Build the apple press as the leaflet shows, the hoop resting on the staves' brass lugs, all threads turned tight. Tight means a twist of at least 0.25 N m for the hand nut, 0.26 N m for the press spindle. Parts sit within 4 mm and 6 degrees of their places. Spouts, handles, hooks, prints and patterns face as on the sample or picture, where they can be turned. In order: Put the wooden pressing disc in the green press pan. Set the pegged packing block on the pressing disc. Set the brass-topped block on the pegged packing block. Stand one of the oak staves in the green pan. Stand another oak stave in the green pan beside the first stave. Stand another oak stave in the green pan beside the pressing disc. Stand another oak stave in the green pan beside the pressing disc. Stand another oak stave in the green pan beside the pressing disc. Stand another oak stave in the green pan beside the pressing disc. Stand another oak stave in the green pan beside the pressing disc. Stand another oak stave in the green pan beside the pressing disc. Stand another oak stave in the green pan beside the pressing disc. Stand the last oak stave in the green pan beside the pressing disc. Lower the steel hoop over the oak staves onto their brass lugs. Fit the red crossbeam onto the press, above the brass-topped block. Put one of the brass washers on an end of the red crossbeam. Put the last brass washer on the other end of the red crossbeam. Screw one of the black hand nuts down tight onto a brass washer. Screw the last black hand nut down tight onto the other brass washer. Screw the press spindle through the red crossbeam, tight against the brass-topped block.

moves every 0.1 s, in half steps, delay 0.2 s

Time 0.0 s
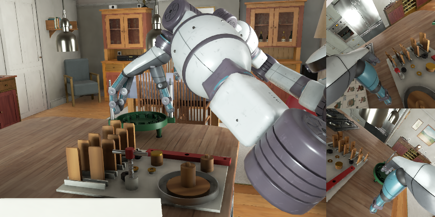C514 R531547574499600500402499518119t521486652i530630654m506630655e626548642 L486550454500600500598500482119t522514652i530370654m506370654e548546352

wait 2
R500502500 L500502500
Re506494502 Le503494497
Re508488502 Le505490495
Re510484503 L500500500e506486493
Re512484503 Le506486493
Re514480504 Le506482491
R500504500e514478504 Le508480492
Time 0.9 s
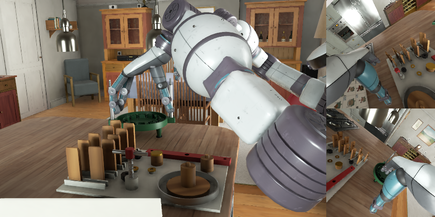C514 R531547574500600500402499518119t521486652i530630654m506630655e628545643 L486550454500600500598500482119t522514652i530370654m506370654e549544351

Re515476504 L500502500e508476492
Re515474504 Le509476490
Re517472505 Le509474490
Re518470503 Le509474490
Re516470502 Le510472492
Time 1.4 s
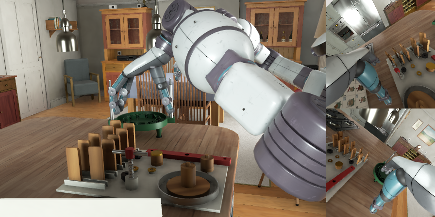C514 R531547574499600501402499518119t521486652i530630654m506630655e632539644 L486550454500600500598500482119t522514652i530370654m506370654e551537349

Re514474502 Le508476494
Re512476501 Le505478495
Re514472502 Le508476494
Re514470502 Le510472494
Re516466502 L500500500e510468492
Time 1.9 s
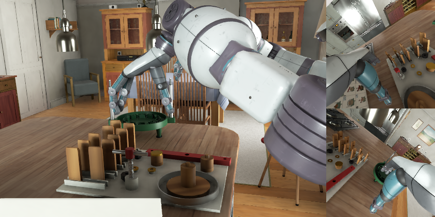C514 R531547574500600501402500518119t521486652i530630654m506630655e636532644 L486551454500600500598500482119t522514652i530370654m506370654e554531347

R500498500e514468502 Le510470494
Re512474501 Le510474492
R500500500 L500500500
Re506488500 Le505488497
R500496500
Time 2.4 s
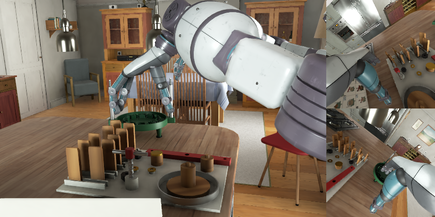C514 R531547574500600500402500518119t521486652i530630654m506630655e639525645 L486551454500600500598500482119t522514652i530370654m506370654e556524346

hold
hold
hold
hold
hold
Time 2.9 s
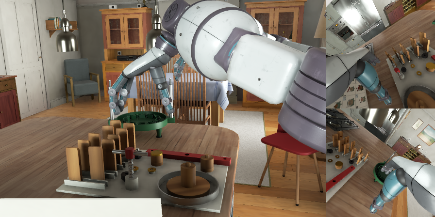C514 R531547574500600500402499518119t521486652i530630654m506630655e639524645 L486551454500600500598500482119t522514652i530370654m506370654e556523345

Re502490499
Re510482501
Re509476498
Re511476499
Re513474499
Re513476499
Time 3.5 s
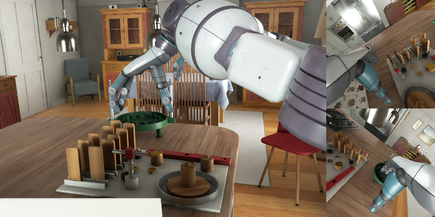C514 R531547574500600501402499518119t521486652i530630654m506630655e641519644 L486550454500600500598500482119t522514652i530370654m506370654e556523345

Re509472496
Re509472496
Re511472497
Re511474497
Re511474497
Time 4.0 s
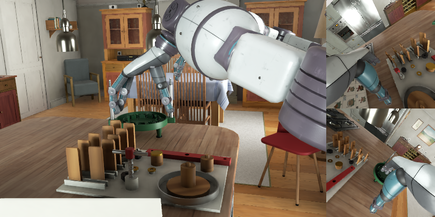C514 R531547574500600500402499518119t521486652i530630654m506630655e644513644 L486550454500600500598500482119t522514652i530370654m506370654e556523345

Re510470494
Re510470494
Re510472494
Re510468492
Re510470492
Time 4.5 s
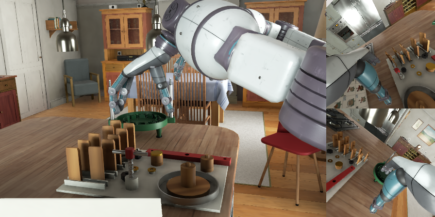C514 R531547574500600500402499518119t521486652i530630654m506630655e646505642 L486550454500600500598500482119t522514652i530370654m506370654e556523345

Re510470492
hold
hold
L500500500
hold
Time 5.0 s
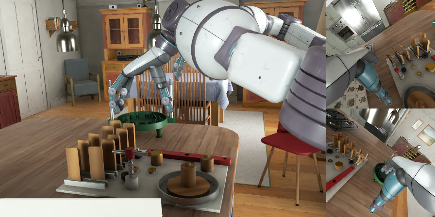C514 R531547574499600500402499518119t521486652i530630654m506630655e648500641 L486550454500600500598500482119t522514652i530370654m506370654e556523345

hold
R499506487500504500500t500501500i500499500m500499500e486502498 L496498482
R496512468500510500500t500504501i500496501m500496500e466502495 L493498463500498500500
R492524438500520500500t500507501i500493501m500493500e433502488 L488498430500496500500
R488532414502526501500t500509501i500491501m500490500e404500478 L482500406500494500500
R486540399502528501500t500510500i500490500m500489500e382504468 L478498390500492500500
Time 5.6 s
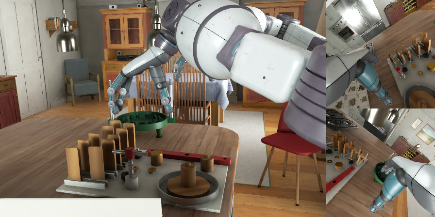C514 R530549568499600500403499525115t521491653i530625655m506626654e641500640 L485550448500600500599500483119t522514652i530370654m506370654e560523341

R485542394500530500500t500510500i500490500m500489500 L478498388500492500500
R487542395500530500500t500510500i500490500m500489500 L478496388500494500500
R488540397500530500500t500511500i500490500m500489500 L480496389500494500500
R489540395502530499500t500511500i500490500m500489500e375460412 L480496389500494500500
R487540395502530499500t500511500i500490500m500490500e379462405 L478494388500492500500
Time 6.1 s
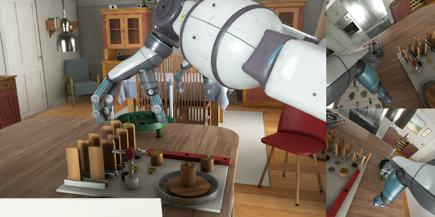C514 R527559544499600500412499547085t522505653i530610655m506610654e610496627 L480549422500600500599500488119t522514652i530370654m506370654e574527328

R485540394500528500500t500503500i500499500m500499500e387458389 L478496388500492500500
R485542396500528500500t501515499i500491499m500495499e396464387 L478498388500492500500
R486540397500528500500t500499500i500498500m500497500 L480498389499494502500
R486538397500526500500t500501500i500497500m500496500 L482496391499494502500
R486540397500526500500 L483498402499494502500
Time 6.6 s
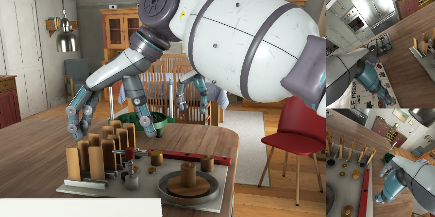C514 R523569517499600501427499569057t522521653i530597654m506600654e582488599 L474548393501600500600499495119t522514652i530370654m506370654e586529320

R485540396502526501500t500501500e419510379 L483496417498494499500e525498490
R486542397502526501500e428508375 L487498442498496499500
R486542399500526500500e445488365 L493498463
R486540399499526502500e455490368 L498498483
R487538401499524502500e457514374
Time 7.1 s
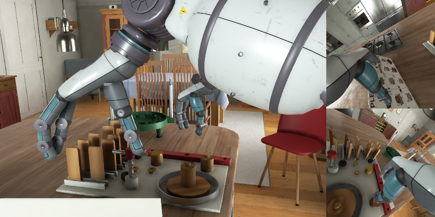C514 R520581488500600502448498585058t522519653i530597655m506597654e562489567 L470548371500600500600500499119t522514652i530370654m506370654e592529317

R489534412500520500500
R490530429500518500500
R492524452499512502500 L499500504
R497520472499506502500
R499512487
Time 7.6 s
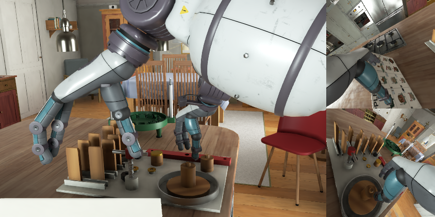C514 R517589468500600502463498593058t522519653i530597655m506597654e553494542 L470548370500600500600500499119t522514652i530370654m506370654e592530317

R499506496498502499500
R501504498
hold
hold
hold
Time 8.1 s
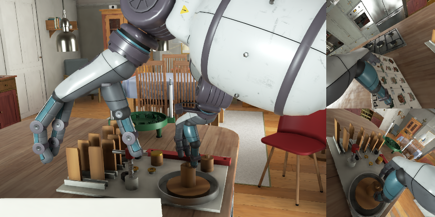C514 R517592466500600502465498594058t522519653i530597655m506597654e552496540 L471548371500600500600500499119t522514652i530370654m506370654e592530317

R499512498
R496524493
R496538491500502500500
R496540493
R497536497
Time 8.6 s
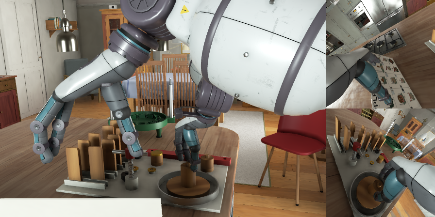C514 R516596464500600501466498594058t522519653i530597655m506597654e551499538 L471548371500600500600500499119t522514652i530370654m506370654e592530317

R498526499
R500512500
hold
hold
Rt500503500i500496500m500497500
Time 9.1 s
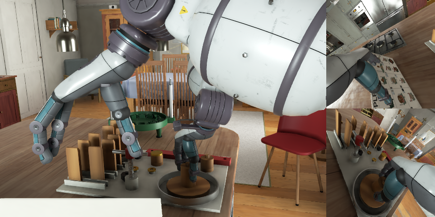C514 R516602464499600502466498594058t522519653i530597655m506597654e550503537 L470548371500600500600500499119t522514652i530370654m506370654e592530317

Rt500507500i500493500m500493500
Rt500509500i500490500m500490500
Rt500511500i500489500m500489500
Rt500509500i500494500m500495500
Rt500499500i500498500m500501500
Rt501512497i500490497m500497498
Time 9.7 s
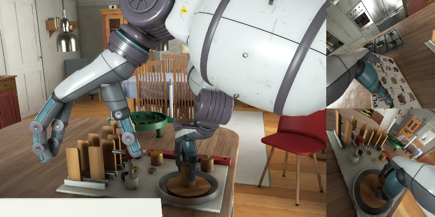C514 R516602464499600501466498594039t522528654i530587655m506587655e550503537 L470548371500600500600500499119t522514652i530370654m506370654e592530317

Rt502525493i500482495m500491497
Rt503535488i500476492m500488496
Rt502528492i499481495m500492498
R500492500t502523494i499484495m501493498
R500476500
R500466500t502521494i499484496m501494498
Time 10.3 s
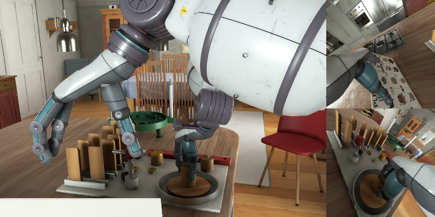C514 R516602464499600502466498594036t521530653i530586655m505586654e550502537 L470548371500600500600500499119t522514652i530370654m506370654e592530317

R502464501
R502474501
R500486500t503526493i499482495m500492498
Rt503530491i499479494m500491497
Rt503531490i499478493m501490497
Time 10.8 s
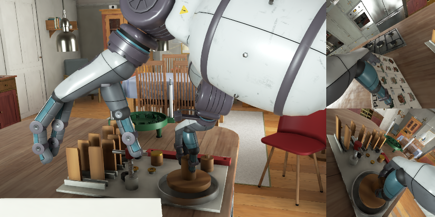C514 R516595464499600501466498594036t521529653i530586655m506586654e551499538 L471548371500600500600500499119t522514652i530370654m506370654e592530317

hold
R499490502t503530491
R501474504e508478502
R499456518
R498446545t503529491i499480494m500491497
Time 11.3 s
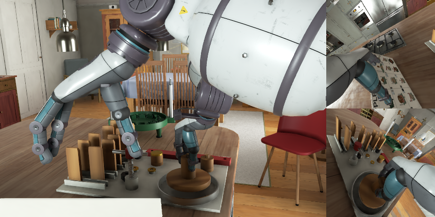C514 R516593464499600501466498594036t521530653i530586654m506586654e552497539 L470548371500600500600500499119t522514652i530370654m506370654e592530317

R496454576t503528492
R494470600t503527492i499481494m501492497
R492486614
R493492616i499481495e535484599
R494492614
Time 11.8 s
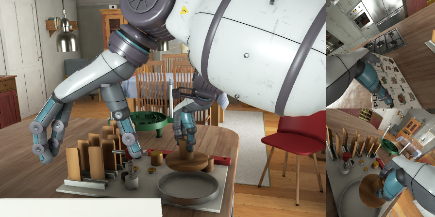C514 R515584481499600501466498594036t521529653i530586654m506586654e558491558 L471548371500600500600500499119t522514652i530370654m506370654e592529317

R494490614
R494492614
R494492614
R492492614502500501500e552494583
R492490614e555494579
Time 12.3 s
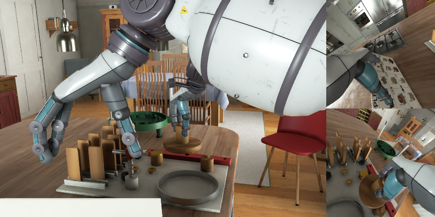C514 R513582510499600501466499594036t521530653i530586655m506586654e569489583 L471548371500600500600500499119t522514652i530370654m506370654e592529317

R494490614e558500578
R494490614e560506578
R496494615e561510574
R493490616e564506569
R494492614
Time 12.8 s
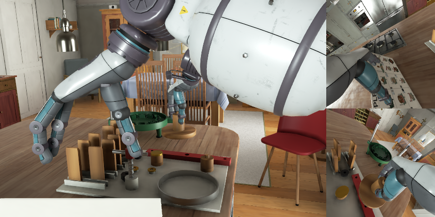C514 R511580540499600502466498594036t521530653i530586655m506586654e585490604 L470548371500600500600500499119t522514652i530370654m506370654e592530317

R492490614
R490492613
R484492612e557512549
R473492609502500501500e542528543
R457492604e527542536
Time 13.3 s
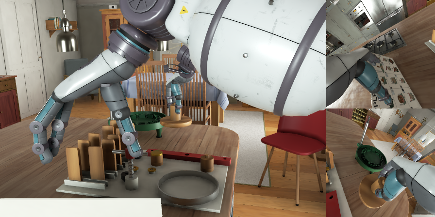C514 R509578570500600502466498594036t521530653i530586655m506586654e601494620 L470548371500600500600500499119t522514652i530370654m506370654e592530317

R442498598
R428500588
R416496575
R407498562
R402498556e449508467
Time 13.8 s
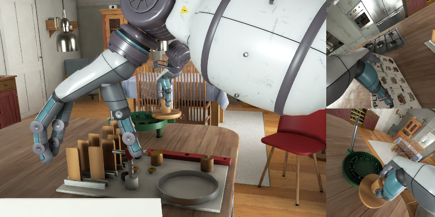C514 R495577596500600502466498594036t521530653i530586655m506586654e602501624 L470548371500600500600500499119t522514652i530370654m506370654e592529317

R403502552e444508462
R416506543t504527492
R438518529
R463524515
R484526504
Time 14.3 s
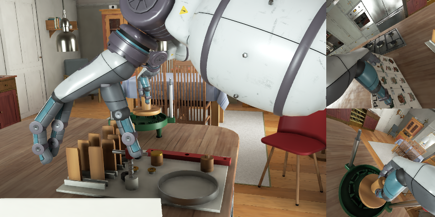C514 R472578610501600502466498594036t522530653i530586655m506586654e590504616 L470548371500600500600500499119t522514652i530370654m506370654e592530317

R496518499
R501512498
hold
R501502498
hold
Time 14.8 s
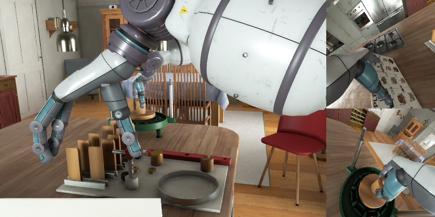C514 R469583611500600503466497594036t522530653i530586655m506586654e588507615 L470548371500600500600500499119t522514652i530370654m506370654e592530317

hold
hold
R501504498
R503510497
R502514499
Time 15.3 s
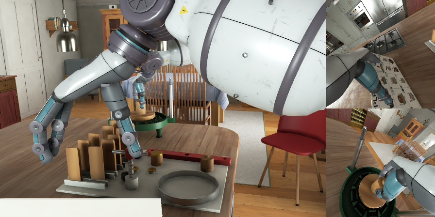C514 R469584611499600503466497594036t522530653i530586655m506586654e588507616 L470548371500600500600500499119t522514652i530370654m506370654e592530317

R502514501
R500514500
R501514498
R501514498
R500514500
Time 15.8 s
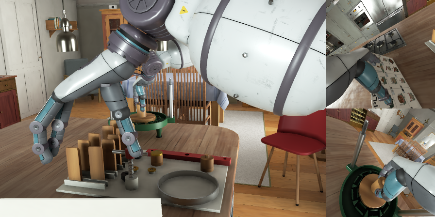C514 R469588611500600503466497594036t522530653i530586655m506586654e588509616 L470548371500600500600500499119t522514652i530370654m506370654e592530317

R500510500
R500506500
hold
Ri499480494
R500504500
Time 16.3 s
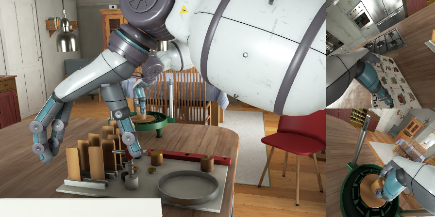C514 R470590611499600503466497594037t522529653i530586655m505586654e587510616 L471548371500600500600500499119t522514652i530370654m506370654e592530317

hold
Rt502521495i499484496m500494499
Rt501507499i500495499m500498500
Rt500499500i500501500m500501500
hold
Ri500501500m500501500
R500504500t500499500m500501500
Rt500498500i500503500m500503500
Rt500493500i500507500m500507500
Ri500507500m500507500
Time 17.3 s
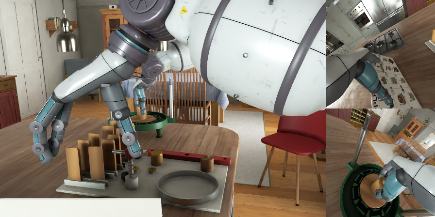C514 R470590611500600503466497594041t522527653i530588655m506588654e587510616 L470548371500600500600500499119t522514652i530370654m506370654e592530317

Rm500504500
Rt499499500i500501500
hold
R500496500
R500484500
R500464500
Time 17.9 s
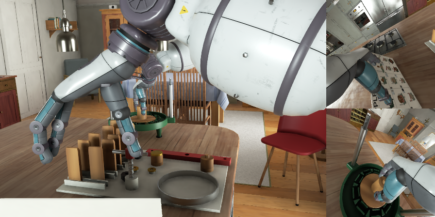C514 R470590611500600503466497594054t521521653i530595655m505595654e587510616 L470548371500600500600500499119t522514652i530370654m506370654e592530317

R505436495
R516416488500498500500e520460503
R535424470500496500500e530458510
R556448453500492500500t500498501i499502500m500502501e540464519
R572482441501490498500
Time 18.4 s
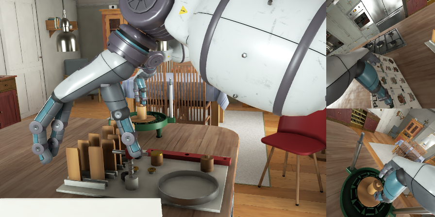C514 R473575608499600503465497594054t521521653i530595655m505595654e592503617 L470548371500600500600500499119t522514652i530370654m506370654e592530317

R580508435499488498500m500502500
R583524431499488498500
R581526429499488498500
R582524427499488498500e532496519
R581524424499488498500t500500499e527496516
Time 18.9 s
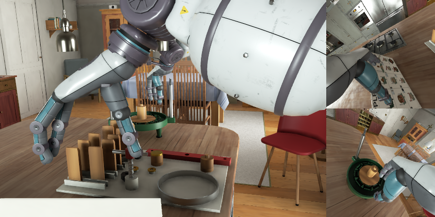C514 R493575591499600503455497589058t521519654i529597655m505597654e603500624 L470548371500600500600500499119t522514652i530370654m506370654e592530317

R576524419499488498500e514498508
R571526415499488498500e503502503
R565526412499486498500e493496494
R560524408499486498500
R555524405499488498500
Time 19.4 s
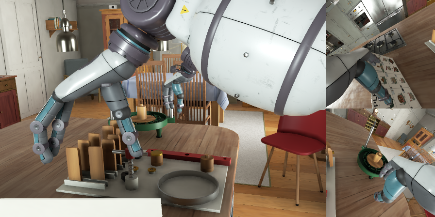C514 R512581570498600503445497584058t521519653i529597655m505597654e606499626 L471547371500600500600500499119t522514652i530370654m506370654e592530317

R549524401498488499500
R542524397498488499500e452494464
R536524396499488498500e444490456
R533522395499488498500e438488446
R528522396499488498500e435492441
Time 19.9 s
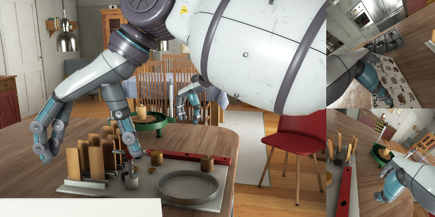C514 R525588542498600502436497577058t521519653i529597655m505597654e596498618 L471548371500600500600500499119t522514652i530370654m506370654e592530317

R524520395498488499500e433492434
R525520393498488499500e431496427
R525520393498488499500
R526522397501488498500
R520522410500490500500
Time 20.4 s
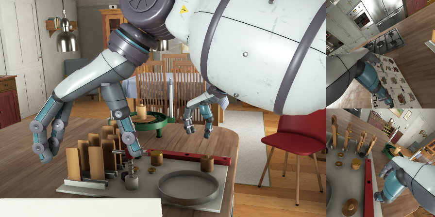C514 R531592518498600502429498570058t521519653i529597655m505597654e578496600 L471548371500600500600500499119t522514652i530370654m506370654e592530317

R515520428498492499500
R511520451498494499500
R507516473
R505514489
R502508494
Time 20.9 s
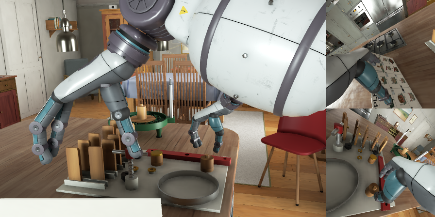C514 R535598501498600502424498565058t521519653i529597655m505597654e567499587 L470548371500600500600500499119t522514652i530370654m506370654e592530317

R501504498
hold
hold
hold
R499512496500498500500
R500526494
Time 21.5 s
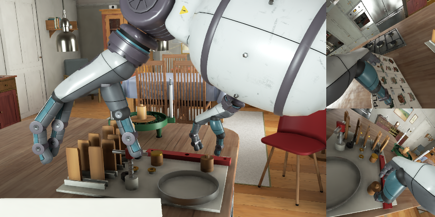C514 R535599500498600501424498565058t521519653i529597655m505597654e566500586 L470548371500600500600500499119t522514652i530370654m506370654e592530317

R500538492500498500500e485518486
R498542493e485520486
R499538496
R501528498
R500510500
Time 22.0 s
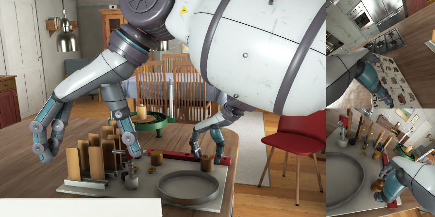C514 R535608498499600501423498564058t521519653i529597655m505597654e563505583 L470548371500600500600500499119t522514652i530370654m506370654e592530317

hold
hold
Rt500502500i500498500m500498500
Rt500505500i500494500m500495500
Rt500508500i500491500m500492500
Rt500510500i500490500m500490500
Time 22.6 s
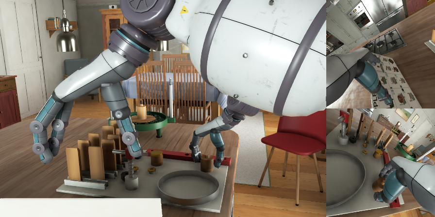C514 R535609499498600501423498564056t521520653i529596655m505596654e562506583 L470548371500600500600500499119t522514652i530370654m506370654e592530317

Rt500510500i500494500m500490500
Rt500503500m500495500
Rt501504499i500494498m500499499
Rt502518496i500485497m501495498
Rt503532491i500478494m501490497
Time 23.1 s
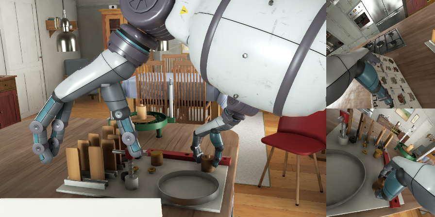C514 R535609499498600501423498564039t521527653i529587655m505586655e563506583 L470548371500600500600500499119t522514652i530370654m506370654e592530317

Rt504536488i500476492m501489496
R500498500t504537488i499475492m500488496
R500484500t504535489
R500470500t503529492i499479494m500490497
R500464500t502522495i500484496m501493498
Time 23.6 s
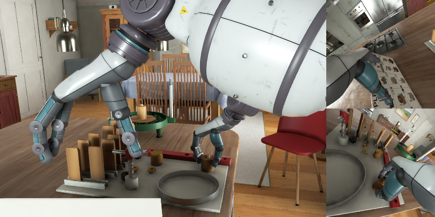C514 R535609499498600501423498564036t521529653i530585655m506585654e563505583 L470548371500600500600500499119t522514652i530370654m506370654e592530317

R500470500t502520495i500485496
R500482500t501519496i500486497m501494499
Rt501518496i500487497
Rm500494498
hold
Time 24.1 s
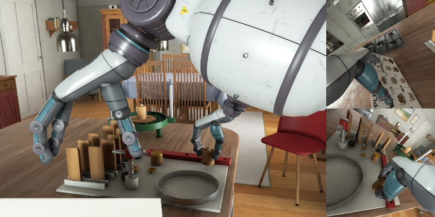C514 R535602499498600501423498564037t521528653i530585655m506585655e565502584 L471548371500600500600500499119t522514652i530370654m506370654e592530317

R499498502t502517496i499488497
R495494511
R487488524
R472480550t502519496i499487497
R459474574t502520496i499486497e550484567
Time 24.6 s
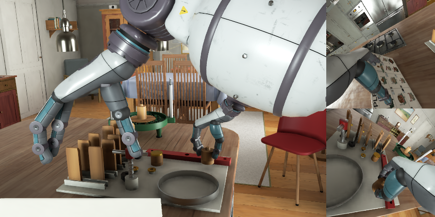C514 R534601501498600501423498564037t522528653i530585655m506585654e566501586 L470548371500600500600500499119t522514652i530370654m506370654e592530317

R451472590e562482579
R450470594e563486573
R447470596e565492574
R448470594500500500500t502522495i500485496m501493498
R448468594t502524494i500484495
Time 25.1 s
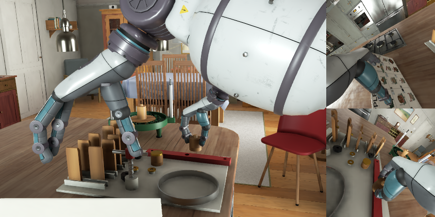C514 R523594520499600501423498564037t522528653i530585655m505585654e581498605 L471548371500600500600500499119t522514652i530370654m506370654e592530317

R448470594t502525493i500483495m501492497
R447468596
R447468596t501519496i499487497m500494498e553500543
R449468596t502520495e548498536
R448470594t502523495i499485496m500493498e543502532
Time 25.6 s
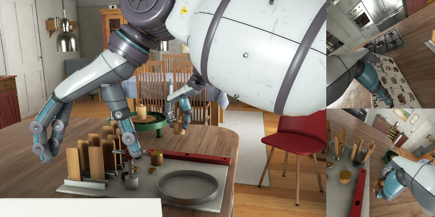C514 R509586545499600501423499564036t522528653i530585655m506584654e595499618 L470548371500600500600500499119t522514652i530370654m506370654e592530317

R448470594t502525493i499483495e538506529
R448470594t502526493i499482495m501492497e531506523
R445470595e526506519
R445474595e517506513
R442476592e512506509
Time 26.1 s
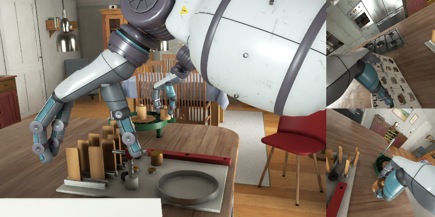C514 R494578572499600501423499564036t521528653i530585655m506585654e604500625 L470548371500600500600500499119t522514652i530370654m506370654e592530317

R442476592e507506506
R440476592499500502500e499506502
R438476591
R441480588
R445482580
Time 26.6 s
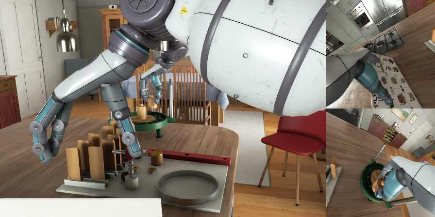C514 R479571596500600500423499564036t521528653i530585655m506585654e605501626 L470548371500600500600500499119t522514652i530370654m506370654e592530317

R456488563
R468498543
R484510522
R494514507
R500514500
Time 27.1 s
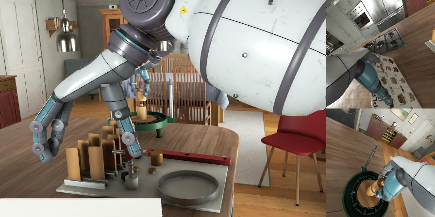C514 R469570610500600500423499564036t521528653i530585655m506585654e601504624 L470548371500600500600500499119t522514652i530370654m506370654e592530317

R501510498
hold
hold
hold
R504506501
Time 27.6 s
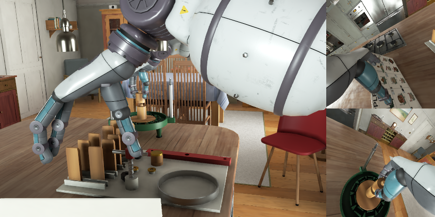C514 R469572610499600501423499564036t521528653i530585655m506585654e601505625 L470548371500600500600500499119t522514652i530370654m506370654e592530317

R506512502
R505516503
R501514502e504498501
R500514500
R499514498
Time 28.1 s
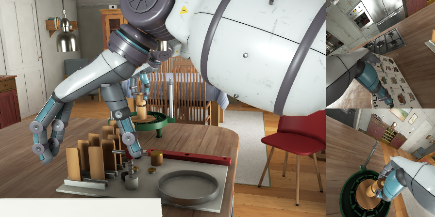C514 R470575611499600501423499564036t521528653i530585655m506585654e602506625 L470548371500600500600500499119t522514652i530370654m506370654e592530317

R501514498
R500510500
hold
hold
Ri500482495m500492498
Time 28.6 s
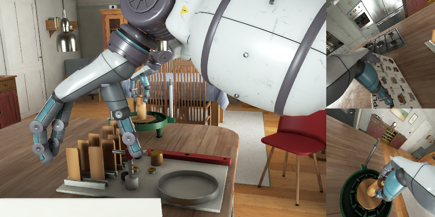C514 R470577611499600501423498564036t521528653i529585655m506585654e601506625 L471548371500600500600500499119t522514652i530370654m506370654e592530317

hold
Rt502520495i500486496m500494498
Rt501507499i499495499m500498499
Rt500499500i499500500m501500500
R500508500i499501500m500501500
Ri500501500
Rt500500499i500501500m500501500
Rt500498500i500503500m500503500
Rt500494500i500508500m500508500
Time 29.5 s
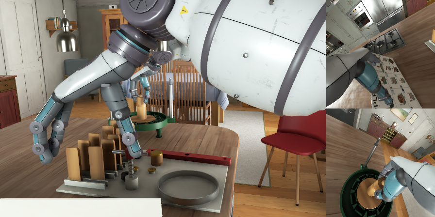C514 R470578611499600501423499564040t521526653i529587655m506586654e601506625 L470548371500600500600500499119t522514652i530370654m506370654e592530317

Rt500493501i500508500m500508500
Rt500496500
Rt500499500i500501499
Rt500501500
R500498500
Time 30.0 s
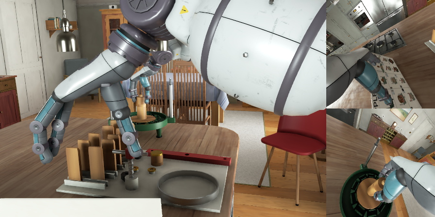C514 R470578611499600501423499564055t521520653i529595654m506595654e601506625 L470548371500600500600500499119t522514652i530370654m506370654e592530317

R500484500
R500466500
R503438495499498502500
R512422487500494500500
R529432469500484500500
R547460450500476500500t500498500i500502500m500502500e541480517
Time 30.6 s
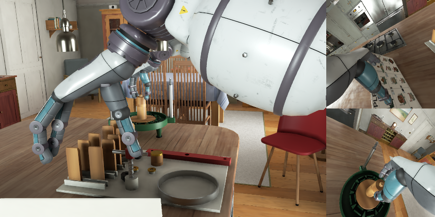C514 R471567609498600501422498563054t521521653i529595654m506595654e603503626 L470548371500600500600500499119t522514652i530370654m506370654e592530317

R560494438500470500500
R565516427500464500500
R565532420499464498500
R556536414499466498500
R544538406498470499500e512512509
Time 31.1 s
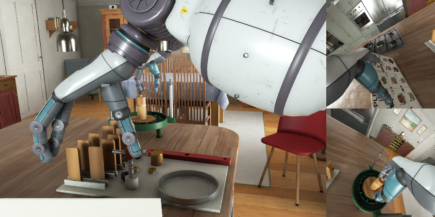C514 R484564595497600502410497543057t521519653i530596654m506597654e615503632 L471548371500600500600500499119t522514652i530370654m506370654e592530317

R535542402498472499500e499506502
R523544400499476498500e478502490
R513544400499480498500e462502481
R502546399498484499500e454500477
R498544400498486499500
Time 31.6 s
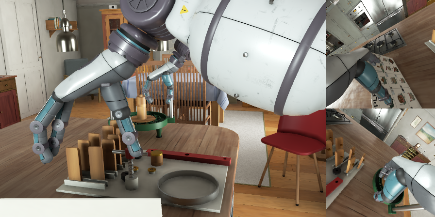C514 R493574571498600501402498519058t521519653i530597654m506597654e613504631 L471548371500600500600500499119t522514652i530370654m506370654e592530317

R498546400500486500500
R498544400500486500500
R498544400498486499500e442506463
R498544400498486499500e439508459
R498544400500486500500e439506457
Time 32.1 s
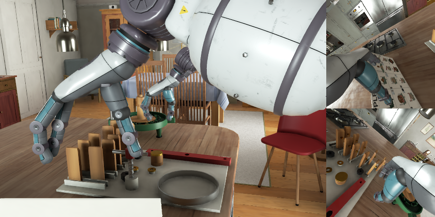C514 R493586542498600501400498505058t521519653i530597654m506597654e598505623 L470548371500600500600500499119t522514652i530370654m506370654e592530317

R497544404500486500500e440510455
R496538416499488502500
R498534431500490500500
R500522452
R500516471498496501500
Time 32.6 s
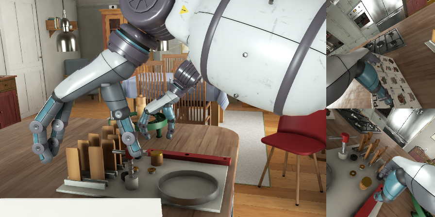C514 R492597519498600501400498494058t521519653i530597654m506597654e583508611 L470548371500600500600500499119t522514652i530370654m506370654e592530317

R500512485
hold
R500502500
R500502500
hold
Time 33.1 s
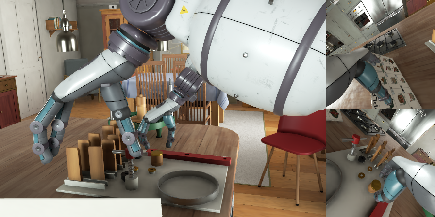C514 R492599515498600500400498492058t521519653i530597654m506597654e581510610 L470548371500600500600500499119t522514652i530370654m506370654e592530317

hold
R499510496
R498524491501498498500
R496538491
R496540493e486516490
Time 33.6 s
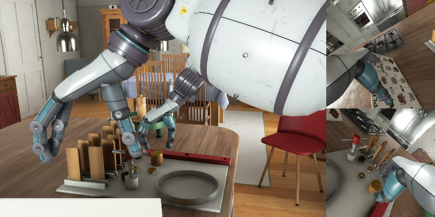C514 R492601515498600500400498492058t521519653i530597654m506597654e580511609 L471548371500600500600500499119t522514652i530370654m506370654e592530317

R499536496e489516493
R501524498e493514496
R500512500e498506499
Le500500500
R498494499
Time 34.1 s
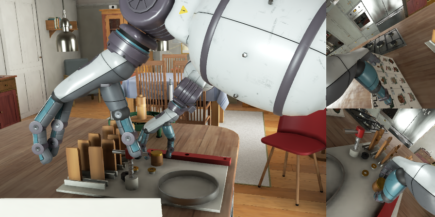C514 R492609513499600500400499491058t521519653i530597654m506597654e577515607 L470548371500600500600500499119t522514652i530370654m506370654e592530317

Rt500502500i500499501m500498500
Rt500506500i500495501m500495500
Rt500509500i500492500m500492500
Rt500511500i500490500m500490500
Rt500510500i500494500m500494500
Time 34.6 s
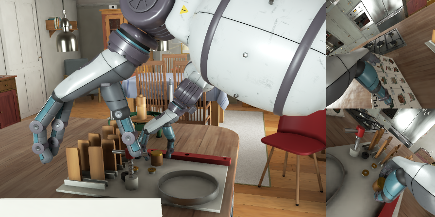C514 R492609513498600500400499491051t521522653i529594655m506594654e577515607 L470548371500600500600500499119t522514652i530370654m506370654e592530317

Rt500499500i500498500m500495500
Rt501505498i500495498m500498499
Rt502520495i500486497m500494498
Rt503534489i500479494m501490496
Rt503536488i500477493m501489496
R500498500t503530491i499480494
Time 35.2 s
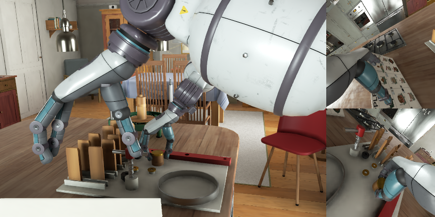C514 R492609513499600500400499491037t521529653i530586654m505586654e577515607 L470548371500600500600500499119t522514652i530370654m506370654e592530317

R500484500t503525494i499483496m500491498
R500470500t503524494
R500464500t503523494i499484496e508474502
R500468500t502522494i499485496m501492497
R500480500t502524494i499484496
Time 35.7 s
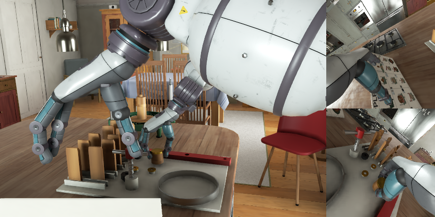C514 R492606513499600500400499491036t521530653i530586655m505586655e578512608 L470548371500600500600500499119t522514652i530370654m506370654e592530317

R500494500t503526493i500482495m501491497
Rt503529492i500481495m500490497
hold
R499498502
R499490510t503528492
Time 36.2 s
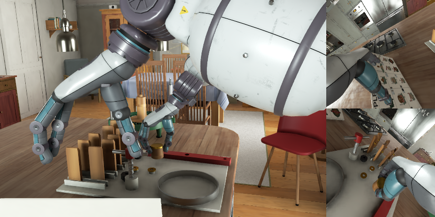C514 R492602513499600500400499491036t521530653i531586655m505586654e579511608 L470548371500600500600500499119t522514652i530370654m506370654e592530317

R500478525
R499462551500504500500
R499450574500506500500
R498442591499508502500e562476548
R497440595500506500500t503527493m501491497e563472544
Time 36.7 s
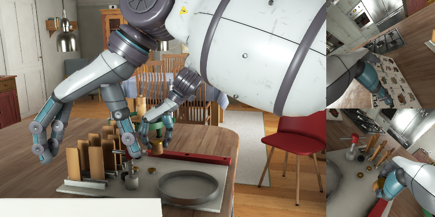C514 R491597521498600500400499493036t521530653i531586655m505586654e585508613 L470548371500600500600500499119t522514652i530370654m506370654e592530317

R497440595500506500500
R498442593500508500500
R497442595500508500500
R495440596500506500500e556490532
R495440596500506500500e553486527
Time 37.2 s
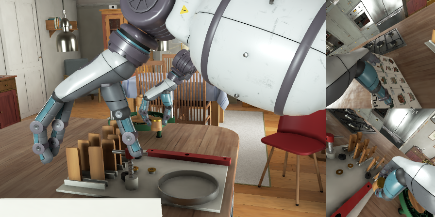C514 R491582545498600500400498499036t521530653i531586655m506586654e602504625 L470548371500600500600500499119t522514652i530370654m506370654e592530317

R495442594502508501500t503526493i498483495
R491446595502508501500
R482452597500508500500
R473460600501508498500e522498510
R465466600502508501500e510494503
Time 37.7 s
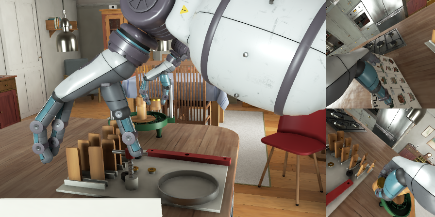C514 R489567569497600500400497505036t521530653i530586655m506586654e614503631 L471548371500600500600500499119t522514652i530370654m506370654e592530317

R457472598502508501500
R453480597500508500500
R450486594500508500500
R451488590501508502500
R457492575501508502500
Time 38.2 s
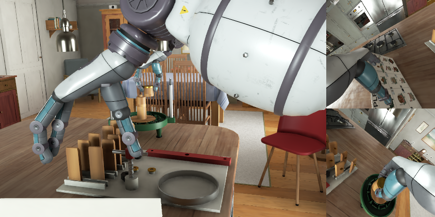C514 R477560597498600500401498513036t521530653i530586655m505586654e613504631 L471548371500600500600500499119t522514652i530370654m506370654e592530317

R468496558502506501500e482496489
R481506532e488498492
R492512512
R498512501
R500508500501502502500
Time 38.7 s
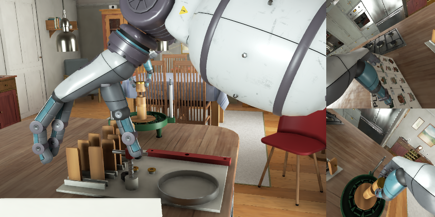C514 R470560610498600500401498517036t521530653i530586655m505586654e609505630 L470548371500600500600500499119t522514652i530370654m506370654e592530317

hold
hold
hold
R502506499
R506510500
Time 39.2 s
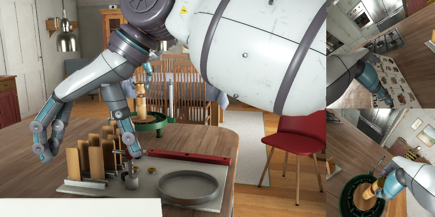C514 R470561610497600501402497518036t521530653i530586655m505586654e610505630 L470548371500600500600500499119t522514652i530370654m506370654e592530317

R506514502
R502514501
R500514500
R501514498
R501510498
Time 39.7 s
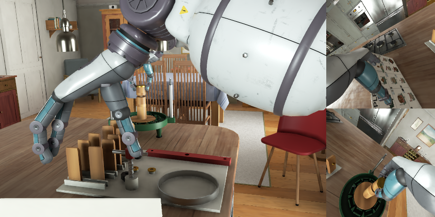C514 R471564610497600501402497518036t521530653i530586655m505586654e610507631 L471548371500600500600500499119t522514652i530370654m506370654e592530317

R500510500
hold
hold
hold
Rt502520495i499486497m501493498
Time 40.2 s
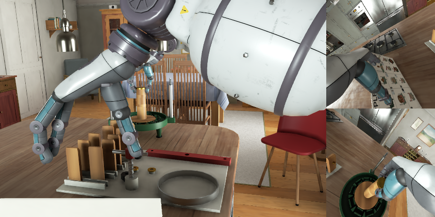C514 R471566610497600501402497518036t521530653i530586655m505586654e610507631 L471548371500600500600500499119t522514652i530370654m506370654e592530317

Rt501507499i500495499m500498499
R500506500t500499500i500501500m500501500
hold
Rt500499500i500501500m500501500
hold
Rt500498500i500503500m500503500
Rt500493500i500507500m500507500
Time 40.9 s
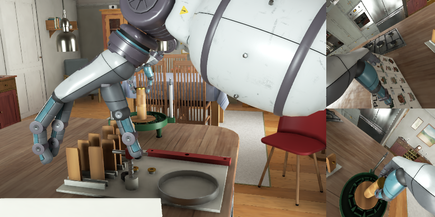C514 R471566610497600501402497518041t521527653i530588655m505588655e610507631 L470548371500600500600500499119t522514652i530370654m506370654e592530317

Rt500492500i500507500
Rt500495500i500504500
Rt500499500
hold
R500496500
R500482500
R501464498
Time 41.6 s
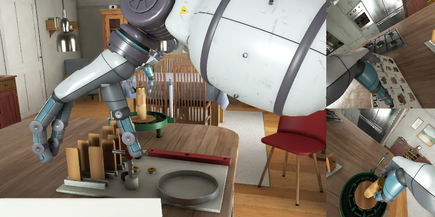C514 R471567610497600501402497518054t521521653i530595655m505595655e610507631 L470548371500600500600500499119t522514652i530370654m506370654e592530317

R508440488
R519428474500502500500t500502500i500498500m501498500e514464495
R538446450500506500500t500506500i500494500m501495500
R554476430501508498500t500509500i500491500m500491500
R562504415501510498500t500511500i500490500m500490500
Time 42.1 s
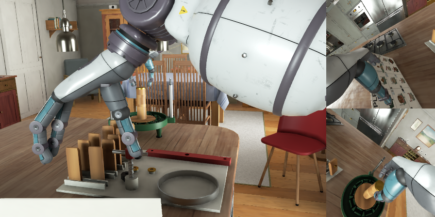C514 R475553605497600501402497520050t521523653i530593655m506593655e613501630 L470548371500600500600500499119t522514652i530370654m506370654e592530317

R565516412501510498500t500510500i500494500
R566524410501512498500t500503500i500494500m500495500
R566522410500512500500t500503500i500495500m500496500
R561520405499514498500t500502499i500497499m500498499e496500499
R557520404499516498500t501511498i500493498m500496499e483500493
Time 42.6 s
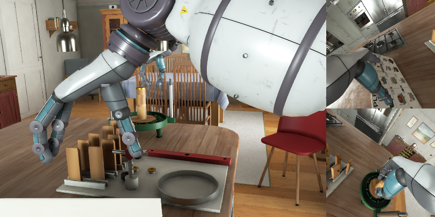C514 R490556585497600502404496528028t521534653i530582655m506582655e619499632 L470548371500600500600500499119t522514652i530370654m506370654e592530317

R548518399501518498500t500501500i500499500m500499500
R539518394501520498500t500503500i500498500m500499500
R530516390501524498500t499496501i500503501m500501501
R522514388501528498500e420458435
R510510385501532498500e407454417
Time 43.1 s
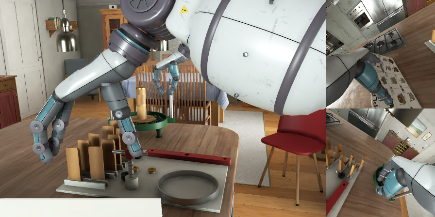C514 R503561557497600502411496545019t522539653i530578654m506579654e609496626 L471548371500600500600500499119t522514652i530370654m506370654e592530317

R502508385501534496500e400454403
R494508384501536498500e395466391
R486506384502538499500e401456376
R475506387502542499500e403458360
R463502393502548501500e407474355
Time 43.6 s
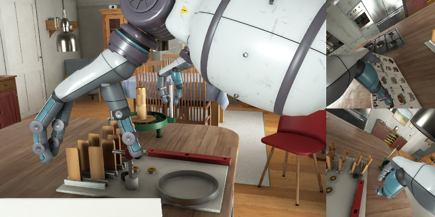C514 R504563530498600503427497568023t521537653i530579655m506580655e585485601 L470548371500600500600500499119t522514652i530370654m506370654e592530317

R442504408504554501500e411498356
R421504425504558501500
R401504451504558501500
R391500473503558503500
R389500495503554503500
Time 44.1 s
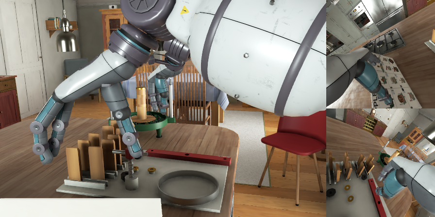C514 R488564505501600506470495595023t521536653i530579655m506580655e563485565 L470548371500600500600500499119t522514652i530370654m506370654e592530317

R391500506503550503500
R399512512503544505500
R408526510505538505500e457594407
R425544511505530505500e463604422 Le500500500
R445562510503522503500e474596437
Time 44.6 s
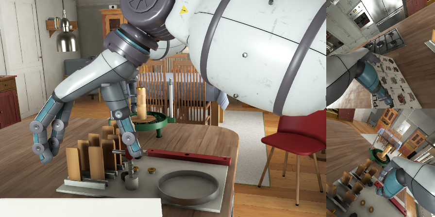C514 R461566505502600507514492599023t521536653i530580655m506580655e550502537 L471548371500600500600500499119t522514652i530370654m506370654e592530317

R467560508503514503500
R484548506
R495528505
R499514504e498514508
R499508502
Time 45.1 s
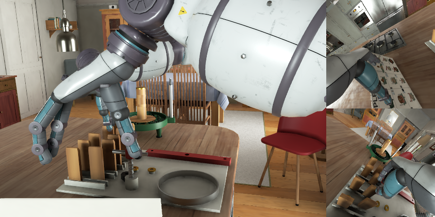C514 R453578506502600509526491596023t521536653i530580655m506580655e546518526 L470548371500600500600500499119t522514652i530370654m506370654e592530317

hold
hold
hold
hold
R501512502
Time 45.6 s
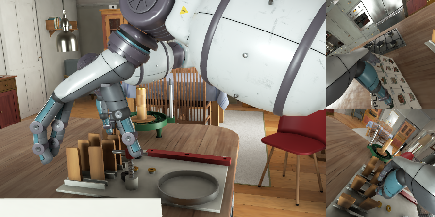C514 R453579506502600509525491596023t521536653i530580655m506580655e546519527 L470548371500600500600500499119t522514652i530370654m506370654e592530317

R499526502
R499540502e495530505
R498542501e497534505
R500538500e497532505
R500522500e497522503
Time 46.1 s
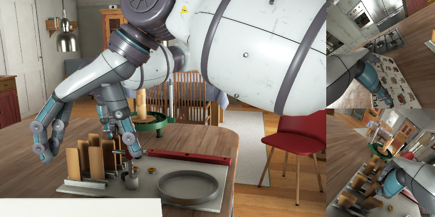C514 R453586507502600509525491596023t521536653i530580655m506580655e545525528 L470548371500600500600500499119t522514652i530370654m506370654e592530317

R502512501
hold
R500500500
Rt500502500i500498500m500498500
Rt500505500i500495500m500494500
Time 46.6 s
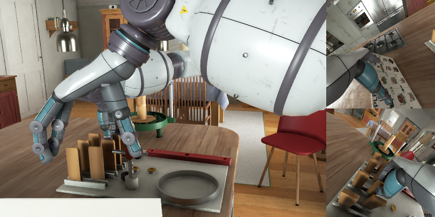C514 R453589507502600509525491596023t521536653i530580655m506580655e545527528 L471547371500600500600500499119t522514652i530370654m506370654e592530317

Rt500505500i500495500
Rt500505500i500495500m500494500
Rt500504500i500495500m500495500
Rt500504500i500496500
Rt500505498i500496498m500498498
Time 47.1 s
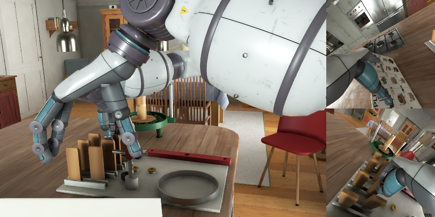C514 R453589507502600509525491596010t522542654i530573655m506572655e545527528 L470548371500600500600500499119t522514652i530370654m506370654e592530317

Rt501516494i499491496m500495497
R500498500t502522491i499487494m500493496
R500484500t502521492
R500470500t503522492i500485495m501492497
R500464500t503524491i500484494m501492496e502472494
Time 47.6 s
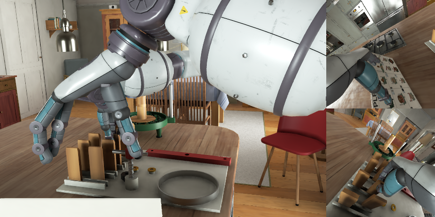C514 R453588507502600509525491596007t521545652i529572654m505571654e545527528 L470548371500600500600500499119t522514652i530370654m506370654e592530317

R500468500e502470492
R500480500t503523491i499485494
hold
Rt503522492i500486495m500493497
hold
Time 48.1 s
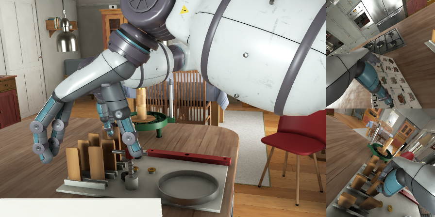C514 R453582507502600509525491596007t521544652i529571654m506571654e546522528 L471548371500600500600500499119t522514652i530370654m506370654e592530317

R500498500t503521492
R500482500i499487495
R500460500t502520493e504470493
R502428501e508444488
R506404500e517424490
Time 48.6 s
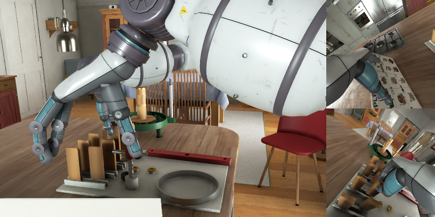C514 R453579507502600509525491596007t521544652i530571654m505571654e546519527 L470548371500600500600500499119t522514652i530370654m506370654e592530317

R520390503498494499500e521408514 Le500498500
R536394506498488499500t502519493i500488495m501494497e527402545
R557414513498480499500e537400585
R574438518498474499500e546398599
R589466522498470499500t502521493i499487495m500493497e561394605
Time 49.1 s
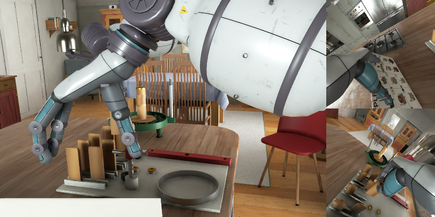C514 R462553508500600509515492599007t521544652i530571654m506572654e552497535 L470548370500600500600500499119t522514652i530370654m506370654e592530317

R604488522499466498500t502522492i499486495e562410606
R612506522497462497500m500492497e563432612
R612514524497462497500
R611518534497462497500
R608514544497462497500
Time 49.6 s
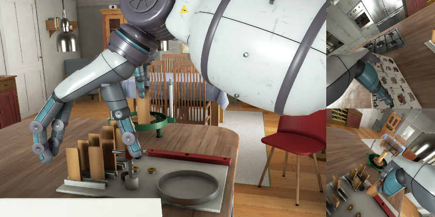C514 R488552514498600507483492598007t521545652i529571654m506571654e567475563 L471548371500600500600500499119t522514652i530370654m506370654e592529317

R601504556498464499500t502520493m501493497
R591498568498466499500e579500623
R579490582499470498500e584510624
R564482594499472498500t502519493i500487495
R549476602499478498500i500488495m500494497
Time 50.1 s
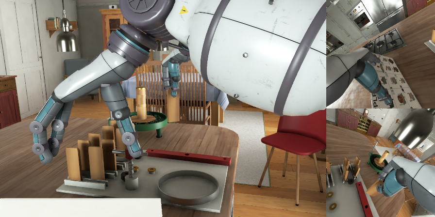C514 R510552529496600506457493590007t521544652i529571654m506571654e587473593 L471548371500600500600500499119t522514652i530370654m506370654e592530317

R535474607500482500500
R523470608500484500500
R512466607500486500500e585546585
R500466608501490498500t503521493i499486495m500493497e569566581
R487468610500490500500t503521492
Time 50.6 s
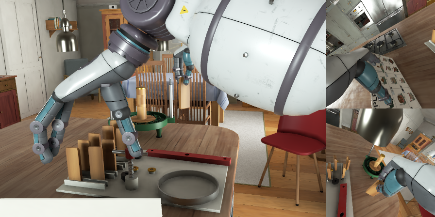C514 R519544559495600504441493580007t521544652i530571654m506572654e611481619 L471548371500600500600500499119t522514652i530370654m506370654e592530317

R469470608500492500500
R456470600502494501500
R444472593502496501500e511538522
R433474587501496502500
R422478582t502520493
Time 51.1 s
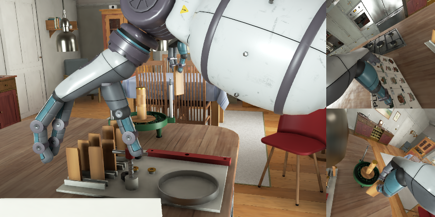C514 R509536585495600504436494577007t521545652i529572654m505572654e621493631 L471548371500600500600500499119t522514652i530370654m506370654e592530317

R415476576
R413476570
R411478569e459490476
R409480569
R409484569
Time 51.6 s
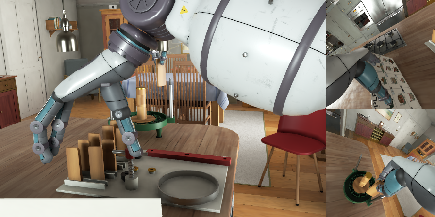C514 R490531603496600504436494576007t521545652i529571654m505572654e614494628 L470548371500600500600500499119t522514652i530370654m506370654e592530317

R409494569t502519493i500487495
R407502568
R410524565
R415544560
R431570548
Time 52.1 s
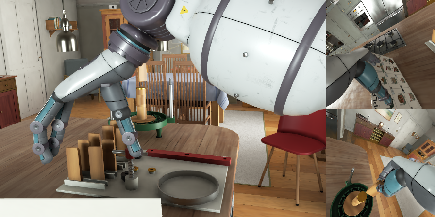C514 R467530622496600504436494576007t521544652i529571654m505572654e599496620 L470548371500600500600500499119t522514652i530370654m506370654e592529317

R448590532e462534486
R467608514
R484612500501500502500
R497608489
R506594487
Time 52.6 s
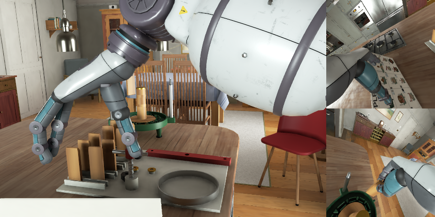C514 R455553629496600505436494576007t521544652i529571654m505572654e590506617 L470548371500600500600500499119t522514652i530370654m506370654e592530317

R508572488
R507548489
R502526492
R502514494
R501508498
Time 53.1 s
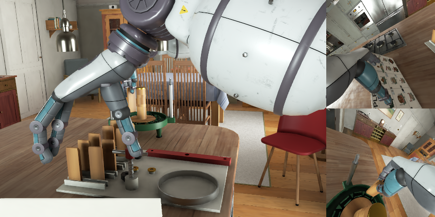C514 R456570627495600505436493576007t521544652i529571654m505572654e591512620 L470548371500600500600500499119t522514652i530370654m506370654e592530317

hold
hold
hold
R502500499500498500500
R503504497
R502506499
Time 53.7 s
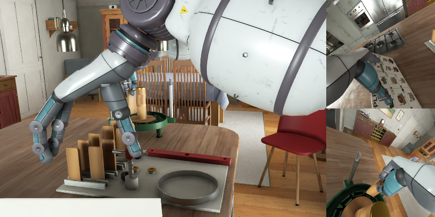C514 R456571627495600505436493576007t521544652i529571654m505572654e591513620 L470548371500600500600500499119t522514652i530370654m506370654e592530317

R500508500
R500508500
R500510500
R500512500
R500514500
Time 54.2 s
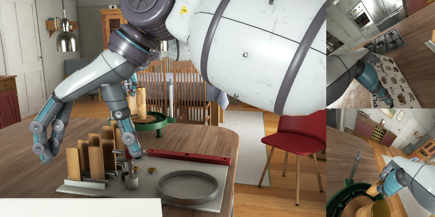C514 R457573626495600505435493576007t521544652i529571654m505572654e592514621 L470548371500600500600500499119t522514652i530370654m506370654e592530317

R498514499497498497500
R498516501493498494500
R498514501493500494500
R500512500495500495500
R500506500497500497500
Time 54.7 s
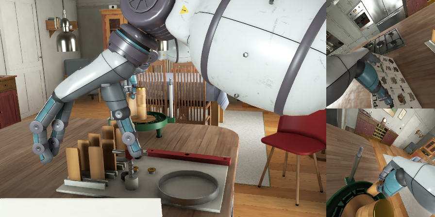C514 R456577627498600501434498575007t521544652i529571654m505571654e590516620 L470548371500600500600500499119t522514652i530370654m506370654e592530317

hold
hold
hold
R499502502499500498500t501515495i500490496m501495498
R499502502497500497500t500505499i500497499m500498500
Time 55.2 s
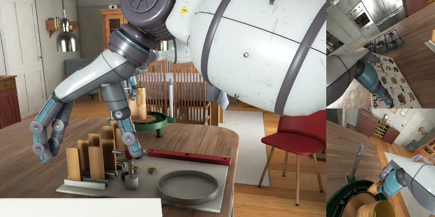C514 R456578627499600500434499575007t521544652i529571654m505571654e590516619 L471548371500600500600500499119t522514652i530370654m506370654e592530317

R499504502495500495500t500499500i500501500m500501500
R499502502495500495500
R498502501495500495500i500501500m500501500
R498498501495500497500t500500499i500501500m500501500
R499484502t500498500i500503500m500503500
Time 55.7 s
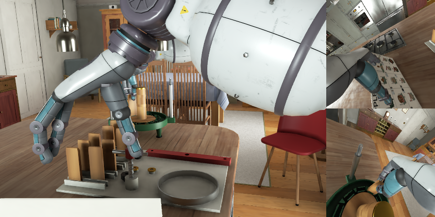C514 R456578627503600497434504575011t521542653i529573654m505573654e588516618 L471548371500600500600500499119t522514652i530370654m506370654e592530317

R502464501498500499500t500498500
R502430499e500466494
R508406494m500502500e506456493
R524398482t500499500i500501500e524452504
R548418467t500497500i500503500m500503500e540460519
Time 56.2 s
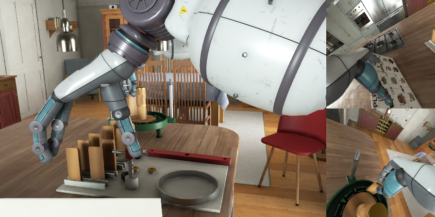C514 R456568627504600495435507575015t521540653i529576654m505576654e588510617 L470547371500600500600500499119t522514652i530370654m506370654e592529317

R571442453t500496500i500503500m500503500e557468534
R586466442e568474541
R596490437t501498501
R594494434
R595500432
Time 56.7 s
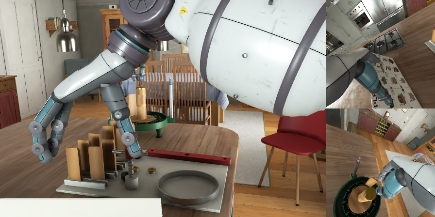C514 R472552616503600495435505575022t521537653i529579654m505579654e603503625 L470548371500600500600500499119t522514652i530370654m506370654e592529317

R593500432
R595498432e553496525
R594498434e547492519
R593496432499502498500e541492515
R590496427499504498500
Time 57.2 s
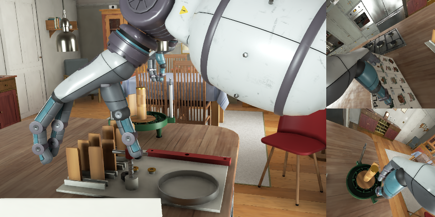C514 R499552597503600495435505575023t522536653i529579654m505579654e618503633 L470548371500600500600500499119t522514652i530370654m506370654e592530317

R584500419499510496500
R575498413501514496500
R563496403503522497500e469466475
R553494396505528495500e447452459
R538492390507536496500e421444439
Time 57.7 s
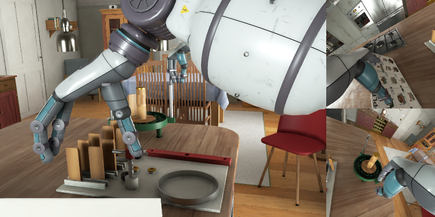C514 R520551577502600496443505582023t522536653i529579654m505579654e620499633 L471548371500600500600500499119t522514652i530370654m506370654e592530317

R525494386507542496500e404444424
R509494382507546498500e399426400
R496496383509546498500e399418382
R479496385509544498500e404416364
R461498390508540500500e410428360
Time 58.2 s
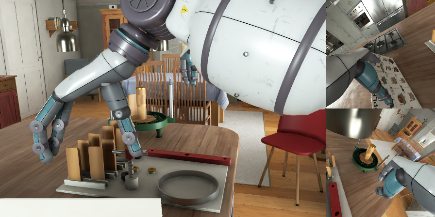C514 R525549552502600500472500596023t522536653i529579654m505579654e598482612 L470548371500600500600500499119t522514652i530370654m506370654e592530317

R442500401506534502500e416452365
R426506412504528501500e428462367
R414512427502520501500e435482379
R405508437503514503500e438504394
R401512446501510502500e438524409
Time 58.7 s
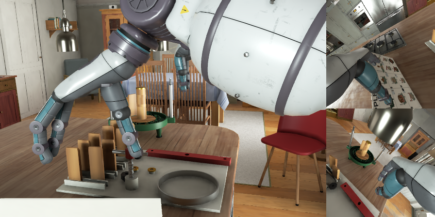C514 R510549524503600506504494600023t522536653i529579654m505579654e578470577 L470548371500600500600500499119t522514652i530370654m506370654e592530317

R398512450501508502500
R397512451501508502500
R398514450501506502500
R398514450501506502500
R398516450501506504500
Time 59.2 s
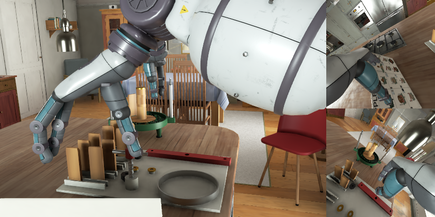C514 R486552512503600507513493599023t522536653i529579654m505579654e562479553 L470548371500600500600500499119t522514652i530370654m506370654e592529317

R399524452503508505500e451586400
R404538455503506505500e449606399
R415562461501506502500e459614400
R428578468501504502500e471612401 Le500500500
R449584476503504503500e484602423
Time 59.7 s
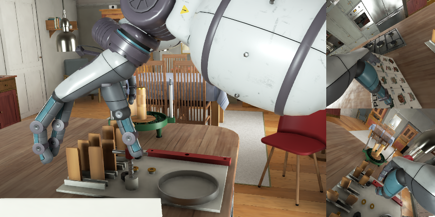C514 R461558499503600508519492598023t522536653i529579654m505579654e550502525 L471548371500600500600500499119t522514652i530370654m506370654e592530317

R468578487e490584454
R483560495e495558482
R491534502e498532499
R499528504499500502500
R498512501
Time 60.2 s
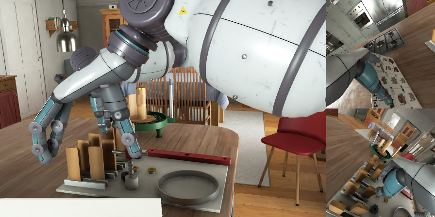C514 R451575494502600509522491597023t522536653i529579654m505579654e547522512 L470547371500600500600500499119t522514652i530370654m506370654e592530317

hold
hold
hold
hold
hold
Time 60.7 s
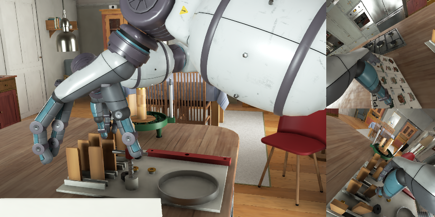C514 R451579494502600508522491597023t522536653i529579654m505579654e547522513 L470548371500600500600500499119t522514652i530370654m506370654e592530317

hold
R498514499
R498528499
R498540499501500498500
R498542499e497536495
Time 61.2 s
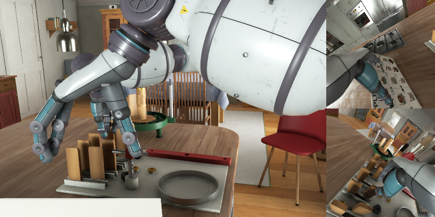C514 R451580494502600508522491597023t522536653i529579654m505579654e546524512 L471548371500600500600500499119t522514652i530370654m506370654e592530317

R499538498e498536499
R500528500e497526503
R500512500e499512502
hold
hold
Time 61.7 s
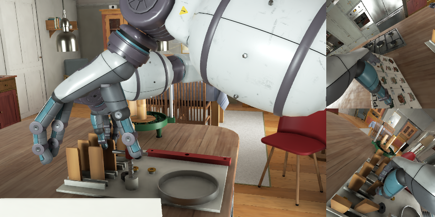C514 R451589494503600509522491597023t522536653i529579654m505579654e546531512 L470548371500600500600500499119t522514652i530370654m506370654e592529317

R500500500t500503500m500499501
Rt500506500i500497501m500495501
Rt500506500m500495500
Rt500505500i500496500m500494499
Rt500505500i500494500m500495500
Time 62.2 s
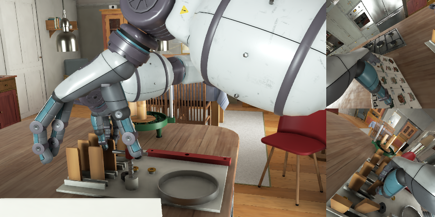C514 R451589494502600509522491597017t522540654i529578655m505577655e546531512 L470548371500600500600500499119t522514652i530370654m506370654e592530317

Rt500504499i500496499m500498499
Rt501514495i500490497m501496498
Rt502524491i500485494m501493496
R500498500t502522492i500487495
R500484500i500486495m500492497
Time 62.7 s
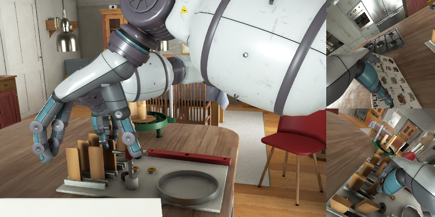C514 R451589494502600509522491597008t522545653i529573655m506572654e546531512 L470548371500600500600500499119t522514652i530370654m506370654e592530317

R500470500
R500464500t502520493e503472497
R500470500i499487495e503474495
R500482500t502519493i499488495m501493497
R500492500t502518494i499488496
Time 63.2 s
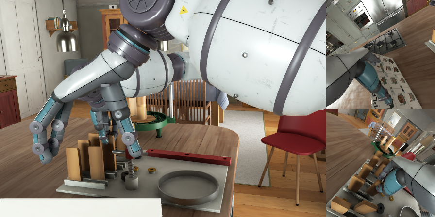C514 R451584494502600509522491597007t522545653i530572654m506572654e546527511 L470548371500600500600500499119t522514652i530370654m506370654e592530317

Ri500489496m500494497
hold
R500496500
R500482500t501517494
R502462501m501494498e503470497
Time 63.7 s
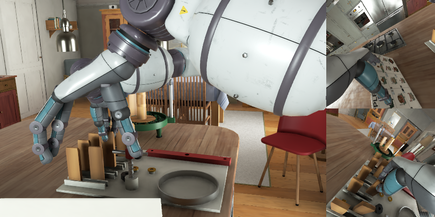C514 R451582494502600509522491597007t522545653i530572654m505572654e546526511 L470548371500600500600500499119t522514652i530370654m506370654e592530317

R508434502e508440508
R516410509500496500500e509414527 Le501500502
R534400520500494500500e513396566
R550400530498490499500e522384593
R572432540499488498500
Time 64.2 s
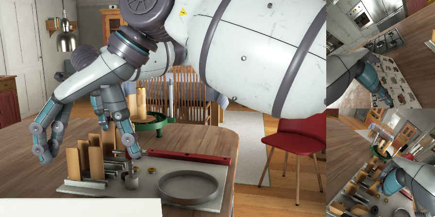C514 R454564496501600509520491598007t522545653i530572654m506572654e549509517 L470547370500600500600500499119t522514652i530370654m506370654e592529317

R581450545499484498500e537402622
R590466549497482497500e550400621
R597482553497482497500t502516494i499490496e554418620
R601494554497480497500e553442620
R601496554499480498500e554458616
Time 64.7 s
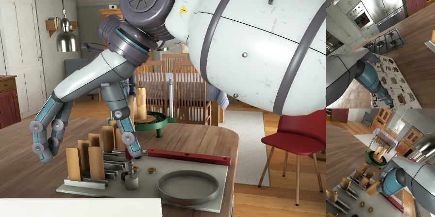C514 R472553506501600509507491599007t522545653i530572654m506572654e559484548 L470548371500600500600500499119t522514652i530370654m506370654e592530317

R601500554499480498500t502518494i500488496m500493497e552476615
R599502554497480495500t502520493i500487495e553488612
R594498557497478497500
R593498562499474498500
R583490574499464498500
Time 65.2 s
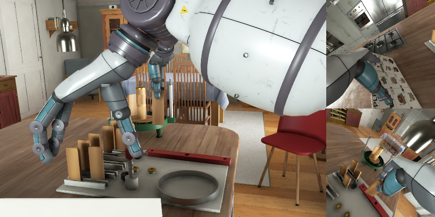C514 R498552520500600508489492599007t522545653i529572654m506572654e573476577 L470548371500600500600500499119t522514652i530370654m506370654e592530317

R570486585497454495500
R547480596497446497500e608510629
R522476601498438499500e615522626
R500472601498436499500
R482470599498436499500e596578613
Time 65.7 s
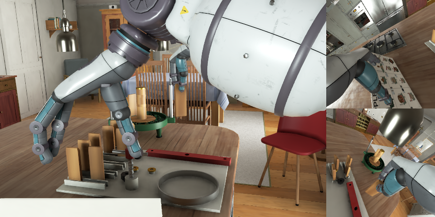C514 R515549541498600506452494587007t522545653i529572654m506572654e598477608 L471548371500600500600500499119t522514652i530370654m506370654e592530317

R463470598498442499500e579598600
R449472598499448502500e567580574
R436470592499458502500
R429470585499466502500
R422472574499476502500
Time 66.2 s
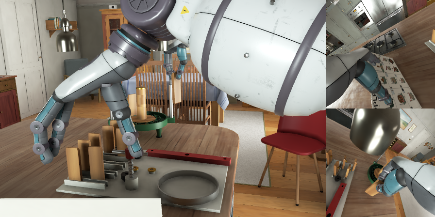C514 R507541566496600505415495552007t522545653i529572654m506572654e617495630 L470548371500600500600500499119t522514652i530370654m506370654e592530317

R415474570499484502500e485506496
R408476566499488502500e471498486
R406476564499492502500e463498482
R407476562499492502500e456502478
R407476562499492502500e452498472
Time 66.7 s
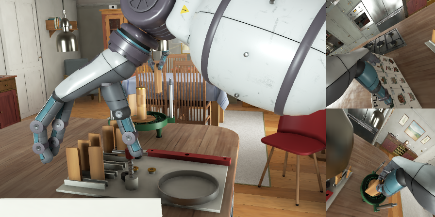C514 R487534585496600504406495535007t522545653i529572654m506572654e613497629 L470548371500600500600500499119t522514652i530370654m506370654e592530317

R406478564499492502500
R406480564501494504500
R406492564501494504500
R408504564499492502500
R415530562499492502500i500487496m501492496
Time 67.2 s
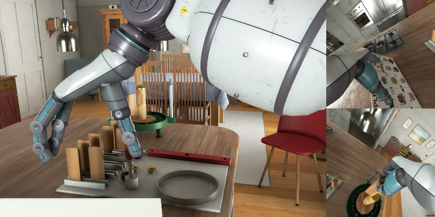C514 R461529603495600503404495527007t522545653i529572654m506572654e599498621 L470548371500600500600500499119t522514652i530370654m506370654e592530317

R425554554501492502500
R449584542501494502500
R472600528e487540503
R496610514499498502500t501519494i499488496m500493497
R510608503
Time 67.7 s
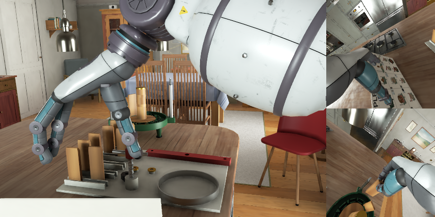C514 R446541616495600503402495521007t522545653i530572654m506571654e588507615 L470548371500600500600500499119t522514652i530370654m506370654e592530317

R518598496t501518494i500489496
R518584495t501517494m500494497
R514560493t501516495i500490496
R509540496t501515495
R505518497
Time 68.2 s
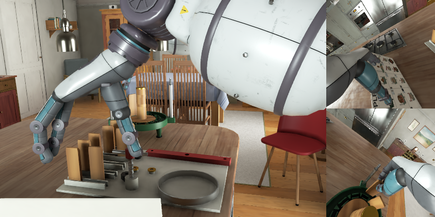C514 R449566616494600503402494520007t522545653i530572654m506571654e592516621 L470548371500600500600500499119t522514652i530370654m506370654e592530317

R502510499i500491497
hold
R500502500
hold
hold
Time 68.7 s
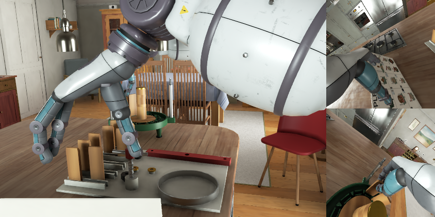C514 R450570616494600503402494520007t522544653i530572654m505571654e593517622 L470548371500600500600500499119t522514652i530370654m506370654e592530317

hold
R502500501
R502502499499498498500
R502504501
R500504500499498498500
R500504500499500498500
R500504500
R500506500
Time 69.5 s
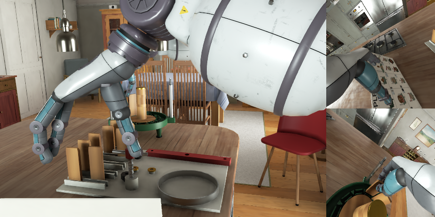C514 R450571616496600502402496519007t522544653i530572654m505571654e592518622 L470548371500600500600500499119t522514652i530370654m506370654e592530317

R500510500
R500512500
R500514500
R500516500499500496500
R498516499498500491500
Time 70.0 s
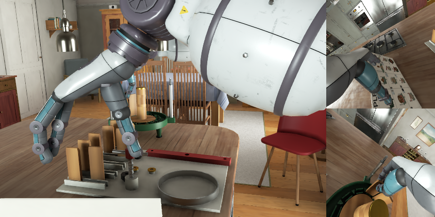C514 R450574616497600502402496520007t522544653i530572654m505571654e592519622 L470548371500600500600500499119t522514652i530370654m506370654e592530317

R498514499498500491500
R498512499498500493500
R500508500499500496500
hold
hold
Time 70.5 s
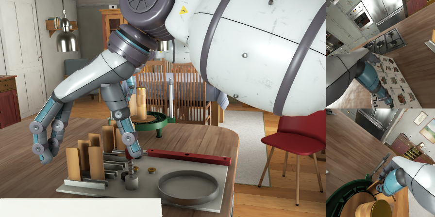C514 R450577616502600500402502520007t522544653i530572654m505571654e589520620 L470548371500600500600500499119t522514652i530370654m506370654e592530317

hold
R500500500499500498500t501512496i499492497m501496498
R498500499499500496500t500504499i500497499m500499499
R498502499500500494500t500499500i500501500m500501500
R498500499500500494500
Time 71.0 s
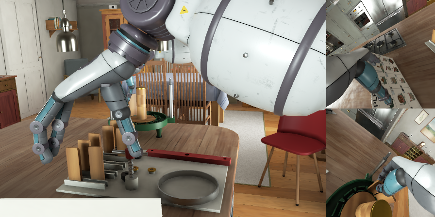C514 R450577616503600500402503520007t522544653i530572654m506571654e588520619 L470548371500600500600500499119t522514652i530370654m506370654e592530317

R498500501498500493500i500501500m500501500
R498498501498500493500t500500499i500501500m500501500
R498486499499500496500t500498500i500503500m500503500
R500468500t500497500i500504500m500503500
R500438500t500497500i500503500e500466492
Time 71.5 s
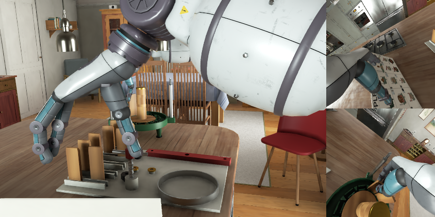C514 R450577616509600498402509520012t522542653i530574654m505573654e585520616 L470548371500600500600500499119t522514652i530370654m506370654e592530317

R500416500i500501500m500502500
R501402498m500501501
R500404500m500501501
R500410500
R498426499t499500500
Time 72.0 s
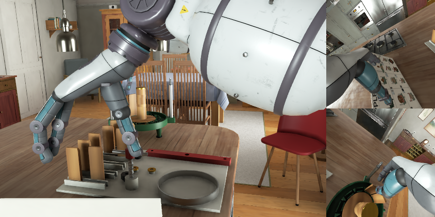C514 R450559616509600499402509520018t522539653i530577654m505577654e584511613 L471548371500600500600500499119t522514652i530370654m506370654e592530317

R500450500
R500470500
R500486500
hold
hold
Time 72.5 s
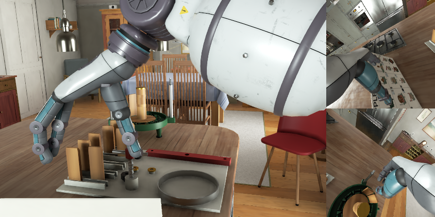C514 R450544616509600498402509520018t521539653i530577654m505577655e583506610 L470548371500600500600500499119t522514652i530370654m506370654e592530317

hold
hold
hold
B500498500
B501494500
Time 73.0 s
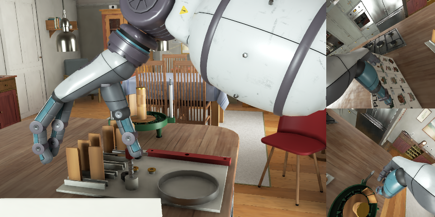C514 R450544616509600499402510520018t521539653i530577654m505577655e583506610 L470548371500600500600500499119t522514652i530370654m506370654e592530317

B502489500
B502485501
B502480501
B503476501
B504473501
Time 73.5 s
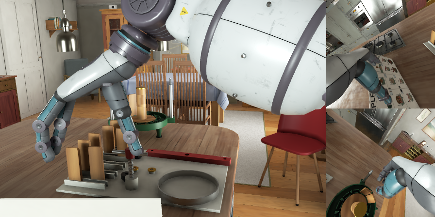C514 R450544620509600499402509519018t521539653i530577654m505577655e583506616 L471548375500600500600500499119t522514652i530370654m506370654e593530323

B504470501
B504467501
B505464501
B505463501
B505461501
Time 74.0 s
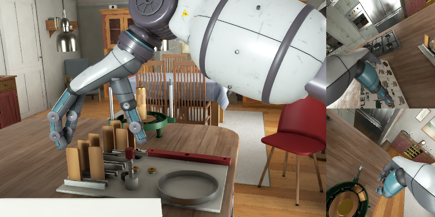C514 R450544635509600499402510519018t521539653i530577654m505577655e583506632 L472548390500600500600500500119t522514652i530370654m506370654e594530339

B505460501
B506460502
B506461502
B505461502
B505462501
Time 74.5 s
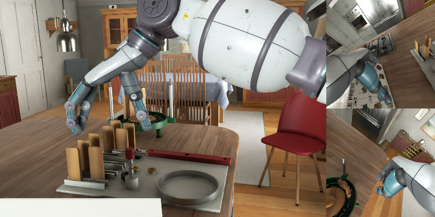C514 R450544656509600499402509518018t521539653i530577654m505577655e583506652 L473547411500600500600500500119t522514652i530370654m506370654e595530359

B505464501
B504467501
B504469501
B504472501
B503476501
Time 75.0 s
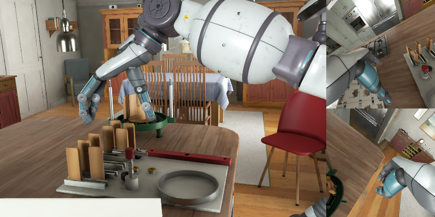C514 R451544674509600499402510518018t521539653i530577654m505577655e583506670 L474548429500600500600500501119t522514652i530370654m506370654e597530377

B502480501
B502484500
B502488500
B501493500
hold
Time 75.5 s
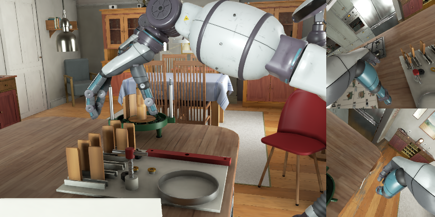C514 R451544683509600499402510518018t521539653i530577654m505577655e583506680 L475547438500600500600500501119t522514652i530370654m506370654e597530387

hold
hold
hold
hold
hold
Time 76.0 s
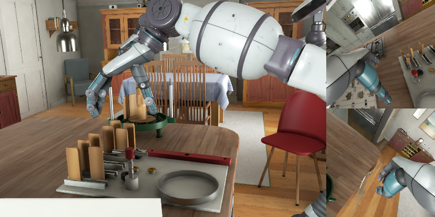C514 R451544683509600499402509518018t521539653i530577654m505577655e583506680 L475548439500600500600500501119t522514652i530370654m506370654e598530387

R499500502
hold
hold
hold
hold
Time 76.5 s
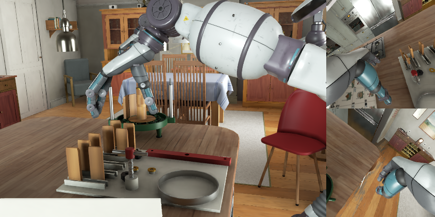C514 R450544684509600499402510518018t521539653i530577654m505577655e583506680 L475548439500600500600500501119t522514652i530370654m506370654e597530387

hold
Re500502500 Le504490499
Le505484497
Re500500500 Le507480498
hold
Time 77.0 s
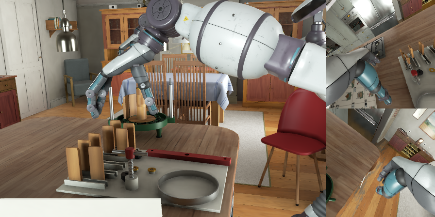C514 R450544684509600499402510518018t521539653i530577654m505577655e583506680 L475547439500600500600500501119t522514652i530370654m506370654e598528387

Re500504500 Le506482500
hold
Le508480500
hold
Le508480500
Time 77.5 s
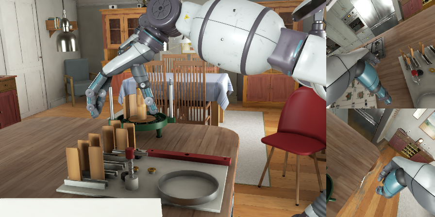C514 R450544684509600499402509518018t521539653i530577654m505577655e583506680 L475548439500600500600500501119t522514652i530370654m506370654e599524387

Le508476500
hold
L499498502e504482501
Le504482501
Le506478502
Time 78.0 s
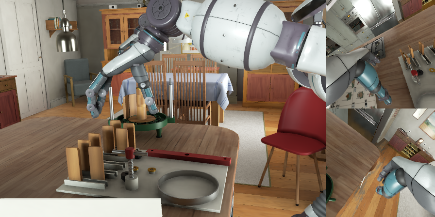C514 R451544684509600499402509518018t521539653i530577654m505577655e583507680 L475548439500600500600500501119t522514652i530370654m506370654e601519387

Le506478502
hold
hold
hold
hold
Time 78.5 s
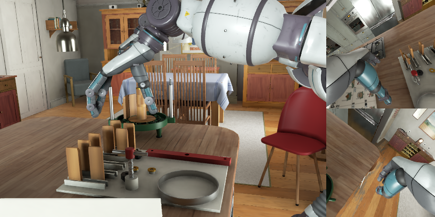C514 R451544684509600499402509518018t521539653i530577654m505577655e583507680 L475547439500600500600500501119t522514652i530370654m506370654e602515387

hold
hold
R511496511 L493506511500492500500t500497501i500503501m500503500
R526490526499502502500 L481514526500484500500t500494501i500506501m500507500e474494514
R549482548501504502500 L464524550498470501500t500491501i500509501m500510500e447488529
R567476566501506502500e572488557 L448534569496456501500t500490500i500510500m500510500e421478547
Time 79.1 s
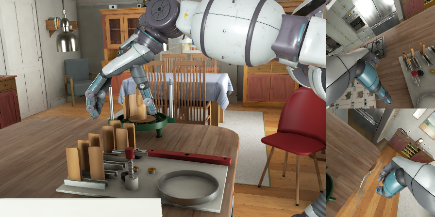C514 R453543686509600499402509518018t521539653i530577654m505577655e586507683 L473549441500600500600500506117t522511653i530374655m506373654e600514388

R577472577501506504500e581488561 L440540585495448503500t500490500i500510500m500510500e404464565
R578472579499508504500e582492557 L435544588495444503500t500490500i500510500m500510500e395454583
R580474578499508504500 L433546587495444503500t500489500i500510500m500511500
R579470575501506502500 L431546585495444505500t500489500i500510500m500511500
R579470575501506502500 L432546583495444505500t500489500i500510500m500511500
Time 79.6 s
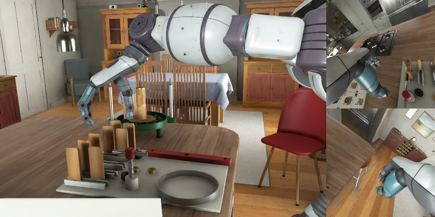C514 R472536704505600499403505524018t521539653i530577654m505577655e606505698 L458559461500600497587501549084t522494653i530391655m506390654e576506406

R579472575501506502500 L434548584497444505500t500489500i500511500m500511500e393486628
R579470577499506504500 L434548584497444505500t500490500i500511500m500511500e398494638
R577470575499506504500 L436544582495444505500t500491500i500511500m500511500e405508646
R572476569501506502500 L443540572495452505500t500491500i500511500m500511500e420518636
R559478557501506502500 L453532560497462505500t500491500i500511500m500511500
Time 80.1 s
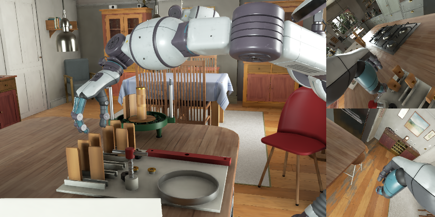C514 R492528724501600500405501530018t521539653i530577654m505577655e625507708 L441571481499600494553506585050t522478653i530408655m506408655e549504439

R541482538 L467522539497472503500t500491500i500506500m500505500
R527486522500502500500 L480516521499482502500t500491500i500505500m500505500
R514494508 L489510509499490502500t500498499i500505499
L495508505t501488497i500512497m500507498
Lt499499500i500501500m500501500
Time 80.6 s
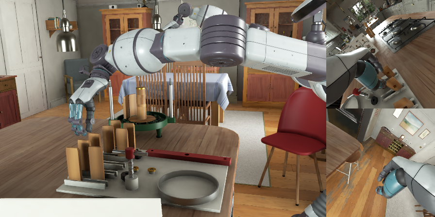C514 R502525734500600500405499533018t521539653i530577654m505577655e633509711 L433577491498600492532508595026t522466653i530420655m506419655e539509458

Lt500498500i500501500m500501500
Lt500491498i500504499m500503499
Lt500501501i500497501m500499501
L500502500i500495501m500498501
L497514505500496500500
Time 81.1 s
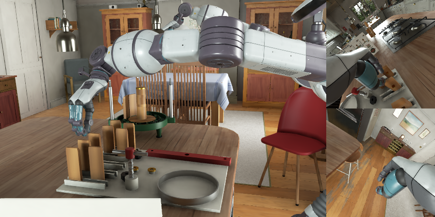C514 R502525733500600501405500533018t521539653i530577654m505577655e633508711 L433577491498600492531508595013t522457651i530426653m506423654e539509459

L492530512500494500500m500499500
L491548518498492499500
L491556516498492501500
L494548513e488524522
L497532503500498500500e494510513
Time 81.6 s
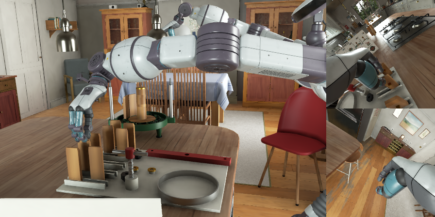C514 R502525733500600501405500533018t521539653i530577654m505577655e633508711 L432586494498600491527509596023t522463653i530420655m506420655e536515464

L501514498e498500506
L502504499e500500500
Le501500498
Lt500497500i500502500m500502500
Lt500494500i500505500m500505500
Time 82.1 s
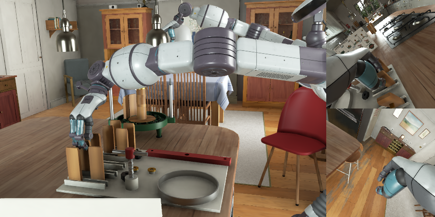C514 R502525733500600501405500533018t521539653i530577654m505577655e633509711 L431590495498600491526509596023t522463653i530420655m506420655e535516465

Li500505500m500505500
Lt500495500i500505500m500505500
R500500500 Lt500496500i500505500m500505500
Lt500491497i500506498m500503498
Lt502480493i500512495m500506497
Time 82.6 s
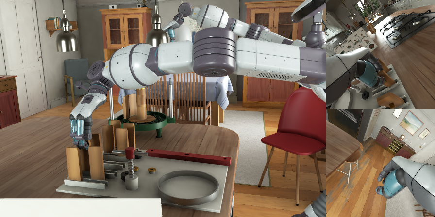C514 R502525733500600501405500533018t521539653i530577654m505577655e633509711 L431590495498600491526509596010t522457654i530426655m506427655e535516465

Lt503474489i500515493m500507496
L500498500t502477491i499514494
L500484500i499515495m501508497
L500470500t502476491i499516494
L500464500
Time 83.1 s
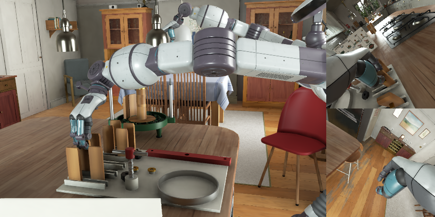C514 R502525733500600501405500533018t521539653i530577654m505577655e633509711 L431588495498600491526509596007t522454652i529428654m506427654e535516465

L502470501
L500482500t503478492
Li500515495
hold
Lt502479492i500514495m500507497
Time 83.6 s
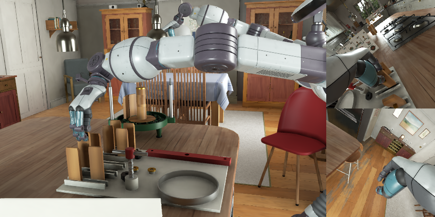C514 R502525733500600501405500533018t521539653i530577654m505577655e633509711 L431583495498600491526509596007t522455653i529428654m506427654e536513465

L502496501t502480493i500513495
L502482499t502481493
L509466498m500506497
L529456491500502500500i499512495
L554456484500504500500e529462439
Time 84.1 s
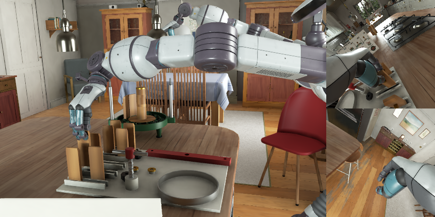C514 R502525733500600501405500533018t521539653i530577654m505577655e633509711 L432580495498600491526509596007t522455653i530428654m506427654e536512464

Re502494499 L582474472500506500500e539462411
L600496467500508500500e548472399
L609508465502508501500t502479492i500514495m500507497e553482394
L611518466501508498500e553492403
L608516467501508498500e554500407
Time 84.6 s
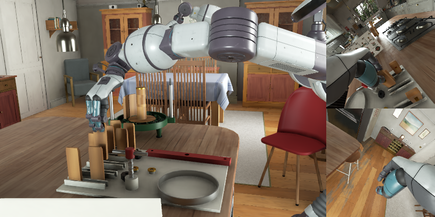C514 R502524733500600500405500533018t521539653i530577654m505577655e633508711 L452575488496600491531510594007t522455653i529428654m506428654e547504443

L608510469501508498500e556498414
L612514470501508496500e558506416
L613510475501510496500e555510426
L614508483501510498500e553508436
L613504495499508498500e548502445
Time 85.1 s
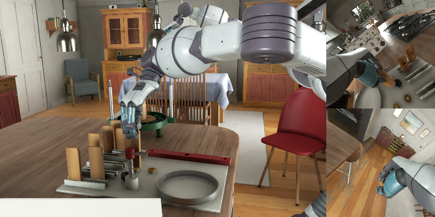C514 R502525733500600500405500533018t521539653i530577654m505577655e633508711 L483578480495600492540510591007t522455653i530428654m505428654e561505420

L611500520499508498500e532500465
L603494542499508496500e513492489
L583486568501508496500e488486520
L563480590501506498500e467474545
L543478603501504498500e455448575
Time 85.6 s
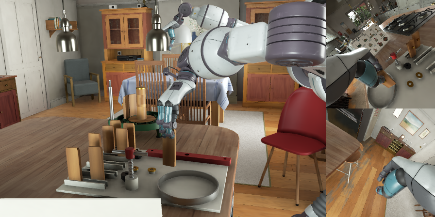C514 R502525733500600501405500533018t521539653i530577654m505577655e633508711 L507577487494599492546510588007t522455653i530428654m505428654e568504414

L524474610499504498500e451430597
L511470613e449440604
L503472613e456438610
L497470611e465434613
L495470611e470444612
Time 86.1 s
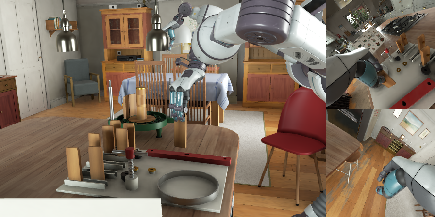C514 R502525734500600501405500533018t521539653i530577654m505577655e633508711 L513570517494599491548511587007t522455653i530428654m505428654e556489437

L493472612502502499500e469468606
L491476611e474474605
L487480610500502500500e488454615
L484478612e493456618
L482478611e489478609
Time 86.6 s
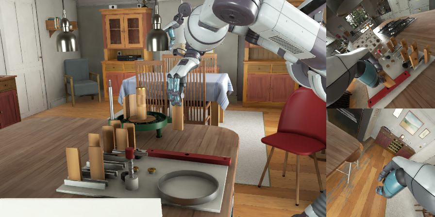C514 R502525733500600501405500533018t521539653i530577654m505577655e633508711 L511564543495599491549510586007t522455653i530428654m505428654e549478466

L481486609502502501500e485500602
L475488609502504501500e487504600
L471490608e489508601
L469490608e491514601
L468492610501502502500e495518602
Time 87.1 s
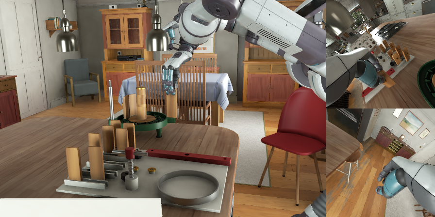C514 R502525733500600501405500533018t521539653i530577654m505577655e633508711 L505560572495599491551510586007t522455653i530428654m505428654e546476494

L464496608e499522603
L463498608499504502500e503526604
L459500605e496548598
L459500605501504502500e486576591
L457502604e485596587
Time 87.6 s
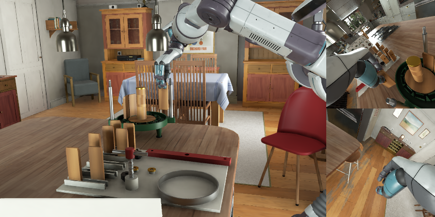C514 R502525734500600501405500533018t521539653i530577654m505577655e633508711 L496559600495599491552511585007t522455653i530428654m505428654e545483522

L457502604501502502500e493604594
L459510599e511588605
L461518589501502502500
L469536562
Re500500500 L475550533501502504500e506558539
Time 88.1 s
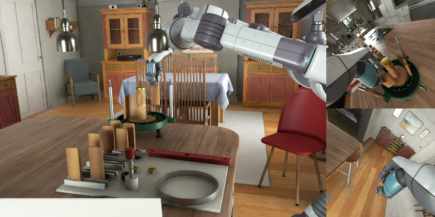C514 R502525733500600501405500533018t521539653i530577654m505577655e633508711 L486561626496600492554509584007t522455653i530428654m505428654e546505548

L482550505e490554508
L487538494e489532495
L492522492
L499512498
hold
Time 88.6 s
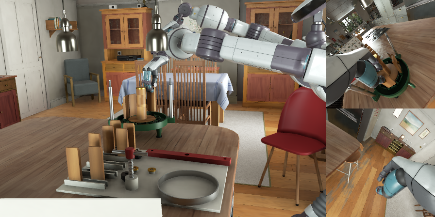C514 R501525733500600501405500533018t521539653i530577654m505577655e633508711 L482571630494600492554510584007t522455653i530428654m505428654e547515553

hold
hold
L497500497
hold
hold
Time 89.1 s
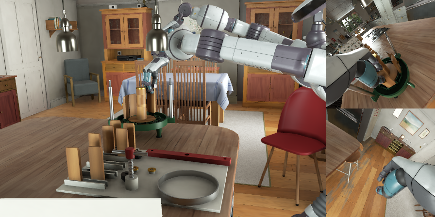C514 R502525733500600501405500533018t521539653i530577654m505577655e633508711 L482571630494599492554510583007t522455653i530428654m505428654e546516553

L501500496500502500500
L502502494
L500504492500504500500
L500504494
L499504496502502501500
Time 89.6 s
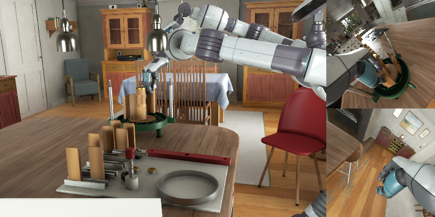C514 R502525733500600501405500533018t521539653i530577654m505577655e633508711 L482572629494599492556510582007t522455653i530428654m505428654e545515550

L500504500
L500508500500500500500
L500510500
L500512500
L500514500t501480493
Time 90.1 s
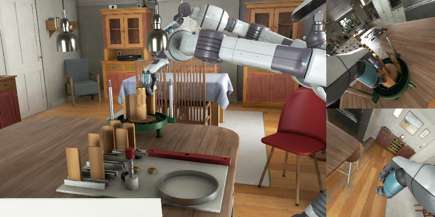C514 R502525733500600501405500533018t521539653i530577654m505577655e633508711 L482574628493599493556510582007t522455653i530428654m505428654e544516549

L500516500498500501500
L500518500495500503500
L501516502495500505500
L501512502495500505500
hold
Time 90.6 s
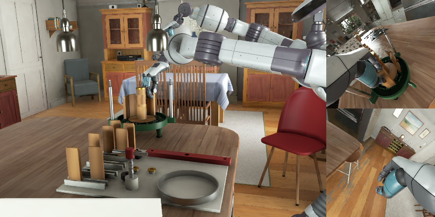C514 R502525733500600501405500533018t521539653i530577654m505577655e633508711 L482578628491599490556513582007t521455653i530428654m505428654e545519550

hold
hold
L501500498498500501500t501485495i500511496m501505498
L500500500t500495499i500504499m500502500
L501500502495500503500t500501500i500499500m499500500
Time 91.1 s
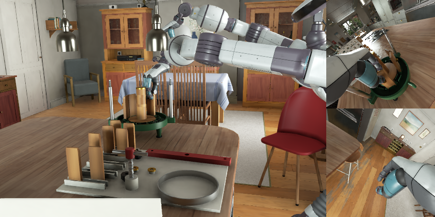C514 R502525733500600501405500533018t521539653i530577654m505577655e633508711 L482578628490599488556515582007t521455653i530427654m506427654e545519551

L499500502493500504500m500500499
L502500501493500504500m500499499e504512509
L500498500495500505500t500500499i500499500
L500486500t500502500i500497500m500497500
L501464498m500497500
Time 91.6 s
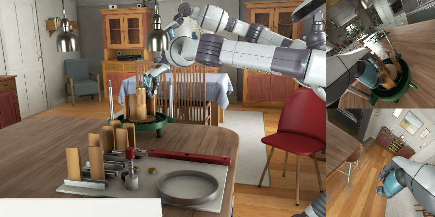C514 R502525734500600501405500533018t521539653i530577654m505577655e633508711 L482578628488598484555520581011t521457653i530425655m505426654e546521553

L504432493t500502500m500498500e505450497
L509410484500498500500t500502500e509422484
Re500500500 L517406459t500502500e501406457
L526422435502496499500t500503500i500499500m501498500e492404430
L532456411502494499500t500504500i500498500m501497500e484418407
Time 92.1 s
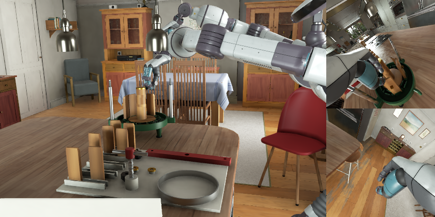C514 R502525734500600500405500533018t521539653i530577654m505577655e633508711 L483561625487598483554522581017t521460653i530423654m505423654e547506549

L536486398503494497500i500498500e479436393
L537508392501494496500e480452391
L539516394501494496500i500499500e493444403
L540520397501494496500e512426410
L543516396501494496500e511438414
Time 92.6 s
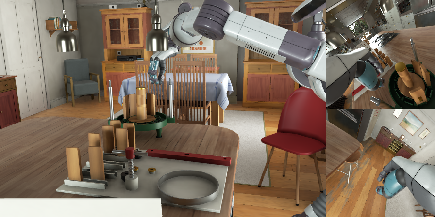C514 R502525733500600501405500533018t521539653i530577654m505577655e633508711 L493557600487598485551520584023t521464653i530421654m506420654e543489523

L543520394501492496500e501468405
L541522393501492496500e496486401
L537522394501494496500e498490400
L537522394501494496500e510476409
L535522393501494496500e522464417
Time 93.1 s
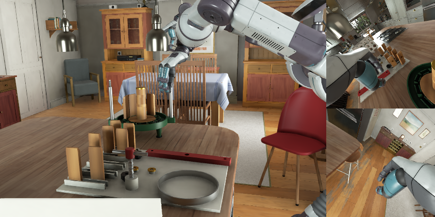C514 R502525733500600500405500533018t521539653i530577654m505577655e633508711 L503562573489598486547517587023t521464653i530420654m506420654e545479499

L535518393501494496500e522472413
L534520391501494496500e515492405
L528518389501494498500e516498401
L520520389501494498500e518504401
L518520389501494498500e521510400
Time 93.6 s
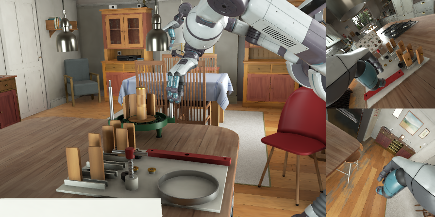C514 R502525734500600500405500533018t521539653i530577654m505577655e633508711 L512567545491599487543515589023t521464653i530420654m506420654e550473475

L518520389501494498500e526512397
L515516390501494498500e525528391
L513516390
L506518388501496498500
L493516388501494498500
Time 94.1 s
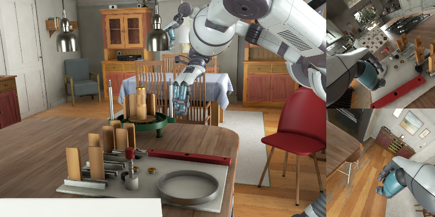C514 R502525734500600500405500533018t521539653i530577654m505577655e633508711 L517572514493599488539514591023t521464653i530420654m506420654e557479446

L482516391e545526409
L461516398501494498500e540532422
L442512410500494500500e526556428
L420510427500494500500e509556453
L403508445500496500500e496532484
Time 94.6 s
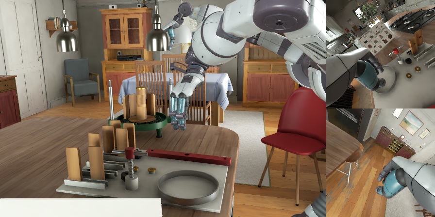C514 R502525733500600501405500533018t521539653i530577654m505577655e633508711 L510575490495599489535512593023t521464653i530420654m506420654e567489423

L392504464500496500500e482512514
L389500482500496500500e471504531
L386498492499496502500e461506543
L383496497e459502551
L383500495499498502500e456508554
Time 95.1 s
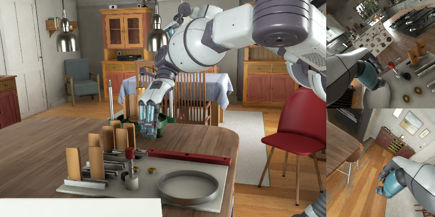C514 R502525733500600501405500533018t521539653i530577654m505577655e633508711 L483576480497599490531510595023t521464653i530420654m506420654e562494425

L385498498501498502500e456512556
L385498498501496502500e454514562
L384498500e452516570
L384498500501498502500e451522574
L386498500501498502500e452528576
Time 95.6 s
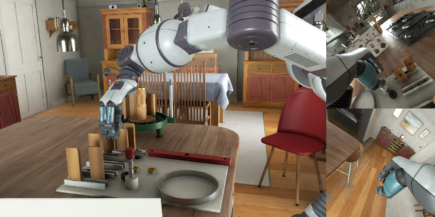C514 R502525733500600501405500533018t521539653i530577654m505577655e633508711 L451576478499600491528509596023t521464653i530420654m506420654e550497440

L399502500501498502500e457528573
L417508502499498504500
L441512503
L466518503
L482512504499500502500
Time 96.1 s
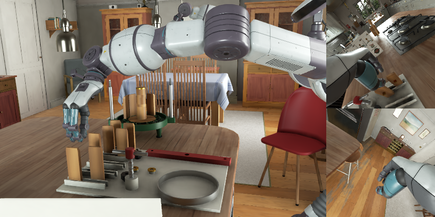C514 R502525733500600501405500533018t521539653i530577654m505577655e633508711 L431578477499600491526509596023t521464653i530420654m506420654e540505457

L493508504
L497504503
hold
hold
hold
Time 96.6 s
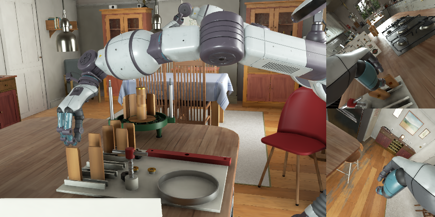C514 R502525733500600501405500533018t521539653i530577654m505577655e633508711 L428580477498600491525509596023t521464653i530420654m506420654e539507460

L496512501e496516499
L491526502502500501500e493532496
L489540501
L489544501501500502500
L495536503
L499526502
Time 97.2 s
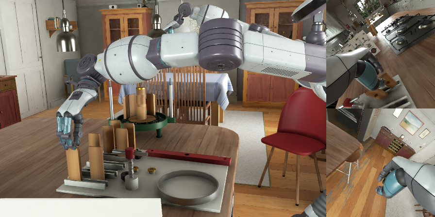C514 R502525733500600501405500533018t521539653i530577654m505577655e633508711 L427585478498600492525508596023t521464653i530420654m506420654e537513460

L500510500
hold
hold
L500502500t500498500i500503500m500502500
Lt500496500i500505500m500504500
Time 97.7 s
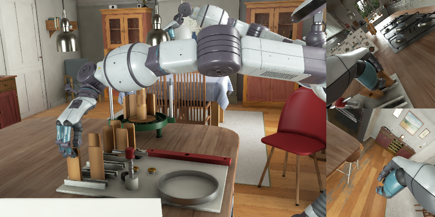C514 R502525733500600501405500533018t521539653i530577654m505577655e633508711 L426590478497600492525509596023t521464653i530420654m506420654e537515460

hold
Lt500497500i500505500m500504500
Lt500497500i500505500m500504500
Lm500504500
Lt500497501m500504501
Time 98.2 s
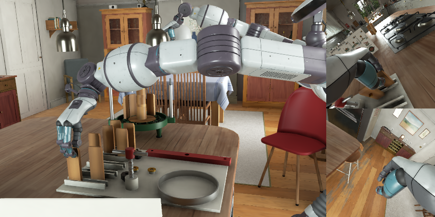C514 R502525733500600501405500533018t521539653i530577654m505577655e633508711 L426590478497600492525508596012t521459653i530428655m506426654e537515460

Lt501495499i500504499m500501500
Lt502482493i500512495m500504497
Lt503471488i499519492m500508495
L500492500t503476490i499516493m500507496
L500476500t503475491i499518493m500508497
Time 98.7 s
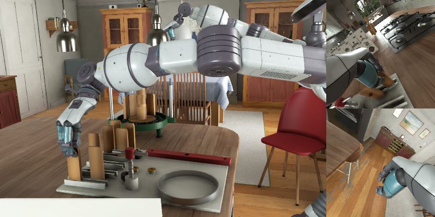C514 R502525733500600501405500533018t521539653i530577654m505577655e633508711 L426590478497600492525508596007t521456652i530430654m506428653e537515460

L502464501
L502464501
L500474500t503476491i500517493
Lt503478492i500516494m501507497
Lt503479492i500515494m501506497
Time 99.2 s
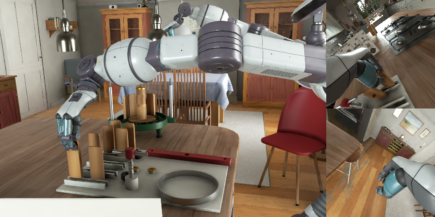C514 R502525733500600501405500533018t521539653i530577654m505577655e633508711 L426583478497600492525509596007t521456652i529430654m505428654e538512459

Lt503480493i500514494
Lt502481494i499514495
L502490501i499513495
L502474501
L502446501e507468504
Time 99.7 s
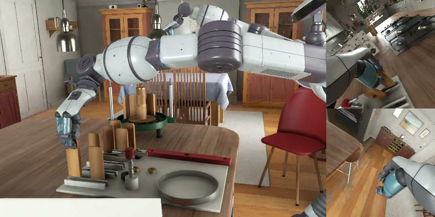C514 R502525733500600501405500533018t521539653i530577654m505577655e633508711 L426583478497600492525508596007t521457653i529430654m506428654e538512459

L502416501
L510392501500502500500t502482494i500512495m500505498
L522392502500506500500t502483494
L539396500500510500500e535438462
L557404503500516500500e544436446
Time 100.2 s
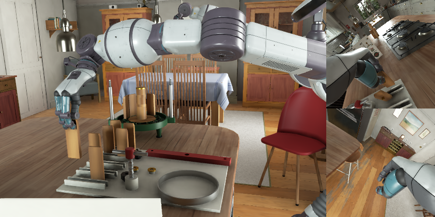C514 R502525734500600500405500533018t521539653i530577654m505577655e633508711 L428562478497600492527509596007t521457653i530430654m506428654e541502457

L578422502500520500500t503481493i499513495e553444425
L596444505500524500500m500506497e561456411
L608468506501528498500t503480493e568470402
L612484506502530499500i499514495e571486399
L614496506502530499500t503479492e569496405
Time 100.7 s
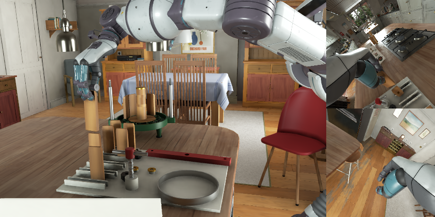C514 R502525733500600500405500533018t521539653i530577654m505577655e633508711 L449544480494600492545510589007t521456652i530430654m506428654e556489438

L614504508502528499500e568506411
L613504510501530498500e561528413
L616504509501530498500e556546416
L614504506501530498500e561540421
L614504508501530498500
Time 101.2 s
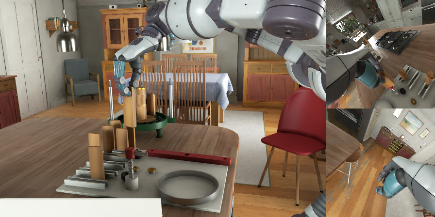C514 R502525734500600500405500533018t521539653i530577654m505577655e633508711 L481544482491599494568510572007t521456652i529430655m506428654e573493414

L606516514500530500500t503480493i500515494e548552438
L593538525500530500500
L559564535501526498500
L520584547501522498500
L489594557501516498500e466514520
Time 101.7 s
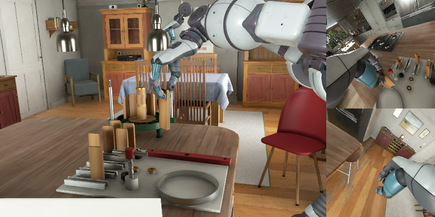C514 R502524733500600501405500533018t521539653i530577654m505577655e633508711 L502550487488599496583512554007t521456652i530430654m506428654e584504400

L472590567501512498500e448502540
L470570579500510500500
L476546595500508500500
L488516607e426474583
L494490612499504502500e433462587
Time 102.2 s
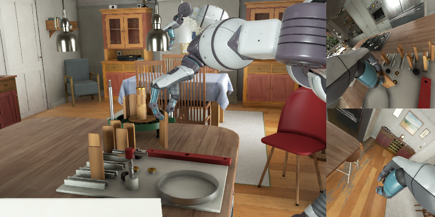C514 R502525733500600501405500533018t521539653i530577654m505577655e633508711 L497570505489599497589512545007t521456652i530430654m506428654e570505412

L499474612e440460592
L503468611e446462593
L501464610502502501500e455454598
L501464610e463448600
L502464608e466456603
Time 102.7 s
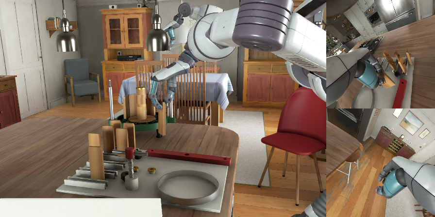C514 R502525733500600501405500533018t521539653i530577654m505577655e633508711 L497564534488599497589512543007t521456652i530430654m506428654e554495436

L504466609500502500500e467470601
L504468609e471474600
L502464608e477474601
L502466608e481476602
L502466608502502501500e483484601
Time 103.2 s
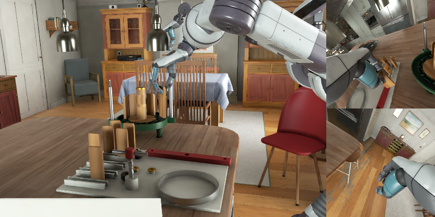C514 R502525733500600501405500533018t521539653i530577654m505577655e633508711 L497555562488599497590512542007t521456652i530430654m506428654e546485462

L501464610t502481493e489482601
L502468608500502500500e493484602
L502464608499502502500e497486603
L502464608e501488602
L501472610502502501500e503496604
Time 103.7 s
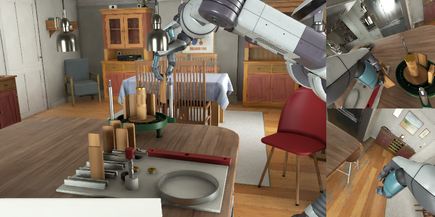C514 R502525733500600501405500533018t521539653i530577654m505577655e633508711 L498546593488599497590512541007t521456652i530430654m506428654e544481489

L499480612502502501500e509496606
L495504602
L487534588499502502500
L479568561
L473594532501502502500e484548535
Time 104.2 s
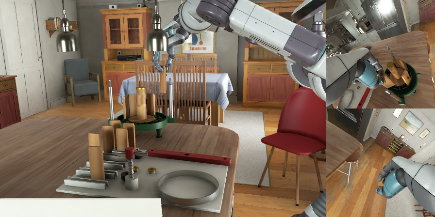C514 R502525734500600501405500533018t521539653i530577654m505577655e633508711 L497545617488599497591512540007t521456652i530430654m506428654e544483515

L473602507e475562510
L477592494
L482574489
L488548492
L495528497
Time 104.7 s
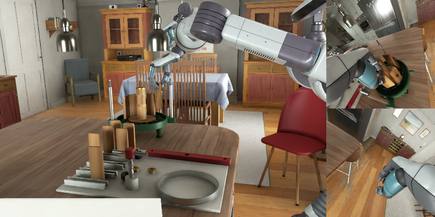C514 R502525733500600501405500533018t521539653i530577654m505577655e633508711 L490569620488599497591512539007t521456652i530430654m506428654e539497520

L498514499
hold
L498502499
hold
hold
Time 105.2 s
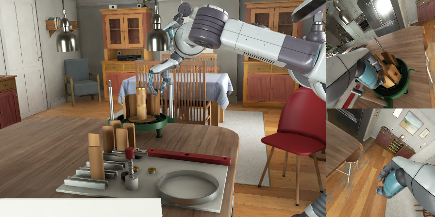C514 R502525733500600501405500533018t521539653i530577654m505577655e633508711 L490572620487599498591513539007t521456652i530430654m506428654e538499520

hold
L501502498
L501504496
L501506496
L501506498
L500508500
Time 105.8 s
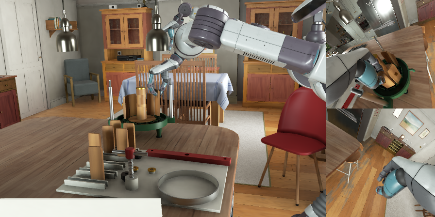C514 R502525733500600501405500533018t521539653i530577654m505577655e633508711 L490573620487599498591513539007t521456652i530430654m506428654e538500519

L499510502
L499512502
L500514500
L501516498498500501500
L502516499497500503500
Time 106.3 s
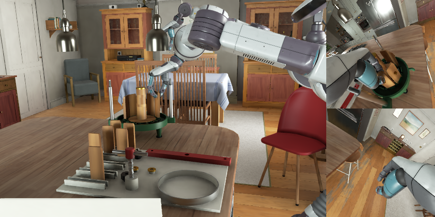C514 R502525733500600501405500533018t521539653i530577654m505577655e633508711 L490576620487599498591513539007t521456652i530430654m506428654e538501519

L502516501498500506500e502500509
L501512502498500506500e504496509
L500506500
L500502500t502480493
hold
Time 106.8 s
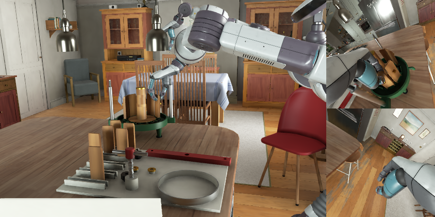C514 R502525733500600501405500533018t521539653i530577654m505577655e633508711 L490579620484599496591517539007t521456652i530430654m506428654e538502521

hold
L500502500499500502500t502484495i500511496m501505498
L500502500497500505500t501495499i500504499m500502500
L502502501497500505500t500501500i500499500m500499500
L501502502497500505500
L502502501498500508500t500501500
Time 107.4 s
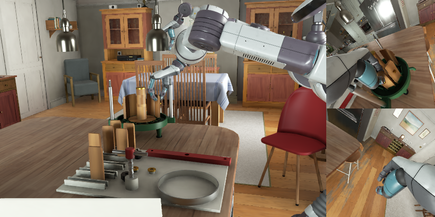C514 R502525733500600501405500533018t521539653i530577654m505577655e633508711 L490579620481598494590520539010t521458653i530428655m506427654e538501522

L500498500498500508500i500499500m500499500
L500484500t500502500i500498500m500497500
L500466500i500497500
L501436496i500498500e509466490
L501414488500504500500i500497500e513450476
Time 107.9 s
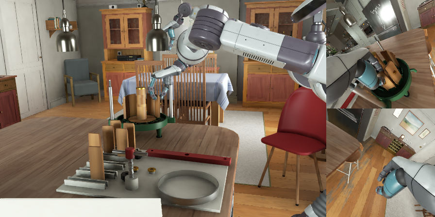C514 R502525733500600501405500533018t521539653i530577654m505577655e633508711 L490575620477597493589524538014t521460653i530426655m506424654e539499523

L502402471499510498500m500499500e512442449
L505416450497518495500i500498500e507448427
L502438424495526495500e502458393
L503476404495532495500t501503501i500497500m500497501e497478365
L504508393496536493500e496498354
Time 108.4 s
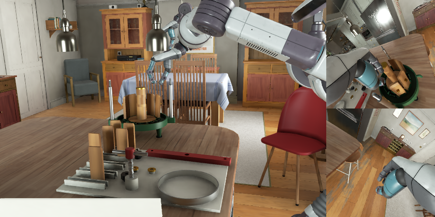C514 R502525734500600500405500533018t521539653i530577654m505577655e633508711 L491554608479597494594522524017t521460653i530423655m506423654e541487508

L504526393496538493500e500510353
L505538396496538493500m500499500e505522358
L507542398496536493500t500501500e511528358
L507542398496536493500e519534362
L505542398496536493500e527536362
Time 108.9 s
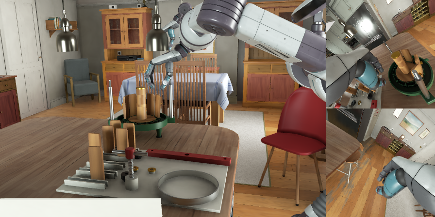C514 R502525733500600500405500533018t521539653i530577654m505577655e633508711 L492561584482598496598518494022t522463653i530420655m506420655e542489470

L505544396498536493500e534544366
L505540398498536493500e542546368
L505542398498536493500e549548372
L503540397498536493500e558544379
L495536397498540493500e564542387
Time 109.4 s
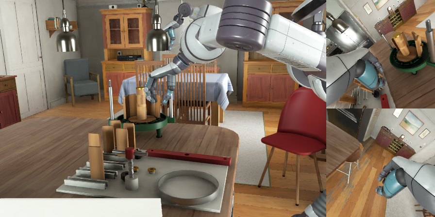C514 R502525733500600500405500533018t521539653i530577654m505577655e633508711 L494572555486599498590512459023t522464653i530420655m506420655e552500436

L486528399498544493500e564538401
L467508414500546494500e554514432
L454492434500544494500e536502460
L444484447500542494500
L437478458500542494500e498530491
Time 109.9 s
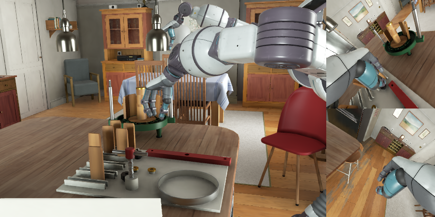C514 R502524733500600501405500533018t521539653i530577654m505577655e633508711 L489576534490600501571507430023t522464653i530420655m506420655e566506415

L430476460499544496500e481554503
L424480461499546496500e467564516
L415488461501550496500e455554536
L407494462501552496500
L404506464501554496500
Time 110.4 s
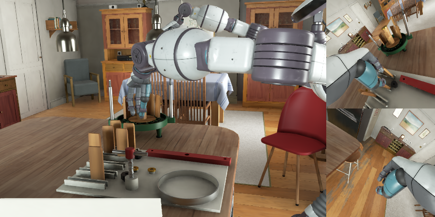C514 R502524733500600501405500533018t521539653i530577654m505577655e633508711 L471571524495600504538505408023t522464653i530420655m506420655e561518417

L406512466501552496500
L413516470501548498500e429526603
L420514472501544498500e434516613
L430516477500538500500e441516617
L441524480500532500500e447518618
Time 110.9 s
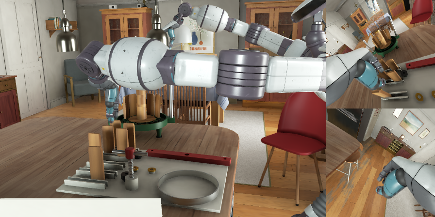C514 R502525733500600501405500533018t521539653i530577654m505577655e633508711 L448573515501600508495508400023t522464653i530420655m506420655e544527440

L456526486498524499500
L473526493496514499500
L486518496496506501500
L497510497
L499504498498502501500
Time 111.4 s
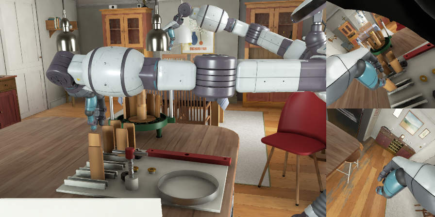C514 R502525734500600501405500533018t521539653i530577654m505577655e633508711 L438579512503600509477509403023t522464653i530420655m506420655e534531462

hold
hold
hold
hold
hold
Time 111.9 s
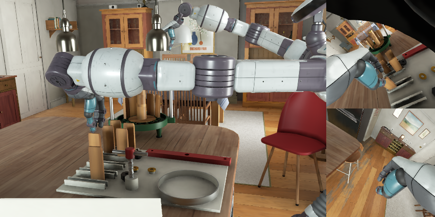C514 R502525733500600501405500533018t521539653i530577654m505577655e633508711 L438580511503600508476509403023t522464653i530420655m506420655e534531463

L498512499
L494526498500502500500
L492538498
L492540500500502500500
L496536499
L498526499
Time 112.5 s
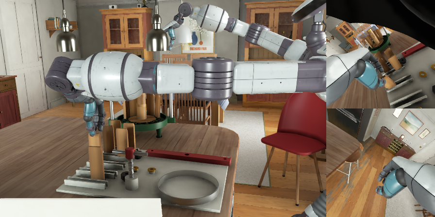C514 R502525733500600501405500533018t521539653i530577654m505577655e633508711 L437585511503600508475509404023t522464653i530420655m506420655e533535466

L501512498
hold
hold
Lt500497500i500502500m500502500
Lt500494500i500505500m500505500
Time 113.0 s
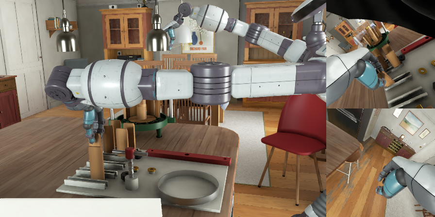C514 R502525733500600501405500533018t521539653i530577654m505577655e633508711 L437590511503600508475509404023t522464653i530420655m506420655e533537467

Li500505500m500505500
Lt500495500i500506500m500505500
Lt500495500i500505500m500505500
Lt500492497i500506498m500503498
Lt502482494i500511496m500505497
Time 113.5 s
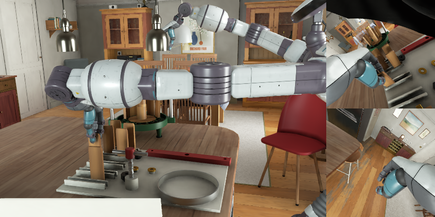C514 R502525733500600501405500533018t521539653i530577654m505577655e633508711 L437590511503600508475509404011t522458654i530427655m506426655e533537467

Lt502478492i499513495m500506497
L500498500
L500484500t502479492i499513495m501507497
L500470500t502480493
L499464502t502481493m501506497
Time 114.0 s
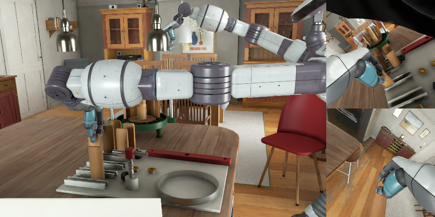C514 R502525733500600501405500533018t521539653i530577654m505577655e633508711 L437590511503600508475509404007t521455653i529428654m505427654e533537467

L499468502
L500480500
hold
hold
hold
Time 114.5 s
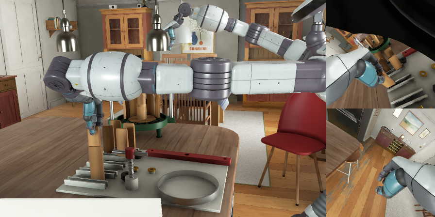C514 R502525734500600501405500533018t521539653i530577654m505577655e633508711 L437583511503600508475509404007t521455653i529428654m506427654e533534467

L508494500498494499500e509488467
L520488501498486499500e523484423
L535482499498476499500e540482384
L548482498499468498500
L556480499501462498500
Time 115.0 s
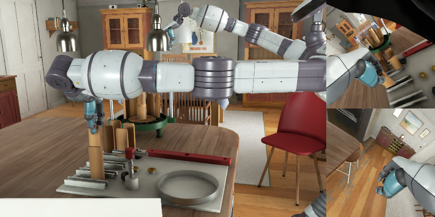C514 R502525734500600500405500533018t521539653i530577654m505577655e633508711 L440581512503600506484507402007t521455653i529428654m506427654e537531455

L566478501501454498500
L576474502499446498500e578466374
L586470503499440498500e586458380
L595466503501436498500e589452392
L596468503501436498500
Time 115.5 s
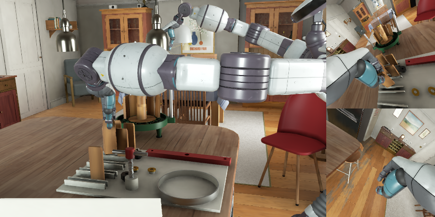C514 R502525733500600500405500533018t521539653i530577654m505577655e633508711 L455576511503600504521504402007t521455653i529428654m506427654e554524424

L590468504501438498500
L584472502499442498500
L582474504499442498500
L582472504499440498500e551466466
L586472505499438498500e542464476
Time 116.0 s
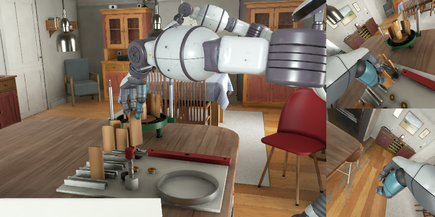C514 R502525733500600500405500533018t521539653i530577654m505577655e633508711 L478569512501600504569502428007t521455653i529428654m506427654e573514406

L588468505497438497500e531464486
L592468504496436499500e522464494
L592470504496434499500
L589470509497432497500e488470520
L583470514497432497500e469466539
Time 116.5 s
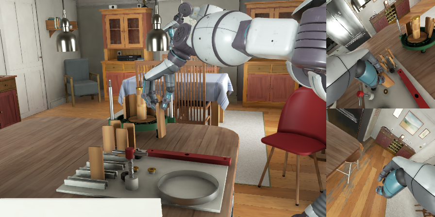C514 R502525733500600500405500533018t521539653i530577654m505577655e633508711 L501561513500600503597501475007t521455653i529428654m506427654e581505402

L575472522495432497500
L568474531494432498500
L561476541494432498500e441420596
L555480548495434497500e441418612
L547480556495432497500e445408628
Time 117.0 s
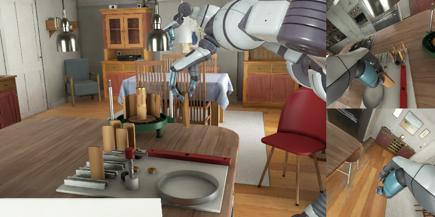C514 R502525733500600501405500533018t521539653i530577654m505577655e633508711 L521554517499600501594501535007t521455653i529428654m506427654e571493416

L541482563494432498500e448414637
L535484571494432498500e451428644
L529488578496432499500e460436647
L516488587496432499500e477428655
L506492593496432499500e492424659
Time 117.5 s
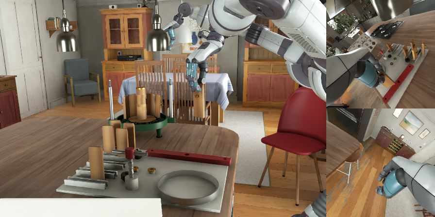C514 R502525733500600501405500533018t521539653i530577654m505577655e633508711 L532550532498600498558503582007t521455653i529428654m506427654e560473448

L486500598498436499500e496440659
L465508598498442501500e498458653
L441516590499454502500e485494633
L423524579500468500500e474522605
L410532563500482500500
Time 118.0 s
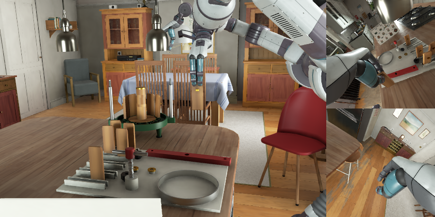C514 R502525734500600501405500533018t521539653i530577654m505577655e633508711 L528550556498600495505506600007t521455653i529428654m506427654e557460487

L405534553502492501500
L402534548t503481493m500505498
L401534546e470554566
L401534546e473556567
L401536546e477558570
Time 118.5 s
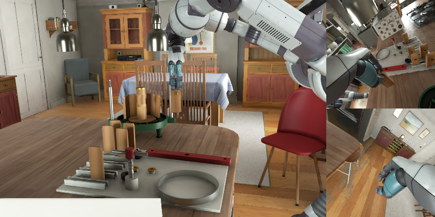C514 R502525733500600501405500533018t521539653i530577654m505577655e633508711 L502558572500600495492505600007t522455653i529428654m506427654e548473507

L399536543
L399534543e472586567
L410534540e470600556
L424532535e476598551
L450526530e487574540
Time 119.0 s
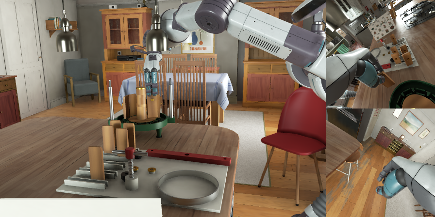C514 R502525734500600501405500533018t521539653i530577654m505577655e633508711 L480566583500600495493505600007t522455653i529428654m506427654e542494525

L475518524
L493512517
L499504510
L501502504499500502500
hold
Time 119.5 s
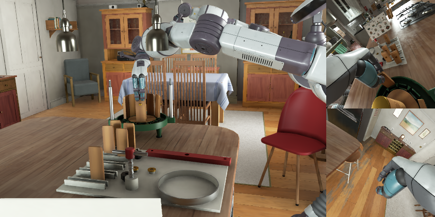C514 R502525734500600501405500533018t521539653i530577654m505577655e633508711 L470571590499600495493505600007t522455653i529428654m506427654e540505533

L498502499
hold
hold
hold
L501500502
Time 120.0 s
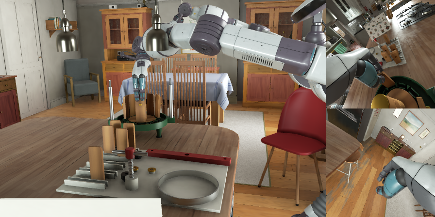C514 R502525733500600501405500533018t521539653i530577654m505577655e633509711 L470571590498600495493505600007t522455653i529428654m506427654e540505534

L501502504
L502504507500502500500
L501504504
L501504502
L500506500
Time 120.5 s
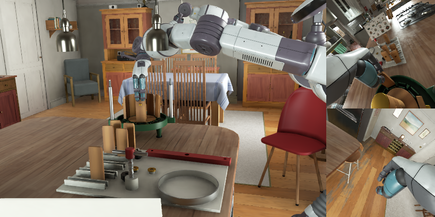C514 R502525733500600501405500533018t521539653i530577654m505577655e633509711 L471572591498600495494505600007t522455653i529428654m506427654e541505534

L500508500
L500510500
L500512500
L500514500502500499500
L501516498504500499500e491514481
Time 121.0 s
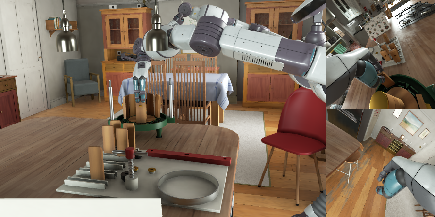C514 R502525733500600501405500533018t521539653i530577654m505577655e633509711 L471574591498600495494505600007t522455653i529428654m506427654e540507534

L501516496508500500500e485514471
Re500498500 L501514496510500501500e486516469
L501512498508500500500e488516474
hold
hold
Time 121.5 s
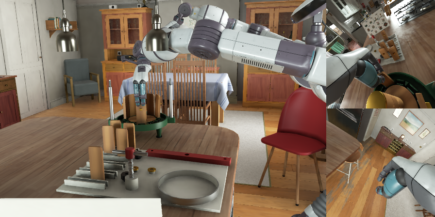C514 R502525733500600501405500533018t521539653i530577654m505577655e633508711 L471578591498600501494499600007t522455653i529428654m506427654e537510528

hold
L499502502
hold
Le507480506
Le515460512
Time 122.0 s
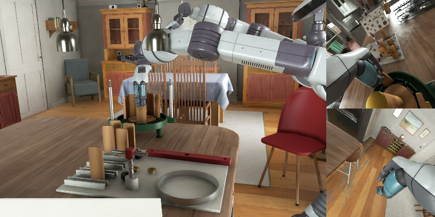C514 R502525734500600501405500533018t521539653i530577654m505577655e633508711 L471578591498600501494499600007t522455653i529428654m506427654e537511528

Re498500499 Le520454520
Le524450527
Le527450530
Le525460532
Le527462532
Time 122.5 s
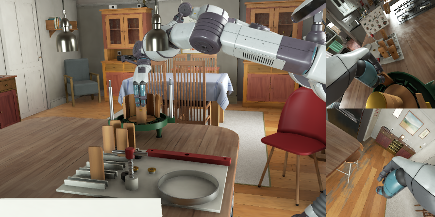C514 R502525733500600501405500533018t521539653i530577654m505577655e633508711 L471578591498600501494499600007t522455653i529428654m506427654e542500533

Le530464535
Le530466535
Le529472537
Le523480529
hold
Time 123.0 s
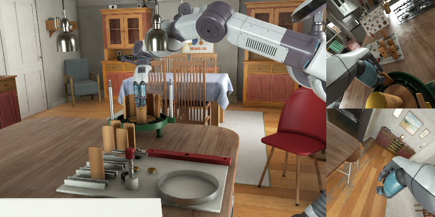C514 R502525733500600501405500533018t521539653i530577654m505577655e633508711 L471578591498600501494499600007t522455653i529428654m506427654e549491542

hold
hold
hold
hold
L500502500504500501500t501488496i500508497m500503499
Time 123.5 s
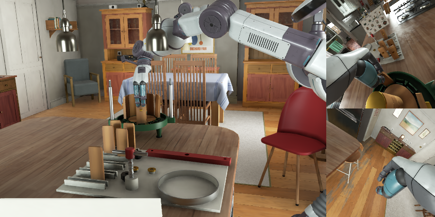C514 R502525733500600501405500533018t521539653i530577654m505577655e633508711 L471578591498600501494499600007t522455653i529428654m506427654e550490544

L500504500506500502500t500498500i500501500m500501500e491496479
L499504498506500500500t500501500i500499500m500499500e491498473
L499504498506500500500e490500477
L499502498508500500500i500499500m500499500e487498472
L500498500508500500500t500500499i500499500m500498500e487498470
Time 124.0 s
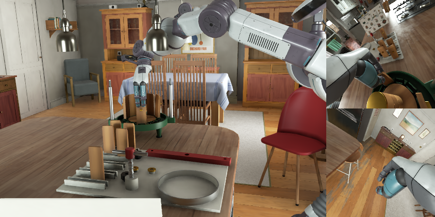C514 R502525733500600501405500533018t521539653i530577654m505577655e633508711 L471579591498600505494495600010t521457653i529427654m506427654e549490540

L500484500t500502500i500497500m500497500e489500472
L500466500e490500475
L503438497500502500500t500502500m500499500e489494464
L508420488500504500500t500502500e487488449
L523428469500512500500e492468423
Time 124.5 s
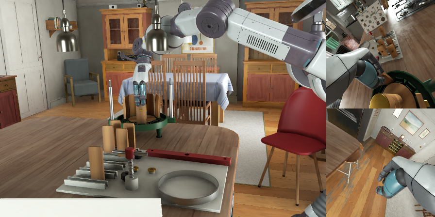C514 R502525733500600501405500533018t521539653i530577654m505577655e633508711 L471574591498600509494491599015t521459653i529424654m506423654e546489532

L539450446498522501500i500499500e501446405
L555476428498530501500e511432389
L564494418498536501500m500499500e508448372
L567506413498538501500e505468360
L565508412498538501500
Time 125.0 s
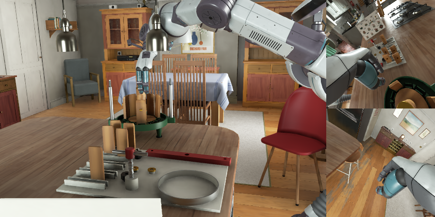C514 R502525733500600500405500533018t521539653i530577654m505577655e633508711 L480561579498600508512493599017t521460653i530423654m506423654e547476507

L565508412498536499500
L565508414498536499500
L563508411496538499500e519504368
L556508407496540499500e521518363
L544508400496540499500e523536355
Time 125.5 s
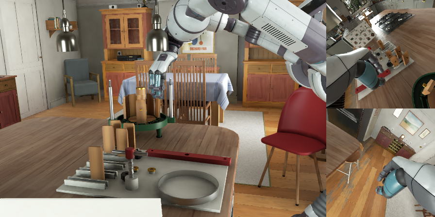C514 R502525733500600500405500533018t521539653i530577654m505577655e633508711 L497563556498600507544495590018t521460653i530423654m506422654e551471473

L532508397498542501500e530546351
L519508393498542499500
L506504392498542499500
L494504393498542499500e555576357
L481504395498540501500e553608359
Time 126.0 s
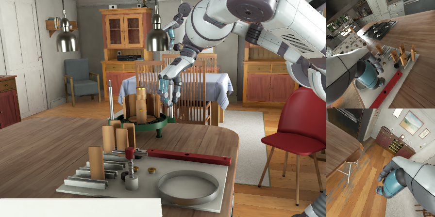C514 R502525733500600500405500533018t521539653i530577654m505577655e633508711 L506564530499600505574498567018t521460653i530423654m506422654e561482435

L464506395498538501500
L453504398498536499500
L445502406498534499500
L439502411498532501500e557544437
L436500414499530502500e551534450
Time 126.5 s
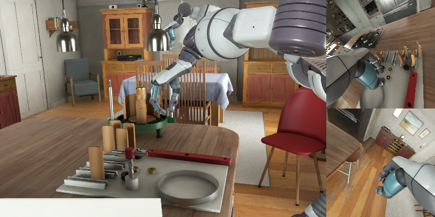C514 R502525733500600501405500533018t521539653i530577654m505577655e633508711 L497565501501600502594499535018t521460653i530423654m506422654e576503406

L434498414499530502500
L432500413500530500500
L433502411500532500500
L432500413499532502500e524522480
L434500416499530502500
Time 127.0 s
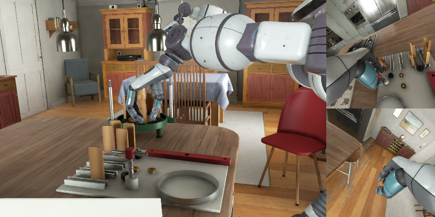C514 R502525733500600501405500533018t521539653i530577654m505577655e633508711 L482565481501600501599498510018t521460653i530423654m506422654e587512396

L441498426499526502500
L453500437499522502500
L466500458498514501500
L478500473500508500500
L491498489500504500500
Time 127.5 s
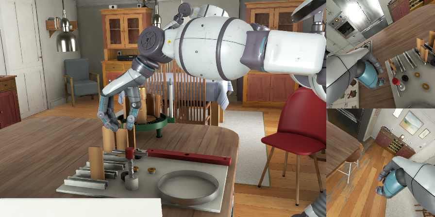C514 R502525733500600501405500533018t521539653i530577654m505577655e633508711 L467565460501600500599499486018t521460653i530423654m506422654e589516394

hold
hold
hold
hold
B500497501
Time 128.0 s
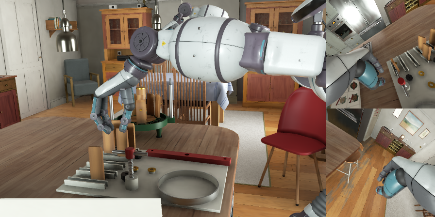C514 R502525733500600501405500533018t521539653i530577654m505577655e633508711 L465565459501600500599499484018t521460653i530423654m506422654e589516394

B501493503
B501487505
B501481506
B501476507
B502472509
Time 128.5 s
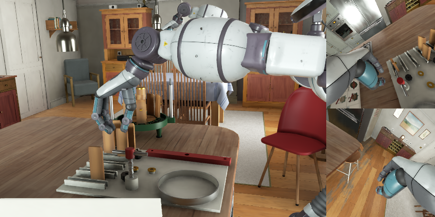C514 R500525735500600501405500532018t521539653i530577654m505577655e632508715 L467565461501600500599499485018t521460653i530423654m506422654e591516398

B503468511
B503465512
B503463513
B503462513
B503462513
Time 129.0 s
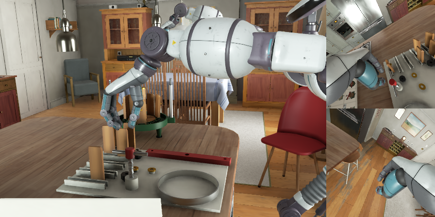C514 R494525746500600501404500528018t521539653i530577654m505577655e626508730 L471565470501600500599499489018t521460653i530423654m506422654e598516411

B503462513
B502463513
B502465512
B502469511
B502472509
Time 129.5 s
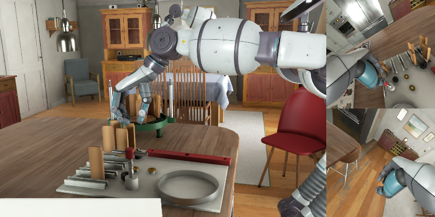C514 R486525757500600500403500523018t521539653i530577654m505577655e619508747 L477565480501600500600499493018t521460653i530423654m506422654e606516427

B502476508
B502481506
B501486505
B500492503
hold
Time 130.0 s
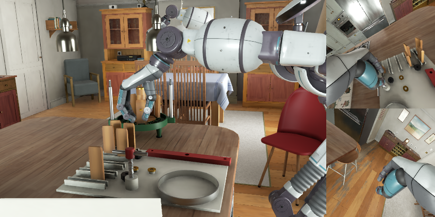C514 R481525764500600500402500521018t521539653i530577654m505577655e615508757 L479565487501600500600499496018t521460653i530423654m506422654e610516437

hold
hold
hold
hold
hold
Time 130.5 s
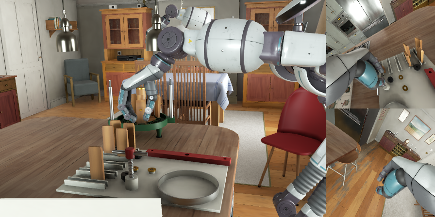C514 R481525763500600501402500520018t521539653i530577654m505577655e615508758 L480565486501600500600499496018t521460653i530423654m506422654e610516437

hold
hold
hold
hold
hold
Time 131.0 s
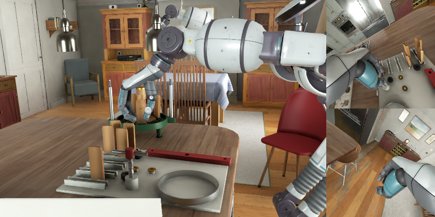C514 R481525763500600501402500520018t521539653i530577654m505577655e615508758 L480565486501600500600499496018t521460653i530423654m506422654e610516437

Le499492502
Le503478503
Le503472505
Le502466507
Le502468507
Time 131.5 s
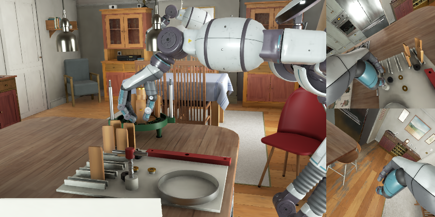C514 R481525763500600501402500520018t521539653i530577654m505577655e615508758 L480565487501600500600499496018t521460653i530423654m506422654e611513438

Le504464507
Le502466509
Le502468509
Le502470509
hold
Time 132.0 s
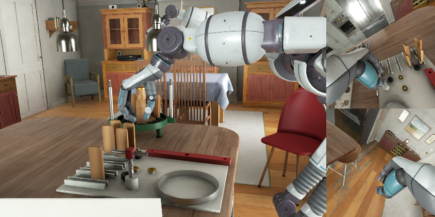C514 R481525763500600501402500521018t521539653i530577654m505577655e615508758 L480565486501600500600499496018t521460653i530423654m506422654e611504440

hold
L500502500
hold
hold
L496502507500510500500t500503500i500498500m500498500
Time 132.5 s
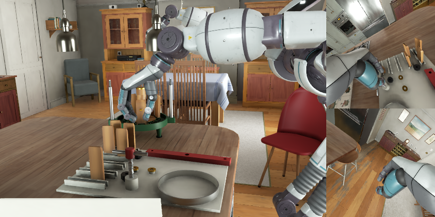C514 R481525763500600501402500521018t521539653i530577654m505577655e615508758 L480565486501600500600499496018t521460653i530423654m506422654e612502440

L491506516502524501500e488526497
L485510525502540501500e476550496
L480514530502550499500e467558499
L476516535504558499500e461546508
L474516541506562502500e452528518
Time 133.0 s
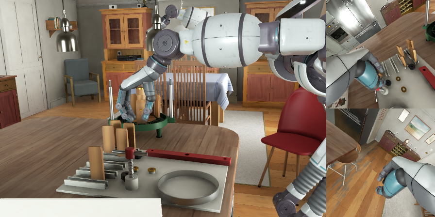C514 R482525763500600501402500521018t521539653i530577654m505577655e615508758 L477567492502600501594499467022t521463653i530421654m506421654e607510440

L476516543506562502500
L476514543504562501500
L476518543504562501500
L476518543504562501500
L473518545506562502500e424520552
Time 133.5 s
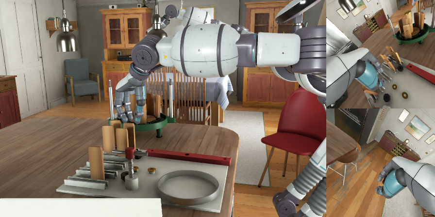C514 R482525763500600501402500521018t521539653i530577654m505577655e615508758 L470571503502600504562502422022t521463653i530421654m506421654e593516447

L475518545505562503500e420518559
L475518547503562503500e420520567
L475518547503562503500e419520576
L475514545503556503500
L479518538501548502500
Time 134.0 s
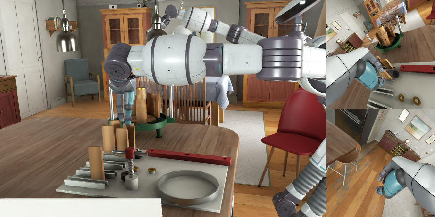C514 R481524763500600501402499521018t521539653i530577654m505577655e615508758 L465575514502600507517507402023t521463653i530421654m506420654e573522462

L484510527499534502500
L491506516500522500500
L496504507500512500500
L499502504500508500500
hold
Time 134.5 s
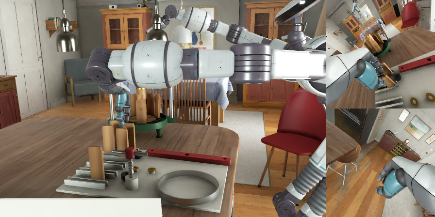C514 R481525763500600501402500520018t521539653i530577654m505577655e615508758 L461578521502600508488508401023t521463653i530421654m506420654e561525475

L499500502
hold
hold
L497512505500506500500
L494528509500514500500
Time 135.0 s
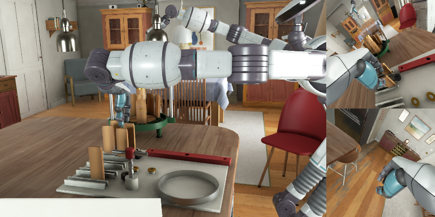C514 R481525763500600501402500521018t521539653i530577654m505577655e615508758 L461578521503600508487508401023t521463653i530421654m506420654e561525476

L490544514500518500500e473518538
L490550514499518502500e476518535
L493542511499512502500
L499532502
L502516499
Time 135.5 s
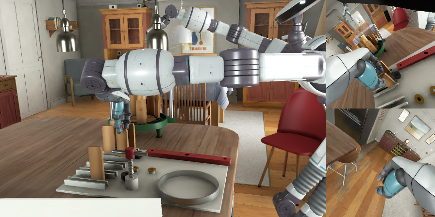C514 R481525763500600501402500521018t521539653i530577654m505577655e615508758 L459589524503600508474508404023t521463653i530421654m506421654e556530483

hold
hold
Lt500499500i500501500m500501500
Lt500496500i500504500m500504500
hold
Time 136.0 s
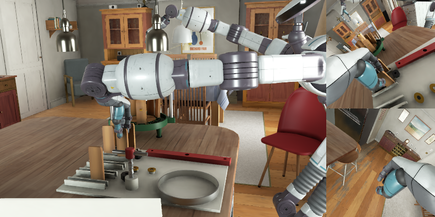C514 R482525763500600501402500520018t521539653i530577654m505577655e615508758 L459590523503600508474508404022t521463653i530421654m506421654e556531483

Lt500496500i500505500m500504500
Lt500497500i500505500m500504500
Lt500497500i500505500m500504500
Lt500497500m500504500
Lt501495499i500504499m500501500
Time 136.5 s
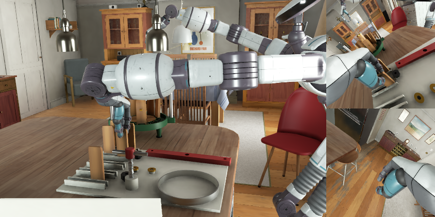C514 R481525763500600501402500521018t521539653i530577654m505577655e615508758 L459590523503600508474508404011t521458653i530428655m506427654e556531483

Lt502482494i500511496m500504498
Lt504471489i500518492m501508496
L500498500t503475490i499517493m501507496
L500484500i499517493m500508496
L500470500t503477492i499516494m500508497
L500464500
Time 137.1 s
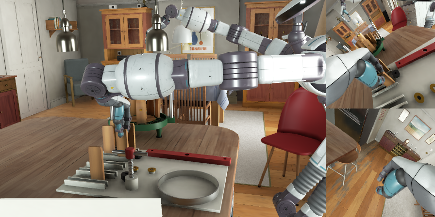C514 R481525763500600501402500521018t521539653i530577654m505577655e615508758 L459590524503600508474508404007t521456652i530429654m506428654e556531483

L500470500t503478492
L500482500t502479493i500515494m500507497
Lt502481493i500514494m500506497
Lt502482494i499513495
Lt502483495i499512496
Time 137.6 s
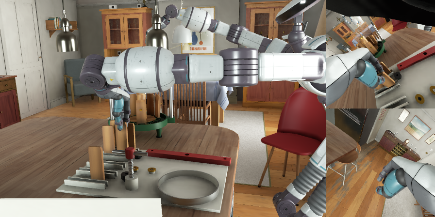C514 R482525763500600501402500521018t521539653i530577654m505577655e615508758 L459583523502600508474508404007t521456653i530430654m506428654e556528483

L499496502
L499482502m501505498
L504464501t502484495i500511496e500478500
L517450505t502485495e511468482
L537446510t502486495i499510496m500505498e530466458
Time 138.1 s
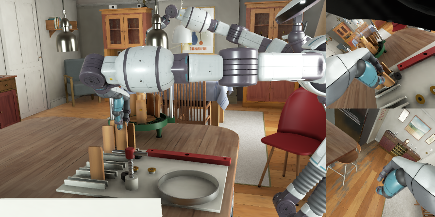C514 R481525763500600501402500521018t521539653i530577654m505577655e615508758 L459581524503600508474508404007t521456653i530430655m506428654e556527483

L570464519e553476427
L594476528i499509496m500504498e568484411
L610488530t502484495i500510496m500505498e574490410
L612492530t502482494i500512496e571496420
L611488534t502481493i500513495m500506497e571492430
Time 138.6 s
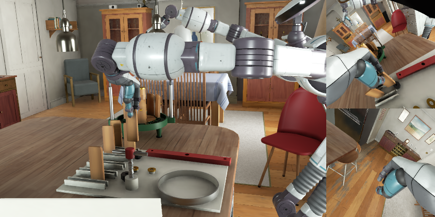C514 R482525763500600500402500520018t521539653i530577654m505577655e614508758 L478572529502600507474507404007t521456653i530429654m506428654e569521466

L612492537e567500437
L610486536i499513495e565496445
L611494534e559506452
L606480539e557498459
L604478543501498496500t502480493i499514495e551494466
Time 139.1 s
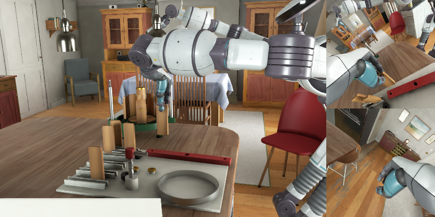C514 R482525763500600500402500521018t521539653i530577654m505577655e615508758 L503570537502600507474507404007t521456653i530430654m506428654e587519450

L598468551e540488476
L585454560501496498500
L568440570502494499500
L550432576501492498500
L525422577501490498500e479458523
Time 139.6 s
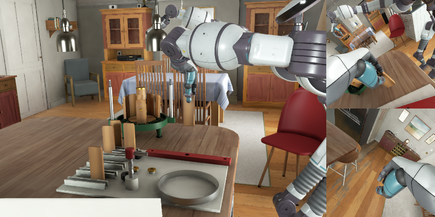C514 R482525763500600500402500520018t521539653i530577654m505577655e615508758 L529559552502600507477507403007t521456652i529430655m506428654e596516445

L504418578501490498500e467446537
L486414575502490499500e461446543
L474414572501490498500e455448550
L463416569500490500500e456446554
L455418567500488500500e457446559
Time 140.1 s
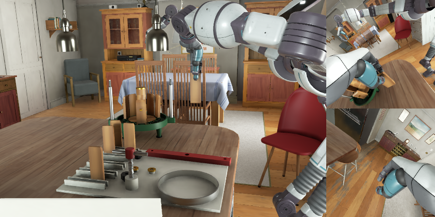C514 R481525763500600501402500521018t521539653i530577654m505577655e615508758 L530538571503600506486507401007t521456652i529430655m506428654e587503454

L451418566500486500500t502481494i500513495e460446562
L449420565500486500500e462448564
L443424565499480502500
L437430564499474502500e459468566
L428442561498466501500
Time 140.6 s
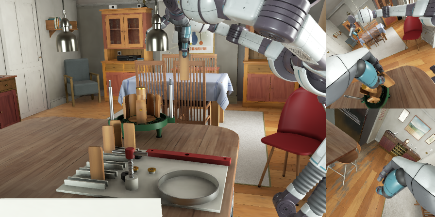C514 R481525763500600501402500521018t521539653i530577654m505577655e615508758 L519519586503600506496506400007t521456653i530430655m506428654e577489471

L416456558498456499500t502482494i500512495
L407472552498444501500e490446561
L406492543498438501500e499442558
L409512529497434503500
L412526518497432503500e499462543
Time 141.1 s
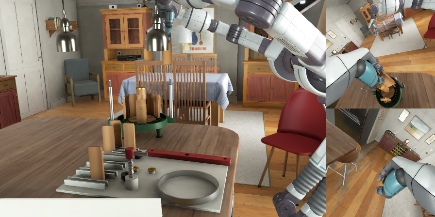C514 R481525763500600501402500521018t521539653i530577654m505577655e614508758 L498508601503600504534503406007t521456653i530430654m506428654e570478488

L415544508497430503500e494478538
L417556500497430503500e488488538
L421566495497430503500e483494539
L423566494497432503500e483490547
L425570492495432505500e475502553
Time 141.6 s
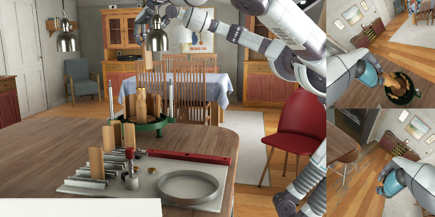C514 R481525763500600501402500521018t521539653i530577654m505577655e615508758 L474518605501600502585500447007t521456653i530430654m506428654e567473500

L426572490495432505500
L426574490497430505500
L426572490497432505500e464514581
L434586492497436505500e454538577
L443598495497442503500t503481494e455546575
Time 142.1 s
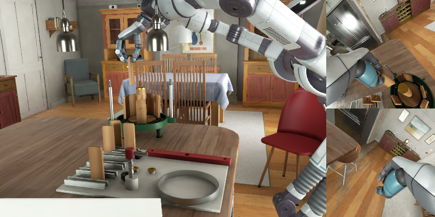C514 R481525763500600501402500521018t521539653i530577654m505577655e615508758 L457534603499600500600501499007t521456653i530430654m506428654e560474517

L465610499497454503500e463544560
L485612502497468503500e472540542
L506606502497484503500e478536521
L512588501498494501500e488526507
L514558502e493514502
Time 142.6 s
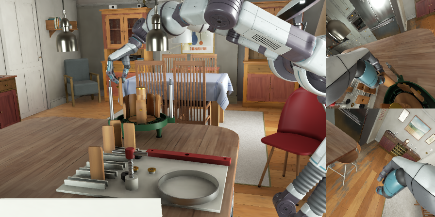C514 R481525763500600501402500521018t521539653i530577654m505577655e615508758 L447559603498600498592503538007t522456653i530430654m506428654e551485530

L510540501
L506522502
L503512503
L501504502
hold
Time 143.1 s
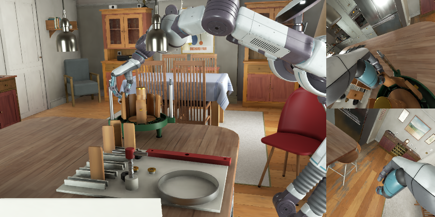C514 R481525763500600501402500521018t521539653i530577654m505577655e615508758 L450572604497600497592504539007t522456653i530430654m506428654e549488530

hold
L501500498
hold
hold
L501500502
L503500503502500499500
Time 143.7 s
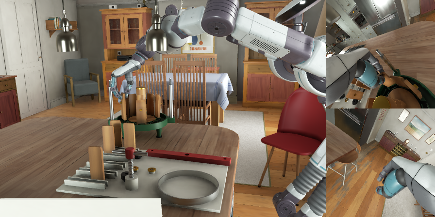C514 R481525763500600501402500521018t521539653i530577654m505577655e615508758 L450572604497600497592504539007t522456653i530430654m506428654e549488530

L503500503502502499500
L504500501502502499500
L504500501502502499500
L504500501
L502502501
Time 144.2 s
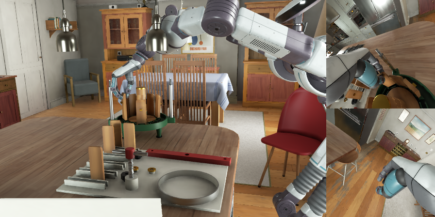C514 R481525763500600501402500520018t521539653i530577654m505577655e615508758 L451572604498600499592502538007t522456653i530430654m506428654e549488529

L502504501
L500508500
L500510500
L500512500
L500512500501500498500
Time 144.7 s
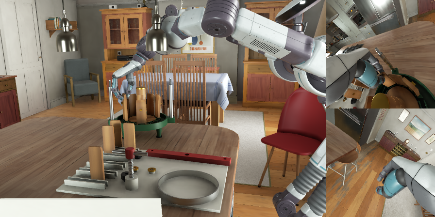C514 R481525763500600501402500521018t521539653i530577654m505577655e615508758 L451574605498600499592502538007t522456653i530430654m506428654e549489529

L499516498502500494500
L499516498504500493500
L498516499504500493500e496510501
L498512499504500493500
hold
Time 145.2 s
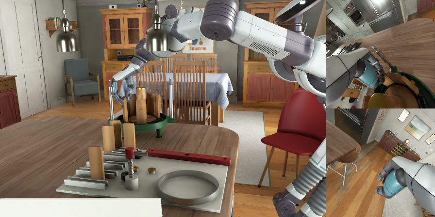C514 R481525763500600501402500521018t521539653i530577654m505577655e615508758 L451578604503600501592497538007t522456653i530430654m506428654e548492528

hold
hold
L500502500e503486513
Le511464528
Le518448540
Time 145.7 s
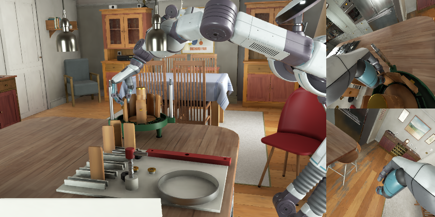C514 R482525763500600501402500521018t521539653i530577654m505577655e615508758 L451578604505600502592495538007t522457653i530430654m506429654e548492529

Le519448546
Le519450551
Le523452554
Le524454558
Le524460558
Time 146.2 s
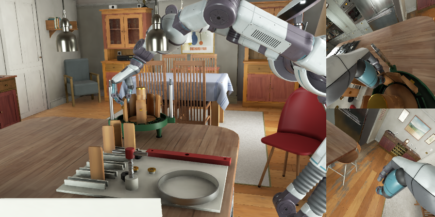C514 R482525763500600501402500521018t521539653i530577654m505577655e615508758 L451578604505600502592495538007t522457653i530430654m506429653e553479541

Le517472546
hold
hold
hold
hold
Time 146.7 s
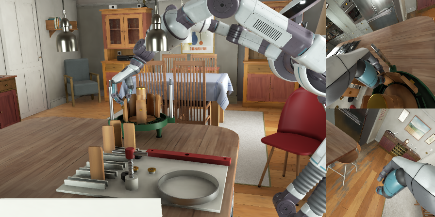C514 R482525763500600501402500521018t521539653i530577654m505577655e615508758 L451578604505600502592495538007t522457653i530430654m506429653e557473549

hold
L500502500499500498500t501490497i499506498m500503499
L500504500502500494500t500499500i500501500m500501500e490516485
L498504499502500492500t500501500i500499500m500499500e486522475
L497504497502500492500e485526473
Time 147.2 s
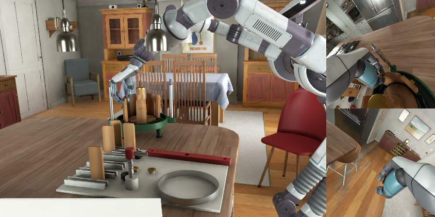C514 R482525763500600500402500521018t521539653i530577654m505577655e615508758 L451578605506600502592493538008t521458653i530429654m506429654e556474548

L497500497502500494500t500500499i500499500m500498500e488520476
L498500499503500495500i500499500e488522476
L498480499t500503500i500497500m500497500e493512473
L502466501501500498500e494512467
L507434498500502500500t500502500i500497500e498506452
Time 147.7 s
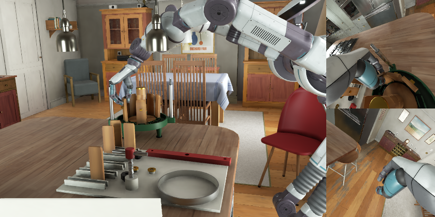C514 R481525763500600501402500521018t521539653i530577654m505577655e614508758 L451578604511599504592488538013t521460653i530427654m506426654e553479542

L517416490500504500500m500499500e502508430
L539416477502510501500i500498500e508508401
L559428464504518501500t500501500i500497500m500497500e521498385
L579458453504524501500t500502500i499497500m500496500e535490377
L593486448504526501500e538508367
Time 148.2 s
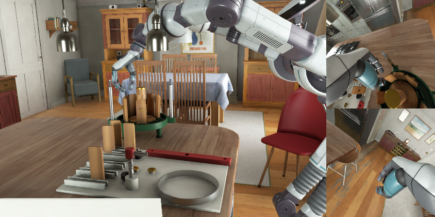C514 R481525763500600500402500520018t521539653i530577654m505577655e615508758 L458559601510599504594489531018t521462653i530423654m506423654e555480522

L598504446504528501500e540518368
L598512446504528501500e549516374
L597514448504530499500e556508387
L599516448504530499500e556518391
L598514446504528501500e552548386
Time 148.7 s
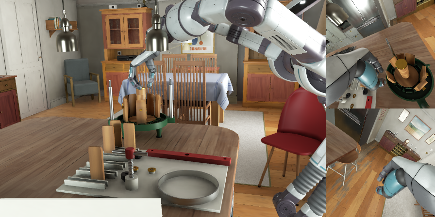C514 R481525763500600500402500520018t521539653i530577654m505577655e615508758 L484559586509600505600491504023t521463653i529421654m506420654e567482490

L598516444504528501500e556560387
L590520435504532501500e567554392
L579522428504538501500
L558526416504542501500
L534534406504546501500
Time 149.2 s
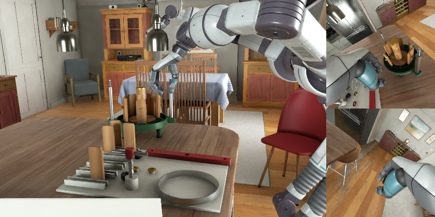C514 R481525763500600500402500520018t521539653i530577654m505577655e615508758 L505562572506600505598495479023t521463653i529421654m506420654e584494462

L498536402504546501500e568570425
L468538404506546502500e549560449
L445536411505544503500
L433534420503544503500
L421528431503546505500
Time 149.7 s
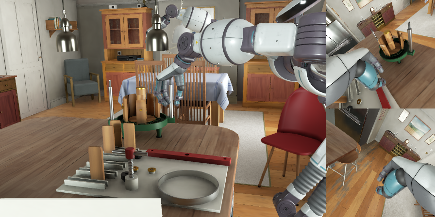C514 R482525763500600501402500520018t521539653i530577654m505577655e615508758 L503571548506600506582499443023t521463653i529421654m506420654e599511444

L412526441503550505500
L403520453502552507500e436528537
Re500498500 L395514467502554507500e417526554
L390508485502554507500e401526575
L391506497502552507500e390528592
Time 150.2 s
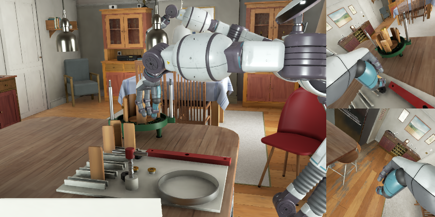C514 R482525763500600501402500521018t521539653i530577654m505577655e615508758 L480576533504600507549504413023t521463653i529421654m506420654e586520451

L398504503500550508500e393522604
L403500505500546508500e396520615
L416500504500540506500e407512620
L429506503498534506500
L447508504497526505500
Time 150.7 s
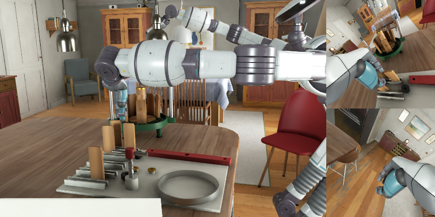C514 R481525763500600501402500521018t521539653i530577654m505577655e615508758 L455577534502600510508509401023t521463653i529421654m506420654e559527478

L468516502497516503500
L484512500498508501500
L492506498
L498502499
hold
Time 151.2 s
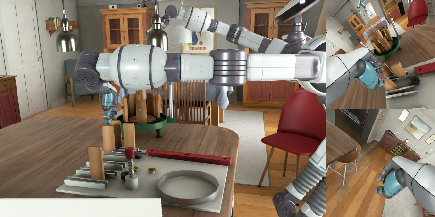C514 R481525763500600501402500520018t521539653i530577654m505577655e615508758 L446580534501600509494509401023t521463653i529421654m506420654e549530495

hold
hold
L496512499498502499500
L492524498498504501500
L492538500500504500500
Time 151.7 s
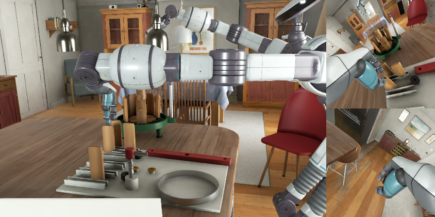C514 R481525763500600501402500521018t521539653i530577654m505577655e615508758 L446580534501600508494508401023t521463653i529421654m506420654e549530495

L492542498500504500500
L496538499
L498524499
L500512500
L500504500
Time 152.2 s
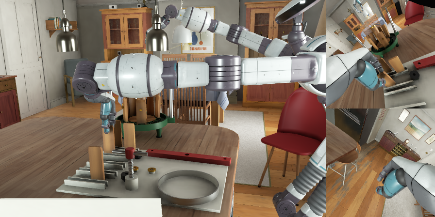C514 R481525763500600501402500520018t521539653i530577654m505577655e615508758 L445589534501600508491508401023t521463653i529421654m506420654e547535499

hold
Lt500499500i500501500
Lt500496500i500505500m500504500
hold
Lt500496500i500505500m500504501
Lt500497500i500505500m500504500
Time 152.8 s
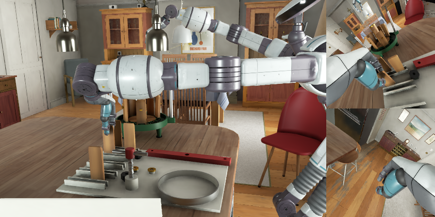C514 R481525763500600501402500520018t521539653i530577654m505577655e615508758 L445590534501600508491508401016t521460653i529425655m506423654e547535500

Lt500497500m500504500
Lt500497500m500505500
Lt501495499i500504499m500501500
Lt502482493i500512495m501504497
Lt503471488i500519491m501508495
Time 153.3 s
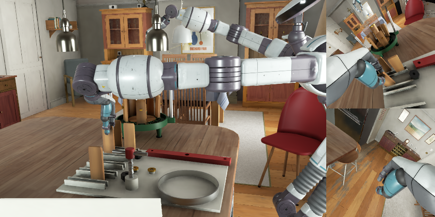C514 R481525763500600501402500521018t521539653i530577654m505577655e615508758 L445590534501600508491508401010t521458653i529428655m506428655e547535500

L500498500t503475490i500517493m500508496
L500484500t503474490i499518493m500509497
L500470500t503473489i498519492m500509496
L500464500
L502470501t503475491i500518493m501508497
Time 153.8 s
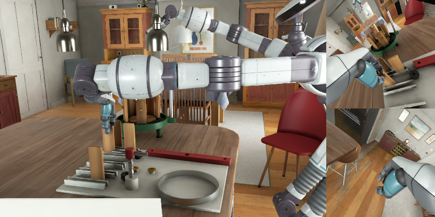C514 R481525763500600501402500521018t521539653i530577654m505577655e615508758 L444588534501600508491508401007t522456652i530430654m506428654e547534500

L502482501
L500494500t503477491i500517493m501507497
Lt503478492i498515494
Lt502480493i498514495m500507497
L500496500t502481493i499514495m500506497
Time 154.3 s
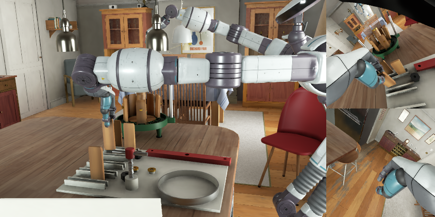C514 R481525763500600501402500521018t521539653i530577654m505577655e615508758 L445583534501600508491508401007t522456652i530430654m506428654e547532500

L502482501e501484498
L504464499500498500500t502482494i500513495e508476488
L518444496500488500500e528464443
L536434491498478499500
L556446484499468498500
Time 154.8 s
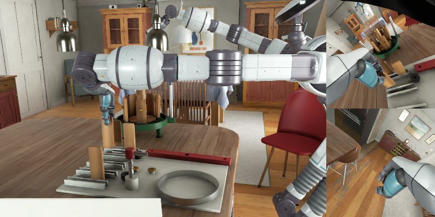C514 R481525763500600500402500521018t521539653i530577654m505577655e615508758 L445579534501600508492508401007t521456652i529430655m506428654e549528495

L569470483501460498500
L575488483501456498500e597480371
L583492483499450498500e608474378
L592492483499444498500e614472386
L599492485499438498500e619474397
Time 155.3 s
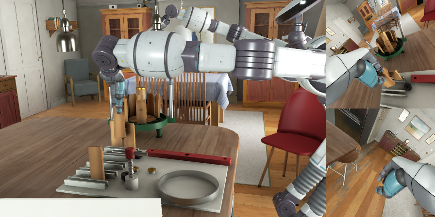C514 R482525763500600500402500520018t521539653i530577654m505577655e615508758 L460569530500600505524505403007t521456653i529430655m506428654e571519464

L600486492501436498500e617472413
L591490500501436498500e600470436
L580490509499438498500
L565480520498440499500
L562484525499440498500
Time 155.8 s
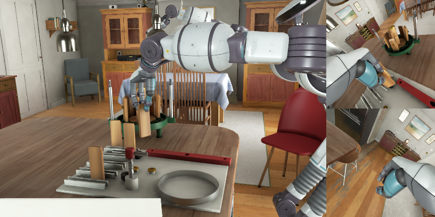C514 R482525763500600500402500521018t521539653i530577654m505577655e615508758 L484567528500600503572502431007t521456653i529430654m506428654e598512444

L558484530499440498500e521490491
L554478537498436499500t503481494i500513495e498486506
L550476547496434499500e480468520
L543474555496434499500e461450537
L539474562496434499500e443450551
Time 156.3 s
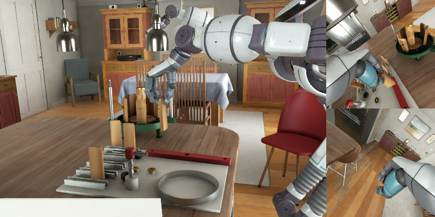C514 R482525763500600501402500520018t521539653i530577654m505577655e615508758 L501561536499600501599501484007t522456653i530430655m506428654e603507443

L537474564496434499500e426456565
L534474565496432499500e420444580
L529472568496432501500
L518470571496434501500t503482494m500505498
L502466575496434499500e418426627
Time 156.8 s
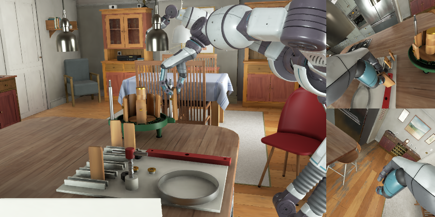C514 R481525763500600501402500521018t521539653i530577654m505577655e615508758 L510555550499600499593502537007t522456653i530430655m506428654e586494459

L479464577496436499500e427420638
L452462576494442498500e430436643
L429466570496454499500e435464632
L412468559498468499500e444484613
L401472546498482501500e456494594
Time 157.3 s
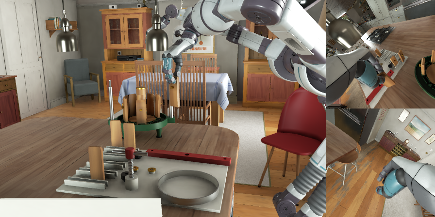C514 R482525764500600501402500521018t521539653i530577654m505577655e615508758 L503545570499600495557504582007t522456653i530430655m506428654e568478492

L396476534499490502500e464500581
L395478530e466508574
L393478527e468510572
L395488530499500502500e466516578
L396502532e463526583
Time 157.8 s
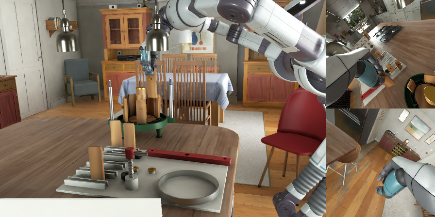C514 R481525763500600501402500521018t521539653i530577654m505577655e615508758 L476539580500600495549505587007t522456653i530430655m506428654e558479514

L408530535499500502500e462538579
L430562535e467544561
L460590533e471550540
L488602528e476548518
L507600521e480544505
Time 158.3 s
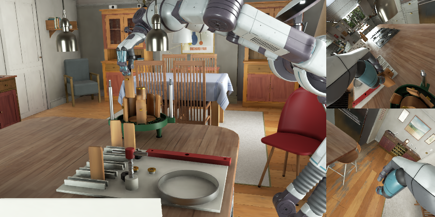C514 R481525763500600501402500521018t521539653i530577654m505577655e615508758 L457547588500600494548505588007t522456653i530430655m506428654e549488532

L512590516e485536500
L509568513
L506548510
L504526507
L503514503
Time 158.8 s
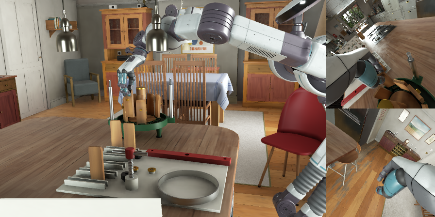C514 R481525763500600501402500520018t521539653i530577654m505577655e615508758 L458569593499600494548505587007t522456653i530430655m506428654e545497533

L502506501
hold
hold
hold
L499500502
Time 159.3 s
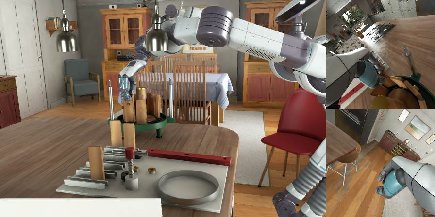C514 R481525763500600501402500521018t521539653i530577654m505577655e615508758 L458572593499600495548505587007t522456653i530430655m506428654e545498533

L501500504502502501500
L503502505502504501500
L503502505502506501500
L501502504502506501500
L501502502502504501500
L501504502
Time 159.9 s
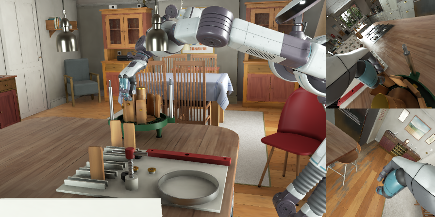C514 R481525763500600501402500520018t521539653i530577654m505577655e615508758 L459572594499600496551504586007t522456653i530430655m506428654e545498531

L501504502
L500506500
L500508500
L500512500
L500514500
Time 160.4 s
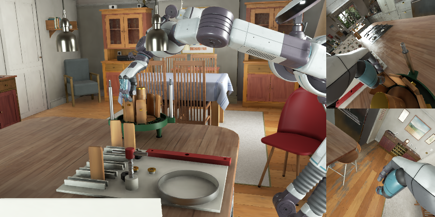C514 R481525763500600501402500521018t521539653i530577654m505577655e615508758 L459573594498600496552504585007t522456653i530430655m506428654e545499531

L499516498505500497500
L499518498507500496500
L499516498507500496500t502483494i500512495
L499512498507500496500m500504498
L499506498e502498494
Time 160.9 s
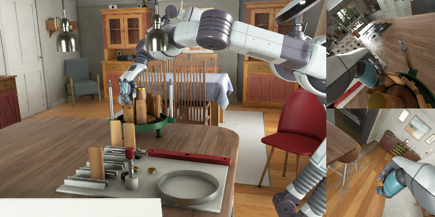C514 R481525763500600501402500521018t521539653i530577654m505577655e615508758 L459577594500600500552500585007t522456653i530430655m506428654e544502529

L500502500t503482493m500505498
Lt503480493i499514495
Lt503479493
Lt503477492i499515494m500506498
Le507480506
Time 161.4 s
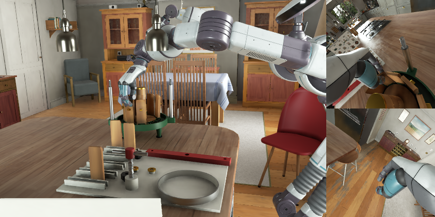C514 R482525763500600501402500521018t521539653i530577654m505577655e615508758 L459578594502600502552497585007t522456653i530430654m506428654e544502529

Lt503478492e512460518
Lt503479492i499514494e514452526
Le515452529
Lt503480493i499513495m501505498e517452529
hold
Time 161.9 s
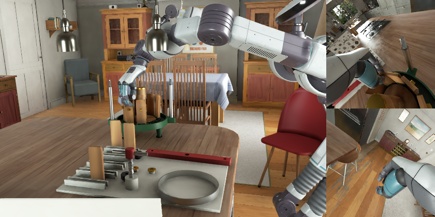C514 R482525763500600501402500521018t521539653i530577654m505577655e615508758 L459578594502600502552497585007t522456653i530430654m505428654e547493534

hold
hold
hold
hold
L500500500502500499500t502483494i499512496
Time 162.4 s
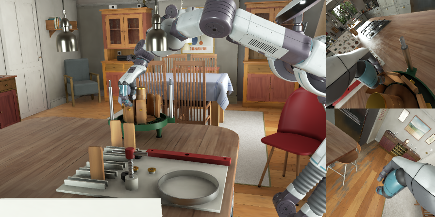C514 R481525763500600501402500520018t521539653i530577654m505577655e615508758 L459578594502600502552497585007t522456653i530430654m506428654e548489536

L500500500505500497500t501493498i500505498m500502499e497514481
L501500498505500497500t500501500i501500500m500499500e494520478
L499502498505500497500i500499500e493522479
L498502499507502496500m500499500
L498498499t500500499i500499500m500499500
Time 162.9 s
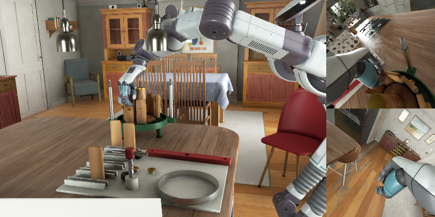C514 R481525763500600501402500521018t521539653i530577654m505577655e615508758 L459578594503600505552494585010t522458653i530429654m506427654e547493532

L500482500504500499500t500502500i500498500m500497500
L502466501i500497500
L511442499500496500500
L526430495496494499500t500502500i500497500m500499500e518456501
L552444491492488500500t500503500i500496500m500497500
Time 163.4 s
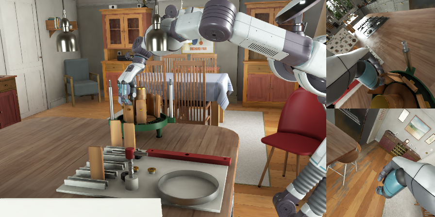C514 R481525763500600501402500521018t521539653i530577654m505577655e615508758 L459572594505600508551491585015t522460653i530425655m506424654e548491530

L579472484489480503500t500503500
L594498474489476503500
L596512460489478503500i500499500m500499500e522470465
L588516441489482501500e525472453
L577516423494488500500e530476436
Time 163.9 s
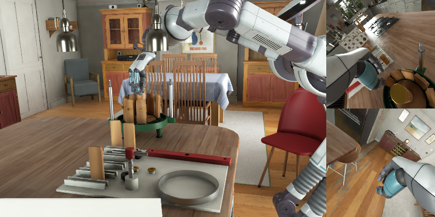C514 R482525763500600500402500521018t521539653i530577654m505577655e615508758 L476565590501600502539498592022t522463653i530421655m506421654e554480524

L564512410e533484418
L557512404499498498500e537490410
L552508400e540494407
L552512400e541504403
L549508401e537530392
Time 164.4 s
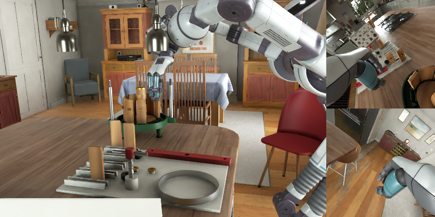C514 R482525763500600500402500520018t521539653i530577654m505577655e615508758 L495568566500600498533502595022t522463653i530421655m506421654e563476503

L550512400e542538391
L548512399e550530400
L549508401e559522406
L551508404e558544400
L551510402e562554401
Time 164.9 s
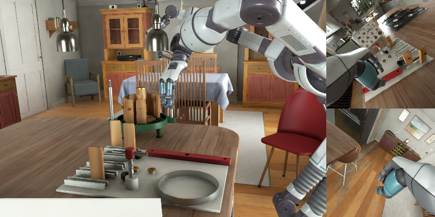C514 R481525763500600500402500520018t521539653i530577654m505577655e615508758 L508570541500600498533502595022t522463653i530421655m506421654e577483476

L548510401e569550405
L544510400e573564408
L536510398498498499500
L527512393
L506508394498498499500e570566434
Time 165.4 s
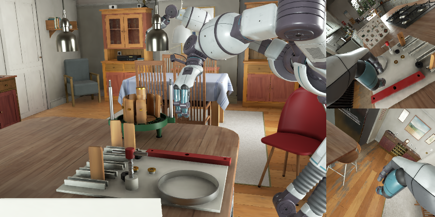C514 R482525763500600500402500521018t521539653i530577654m505577655e614508758 L520573515500600498532502595022t522463653i530421655m506421654e595498451

L487510395498496499500
L459510406498494499500
L432508422498496501500
L410506441496496501500e473494515
L399504458495496503500e452482531
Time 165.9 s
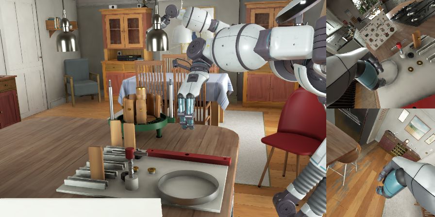C514 R482524763500600501402500520018t521539653i530577654m505577655e615508758 L514575489501600497529503596022t522463653i530421655m506421654e606510440

L393502475495494503500e437480541
L390502485e429482549
L387500490497496503500e425486554
L386498494497496505500e426486559
L387500496497496505500
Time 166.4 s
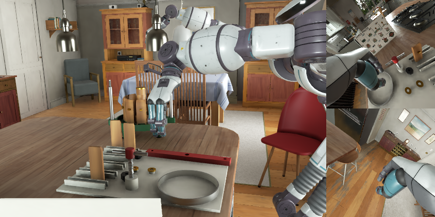C514 R481525763500600501402500521018t521539653i530577654m505577655e615508758 L490576482501600495526505597022t522463653i530421655m506421654e591506451

L387498498497496505500
L387500496497496503500e420504574
L389502497497496503500e425504577
L403504499497496505500e433510571
L421508499e447514558
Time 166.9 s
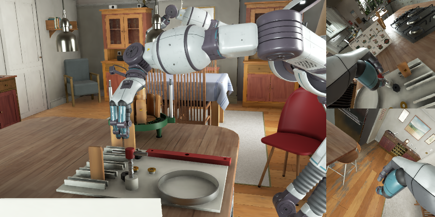C514 R481525763500600501402500521018t521539653i530577654m505577655e615508758 L459576479500600493521507598022t522463653i530421655m506421654e572506468

L446512502
L466514503499500504500
L484516504
L491506502
hold
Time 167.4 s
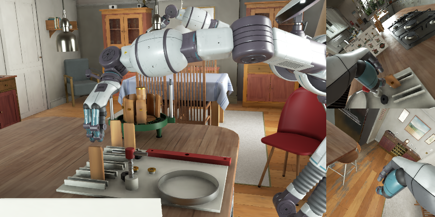C514 R481525763500600501402500521018t521539653i530577654m505577655e615508758 L446579479499600492519508598022t522463653i530421655m506421654e563510478

hold
L499500502
hold
L498502501
L496512501
L492526500498498499500
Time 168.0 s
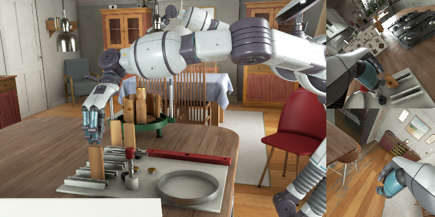C514 R481525763500600501402500520018t521539653i530577654m505577655e615508758 L446579479498600491520509598022t522463653i530421655m506421654e562510478

L490540499
L490544499
L494538498
L499528498e495510503
L501512498e499498502
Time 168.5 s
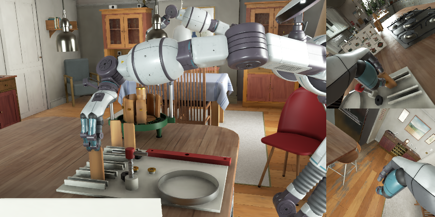C514 R481525763500600501402500521018t521539653i530577654m505577655e615508758 L444588479499600491519509598022t522463653i530421655m506421654e560515480

hold
hold
Li500502500
Lt500496500i500505500m500504500
Li500505500
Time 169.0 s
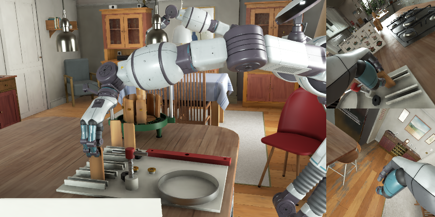C514 R482525763500600501402500521018t521539653i530577654m505577655e615508758 L444590479498600491519510598022t522463653i530421655m506421654e560515480

Li500505500m500504501
Lt499497501i500505500m500504501
Lm500505500
Lt500496500
Lt501493498i500504499m500502499
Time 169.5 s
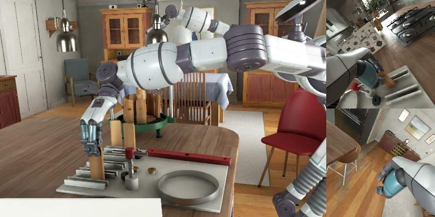C514 R481525763500600501402500521018t521539653i530577654m505577655e615508758 L444590479498600491519510598011t521459654i530428655m506427655e560515480

L500498500t502482493i500511495m500505497
L500486500t503476490i499516493m500507496
L500470500t502480493i499514495m500506497
L500464500t502479493i499514495m500507498
L502468501t503477492i500516494m500507497
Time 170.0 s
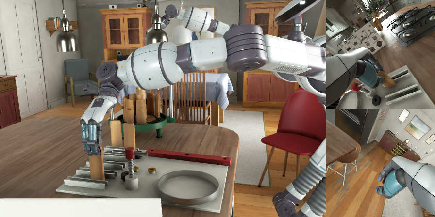C514 R481525763500600501402500520018t521539653i530577654m505577655e614508758 L444588479498600491519509598007t521456652i530430654m506429654e560514480

L500482500t503478492
Lt502479493i500514495m501506497
Lt502481494i499513495
L500500500
L502496501t502482494i499512496m500505498
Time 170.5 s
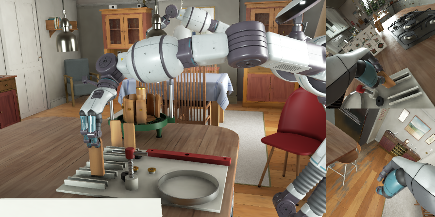C514 R482525763500600501402500521018t521539653i530577654m505577655e615508758 L444583479498600491519510598007t521457653i530430654m506429654e560512480

L503482503500502500500t502483494
L507470506500506500500i500511496
L524468517502520501500t502484495
L547478527502536499500t502485495m500504498e557470437
L566490539502552499500i499510496e579472416
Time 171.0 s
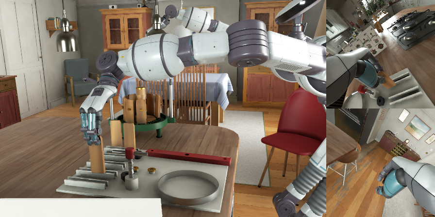C514 R481525763500600500402500520018t521539653i530577654m505577655e615508758 L445579480498600491522510597007t521457653i530430655m506429654e563510477

L581498547504562499500e590486406
L587508553504566499500e596504404
L585506554504568501500e597514410
L583506560504568501500t502483495i500512496e592520421
L581504568502568501500m500505498e582520435
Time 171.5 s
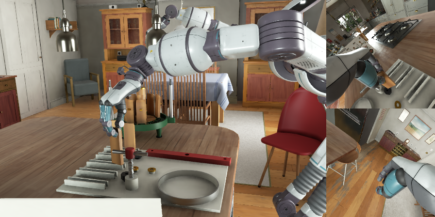C514 R482525763500600500402500520018t521539653i530577654m505577655e615508758 L465578492494600494570508571007t521457653i529430654m506429654e585507455

L576500579502564501500e567520450
L570498587502558501500e551514464
L559496597502552501500t502484495i500511496e530510479
L547490604501544502500t502485495i500510496m501504498e510500494
L537492609502536501500t502486495e490492508
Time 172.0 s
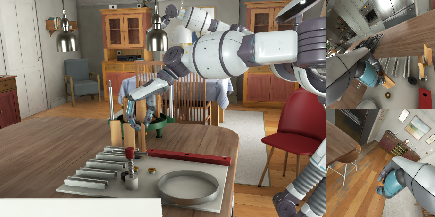C514 R482525763500600500402500521018t521539653i530577654m505577655e615508758 L482578510491600498595510529007t521457653i530430655m505429654e600511443

L526486611502528501500m501504499e474482520
L517486612502522501500e458474534
L513484613500518500500t502483495i499511496m500505498e449470542
L508482614500514500500t502482494e443468551
L507482614502512501500e444468553
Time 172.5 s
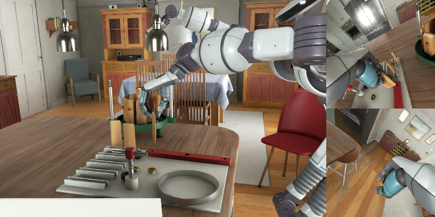C514 R481525763500600501402500521018t521539653i530577654m505577655e615508758 L489575538489599501599511503008t521457653i530430654m506428655e593506450

L505482613502512501500e443470559
L507480612500512500500e444470562
L507480612499512502500e445470566
L507480612499514502500e446474568
L507480614501514502500e450472571
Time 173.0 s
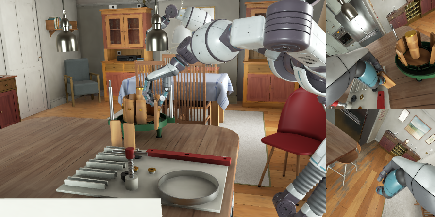C514 R481525763500600501402500521018t521539653i530577654m505577655e615508758 L491570570488599502599512491007t521457653i530430654m506429654e578498465

L507482612502512501500e451476574
L506484607500512500500e455476573
L504488601499512502500e458484571
L498506582e463494560
L495526557502506501500e469508545
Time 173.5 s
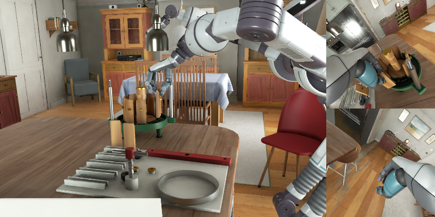C514 R481525763500600501402500521018t521539653i530577654m505577655e615508758 L492565596488599502597512480007t521457653i530430654m506429654e565491484

L492534529
L494528509
L496520501
L498510499
hold
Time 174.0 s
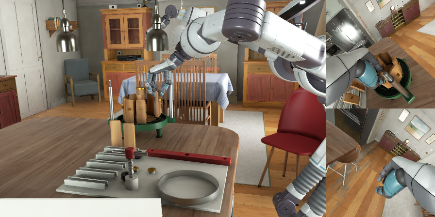C514 R481525763500600501402500520018t521539653i530577654m505577655e615508758 L491572607488599503596513477007t521457653i530430654m506429654e560494491

hold
hold
hold
hold
L500500500499500502500
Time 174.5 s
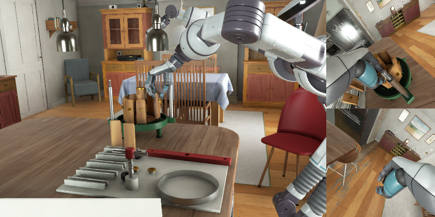C514 R481525763500600501402500521018t521539653i530577654m505577655e615508758 L491572607488599504596513477007t521457653i530430654m506429654e560495491

L499500502499498502500
hold
L498500501
L498502499
L500506500
L500508500
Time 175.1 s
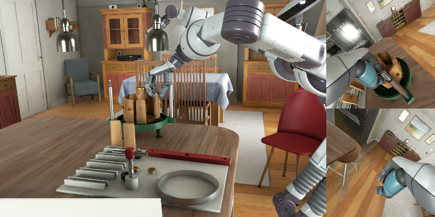C514 R481525763500600501402500521018t521539653i530577654m505577655e615508758 L491572607487599503597514478007t521457653i530430654m506429654e560495491

L500510500
L500512500
L502514501499500502500
L502516501499500504500
L502516501500500506500
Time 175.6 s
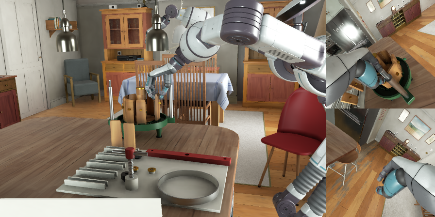C514 R481525763500600501402500521018t521539653i530577654m505577655e615508758 L491575607487599503596514478007t521457653i530430654m506429654e559496491

L500516500502500507500e499506498
L501512498
hold
hold
L499504502499500502500
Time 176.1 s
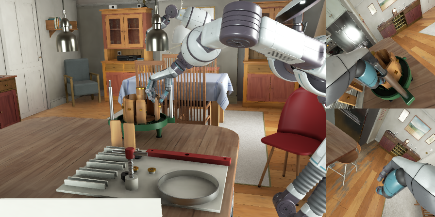C514 R481525763500600501402500520018t521539653i530577654m505577655e615508758 L491578607482598504596518478007t521457653i530430655m506428654e558498491

hold
Li500513495
Lt502487496i500510496m500504498
L500504500501500502500t501496499i500503499m500501500
L500504500501500504500t500501500i499500500m500499500
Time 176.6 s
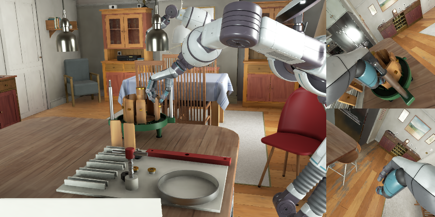C514 R482525763500600501402500520018t521539653i530577654m505577655e615508758 L491578607481598504596519478008t521457653i530430654m506428654e558498491

L501504498501500504500i499499500
L501504498500500506500t500501500i500499500m500499500
L502502501502500507500m500499500
L502498501502500507500t500503500i500497500m500497500
L500486500
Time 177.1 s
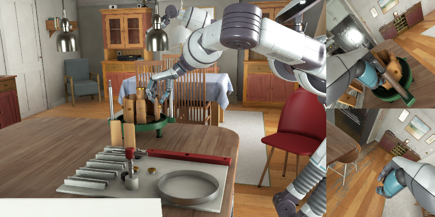C514 R481525763500600501402500521018t521539653i530577654m505577655e615508758 L491579607477597505595524478012t521459653i530427655m506426655e558499490

L500470500
L500442500i500497500m500498500e515466498
L500418500t501500500e521454498
L500400500e526448497
L502400501e526450497
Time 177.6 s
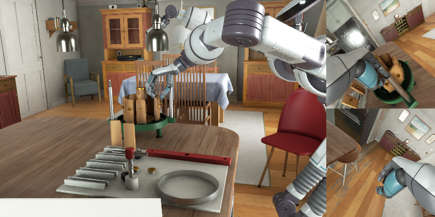C514 R481525763500600501402500520018t521539653i530577654m505577655e615508758 L491565607475597506594525478018t521461653i529423655m506423655e561494489

L502410501e523456500
L500428500e518466501
L500450500e512478501
L498468499e508486500
L500486500e504492501
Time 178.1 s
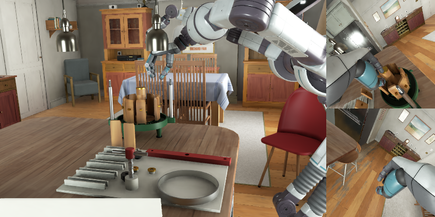C514 R481525763500600501402500520018t521539653i530577654m505577655e615508758 L491546607475597506594525478019t522461653i529423655m506423655e566484488

hold
hold
hold
hold
B500498502
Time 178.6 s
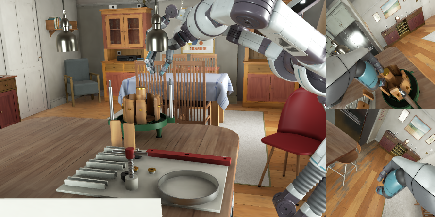C514 R481525763500600501402500520018t521539653i530577654m505577655e615508758 L491545607475597506594525478019t522461653i529423655m506423655e567483488

B500493504
B501488507
B501483510
L498500506 B501479514
B501475517
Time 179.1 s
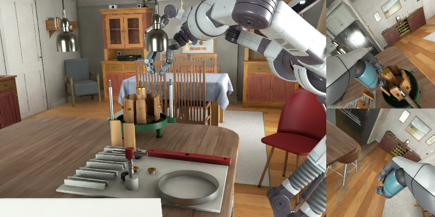C514 R478525764500600501402500518018t521539653i530577654m505577655e612508761 L491545608475597505595525481019t522461653i529423655m506423655e569483491

B502471519
B502468521
B503466522
B503464524
B503462525
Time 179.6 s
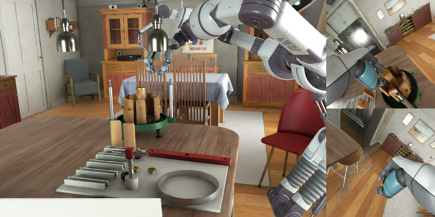C514 R467525764500600501401500512018t521539653i530577654m505577655e600508771 L490545610475597503596525487019t522461653i529423655m506423655e576483499

B502460526
B502460525
B503461525
B503462525
B503463524
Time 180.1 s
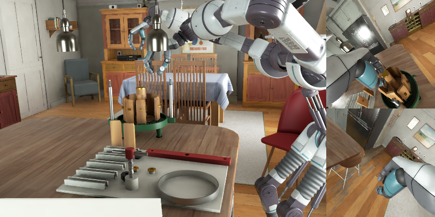C514 R451525765500600500400500503018t521539653i530577654m505577655e583508783 L489545613475597501597525495019t522461653i529423655m506423655e584483510

B502466523
B502469521
B502472518
B501475515
B501479513
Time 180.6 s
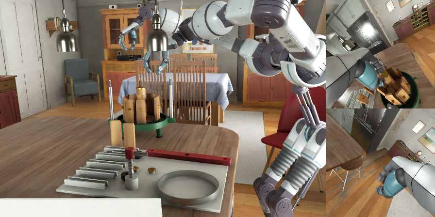C514 R438525764500600500400500495018t521539653i530577654m505577655e568508793 L487545616475597499597525503019t522461653i529423655m506423655e591483520

B501484511
B501489508
B500494504
hold
B501498502
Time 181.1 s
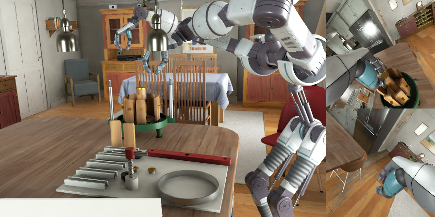C514 R432525764500600500400500491018t521539653i530577654m505577655e561508796 L486545617475597498597525506019t522461653i529423655m506423655e593483525

B503494504
B504490507
B505487510
B507484513
B508480515
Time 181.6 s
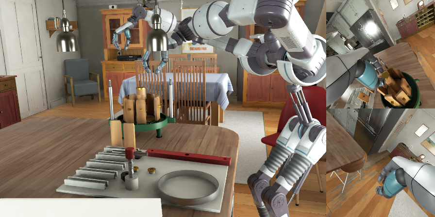C514 R428525762500600501401500490018t521539653i530577654m505577655e557508797 L485545616475597498596525508019t522461653i529423655m506423655e593483527

B509478517
B510475519
B512473521
B513470523
B514468524
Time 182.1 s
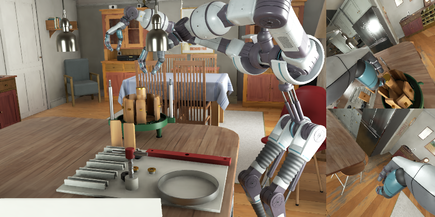C514 R415524757499600500401500483018t521539653i530577654m505577655e540508800 L480545615475597496596525514019t522461653i529423655m506423655e594483532

B515466526
B516464527
B516463529
B517461530
B518460531
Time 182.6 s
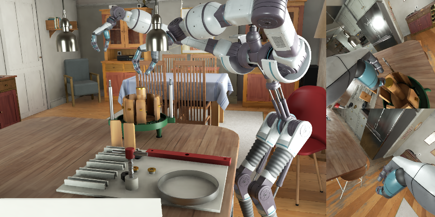C514 R392525746500600500404500473018t521539653i530577654m505577655e515508803 L472545612475597494594525524019t522461653i529423655m506423655e594483541

B518460531
B518460531
B518459531
B518459532
B518459532
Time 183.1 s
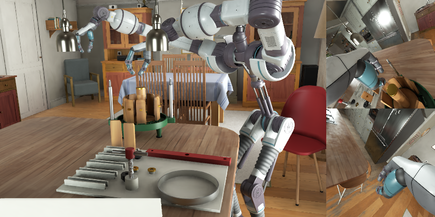C514 R371525734500600500407500463018t521539653i530577654m505577655e486508802 L465545608476597491591525534019t522461653i529423655m506423655e593483551

B517460531
B517461529
B517463529
B516464528
B515466527
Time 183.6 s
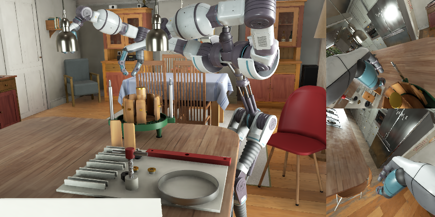C514 R351525718500600500411500454018t521539653i530577654m505577655e457508799 L457545604477597489587525543019t522461653i529423655m506423655e592483561

B514468525
B513470523
B512472521
B511474519
B509477517
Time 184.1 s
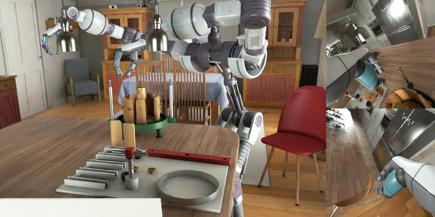C514 R335525704500600500416500446018t521539653i530577654m505577655e434508793 L452545599479597487582525551019t522461653i529423655m506423655e589483568

B508480515
B507484513
B506487511
B504490508
B503493505
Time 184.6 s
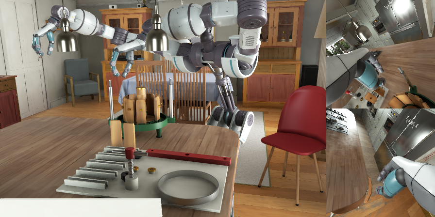C514 R327525694500600500419500441018t521539653i530577654m505577655e421508789 L449545596479597485579525555019t522461653i529423655m506423655e588483573

hold
hold
hold
hold
hold
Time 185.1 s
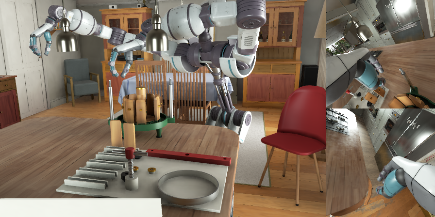C514 R326525693500600500419500441018t521539653i530577654m505577655e419508789 L448545596479597485579525556019t522461653i529423655m506423655e587483573

hold
hold
Re502492501
Re507480504
Re511468505
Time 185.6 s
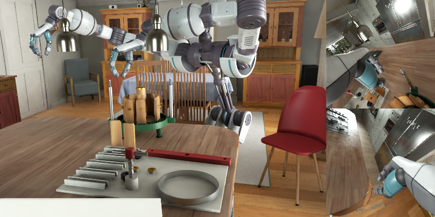C514 R326525693500600500419500441018t521539653i530577654m505577655e419508789 L448545596479597485579525556019t522461653i529423655m506423655e587483573

Re510468503
Re510470503
Re512470503
Re512466501
Re513466499
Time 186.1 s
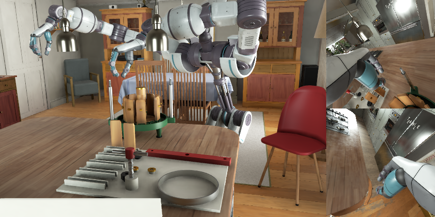C514 R326525693500600500419500441018t521539653i530577654m505577655e422500789 L448545596479597485579525556019t522461653i529423655m506423655e587483573

Re513466499
hold
hold
hold
hold
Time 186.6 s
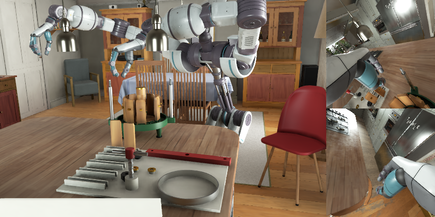C514 R326525693499600500419500441018t521539653i530577654m505577655e424494789 L449545596479597485579525556019t522461653i529423655m506423655e587483573

hold
R509504488500498500500t500499500i500501500m500502500 L511504489
R524510471500496500500t500498500i500502500m500503500e494518500 L526512474
R543520447500492500500e486538498 L546524452
R557526428498490499500e481548495 L560532433e575532477
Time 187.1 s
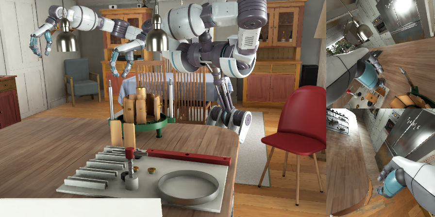C514 R329526690500600500421500439021t521537653i530578654m505579655e423495789 L452547593479597485579525556019t522461653i529423655m506423655e590484572

R566530418498488499500i500501500e480546488 L568536423e587536478
R570530417498486499500e485528486 L573536422e592538481
R571532420500486500500 L573536420e591540485
R571528420498486499500 L571530420501502498500e590542489
R574530418498484499500 L570530417e585540494
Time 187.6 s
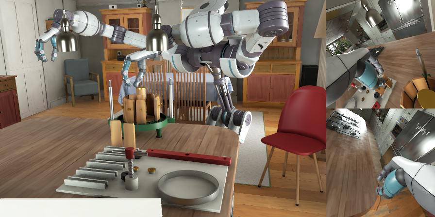C514 R346534669499600499428499431023t521537653i530580654m505580655e419503786 L469556573479597485579525556019t522461653i529423655m506423655e612494567

R572532418498484499500 L567528414501502496500e582538497
R570528417498484499500 L563520411501502496500e576532502
R570530417496484499500 L562516409503504497500e571532505
R571532420496484499500 L557510404503504497500e562526507
R571530420498486499500 L555504403502506494500e548520507
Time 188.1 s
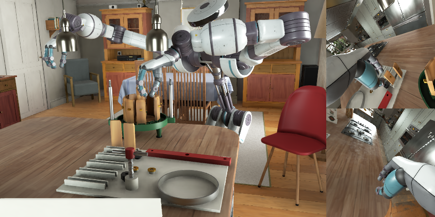C514 R365542648499600497438497421023t521537653i530580654m505580655e418502779 L486561551482598487582522553019t522461653i529423655m506423655e632503567

R571528420498486499500 L550498400502506492500e538514506
R572532418498484499500 L546494399504508493500e524510504
R569532419498484499500 L542490397505508491500e510508501
R570530417498484499500 L538482396503508490500e497506497
R570530417498484499500 L533478395503510490500e485498496
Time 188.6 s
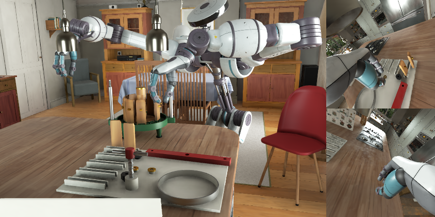C514 R381549629499600497449497414023t521537653i530580654m505580655e416501766 L498561527487599491586516549019t522461653i529423655m506423655e641507568

R571532420498486501500 L528474396505510489500
R571530420498486501500 L522466396505512489500
R571530420498484499500 L519462399505512489500
R569532419498484499500e502500430 L514464409505510489500
R569530419496484501500 L508468425505510491500
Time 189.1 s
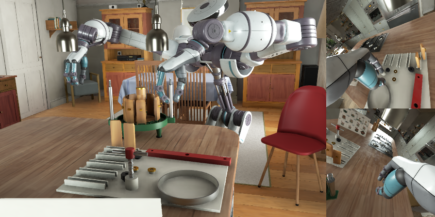C514 R400556608499600495461495408023t521537653i530580654m505580655e415501749 L506553501495600497591505541019t522461653i529423655m506423655e632507566

R571528420496484501500 L503476449502508494500
R571530420498484499500 L504484468501504496500
R571528420498486501500e511506420 L502492486
R574530418498486501500e516504419
R574528418498484501500e518508420 Le501492502
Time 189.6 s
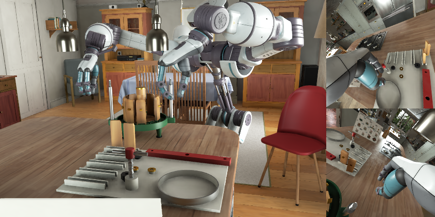C514 R418564587499600494474494404023t521537653i530580654m505580655e417502729 L507547489500600501593500536019t522461653i529423655m506423655e621507564

R571532420498484501500e518518420 L502500501
R570526417496486501500e521516421
R569532421498486501500e524520418
R561526429498486501500e525514430
R551522441498488501500
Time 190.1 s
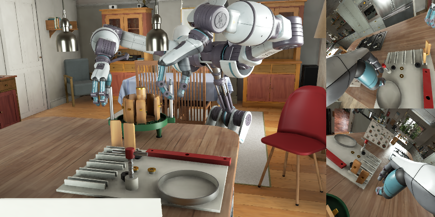C514 R437572566499600492487492401023t521537653i530580654m505580655e423506708 L507548489500600500593500536019t522461653i529423655m506423655e621505564

R536520460
R521510475498496499500
R511508489
R505508495
hold
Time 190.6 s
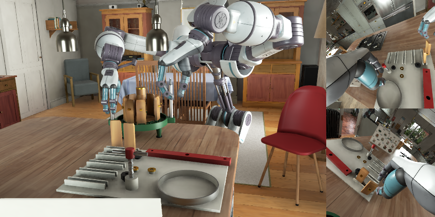C514 R446576556499600492494492401023t521537653i530580654m505580655e427509698 L507547489500600500593500536019t522461653i529423655m506423655e621506564

hold
hold
hold
R505514495500498500500
R511530491
R514548485499496502500
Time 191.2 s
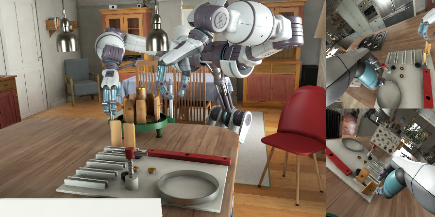C514 R446577555499600491494491401023t521537653i530580654m505580655e427509697 L507547489500600500593500536019t522461653i529423655m506423655e621506564

R512552485
R509548490
R503532497
R502516501
hold
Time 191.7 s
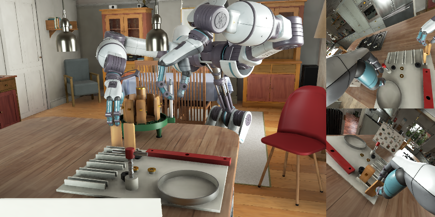C514 R449588552499600491496491400023t521537653i530580654m505580655e427515693 L507548488500600500593500536019t522461653i529423655m506423655e621506564

hold
R500500500500498500500t500501500i500499500m500498500
Rt500504500i500496500m500495500
Rm500495500
Rt500504500i500496500m500494500
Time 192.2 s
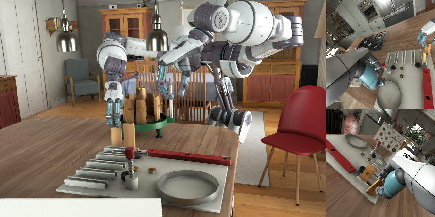C514 R449589552499600491497491400018t521539653i530577654m505577655e427516693 L507547489500600500593500536019t522461653i529423655m506423655e621506564

Rt500503500i500496500m500494500
Rt500503500i500496500
Rt500504500i500495500
Rt501506499i500497499m501498499
Rt502518494i499490496m501494497
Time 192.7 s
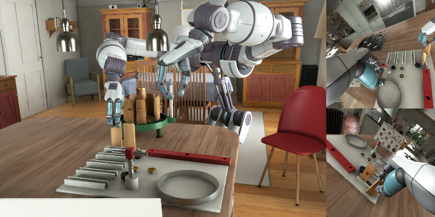C514 R449589552499600491497491400010t521542653i530573655m505571655e427516693 L507547489500600500593500536019t522461653i529423655m506423655e621506564

Rt503526489i499485493m501491495
R500498500t502521492i499487495m500492496
R500484500i500486495m500491496
R500470500t502521492
R500464500t502521493e504478501
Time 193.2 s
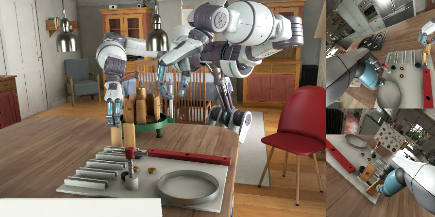C514 R449588552499600491497491400007t522544652i529572654m506570654e427515694 L507548489500600500593500536019t522461653i529423655m506423655e621506564

R502470501
R500480500
Rt502519493i499488496m501492497
Rt502518494i499489496
R500500500
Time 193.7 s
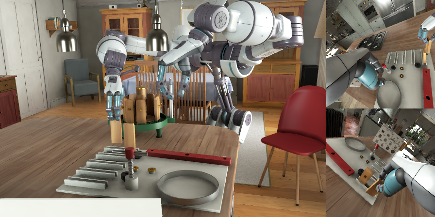C514 R449582552499600491497491400007t521544653i530572654m506570655e428512694 L507547489500600500593500536019t522461653i529423655m506423655e621505564

R502498501500502500500t501516494i500490496m500493497
R509494505500506500500t501516495
R520488510501514498500t501515495i500491497
R542484522502530499500t501516495e503478503
R562478531504546499500t501517495i499490497e511468497
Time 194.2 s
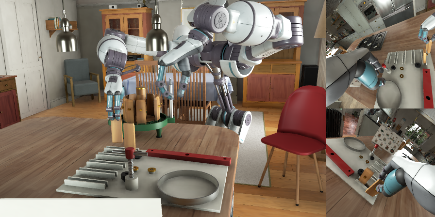C514 R451581553499600491492491401007t521544653i530571654m506570655e428510694 L507547489500600500593500536019t522461653i529423655m506423655e621505564

R577474537504558499500
R585470539502564499500
R588472542504566499500t501515495i500491496m501494497
R586472544506566500500t501514496i500491497
R584472541506566500500t501513496i500492497m500495498
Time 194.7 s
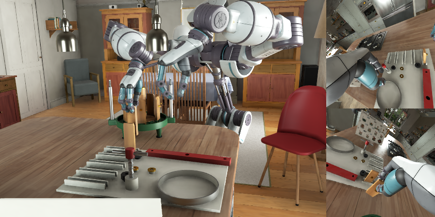C514 R469575563498600494445494417007t521544653i529572654m506570655e435498690 L507547489500600500593500536019t522461653i529423655m506423655e621506564

R584474541506566502500e574446439
R584474543506566502500e579450438
R577474544505566503500
R558478547505564503500e569468450
R533482548506564502500i500493498e561466465
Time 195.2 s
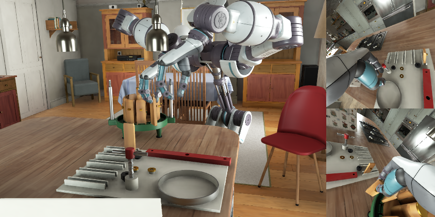C514 R490568574496600498408496461007t521543653i529572654m505570655e452486677 L507547489500600500593500536019t522461653i529423655m506423655e621505564

R496488553506566502500e540474482
R468492556505566503500t501512496e518486495
R449496557505564503500
R443498551505562503500e494498507
R457504538505564503500e512494493
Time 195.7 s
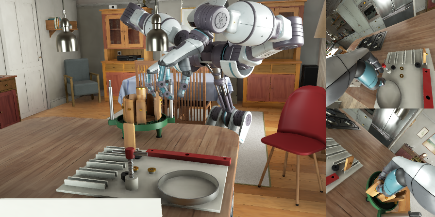C514 R488565588494600502402494516007t521543653i530572654m505570655e459481673 L507547489500600500593500536019t522461653i529423655m506423655e621506564

R477506523505564505500e533490478
R498510506504562507500e540502465
R509512498502558507500e523530461
R507518498501540504500e500546471
R499520502501520502500e490540483
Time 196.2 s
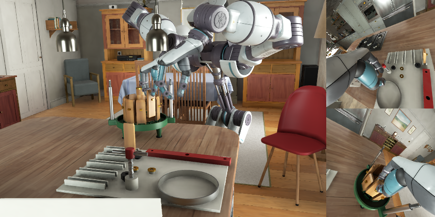C514 R483567593493599507425490565007t521543653i530572654m505570655e464482668 L508547489500600500593500536019t522461653i529423655m506423655e621506564

R497518505e489526493
R497508503e494510498
R500502500501500498500e498502501
hold
hold
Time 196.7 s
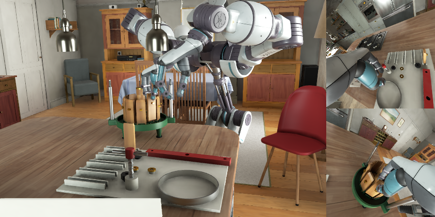C514 R483570594493599509431489572007t521543653i530572654m505570655e462488666 L507547489500600500593500536019t522461653i529423655m506423655e621505564

R500500500
hold
hold
R499500502499500502500
R499502502t500513496i500492497
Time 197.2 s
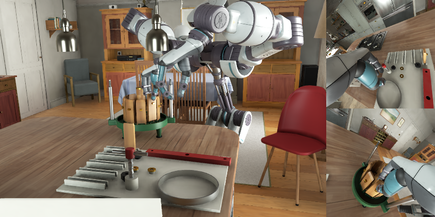C514 R483571594493599509431489572007t521543653i530572654m505570655e462488666 L507547489500600500593500536019t522461653i529423655m506423655e621506564

R499504502499498502500
R498504501
R498504501
R499506502 L500500500
R499508502
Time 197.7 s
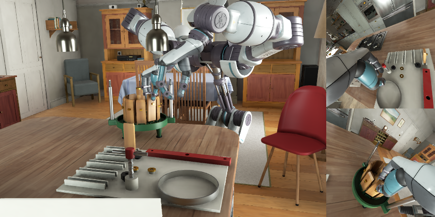C514 R483571594492599508431488571007t521543653i530572654m505570655e462488666 L507547489500600500593500536019t522461653i529423655m506423655e621506564

R500510500t500514495m501494497
R500512500
R500514500502500501500
R500516500503500503500t501516495i500491497e500516492
R501516498505500503500t501517494i500490496m500493497e501522488
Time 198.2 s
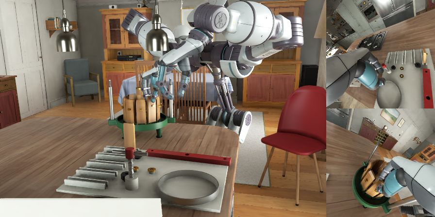C514 R482574594491599509431488571007t521543653i530572654m506570655e462489666 L507547489500600500593500536019t522461653i529423655m506423655e621506564

R502516499505500503500t501518494e501522488
R501512498503500505500
R500508500
hold
hold
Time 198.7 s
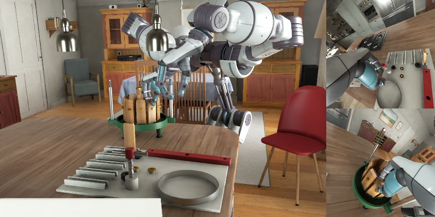C514 R483577594488599512431483571007t521544653i530572654m505570655e462493663 L507547489500600500593500536019t522461653i529423655m506423655e621506564

Rt501519494i499489496
Rt501514496i499492498m501494498
R500502500502500501500t500505499i500497499m500498499
R500502500503500503500t500499500i501500500m500500499e514492493
R501504498505500505500m500501500e522490489
R502502499505500505500t500499500i500501500e524488488
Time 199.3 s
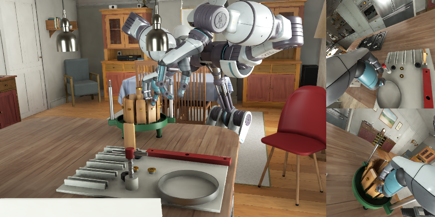C514 R482577594488598513431482570009t521543653i530573654m505571655e463493663 L507547489500600500593500536019t522461653i529423655m506423655e621506564

R502502499505500503500m500501500e522490489
R501498498505500503500t500497500i500503500m500503500e523486492
R500486500i500503499m500503499e519480497
R500468500m500502500e515472504
R500448500i500501500m500504500e518458511
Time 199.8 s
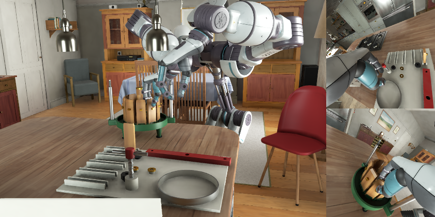C514 R483577594484597517432477570015t521540653i531575654m505574655e469489660 L507548489500600500593500536019t522461653i529423655m506423655e621506564

R502440501500496500500t501499500i500502501m500504500e521452514
R508452492501486498500t501498500i499503501m500504500e513466512
R516476486502472494500e497494505
R526494474503456490500t500498500e476520504
R532500467501444488500e464534505
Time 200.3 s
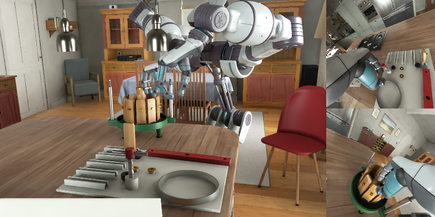C514 R485565593484597516425478562021t522537653i530579655m505579655e472481663 L507547489500600500593500536019t522461653i529423655m506423655e621506564

R534504466501438488500e458548501
R535500464499436487500e455550504
R530490456499436489500e463538507
R524478449498438491500e486496513
R511464435498440491500e505458520
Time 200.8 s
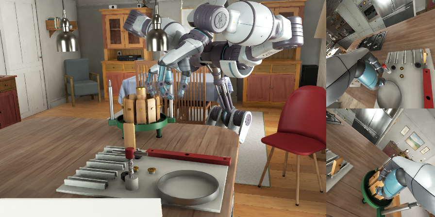C514 R493565583487599510402486514023t521536653i529579655m505579655e462492664 L507547489500600500593500536019t522461653i529423655m506423655e621506564

R499460427498442491500e500460523
R477474425496440493500
R456504432494438492500e444528530
R440532438494436492500e427552534
R433542442494436492500
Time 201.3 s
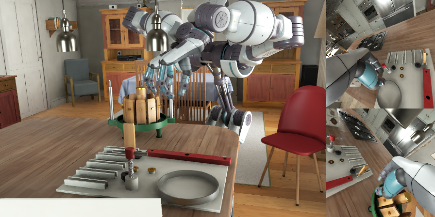C514 R489560564491600503410493457023t521536653i529579655m505579655e459488669 L508548489500600500593500536019t522461653i529423655m506423655e621506564

R432544444493436494500
R436548447493436496500
R438546446492436498500
R439544448492440498500
R446542456492450498500
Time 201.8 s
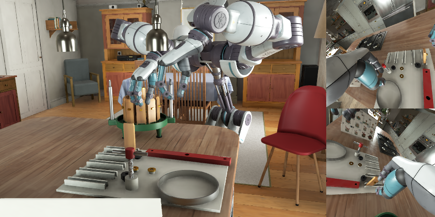C514 R475569550493600497442494419023t521536653i529579655m505579655e442502677 L507547489500600500593500536019t522461653i529423655m506423655e621505564

R456536465492460498500
R471528476494474498500
R485520488496484499500
R495512495
R499508498499496498500
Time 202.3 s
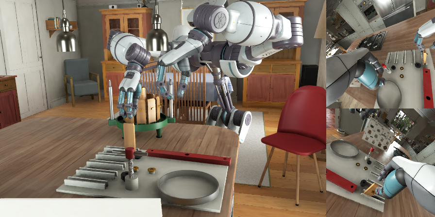C514 R465578542496600492470491405023t521536653i529579655m505579655e436514680 L507547489500600500593500536019t522461653i529423655m506423655e621505564

R499504498
R498502499500500500500
hold
hold
hold
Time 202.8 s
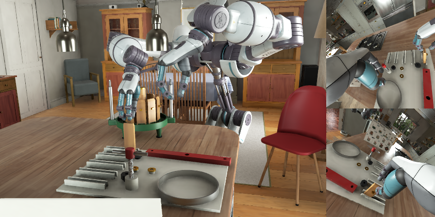C514 R465579542496600491472491405023t521536653i529579655m505579655e436515681 L507547489500600500593500536019t522461653i529423655m506423655e621505564

hold
R499512498500498500500
R497526497501496498500
R497542497501496498500
R495544497500496500500
R499538498
R500524500
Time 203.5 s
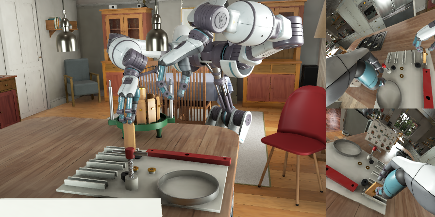C514 R464585541497600492474491404023t521536653i529579655m505579655e436519680 L507547489500600500593500536019t522461653i529423655m506423655e621505564

R502514501
hold
hold
Rt500501500i500498500m500498500
Rt500504500i500494500m500495500
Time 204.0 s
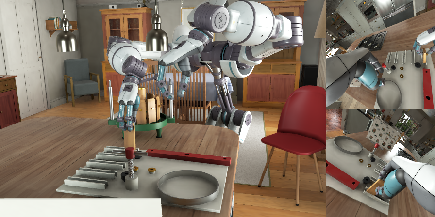C514 R464589541497600491475491404022t521536653i529579655m505579655e436521680 L507547489500600500593500536019t522461653i529423655m506423655e621505564

Rm500495500
Rt500504500i500494500m500494500
Rt500504501i500495500m500495500
hold
Rt500500499m500499500
Rt501510496i500493497m501497498
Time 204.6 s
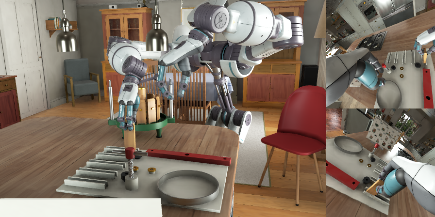C514 R464589541497600491475491404010t522541654i529572655m505572655e436521680 L507547489500600500593500536019t522461653i529423655m506423655e621505564

R498498499t502518493i500488495m501494497
R500484500t502518494
R500468500t502520493i500487495m500494497
R500464500t502522492i499486494m500493496
R500470500
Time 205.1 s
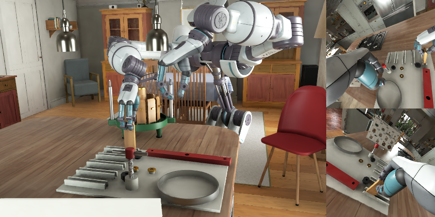C514 R464587541497600491475491404007t522543652i530570654m506571654e436519680 L507548488500600500593500536019t522461653i529423655m506423655e621505564

R500482500m500493497
Ri500485494
hold
hold
R500484500
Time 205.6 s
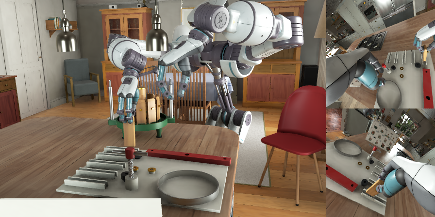C514 R464582541497600491475491404007t521543652i530570654m505571654e436518680 L507547489500600500593500536019t522461653i529423655m506423655e621505564

R501462502t502521493i499486495
R500432506e502462509
R500414515500498500500e501452513
R501400525t502519494i500487495e493448525
R502398538501496498500e490448539
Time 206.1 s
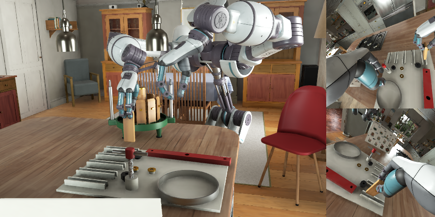C514 R464573542497600491475491404007t521543652i530570654m505571654e436511682 L507548488500600500593500536019t522461653i529423655m506423655e621506564

R502404552501494498500t502518494m501494497
R503414565500492500500t502517494i499488495
R502424577502492501500i499489496m501494498
R504432586502492499500
R504442594501492498500t502518494i499488495
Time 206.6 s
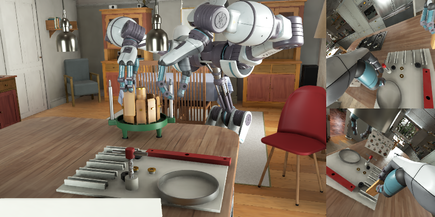C514 R465549554497600490480490403007t522543653i530570654m506571654e431499696 L507548489500600500593500536019t522461653i529423655m506423655e621506564

R504450599501490498500
R506456601502490501500e472480588
R505462603502490499500e474486588
R505468605502490499500e475490593
R504472607502490499500
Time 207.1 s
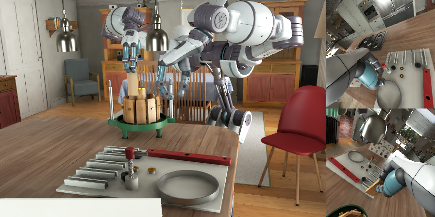C514 R466535579498599490487490401007t522543653i529570654m506571654e423494718 L507548489500600500593500536019t522461653i529423655m506423655e621506564

R506476607501490498500
R504484609501490498500
R504490609502492499500e484510597
R504494609502492499500e490508599
R506504609502490499500
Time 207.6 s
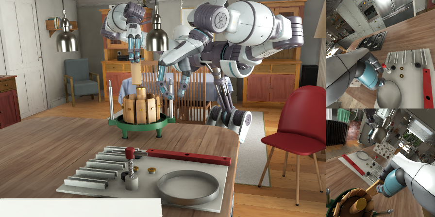C514 R467529606499599489496489401007t522543653i529570654m506571654e417495743 L507548489500600500593500536019t522461653i529423655m506423655e621506564

R506518607502490499500
R505542595502492499500
R504566578502492499500
R504592547e492546552
R503604519502496499500e494540523
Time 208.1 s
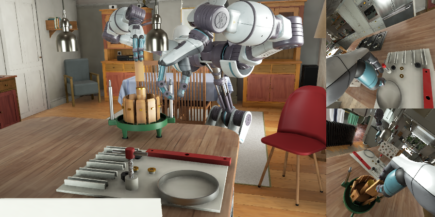C514 R469533633500599489503489401007t522543653i529570654m506571654e415504767 L507547489500600500593500536019t522461653i529423655m506423655e621506564

R503608495e489540501
R503604482e487542486
R504592478500500500500e489534478
R503576482
R501550488
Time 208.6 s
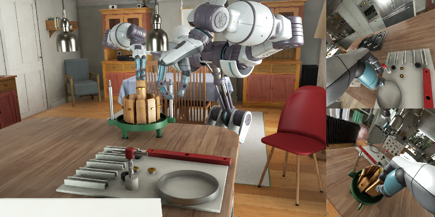C514 R470560635501600490506490401007t522543653i529570654m506571654e413514767 L507547488500600500593500536019t522461653i529423655m506423655e621506564

R502532494
R501518496
R501510498
hold
hold
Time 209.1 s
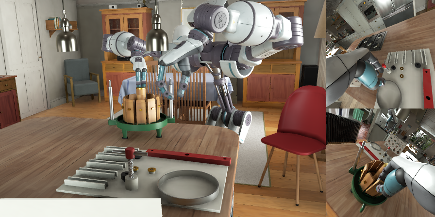C514 R470570632500600490506490401007t522543653i529570654m506571654e412518764 L507547489500600500593500536019t522461653i529423655m506423655e621506564

R500500500
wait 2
R501500498499500502500
R501502498499500504500
R501504498
R500504500497500503500
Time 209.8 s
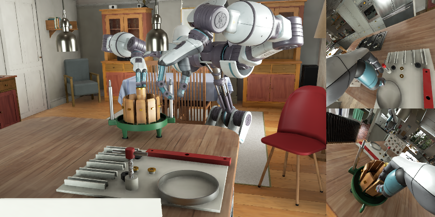C514 R470571632499599490506490401007t522543653i529570654m506571654e412518764 L507547489500600500593500536019t522461653i529423655m506423655e621506564

R498506499
R498506499
R500508500
R500510500
R500514500
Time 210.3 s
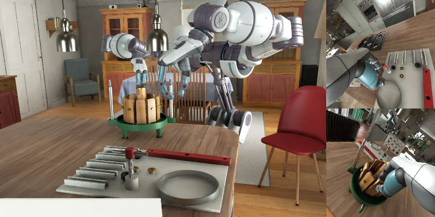C514 R470572632498599488506488401007t522543653i529570654m506571654e411519764 L507547489500600500593500536019t522461653i529423655m506423655e621506564

R500514500
R500516500498498499500
R499516502494498498500
R499516502494500500500e499512512
R501512502494500500500e500506508 Le500498500
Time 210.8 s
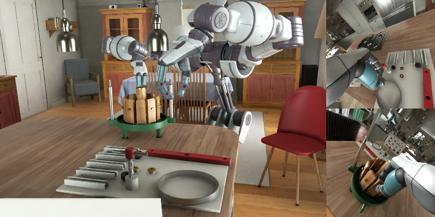C514 R470576632498599487507487401007t522543653i529570654m506571654e411522765 L507548489500600500593500536019t522461653i529423655m506423655e621506564

hold
R500500500
hold
hold
R500502500498500499500t502513496i501491497m500495497
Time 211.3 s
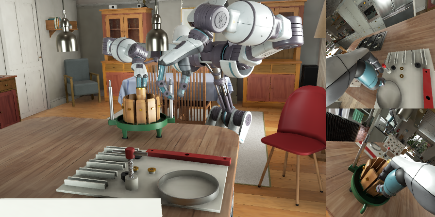C514 R470578632498599484507484401007t521543652i529570654m506571655e411523766 L507548489500600500593500536019t522461653i529423655m506423655e621506564

R500502500496500499500t501504499i500497499m500498499
R499502502494500500500t500499500i499500500m500501500
R499502502492500500500i499500500
R499502502492500500500t500499500i500501500m500501500
R500498500494500498500m500501500
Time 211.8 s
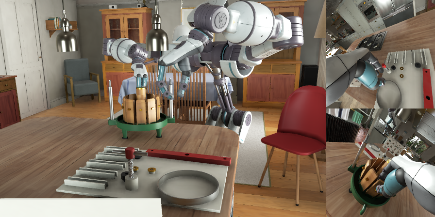C514 R470578632498598480507480402010t521541653i529572655m506572655e411524768 L507547489500600500593500536019t522461653i529423655m506423655e621506564

R500488500496500499500t500497500i500503500m500503500
R500476500
R500460500i500503500
R500450500i500503500m500503500
R500456500t500501500i501502500
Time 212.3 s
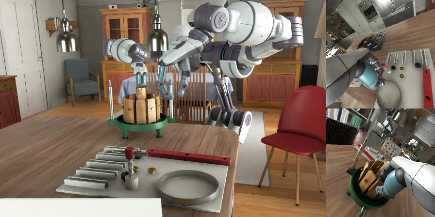C514 R470572632499597477507477403017t521538653i529575655m506575655e412524770 L507547489500600500593500536019t522461653i529423655m506423655e621506564

R500472500e502478501
Re504488501
hold
R500500500
hold
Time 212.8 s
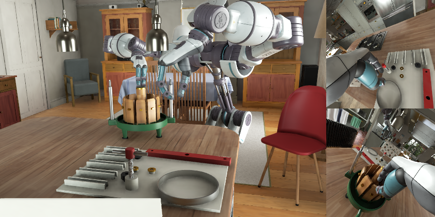C514 R470567632499597477507477403018t521539653i530577655m506577655e412520771 L507547489500600500593500536019t522461653i529423655m506423655e621505564

hold
L500498500
R500498500 L500496500
Re498506499 Le500506500
Re499512498 L500498500e500514500
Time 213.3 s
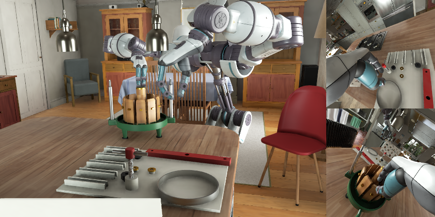C514 R470566632499597477507477403018t521539653i530577655m506577655e412520771 L507547489500600500593500536019t522461653i529423655m506423655e621505564

R500500500e497520497 Le499522498
Re497520497 Le498522499
Re497522497 Le496524499
Re497528497 Le494528498
Re497526497 Le496526501
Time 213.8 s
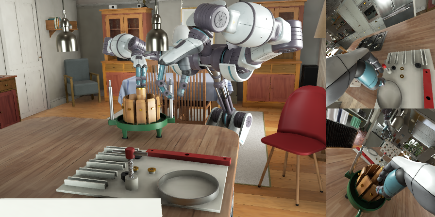C514 R470567632499597477507478403018t521539653i530577655m506577655e411525770 L507548489500600500593500536019t522461653i529423655m506423655e620511564

Re497528495 Le494528500
Re497526495 Le492528500
Re499524496 L500500500e492526500
R500500500e499522496 Le494524500
R500500500e499520496 L500500500e494520498
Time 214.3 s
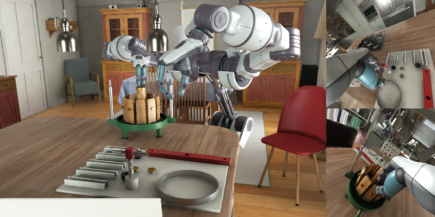C514 R470566632499597477506478403018t521539653i530577655m506577655e411532769 L507547489500600500593500536019t522461653i529423655m506423655e619518564

R500502500e499516496 Le494514498
Re499512498 L498504499e496510501
Le498506501
L500502500
hold
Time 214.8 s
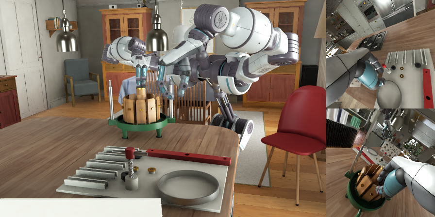C514 R470566632499597477506477403018t521539653i530577655m506577655e411536768 L507548489500600500593500536019t522461653i529423655m506423655e617521564

hold
hold
hold
R490498499501506498500t500502501i500497500m500496500 L506514493500502500500t500501501i500499500m500499500
R479496501502514492500t500504501i500495500m500495500 L516530488500506500500
R460490502504526485500t500504500i500496500 L531556477499512502500t500501500
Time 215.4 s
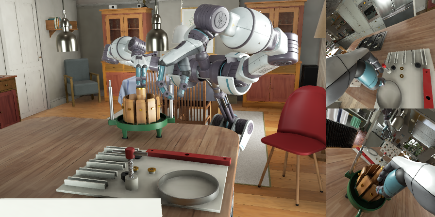C514 R468566632499597477504478403015t521540653i530575655m506575655e411536768 L508549488500600500594500535020t521462653i529422655m506422655e618522563

R444488501507538481500t500507498i500495499m500497499 L540574467499518504500
R427488501510546478500t500501500i500499500m500499500 L548588461501520504500
R419492501513552475500e504490509 L548592461501520504500e519550491
R417496502513552475500e505488505 L550594462501520504500e517544492
R422498504514548479500i500501500e502488501 L549592464499520504500
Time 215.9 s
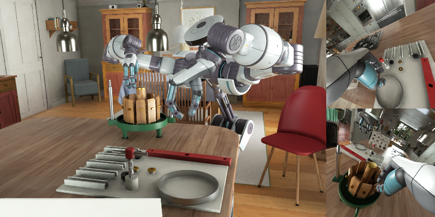C514 R452564633512598483464489407008t521544653i530571655m506572655e411535772 L519569479497600500598503519021t521463653i529422655m506422655e623533561

R433502503513540483500 L550590462499520504500
R448502502511530489500 L550592462499522504500
R465502501508520492500 L548592461501522504500
R479502501505514495500 L545590463499520502500
R490502499 L539578469499516502500e477534494
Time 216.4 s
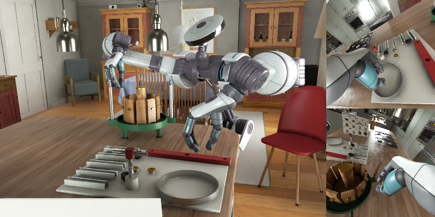C514 R439564634521597488440502420009t521543654i530572655m506572655e412534771 L530590471493600500600507502021t521463653i529422655m506422655e623546559

L533564476499514502500
L523544483
L513534491500504500500
L503518497
L501510498
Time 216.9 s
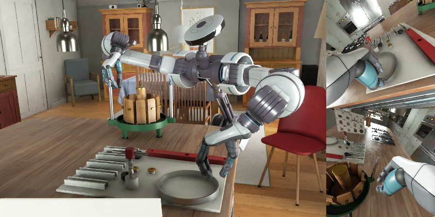C514 R438564634521597488437504422009t521543654i530572655m506572655e412533771 L538605465491600501599509492021t521463653i529422655m506422655e618554557

hold
L500500500
hold
hold
L504510499500502500500
L507520498
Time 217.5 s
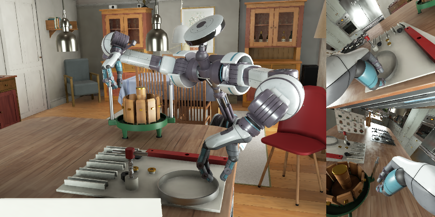C514 R438564634521597488437504422009t521543654i530572655m506572655e412533771 L538607465492600501599509492021t521463653i529422655m506422655e618555557

L507528496500502500500
L505530495
L502528499
L500520500
hold
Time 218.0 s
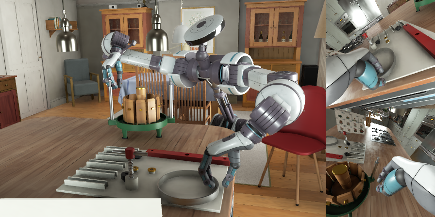C514 R438564634521597488437504422009t521543654i530572655m506572655e412533771 L539613464491600501599509490021t521463653i529422655m506422655e617558557

hold
L500500500
Lt500497500i500504500m500504500
Lt500496500i500506500m500505500
Lt500496500i500506500m500506500
Lt500496501i500506500m500506500
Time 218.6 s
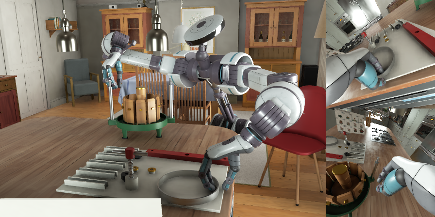C514 R438564634521597488437504422009t521543654i530572655m506572655e412533771 L539614464491600501599509490017t522461653i529424655m506424655e617558557

Lt500496501i500506500m500506500
Lt500495500i500507500m500506500
Lt500493499m500501499
Lt500495498i500503498m500502499
L500496500499500502500t501482494i500511495m500505497
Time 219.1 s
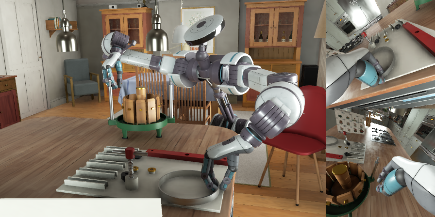C514 R438564634521597488437504422009t521543654i530572655m506572655e412533771 L539614464492600501599509490003t522456654i529433655m506432655e617558557

L500490500500500506500t503470487i499519491m501510495
L502478501500500515500t504462482i499522489m501511494
L504466501502500521500t505464483
L506458500503500528500i501522489
L508458500502502530500t505466484m501512494
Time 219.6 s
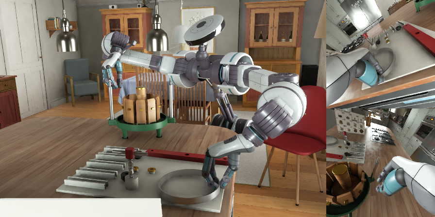C514 R438564634521597488437504422009t521543654i530572655m506572655e412533771 L539612464485599501598515491000t521452653i529435654m506433654e620559557

L508462500503500528500i499523489
L504466499503500526500
L504472499502500521500e512522501
L504482501502500517500e512522501
L502488501501500511500e508518502
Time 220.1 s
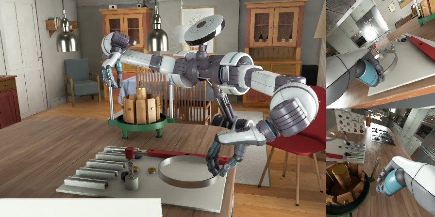C514 R438564634521597488437504422009t521543654i530572655m506572655e412533771 L540601464463593503592537491000t522452652i531435654m507432654e626563558

L500492500500500506500t504467485m499514493e502510501
L500496500e498508499
hold
hold
hold
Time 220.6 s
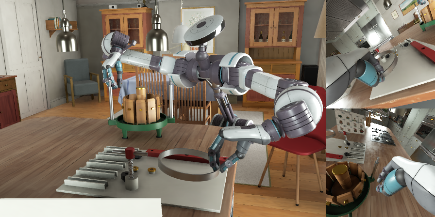C514 R438564634521597488437504422009t521543654i530572655m506572655e412533770 L540599464457590504590543491000t522452653i531435654m505433654e627565558

hold
L499484502
L498464506
L493436519499502502500
L488422538
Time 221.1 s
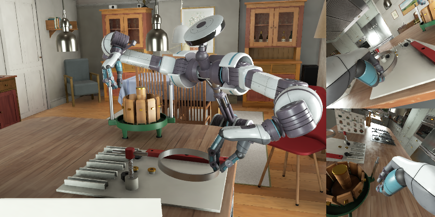C514 R438564633521597488437504422009t521543654i530572655m506572655e412533770 L540597464457590504590543491000t522452653i531435654m505433654e627564559

L479426563500504500500e557474513
L471442583500504500500
L466458594500506500500
L465466598500506500500m502514492
L463468598500506500500e549492517
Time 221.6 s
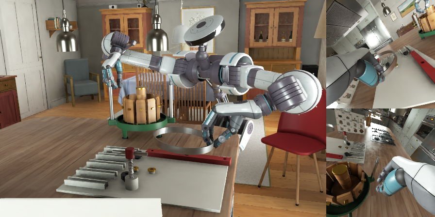C514 R438564634521597488438504422009t521543654i530572655m506572655e412534770 L534581479458591504590542488000t522452653i531435654m505433654e641560562

L463468600500506500500e545490518
L465468600500506500500e536486514
L465468600500506500500
L465468600500506500500
L463468600502506501500
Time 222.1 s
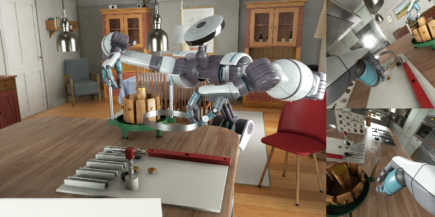C514 R438564634521597488438504422009t521543654i530572655m506572655e412533770 L524572506460592505590540483000t522452653i531435654m505433654e652557567

L463470598502508499500
L463470598501508498500
L463470600500508500500e504486501
L465472600500508500500m502515491e501484498
L464474602501510498500e492486498
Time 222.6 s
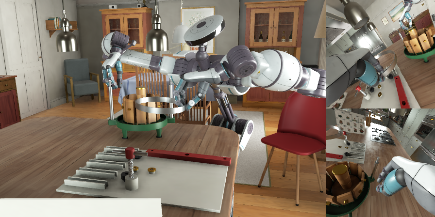C514 R438564634521597488437504422009t521543654i530572655m506572655e412533770 L515564532462592507590538478000t522452653i531435654m505433654e654555568

L462476602501510498500e485490494
L463476600501510498500e481486493
L465478600501512498500e477484492
L465480600501512498500
L462482602501514498500
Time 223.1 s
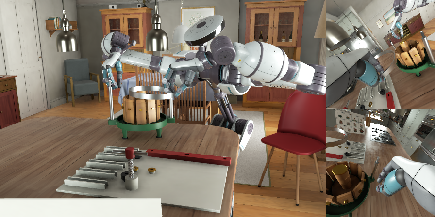C514 R438564634521597488437504422009t521543654i530572655m506572655e412533770 L506559556465593509589536471000t522452653i531435654m505433654e651551566

L462482602501514498500
L462482602501514498500e458482487
L464484602501514498500e454476487
R502502501 L465488598501514498500e454480487
R510510494 L471508585501512498500e459490489
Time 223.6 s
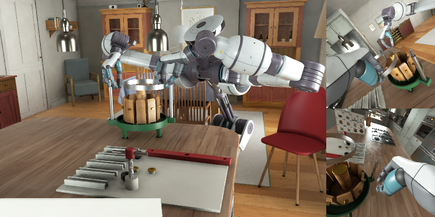C514 R438564634521597488437504422009t521543654i530572655m506572655e411534770 L497554582469594512586533460000t522452653i531435654m505433654e641547563

R518522488 L475534568501510498500e469498492
R523526485 L485556539
R522524487 L493564517
R515516492 L501554502
R509506496 L502534499
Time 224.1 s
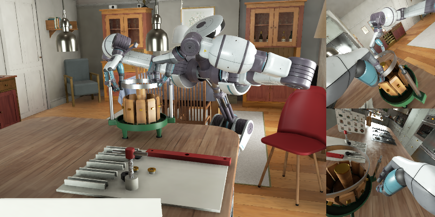C514 R441568632521597488437504422009t521543654i530572655m506572655e411534768 L491561600473595514583531453000t522452653i531435654m505433654e634547561

L500516500
L499508502
hold
hold
L501500498
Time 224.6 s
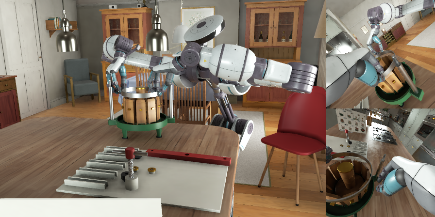C514 R443570631521597488437504422009t521543654i530572655m506572655e411534767 L491568600472595514583531454000t522452653i531435654m505433654e635550561

hold
Lt504468485m502516490
hold
L501500502
R505502495 L503504503i497524488m498514492
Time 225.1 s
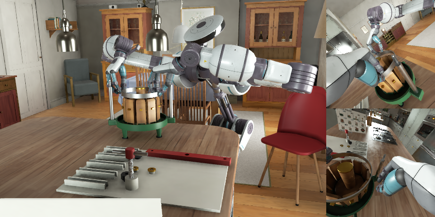C514 R443570631521597488437504422009t521543654i530572655m506572655e411534767 L491568600472595514583531454000t523452653i531435654m508433654e635550561

R510504492 L505508505498500501500
R515506490 L503512503
R515506492 L499512502
L496508499
L492502498
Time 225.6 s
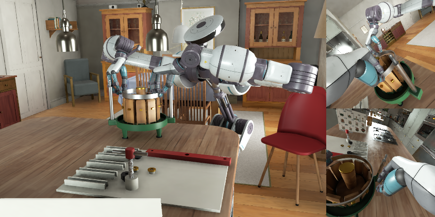C514 R445570629521597488437504422009t521543654i530572655m506572655e410534764 L491571601472595513583531453000t523452653i531435654m508433654e636550561

hold
hold
hold
hold
L497500497
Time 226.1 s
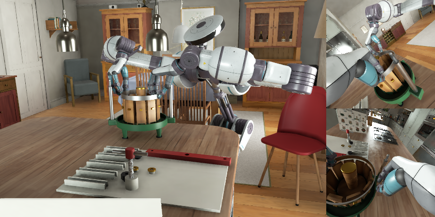C514 R446571629521597488437504422009t521543654i530572655m506572655e410534764 L490571600472595513583531453000t523452653i531435654m508433654e635551561

L492500498
L492500498
hold
L504500501
L506500500502502499500
R505500497 Le499494502
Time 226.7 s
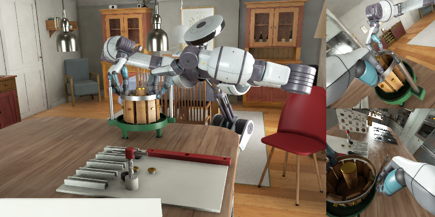C514 R446571629521597488437504422009t521543654i530572655m506572655e410534764 L489571600472595513583531453000t523452653i531435654m508433654e634551561

R507502496499502502500 L501500498502500499500
R509502496 L500498500501500498500
R509502496 L500500500
R510498494 L495498503
R512500493 L493498504t503475490i498518492m499512494
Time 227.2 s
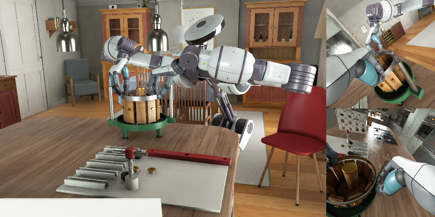C514 R447571628520597487437503423009t521543654i530572655m506572655e410533763 L490571600474595514583530453000t523452653i531435654m508433654e634550561

L493496504t501491497i499506498m499504498
L490496506t500499500i500499500m500499500
L488496507t500499499i500498500m501498500
R504500499i501499500 L488496507i501497501m501497501
R502500499 L490496506t501494498i500497500m501497500
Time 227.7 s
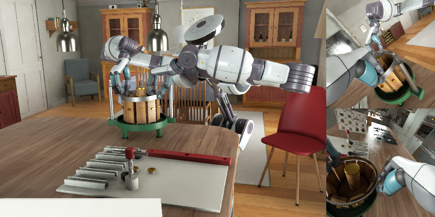C514 R448571627520597487436503423009t521543654i529573655m506572655e410533762 L489571600474596514583530453004t522459654i531436654m507434653e632549560

Ri501498500 L492498506t502493498i500496500m500496500
Lt501495498i500491500m500493500
Lt501497498i500488501m499490501
R504504499i501498499 L497504503t500498497i499488500m498490501
R504510499 L497508503i499493500
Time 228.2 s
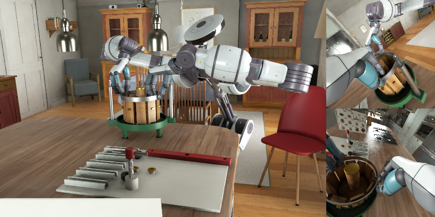C514 R448571627520597487436503423009t521543654i530572655m506572655e410533762 L487570601474596514583530453019t522466654i531428654m508427654e631549560

R502516501 L498516501
R502520501 L498520501
R502524501i500501500 L498524501
R502524499 L498524501t500494499
R502524499e500506500 L499524502t500493499
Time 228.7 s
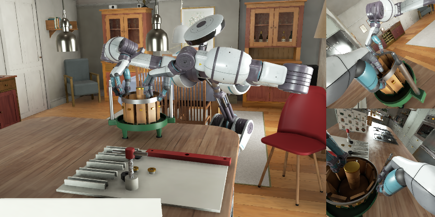C514 R448575628520597487437503423008t521543654i530571654m506572655e410535762 L487574601474595514583530453030t521469652i530419654m506419654e631551560

R502522499e500504500 L499522502t501492499e502502499
R502520501e500506500 L499518502
R502512501e500502500 L498510501t501492499
R502508501 Lt501491499
hold
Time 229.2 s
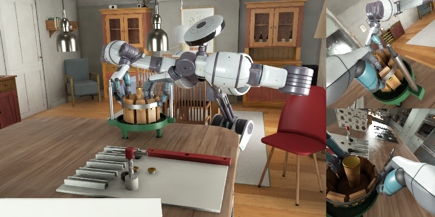C514 R448580628520597487437503423009t521543654i530572654m506572655e410536762 L487579601474595514583530453029t521468653i530419654m506419654e631552560

Ri500500501
Lt501491499
R502504499502498499500 L498502499
R500506500 L502502499
R498506501i501501500 L505502497502500501500t501494499i500497500m499497500
R497504503501498498500 L505502497t500497499
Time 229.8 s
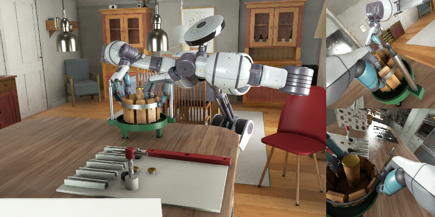C514 R448580628520597488437504423009t521543654i530572655m506572655e410536762 L487580601474595514583530453027t522466653i530419654m506419654e632552560

R495500505 L502498499t500499500i500497500m500497500
R488492507 L500486500t500501500
R483482510 L500468500500498500500t500502500
R486472507i499500500 L501442496t500505500
R492468506 L504426493501496498500e499470502
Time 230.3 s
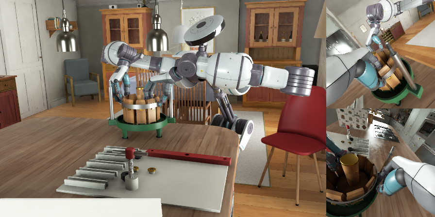C514 R446579629521597489438504422009t521543654i531572655m506572655e410537765 L488577601474595515583530453029t522464653i530415654m506415654e632552560

R490472514501496502500 L513438476503486495500
R480480528502492507500 L520464458504474493500t500503500i500498500m500498500
R464488548503486511500 L528502435505462489500t500506500i500495500m500495500
R449488565503480513500 L532524420506452487500t500508500i500492500m500492500
R440490577504478516500 L537540410506446487500e559500520
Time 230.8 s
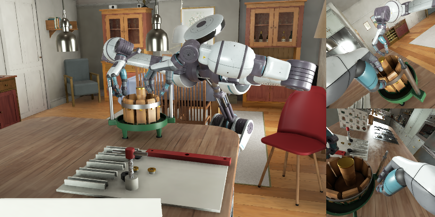C514 R441573635517598491442503419009t521543654i530573655m506572655e411536771 L492566592476596513591527469038t522471653i530413654m506413655e637547562

R439492581504478516500e521520584 L537540410504444486500e554498521
R439492579507478514500e522518579 L539542411502444486500e543496518
R440488575507478514500e522518570 L537544410502444486500
R449492565507480512500e520516557 L535548410501442488500
R459494553506484510500 L534550412499442487500
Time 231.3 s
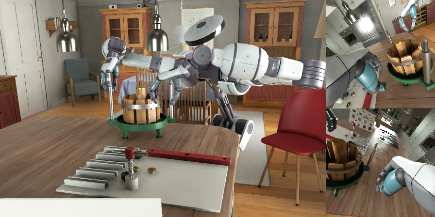C514 R426571653506600496457499410009t521543654i530573655m506572655e416542792 L501575571482598508598517512050t522477653i530407654m506407655e649547566

R470498535504488507500 L534550412499440489500
R482498522 L532552411497440489500
R492498508503498503500 L530554413497440489500
L529556415496440491500
L529554417496440491500
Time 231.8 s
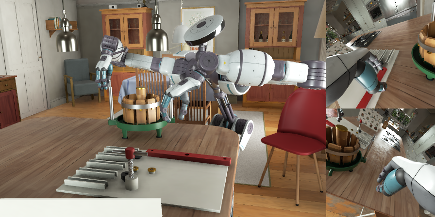C514 R418570664499600500467500406009t521543654i530573655m506572655e419544800 L510589546490599502576507564050t522477653i530407654m506407655e652549567

L527550422494444492500e478502490
L522542435493454494500e478500490
L516536450495464495500e475498491
L510530470495476495500
L507524481497486497500
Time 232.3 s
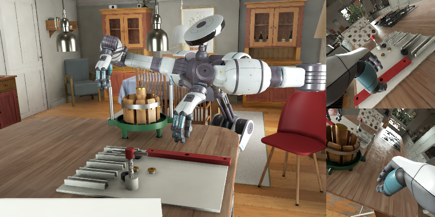C514 R418569664499600501467500406009t521543654i530573655m506572655e419544799 L517600528496600496541505591050t522477653i530407654m506407655e647550565

L502510492
L501510496498498499500
hold
hold
hold
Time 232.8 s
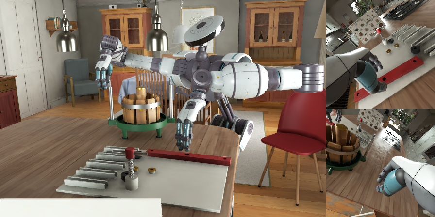C514 R418570664499600501467500406009t521543654i530573655m506572655e419545799 L518604525497600494535507593050t522477653i530407654m506407655e645550564

L501512498501498498500
L503524495501496498500
L504538493500496500500
L503542495500496500500
L501536496
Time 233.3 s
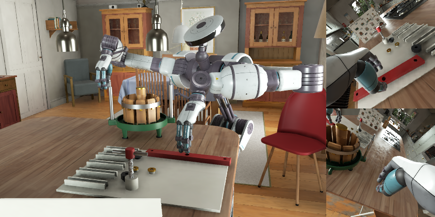C514 R418570664499600501467501406009t521543654i530573655m506572655e419545799 L519609524498600494533506594050t522477653i530407654m506407655e645552564

L501524498
L500512500
hold
Lt500498500i500501500m500502500
Lt500495500i500505500m500505500
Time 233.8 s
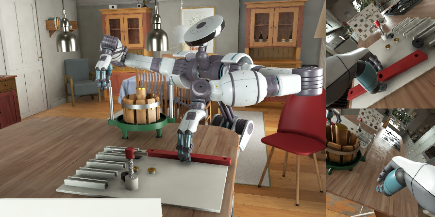C514 R418570664499600501467500406009t521543654i530573655m506572655e419545799 L519614523498600494532506595049t522476653i530407654m506407655e644554564

Lt500492500i500508500m500509500
Lt500490500i500510500m500505500
Lt500497500i500505500m500505500
Lt500502500i500499500m500501500
Lt501489498i500507498m500504499
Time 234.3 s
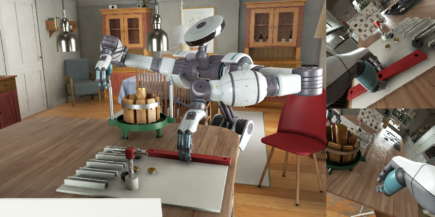C514 R418570664499600501467500406009t521543654i530573655m506572655e419545799 L519614524498600494532506594035t521470653i530415655m506414655e644554564

Lt502475493i499516495m500508497
Lt503465489i499522493m500511496
L501494498t503468490i499520494
L501484498i500521494m500512496
L499470498t503471491i500520495m500511497e502488501
L499462502t503474492i500517495m501510497e501484502
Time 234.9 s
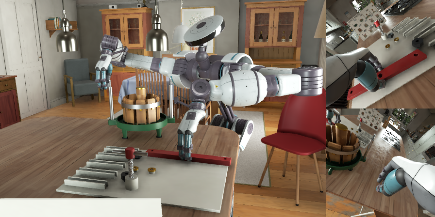C514 R417570664499600501467501406009t521543654i530573655m506572655e419545799 L519613523498600494532506595031t521468653i529417654m506416654e645554564

L499462502t502477494i500514496m501508498e498484501
L501476502t502481495i500512497m500507498
Lt501484496i500510497m500506498
Lt501486497i500508498m500505498
Lt501488497i500507498
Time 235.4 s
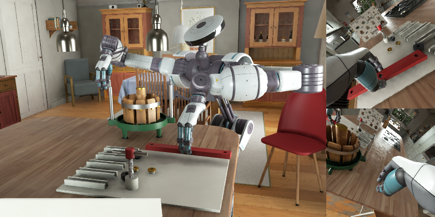C514 R417570664499600501467501406009t521543654i530573655m506572655e419544799 L519607523498600494532506594032t521469653i530417655m506416655e645551564

Lt501488497m500504498
L498494501t501489497
L496482507t501486497i499508498
L489468518500498500500t501482496i499510497m500506498
L479450538500496500500t501480495i499512497m500507498
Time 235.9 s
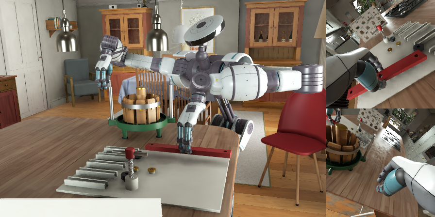C514 R417570664499600501467501406009t521543654i530573655m506572655e419544799 L518605524498600494532506595032t521469653i530417654m506416654e644551564

L468434556500494500500
L462422564500492500500t502479495i500513497m501508498e455462490
L459420568500492500500t502480495e449456490
L460420570500492500500e446454492
L461420568502492499500t501482496i500511497m500507498e440458492
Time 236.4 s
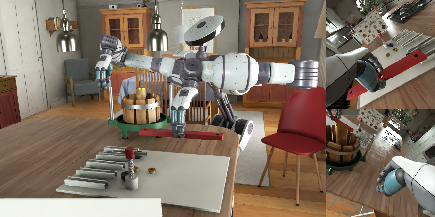C514 R417570664499600501467501406009t521543654i530573655m506572655e419544799 L511590537498600494527507596032t521469653i530417655m506417655e636544562

L459418568502492501500t501484496i500510497m500506498e437452495
L461422568502490499500t501485497e435452497
L460418570500492500500t501486497i500509498e435446501
L458420570500492500500m500505498e431446504
L458422571500492500500i500508498e428446507
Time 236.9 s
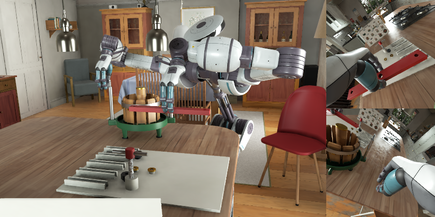C514 R417570664499600501467501406009t521543654i530573655m506572655e419544799 L501570554498600494519506598032t521469653i530418654m506417655e620532561

L459428574501490498500t501486497e425444511
L456434577501490498500e422446514
L455440581502490501500e419450517
L454450587502490501500e416452521
L451456590500488500500e419434532
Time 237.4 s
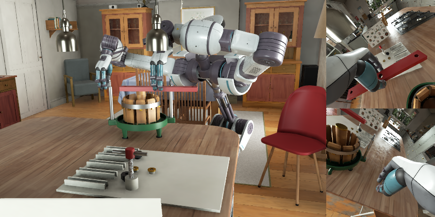C514 R417570664499600501467501406009t521543654i530573655m506572655e418544799 L490553574498600494511506599032t521470653i530418655m506417655e601518564

L450470594500488500500e418424544
L451476597500488500500e417434546
L454480595502488501500e418448544
L455482589502490501500e428438553
L464486573502492501500e443444551
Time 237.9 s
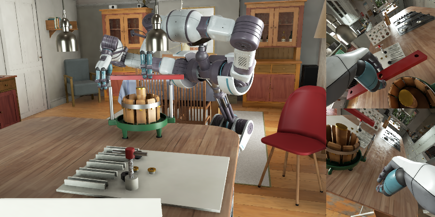C514 R417570664499600501467501406009t521543654i530573655m506572655e419544799 L477546598498600495500505600032t521470653i530418655m506417655e579503574

L473490555500492500500e455464537
L485500533e470488519
L492506514e483498508
L499510504e496504499
L500506500e499504498
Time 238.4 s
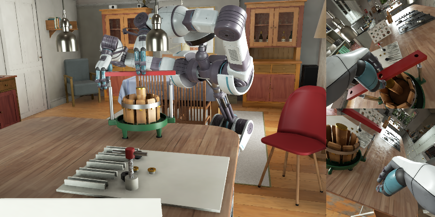C514 R417570664499600501467501406009t521543654i530573655m506572655e419544799 L471545611499600495495505600032t521470653i530418655m506417655e568495582

Le501502498
hold
hold
hold
L500502500500498500500
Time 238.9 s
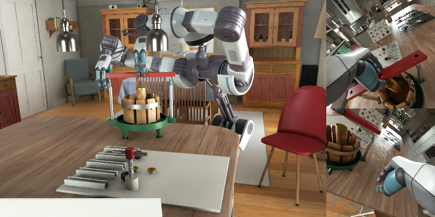C514 R417570664499600501467501406009t521543654i530573655m506572655e419544799 L470546611498600495495505600032t521470653i530418655m506417655e568495581

L498506501
L497510503499498498500
L497510505
L497510503499498498500
L499508502
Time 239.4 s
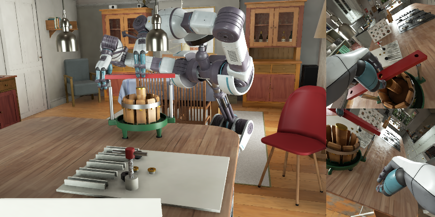C514 R417570664499600501467501406009t521543654i530573655m506572655e419544799 L470548611500600494493506600032t521470653i530418655m506417655e566496582

L500508500
L502508501
L502506501
L500502500
L500500500
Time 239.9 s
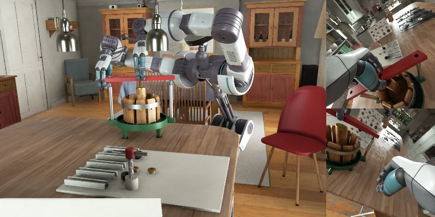C514 R417570664499600501467501406009t521543654i530573655m506572655e419544799 L470551611500600494493506600032t521470653i530418655m506417655e565497581

hold
hold
hold
L500502500
L500510500
L500518500
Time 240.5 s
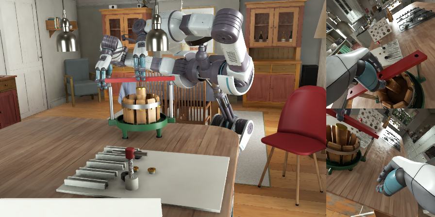C514 R417570664499600501467501406009t521543654i530573655m506572655e419544799 L470552611500600494493506600032t521470653i530418655m506417655e565497581

L500520500e499504498
L502518501e501502498
L501514502e501502498
hold
L500502500
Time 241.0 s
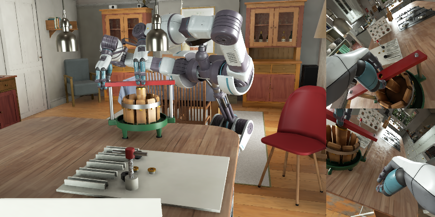C514 R417570664499600501467501406009t521543654i530573655m506572655e419544799 L470557611500600494493506600032t521469653i530417655m506417655e565499580

L500500500
hold
L500502500t500489498i500506499m500504499
Lt500496500i500502500m500501500
Lt500501500i500499500m500499500
hold
Lt500501500i500499500m500499500
Lt500501500i500499500m500499500
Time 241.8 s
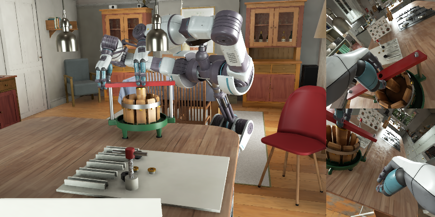C514 R418570664499600501467501406009t521543654i530573655m506572655e419544799 L470557611500600494493506600035t521471653i530416655m506415655e564499580

Lt500503500i500497500m500497500
Lt500506500i500494500m500494500
Lt500504500
Lt500502500
hold
Lt500499500
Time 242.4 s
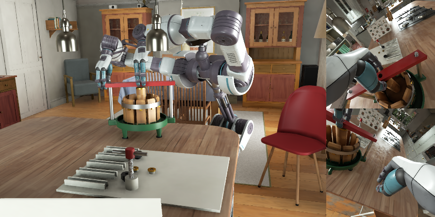C514 R418570664499600501467501406009t521543654i530573655m506572655e419544799 L470557611500600494493506600046t521476653i530410655m506409655e564499580

L500498500
L500488500
L500478500
L499464502
L501456502
L501460502
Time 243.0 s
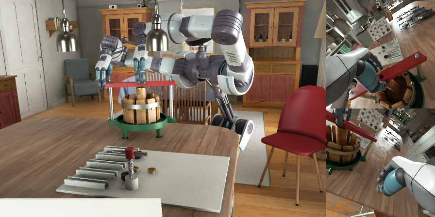C514 R418570664499600501467501406009t521543654i530573655m506572655e419544799 L470552611500600494493506600046t521475653i530409655m506409655e565498581

L500476500
L499490498
hold
hold
hold
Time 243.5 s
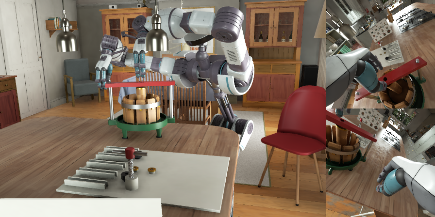C514 R418570664499600501467501406009t521543654i530573655m506572655e419544799 L470547611500600494493506600046t521475653i530409655m506409655e566496582

hold
Lt500504501i499494501m500505497
Lt500516502i497481502m501521484
L500500500t500527501i494474501m502533463
Lt501531498i493470497m502529453
Lt501523496i495480495m502515461
Li497489497
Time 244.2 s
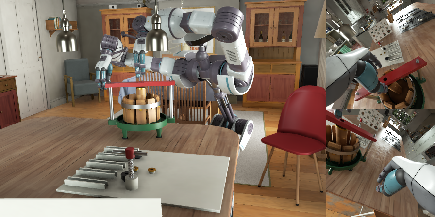C514 R418570664499600501467501406009t521543654i530573655m506572655e419544799 L470548611500600494493506600070t521502655i524381656m508442618e566496582

Lm500502492
Lm500499494
hold
hold
hold
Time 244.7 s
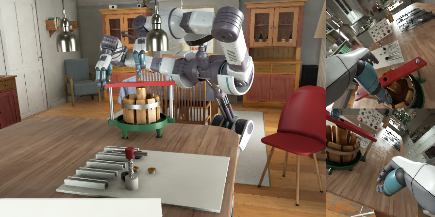C514 R418570664499600501467501406009t521543654i530573655m506572655e419544799 L470547611500600494493506600085t522513652i522370653m508446594e566496582

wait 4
L504486499
L513472497t500492502i500508502e520484503
L541472494500502500500t500489502i500512502e543484495
L570482492500504500500t500487501i500513501e567494481
L595492484t500488500i500511500e589506470
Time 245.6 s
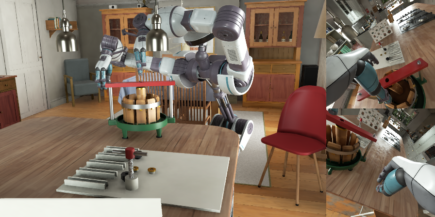C514 R417570664499600501467501406009t521543654i530573655m506572655e419544799 L473544611500600494493506600075t522507653i522378654m508445593e570493582

R502500499 L607496481502504501500t499489500i500510500e599510471
L609500480502504499500t499489500i499510500e607514471
L610502478502506499500t500491497i500511494e610518476
L605508470501506498500t501490490i501511488e614528475
L598514458501506498500t502489484i503509484e614540475
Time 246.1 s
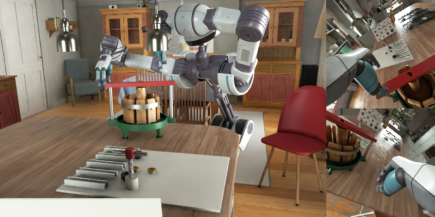C514 R418570664499600501467500405009t521543654i530573655m506572655e419544799 L500543606499600494497506600048t521489653i521397653m508445593e596496575

L581528439503506497500t502492485i503508487e606554475
L560540423503506497500t501494490i501503493e596564474
L530552411502506499500t501494495i501504497e573566476
L505556406501506498500t500498499i500501500e549562478
L484558407500506500500t501492497i501507497m500500497e528554483
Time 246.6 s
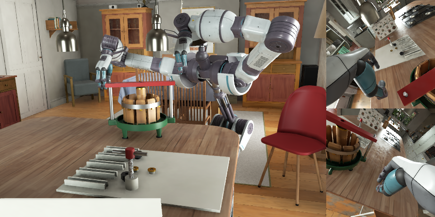C514 R418570664499600501467500406009t521543654i530573655m506572655e419544799 L518551590500600496503504600028t524475634i525409635m508445593e621510569

L471558409500506500500t500501499i500502500m500500501e515548483
L466558410500506500500t500499499m500500501e508542486
L467558408500506500500t500501501e506538487
L467556408499506502500e501538488
L467556408498506501500e501534488
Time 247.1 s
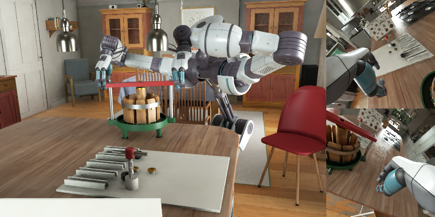C514 R417570664499600501467500406009t521543654i530573655m506572655e419545799 L512566566501600498509502600023t524472633i525412635m508446593e626522565

L466558410498506501500e495534488
L466558410499506502500e491532489
L466558410499506502500e491530489
L467558408499506502500e486528490
L466556410499506502500e480526490
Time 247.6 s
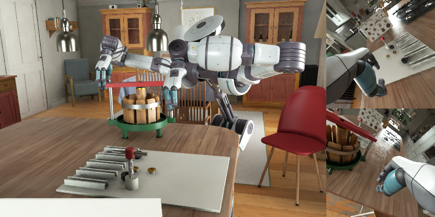C514 R418570664499600501467500406009t521543654i530573655m506572655e419544799 L504580543501600498514501599023t524472633i525412635m508445593e624531562

L466558410499506502500e478528490
L464556410e470526490
L465556408499506504500e467522491
L464558410499506502500
L466556412498506501500
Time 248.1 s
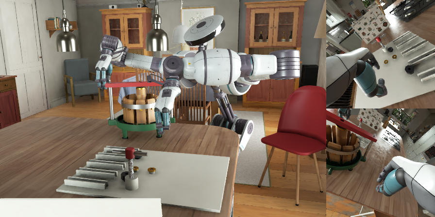C514 R418570664499600501467501406009t521543654i530573655m506572655e419544799 L496595520501600500519500598023t524472633i525412635m508445593e617537559

L469550421498504501500
L474540435497504503500
L481528454e478514496
L487518472499502502500e484502500
Re501502502 L490506485e488500497
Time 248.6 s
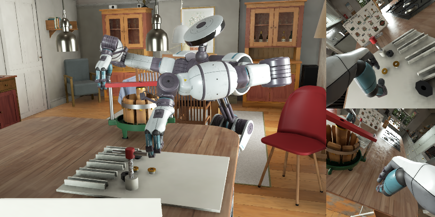C514 R417570664499600501467501406009t521543654i530573655m506572655e419544799 L490607500501600499523500597023t524472633i525412635m508445593e609543557

L495506495e496508499
L495494497e498500499
hold
hold
hold
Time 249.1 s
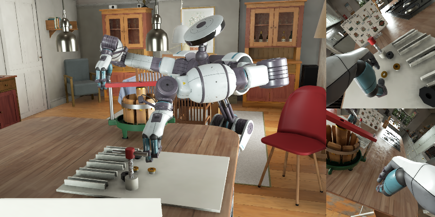C514 R418570664499600501467501406009t521543654i530573655m506572655e419544799 L489608499501600500524500597023t524472633i525412635m508445593e607544557

L498508493
L495516486499502502500
L495526480
L495530480
L497528487
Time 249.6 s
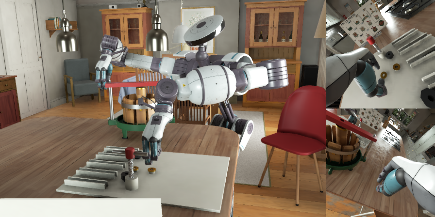C514 R418570664499600501467500406009t521543654i530573655m506572655e419544799 L488611497500600499525501597023t524472633i525412635m508445593e606545557

L497524495e496502501
L500520500e498502499
L500514500
L500510500
hold
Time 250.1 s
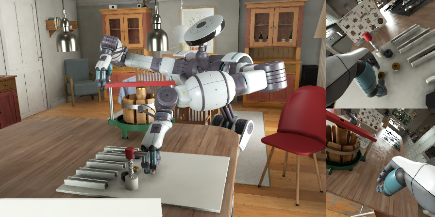C514 R418570664499600501467501406009t521543654i530573655m506572655e419544799 L488617495500600499525501597023t524472633i525412635m508445593e605547557

hold
Lt500496500i501504500
Lt500495500i501505500
Li501505500
Li500505500
Lt500498500i500505500
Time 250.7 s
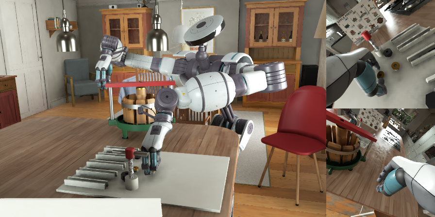C514 R418570664499600501467501406009t521543654i530573655m506572655e419544799 L488618495500600499525501597016t524468634i526417635m508445593e605548557

Li500505500
Lt500497500i501505500
Lt500497500i501505500
Lt499499500i500502500
Lt500499499i500502499m500500499
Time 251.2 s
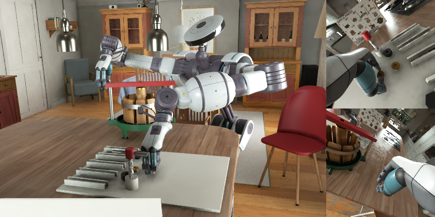C514 R418570664499600501467501406009t521543654i530573655m506572655e419544799 L488617495500600499525501597010t524465634i527423636m508445593e605547557

Lt500498498i500503498m500501496
hold
L500500500t500496498i501505498m500500496
L500496500t500496499m500500496
L500490500m500500496
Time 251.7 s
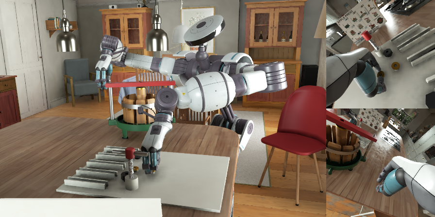C514 R418570664499600501467501406009t521543654i530573655m506572655e419544799 L488617495500600499525501597010t525464633i526423636m508446588e605547557

L500484500m500500496
L500482500
L500482500m500500497
L500486500
L500488500m500499498
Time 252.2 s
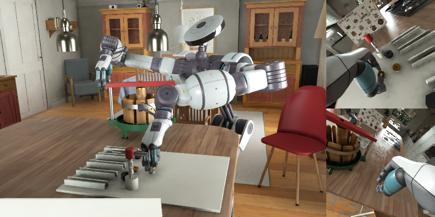C514 R418570664499600501467501406009t521543654i530573655m506572655e419544799 L488614495499600499525501597009t524465634i527424635m508446583e605546557

hold
L502496501
hold
hold
L500500500500502500500
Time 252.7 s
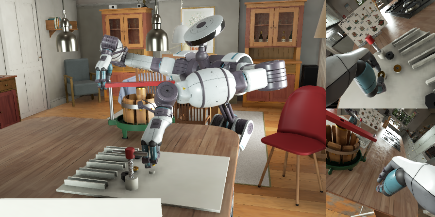C514 R418570664499600501467501406009t521543654i530573655m506572655e419544799 L488612495500600499525501597010t524465634i527424635m508445581e605546557

hold
hold
L495492511
L491482527
L482470553e497476503
L475462576
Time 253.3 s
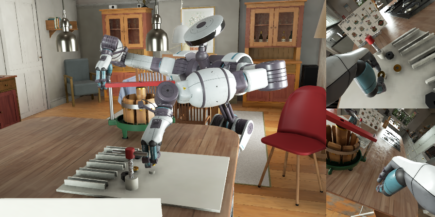C514 R418570664499600501467501406009t521543654i530573655m506572655e419544799 L487611496500600499525501597010t524465634i527424635m508445581e605545557

L469454591
L470456597e486474505
L468452597502500501500e482470505
L468452595e476470506
L466450594e471468507
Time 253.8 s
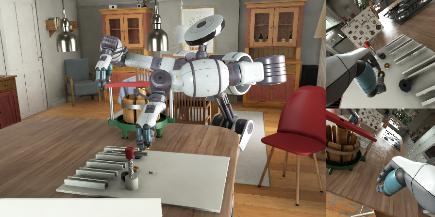C514 R418570664499600501467501406009t521543654i530573655m506572655e419544799 L481601517499600499525502597010t524465634i527424635m508445581e603538558

L464452594502500499500e462466508
L462450593e460466510
L460450593e456468511
L459446590502500501500e455466513
L459446590e450464516
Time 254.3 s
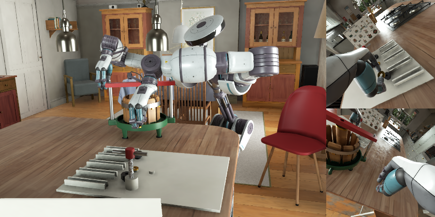C514 R418570664499600501467501406009t521543654i530573655m506572655e419544799 L472588541499600499525501597010t524465634i527424635m508445581e594530560

L458448588e445464518
L456446587502500499500e443466520
L454446587504500499500e440464523
L454446585e441458527
L454444585502500501500
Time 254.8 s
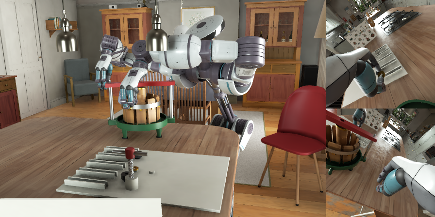C514 R418570664499600501467501406009t521543654i530573655m506572655e419544799 L459573566498600501525499597010t524465634i527424635m508445581e580521565

L454446585
L454444585502500501500e439464535
L454446587e440460540
L454446587502500501500e439464542
L454444585e440466544
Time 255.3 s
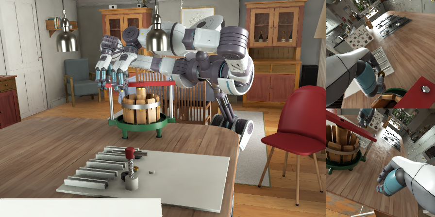C514 R418570664499600501467501406009t521543654i530573655m506572655e419544799 L448559589498600502525498597010t524465634i527424635m508445581e564511574

L459452576502500501500e445472541
L465462567e455474537
L475488547
L484514529
L491528512
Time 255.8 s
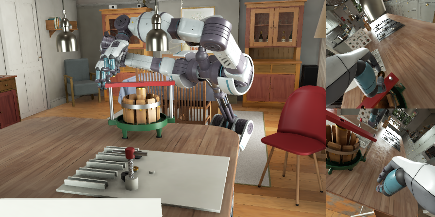C514 R417570664499600501467501406009t521543654i530573655m506572655e419544799 L438548606497600503525497597010t524465634i527424635m508445581e551504584

L497524503
L500514500
L501508498
hold
L500502500
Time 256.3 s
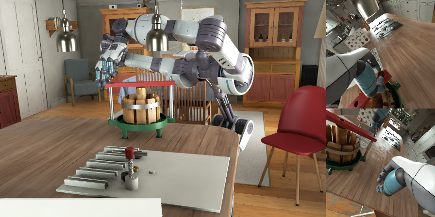C514 R418570664499600501467501406009t521543654i530573655m506572655e419544799 L437553609498600504525497597010t524465634i527424635m508445581e549506583

hold
hold
L499504498502500501500
L495506497
L495508495
L497506497
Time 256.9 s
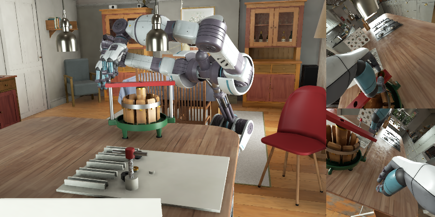C514 R418570664499600501467500406009t521543654i530573655m506572655e419544799 L436554609497600504525497597010t524465634i527424635m508445581e549507583

L501506498
L502504499
L501506498
L500508500t501497498i500503499
L499510502t501498499i500502500m500500501
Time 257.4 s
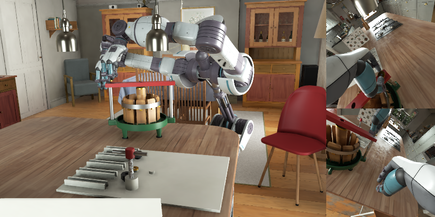C514 R418570664499600501467501406009t521543654i530573655m506572655e419544799 L436556608497600504525496597010t524465634i527424635m508445581e549508582

L499510502m500500502
Li500502499m500500503
hold
hold
Li500501499
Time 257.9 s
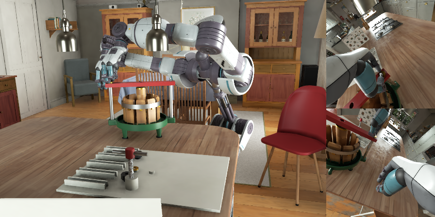C514 R418570664499600501467501406009t521543654i530573655m506572655e419544799 L436558608497600504525496597009t525464633i526424636m508445584e549509582

Lt499500500i500500501m500500499
Lt500501500i500499500
hold
Lt500503500i499495499m500501503
Lt500506500i499492499m500501506
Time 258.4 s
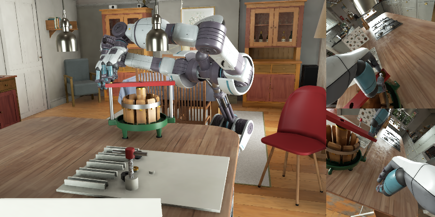C514 R418570664499600501467501406009t521543654i530573655m506572655e419544799 L436558608497600504525496597010t525465633i526424636m508445583e549509582

Lt500507501i499491500m500500507
Lt499503500m500500505
Lm500500503
Lt500498500m500500502
L500492500t500499500e503492503
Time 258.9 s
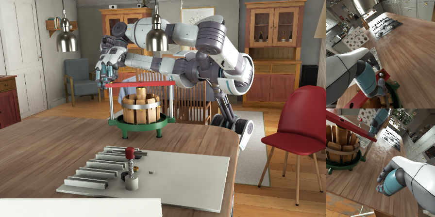C514 R418570664499600501467501406009t521543654i530573655m506572655e419544799 L436558608497600504525496597021t524471634i525414636m508446591e549509582

L501474498e504484507
L504456493500502500500e509480506
L509444484500504500500e516480502
L516462463500508500500t500502500i500498500e532490488
L526500441500512500500e550510468
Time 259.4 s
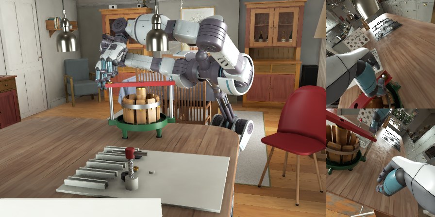C514 R417570664499600501467500406009t521543654i530573655m506572655e419544799 L437549606497600504527497596020t524470634i525414636m508446592e551505583

L534540422500516500500
L538558413500518500500
L539566411500518500500
L538566413498518501500e578550451
L539566415498518501500e574548458
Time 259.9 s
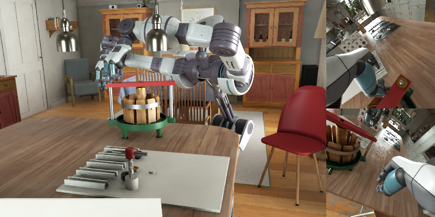C514 R418570664499600501467500406009t521543654i530573655m506572655e419544799 L445558588498600504539497592023t524472634i525412636m508446592e566514572

L539566415498518501500e574548462
L539568415500518500500e571552465
L538566413500520500500e570552469
L538566413500520500500e569552473
L538568413498518501500e564550478
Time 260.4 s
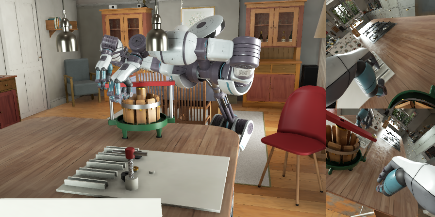C514 R418570664499600501467500406009t521543654i530573655m506572655e419544799 L455575566499600503554498584023t524472634i525412636m508446592e584526562

L539568415498518501500e563548482
L539566415499518502500e558550485
L538564413499518502500e557544488
L538566413500518500500
L533562409498522499500
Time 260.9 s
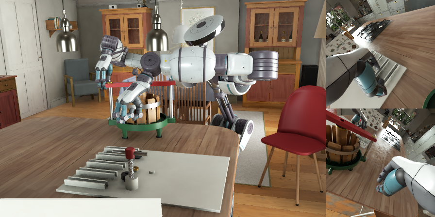C514 R418570664499600501467500406009t521543654i530573655m506572655e419544799 L465593543499600503568499574023t524472634i525412636m508446592e600539558

L528556404498526501500
L521548398498532501500e522536496
L514540396498538501500e501530496
L506530400498538501500
L503524414498534501500
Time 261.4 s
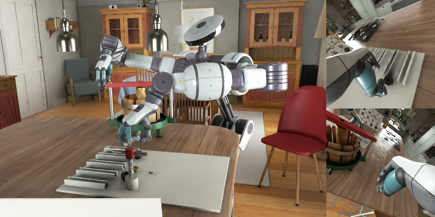C514 R418570664499600501467500406009t521543654i530573655m506572655e419544799 L471606518500600501584499554023t524472634i525412636m508446592e606549557

L499516434498528499500
L497510456498520499500
L499504475498512501500
L499502487498506501500
L502500494498502499500
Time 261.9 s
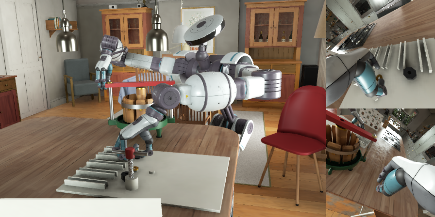C514 R417570664499600501467501406009t521543654i530573655m506572655e419544799 L471610502500600501594500533023t524472634i525412636m508446592e600555556

L501500498
hold
hold
L499508487500506500500
L500516477500510500500
L500524475500510500500
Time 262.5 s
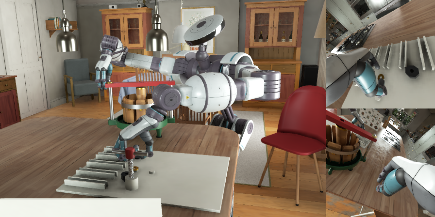C514 R418570664499600501467501406009t521543654i530573655m506572655e419544799 L471610502500600500595500532023t524472634i525412636m508446592e599556556

L500526484500506500500
L500526492
L501520498
L499512502
hold
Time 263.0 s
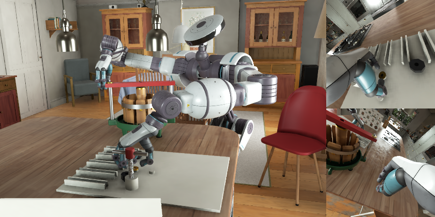C514 R417570664499600501467501406009t521543654i530573655m506572655e419544799 L472616497500600500596500527023t524472634i525412636m508446592e597560556

hold
Lt500498500i500502500
Lt500495500i500506500
hold
Li501506500
Li501506500
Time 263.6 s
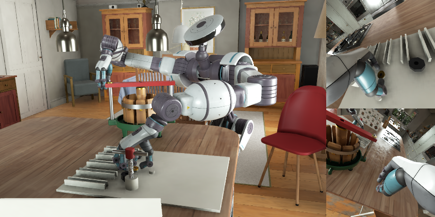C514 R418570664499600501467501406009t521543654i530573655m506572655e419544799 L471617497500600500596500527018t524469634i525415636m508446592e597560556

Lt500498500i501506500
Lt500498500i500506500
Lt500496500i500506500
Lt500501499i500501499
Lt500498498i500502498m500500499
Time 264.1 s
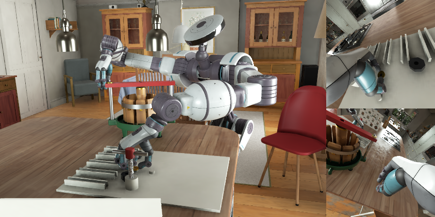C514 R418570664499600501467501406009t521543654i530573655m506572655e419544799 L471617497500600500596500527011t524466634i526424636m508446592e597560556

Lt501497498i501503498m500501496
L500498500
L500494500m500500496e502488501
L500488500m500500496
L500482500m500500496
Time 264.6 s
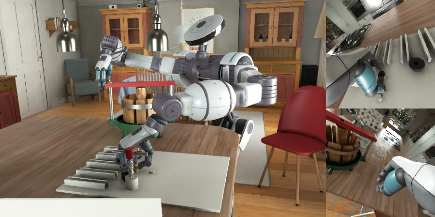C514 R418570664499600501467501406009t521543654i530573655m506572655e419544799 L471617497500600500596500527009t525465634i527424636m508446588e597559556

L500480500
L500482500m500500496
L500486500
L500490500
L500496500t500498499m500498498
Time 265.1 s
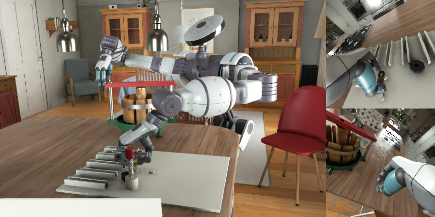C514 R418570664499600501467500406009t521543654i530573655m506572655e419544799 L472613497500600500596500527010t525465634i527424636m509446583e597557556

hold
hold
L506492510
L512480524500502500500
L528464549500504500500
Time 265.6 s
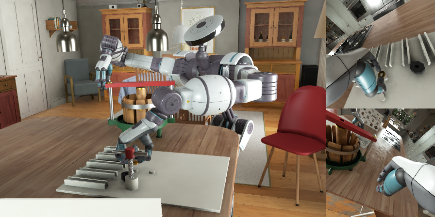C514 R418570664499600501467501406009t521543654i530573655m506572655e419544799 L472612498500600500596500527010t525465634i527424636m509444580e597557556

L541454571500506500500e570478500
Re500500500 L548448583500508500500e579472505
L548448590502508501500e575478506
Re501492502 L544440591502508501500e570478511
R499506502501500498500 L543454594502510499500e562486507
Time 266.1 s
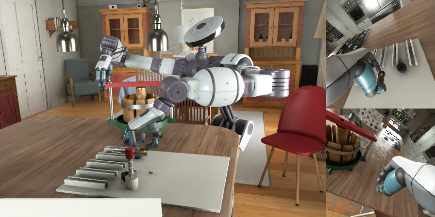C514 R418569664499600501467500406009t521543654i530573655m506572655e419544799 L480602513500600499597500522010t525465634i527424636m509444580e615551557

L535442594502512501500e553480510
L532448598502512501500e545482510
L527446599502514501500e535480509
L525446600502516499500
L521446599502516499500
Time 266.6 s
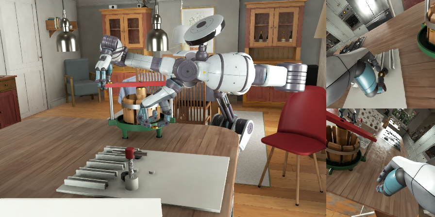C514 R418570664500600501467501405009t521543654i530573655m506572655e419544800 L490586540498600499599502512010t525465634i527424636m509444580e629547560

L521446599502514501500
L520446601502516501500e521480508
L520444601502516501500e512474508
L520442601502516501500
L521444599502516499500
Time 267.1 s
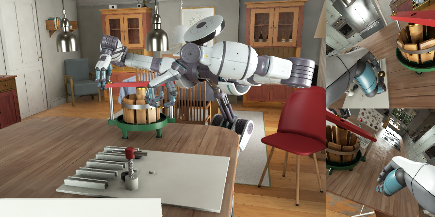C514 R418570664500600501467501405009t521543654i530573655m506572655e419544799 L495574563498600499600502500010t525465634i527424636m509444580e634542562

L521446599502516499500
L519446598502516501500e501476504
L520446601502516501500e495472505
L520444601502516501500e493470504
L518448594502514501500e488468505
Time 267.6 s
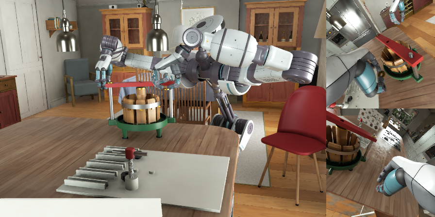C514 R417570664500600501467501405009t521543654i530573655m506572655e419544799 L501560589497600499599503487010t525465634i527424636m509444580e635537563

L517454583502512501500
L512472563502510501500
L509492544502508499500
R501500498 L504510522
L502518509
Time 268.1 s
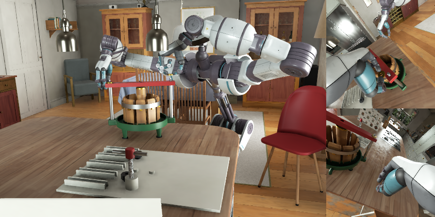C514 R418570664500600501467501405009t521543654i530573655m506572655e419544799 L505550610496600499597503476010t525465634i527424636m509444580e633531564

L500516500
L499510498
hold
hold
hold
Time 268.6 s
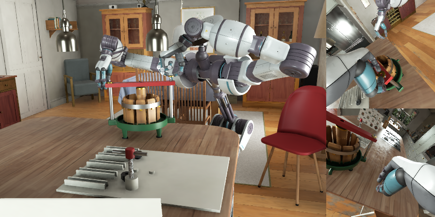C514 R418570664500600501467501405009t521543654i530573655m506572655e419544799 L505553611497600500597503475010t525465634i527424636m509444580e633533563

L499502502498500499500
L499506504
L499506504496500499500
L499506502
L498504501
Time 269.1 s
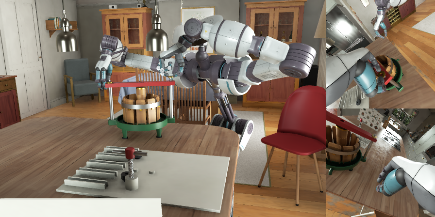C514 R418570664500600501467501405009t521543654i530573655m506572655e419544799 L505554612497600499597502475010t525465634i527424636m509444580e633532563

L498504499
L498504499
L498506499
L498506499
L500508500t500496498i501505498
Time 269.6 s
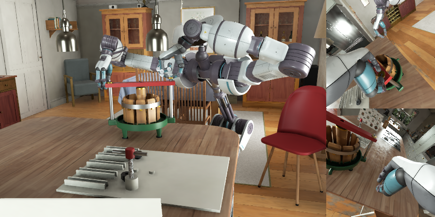C514 R418570664500600501467501405009t521543654i530573655m506572655e419544799 L505555612497600498597502475010t525465634i527425635m509444580e632533563

L500510500
L500512500
L500510500
L500508500
hold
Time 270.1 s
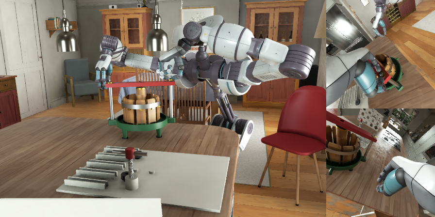C514 R418570664500600501467501405009t521543654i530573655m506572655e419544799 L504557612497600498597502475010t524464633i527425636m509444580e632534563

Lt500498499i500504498m500501501
Li500504499m500501503
hold
Lt500499499i501503499
Lt500499500i500501500m500500499
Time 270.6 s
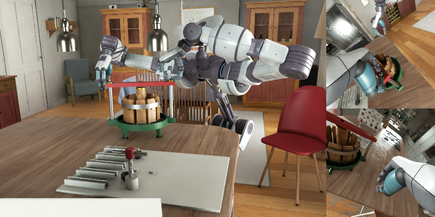C514 R418570664500600501467501405009t521543654i530573655m506572655e419544799 L504558612497600498597502475009t524464634i526425636m508445583e632534563

Lt500501500i500499500m500500498
hold
Lt500501500i500498500
Lt500503500i499494500m500500504
Lt500506500i499491499m500500507
Lt500506500i499492499m500500508
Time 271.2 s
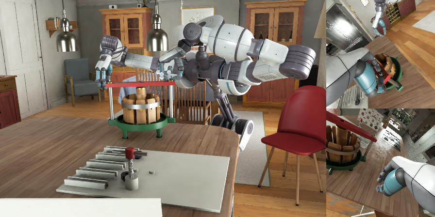C514 R418570664500600501467501405009t521543654i530573655m506572655e419544799 L504558612497600498597502475012t524466634i526422636m509445582e632534563

Lt500502500m500500507
hold
L500498500
L501490502m500500501
L501478502m500500501e499484504
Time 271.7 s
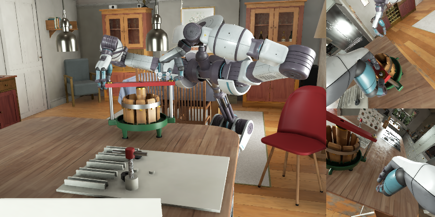C514 R418570664500600501467501405009t521543654i530573655m506572655e419544799 L504558612497600498597502475020t524471634i525414635m508446592e632534563

L500464500
L500456500
L500464500
L500474500
L500488500
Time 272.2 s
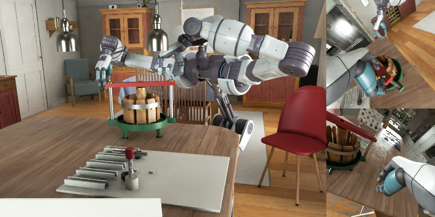C514 R418570664500600501467501405009t521543654i530573655m506572655e419544799 L505550612497600498597502475020t524470634i525414635m508446593e631530563

hold
hold
hold
Lt500502504i499495507m500500505
Lt500513515i499482517m499496525
Lt501526519i501467518m497469550
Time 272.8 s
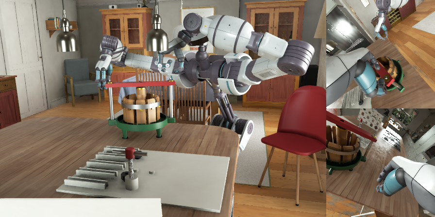C514 R418570664500600501467501405009t521543654i530573655m506572655e419544799 L505548612497600498597502475021t524471635i525413637m508446594e631530563

Lt499531514i504468510m497442552
Lt498528504i506477501m499432533
Lt497517499m500461512
Lt498509498m500478500
hold
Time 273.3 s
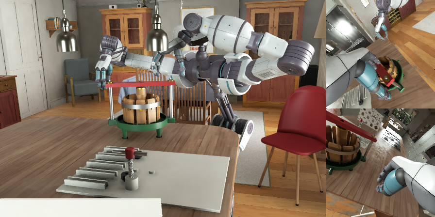C514 R418570664500600501467501405009t521543654i530573655m506572655e419544799 L505548612497600498597502475117t522511653i530371654m506377656e631530563

Lm500494499
hold
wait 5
L506500485t500493501i500506501m500502500
L514500464t500490501i500509501m500506500
L525500436t500488501i500511501m500509500e540518507
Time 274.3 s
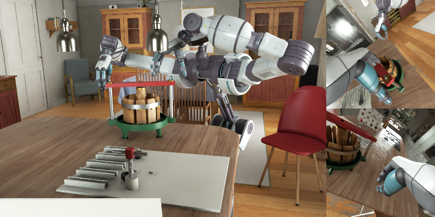C514 R417570664500600501467501405009t521543654i530573655m506572655e419544799 L505548610497600498597502475116t522509653i530375654m506371654e631530563

L534502414t500489500i500510500m500510500e549524509
L534506397t500489500i500510500m500511500e547528509
L529514392t500489500i500510500m500511500
L519522393501498498500t500489500i500510500m500511500
L508532394t500489500i500511500m500511500
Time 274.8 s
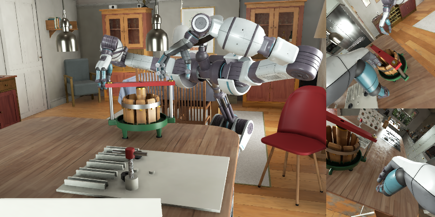C514 R418570664500600501467500405009t521543654i530573655m506572655e419544799 L513550586497600499597503475081t522491653i530391655m506388654e643537565

L495540397t500489500i500511500m500511500
L483548402t500490500i500511500m500511500e493518494
L471556409t500498500i500505500m500511500e480514490
L460562417t500499500i500504500m500505500e470512488
L450568426500498500500t500498500m500504500e459514485
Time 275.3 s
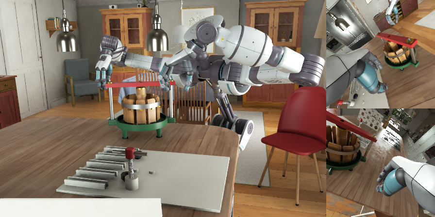C514 R418570664500600501467501405009t521543654i530573655m506572655e419544799 L511560563498600499597502476053t522478653i530406655m506404654e642543564

L443570435t500498500i500503500m500500499e455518484
L437572443t499500500i500501500m500501500e443516482
Re499504498 L434572447t499500500e440516484
L431576450t500499500i500499500e436522483
L430572452e434518484
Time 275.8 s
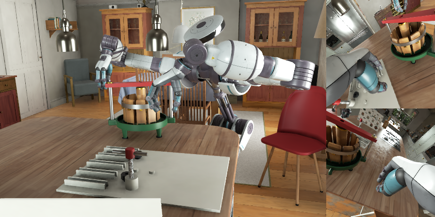C514 R418570664500600501467501406009t521543654i530573655m506572655e419545799 L496579546499600500597501476050t521478653i530408655m506407654e630547560

L430576454
L431572455498498499500
L438564460
L447554465
L463538476
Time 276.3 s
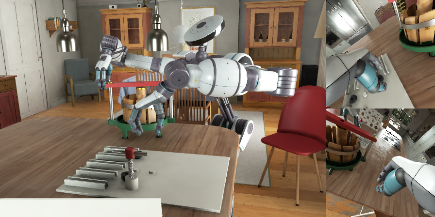C514 R418570664500600501467501406009t521543654i530573655m506572655e419545799 L480597534499600500597501477049t521477653i530408655m506407654e612553556

L477524485e477502500
L487510494499500502500e490498499
Re500502500 L492504498
hold
hold
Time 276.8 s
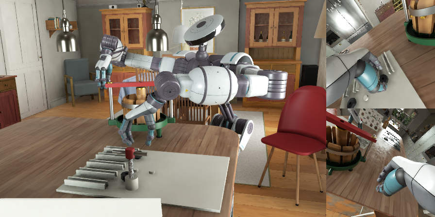C514 R418570664500600501467501406009t521543654i530573655m506572655e418545799 L474604530499600500597501477049t521477653i530408655m506407654e606556556

hold
hold
L497510497
L493524494
L492538492
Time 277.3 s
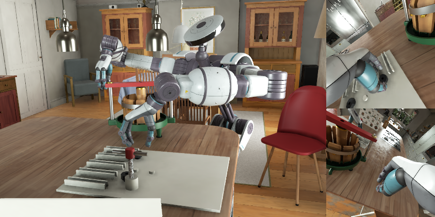C514 R418570664500600501467501405009t521543654i530573655m506572655e419545799 L473604530498600500597502477049t521477653i530408655m506407654e605555556

L492540492500498500500
L495536495
L496526499
L501520498t500498500i500502500m500500501
Lt500495500i500506500m500503502
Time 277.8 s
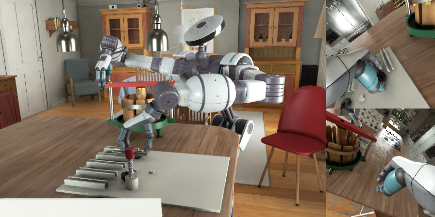C514 R418570665500600501467500406009t521543654i530573655m506572655e419544799 L471611529497600500598502478048t521477653i530408655m506409653e604559556

Lt500492500i500509500m500506502
Lt500490500i500511500m500509502
L505520497501500496500t500494500i500506500m500510501
Lt500501500i500501500m500501501
Lt501488497i500509497m500500499
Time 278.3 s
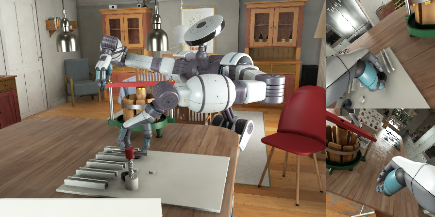C514 R418570665500600501467500406009t521543654i530573655m506572655e419545799 L471611529496600499597504477032t521469654i530417655m506416654e604559556

Lt503474492i500518494m500503499
L503516497t504464487i499524491m500509498
L503504497t504467488
L501490496t504468488i499524491m501509498
L501480496t504470489i500524492m501508498
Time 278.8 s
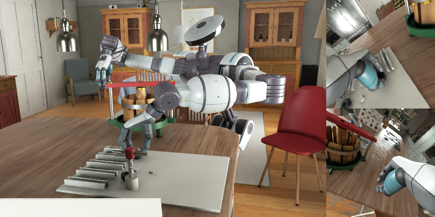C514 R418570664500600501467500405009t521543654i530573655m506572655e419545799 L472610529497600500597503478023t522462652i530421654m505417653e604559556

L499478498t502476492i499521493m501509497
Lt501480494i498524492
L498492499t503484495i498521493m500501500
Lt503489497i500518495m500499502
Lt502494499i500514496m500497502
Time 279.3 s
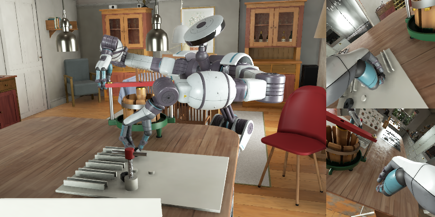C514 R418570664500600501467501405009t521543654i530573655m506572655e419545799 L472607529498600500597502478011t521454650i530420655m506425651e604558556

L500500500t502501501i499510497m500495502
L506492508500496500500t499516505i500489503m499497502
L514480518500492500500
L529462537500482500500m500500501e549468503
L543452555501472498500
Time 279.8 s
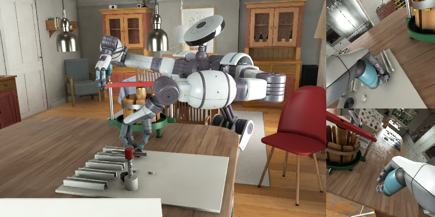C514 R417570664500600501467501405009t521543654i530573655m506572655e419545799 L473604531498600500598501482020t521462653i530422655m505421654e606557556

L552440570500468500500i500499500
L554442575500466500500
L553438572500466500500e571462515
L553440572501464498500e560460516
L553438572501464498500e554464517
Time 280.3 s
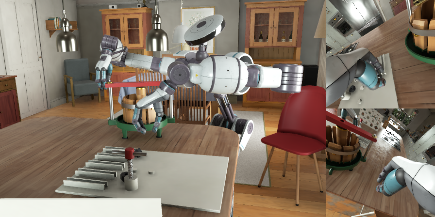C514 R418570664500600501467501405009t521543654i530573655m506572655e419544800 L486591547499600499600501508023t521464653i530421655m506421654e625547559

L554440575502464499500e547468517
L555436573502466499500
L555438573501466498500
L553438572501464498500
L552440574501464496500
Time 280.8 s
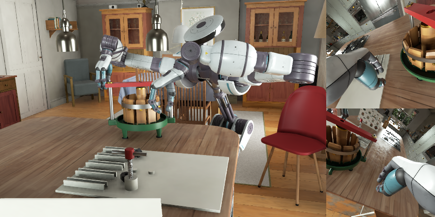C514 R418570664500600501467501405009t521543654i530573655m506572655e419544799 L500575566500600498592501539023t521464653i530421655m506421654e638539563

L553438572501466496500e511458513
L550438574501466498500e499462510
L546438577501464498500e481468503
L536440582501464496500
L510442586501468496500
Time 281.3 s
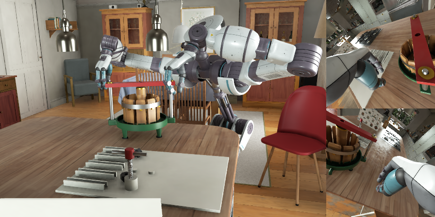C514 R418570664500600501467501405009t521543654i530573655m506572655e419544799 L513559585500600498575501566023t521464653i530421655m506421654e640531566

L482446590501470496500
L459454588499474496500e393412506
L449462581499478496500e389414513
L453474566501484496500e405432516
L464484548501488498500e430454512
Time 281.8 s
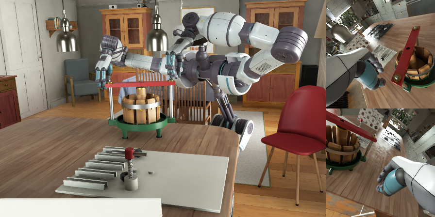C514 R417570664500600501467501406009t521543654i530573655m506572655e419544799 L509547606502600498556501583023t521464653i530421655m506421654e619513567

L481498526
L493508511500498500500
L499512502
L500508500
hold
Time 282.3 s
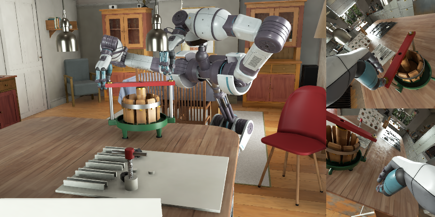C514 R418570664500600501467501405009t521543654i530573655m506572655e419544799 L504546613502600498551501586023t521464653i530421655m506421654e609507569

hold
hold
L500502500
hold
hold
L497494489500492500500t500501500i500499500m500498500
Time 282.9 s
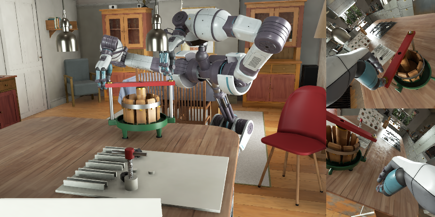C514 R418570664500600501467501405009t521543654i530573655m506572655e419544799 L504547613502600498551501586023t521464653i530421655m506421654e608507569

L493488473499486502500t500505500i500495500m500495500
L481490447499478502500t500508500i500492500m500492500
L473502424499474502500t500510500i500490500m500490500e493506496
L468526413499478502500t500509500i500491500m500491500e494520490
L466544412499486502500m500495500e498532485
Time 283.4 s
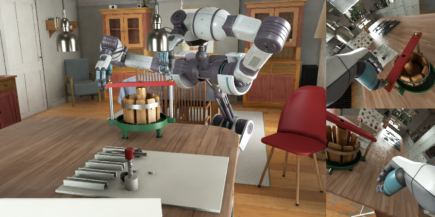C514 R418570664500600501467500406009t521543654i530573655m506572655e419544799 L502545606502600498541501591035t521470653i530415655m506414654e607508568

L463558413500492500500e495540482
L463560413499494502500t500501500e496538484
L465562416498494501500e496538484
L465560416498496501500e493536486
L465560416498496501500
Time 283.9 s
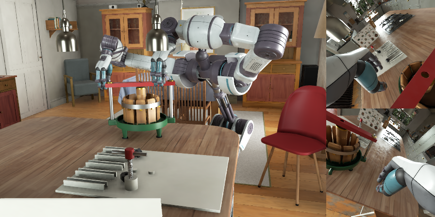C514 R418570664500600501467501406009t521543654i530573655m506572655e419545799 L492559581501600499530501595049t521477653i530407655m506408654e606516564

L465560414499494502500
L463560415499494502500
L463560415499496502500e484532490
L463562415498496501500e484528491
L465560416498494501500e479528492
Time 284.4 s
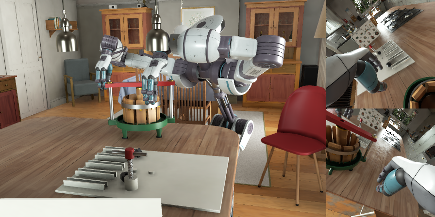C514 R418570664500600501467501406009t521543654i530573655m506572655e419544799 L483572562501600499526500597049t521477653i530407655m506408654e602526561

L464560418498494501500e477532492
L462560417497494503500e473532493
L463562415e469534494
L466560418499496502500e468530496
L469552430499496502500
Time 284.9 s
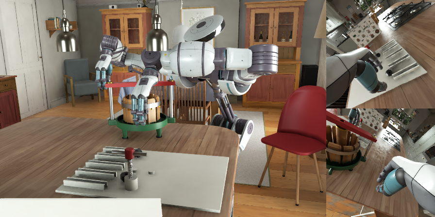C514 R418570664500600501467501406009t521543654i530573655m506572655e419544799 L474587540501600499521501598049t521477653i530407655m506408654e595533559

L474540441498496501500
L483532462498498501500
L491522479
L496516491
L497508495
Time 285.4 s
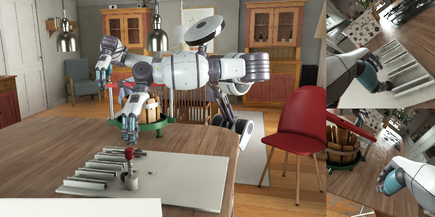C514 R417570664500600501467501405009t521543654i530573655m506572655e419545799 L468598525501600499518501598049t521477653i530407655m506408654e589539559

hold
hold
hold
L501512498
L499524498499498502500
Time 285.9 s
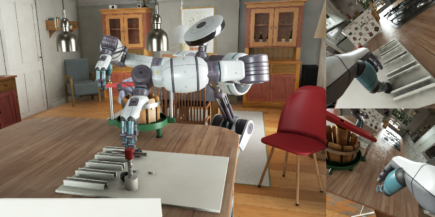C514 R418570664500600501467501405009t521543654i530573655m506572655e419545799 L467600524500600498518502598049t521477653i530407655m506408654e588540559

L499534496e496508499
L499534496
L503524495
L510512492
L513504491
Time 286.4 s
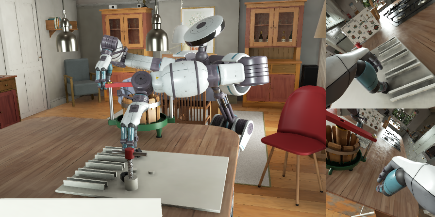C514 R417570664500600501467501406009t521543654i530573655m506572655e419545799 L467607523500600498517502598049t521477653i530407655m506408654e588542558

L513500491
L510500492
L508500492
L508500492
L508498492
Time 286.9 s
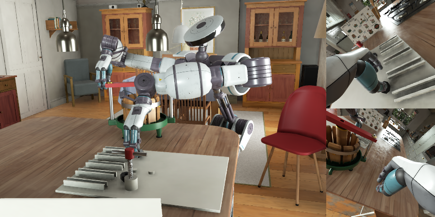C514 R418570664500600501467501405009t521543654i530573655m506572655e419545799 L470607521500600498517502598049t521477653i530407655m506408654e591543558

L510496494
L507492496
L506484500500498500500
L502478507500494500500
L505480520500486500500
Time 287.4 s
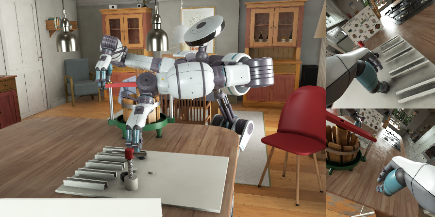C514 R418570664500600501467501405009t521543654i530573655m506572655e419545799 L472605520499600498516502599049t521477653i530407655m506408654e593542558

L508486533500480500500e484482504
L508492533500480500500
L506492524500484500500
L503498513501490498500
L500500506501494498500
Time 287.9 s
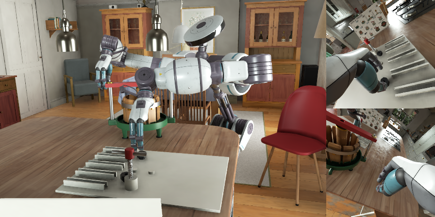C514 R418570664500600501467501405009t521543654i530573655m506572655e419545799 L474602526499600498503502600049t521477653i530407655m506408654e591539558

hold
hold
L500498500
hold
hold
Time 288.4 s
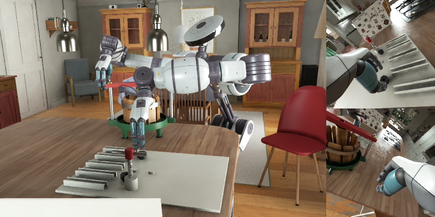C514 R418570664500600501467501405009t521543654i530573655m506572655e419545799 L474602527500600498500502600049t521477653i530407655m506408654e590539559

hold
L502514499502496501500
L505528497502490501500
L507542496499486502500
L505544495499488502500
L505540497e494512498
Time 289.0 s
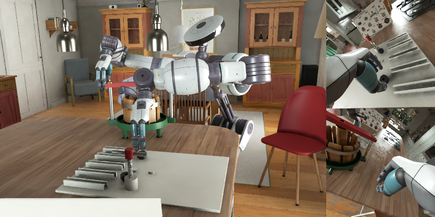C514 R418570664500600501467501406009t521543654i530573655m506572655e419545799 L475607527499600498494502600049t521477653i530407655m506408654e589542558

L502528499
hold
hold
L498500499
Lt500496500i500504500m500503500
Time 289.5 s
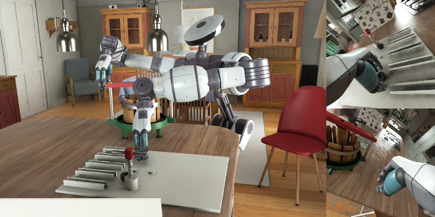C514 R418570664500600501467501406009t521543654i530573655m506572655e419544799 L475613526499600499491501600049t521477653i530407655m506408654e589544558

Lt500492500i500508500m500507500
Lt500489500i500510500m500510500
Lt500494500i500506500m500510500
Lt500496500i500506500m500505500
Lt501493498i500505499m500501499
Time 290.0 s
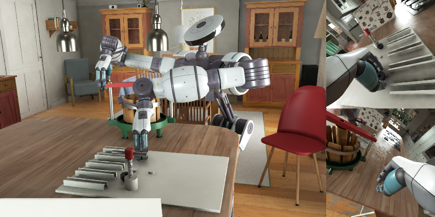C514 R418570664500600501467501405009t521543654i530573655m506572655e419544799 L475613526499600498491501600033t521469654i530416655m506416655e589544558

Lt502479494i500512496m500504497
Lt503468489i499519493m500509496
L500492500t502473492i499517495m500509497
L502478501t501480494i499513496m501507498
L502468501
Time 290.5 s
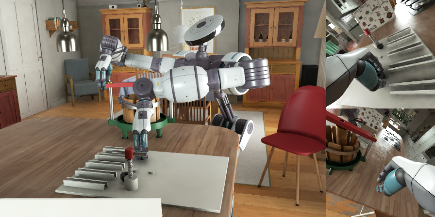C514 R418570664500600501467501405009t521543654i530573655m506572655e419544799 L475613526499600499491501600028t522465653i530419654m505417654e589544558

L502470501t501481495
L500480500t501482495i499512497
L498490499
hold
hold
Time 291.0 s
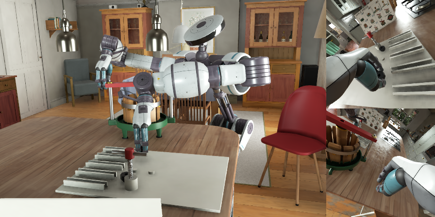C514 R418570664500600501467501405009t521543654i530573655m506572655e419544799 L475607526499600498491501600028t522466653i530418655m506416654e589542558

hold
L503486511t501483496m500506498
L508472523500504500500i500512497
L517452546500508500500e524472502
L524438565500512500500i500511497e536464504
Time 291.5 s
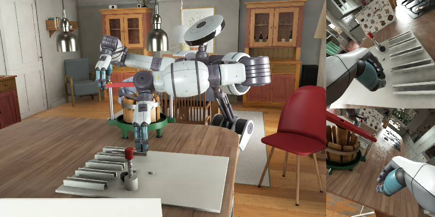C514 R417570664500600501467501405009t521543654i530573655m506572655e419544799 L476603529499600498493501600028t522466653i530418655m505417654e591541558

L527426576500514500500e540462505
L529424578501516498500t501480494i499513496m501507498e536466506
L528424580502516499500t501478493i499515495m501508497e533466507
L528424580502516499500t501476493m501509497e533462509
L528422580502516499500
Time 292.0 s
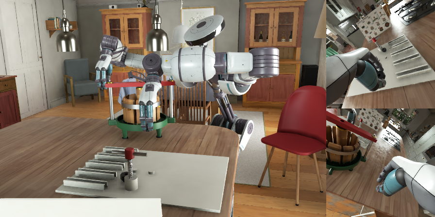C514 R418570664500600501467501405009t521543654i530573655m506572655e419545799 L482586547498600498505502600028t521466653i530419654m506417654e600532559

L528422580502516501500i499515495
L528424580502514501500
L528424580501514498500e520462512
L526424580501516498500e517456515
L526422582502516499500t502475492
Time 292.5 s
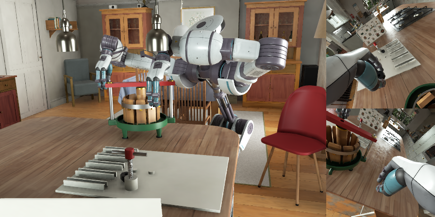C514 R418570664500600501467501405009t521543654i530573655m506572655e419544799 L490565569498600498520502598028t521466653i530419654m506417654e607523562

L529428584502516499500i499516495
L530434587502518499500
L533446592502520501500e512468516
L536456597502520501500e517468515
L537468601502522501500e513472514
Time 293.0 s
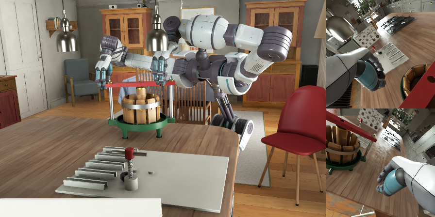C514 R418570664500600501467501405009t521543654i530573655m506572655e419544799 L497549589497600499533502594028t521466653i530419654m506417654e610514566

L535478599502522499500e508478510
L529486584501518498500e504480507
L522494564501514498500e500486506
L512504539502510499500
L505514518
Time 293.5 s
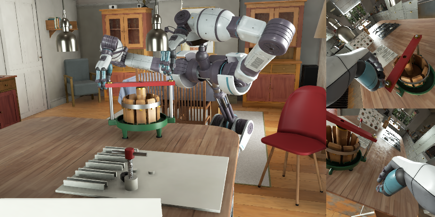C514 R418570664500600501467501405009t521543654i530573655m506572655e419545799 L506544613497600498549503587028t521466653i530419654m506417654e612508568

L501514504t502478493i499514496
L500508500t501484496i499510497m501507498
hold
L500500500
hold
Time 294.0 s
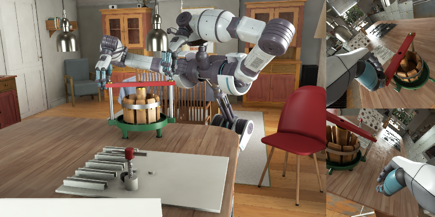C514 R418570664500600501467501405009t521543654i530573655m506572655e419545799 L506546614497600500550502587028t521466653i530419654m506416654e612509568

hold
L498504499
L496508501
L494508500498500499500
L494508500
L498506499
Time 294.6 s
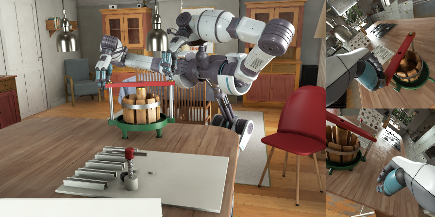C514 R418570664500600501467501405009t521543654i530573655m506572655e419545799 L505548614497600499550502587029t521466653i530419654m506417654e611509568

L501506498
L501504498
L501506498
L500508500
L500508500500504500500
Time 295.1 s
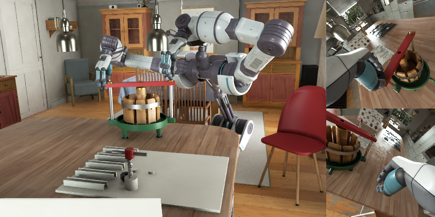C514 R418570664500600501467501405009t521543654i530573655m506572655e419545799 L505549614497600499550502587029t521466653i530419654m506417654e611510568

L500504500500520500500t501483495
L502504501500540500500t501480494i500513496m500508497e540530490
L504504501500566500500t502476493i500515496m500509497
L504504501500586500500t502472491i500517495m500510496
L506504500500594500500t502472491i499518494m501511496e575580485
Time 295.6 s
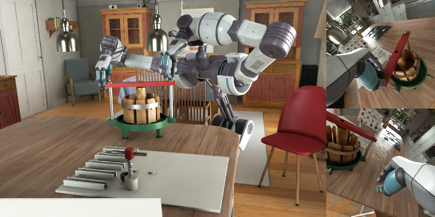C514 R418570664500600501467501405009t521543654i530573655m506572655e419544799 L505550614498600499566502575028t522466653i530419654m506417654e618516566

L505504497500596500500
L505504497500596500500t502473491
L505504495502594501500e523560490
L505504495502594501500t501474492i499517495
L503504495502594501500
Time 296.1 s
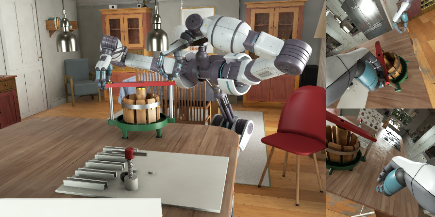C514 R418570664500600501467500406009t521543654i530573655m506572655e419545799 L506550614498600500600502494027t522465653i530419654m506417654e629533562

L503504495502582499500e471534486
L502504494501564498500
L501504496501538498500t501476492i499517495m501511496
L501504496501516498500
L501504496500504500500
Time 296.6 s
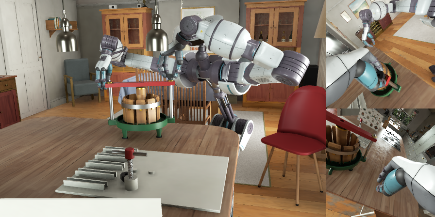C514 R418570664500600501467501405009t521543654i530573655m506572655e419544799 L507550614498600501579502438027t522465653i530419654m506416654e623541559

hold
Lt500478494i500515496m501509497
Lt500490498i500507499m500504499
Lt500501500i499500500m500501500
Li499499500m500499500
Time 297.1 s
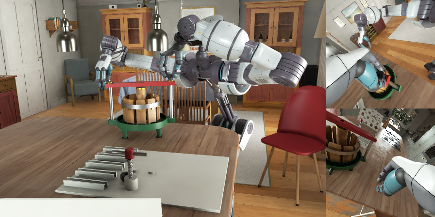C514 R418570664500600501467501405009t521543654i530573655m506572655e419544799 L507550614498600501576502435027t522465653i530419654m506416654e623541559

Lt500501500
Li500500499m500499500
Lt500502500i500499500m500499500
Lt500506500i500495500m500495500
Lt500506500i500494500m500494500
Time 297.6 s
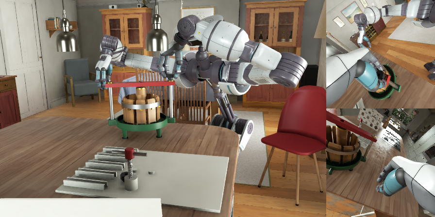C514 R418570664500600501467501405009t521543654i530573655m506572655e419544799 L507550614498600501576502435033t522467653i530416654m505414654e623541559

Li500494500m500496500
Li500498500m501500500
L479496494500492500500t500501500
L450488486500478500500i500501500
L435490489500470500500m500501500
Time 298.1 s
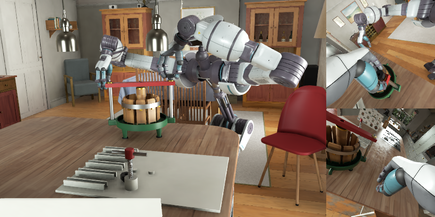C514 R418570664500600501467501405009t521543654i530573655m506572655e419544799 L504550613498600501579502439044t522473653i530410655m506410654e622541559

L438494500499468502500e470470502
L454498517498468501500
L469498529498468501500t501497500
L486498538499468502500t502496500
L502500540499466502500
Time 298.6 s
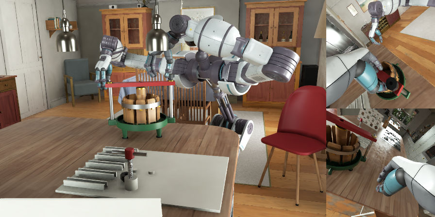C514 R417570664500600501467501405009t521543654i530573655m506572655e419545799 L492549614499600500592501460045t519475653i530410655m506410654e614534559

L520500532499466502500t504500501
L536502520499466502500
L547502502501468502500t503505501e551486512
L549502486500468500500t501507501
L543502470500476500500t498508501
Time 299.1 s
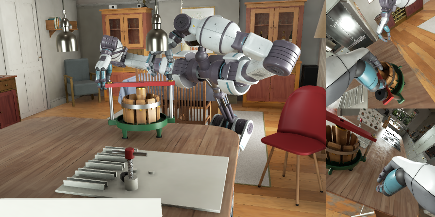C514 R417570665500600501467501406009t521543654i530573655m506572655e419545799 L497549620498600500599502489038t525468653i530410655m506410654e619529561

L531502461
L513502454t495505500
L495502451t494501499
L476502458t494499499
L465500470t496496499e480496497
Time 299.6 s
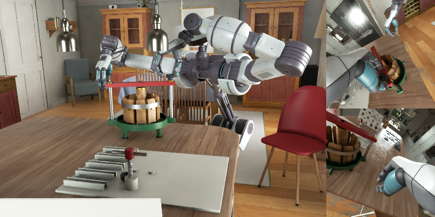C514 R418570664500600501467501405009t521543654i530573655m506572655e419544799 L503549611498600500600502499049t523479654i530410655m506410654e628531562

L456500488t499496500
L455500506t501496500
L463500523t502497500
L474500536
L488500544t504499500
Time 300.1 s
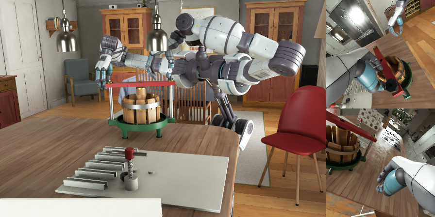C514 R417570664500600501467501406009t521543654i530573655m506572655e419544799 L493549609498600500600502499044t518475653i530410655m506410654e619530561

L506502547e491484504
L526502542t505502501e511488505
L541500532t504504501e528498503
L548502513t502506501e541508503
L550502493t499507501e548512505
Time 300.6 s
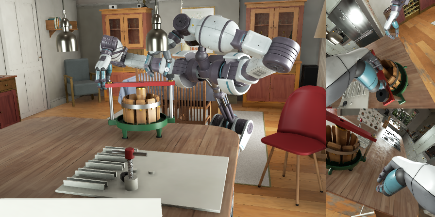C514 R417570665500600501467501406009t521543654i530573655m506572655e419544799 L494549619498600499600502499039t524469653i530410655m506410654e617527562

L542502474e551518503
L531502463t496505500e545518504
L513502454t495503500
L495502451t494500499
L478502459t495497499
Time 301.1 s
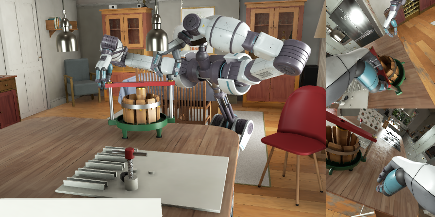C514 R418570664500600501467500405009t521543654i530573655m506572655e419545799 L503549613498600500600502499048t524479654i530410655m506410654e628530563

L464500472t496495499
L457500490t498495500
L455500506t501497500
L463500523t503497500
L474500536t503499500e465480501
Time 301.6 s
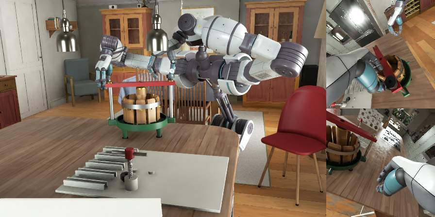C514 R418570664500600501467501406009t521543654i530573655m506572655e419544799 L493549608498600500600502499044t518474653i530410655m506410654e621531561

L490500545t504499500e479480502
L508500548e493484504
L526502542t504503501
L540502529t503505501
L547502511t502507501
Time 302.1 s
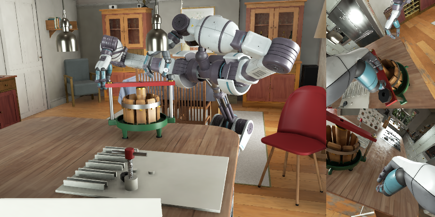C514 R417570664500600501467501406009t521543654i530573655m506572655e419545799 L492549618498600499600502499039t522469652i530410655m506410654e616527562

L550502493
L542502474t497507501
L531502461t496505501
L513502454t494503500e532514503
L495502451t494500500e518508501
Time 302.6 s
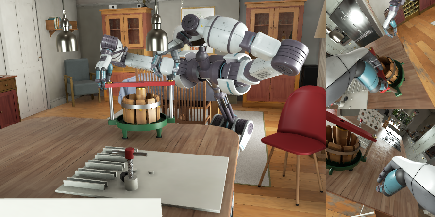C514 R418570664500600501467500405009t521543654i530573655m506572655e419545799 L503549616498600499600502499047t526478654i530410655m506410654e626530562

L476500460t495497499
L464500472t497495499
L457500490t500496499
L457500507t502496500
L462500525
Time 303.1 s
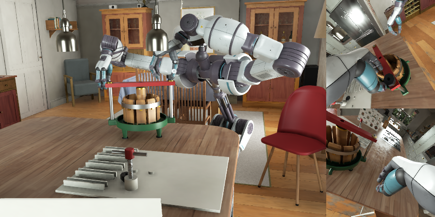C514 R418570664500600501467501406009t521543654i530573655m506572655e419545799 L496550607498600500600502499045t519475653i530410655m506410654e624531562

L473500538t503497500
L490500545e477482502
L508502548t504500500e493484504
L526502540t504503501e514490504
L542502530
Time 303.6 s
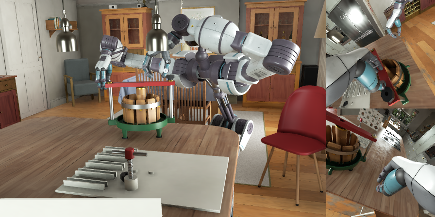C514 R417570664500600501467501405009t521543654i530573655m506572655e419544799 L491550615498600499600502499039t520469652i530410655m506410654e616527561

L549500511t502506501
L550502493t499507501
L541502472t497507501
L529502460
L513502454t494503500
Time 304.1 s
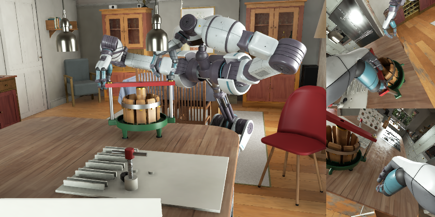C514 R418570664500600501467500405009t521543654i530573655m506572655e419544799 L502550617498600499600502499046t526476654i530410655m506410654e625529562

L494502453t494500499
L476502460t495497499e494502498
L462500471t497495499e480494497
L457500490t499496499
L456500509t501496499
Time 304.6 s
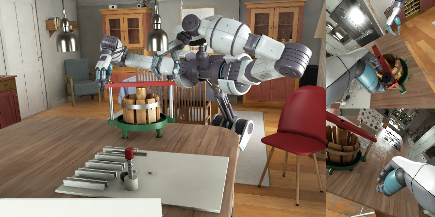C514 R418570664500600501467501405009t521543654i530573655m506572655e419545799 L499550607498600500600502499047t519477653i530410655m506410654e626532562

L464500526t502498500
L474500536
L485500533t505498501
Lt507500501
hold
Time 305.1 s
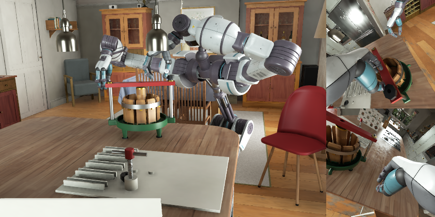C514 R417570664500600501467501405009t521543654i530573655m506572655e419544799 L490550612498600500600502499042t519472653i530410655m506410654e616529561

L504500501t503502500
hold
L507500512t502504501
L514500531t501505501
L527500536t501507501e515490504
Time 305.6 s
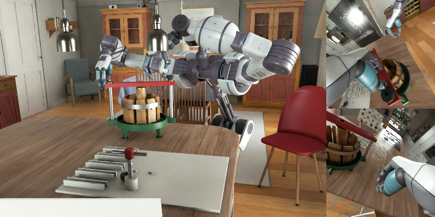C514 R417570664500600501467501406009t521543654i530573655m506572655e419544799 L491550614498600500600502499039t522469653i530410655m506410654e616528561

L540502529t500509501e530496504
L547500509t498508501e543506503
L550502491t497509501e551514503
L541500472t496505500e550514505
L529502460
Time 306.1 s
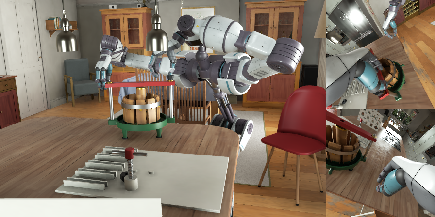C514 R418570665500600501467500405009t521543654i530573655m506572655e419544799 L500550619498600499600502499044t526475654i530410655m506410654e623528562

L519502468t495501499
L516504488t497498500
L512504503t500496500
L505502503t501496500
Lt501497500
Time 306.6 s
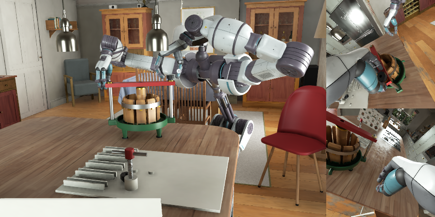C514 R418570664500600501467501405009t521543654i530573655m506572655e419545799 L505551614498600500600502499047t520477654i530410655m506410654e630532563

hold
hold
L500500500500496500500
L500500500500488500500
L500500500500484500500
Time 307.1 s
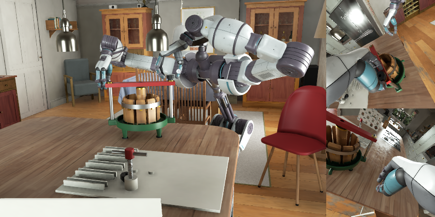C514 R418570664500600501467501405009t521543654i530573655m506572655e419545799 L505551614498600500600502500044t521474654i530410655m506410654e630531563

L500500500500484500500
L500500500500488500500
hold
hold
Lt500499500i500501500
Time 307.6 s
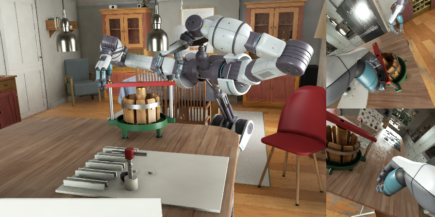C514 R418570664500600501467501405009t521543654i530573655m506572655e419545799 L505551614498600500599502511044t521474654i530410655m506410654e630530563

Lt500495500i500504500m500504500
Lt500492500i500507500m500507500
Lt500494500i500505500m500510500
Lt500500499i500505500m500505500
Lt500501499i500502500m500504500
Lt501488497i500506498m500501499
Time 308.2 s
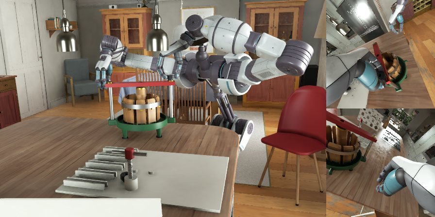C514 R418570664500600501467501405009t521543654i530573655m506572655e419545799 L505551614498600499599502511032t521470654i530416655m506419655e630530563

Lt503473494i499514496m500505498
Lt504462488i499522493m500509496
L500500500500510500500t504462487i499522493m500510496
L498500499500522500500t504464487i500524492m500511496
L498500499500538500500t504467489i500522493m501509497
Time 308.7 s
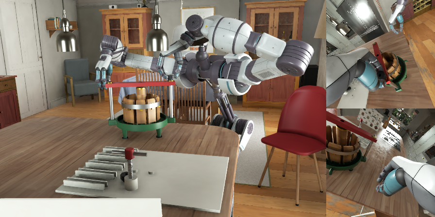C514 R418570664500600501467501405009t521543654i530573655m506572655e419545799 L506551614498600499600502507027t521466653i530417654m505420654e630530563

L498500499500550500500t503470490i500521493m501508497e502522494
L498500499500558500500t502472491i499519494m501507497
L500500500500562500500t500475493i498517495m501506498
L500500500501564498500t499477493i498516495
L500500500501564498500t498478494m501505498e464522488
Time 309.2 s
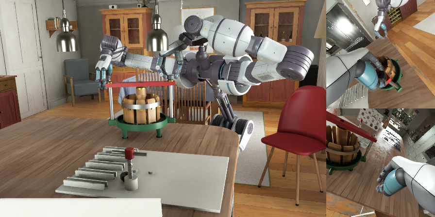C514 R418570664500600501467501406009t521543654i530573655m506572655e419545799 L506551613498600500594502467027t524466653i531417655m505421654e629536561

L499500502501554498500t497479494i499516496
L501500502500542500500t495480494
L501500502500526500500t494480494
Lt493480494
hold
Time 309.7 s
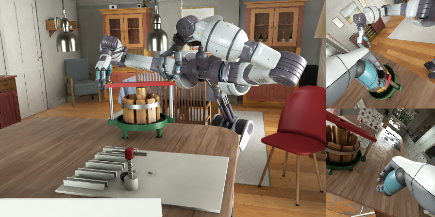C514 R417570664500600501467501406009t521543654i530573655m506572655e419545799 L506551613498600500573502432027t526466653i529416655m505421654e621541559

hold
L501500502501512498500t492480494i500516495
L499502504501522498500
L498502501500534500500e468504496
L498500499500542500500t493478493i500513496m501508497
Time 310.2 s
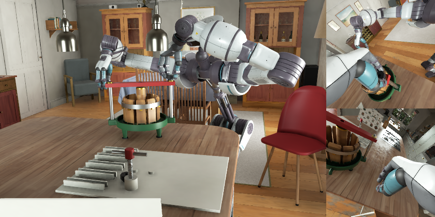C514 R418570664500600501467501405009t521543654i530573655m506572655e419545799 L506551614499600501566502424027t524466653i530420654m506419654e619542559

L497500497500546500500
L497502497501546498500t491477493i500513496m501508497
L495502497501540498500e455504496
L494500498501530498500
L496500499500518500500t487477492i500514496m501508497
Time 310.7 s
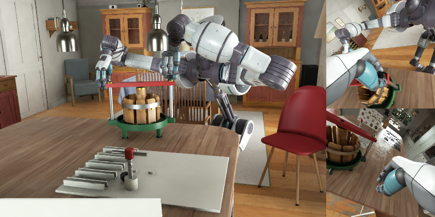C514 R418570664500600501467501406009t521543654i530573655m506572655e419544799 L507551614499600502537502407026t527465653i530419654m506420654e610544557

hold
Lt485478492
hold
L494502498498504499500t486479493i499512496
L495500497498516499500
L495500495500530500500
L493500494500548500500
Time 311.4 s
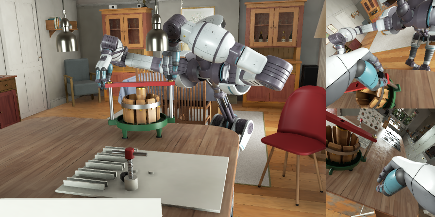C514 R418570664500600501467501405009t521543654i530573655m506572655e419544799 L507551614499600501530501405025t528465653i530420654m505419654e606544557

L493500494500560500500e429506502
L493500496501556498500e433502503
L495500497499544498500e445500504
L490500497498526499500t494482494m501509497
hold
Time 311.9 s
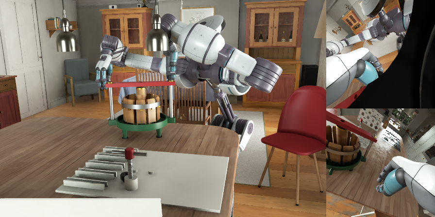C514 R418569664499600501467500405009t521543654i530573655m506572655e419544799 L508551613500600502487502401021t529461653i530423653m506417655e594546557

hold
Lt492485495i500509498
Lt494489497i500507499m500507498
Lt498496499i500502499m500502499
Lt499500500i499500500m500499500
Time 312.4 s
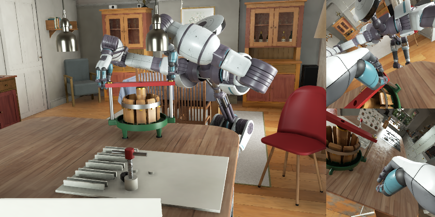C514 R418569664499600501467501405009t521543654i530573655m506572655e419544799 L508551613500600502482502402021t532461652i531422653m506417655e592546557

Lt499501500i499499500
Lm500499500
Lt497501500i500500499m500499500
Lt497503500i500499499m500497500
Lt493509501i500494500m500494500
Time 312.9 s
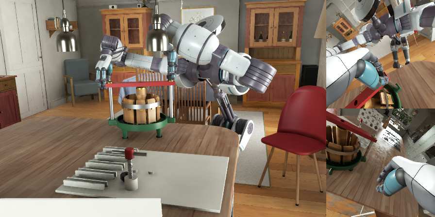C514 R418570664500600501467501406009t521543654i530573655m506572655e419544799 L507551613500600502482502402025t534462652i530419654m506415655e592546557

Lt489511500i499491500
Lt489510500i499491501m500498500
Lt494504500i500496501
Li500500501
L502500501500496500500i500502500
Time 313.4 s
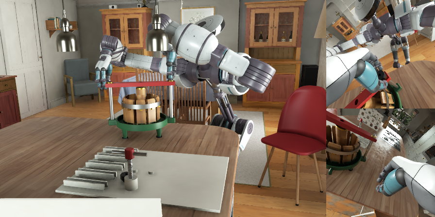C514 R417570664500600501467501406009t521543654i530573655m506572655e419544799 L506551613500600502482502402045t522475653i530409654m506410655e591546557

L500500500500480500500t500499500
L500500500500458500500e551494497
L502500501500432500500
L501500502500412500500e601486500
L501500502499402502500
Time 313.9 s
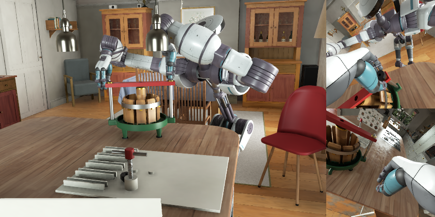C514 R417570664500600501467501405009t521543654i530573655m506572655e419544799 L506551613500600501510501401044t522474653i530410654m506410655e600545557

L501498502501398502500e608476513
L499500502501398502500
L498500501501400504500
L498498501499404504500e571464519
L498500501499408504500
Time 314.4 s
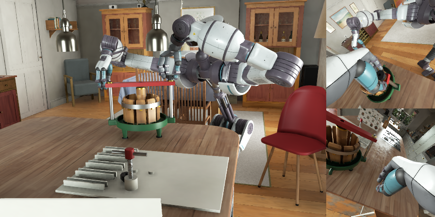C514 R418570664500600501467501405009t521543654i530573655m506572655e419545799 L506551613500600501578500438044t522474653i530410654m506410655e624539560

L498498501499420504500
L498500501501438502500
L498500499501462502500
hold
hold
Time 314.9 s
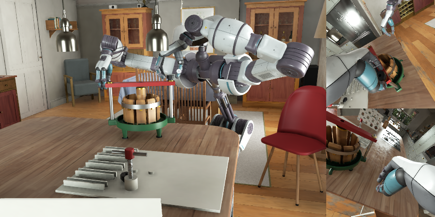C514 R418570664500600501467501406009t521543654i530573655m506572655e419545799 L505551614499600501600501503044t522474653i530410654m506410655e630531563

Lm500502500
Lt500496500i500504500m500505500
Lt500493500i500508500m500506500
Lt500490500i500510500m500506500
Lt500501500i500505500m500506500
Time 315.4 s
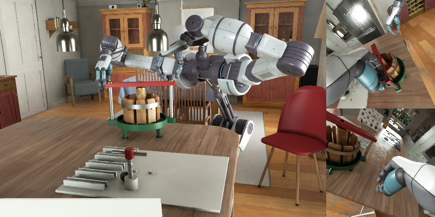C514 R418570664500600501467501405009t521543654i530573655m506572655e419545799 L505551613498600500600502505039t522472653i530412654m506413655e630531563

Lt500497499i500502499m500501499
Lt501483496i500511497m500504498
L500500500t503469491i500519494m500508496
Lt504463487i500522492m501510496
L500500500500510500500t503465488i499523492m501508497
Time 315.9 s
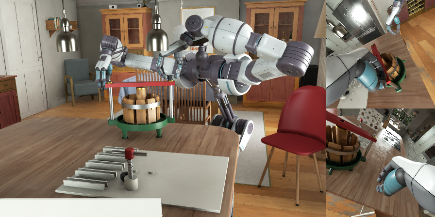C514 R418570664500600501467501405009t521543654i530573655m506572655e419545799 L505551613498600500600502505029t522469653i530418654m506420653e630531563

L498500499500522500500t503465488i499524492m501509497e500504500
L500500500500538500500t503467488m500508497
L499500502500552500500t501468490i499522493m500507498
L499500502500562500500t499471491i499521494m501505499
L499500502500564500500t496474492i499520494
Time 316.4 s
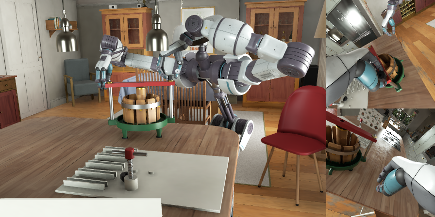C514 R418570664500600501467501405009t521543654i530573655m506572655e419544799 L506551613498600500599502486026t526466653i531418654m505422653e631534562

L501500504501564498500t491478493i499518495m501503499e468520489
L502500507501564498500t487482494i499517495m501501499
L501500502500554500500t485484495m501504498
L499500498500542500500t485485496i501514496
L498500493501526498500t485484495m501506498
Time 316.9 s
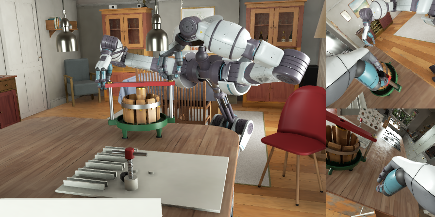C514 R418570665500600501467500406009t521543654i530573655m506572655e419545799 L506551614498600501578502437025t531465653i529418655m505421654e623540560

L497500495t484484494i500513496m502507497
L497500495t482485495m502506498
hold
Lt482483494m501510496
L494500490500510500500m501511496
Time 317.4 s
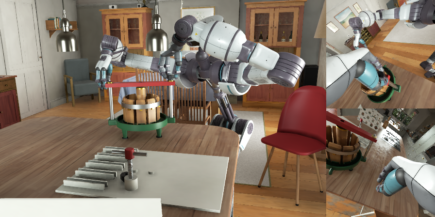C514 R418569665500600501467500405009t521543654i530573655m506572655e419545799 L507551615499600502568502427024t530464653i530423653m506418655e620541559

L494500490500518500500i500508498e484500498
L494500490498528499500e472500497
L492500490498536499500t495483494i499508497m500508497e464504494
L492500490500534500500t494485495i499508497e462504496
L491500489500528500500
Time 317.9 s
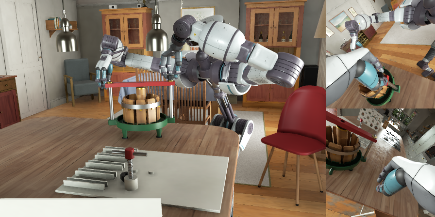C514 R418569665499600501467500405009t521543654i530573655m506572655e419544799 L507551615499600501558502418021t530462652i531424653m506418655e616542558

L492498492498516499500
L493498494499508498500t490485495i499510497
hold
hold
L492498492500510500500
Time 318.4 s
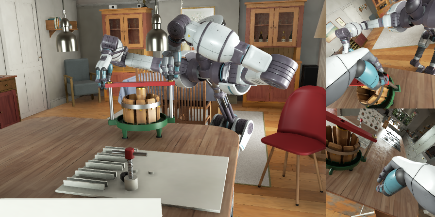C514 R418570664500600501467500405009t521543654i530573655m506572655e419544799 L507551615499600502543502410019t534461652i530423653m505419654e612542558

L492498490500522500500
L492498490498534499500
L492498490498544499500
L492498490498550499500t488488497e438500500
L492498492499550498500e440500500
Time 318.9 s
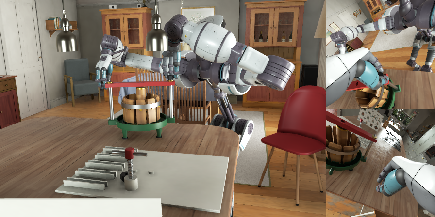C514 R418569665499600501467500406009t521543654i530573655m506572655e419544799 L507551614499600502523502403017t537458651i529421654m505420654e606544557

L492496492499540498500t486491497i500510497m501506498e448494502
L491498494499530498500t486493498i500509498
L491498494498518499500t486495498i500507498m501506498
Lt487496499i500506498
Lt487497499i500505498
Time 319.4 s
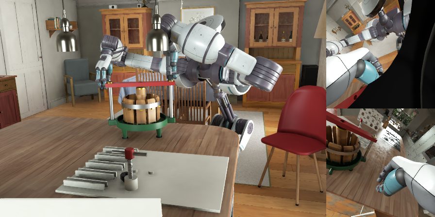C514 R418569664499600501467500405009t521543654i530573655m506572655e419544799 L507551614500600502493502400015t537456651i530423654m505418655e596545557

Lt487498499m501505498
Lt492499500i500503499m501504499
Lt497499500i500501500m500502500
Lt500499500i499500500m499500500
Lt499500500i499500500
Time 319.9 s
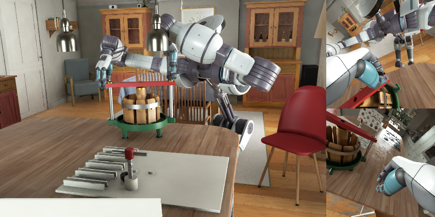C514 R418569664499600501467500405009t521543654i530573655m506572655e419544799 L507551613500600502492502400017t537457651i530422654m505417655e595545557

Lt499501500m500500499
Li500500499m500500499
Lt498503500i500499499m500498499
Lt493511502i500494500m501494500
Lt488516502i500491501m501492500
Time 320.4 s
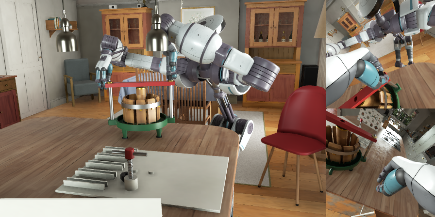C514 R418570664500600501467501406009t521543654i530573655m506572655e419544799 L507551613500600502491502400022t538459651i530418654m505415655e595544557

Lt486517502i500491501m501496500
Lt488510501i500496501
Lt495502500m500501500
L502500501500496500500t499497500i500502500m500501500
L502500501500480500500
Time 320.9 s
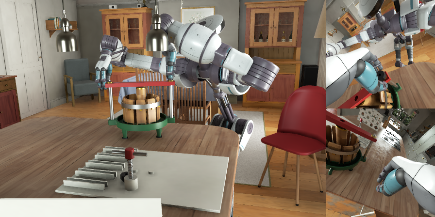C514 R418570664500600501467501406009t521543654i530573655m506572655e419544799 L506551613500600502492502400048t521477653i530409655m506409655e595544557

L500500500500460500500t500498500
L502500501500436500500e570490500
L501500502500418500500
L501498502499406502500e601480509
L499500502501404502500
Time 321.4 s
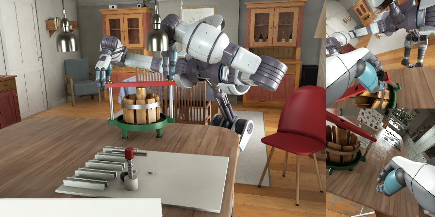C514 R418570664500600501467501405009t521543654i530573655m506572655e419544799 L506551613501600501541500409043t522474653i530410655m506410654e607543557

L499498502501404502500e595470517
L499498502499406502500
L499498502499406504500
L498502501499408504500
L498500499499422504500e529462516
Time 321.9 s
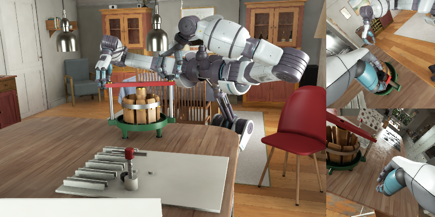C514 R418570664500600501467501405009t521543654i530573655m506572655e419544799 L506551613500600501593500462043t522474653i530410655m506410654e628535561

L498498499499444502500
L498498499499468502500
hold
hold
Lt500498500i500503500m500502500
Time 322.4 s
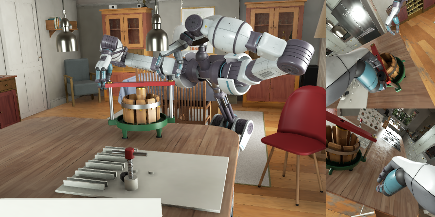C514 R418570664500600501467501405009t521543654i530573655m506572655e419544799 L505551614499600500600501505043t522474653i530410655m506410654e631529564

Lt500495500i500506500m500505500
Lt500492500i500506500m500508500
Lt500496500i500506500m500505500
Lt500501500i500505500m500505500
Lt500493498i500505498m500501499
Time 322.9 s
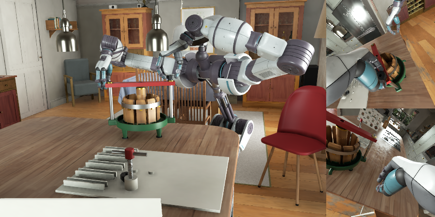C514 R418570664500600501467501405009t521543654i530573655m506572655e419544799 L505551613499600500600501504033t522470654i530416655m506417655e631529564

Lt502478495i499513496m500505498
Lt503467489i499520493m500508496
L500500500500502500500t503466489i499521493m500508497
L500500500500512500500t504465487i499524492m501507497
L500500500500524500500t504466488i499523492
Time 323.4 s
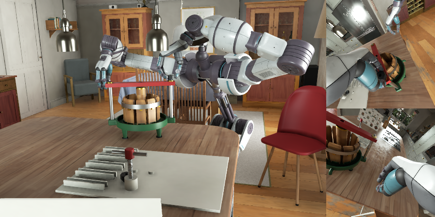C514 R418570664500600501467501405009t521543654i530573655m506572655e419544799 L506551613499600500600501504027t521467653i530417654m505421653e631529564

L500500500500540500500t503468489m501506498
L499500502500552500500t501470490i500522493m500505498
L499500502500560500500t498472491m500504499e484522491
L501500504500560500500t495474491i501522493m501503499
L501500504501550498500t492476492m501502499
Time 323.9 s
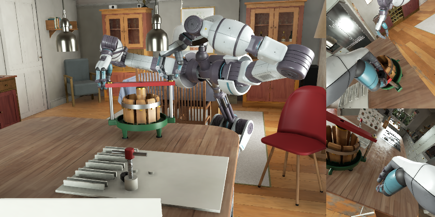C514 R418570664500600501467501405009t521543654i530573655m506572655e419544799 L506551613498600500594502465025t530465653i529416655m505423652e630535562

L501500504501538498500t489478493i500519494
L498500499500522500500i500517495m501505498
Lt489478493
hold
L499500498501502498500t487477493m501506498
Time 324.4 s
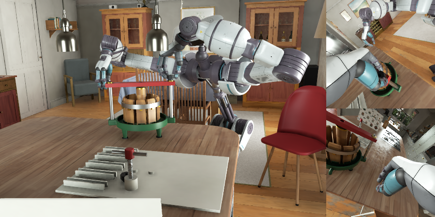C514 R418570664500600501467501405009t521543654i530573655m506572655e419545799 L506551614498600500584502445025t530465653i530418654m505420653e626538560

hold
L499500498500504500500t486477492i500517495
L499500498500514500500
L497498495500524500500t485478492
L497498495500540500500t484479492e469506494
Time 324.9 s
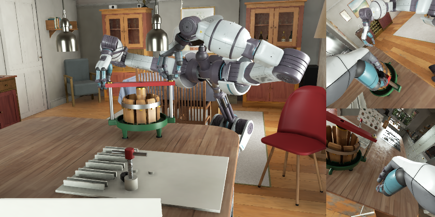C514 R418570664500600501467501406009t521543654i530573655m506572655e419545799 L506551614499600501581502442025t529465653i530418654m505420653e625538560

L497498495500550500500
L496500493500548500500i499513496m502508497
L494500490500536500500t495480493m501507497
L491498489501520498500
Li499510497
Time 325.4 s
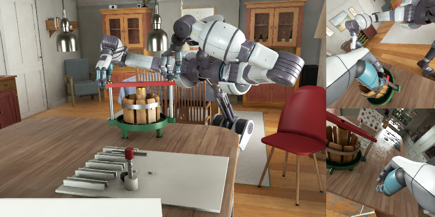C514 R418569665499600501467500405009t521543654i530573655m506572655e419544799 L507551615498600501559502419021t530462652i531424653m506418654e618541559

Lt492481494
hold
L492498492498502499500
L492500492498510499500
L492500492500522500500t492483495
L492500492500534500500e459502497
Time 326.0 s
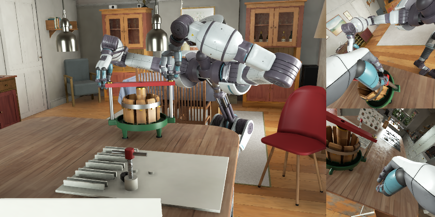C514 R418569665499600501467500405009t521543654i530573655m506572655e419544799 L507551614499600502555502416020t533461652i530423653m505418654e616541558

L492500492498544499500t491485495i499510497m501506498e451498497
L492500492498548499500t489486496m501505499
L492500492498548499500t487488496
L492500492499540498500t486489497i500511497m500504499
L492500492499530498500t487491497i500509497
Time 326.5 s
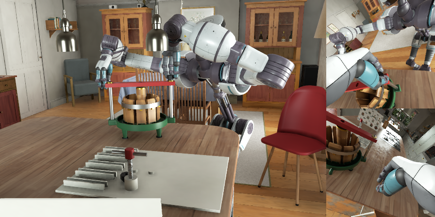C514 R418569665499600501467500406009t521543654i530573655m506572655e419544799 L507551614499600502520502402018t537458651i530421654m506419654e605543557

L491500494499518498500t487492498i500508498m501504499
Lt487494498i499508498
hold
hold
L491500494500510500500t487494498i500507498
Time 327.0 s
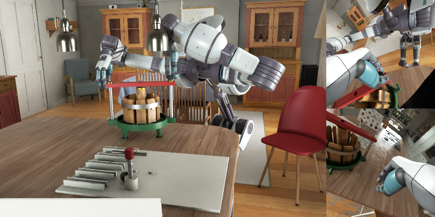C514 R418569664499600501467500405009t521543654i530573655m506572655e419544799 L507551614500600502506502400018t537458651i530421654m505418654e600544557

L491498494500522500500e477494502
L491498494498534499500
L491498495498542499500t489494498m500506497
L491500495499540498500
L490500497499530498500t488494498i500507497m500505498
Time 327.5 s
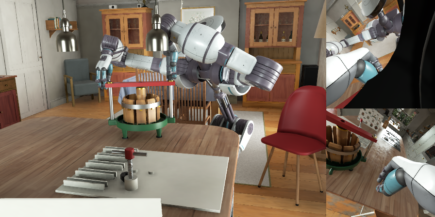C514 R418569664499600501467500405009t521543654i530573655m506572655e419545799 L507551613500600502489502401017t535457651i530422654m506417655e594544557

L490498497498516499500
Lt488491497i500511497m501508498
Lt488489497i499512497
hold
Lt492491497
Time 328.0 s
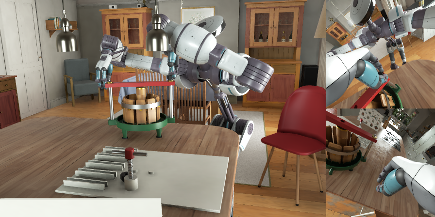C514 R418569664499600501467500405009t521543654i530573655m506572655e419545799 L508551613500600502472502404014t536455650i530423654m505419654e589545558

Lt492497499i500506498m501504498
Lt491510502i500495500m501497500
Lt489518503i500488501m500492500
Lt485519503i500488501m500492501
Lt486515501i500491500m500494500
Lt494505500i500497500m500498500
Lt499500500
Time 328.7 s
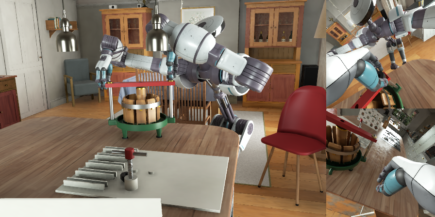C514 R417570664500600501467501406009t521543654i530573655m506572655e419545799 L506550613500600502471502404041t524472654i530411655m506411655e588545558

L502500501500498500500t501498500i500501500
L500502500500484500500e523494498
L500502500500464500500
L502498501500440500500
L501498502500422500500e590488497
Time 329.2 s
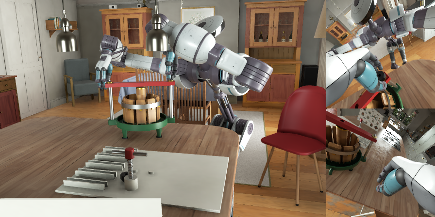C514 R417570664500600501467501405009t521543654i530573655m506572655e419545799 L506551613501600501483501401044t521474653i530410654m506410654e592544558

L501498502499412502500
L501498502499410502500
L499500502501410502500e601486509
L498500501501410502500
L499498502501410504500
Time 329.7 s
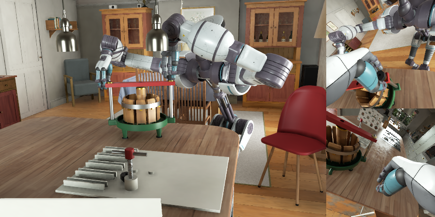C514 R418570664500600501467501405009t521543654i530573655m506572655e419544799 L506551613501600500547500412044t521474653i530410654m506410654e615540558

L499500502499412504500e572474517
L499498502499412504500
L498498501499414502500e538458519
L498498501499428502500
L498498501499446502500
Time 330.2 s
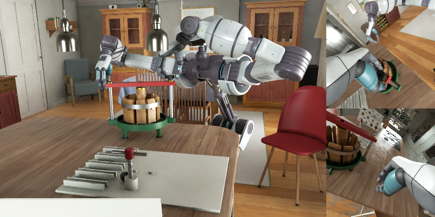C514 R418570664500600501467501405009t521543654i530573655m506572655e419544799 L506551613500600500596500471044t521474653i530410654m506410654e630532563

L498500499499470502500
hold
hold
Lt500498500i500501500m500502500
Lt500494500i500504500m500505500
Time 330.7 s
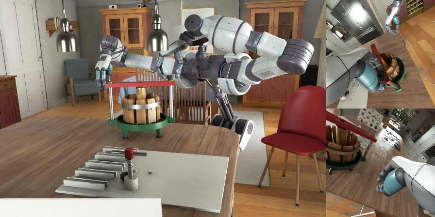C514 R418570664500600501467501405009t521543654i530573655m506572655e419544799 L505551613499600500600501504044t521474653i530410654m506410654e631529564

Lt500491500i500508500m500508500
Lt500495500i500509500m500505500
L500500500t500501500i500504500m500505500
Lt501493498i500503499m500501499
Lt502478494i500511496m500505498
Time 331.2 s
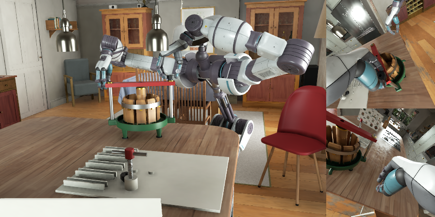C514 R418570664500600501467501405009t521543654i530573655m506572655e419544799 L505550613499600500600501504033t521470654i530417655m506418654e631529564

Lt503465489i500520494m500509497
L500500500500502500500t504462487i499522493m500510497
L498500499500512500500i499524492
L498500501500524500500t504465487i499524492
L498500499500540500500t503467489i499522493m501507497
L499500502500552500500t501470490i499521494m501506498e494522492
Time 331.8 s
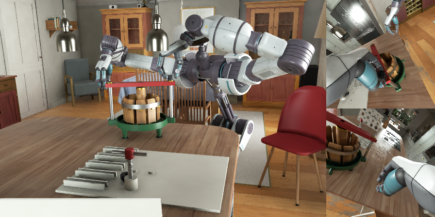C514 R418570664500600501467501405009t521543654i530573655m506572655e419544799 L506551613499600500600501498027t522466653i530417654m505421653e631530563

L499500502502560501500t498472491i499520494m501505498
L499500504502560501500t495475492i500519494m501504498
L498500506500550500500t491478493i500517495m502503499
L501500504500538500500t488480493e481508495
L498500499500522500500t488480494
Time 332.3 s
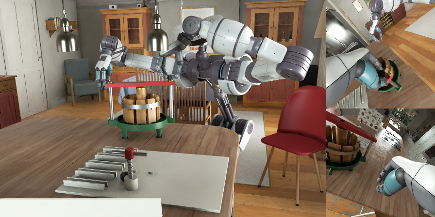C514 R418570664500600501467501406009t521543654i530573655m506572655e419544799 L506551613499600501590502456025t530465653i530417654m505421653e627536561

Li500514496
Lt487479493i500515496m501506497
hold
L499500498501506498500t486479493
L497500497500516500500
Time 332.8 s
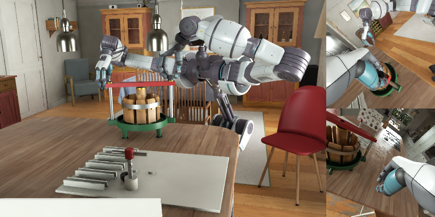C514 R418570664500600501467500405009t521543654i530573655m506572655e419545799 L506551614499600501584501446026t530465653i529418654m506420654e626536561

L497502497500526500500t485479493
L497502495500532500500t484478493
L495500495500532500500
L495502495500522500500
hold
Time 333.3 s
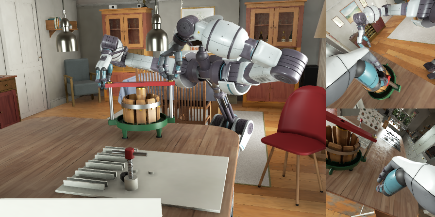C514 R418570665500600501467500405009t521543654i530573655m506572655e419545799 L506551614499600501571501430024t531464653i530419654m505419654e622538560

Lt483481493i500513496
hold
Lt493488496i500509497m501505498
Lt495496499i499503499m501502499
L495498497t499500500i499499500m500499500
L497484497t498501500i499499500
L497466495i499499500m500499500
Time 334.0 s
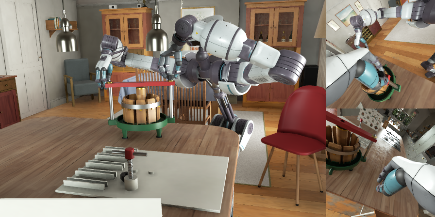C514 R418570664500600501467501406009t521543654i530573655m506572655e419545799 L506551614499600501570501429026t533464653i531418654m505418653e621539559

L499440487t498500500i500499500m500499500e491472504
L503426474500498500500t499502500i500498500m500497500e494466507
L512446449498496499500t495507500i500494500m500493500e509478506
L518482426498494499500t493504500i500498500m501498500
L521518408498492499500t493505500i500497500m501496501
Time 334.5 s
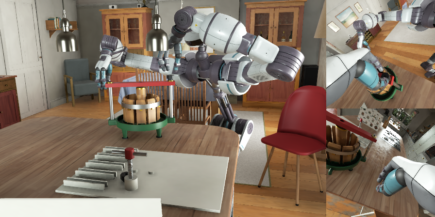C514 R417570664500600501467501406009t521543654i530573655m506572655e419545799 L506538610499600501570501429031t531467653i530415654m505415654e620533560

L523540400497490497500t495504500i500497500m501497501
L521550400497490497500t497504500e539528502
L520548402497492497500e536524504
L520548402496490499500t499501500e536528504
L518550401496490499500e528524503
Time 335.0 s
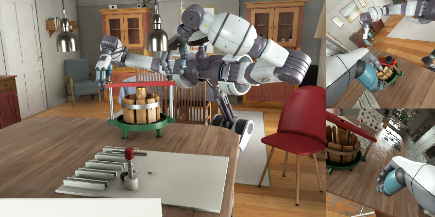C514 R418570664500600501467501405009t521543654i530573655m506572655e419545799 L512545586500600499575499434044t523474653i530410654m506410655e630540561

L513550400494488498500
L504552400494484498500t499500500
L496552401494480498500
L489554404492478498500
L478552405490476497500e492504498
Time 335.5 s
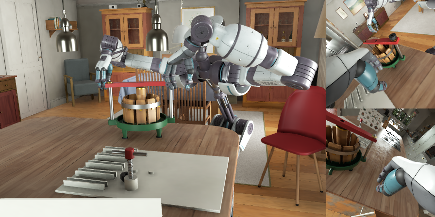C514 R418570664500600501467500405009t521543654i530573655m506572655e419545799 L515558560502600497582497443045t522475653i530410654m506410655e635547561

Re501494502 L471552407490474497500
L460550410490470499500
L453548415487468501500
L443554418485464500500
L437548421485462500500
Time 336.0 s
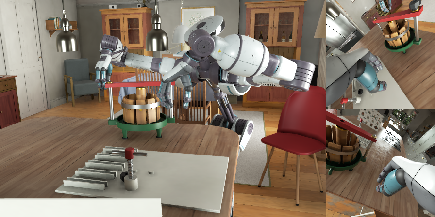C514 R418569664500600501467501406009t521543654i530573655m506572655e419544799 L509571535505599491593492465045t521475653i530410654m506410655e630548560

L429546425485462500500
L426546428483462502500e442500491
L424546430482460504500e439498494
L424544430482460505500e436498493
L424546430480462505500
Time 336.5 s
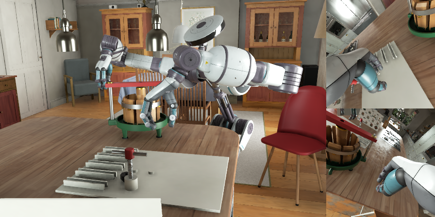C514 R418570664500600501467501406009t521543654i530573655m506572655e419544799 L492584515511598483599489498045t521475653i530410654m506410655e615549557

L424546430480462505500
L421544431481462507500
L425544434481462507500e415508502
L435540443482468505500e424502506
Re499502502 L447530452484474506500
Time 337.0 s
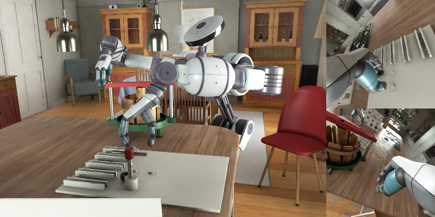C514 R418570664500600501467501406009t521543654i530573655m506572655e419544799 L474596496515595474594494534045t521475653i530410654m506410655e595551557

L463522467488484505500
L478524482493490504500
L486506490
L495506497498498501500
L498502499
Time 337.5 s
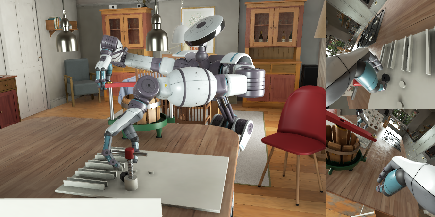C514 R417570664500600501467501405009t521543654i530573655m506572655e419545799 L464604485517593468587501550045t521475653i530410654m506410655e584553558

hold
hold
hold
L503514497
L504528493
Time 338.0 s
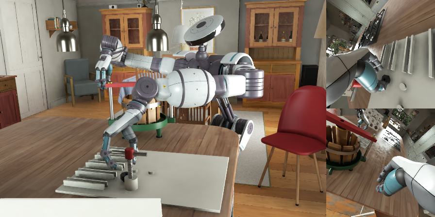C514 R418570664500600501467501405009t521543654i530573655m506572655e419545799 L464604485517593468586501550045t521475653i530410654m506410655e584553558

L505538489e502510501
L503536488
L505528491
L505526495
L503512495
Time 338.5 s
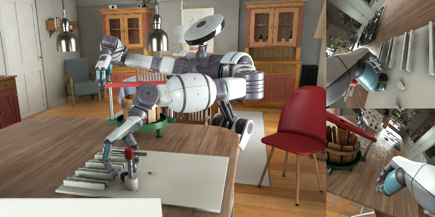C514 R418570664500600501467501405009t521543654i530573655m506572655e419544799 L465611483517593468586501550045t521475653i530410654m506410655e584556558

hold
hold
Lt500498500m500502500
Lt500495500i500504500m500505500
Lt500492500i500508500m500509500
Lt500494500i500510500m500505500
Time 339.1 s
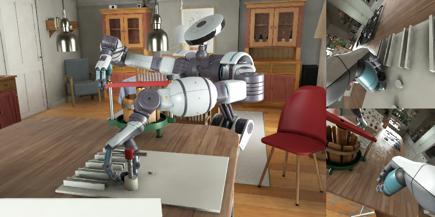C514 R418570664500600501467501406009t521543654i530573655m506572655e419544800 L466613483517593468586501550041t521473653i530411654m506412655e584557558

Li500504500m500505500
Lt500495499m500503499
Lt502480495i499510497m500507497
Lt503468489i499519494m500511496
L500498500t503466488i499521493m500512495
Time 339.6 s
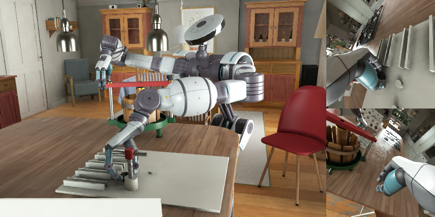C514 R418570664500600501467501405009t521543654i530573655m506572655e419544800 L466613483517593468586501550030t522468653i530417654m506417655e584557558

L497492503t503466488i499522493m501514495
L497484505t502470490i499520493m501513495
L495474509t501477493i500515495m501511496
L495468511t500480494i500513496m501509497
L495472511t500481495i500512497
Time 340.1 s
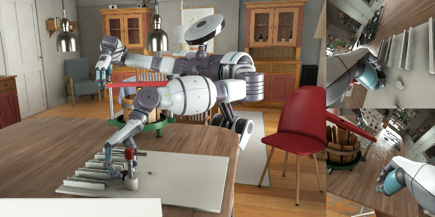C514 R418570664500600501467501405009t521543654i530573655m506572655e419544799 L465610483517593468586501550028t522466653i530418654m505417654e584556558

L496484507i499511497
L499494502t500481495
L500498500t500481495
hold
Lt500482495m500508497
L499498502i500510497
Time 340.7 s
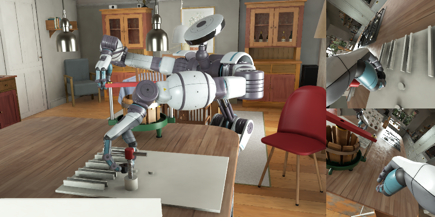C514 R418570664500600501467501405009t521543654i530573655m506572655e419544799 L464606485517593468586501550029t522467653i530418654m506417654e584555558

L500494515
L500488531499498502500
L502478561499494502500
L504468584500492500500
L504462599500492500500t501478494i499512497m501510497e525474499
L503464602502492501500t501475493i499514496m501511497e523472500
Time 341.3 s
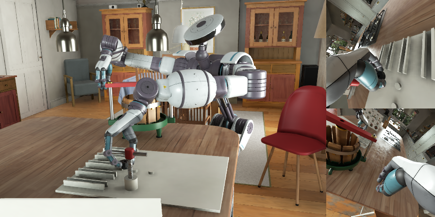C514 R418570664500600501467501405009t521543654i530573655m506572655e419544800 L464603494517593468585503553028t522466653i531419654m505417654e589553557

L503464604502490501500t501472491i499516495m501512496e512472501
L505464605504490499500t501473492
L501460604502490501500t501475492
L501464604502490499500i499515496m501511496
Re501500498 L495460602502490499500e482470505
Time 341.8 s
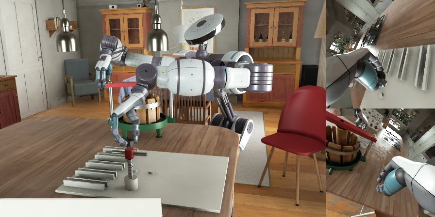C514 R418570664500600501467501405009t521543654i530573655m506572655e419543800 L466593523519594470580503560028t522466653i531419654m505417655e593546557

L491456601504488499500t501476493i499514496e473468507
L487454600502488501500e466464510
L484450599502488501500t500478493i499513496
L480450598502488499500
L474450597502486499500t500478494m501510496
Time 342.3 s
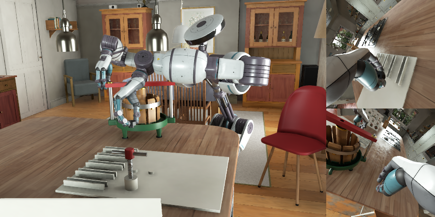C514 R418570664500600501467501405009t521543654i530573655m506572655e419543800 L464582546520594472575504566028t522466653i530419654m505417655e586539559

L469446593502486501500i499512496e434456523
L467446591502486501500
L464442588502486499500
L460442587502484499500e424454537
L455438583502484501500t501479494i499511497m501509497e426426550
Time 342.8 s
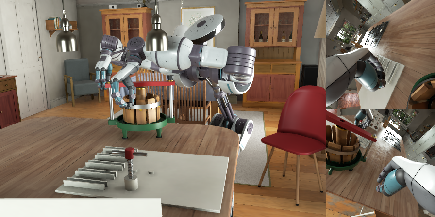C514 R418570664500600501467501405009t521543654i530573655m506572655e419543800 L457569570522595476566503575028t521467653i530419654m505417655e569529565

L453440581500484500500t500482495i500509497m501508497e430418558
L452436578500486500500e434410567
L452440578500486500500t500484496i500508498e432426569
L452438576500484500500t500481495i499510498m501509497e430444568
L453442574500484500500t501479494i499511497m501510497e428464566
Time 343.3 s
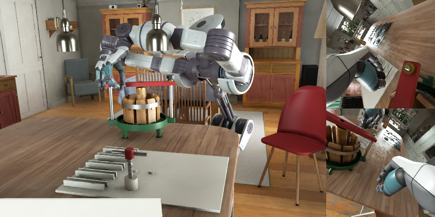C514 R418570664500600501467501406009t521543654i530573655m506572655e419543800 L446554591525595480555503583028t521467653i531419654m505417655e551509580

L457450567500488500500t501478494i499512497e441460565
L463464558500490500500t501479494e458450565
L477490539500492500500t500482495i499510497m501509497e473464547
L487516524t500484496i499508498m501508497
L494528509
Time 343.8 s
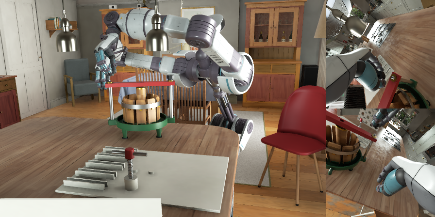C514 R417570664500600501467501405009t521543654i530573655m506572655e419543800 L435541609528595484545502589028t521466653i530419654m506417655e537499596

L496526499t500484496
L499516498
L500508500
L501502502500498500500
hold
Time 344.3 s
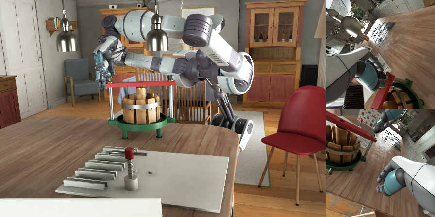C514 R418570664500600501467501405009t521543654i530573655m506572655e419543800 L434547610528595484544502590029t521467653i530419654m506417655e536501596

Lt500485496
hold
hold
hold
L498502499499500502500
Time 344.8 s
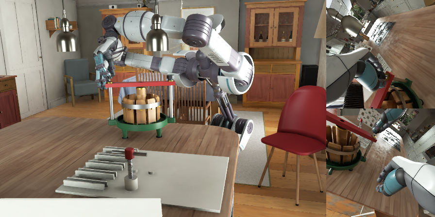C514 R418570664500600501467501405009t521543654i530573655m506572655e419543800 L434547611528595484543502590029t521467653i530419654m506417655e536501596

L496506499501500504500
L497508497501500504500
L499508498499502504500
L501506498
L501506498500500500500
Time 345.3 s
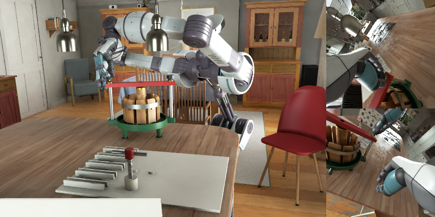C514 R418570664500600501467501405009t521543654i530573655m506572655e419543800 L433548610525596484544504590029t521467653i530419654m506417655e536502595

L501504496
L501504496
L501506498
L500508500500502500500t500482495i499509497
L502508501500512500500t501479495i499511497m501509497
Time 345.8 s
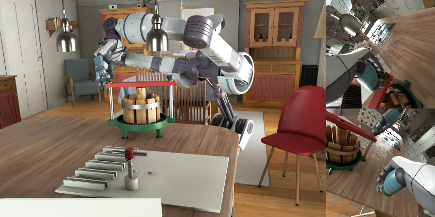C514 R418570664500600501467501406009t521543654i530573655m506572655e419543800 L433550610525596484544503590029t521467653i530419654m506417655e536503594

L502504501500526500500t500482495i500510497e526498482
L504504501500544500500t501478494i500512497m500510497
L506504502500558500500t501475493i500513496m500511496
L506504500500564500500t501474492i499514495e560518448
L506504500499564502500
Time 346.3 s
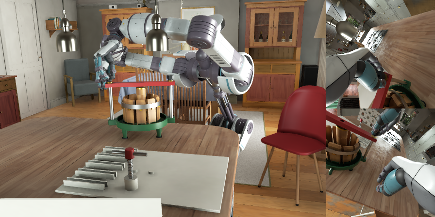C514 R418570664500600501467500405009t521543654i530573655m506572655e419543800 L433550611519595476571504570028t521466653i530419654m506417655e543504588

L507504498501564502500t501475493
L507504498502566501500e559536450
L507504496502566501500t501474492m501512496
L505504495500564500500
L506504493500564500500e546548459
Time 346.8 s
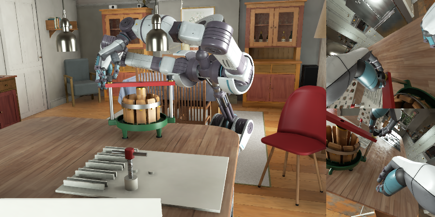C514 R418570664500600501467500405009t521543654i530573655m506572655e419543800 L434550611505595470597503526028t521466653i530419654m506417655e557511576

L506506493502566501500e543550462
L506504493502566501500e536552466
L505504491502562501500
L502506492502552501500
L502504492502538501500
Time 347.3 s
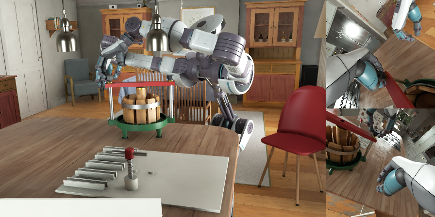C514 R418570664500600501467500405009t521543654i530573655m506572655e419543800 L435550611487595473594503465028t522466653i530419654m506417655e566523568

L500504494502520501500
L497506495502508501500
hold
L497504495500500500500
Lt500481495i500511497m501509497
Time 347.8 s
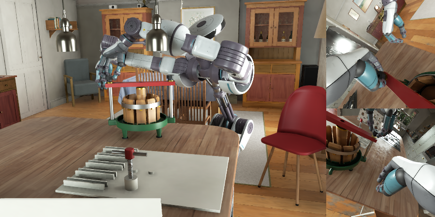C514 R418570664500600501467500405009t521543654i530573655m506572655e419543800 L435550611483595475588504453028t522466653i530419654m506417655e567528566

Lt500494499i500504499m500503499
Lt500501500i500499500m500499500
hold
Li499499500m500499500
Lt500501500
Lt500502500i500498500m500497500
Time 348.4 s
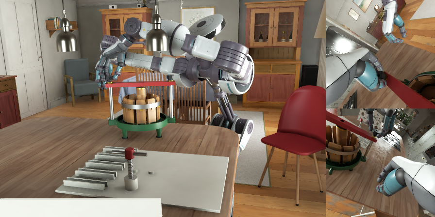C514 R418570664500600501467501405009t521543654i530573655m506572655e419543800 L435550610483595475588504453032t522468653i530417654m506415655e567528566

Lt499506500i500494500m500494500
Lt499506500i500493500
Lt499504500i500494500m500498499
L500500500502500499500t500501500i500499500
L498498499510500494500
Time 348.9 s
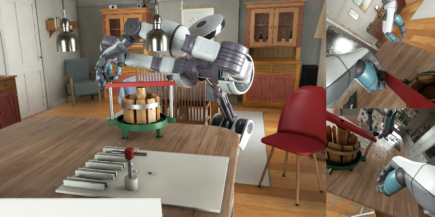C514 R418570664500600501467501405009t521543654i530573655m506572655e419543800 L435551610483595475588504453044t521474653i530409654m506410655e567528566

L496496499518500488500
L495496497523500485500e484506504
L495498495525502486500
L497496495525500486500
L493496494523498485500
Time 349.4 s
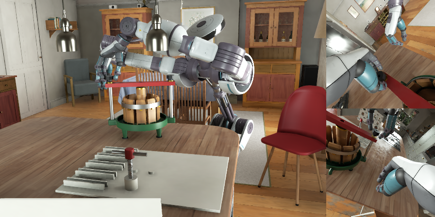C514 R417570664500600501467501405009t521543654i530573655m506572655e419543800 L434550610492599490589503454044t522474653i530410654m506410654e563530567

L474494483515486492500
L454498471505474497500
L444498477500466500500e476470518
L446498492498464499500t499497500
L454498508498464501500
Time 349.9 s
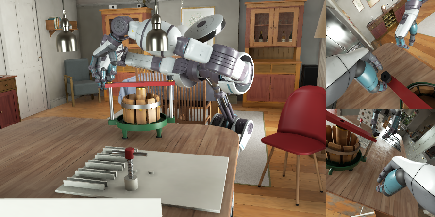C514 R418570664500600501467501405009t521543654i530573655m506572655e419543800 L427549606499600501595501468047t521477653i530410654m506410654e557529569

L465500524499464502500t501496500
L480500534499464502500t503496500
L498500539498464501500
L519500536498464501500t505501501e519458507
L535500524498464501500t504504501e528458503
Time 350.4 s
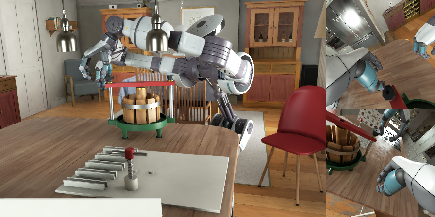C514 R417570664500600501467501406009t521543654i530573655m506572655e419543800 L420549611499600500600501499039t520469653i530410654m506410654e552521574

L548500507499464502500t502505501e540464496
L550502491499464502500t500506500
L545500471500464500500t498506500
L537500456500464500500t497505500
L521500446500466500500t495503500
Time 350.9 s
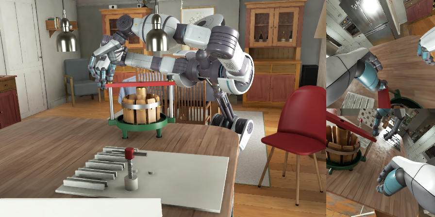C514 R418570664500600501467500405009t521543654i530573655m506572655e419543800 L431549611498600499594502534045t526475653i530410654m506410654e561513574

L505502443500466500500t495500500e507482506
L485500448499466498500t495497500
L472500459499466498500t497495500
L463500477498464499500t499495499
L460500493498464501500t501497499
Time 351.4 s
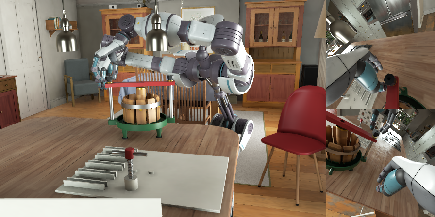C514 R418570664500600501467501405009t521543654i530573655m506572655e419543800 L430549598499600499579501561046t518476654i530410654m506410654e561509575

L465500513498466501500t503498500e446476539
L474500528498466499500t504500500e449472542
L489500541498464499500t505502501e458472540
L504500547498466499500e468474535
L521502543498480499500t502506501e491480518
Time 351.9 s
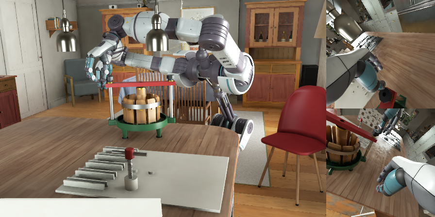C514 R418570664500600501467501405009t521543654i530573655m506572655e419543800 L423549601499600499558502581038t521468652i530410654m506410654e549504584

L536502535500492500500t500507501e512486501
L545502516t498506501e528492489
L548500498t497505501
L543500480t496503500
L532500467t496500500
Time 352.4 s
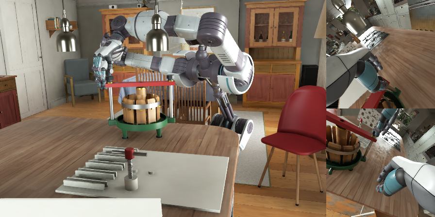C514 R418570664500600501467501405009t521543654i530573655m506572655e419543800 L433549608498600498550502587048t524478654i530410654m506410654e552500585

L516502457t496497499
L500502452t497495499
L480502457t498494499e496506499
L466500466t500494499e481504507
L456500486t502494500e467504514
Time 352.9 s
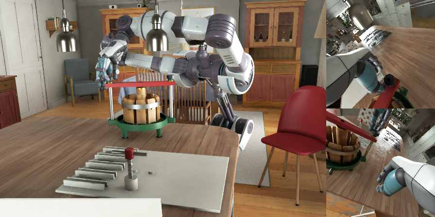C514 R418570664500600501467501405009t521543654i530573655m506572655e419543800 L435549598499600499550502586047t518477653i530410654m506410654e558502581

L453500504t503496500e462502519
L457500520
L468502535t504501500
L484502545t504503501
L499502549t503505501
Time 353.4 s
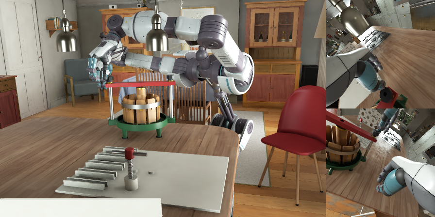C514 R418570664500600501467501406009t521543654i530573655m506572655e419543800 L425549599499600499550501586038t520469652i530410654m506410654e549503585

L520502543t501506501
L534502534t499506501e519486497
L545500516t498506500
L548500498t497505500
L543500479t496503500
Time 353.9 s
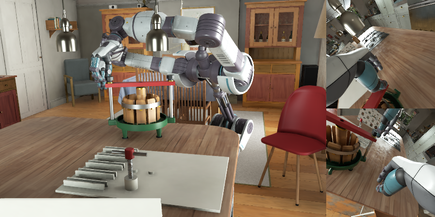C514 R417570664500600501467501405009t521543654i530573655m506572655e419543800 L429550608499600498550502586044t525474654i530410654m506410654e550500586

L532500465t496500500
L516502455t496497500
L500502452t497495499e515504490
L480502457t498494499
L467500468t500494499
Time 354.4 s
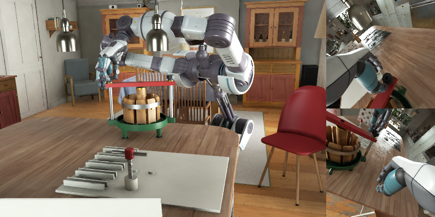C514 R418570664500600501467501405009t521543654i530573655m506572655e419543800 L436550600499600499551502586049t519479654i530410654m506410654e558502581

L456502486t502494500
L452500502t504495500
L457500520
L468502535t505500500
L486502544t504503501e476490520
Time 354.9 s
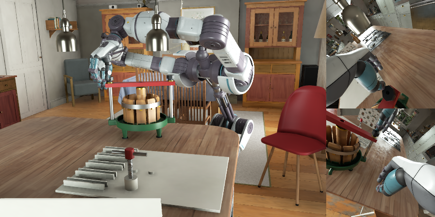C514 R418570664500600501467501405009t521543654i530573655m506572655e419543800 L426550597499600499551501586039t519469652i530410654m506410654e550504584

L502500548t502504501e490486516
L520500543t501506501e505486505
L535500532t499506501
L544500514t497506501
L547500496
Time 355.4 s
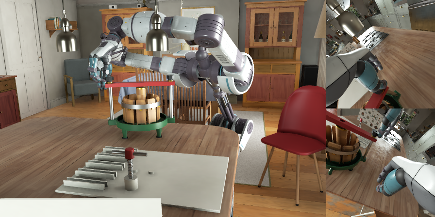C514 R417570664500600501467501406009t521543654i530573655m506572655e419543800 L428550608499600498550502586042t525473653i530410654m506410654e549501586

L543500479t495503500
L535500464t494500499
L516502455t496497499e527504485
L500502452t497495499
L496500470t499495499
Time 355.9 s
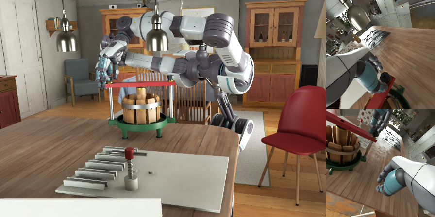C514 R418570664500600501467500405009t521543654i530573655m506572655e419543800 L436550602499600498550502586048t520478654i530410654m506410654e558502581

hold
Lt502498500
hold
L500500500
Lt502500500
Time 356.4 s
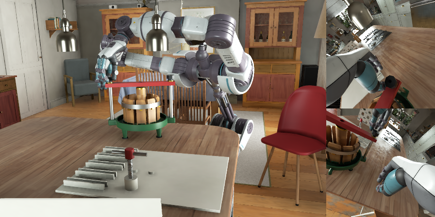C514 R418570664500600501467501405009t521543654i530573655m506572655e419543800 L436550599499600498550502586043t520473653i530410654m506410654e558502580

L489500495t502501500
L476500483
L463500482t503499501
L453502491t505497501
L451504512t506498501e458498524
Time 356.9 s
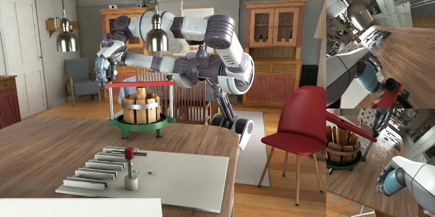C514 R418570664499600501467501405009t521543654i530573655m506572655e419543800 L432550596499600499551502586045t518475653i530410654m506410654e556504581

L459504530
L475500545t504503500
L493498550
L513500545t501504500
L527500536t498505500
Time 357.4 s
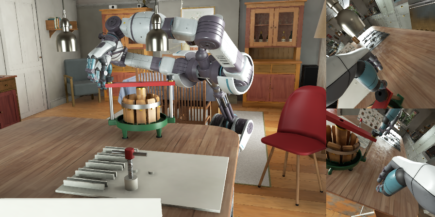C514 R417570665500600501467501406009t521543654i530573655m506572655e419543800 L424550604499600498551502586042t525472653i530410654m506410654e547503586

L538500521t497501500e525488492
L544500506t496500500e535488487
L539502500t495499500
L524504504
L509504506t495497499
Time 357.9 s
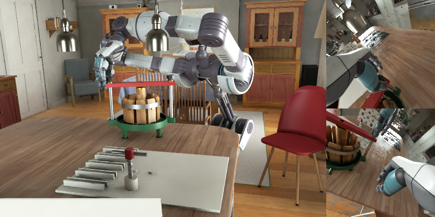C514 R418570664500600501467500406009t521543654i530573655m506572655e419543800 L433550608499600498550502586045t522475654i530410654m506410654e553501584

Lt499499500
Lt501500500
hold
hold
L499500502499498498500
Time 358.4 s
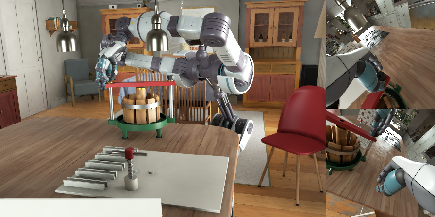C514 R417570664500600501467501405009t521543654i530573655m506572655e419543800 L433551609499600498550502586043t521474653i530410654m506410654e553501584

L498500501t500498500m500501500
Lt500495500i500504500m500505500
L498500499t500491500i500507500m500508500
Lt500495500i500510500m500509500
Lt500501500i500503501m500504501
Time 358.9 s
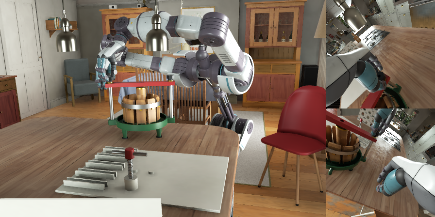C514 R418570664500600501467501405009t521543654i530573655m506572655e419543800 L433551610500600498550502587034t521469654i530415654m506416654e552500585

Li500503501m500499500
L500500500t501491498i500503499m500502499
Lt502476494i500512496m500507497
Lt503466489i500518493m501511496
Lt502473493i499514496m501509497
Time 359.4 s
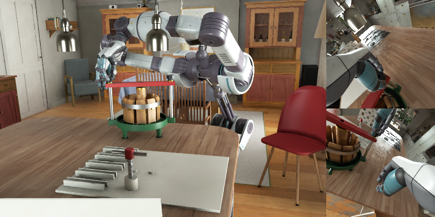C514 R418570664500600501467501405009t521543654i530573655m506572655e419543800 L433551610500600498550502587029t521468653i530420654m505418654e552500585

Lt503471491i499515495m501511496
L501498498500510500500t503468489i499517494m501512495
L501498498500526500500t504466488i499518493m501513495
L501498498500542500500t503468489i499517494m501512495
L501498498500554500500e539528465
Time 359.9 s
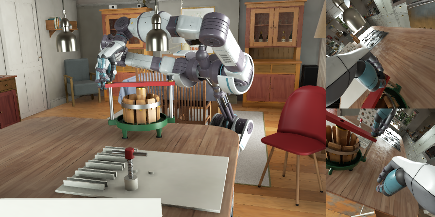C514 R417570664500600501467500405009t521543654i530573655m506572655e419543800 L433551610500600498557502582027t522467653i530421654m506418654e554502583

L501498498502560501500t500470490i499516495m501511496
L501498498502562501500e539538463
L499500498502564501500t498471490
L501500498502562501500t497472490i500515495
L501500496502550501500t495472491i500514496m500508497e519538474
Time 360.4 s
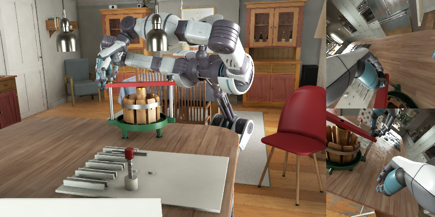C514 R418570665500600501467500406009t521543654i530573655m506572655e419543800 L434551610500600498592501540025t526466653i529421653m506420654e562510574

L499500496502538501500
L499498496500522500500t493474491
Lt492475492i500513496
Lt491476492
Li500512496
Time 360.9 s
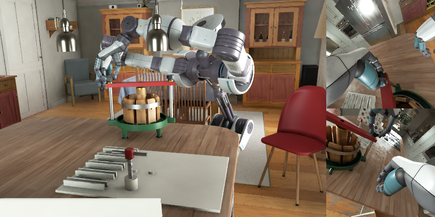C514 R418570665500600501467500405009t521543654i530573655m506572655e419543800 L434551610500600498598501519025t527465653i530421654m505420654e565516571

L499500496502504501500t490477492m501507497
L502500494502512501500
L503502495500524500500t489477493
L503502495500538500500t489477492
L503502495500548500500t489476492i499513496m501509497e499536487
L502502492500546500500
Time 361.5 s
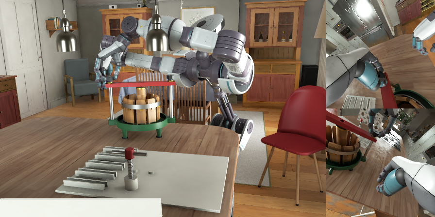C514 R418570665500600501467500406009t521543654i530573655m506572655e419543800 L434551611499600499600501504025t526465653i530421654m505419654e566520569

L502502494500534500500
L500502494500520500500t488476492i500514496
Lt487477492
Lt486477492
hold
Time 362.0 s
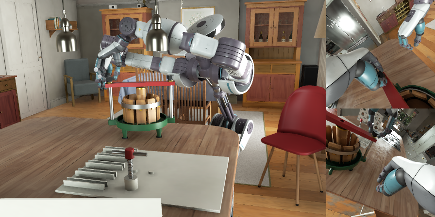C514 R418570665500600501467500405009t521543654i530573655m506572655e419543800 L435551611499600499598501481024t527464653i530420654m505419654e565525568

L500502492501506498500
L500502494501514498500t485478492i500513496
L500502494500524500500
L500502494500536500500
L500502492500544500500e477528500
L498500491501542498500t485480493i499510497e479524502
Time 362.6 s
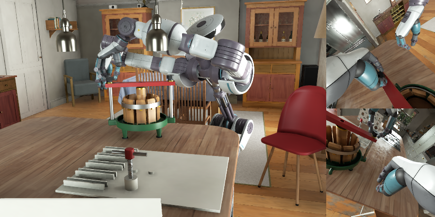C514 R418570665500600501467500405009t521543654i530573655m506572655e419543800 L435551611499600499596501471023t527464653i531421654m505419654e563529567

L496500491501532498500t485481493i499509497e482516504
L496502491500520500500t485482493m503510496
Li499508497
hold
hold
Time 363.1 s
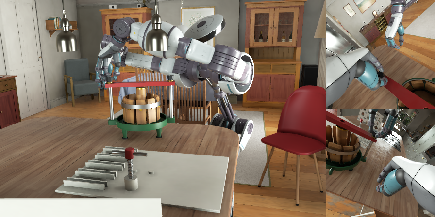C514 R418570665500600501467500405009t521543654i530573655m506572655e419543800 L435551611499600500586501449022t529463653i531422653m505418654e560532567

Lt494487496i500506499m500509497
L495500488t497495499i500501500m500503499
Lt501500500i500499500m499500500
Lt500501500i500498500m500499500
Lt499501500i500498500
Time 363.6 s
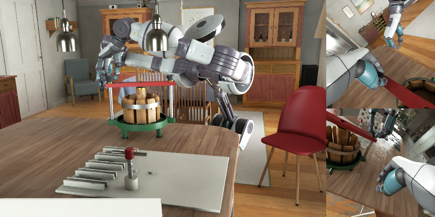C514 R418570665500600501467500406009t521543654i530573655m506572655e419543800 L435551611499600500585501447023t529463653i531424653m507416654e560532567

Lt498501500i500499500m500499500
Lt497503500i499498500m500497500
L497502495t495508500i499493500m500494499
Lt491509500i499491501
Lt490508500i499491501m499499500
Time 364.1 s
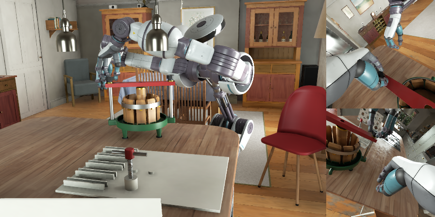C514 R418570664500600501467501405009t521543654i530573655m506572655e419543800 L435551610499600500585501447030t530466653i531419653m506413655e560532567

L500498500t495503500i499496501
L499482502t499500500i499500500
L501462502i500501500
L504432499500498500500
L512410493e498454514
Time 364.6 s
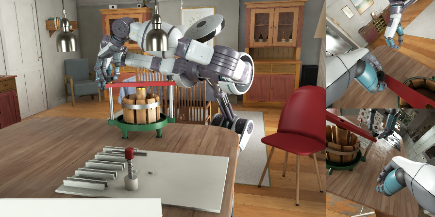C514 R418570664500600501467501405009t521543654i530573655m506572655e419543800 L435547610499600500585501447043t521474653i529410654m506411654e559531568

L529402483500492500500e518448509
L550418470500488500500m500499500e540456498
L573454453500482500500e569480481
L587490445500478500500e595498470
L591526440501478498500e607520465
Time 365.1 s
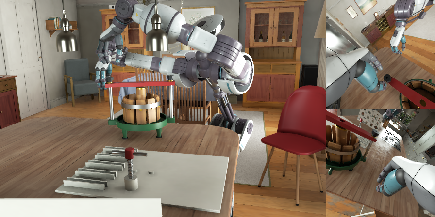C514 R417570665500600501467500405009t521543654i530573655m506572655e419543800 L444527604499600500589501455043t521474653i530410654m505410654e567521568

L588542443500478500500e606524469
L585552444501478498500e607530473
L585552446501478498500e605530479
L585552446500480500500e606536483
L585554446500480500500e603536488
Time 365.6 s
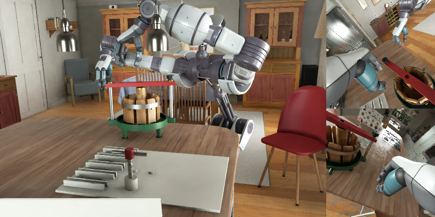C514 R418570664500600501467501405009t521543654i530573655m506572655e419543800 L465536591499600500596501472043t521474653i530410654m505410654e594527561

L584554442501480498500e601534494
L581552439501480498500e596534499
L576550434501482498500e591538502
L573548429500482500500e585534506
L566546423500484500500e580532509
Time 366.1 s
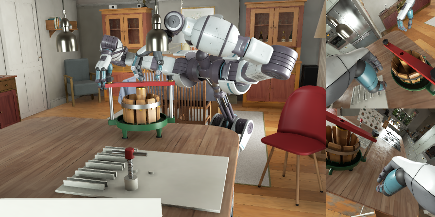C514 R418570664500600501467500405009t521543654i530573655m506572655e419543800 L486550576499600499599501490043t521474653i530410654m505410654e620537560

L564544418501486498500e570530511
L557540412501488498500e555524511
L550540406500488500500
L543538402500488500500
L536536398498486499500
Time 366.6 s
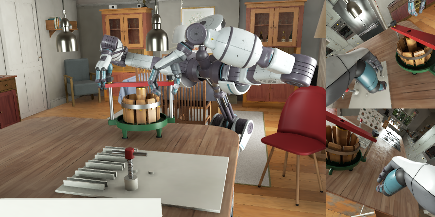C514 R418570664500600501467500405009t521543654i530573655m506572655e419544800 L503561555499600500600501503043t521474653i530410654m505410654e638544562

L524532395498480499500e512508503
L510530393498474499500
L491526394498468499500
L474524396498462499500
L455518399498454499500
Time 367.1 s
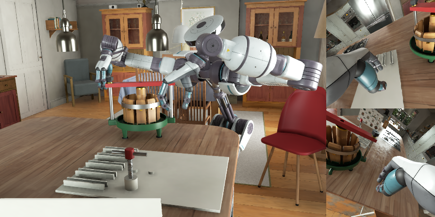C514 R418570664500600501467501405009t521543654i530573655m506572655e419544799 L510570528499600500598501520043t521474653i530410654m505410654e639548562

L441514403498448499500e426484482
Re499498502 L429510408496446499500e413476485
L426508412496446501500e410474488
L426512414496446501500
L424504413496446501500
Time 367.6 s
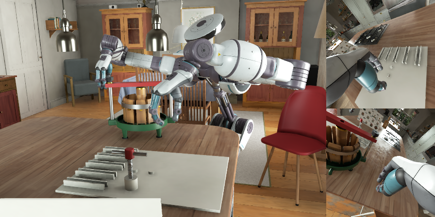C514 R418570664500600501467501405009t521543654i530573655m506572655e419544799 L497574503500600501581499559043t521474653i530410654m505410654e620544558

L424504413496446501500
L427506416496446501500e370484504
L434506428494452500500e379484511
L445504442494462500500e394486515
L463508461496474501500
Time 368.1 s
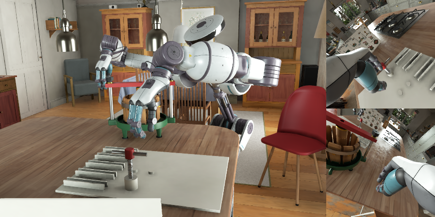C514 R417569664499600501467501406009t521543654i530573655m506572655e419544799 L478576478500600500542500591043t521474653i530410654m505410654e589540558

L476504475496484501500
L487506486496490499500
L491502494
hold
hold
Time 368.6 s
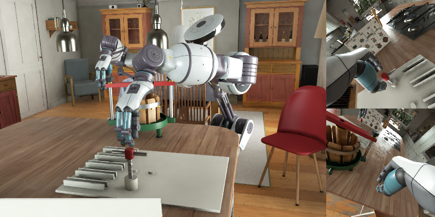C514 R418570664500600501467501405009t521543654i530573655m506572655e419544799 L472578472500600499528501596043t521474653i530410654m505410654e576540561

hold
L500500500
L500502500
L497512495499498502500
L496524493499496502500
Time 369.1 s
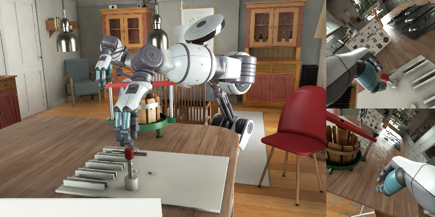C514 R418570664500600501467501405009t521543654i530573655m506572655e419544799 L472578472500600498528502596043t521474653i530410654m505410654e576540561

L496536491500494500500
L496540493500496500500
L497536495
L499526498
L500512500
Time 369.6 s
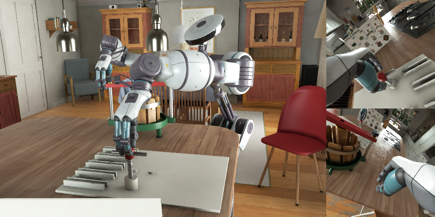C514 R417570664500600501467501406009t521543654i530573655m506572655e419544800 L471587470500600498525502597043t521474653i530410654m505410654e575544560

hold
L500500500
Lt500499500i500501500m500502500
Lt500496500i500505500m500505500
Lt500492500i500508500m500508500
Lt500490500i500510500m500510500
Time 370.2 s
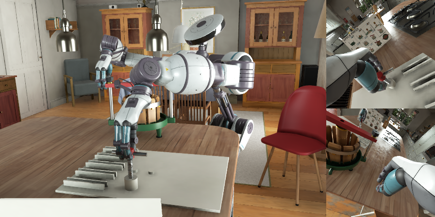C514 R418570664500600501467501406009t521543654i530573655m506572655e419544800 L471588470500600498525502597042t521473653i530411654m506411654e575545560

Lt500490500i500511500m500511500
Lt500492500i500505500m500505500
Lt500502500i500501500m501500500
Lt501489496i500508497m501503498
Lt503476492i500516494m501508496
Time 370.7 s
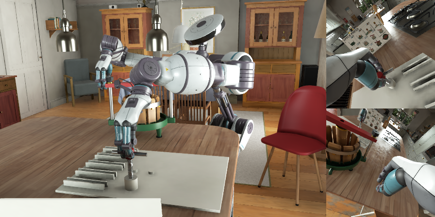C514 R418570664500600501467501405009t521543654i530573655m506572655e419544799 L471588470500600498525502597021t521464654i530422655m505422655e575545560

Lt504468488i499521492m500511495
L500498500t504468488i499521492
L500486500t504467487i499523491m500512495
L500472500t504467487e498482501
L499454502e495474505
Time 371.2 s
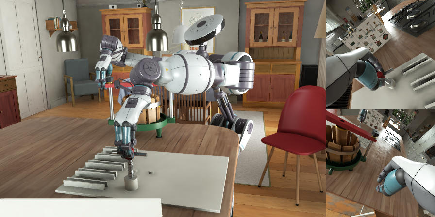C514 R418570664500600501467501405009t521543654i530573655m506572655e419544800 L471588470500600498525502597018t521461652i530423654m506423654e575545560

L501444502t504469488i499522492m501511496e494470507
L501452502t504471489i499521492m501510496
L502468501t504472490
L500482500t503473490i500520493m501509496
Lt503474491i500519493
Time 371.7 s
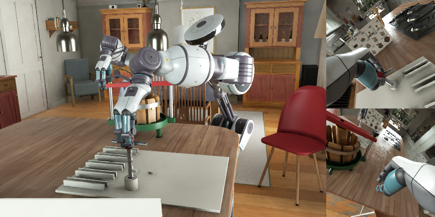C514 R418570664500600501467501406009t521543654i530573655m506572655e419544799 L471578470500600498525502597018t521461652i529423654m505424654e573539561

hold
L500498500m501509497
L502496501t503475492i500518494
L511492507500502500500
L524488513500504500500
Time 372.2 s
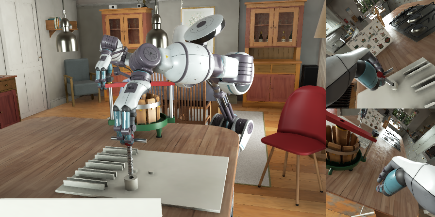C514 R418570664500600501467501405009t521543654i530573655m506572655e419544799 L471577470500600498525502597018t521462652i530423654m506423654e573539562

L549482526500512500500t503476492i499516494m500508496
L573478538500518500500t503477493m500508497
L591474547502522501500t503478493i499515495e638498488
L598474551502524501500m501507497e638498494
L597474553502524501500e632502501
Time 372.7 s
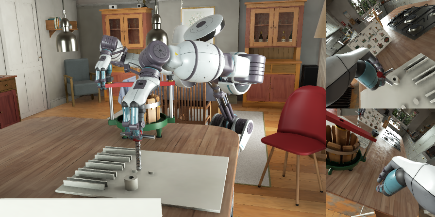C514 R417570664500600501467501405009t521543654i530573655m506572655e419544800 L482574476500600497534503594018t521462653i531424654m505424654e595539558

L596476553502524501500t503479493e625506507
L593474554502524501500
L592472558502524499500t503478493
L586470567504524499500
L577466575504524499500e591506523
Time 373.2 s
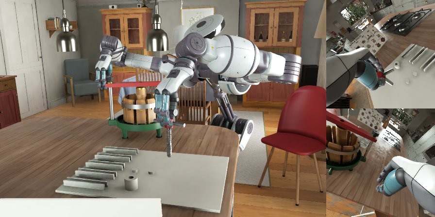C514 R417570664500600501467501405009t521543654i530573655m506572655e419544800 L509567491499600497555503584018t522462653i531424655m506424654e627541560

L567464582502522499500e582502524
L555460589502522501500e570502523
L540460598502520499500e556500521
L527458600502516499500e543498518
L514458603502514499500e529492514
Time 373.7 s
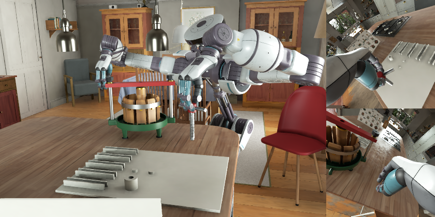C514 R418570664500600501467501405009t521543654i530573655m506572655e419544800 L524560510498600497569503573018t522462653i531424655m506424654e648543566

L503456604502512501500
L493456604502512499500
L484456604502512499500
L477456601502514499500
L468458601502514501500e479476494
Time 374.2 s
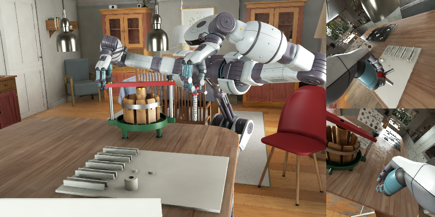C514 R418570664500600501467501405009t521543654i530573655m506572655e419544799 L526549539498600498577503564018t522462653i531424655m506424654e652540568

L461460599502514501500e467466493
L453460597502514501500e457464490
L446462591502514499500e445464487
L439462587502514501500e437462487
L432466583500514500500e431460488
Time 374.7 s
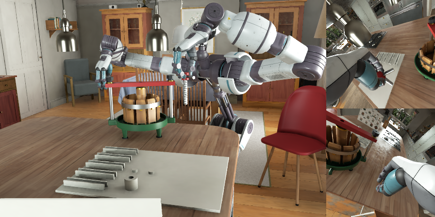C514 R418570664500600501467501405009t521543654i530573655m506572655e419544799 L517540561498600498584503555018t522462653i531424655m506424654e643533566

L429468580500516500500e426458490
L427466580500516500500e419458493
L427466578502514501500e421460495
L427468578502514501500e419460499
L427468578500514500500e418460503
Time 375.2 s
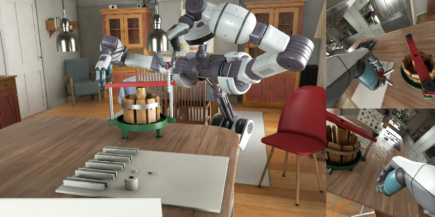C514 R418570664500600501467501406009t521543654i530573655m506572655e419544799 L499532582498600498590502543018t522462653i531424655m506424654e624522564

L427468578499514502500e417462507
L428468576499514502500e418460511
L433470573500514500500e420466512
L439472566500514500500e426470513
L450484553501510502500e445482510
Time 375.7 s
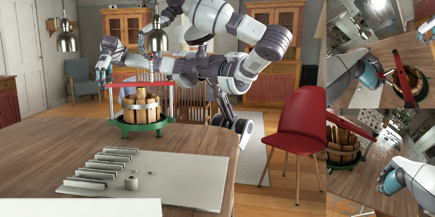C514 R418570664500600501467501406009t521543654i530573655m506572655e419544799 L479523604498600499595502530018t522462653i531424655m506424654e602512566

L465494536501506502500e467488508
L483506518
L497512505
L502512499
L502508499
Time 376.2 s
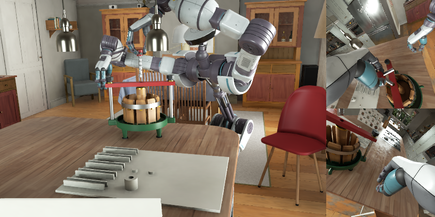C514 R417570664500600501467501405009t521543654i530573655m506572655e419544799 L470522612498600499597502525018t522462653i531424655m506424654e593509568

hold
hold
hold
hold
hold
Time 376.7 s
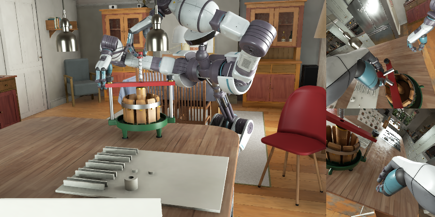C514 R418570664500600501467501406009t521543654i530573655m506572655e419544799 L471524612498600500597502526018t522462653i531424655m506424654e593510567

Lt504478492i498516494
L500498500
L498502499498502499500
L498506499t504476492i499517494
L498510499t504474491i499518493m501507497
L500510500498500501500i499519493m501508497
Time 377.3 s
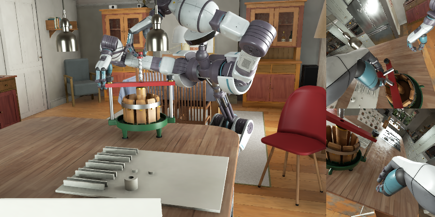C514 R418570664500600501467501406009t521543654i530573655m506572655e419544799 L470525612498600499597502525018t522462652i530423654m506424654e593510567

L500508500
L500506500
L500504500
L500504500500502500500
L500502500500516500500
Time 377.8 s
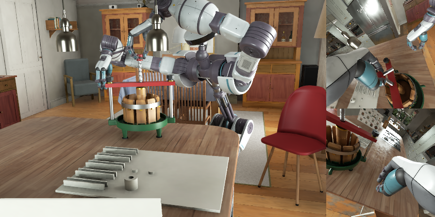C514 R418570664500600501467501405009t521543654i530573655m506572655e419544799 L470527612497600498597503525018t522462652i529423654m506424654e593511567

L502500501501534498500
L502500499501556498500t503475491i500518493m500507497e500540484
L503500497500572500500
L503500497500580500500
L503498497501578498500
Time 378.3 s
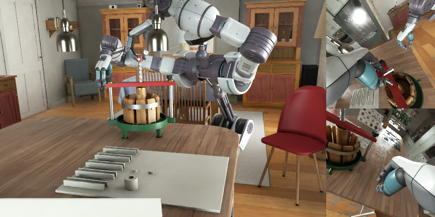C514 R417570664500600501467501406009t521543654i530573655m506572655e419544800 L470528612497600498599503488018t523462652i530423654m505424654e593519563

L503496497501566498500e460538493
L502496499502548499500
L502496499501526498500
L502496499501510498500t501475491i499520493
hold
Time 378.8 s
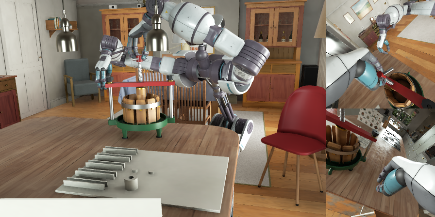C514 R417570664500600501467501406009t521543654i530573655m506572655e419544800 L471528612497600501582503442018t523461652i530423654m505424654e585529561

hold
L502494499
L501492498
hold
hold
L502494499t501482494i499514495m501506498
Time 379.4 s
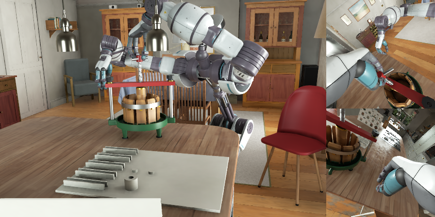C514 R417570664500600501467501405009t521543654i530573655m506572655e419544799 L471528612497600501581502441019t523462652i531422655m505424654e584529561

Lt500494498i499505498m500502499
Lt500501500i500499500m500499500
hold
Lt500501500
L500498500t500501500i500500499m500500499
Lt500503500i500499499m500498499
Lt500502500
Lt500502500i500498500m500497500
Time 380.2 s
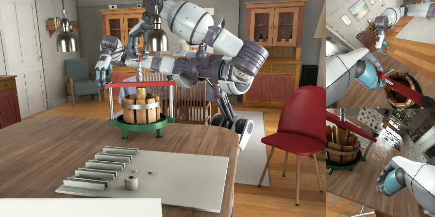C514 R418570664500600501467501405009t521543654i530573655m506572655e419544799 L471528611498600501581502441023t523464652i531420654m505422654e584529562

L497504497503500503500t500505500i500495500m500493500
L496506493507500506500t499509501i499492501m500491501
L497504489508500510500t499511501i499489501m500489501
L499498487509500513500m501492500e523520492
L497494487511500513500t500505500i500495500e523522492
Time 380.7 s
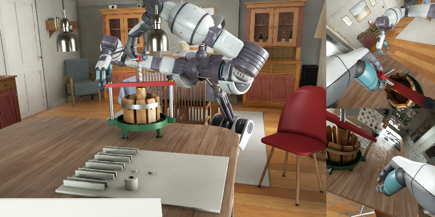C514 R417570664500600501467501405009t521543654i530573655m506572655e419544800 L470528610494600504581507442042t522473653i530411655m505411655e586532561

L494494484511500513500t500502500e523524492
L489496480510500515500m500499500
L479494480510498515500
L449496488506486508500
L422498506503472503500
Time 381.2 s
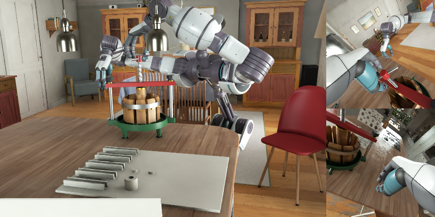C514 R418570664500600501467501405009t521543654i530573655m506572655e419544800 L467526606481597513579523443052t521478653i530406655m506406654e590537559

L422498537500466500500e467458514
L443500563498464501500
L486500575498462501500
L526500573499462502500
L562500548499464502500
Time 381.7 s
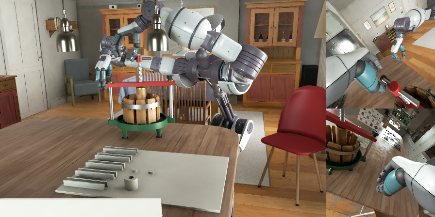C514 R417570664500600501467501406009t521543654i530573655m506572655e419544799 L452526614478597509590524465053t521479653i530406655m506406654e583528562

L580502518499464502500t501499500e581468501
L580502474499464502500e594480498
L568502442500464500500t501501500e585492498
L535502416500466500500e556502499
L498502408500466500500t500502500e524496502
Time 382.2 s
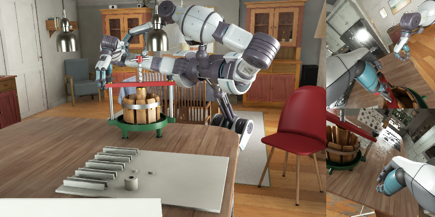C514 R418569664500600501467500405009t521543654i530573655m506572655e419544800 L470527616475597500597525499050t522477653i530406655m506406654e603522562

L458504418501464498500
L430502444499464498500t499501500
L417502486498464499500
L421500524498464501500t499499500e410450525
L447502558498464501500t499499500e421440532
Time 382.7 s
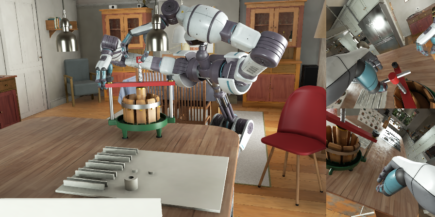C514 R418570664500600501467501406009t521543654i530573655m506572655e419544799 L462527599477597494593524526053t522479653i530406655m506406654e597518564

L480500575498464501500
L521500576498464501500t500499500
L556502563498464499500t501499500e475476516
L581502528498466499500e505492503
L589504491499466498500t501501500
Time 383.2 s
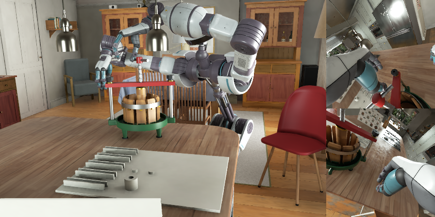C514 R417570664500600501467501405009t521543654i530573655m506572655e419544799 L456528613479597486580525555051t520477653i530406655m506406654e583506570

L578502451501464498500t501502500
L553502425501464498500
L513502414501464496500t499502500e510496501
L474504418499466496500e479490507
L438502446499478498500t499500500e449488513
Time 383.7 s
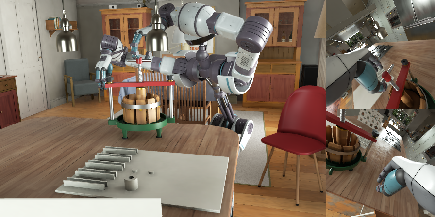C514 R418570664500600501467500405009t521543654i530573655m506572655e419544800 L475528604484597480559526577053t522479653i530406655m506406654e591506569

L416504479t499499500e432492515
L418502521t500498500e421488522
L435502555e424484527
L470500579t501498500e443478528
L506500586e476466527
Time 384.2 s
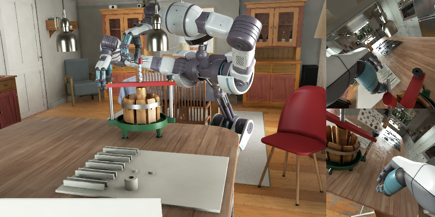C514 R417570664500600501467501406009t521543654i530573655m506572655e419544799 L457529599488597479549524584052t520479653i530406655m506406654e575503574

L545502570t502500500e514466516
L570502546e539478502
L573502514t501502500
L560502491
L533502486t499502500
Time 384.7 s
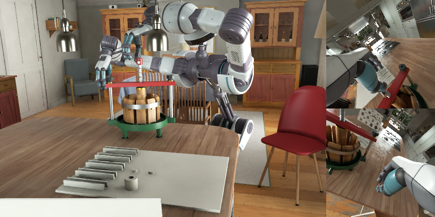C514 R417570665500600501467500405009t521543654i530573655m506572655e419544800 L466529614487597477549526583050t522477653i530406655m506406654e578497577

hold
L498500499
hold
L503500495500498500500t499500500
L518500463500490500500
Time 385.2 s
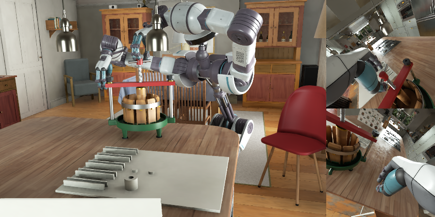C514 R417570664500600501467501406009t521543654i530573655m506572655e419544800 L472529612488597478549525584052t522479653i530406655m506406654e582499575

L529500429501482498500e536508489
L509500411501476498500e521508491
L477502417500478500500t499498500e490506499
L437504448500486500500e454502508
L416504481498494499500e433496517
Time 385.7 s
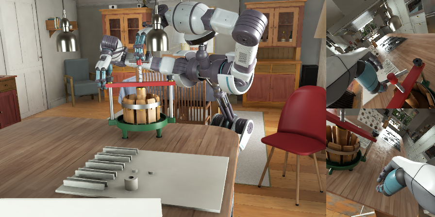C514 R418569664499600501467500405009t521543654i530573655m506572655e419544799 L475529598491597477537524589053t521479653i530406655m506406654e585500573

L416502527e422488527
L436502559e425484532
L476502582e447480529
L514502585t501500500e473480522
L555502567e511486505
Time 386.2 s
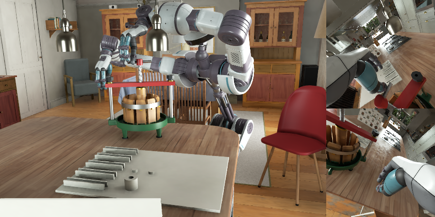C514 R417570664500600501467501406009t521543654i530573655m506572655e419544799 L457530601493597477534524591051t520477653i530406655m506406654e568498579

L577500537t501502500e539492492
L578500504
L560500485
L531502484t499502500
L511502491
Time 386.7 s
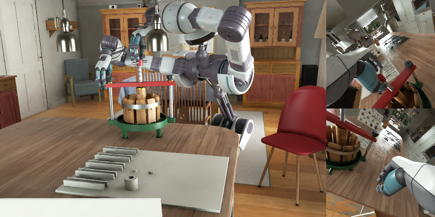C514 R418570664500600501467500405009t521543654i530573655m506572655e419544800 L472530612491597476533526591051t524477653i530406655m506406654e576496578

Lt493501500
Lt492501500
Lt492501500
L505504495500506500500t491501500
L506504493500510500500t490500500
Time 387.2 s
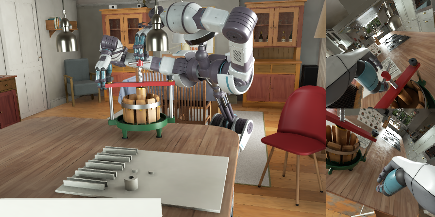C514 R417570664500600501467501406009t521543654i530573655m506572655e419544800 L474530611492597476533525591053t526479653i530406655m506406654e578497577

L506504493501512498500
L506504493501512498500t491500499
L506504493498510499500t490499499
L506504493498506499500
Lt489499499
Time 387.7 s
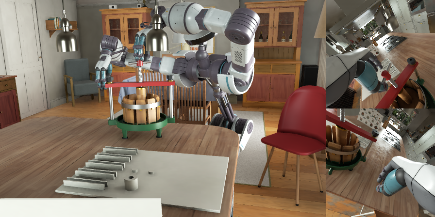C514 R417570665500600501467500406009t521543654i530573655m506572655e419544800 L474530611490597478540524588053t524479654i530406655m506406654e581499575

Lt488499499
L505504491501502498500t487499499
L501508488510502494500
L497512487519502491500t486499498e502514492
L496516484526502488500e501518490
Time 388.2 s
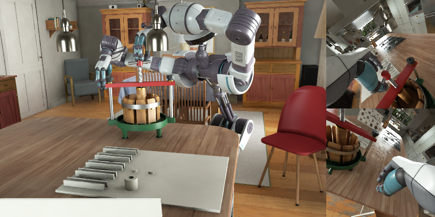C514 R417570665500600501467500406009t521543654i530573655m506572655e419544800 L474530611491598480541522589053t524479654i530406655m506406654e580499575

L497516487524504488500
L499512489515512492500t488498499
L500508494505518495500t489497499
L500506494500522500500
L502506494500520500500t490496499
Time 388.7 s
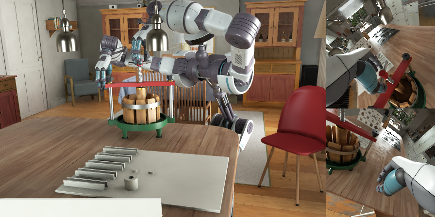C514 R417570665500600501467501405009t521543654i530573655m506572655e419544799 L472532611498600496547504588054t520480653i530406655m506406654e580503573

L502504492500514500500t491496499
hold
L503506490t491496499
hold
Lt491495499i500501499
L503506490498506499500
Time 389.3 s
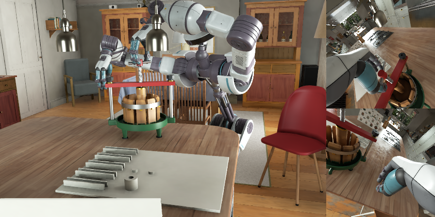C514 R417570665500600501467500405009t521543654i530573655m506572655e419544800 L472532611498600497554504584054t521479653i530405655m506406654e581505571

L502506492498510499500
L502504492498512499500t495497500
L502504492499510502500t499495500i500503500m500501500
L500504492499508502500t499492499i500505500m500502500
L500506494t499490499i500506500m500503500
hold
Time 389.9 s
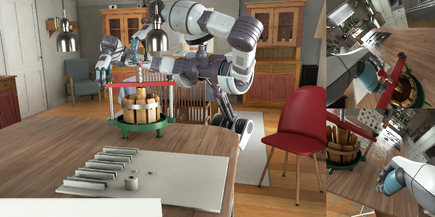C514 R418570664500600501467500405009t521543654i530573655m506572655e419544799 L472532611498600497558504581053t524479654i529405654m506406654e582506571

Lt497492499m500501500
Lt496495499i501502500m500499500
L500506494500508500500t496497499m500498500
L500506494500512500500i501501500
L500506494499514498500t496497500
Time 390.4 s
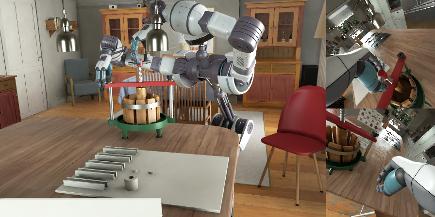C514 R418570664500600501467500405009t521543654i530573655m506572655e419544799 L472532611497600496560504580051t526479653i529406655m506408654e583506570

L499506496499514498500t495497500i501501500m500499500
hold
L497506495500506500500t493497500i501501500
hold
Lt493496499i501502500
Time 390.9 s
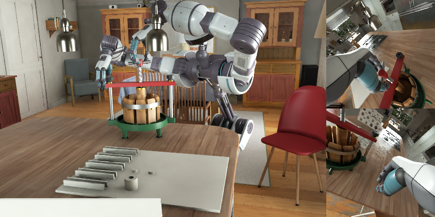C514 R418570664500600501467500405009t521543654i530573655m506572655e419544799 L472532611498600496565504576053t529480654i529406655m506406654e584508570

L499506498500502500500t493495499m500501500
L499506498500490500500e497490505
L499506498500478500500t493494500i501503500e489482511
L497502497500470500500i501502500
L497496495500468500500t495496500
L497482495499478502500t496498499
L497468497t497501499i500498500m500499500
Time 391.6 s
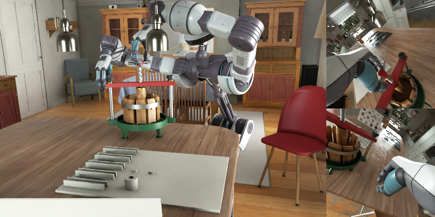C514 R418570664500600501467501406009t521543654i530573655m506572655e419544799 L472532611498600496548504587049t524477654i530408655m506407654e580504573

L488452499500500500500t498502500
L471446500t499499500i500502500m500501500e478472521
L440468500501506498500t500498500i500502500m500501500e457482521
L413500499501508498500t501489499i500508499m500503500e438496521
L398530495501510498500t500498500i500501500e427514516
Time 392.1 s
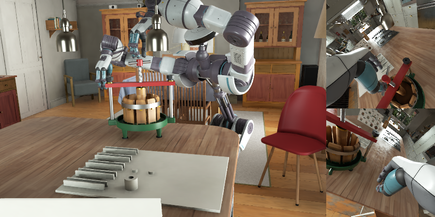C514 R418569664499600501467501405009t521543654i530573655m506572655e419544799 L468522610498600497545504589049t521477653i530408655m506407654e575498577

L398546495500508500500t500495500i500504500m500502500e430520514
L404558495500508500500t500503500i500498500
L414566497500508500500t500503500
L432566498
L449562499499504502500
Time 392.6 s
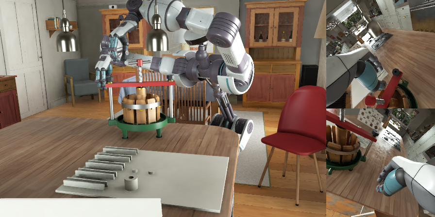C514 R417570664500600501467501406009t521543654i530573655m506572655e419544799 L444531609500600498552502585041t521472653i530412654m506410654e556504581

L469548498499504502500e482522497
L486534498e495512497
L496518499
L499510502
hold
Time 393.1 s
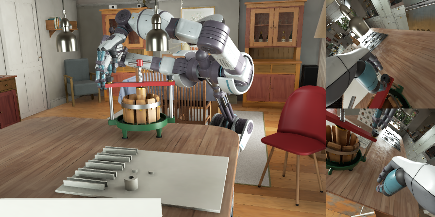C514 R418570664500600501467501405009t521543654i530573655m506572655e419544799 L434544609500600498555502584044t521474653i530410654m506410654e551509580

hold
hold
hold
L500512500
L499526502
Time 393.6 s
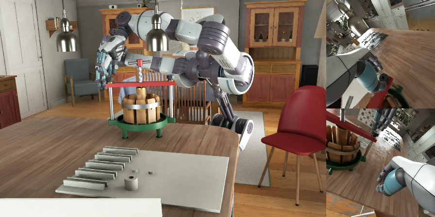C514 R418570664500600501467501405009t521543654i530573655m506572655e419544799 L434545609500600498555502584044t521474653i530410654m506410654e551509580

L499532502
L498526501
L500516500
hold
hold
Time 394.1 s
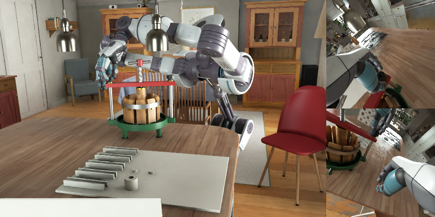C514 R418570664500600501467501405009t521543654i530573655m506572655e419544799 L434551610500600498555502584044t521474653i530410654m506410654e550512579

Lt500499500m500501500
Lt500495500i500504500m500505500
Lt500492500i500507500m500508500
Lt500490500i500510500m500510500
Lt500490500i500511500m500510500
Lt500496499i500502499m500500499
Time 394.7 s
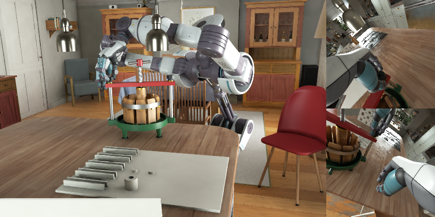C514 R418570664500600501467501405009t521543654i530573655m506572655e419544799 L434551610500600498555502584033t521469653i530415654m506416654e551512579

Lt502482494i500510496m500502497
Lt503468489i499518493m500507496
L500500500500502500500t504466488i499521493m500509497
L498498499500512500500t504466488i499523493m501511497
L501498498500524500500t504466488i499524493
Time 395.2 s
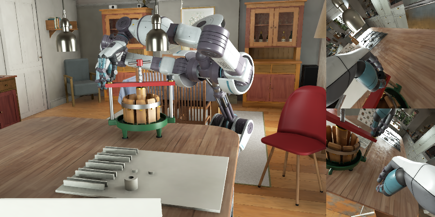C514 R418570664500600501467501405009t521543654i530573655m506572655e419544800 L434551610500600498555502584028t521466652i530417654m505419653e551512579

L501498498500542500500e531516477
L500500500502556501500i500524492
L499500502502562501500
L498500501502562501500t496466488e533534472
L498500501500552500500t492467488
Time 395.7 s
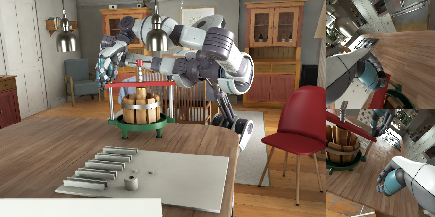C514 R418570664500600501467501405009t521543654i530573655m506572655e419544799 L435551609499600498578502562026t529465653i530417654m505421654e558518573

L500500500502538501500
L501500498502522501500
Lt489469488
hold
Lt487469487m501509496
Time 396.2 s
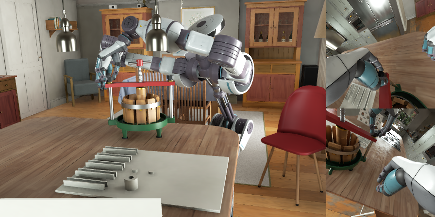C514 R418570664500600501467501406009t521543654i530573655m506572655e419544800 L434551610499600498594502534024t532463653i530419654m506421654e561522570

L501500498500506500500
L501500498500518500500t486469487
L501500498500528500500
L501500498502534501500t484469487
L501500496502534499500
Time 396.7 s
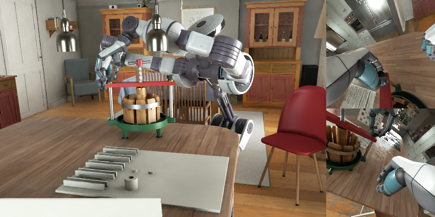C514 R418570664500600501467501405009t521543654i530573655m506572655e419544800 L434551610499600498596502528023t531464652i530419654m505421653e562524569

L502500494501524498500t483469488i499520493m502511496
L502500494500512500500
Lt482470488
Lt481470487m502512495
L500500492500506500500
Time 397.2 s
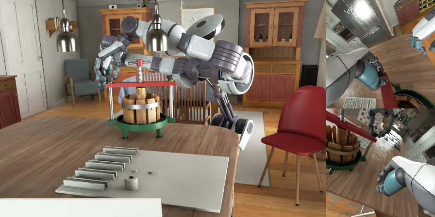C514 R418570665500600501467500406009t521543654i530573655m506572655e419544800 L434551611499600499599502512022t531462652i531421654m504419654e563528568

L500502492500514500500
L501502490500524500500
L501502490502528501500e502518494
L501502490502528499500e503516495
L501502490501520498500t480471487m503513495
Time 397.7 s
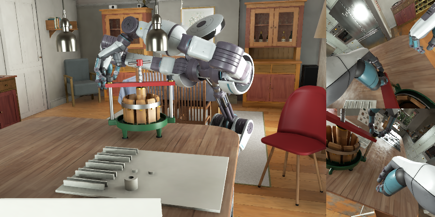C514 R418570665500600501467500406009t521543654i530573655m506572655e419544800 L434551611498600499600502503021t531462652i531421654m504419654e563530567

hold
L501502490500506500500
hold
Lt488477492i499514496m502510497
Lt494493498i500505499m501504499
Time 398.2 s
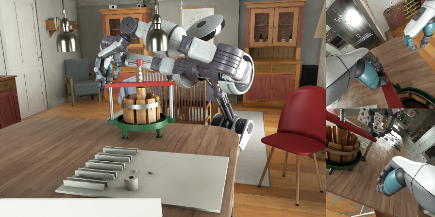C514 R418570665500600501467500405009t521543654i530573655m506572655e419544800 L434551611498600499600502495021t532462652i531421654m504419654e563531567

Lt500501500i499500500m500499500
Li499500500
Lt497501500i499500500m500499500
L500502494t497501500i500500499m500499500
Lt496503500i500498499m500497500
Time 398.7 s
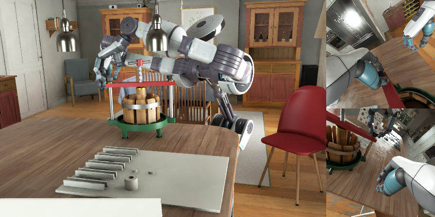C514 R418570664500600501467500405009t521543654i530573655m506572655e419544799 L434551610498600499600502493025t535463652i531419654m504418654e563531566

L500502494t493509501i500493500m501492500
Lt488512501i499490500m501492500
Lt486510500i498490500m501495500
Lt493504500i499497500
Lt498499500i500501500
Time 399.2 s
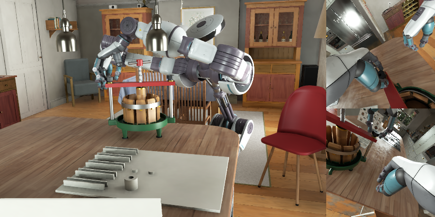C514 R418570664500600501467501405009t521543654i530573655m506572655e419544799 L434551609498600500600502492043t525474653i531410654m505410654e563531566

L499498502i500503501
L500484500
L501466502m501500500
L509442513500498500500
L522426527500494500500
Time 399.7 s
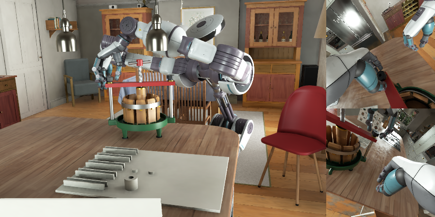C514 R418570664500600501467501405009t521543654i530573655m506572655e419544799 L434549609498600499600502492045t521474653i530410655m505409654e562530567

L539428548500490500500e513446512
L555442567500488500500e524444511
L563454575500486500500e524448511
L564460577501484498500e522452512
L562458577501484498500e519448515
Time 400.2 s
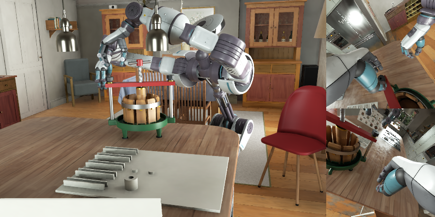C514 R418570664500600501467501405009t521543654i530573655m506572655e419544799 L443533620498600499600502499044t521474653i530410655m506409654e566518570

L562458579501484498500e516446519
L561456581501484498500e512442524
L563456581501484498500e511442528
L562456579501484498500e507446529
L560458578501486498500e485466525
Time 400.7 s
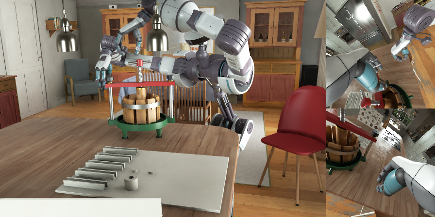C514 R418570664500600501467501405009t521543654i530573655m506572655e419544799 L461521643499600499599501516044t521474653i530410655m506409654e571504575

L552462570501488498500e477474523
L543470557501488498500e487470524
L529478539501492498500e496470522
L520486524501496498500e500478515
L509494511501498498500
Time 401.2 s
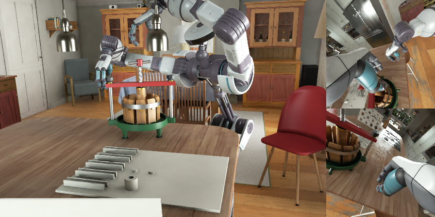C514 R417570664500600501467501405009t521543654i530573655m506572655e419544799 L473513658499600499596501527044t521474653i530410655m506409654e569495581

hold
hold
hold
R499496512t500499500i500501500m500501500
R497490528t500496500i500504500m500505500
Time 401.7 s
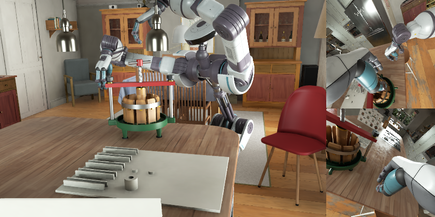C514 R418570664500600501467501405009t521543654i530573655m506572655e419544800 L475511660500600499596500528044t521474653i530410655m506409654e569494582

R494482554t500492500i500508500m500508500
R490476574t500490500i500510500m500510500
R489470588t500489500i500511500m500511500
R489468588t500492500i500508500m500508500
R489472578
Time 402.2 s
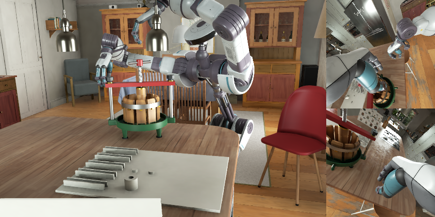C514 R416566676499600500467500406027t521534654i530582655m506582655e424548811 L475511660500600499596500528044t521474653i530410655m506409654e569494582

R491478564m500502500
R492486544
R495492528
R499496512
hold
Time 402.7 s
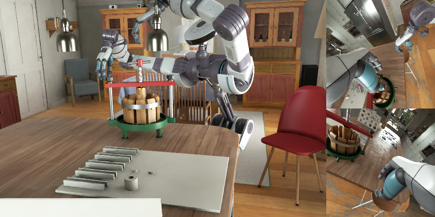C514 R414560693499600500467500406040t521528654i530588655m506588655e431552822 L475511660500600499596500528044t521474653i530410655m506409654e569494582

hold
hold
hold
hold
hold
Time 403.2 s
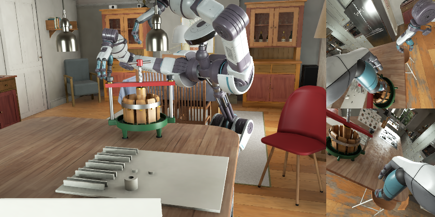C514 R414560694500600501467501406040t521528654i530588655m506588655e431552822 L475511660500600499596500528044t521474653i530410655m506409654e569494582

hold
hold
hold
hold
hold
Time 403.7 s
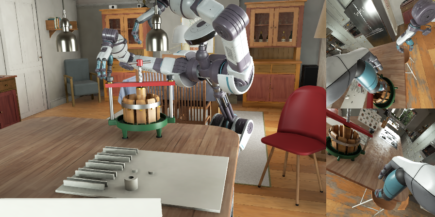C514 R414560694500600501467501406040t521528654i530588655m506588655e431552822 L475511660500600499596500528044t521474653i530410655m506409654e569494582

done
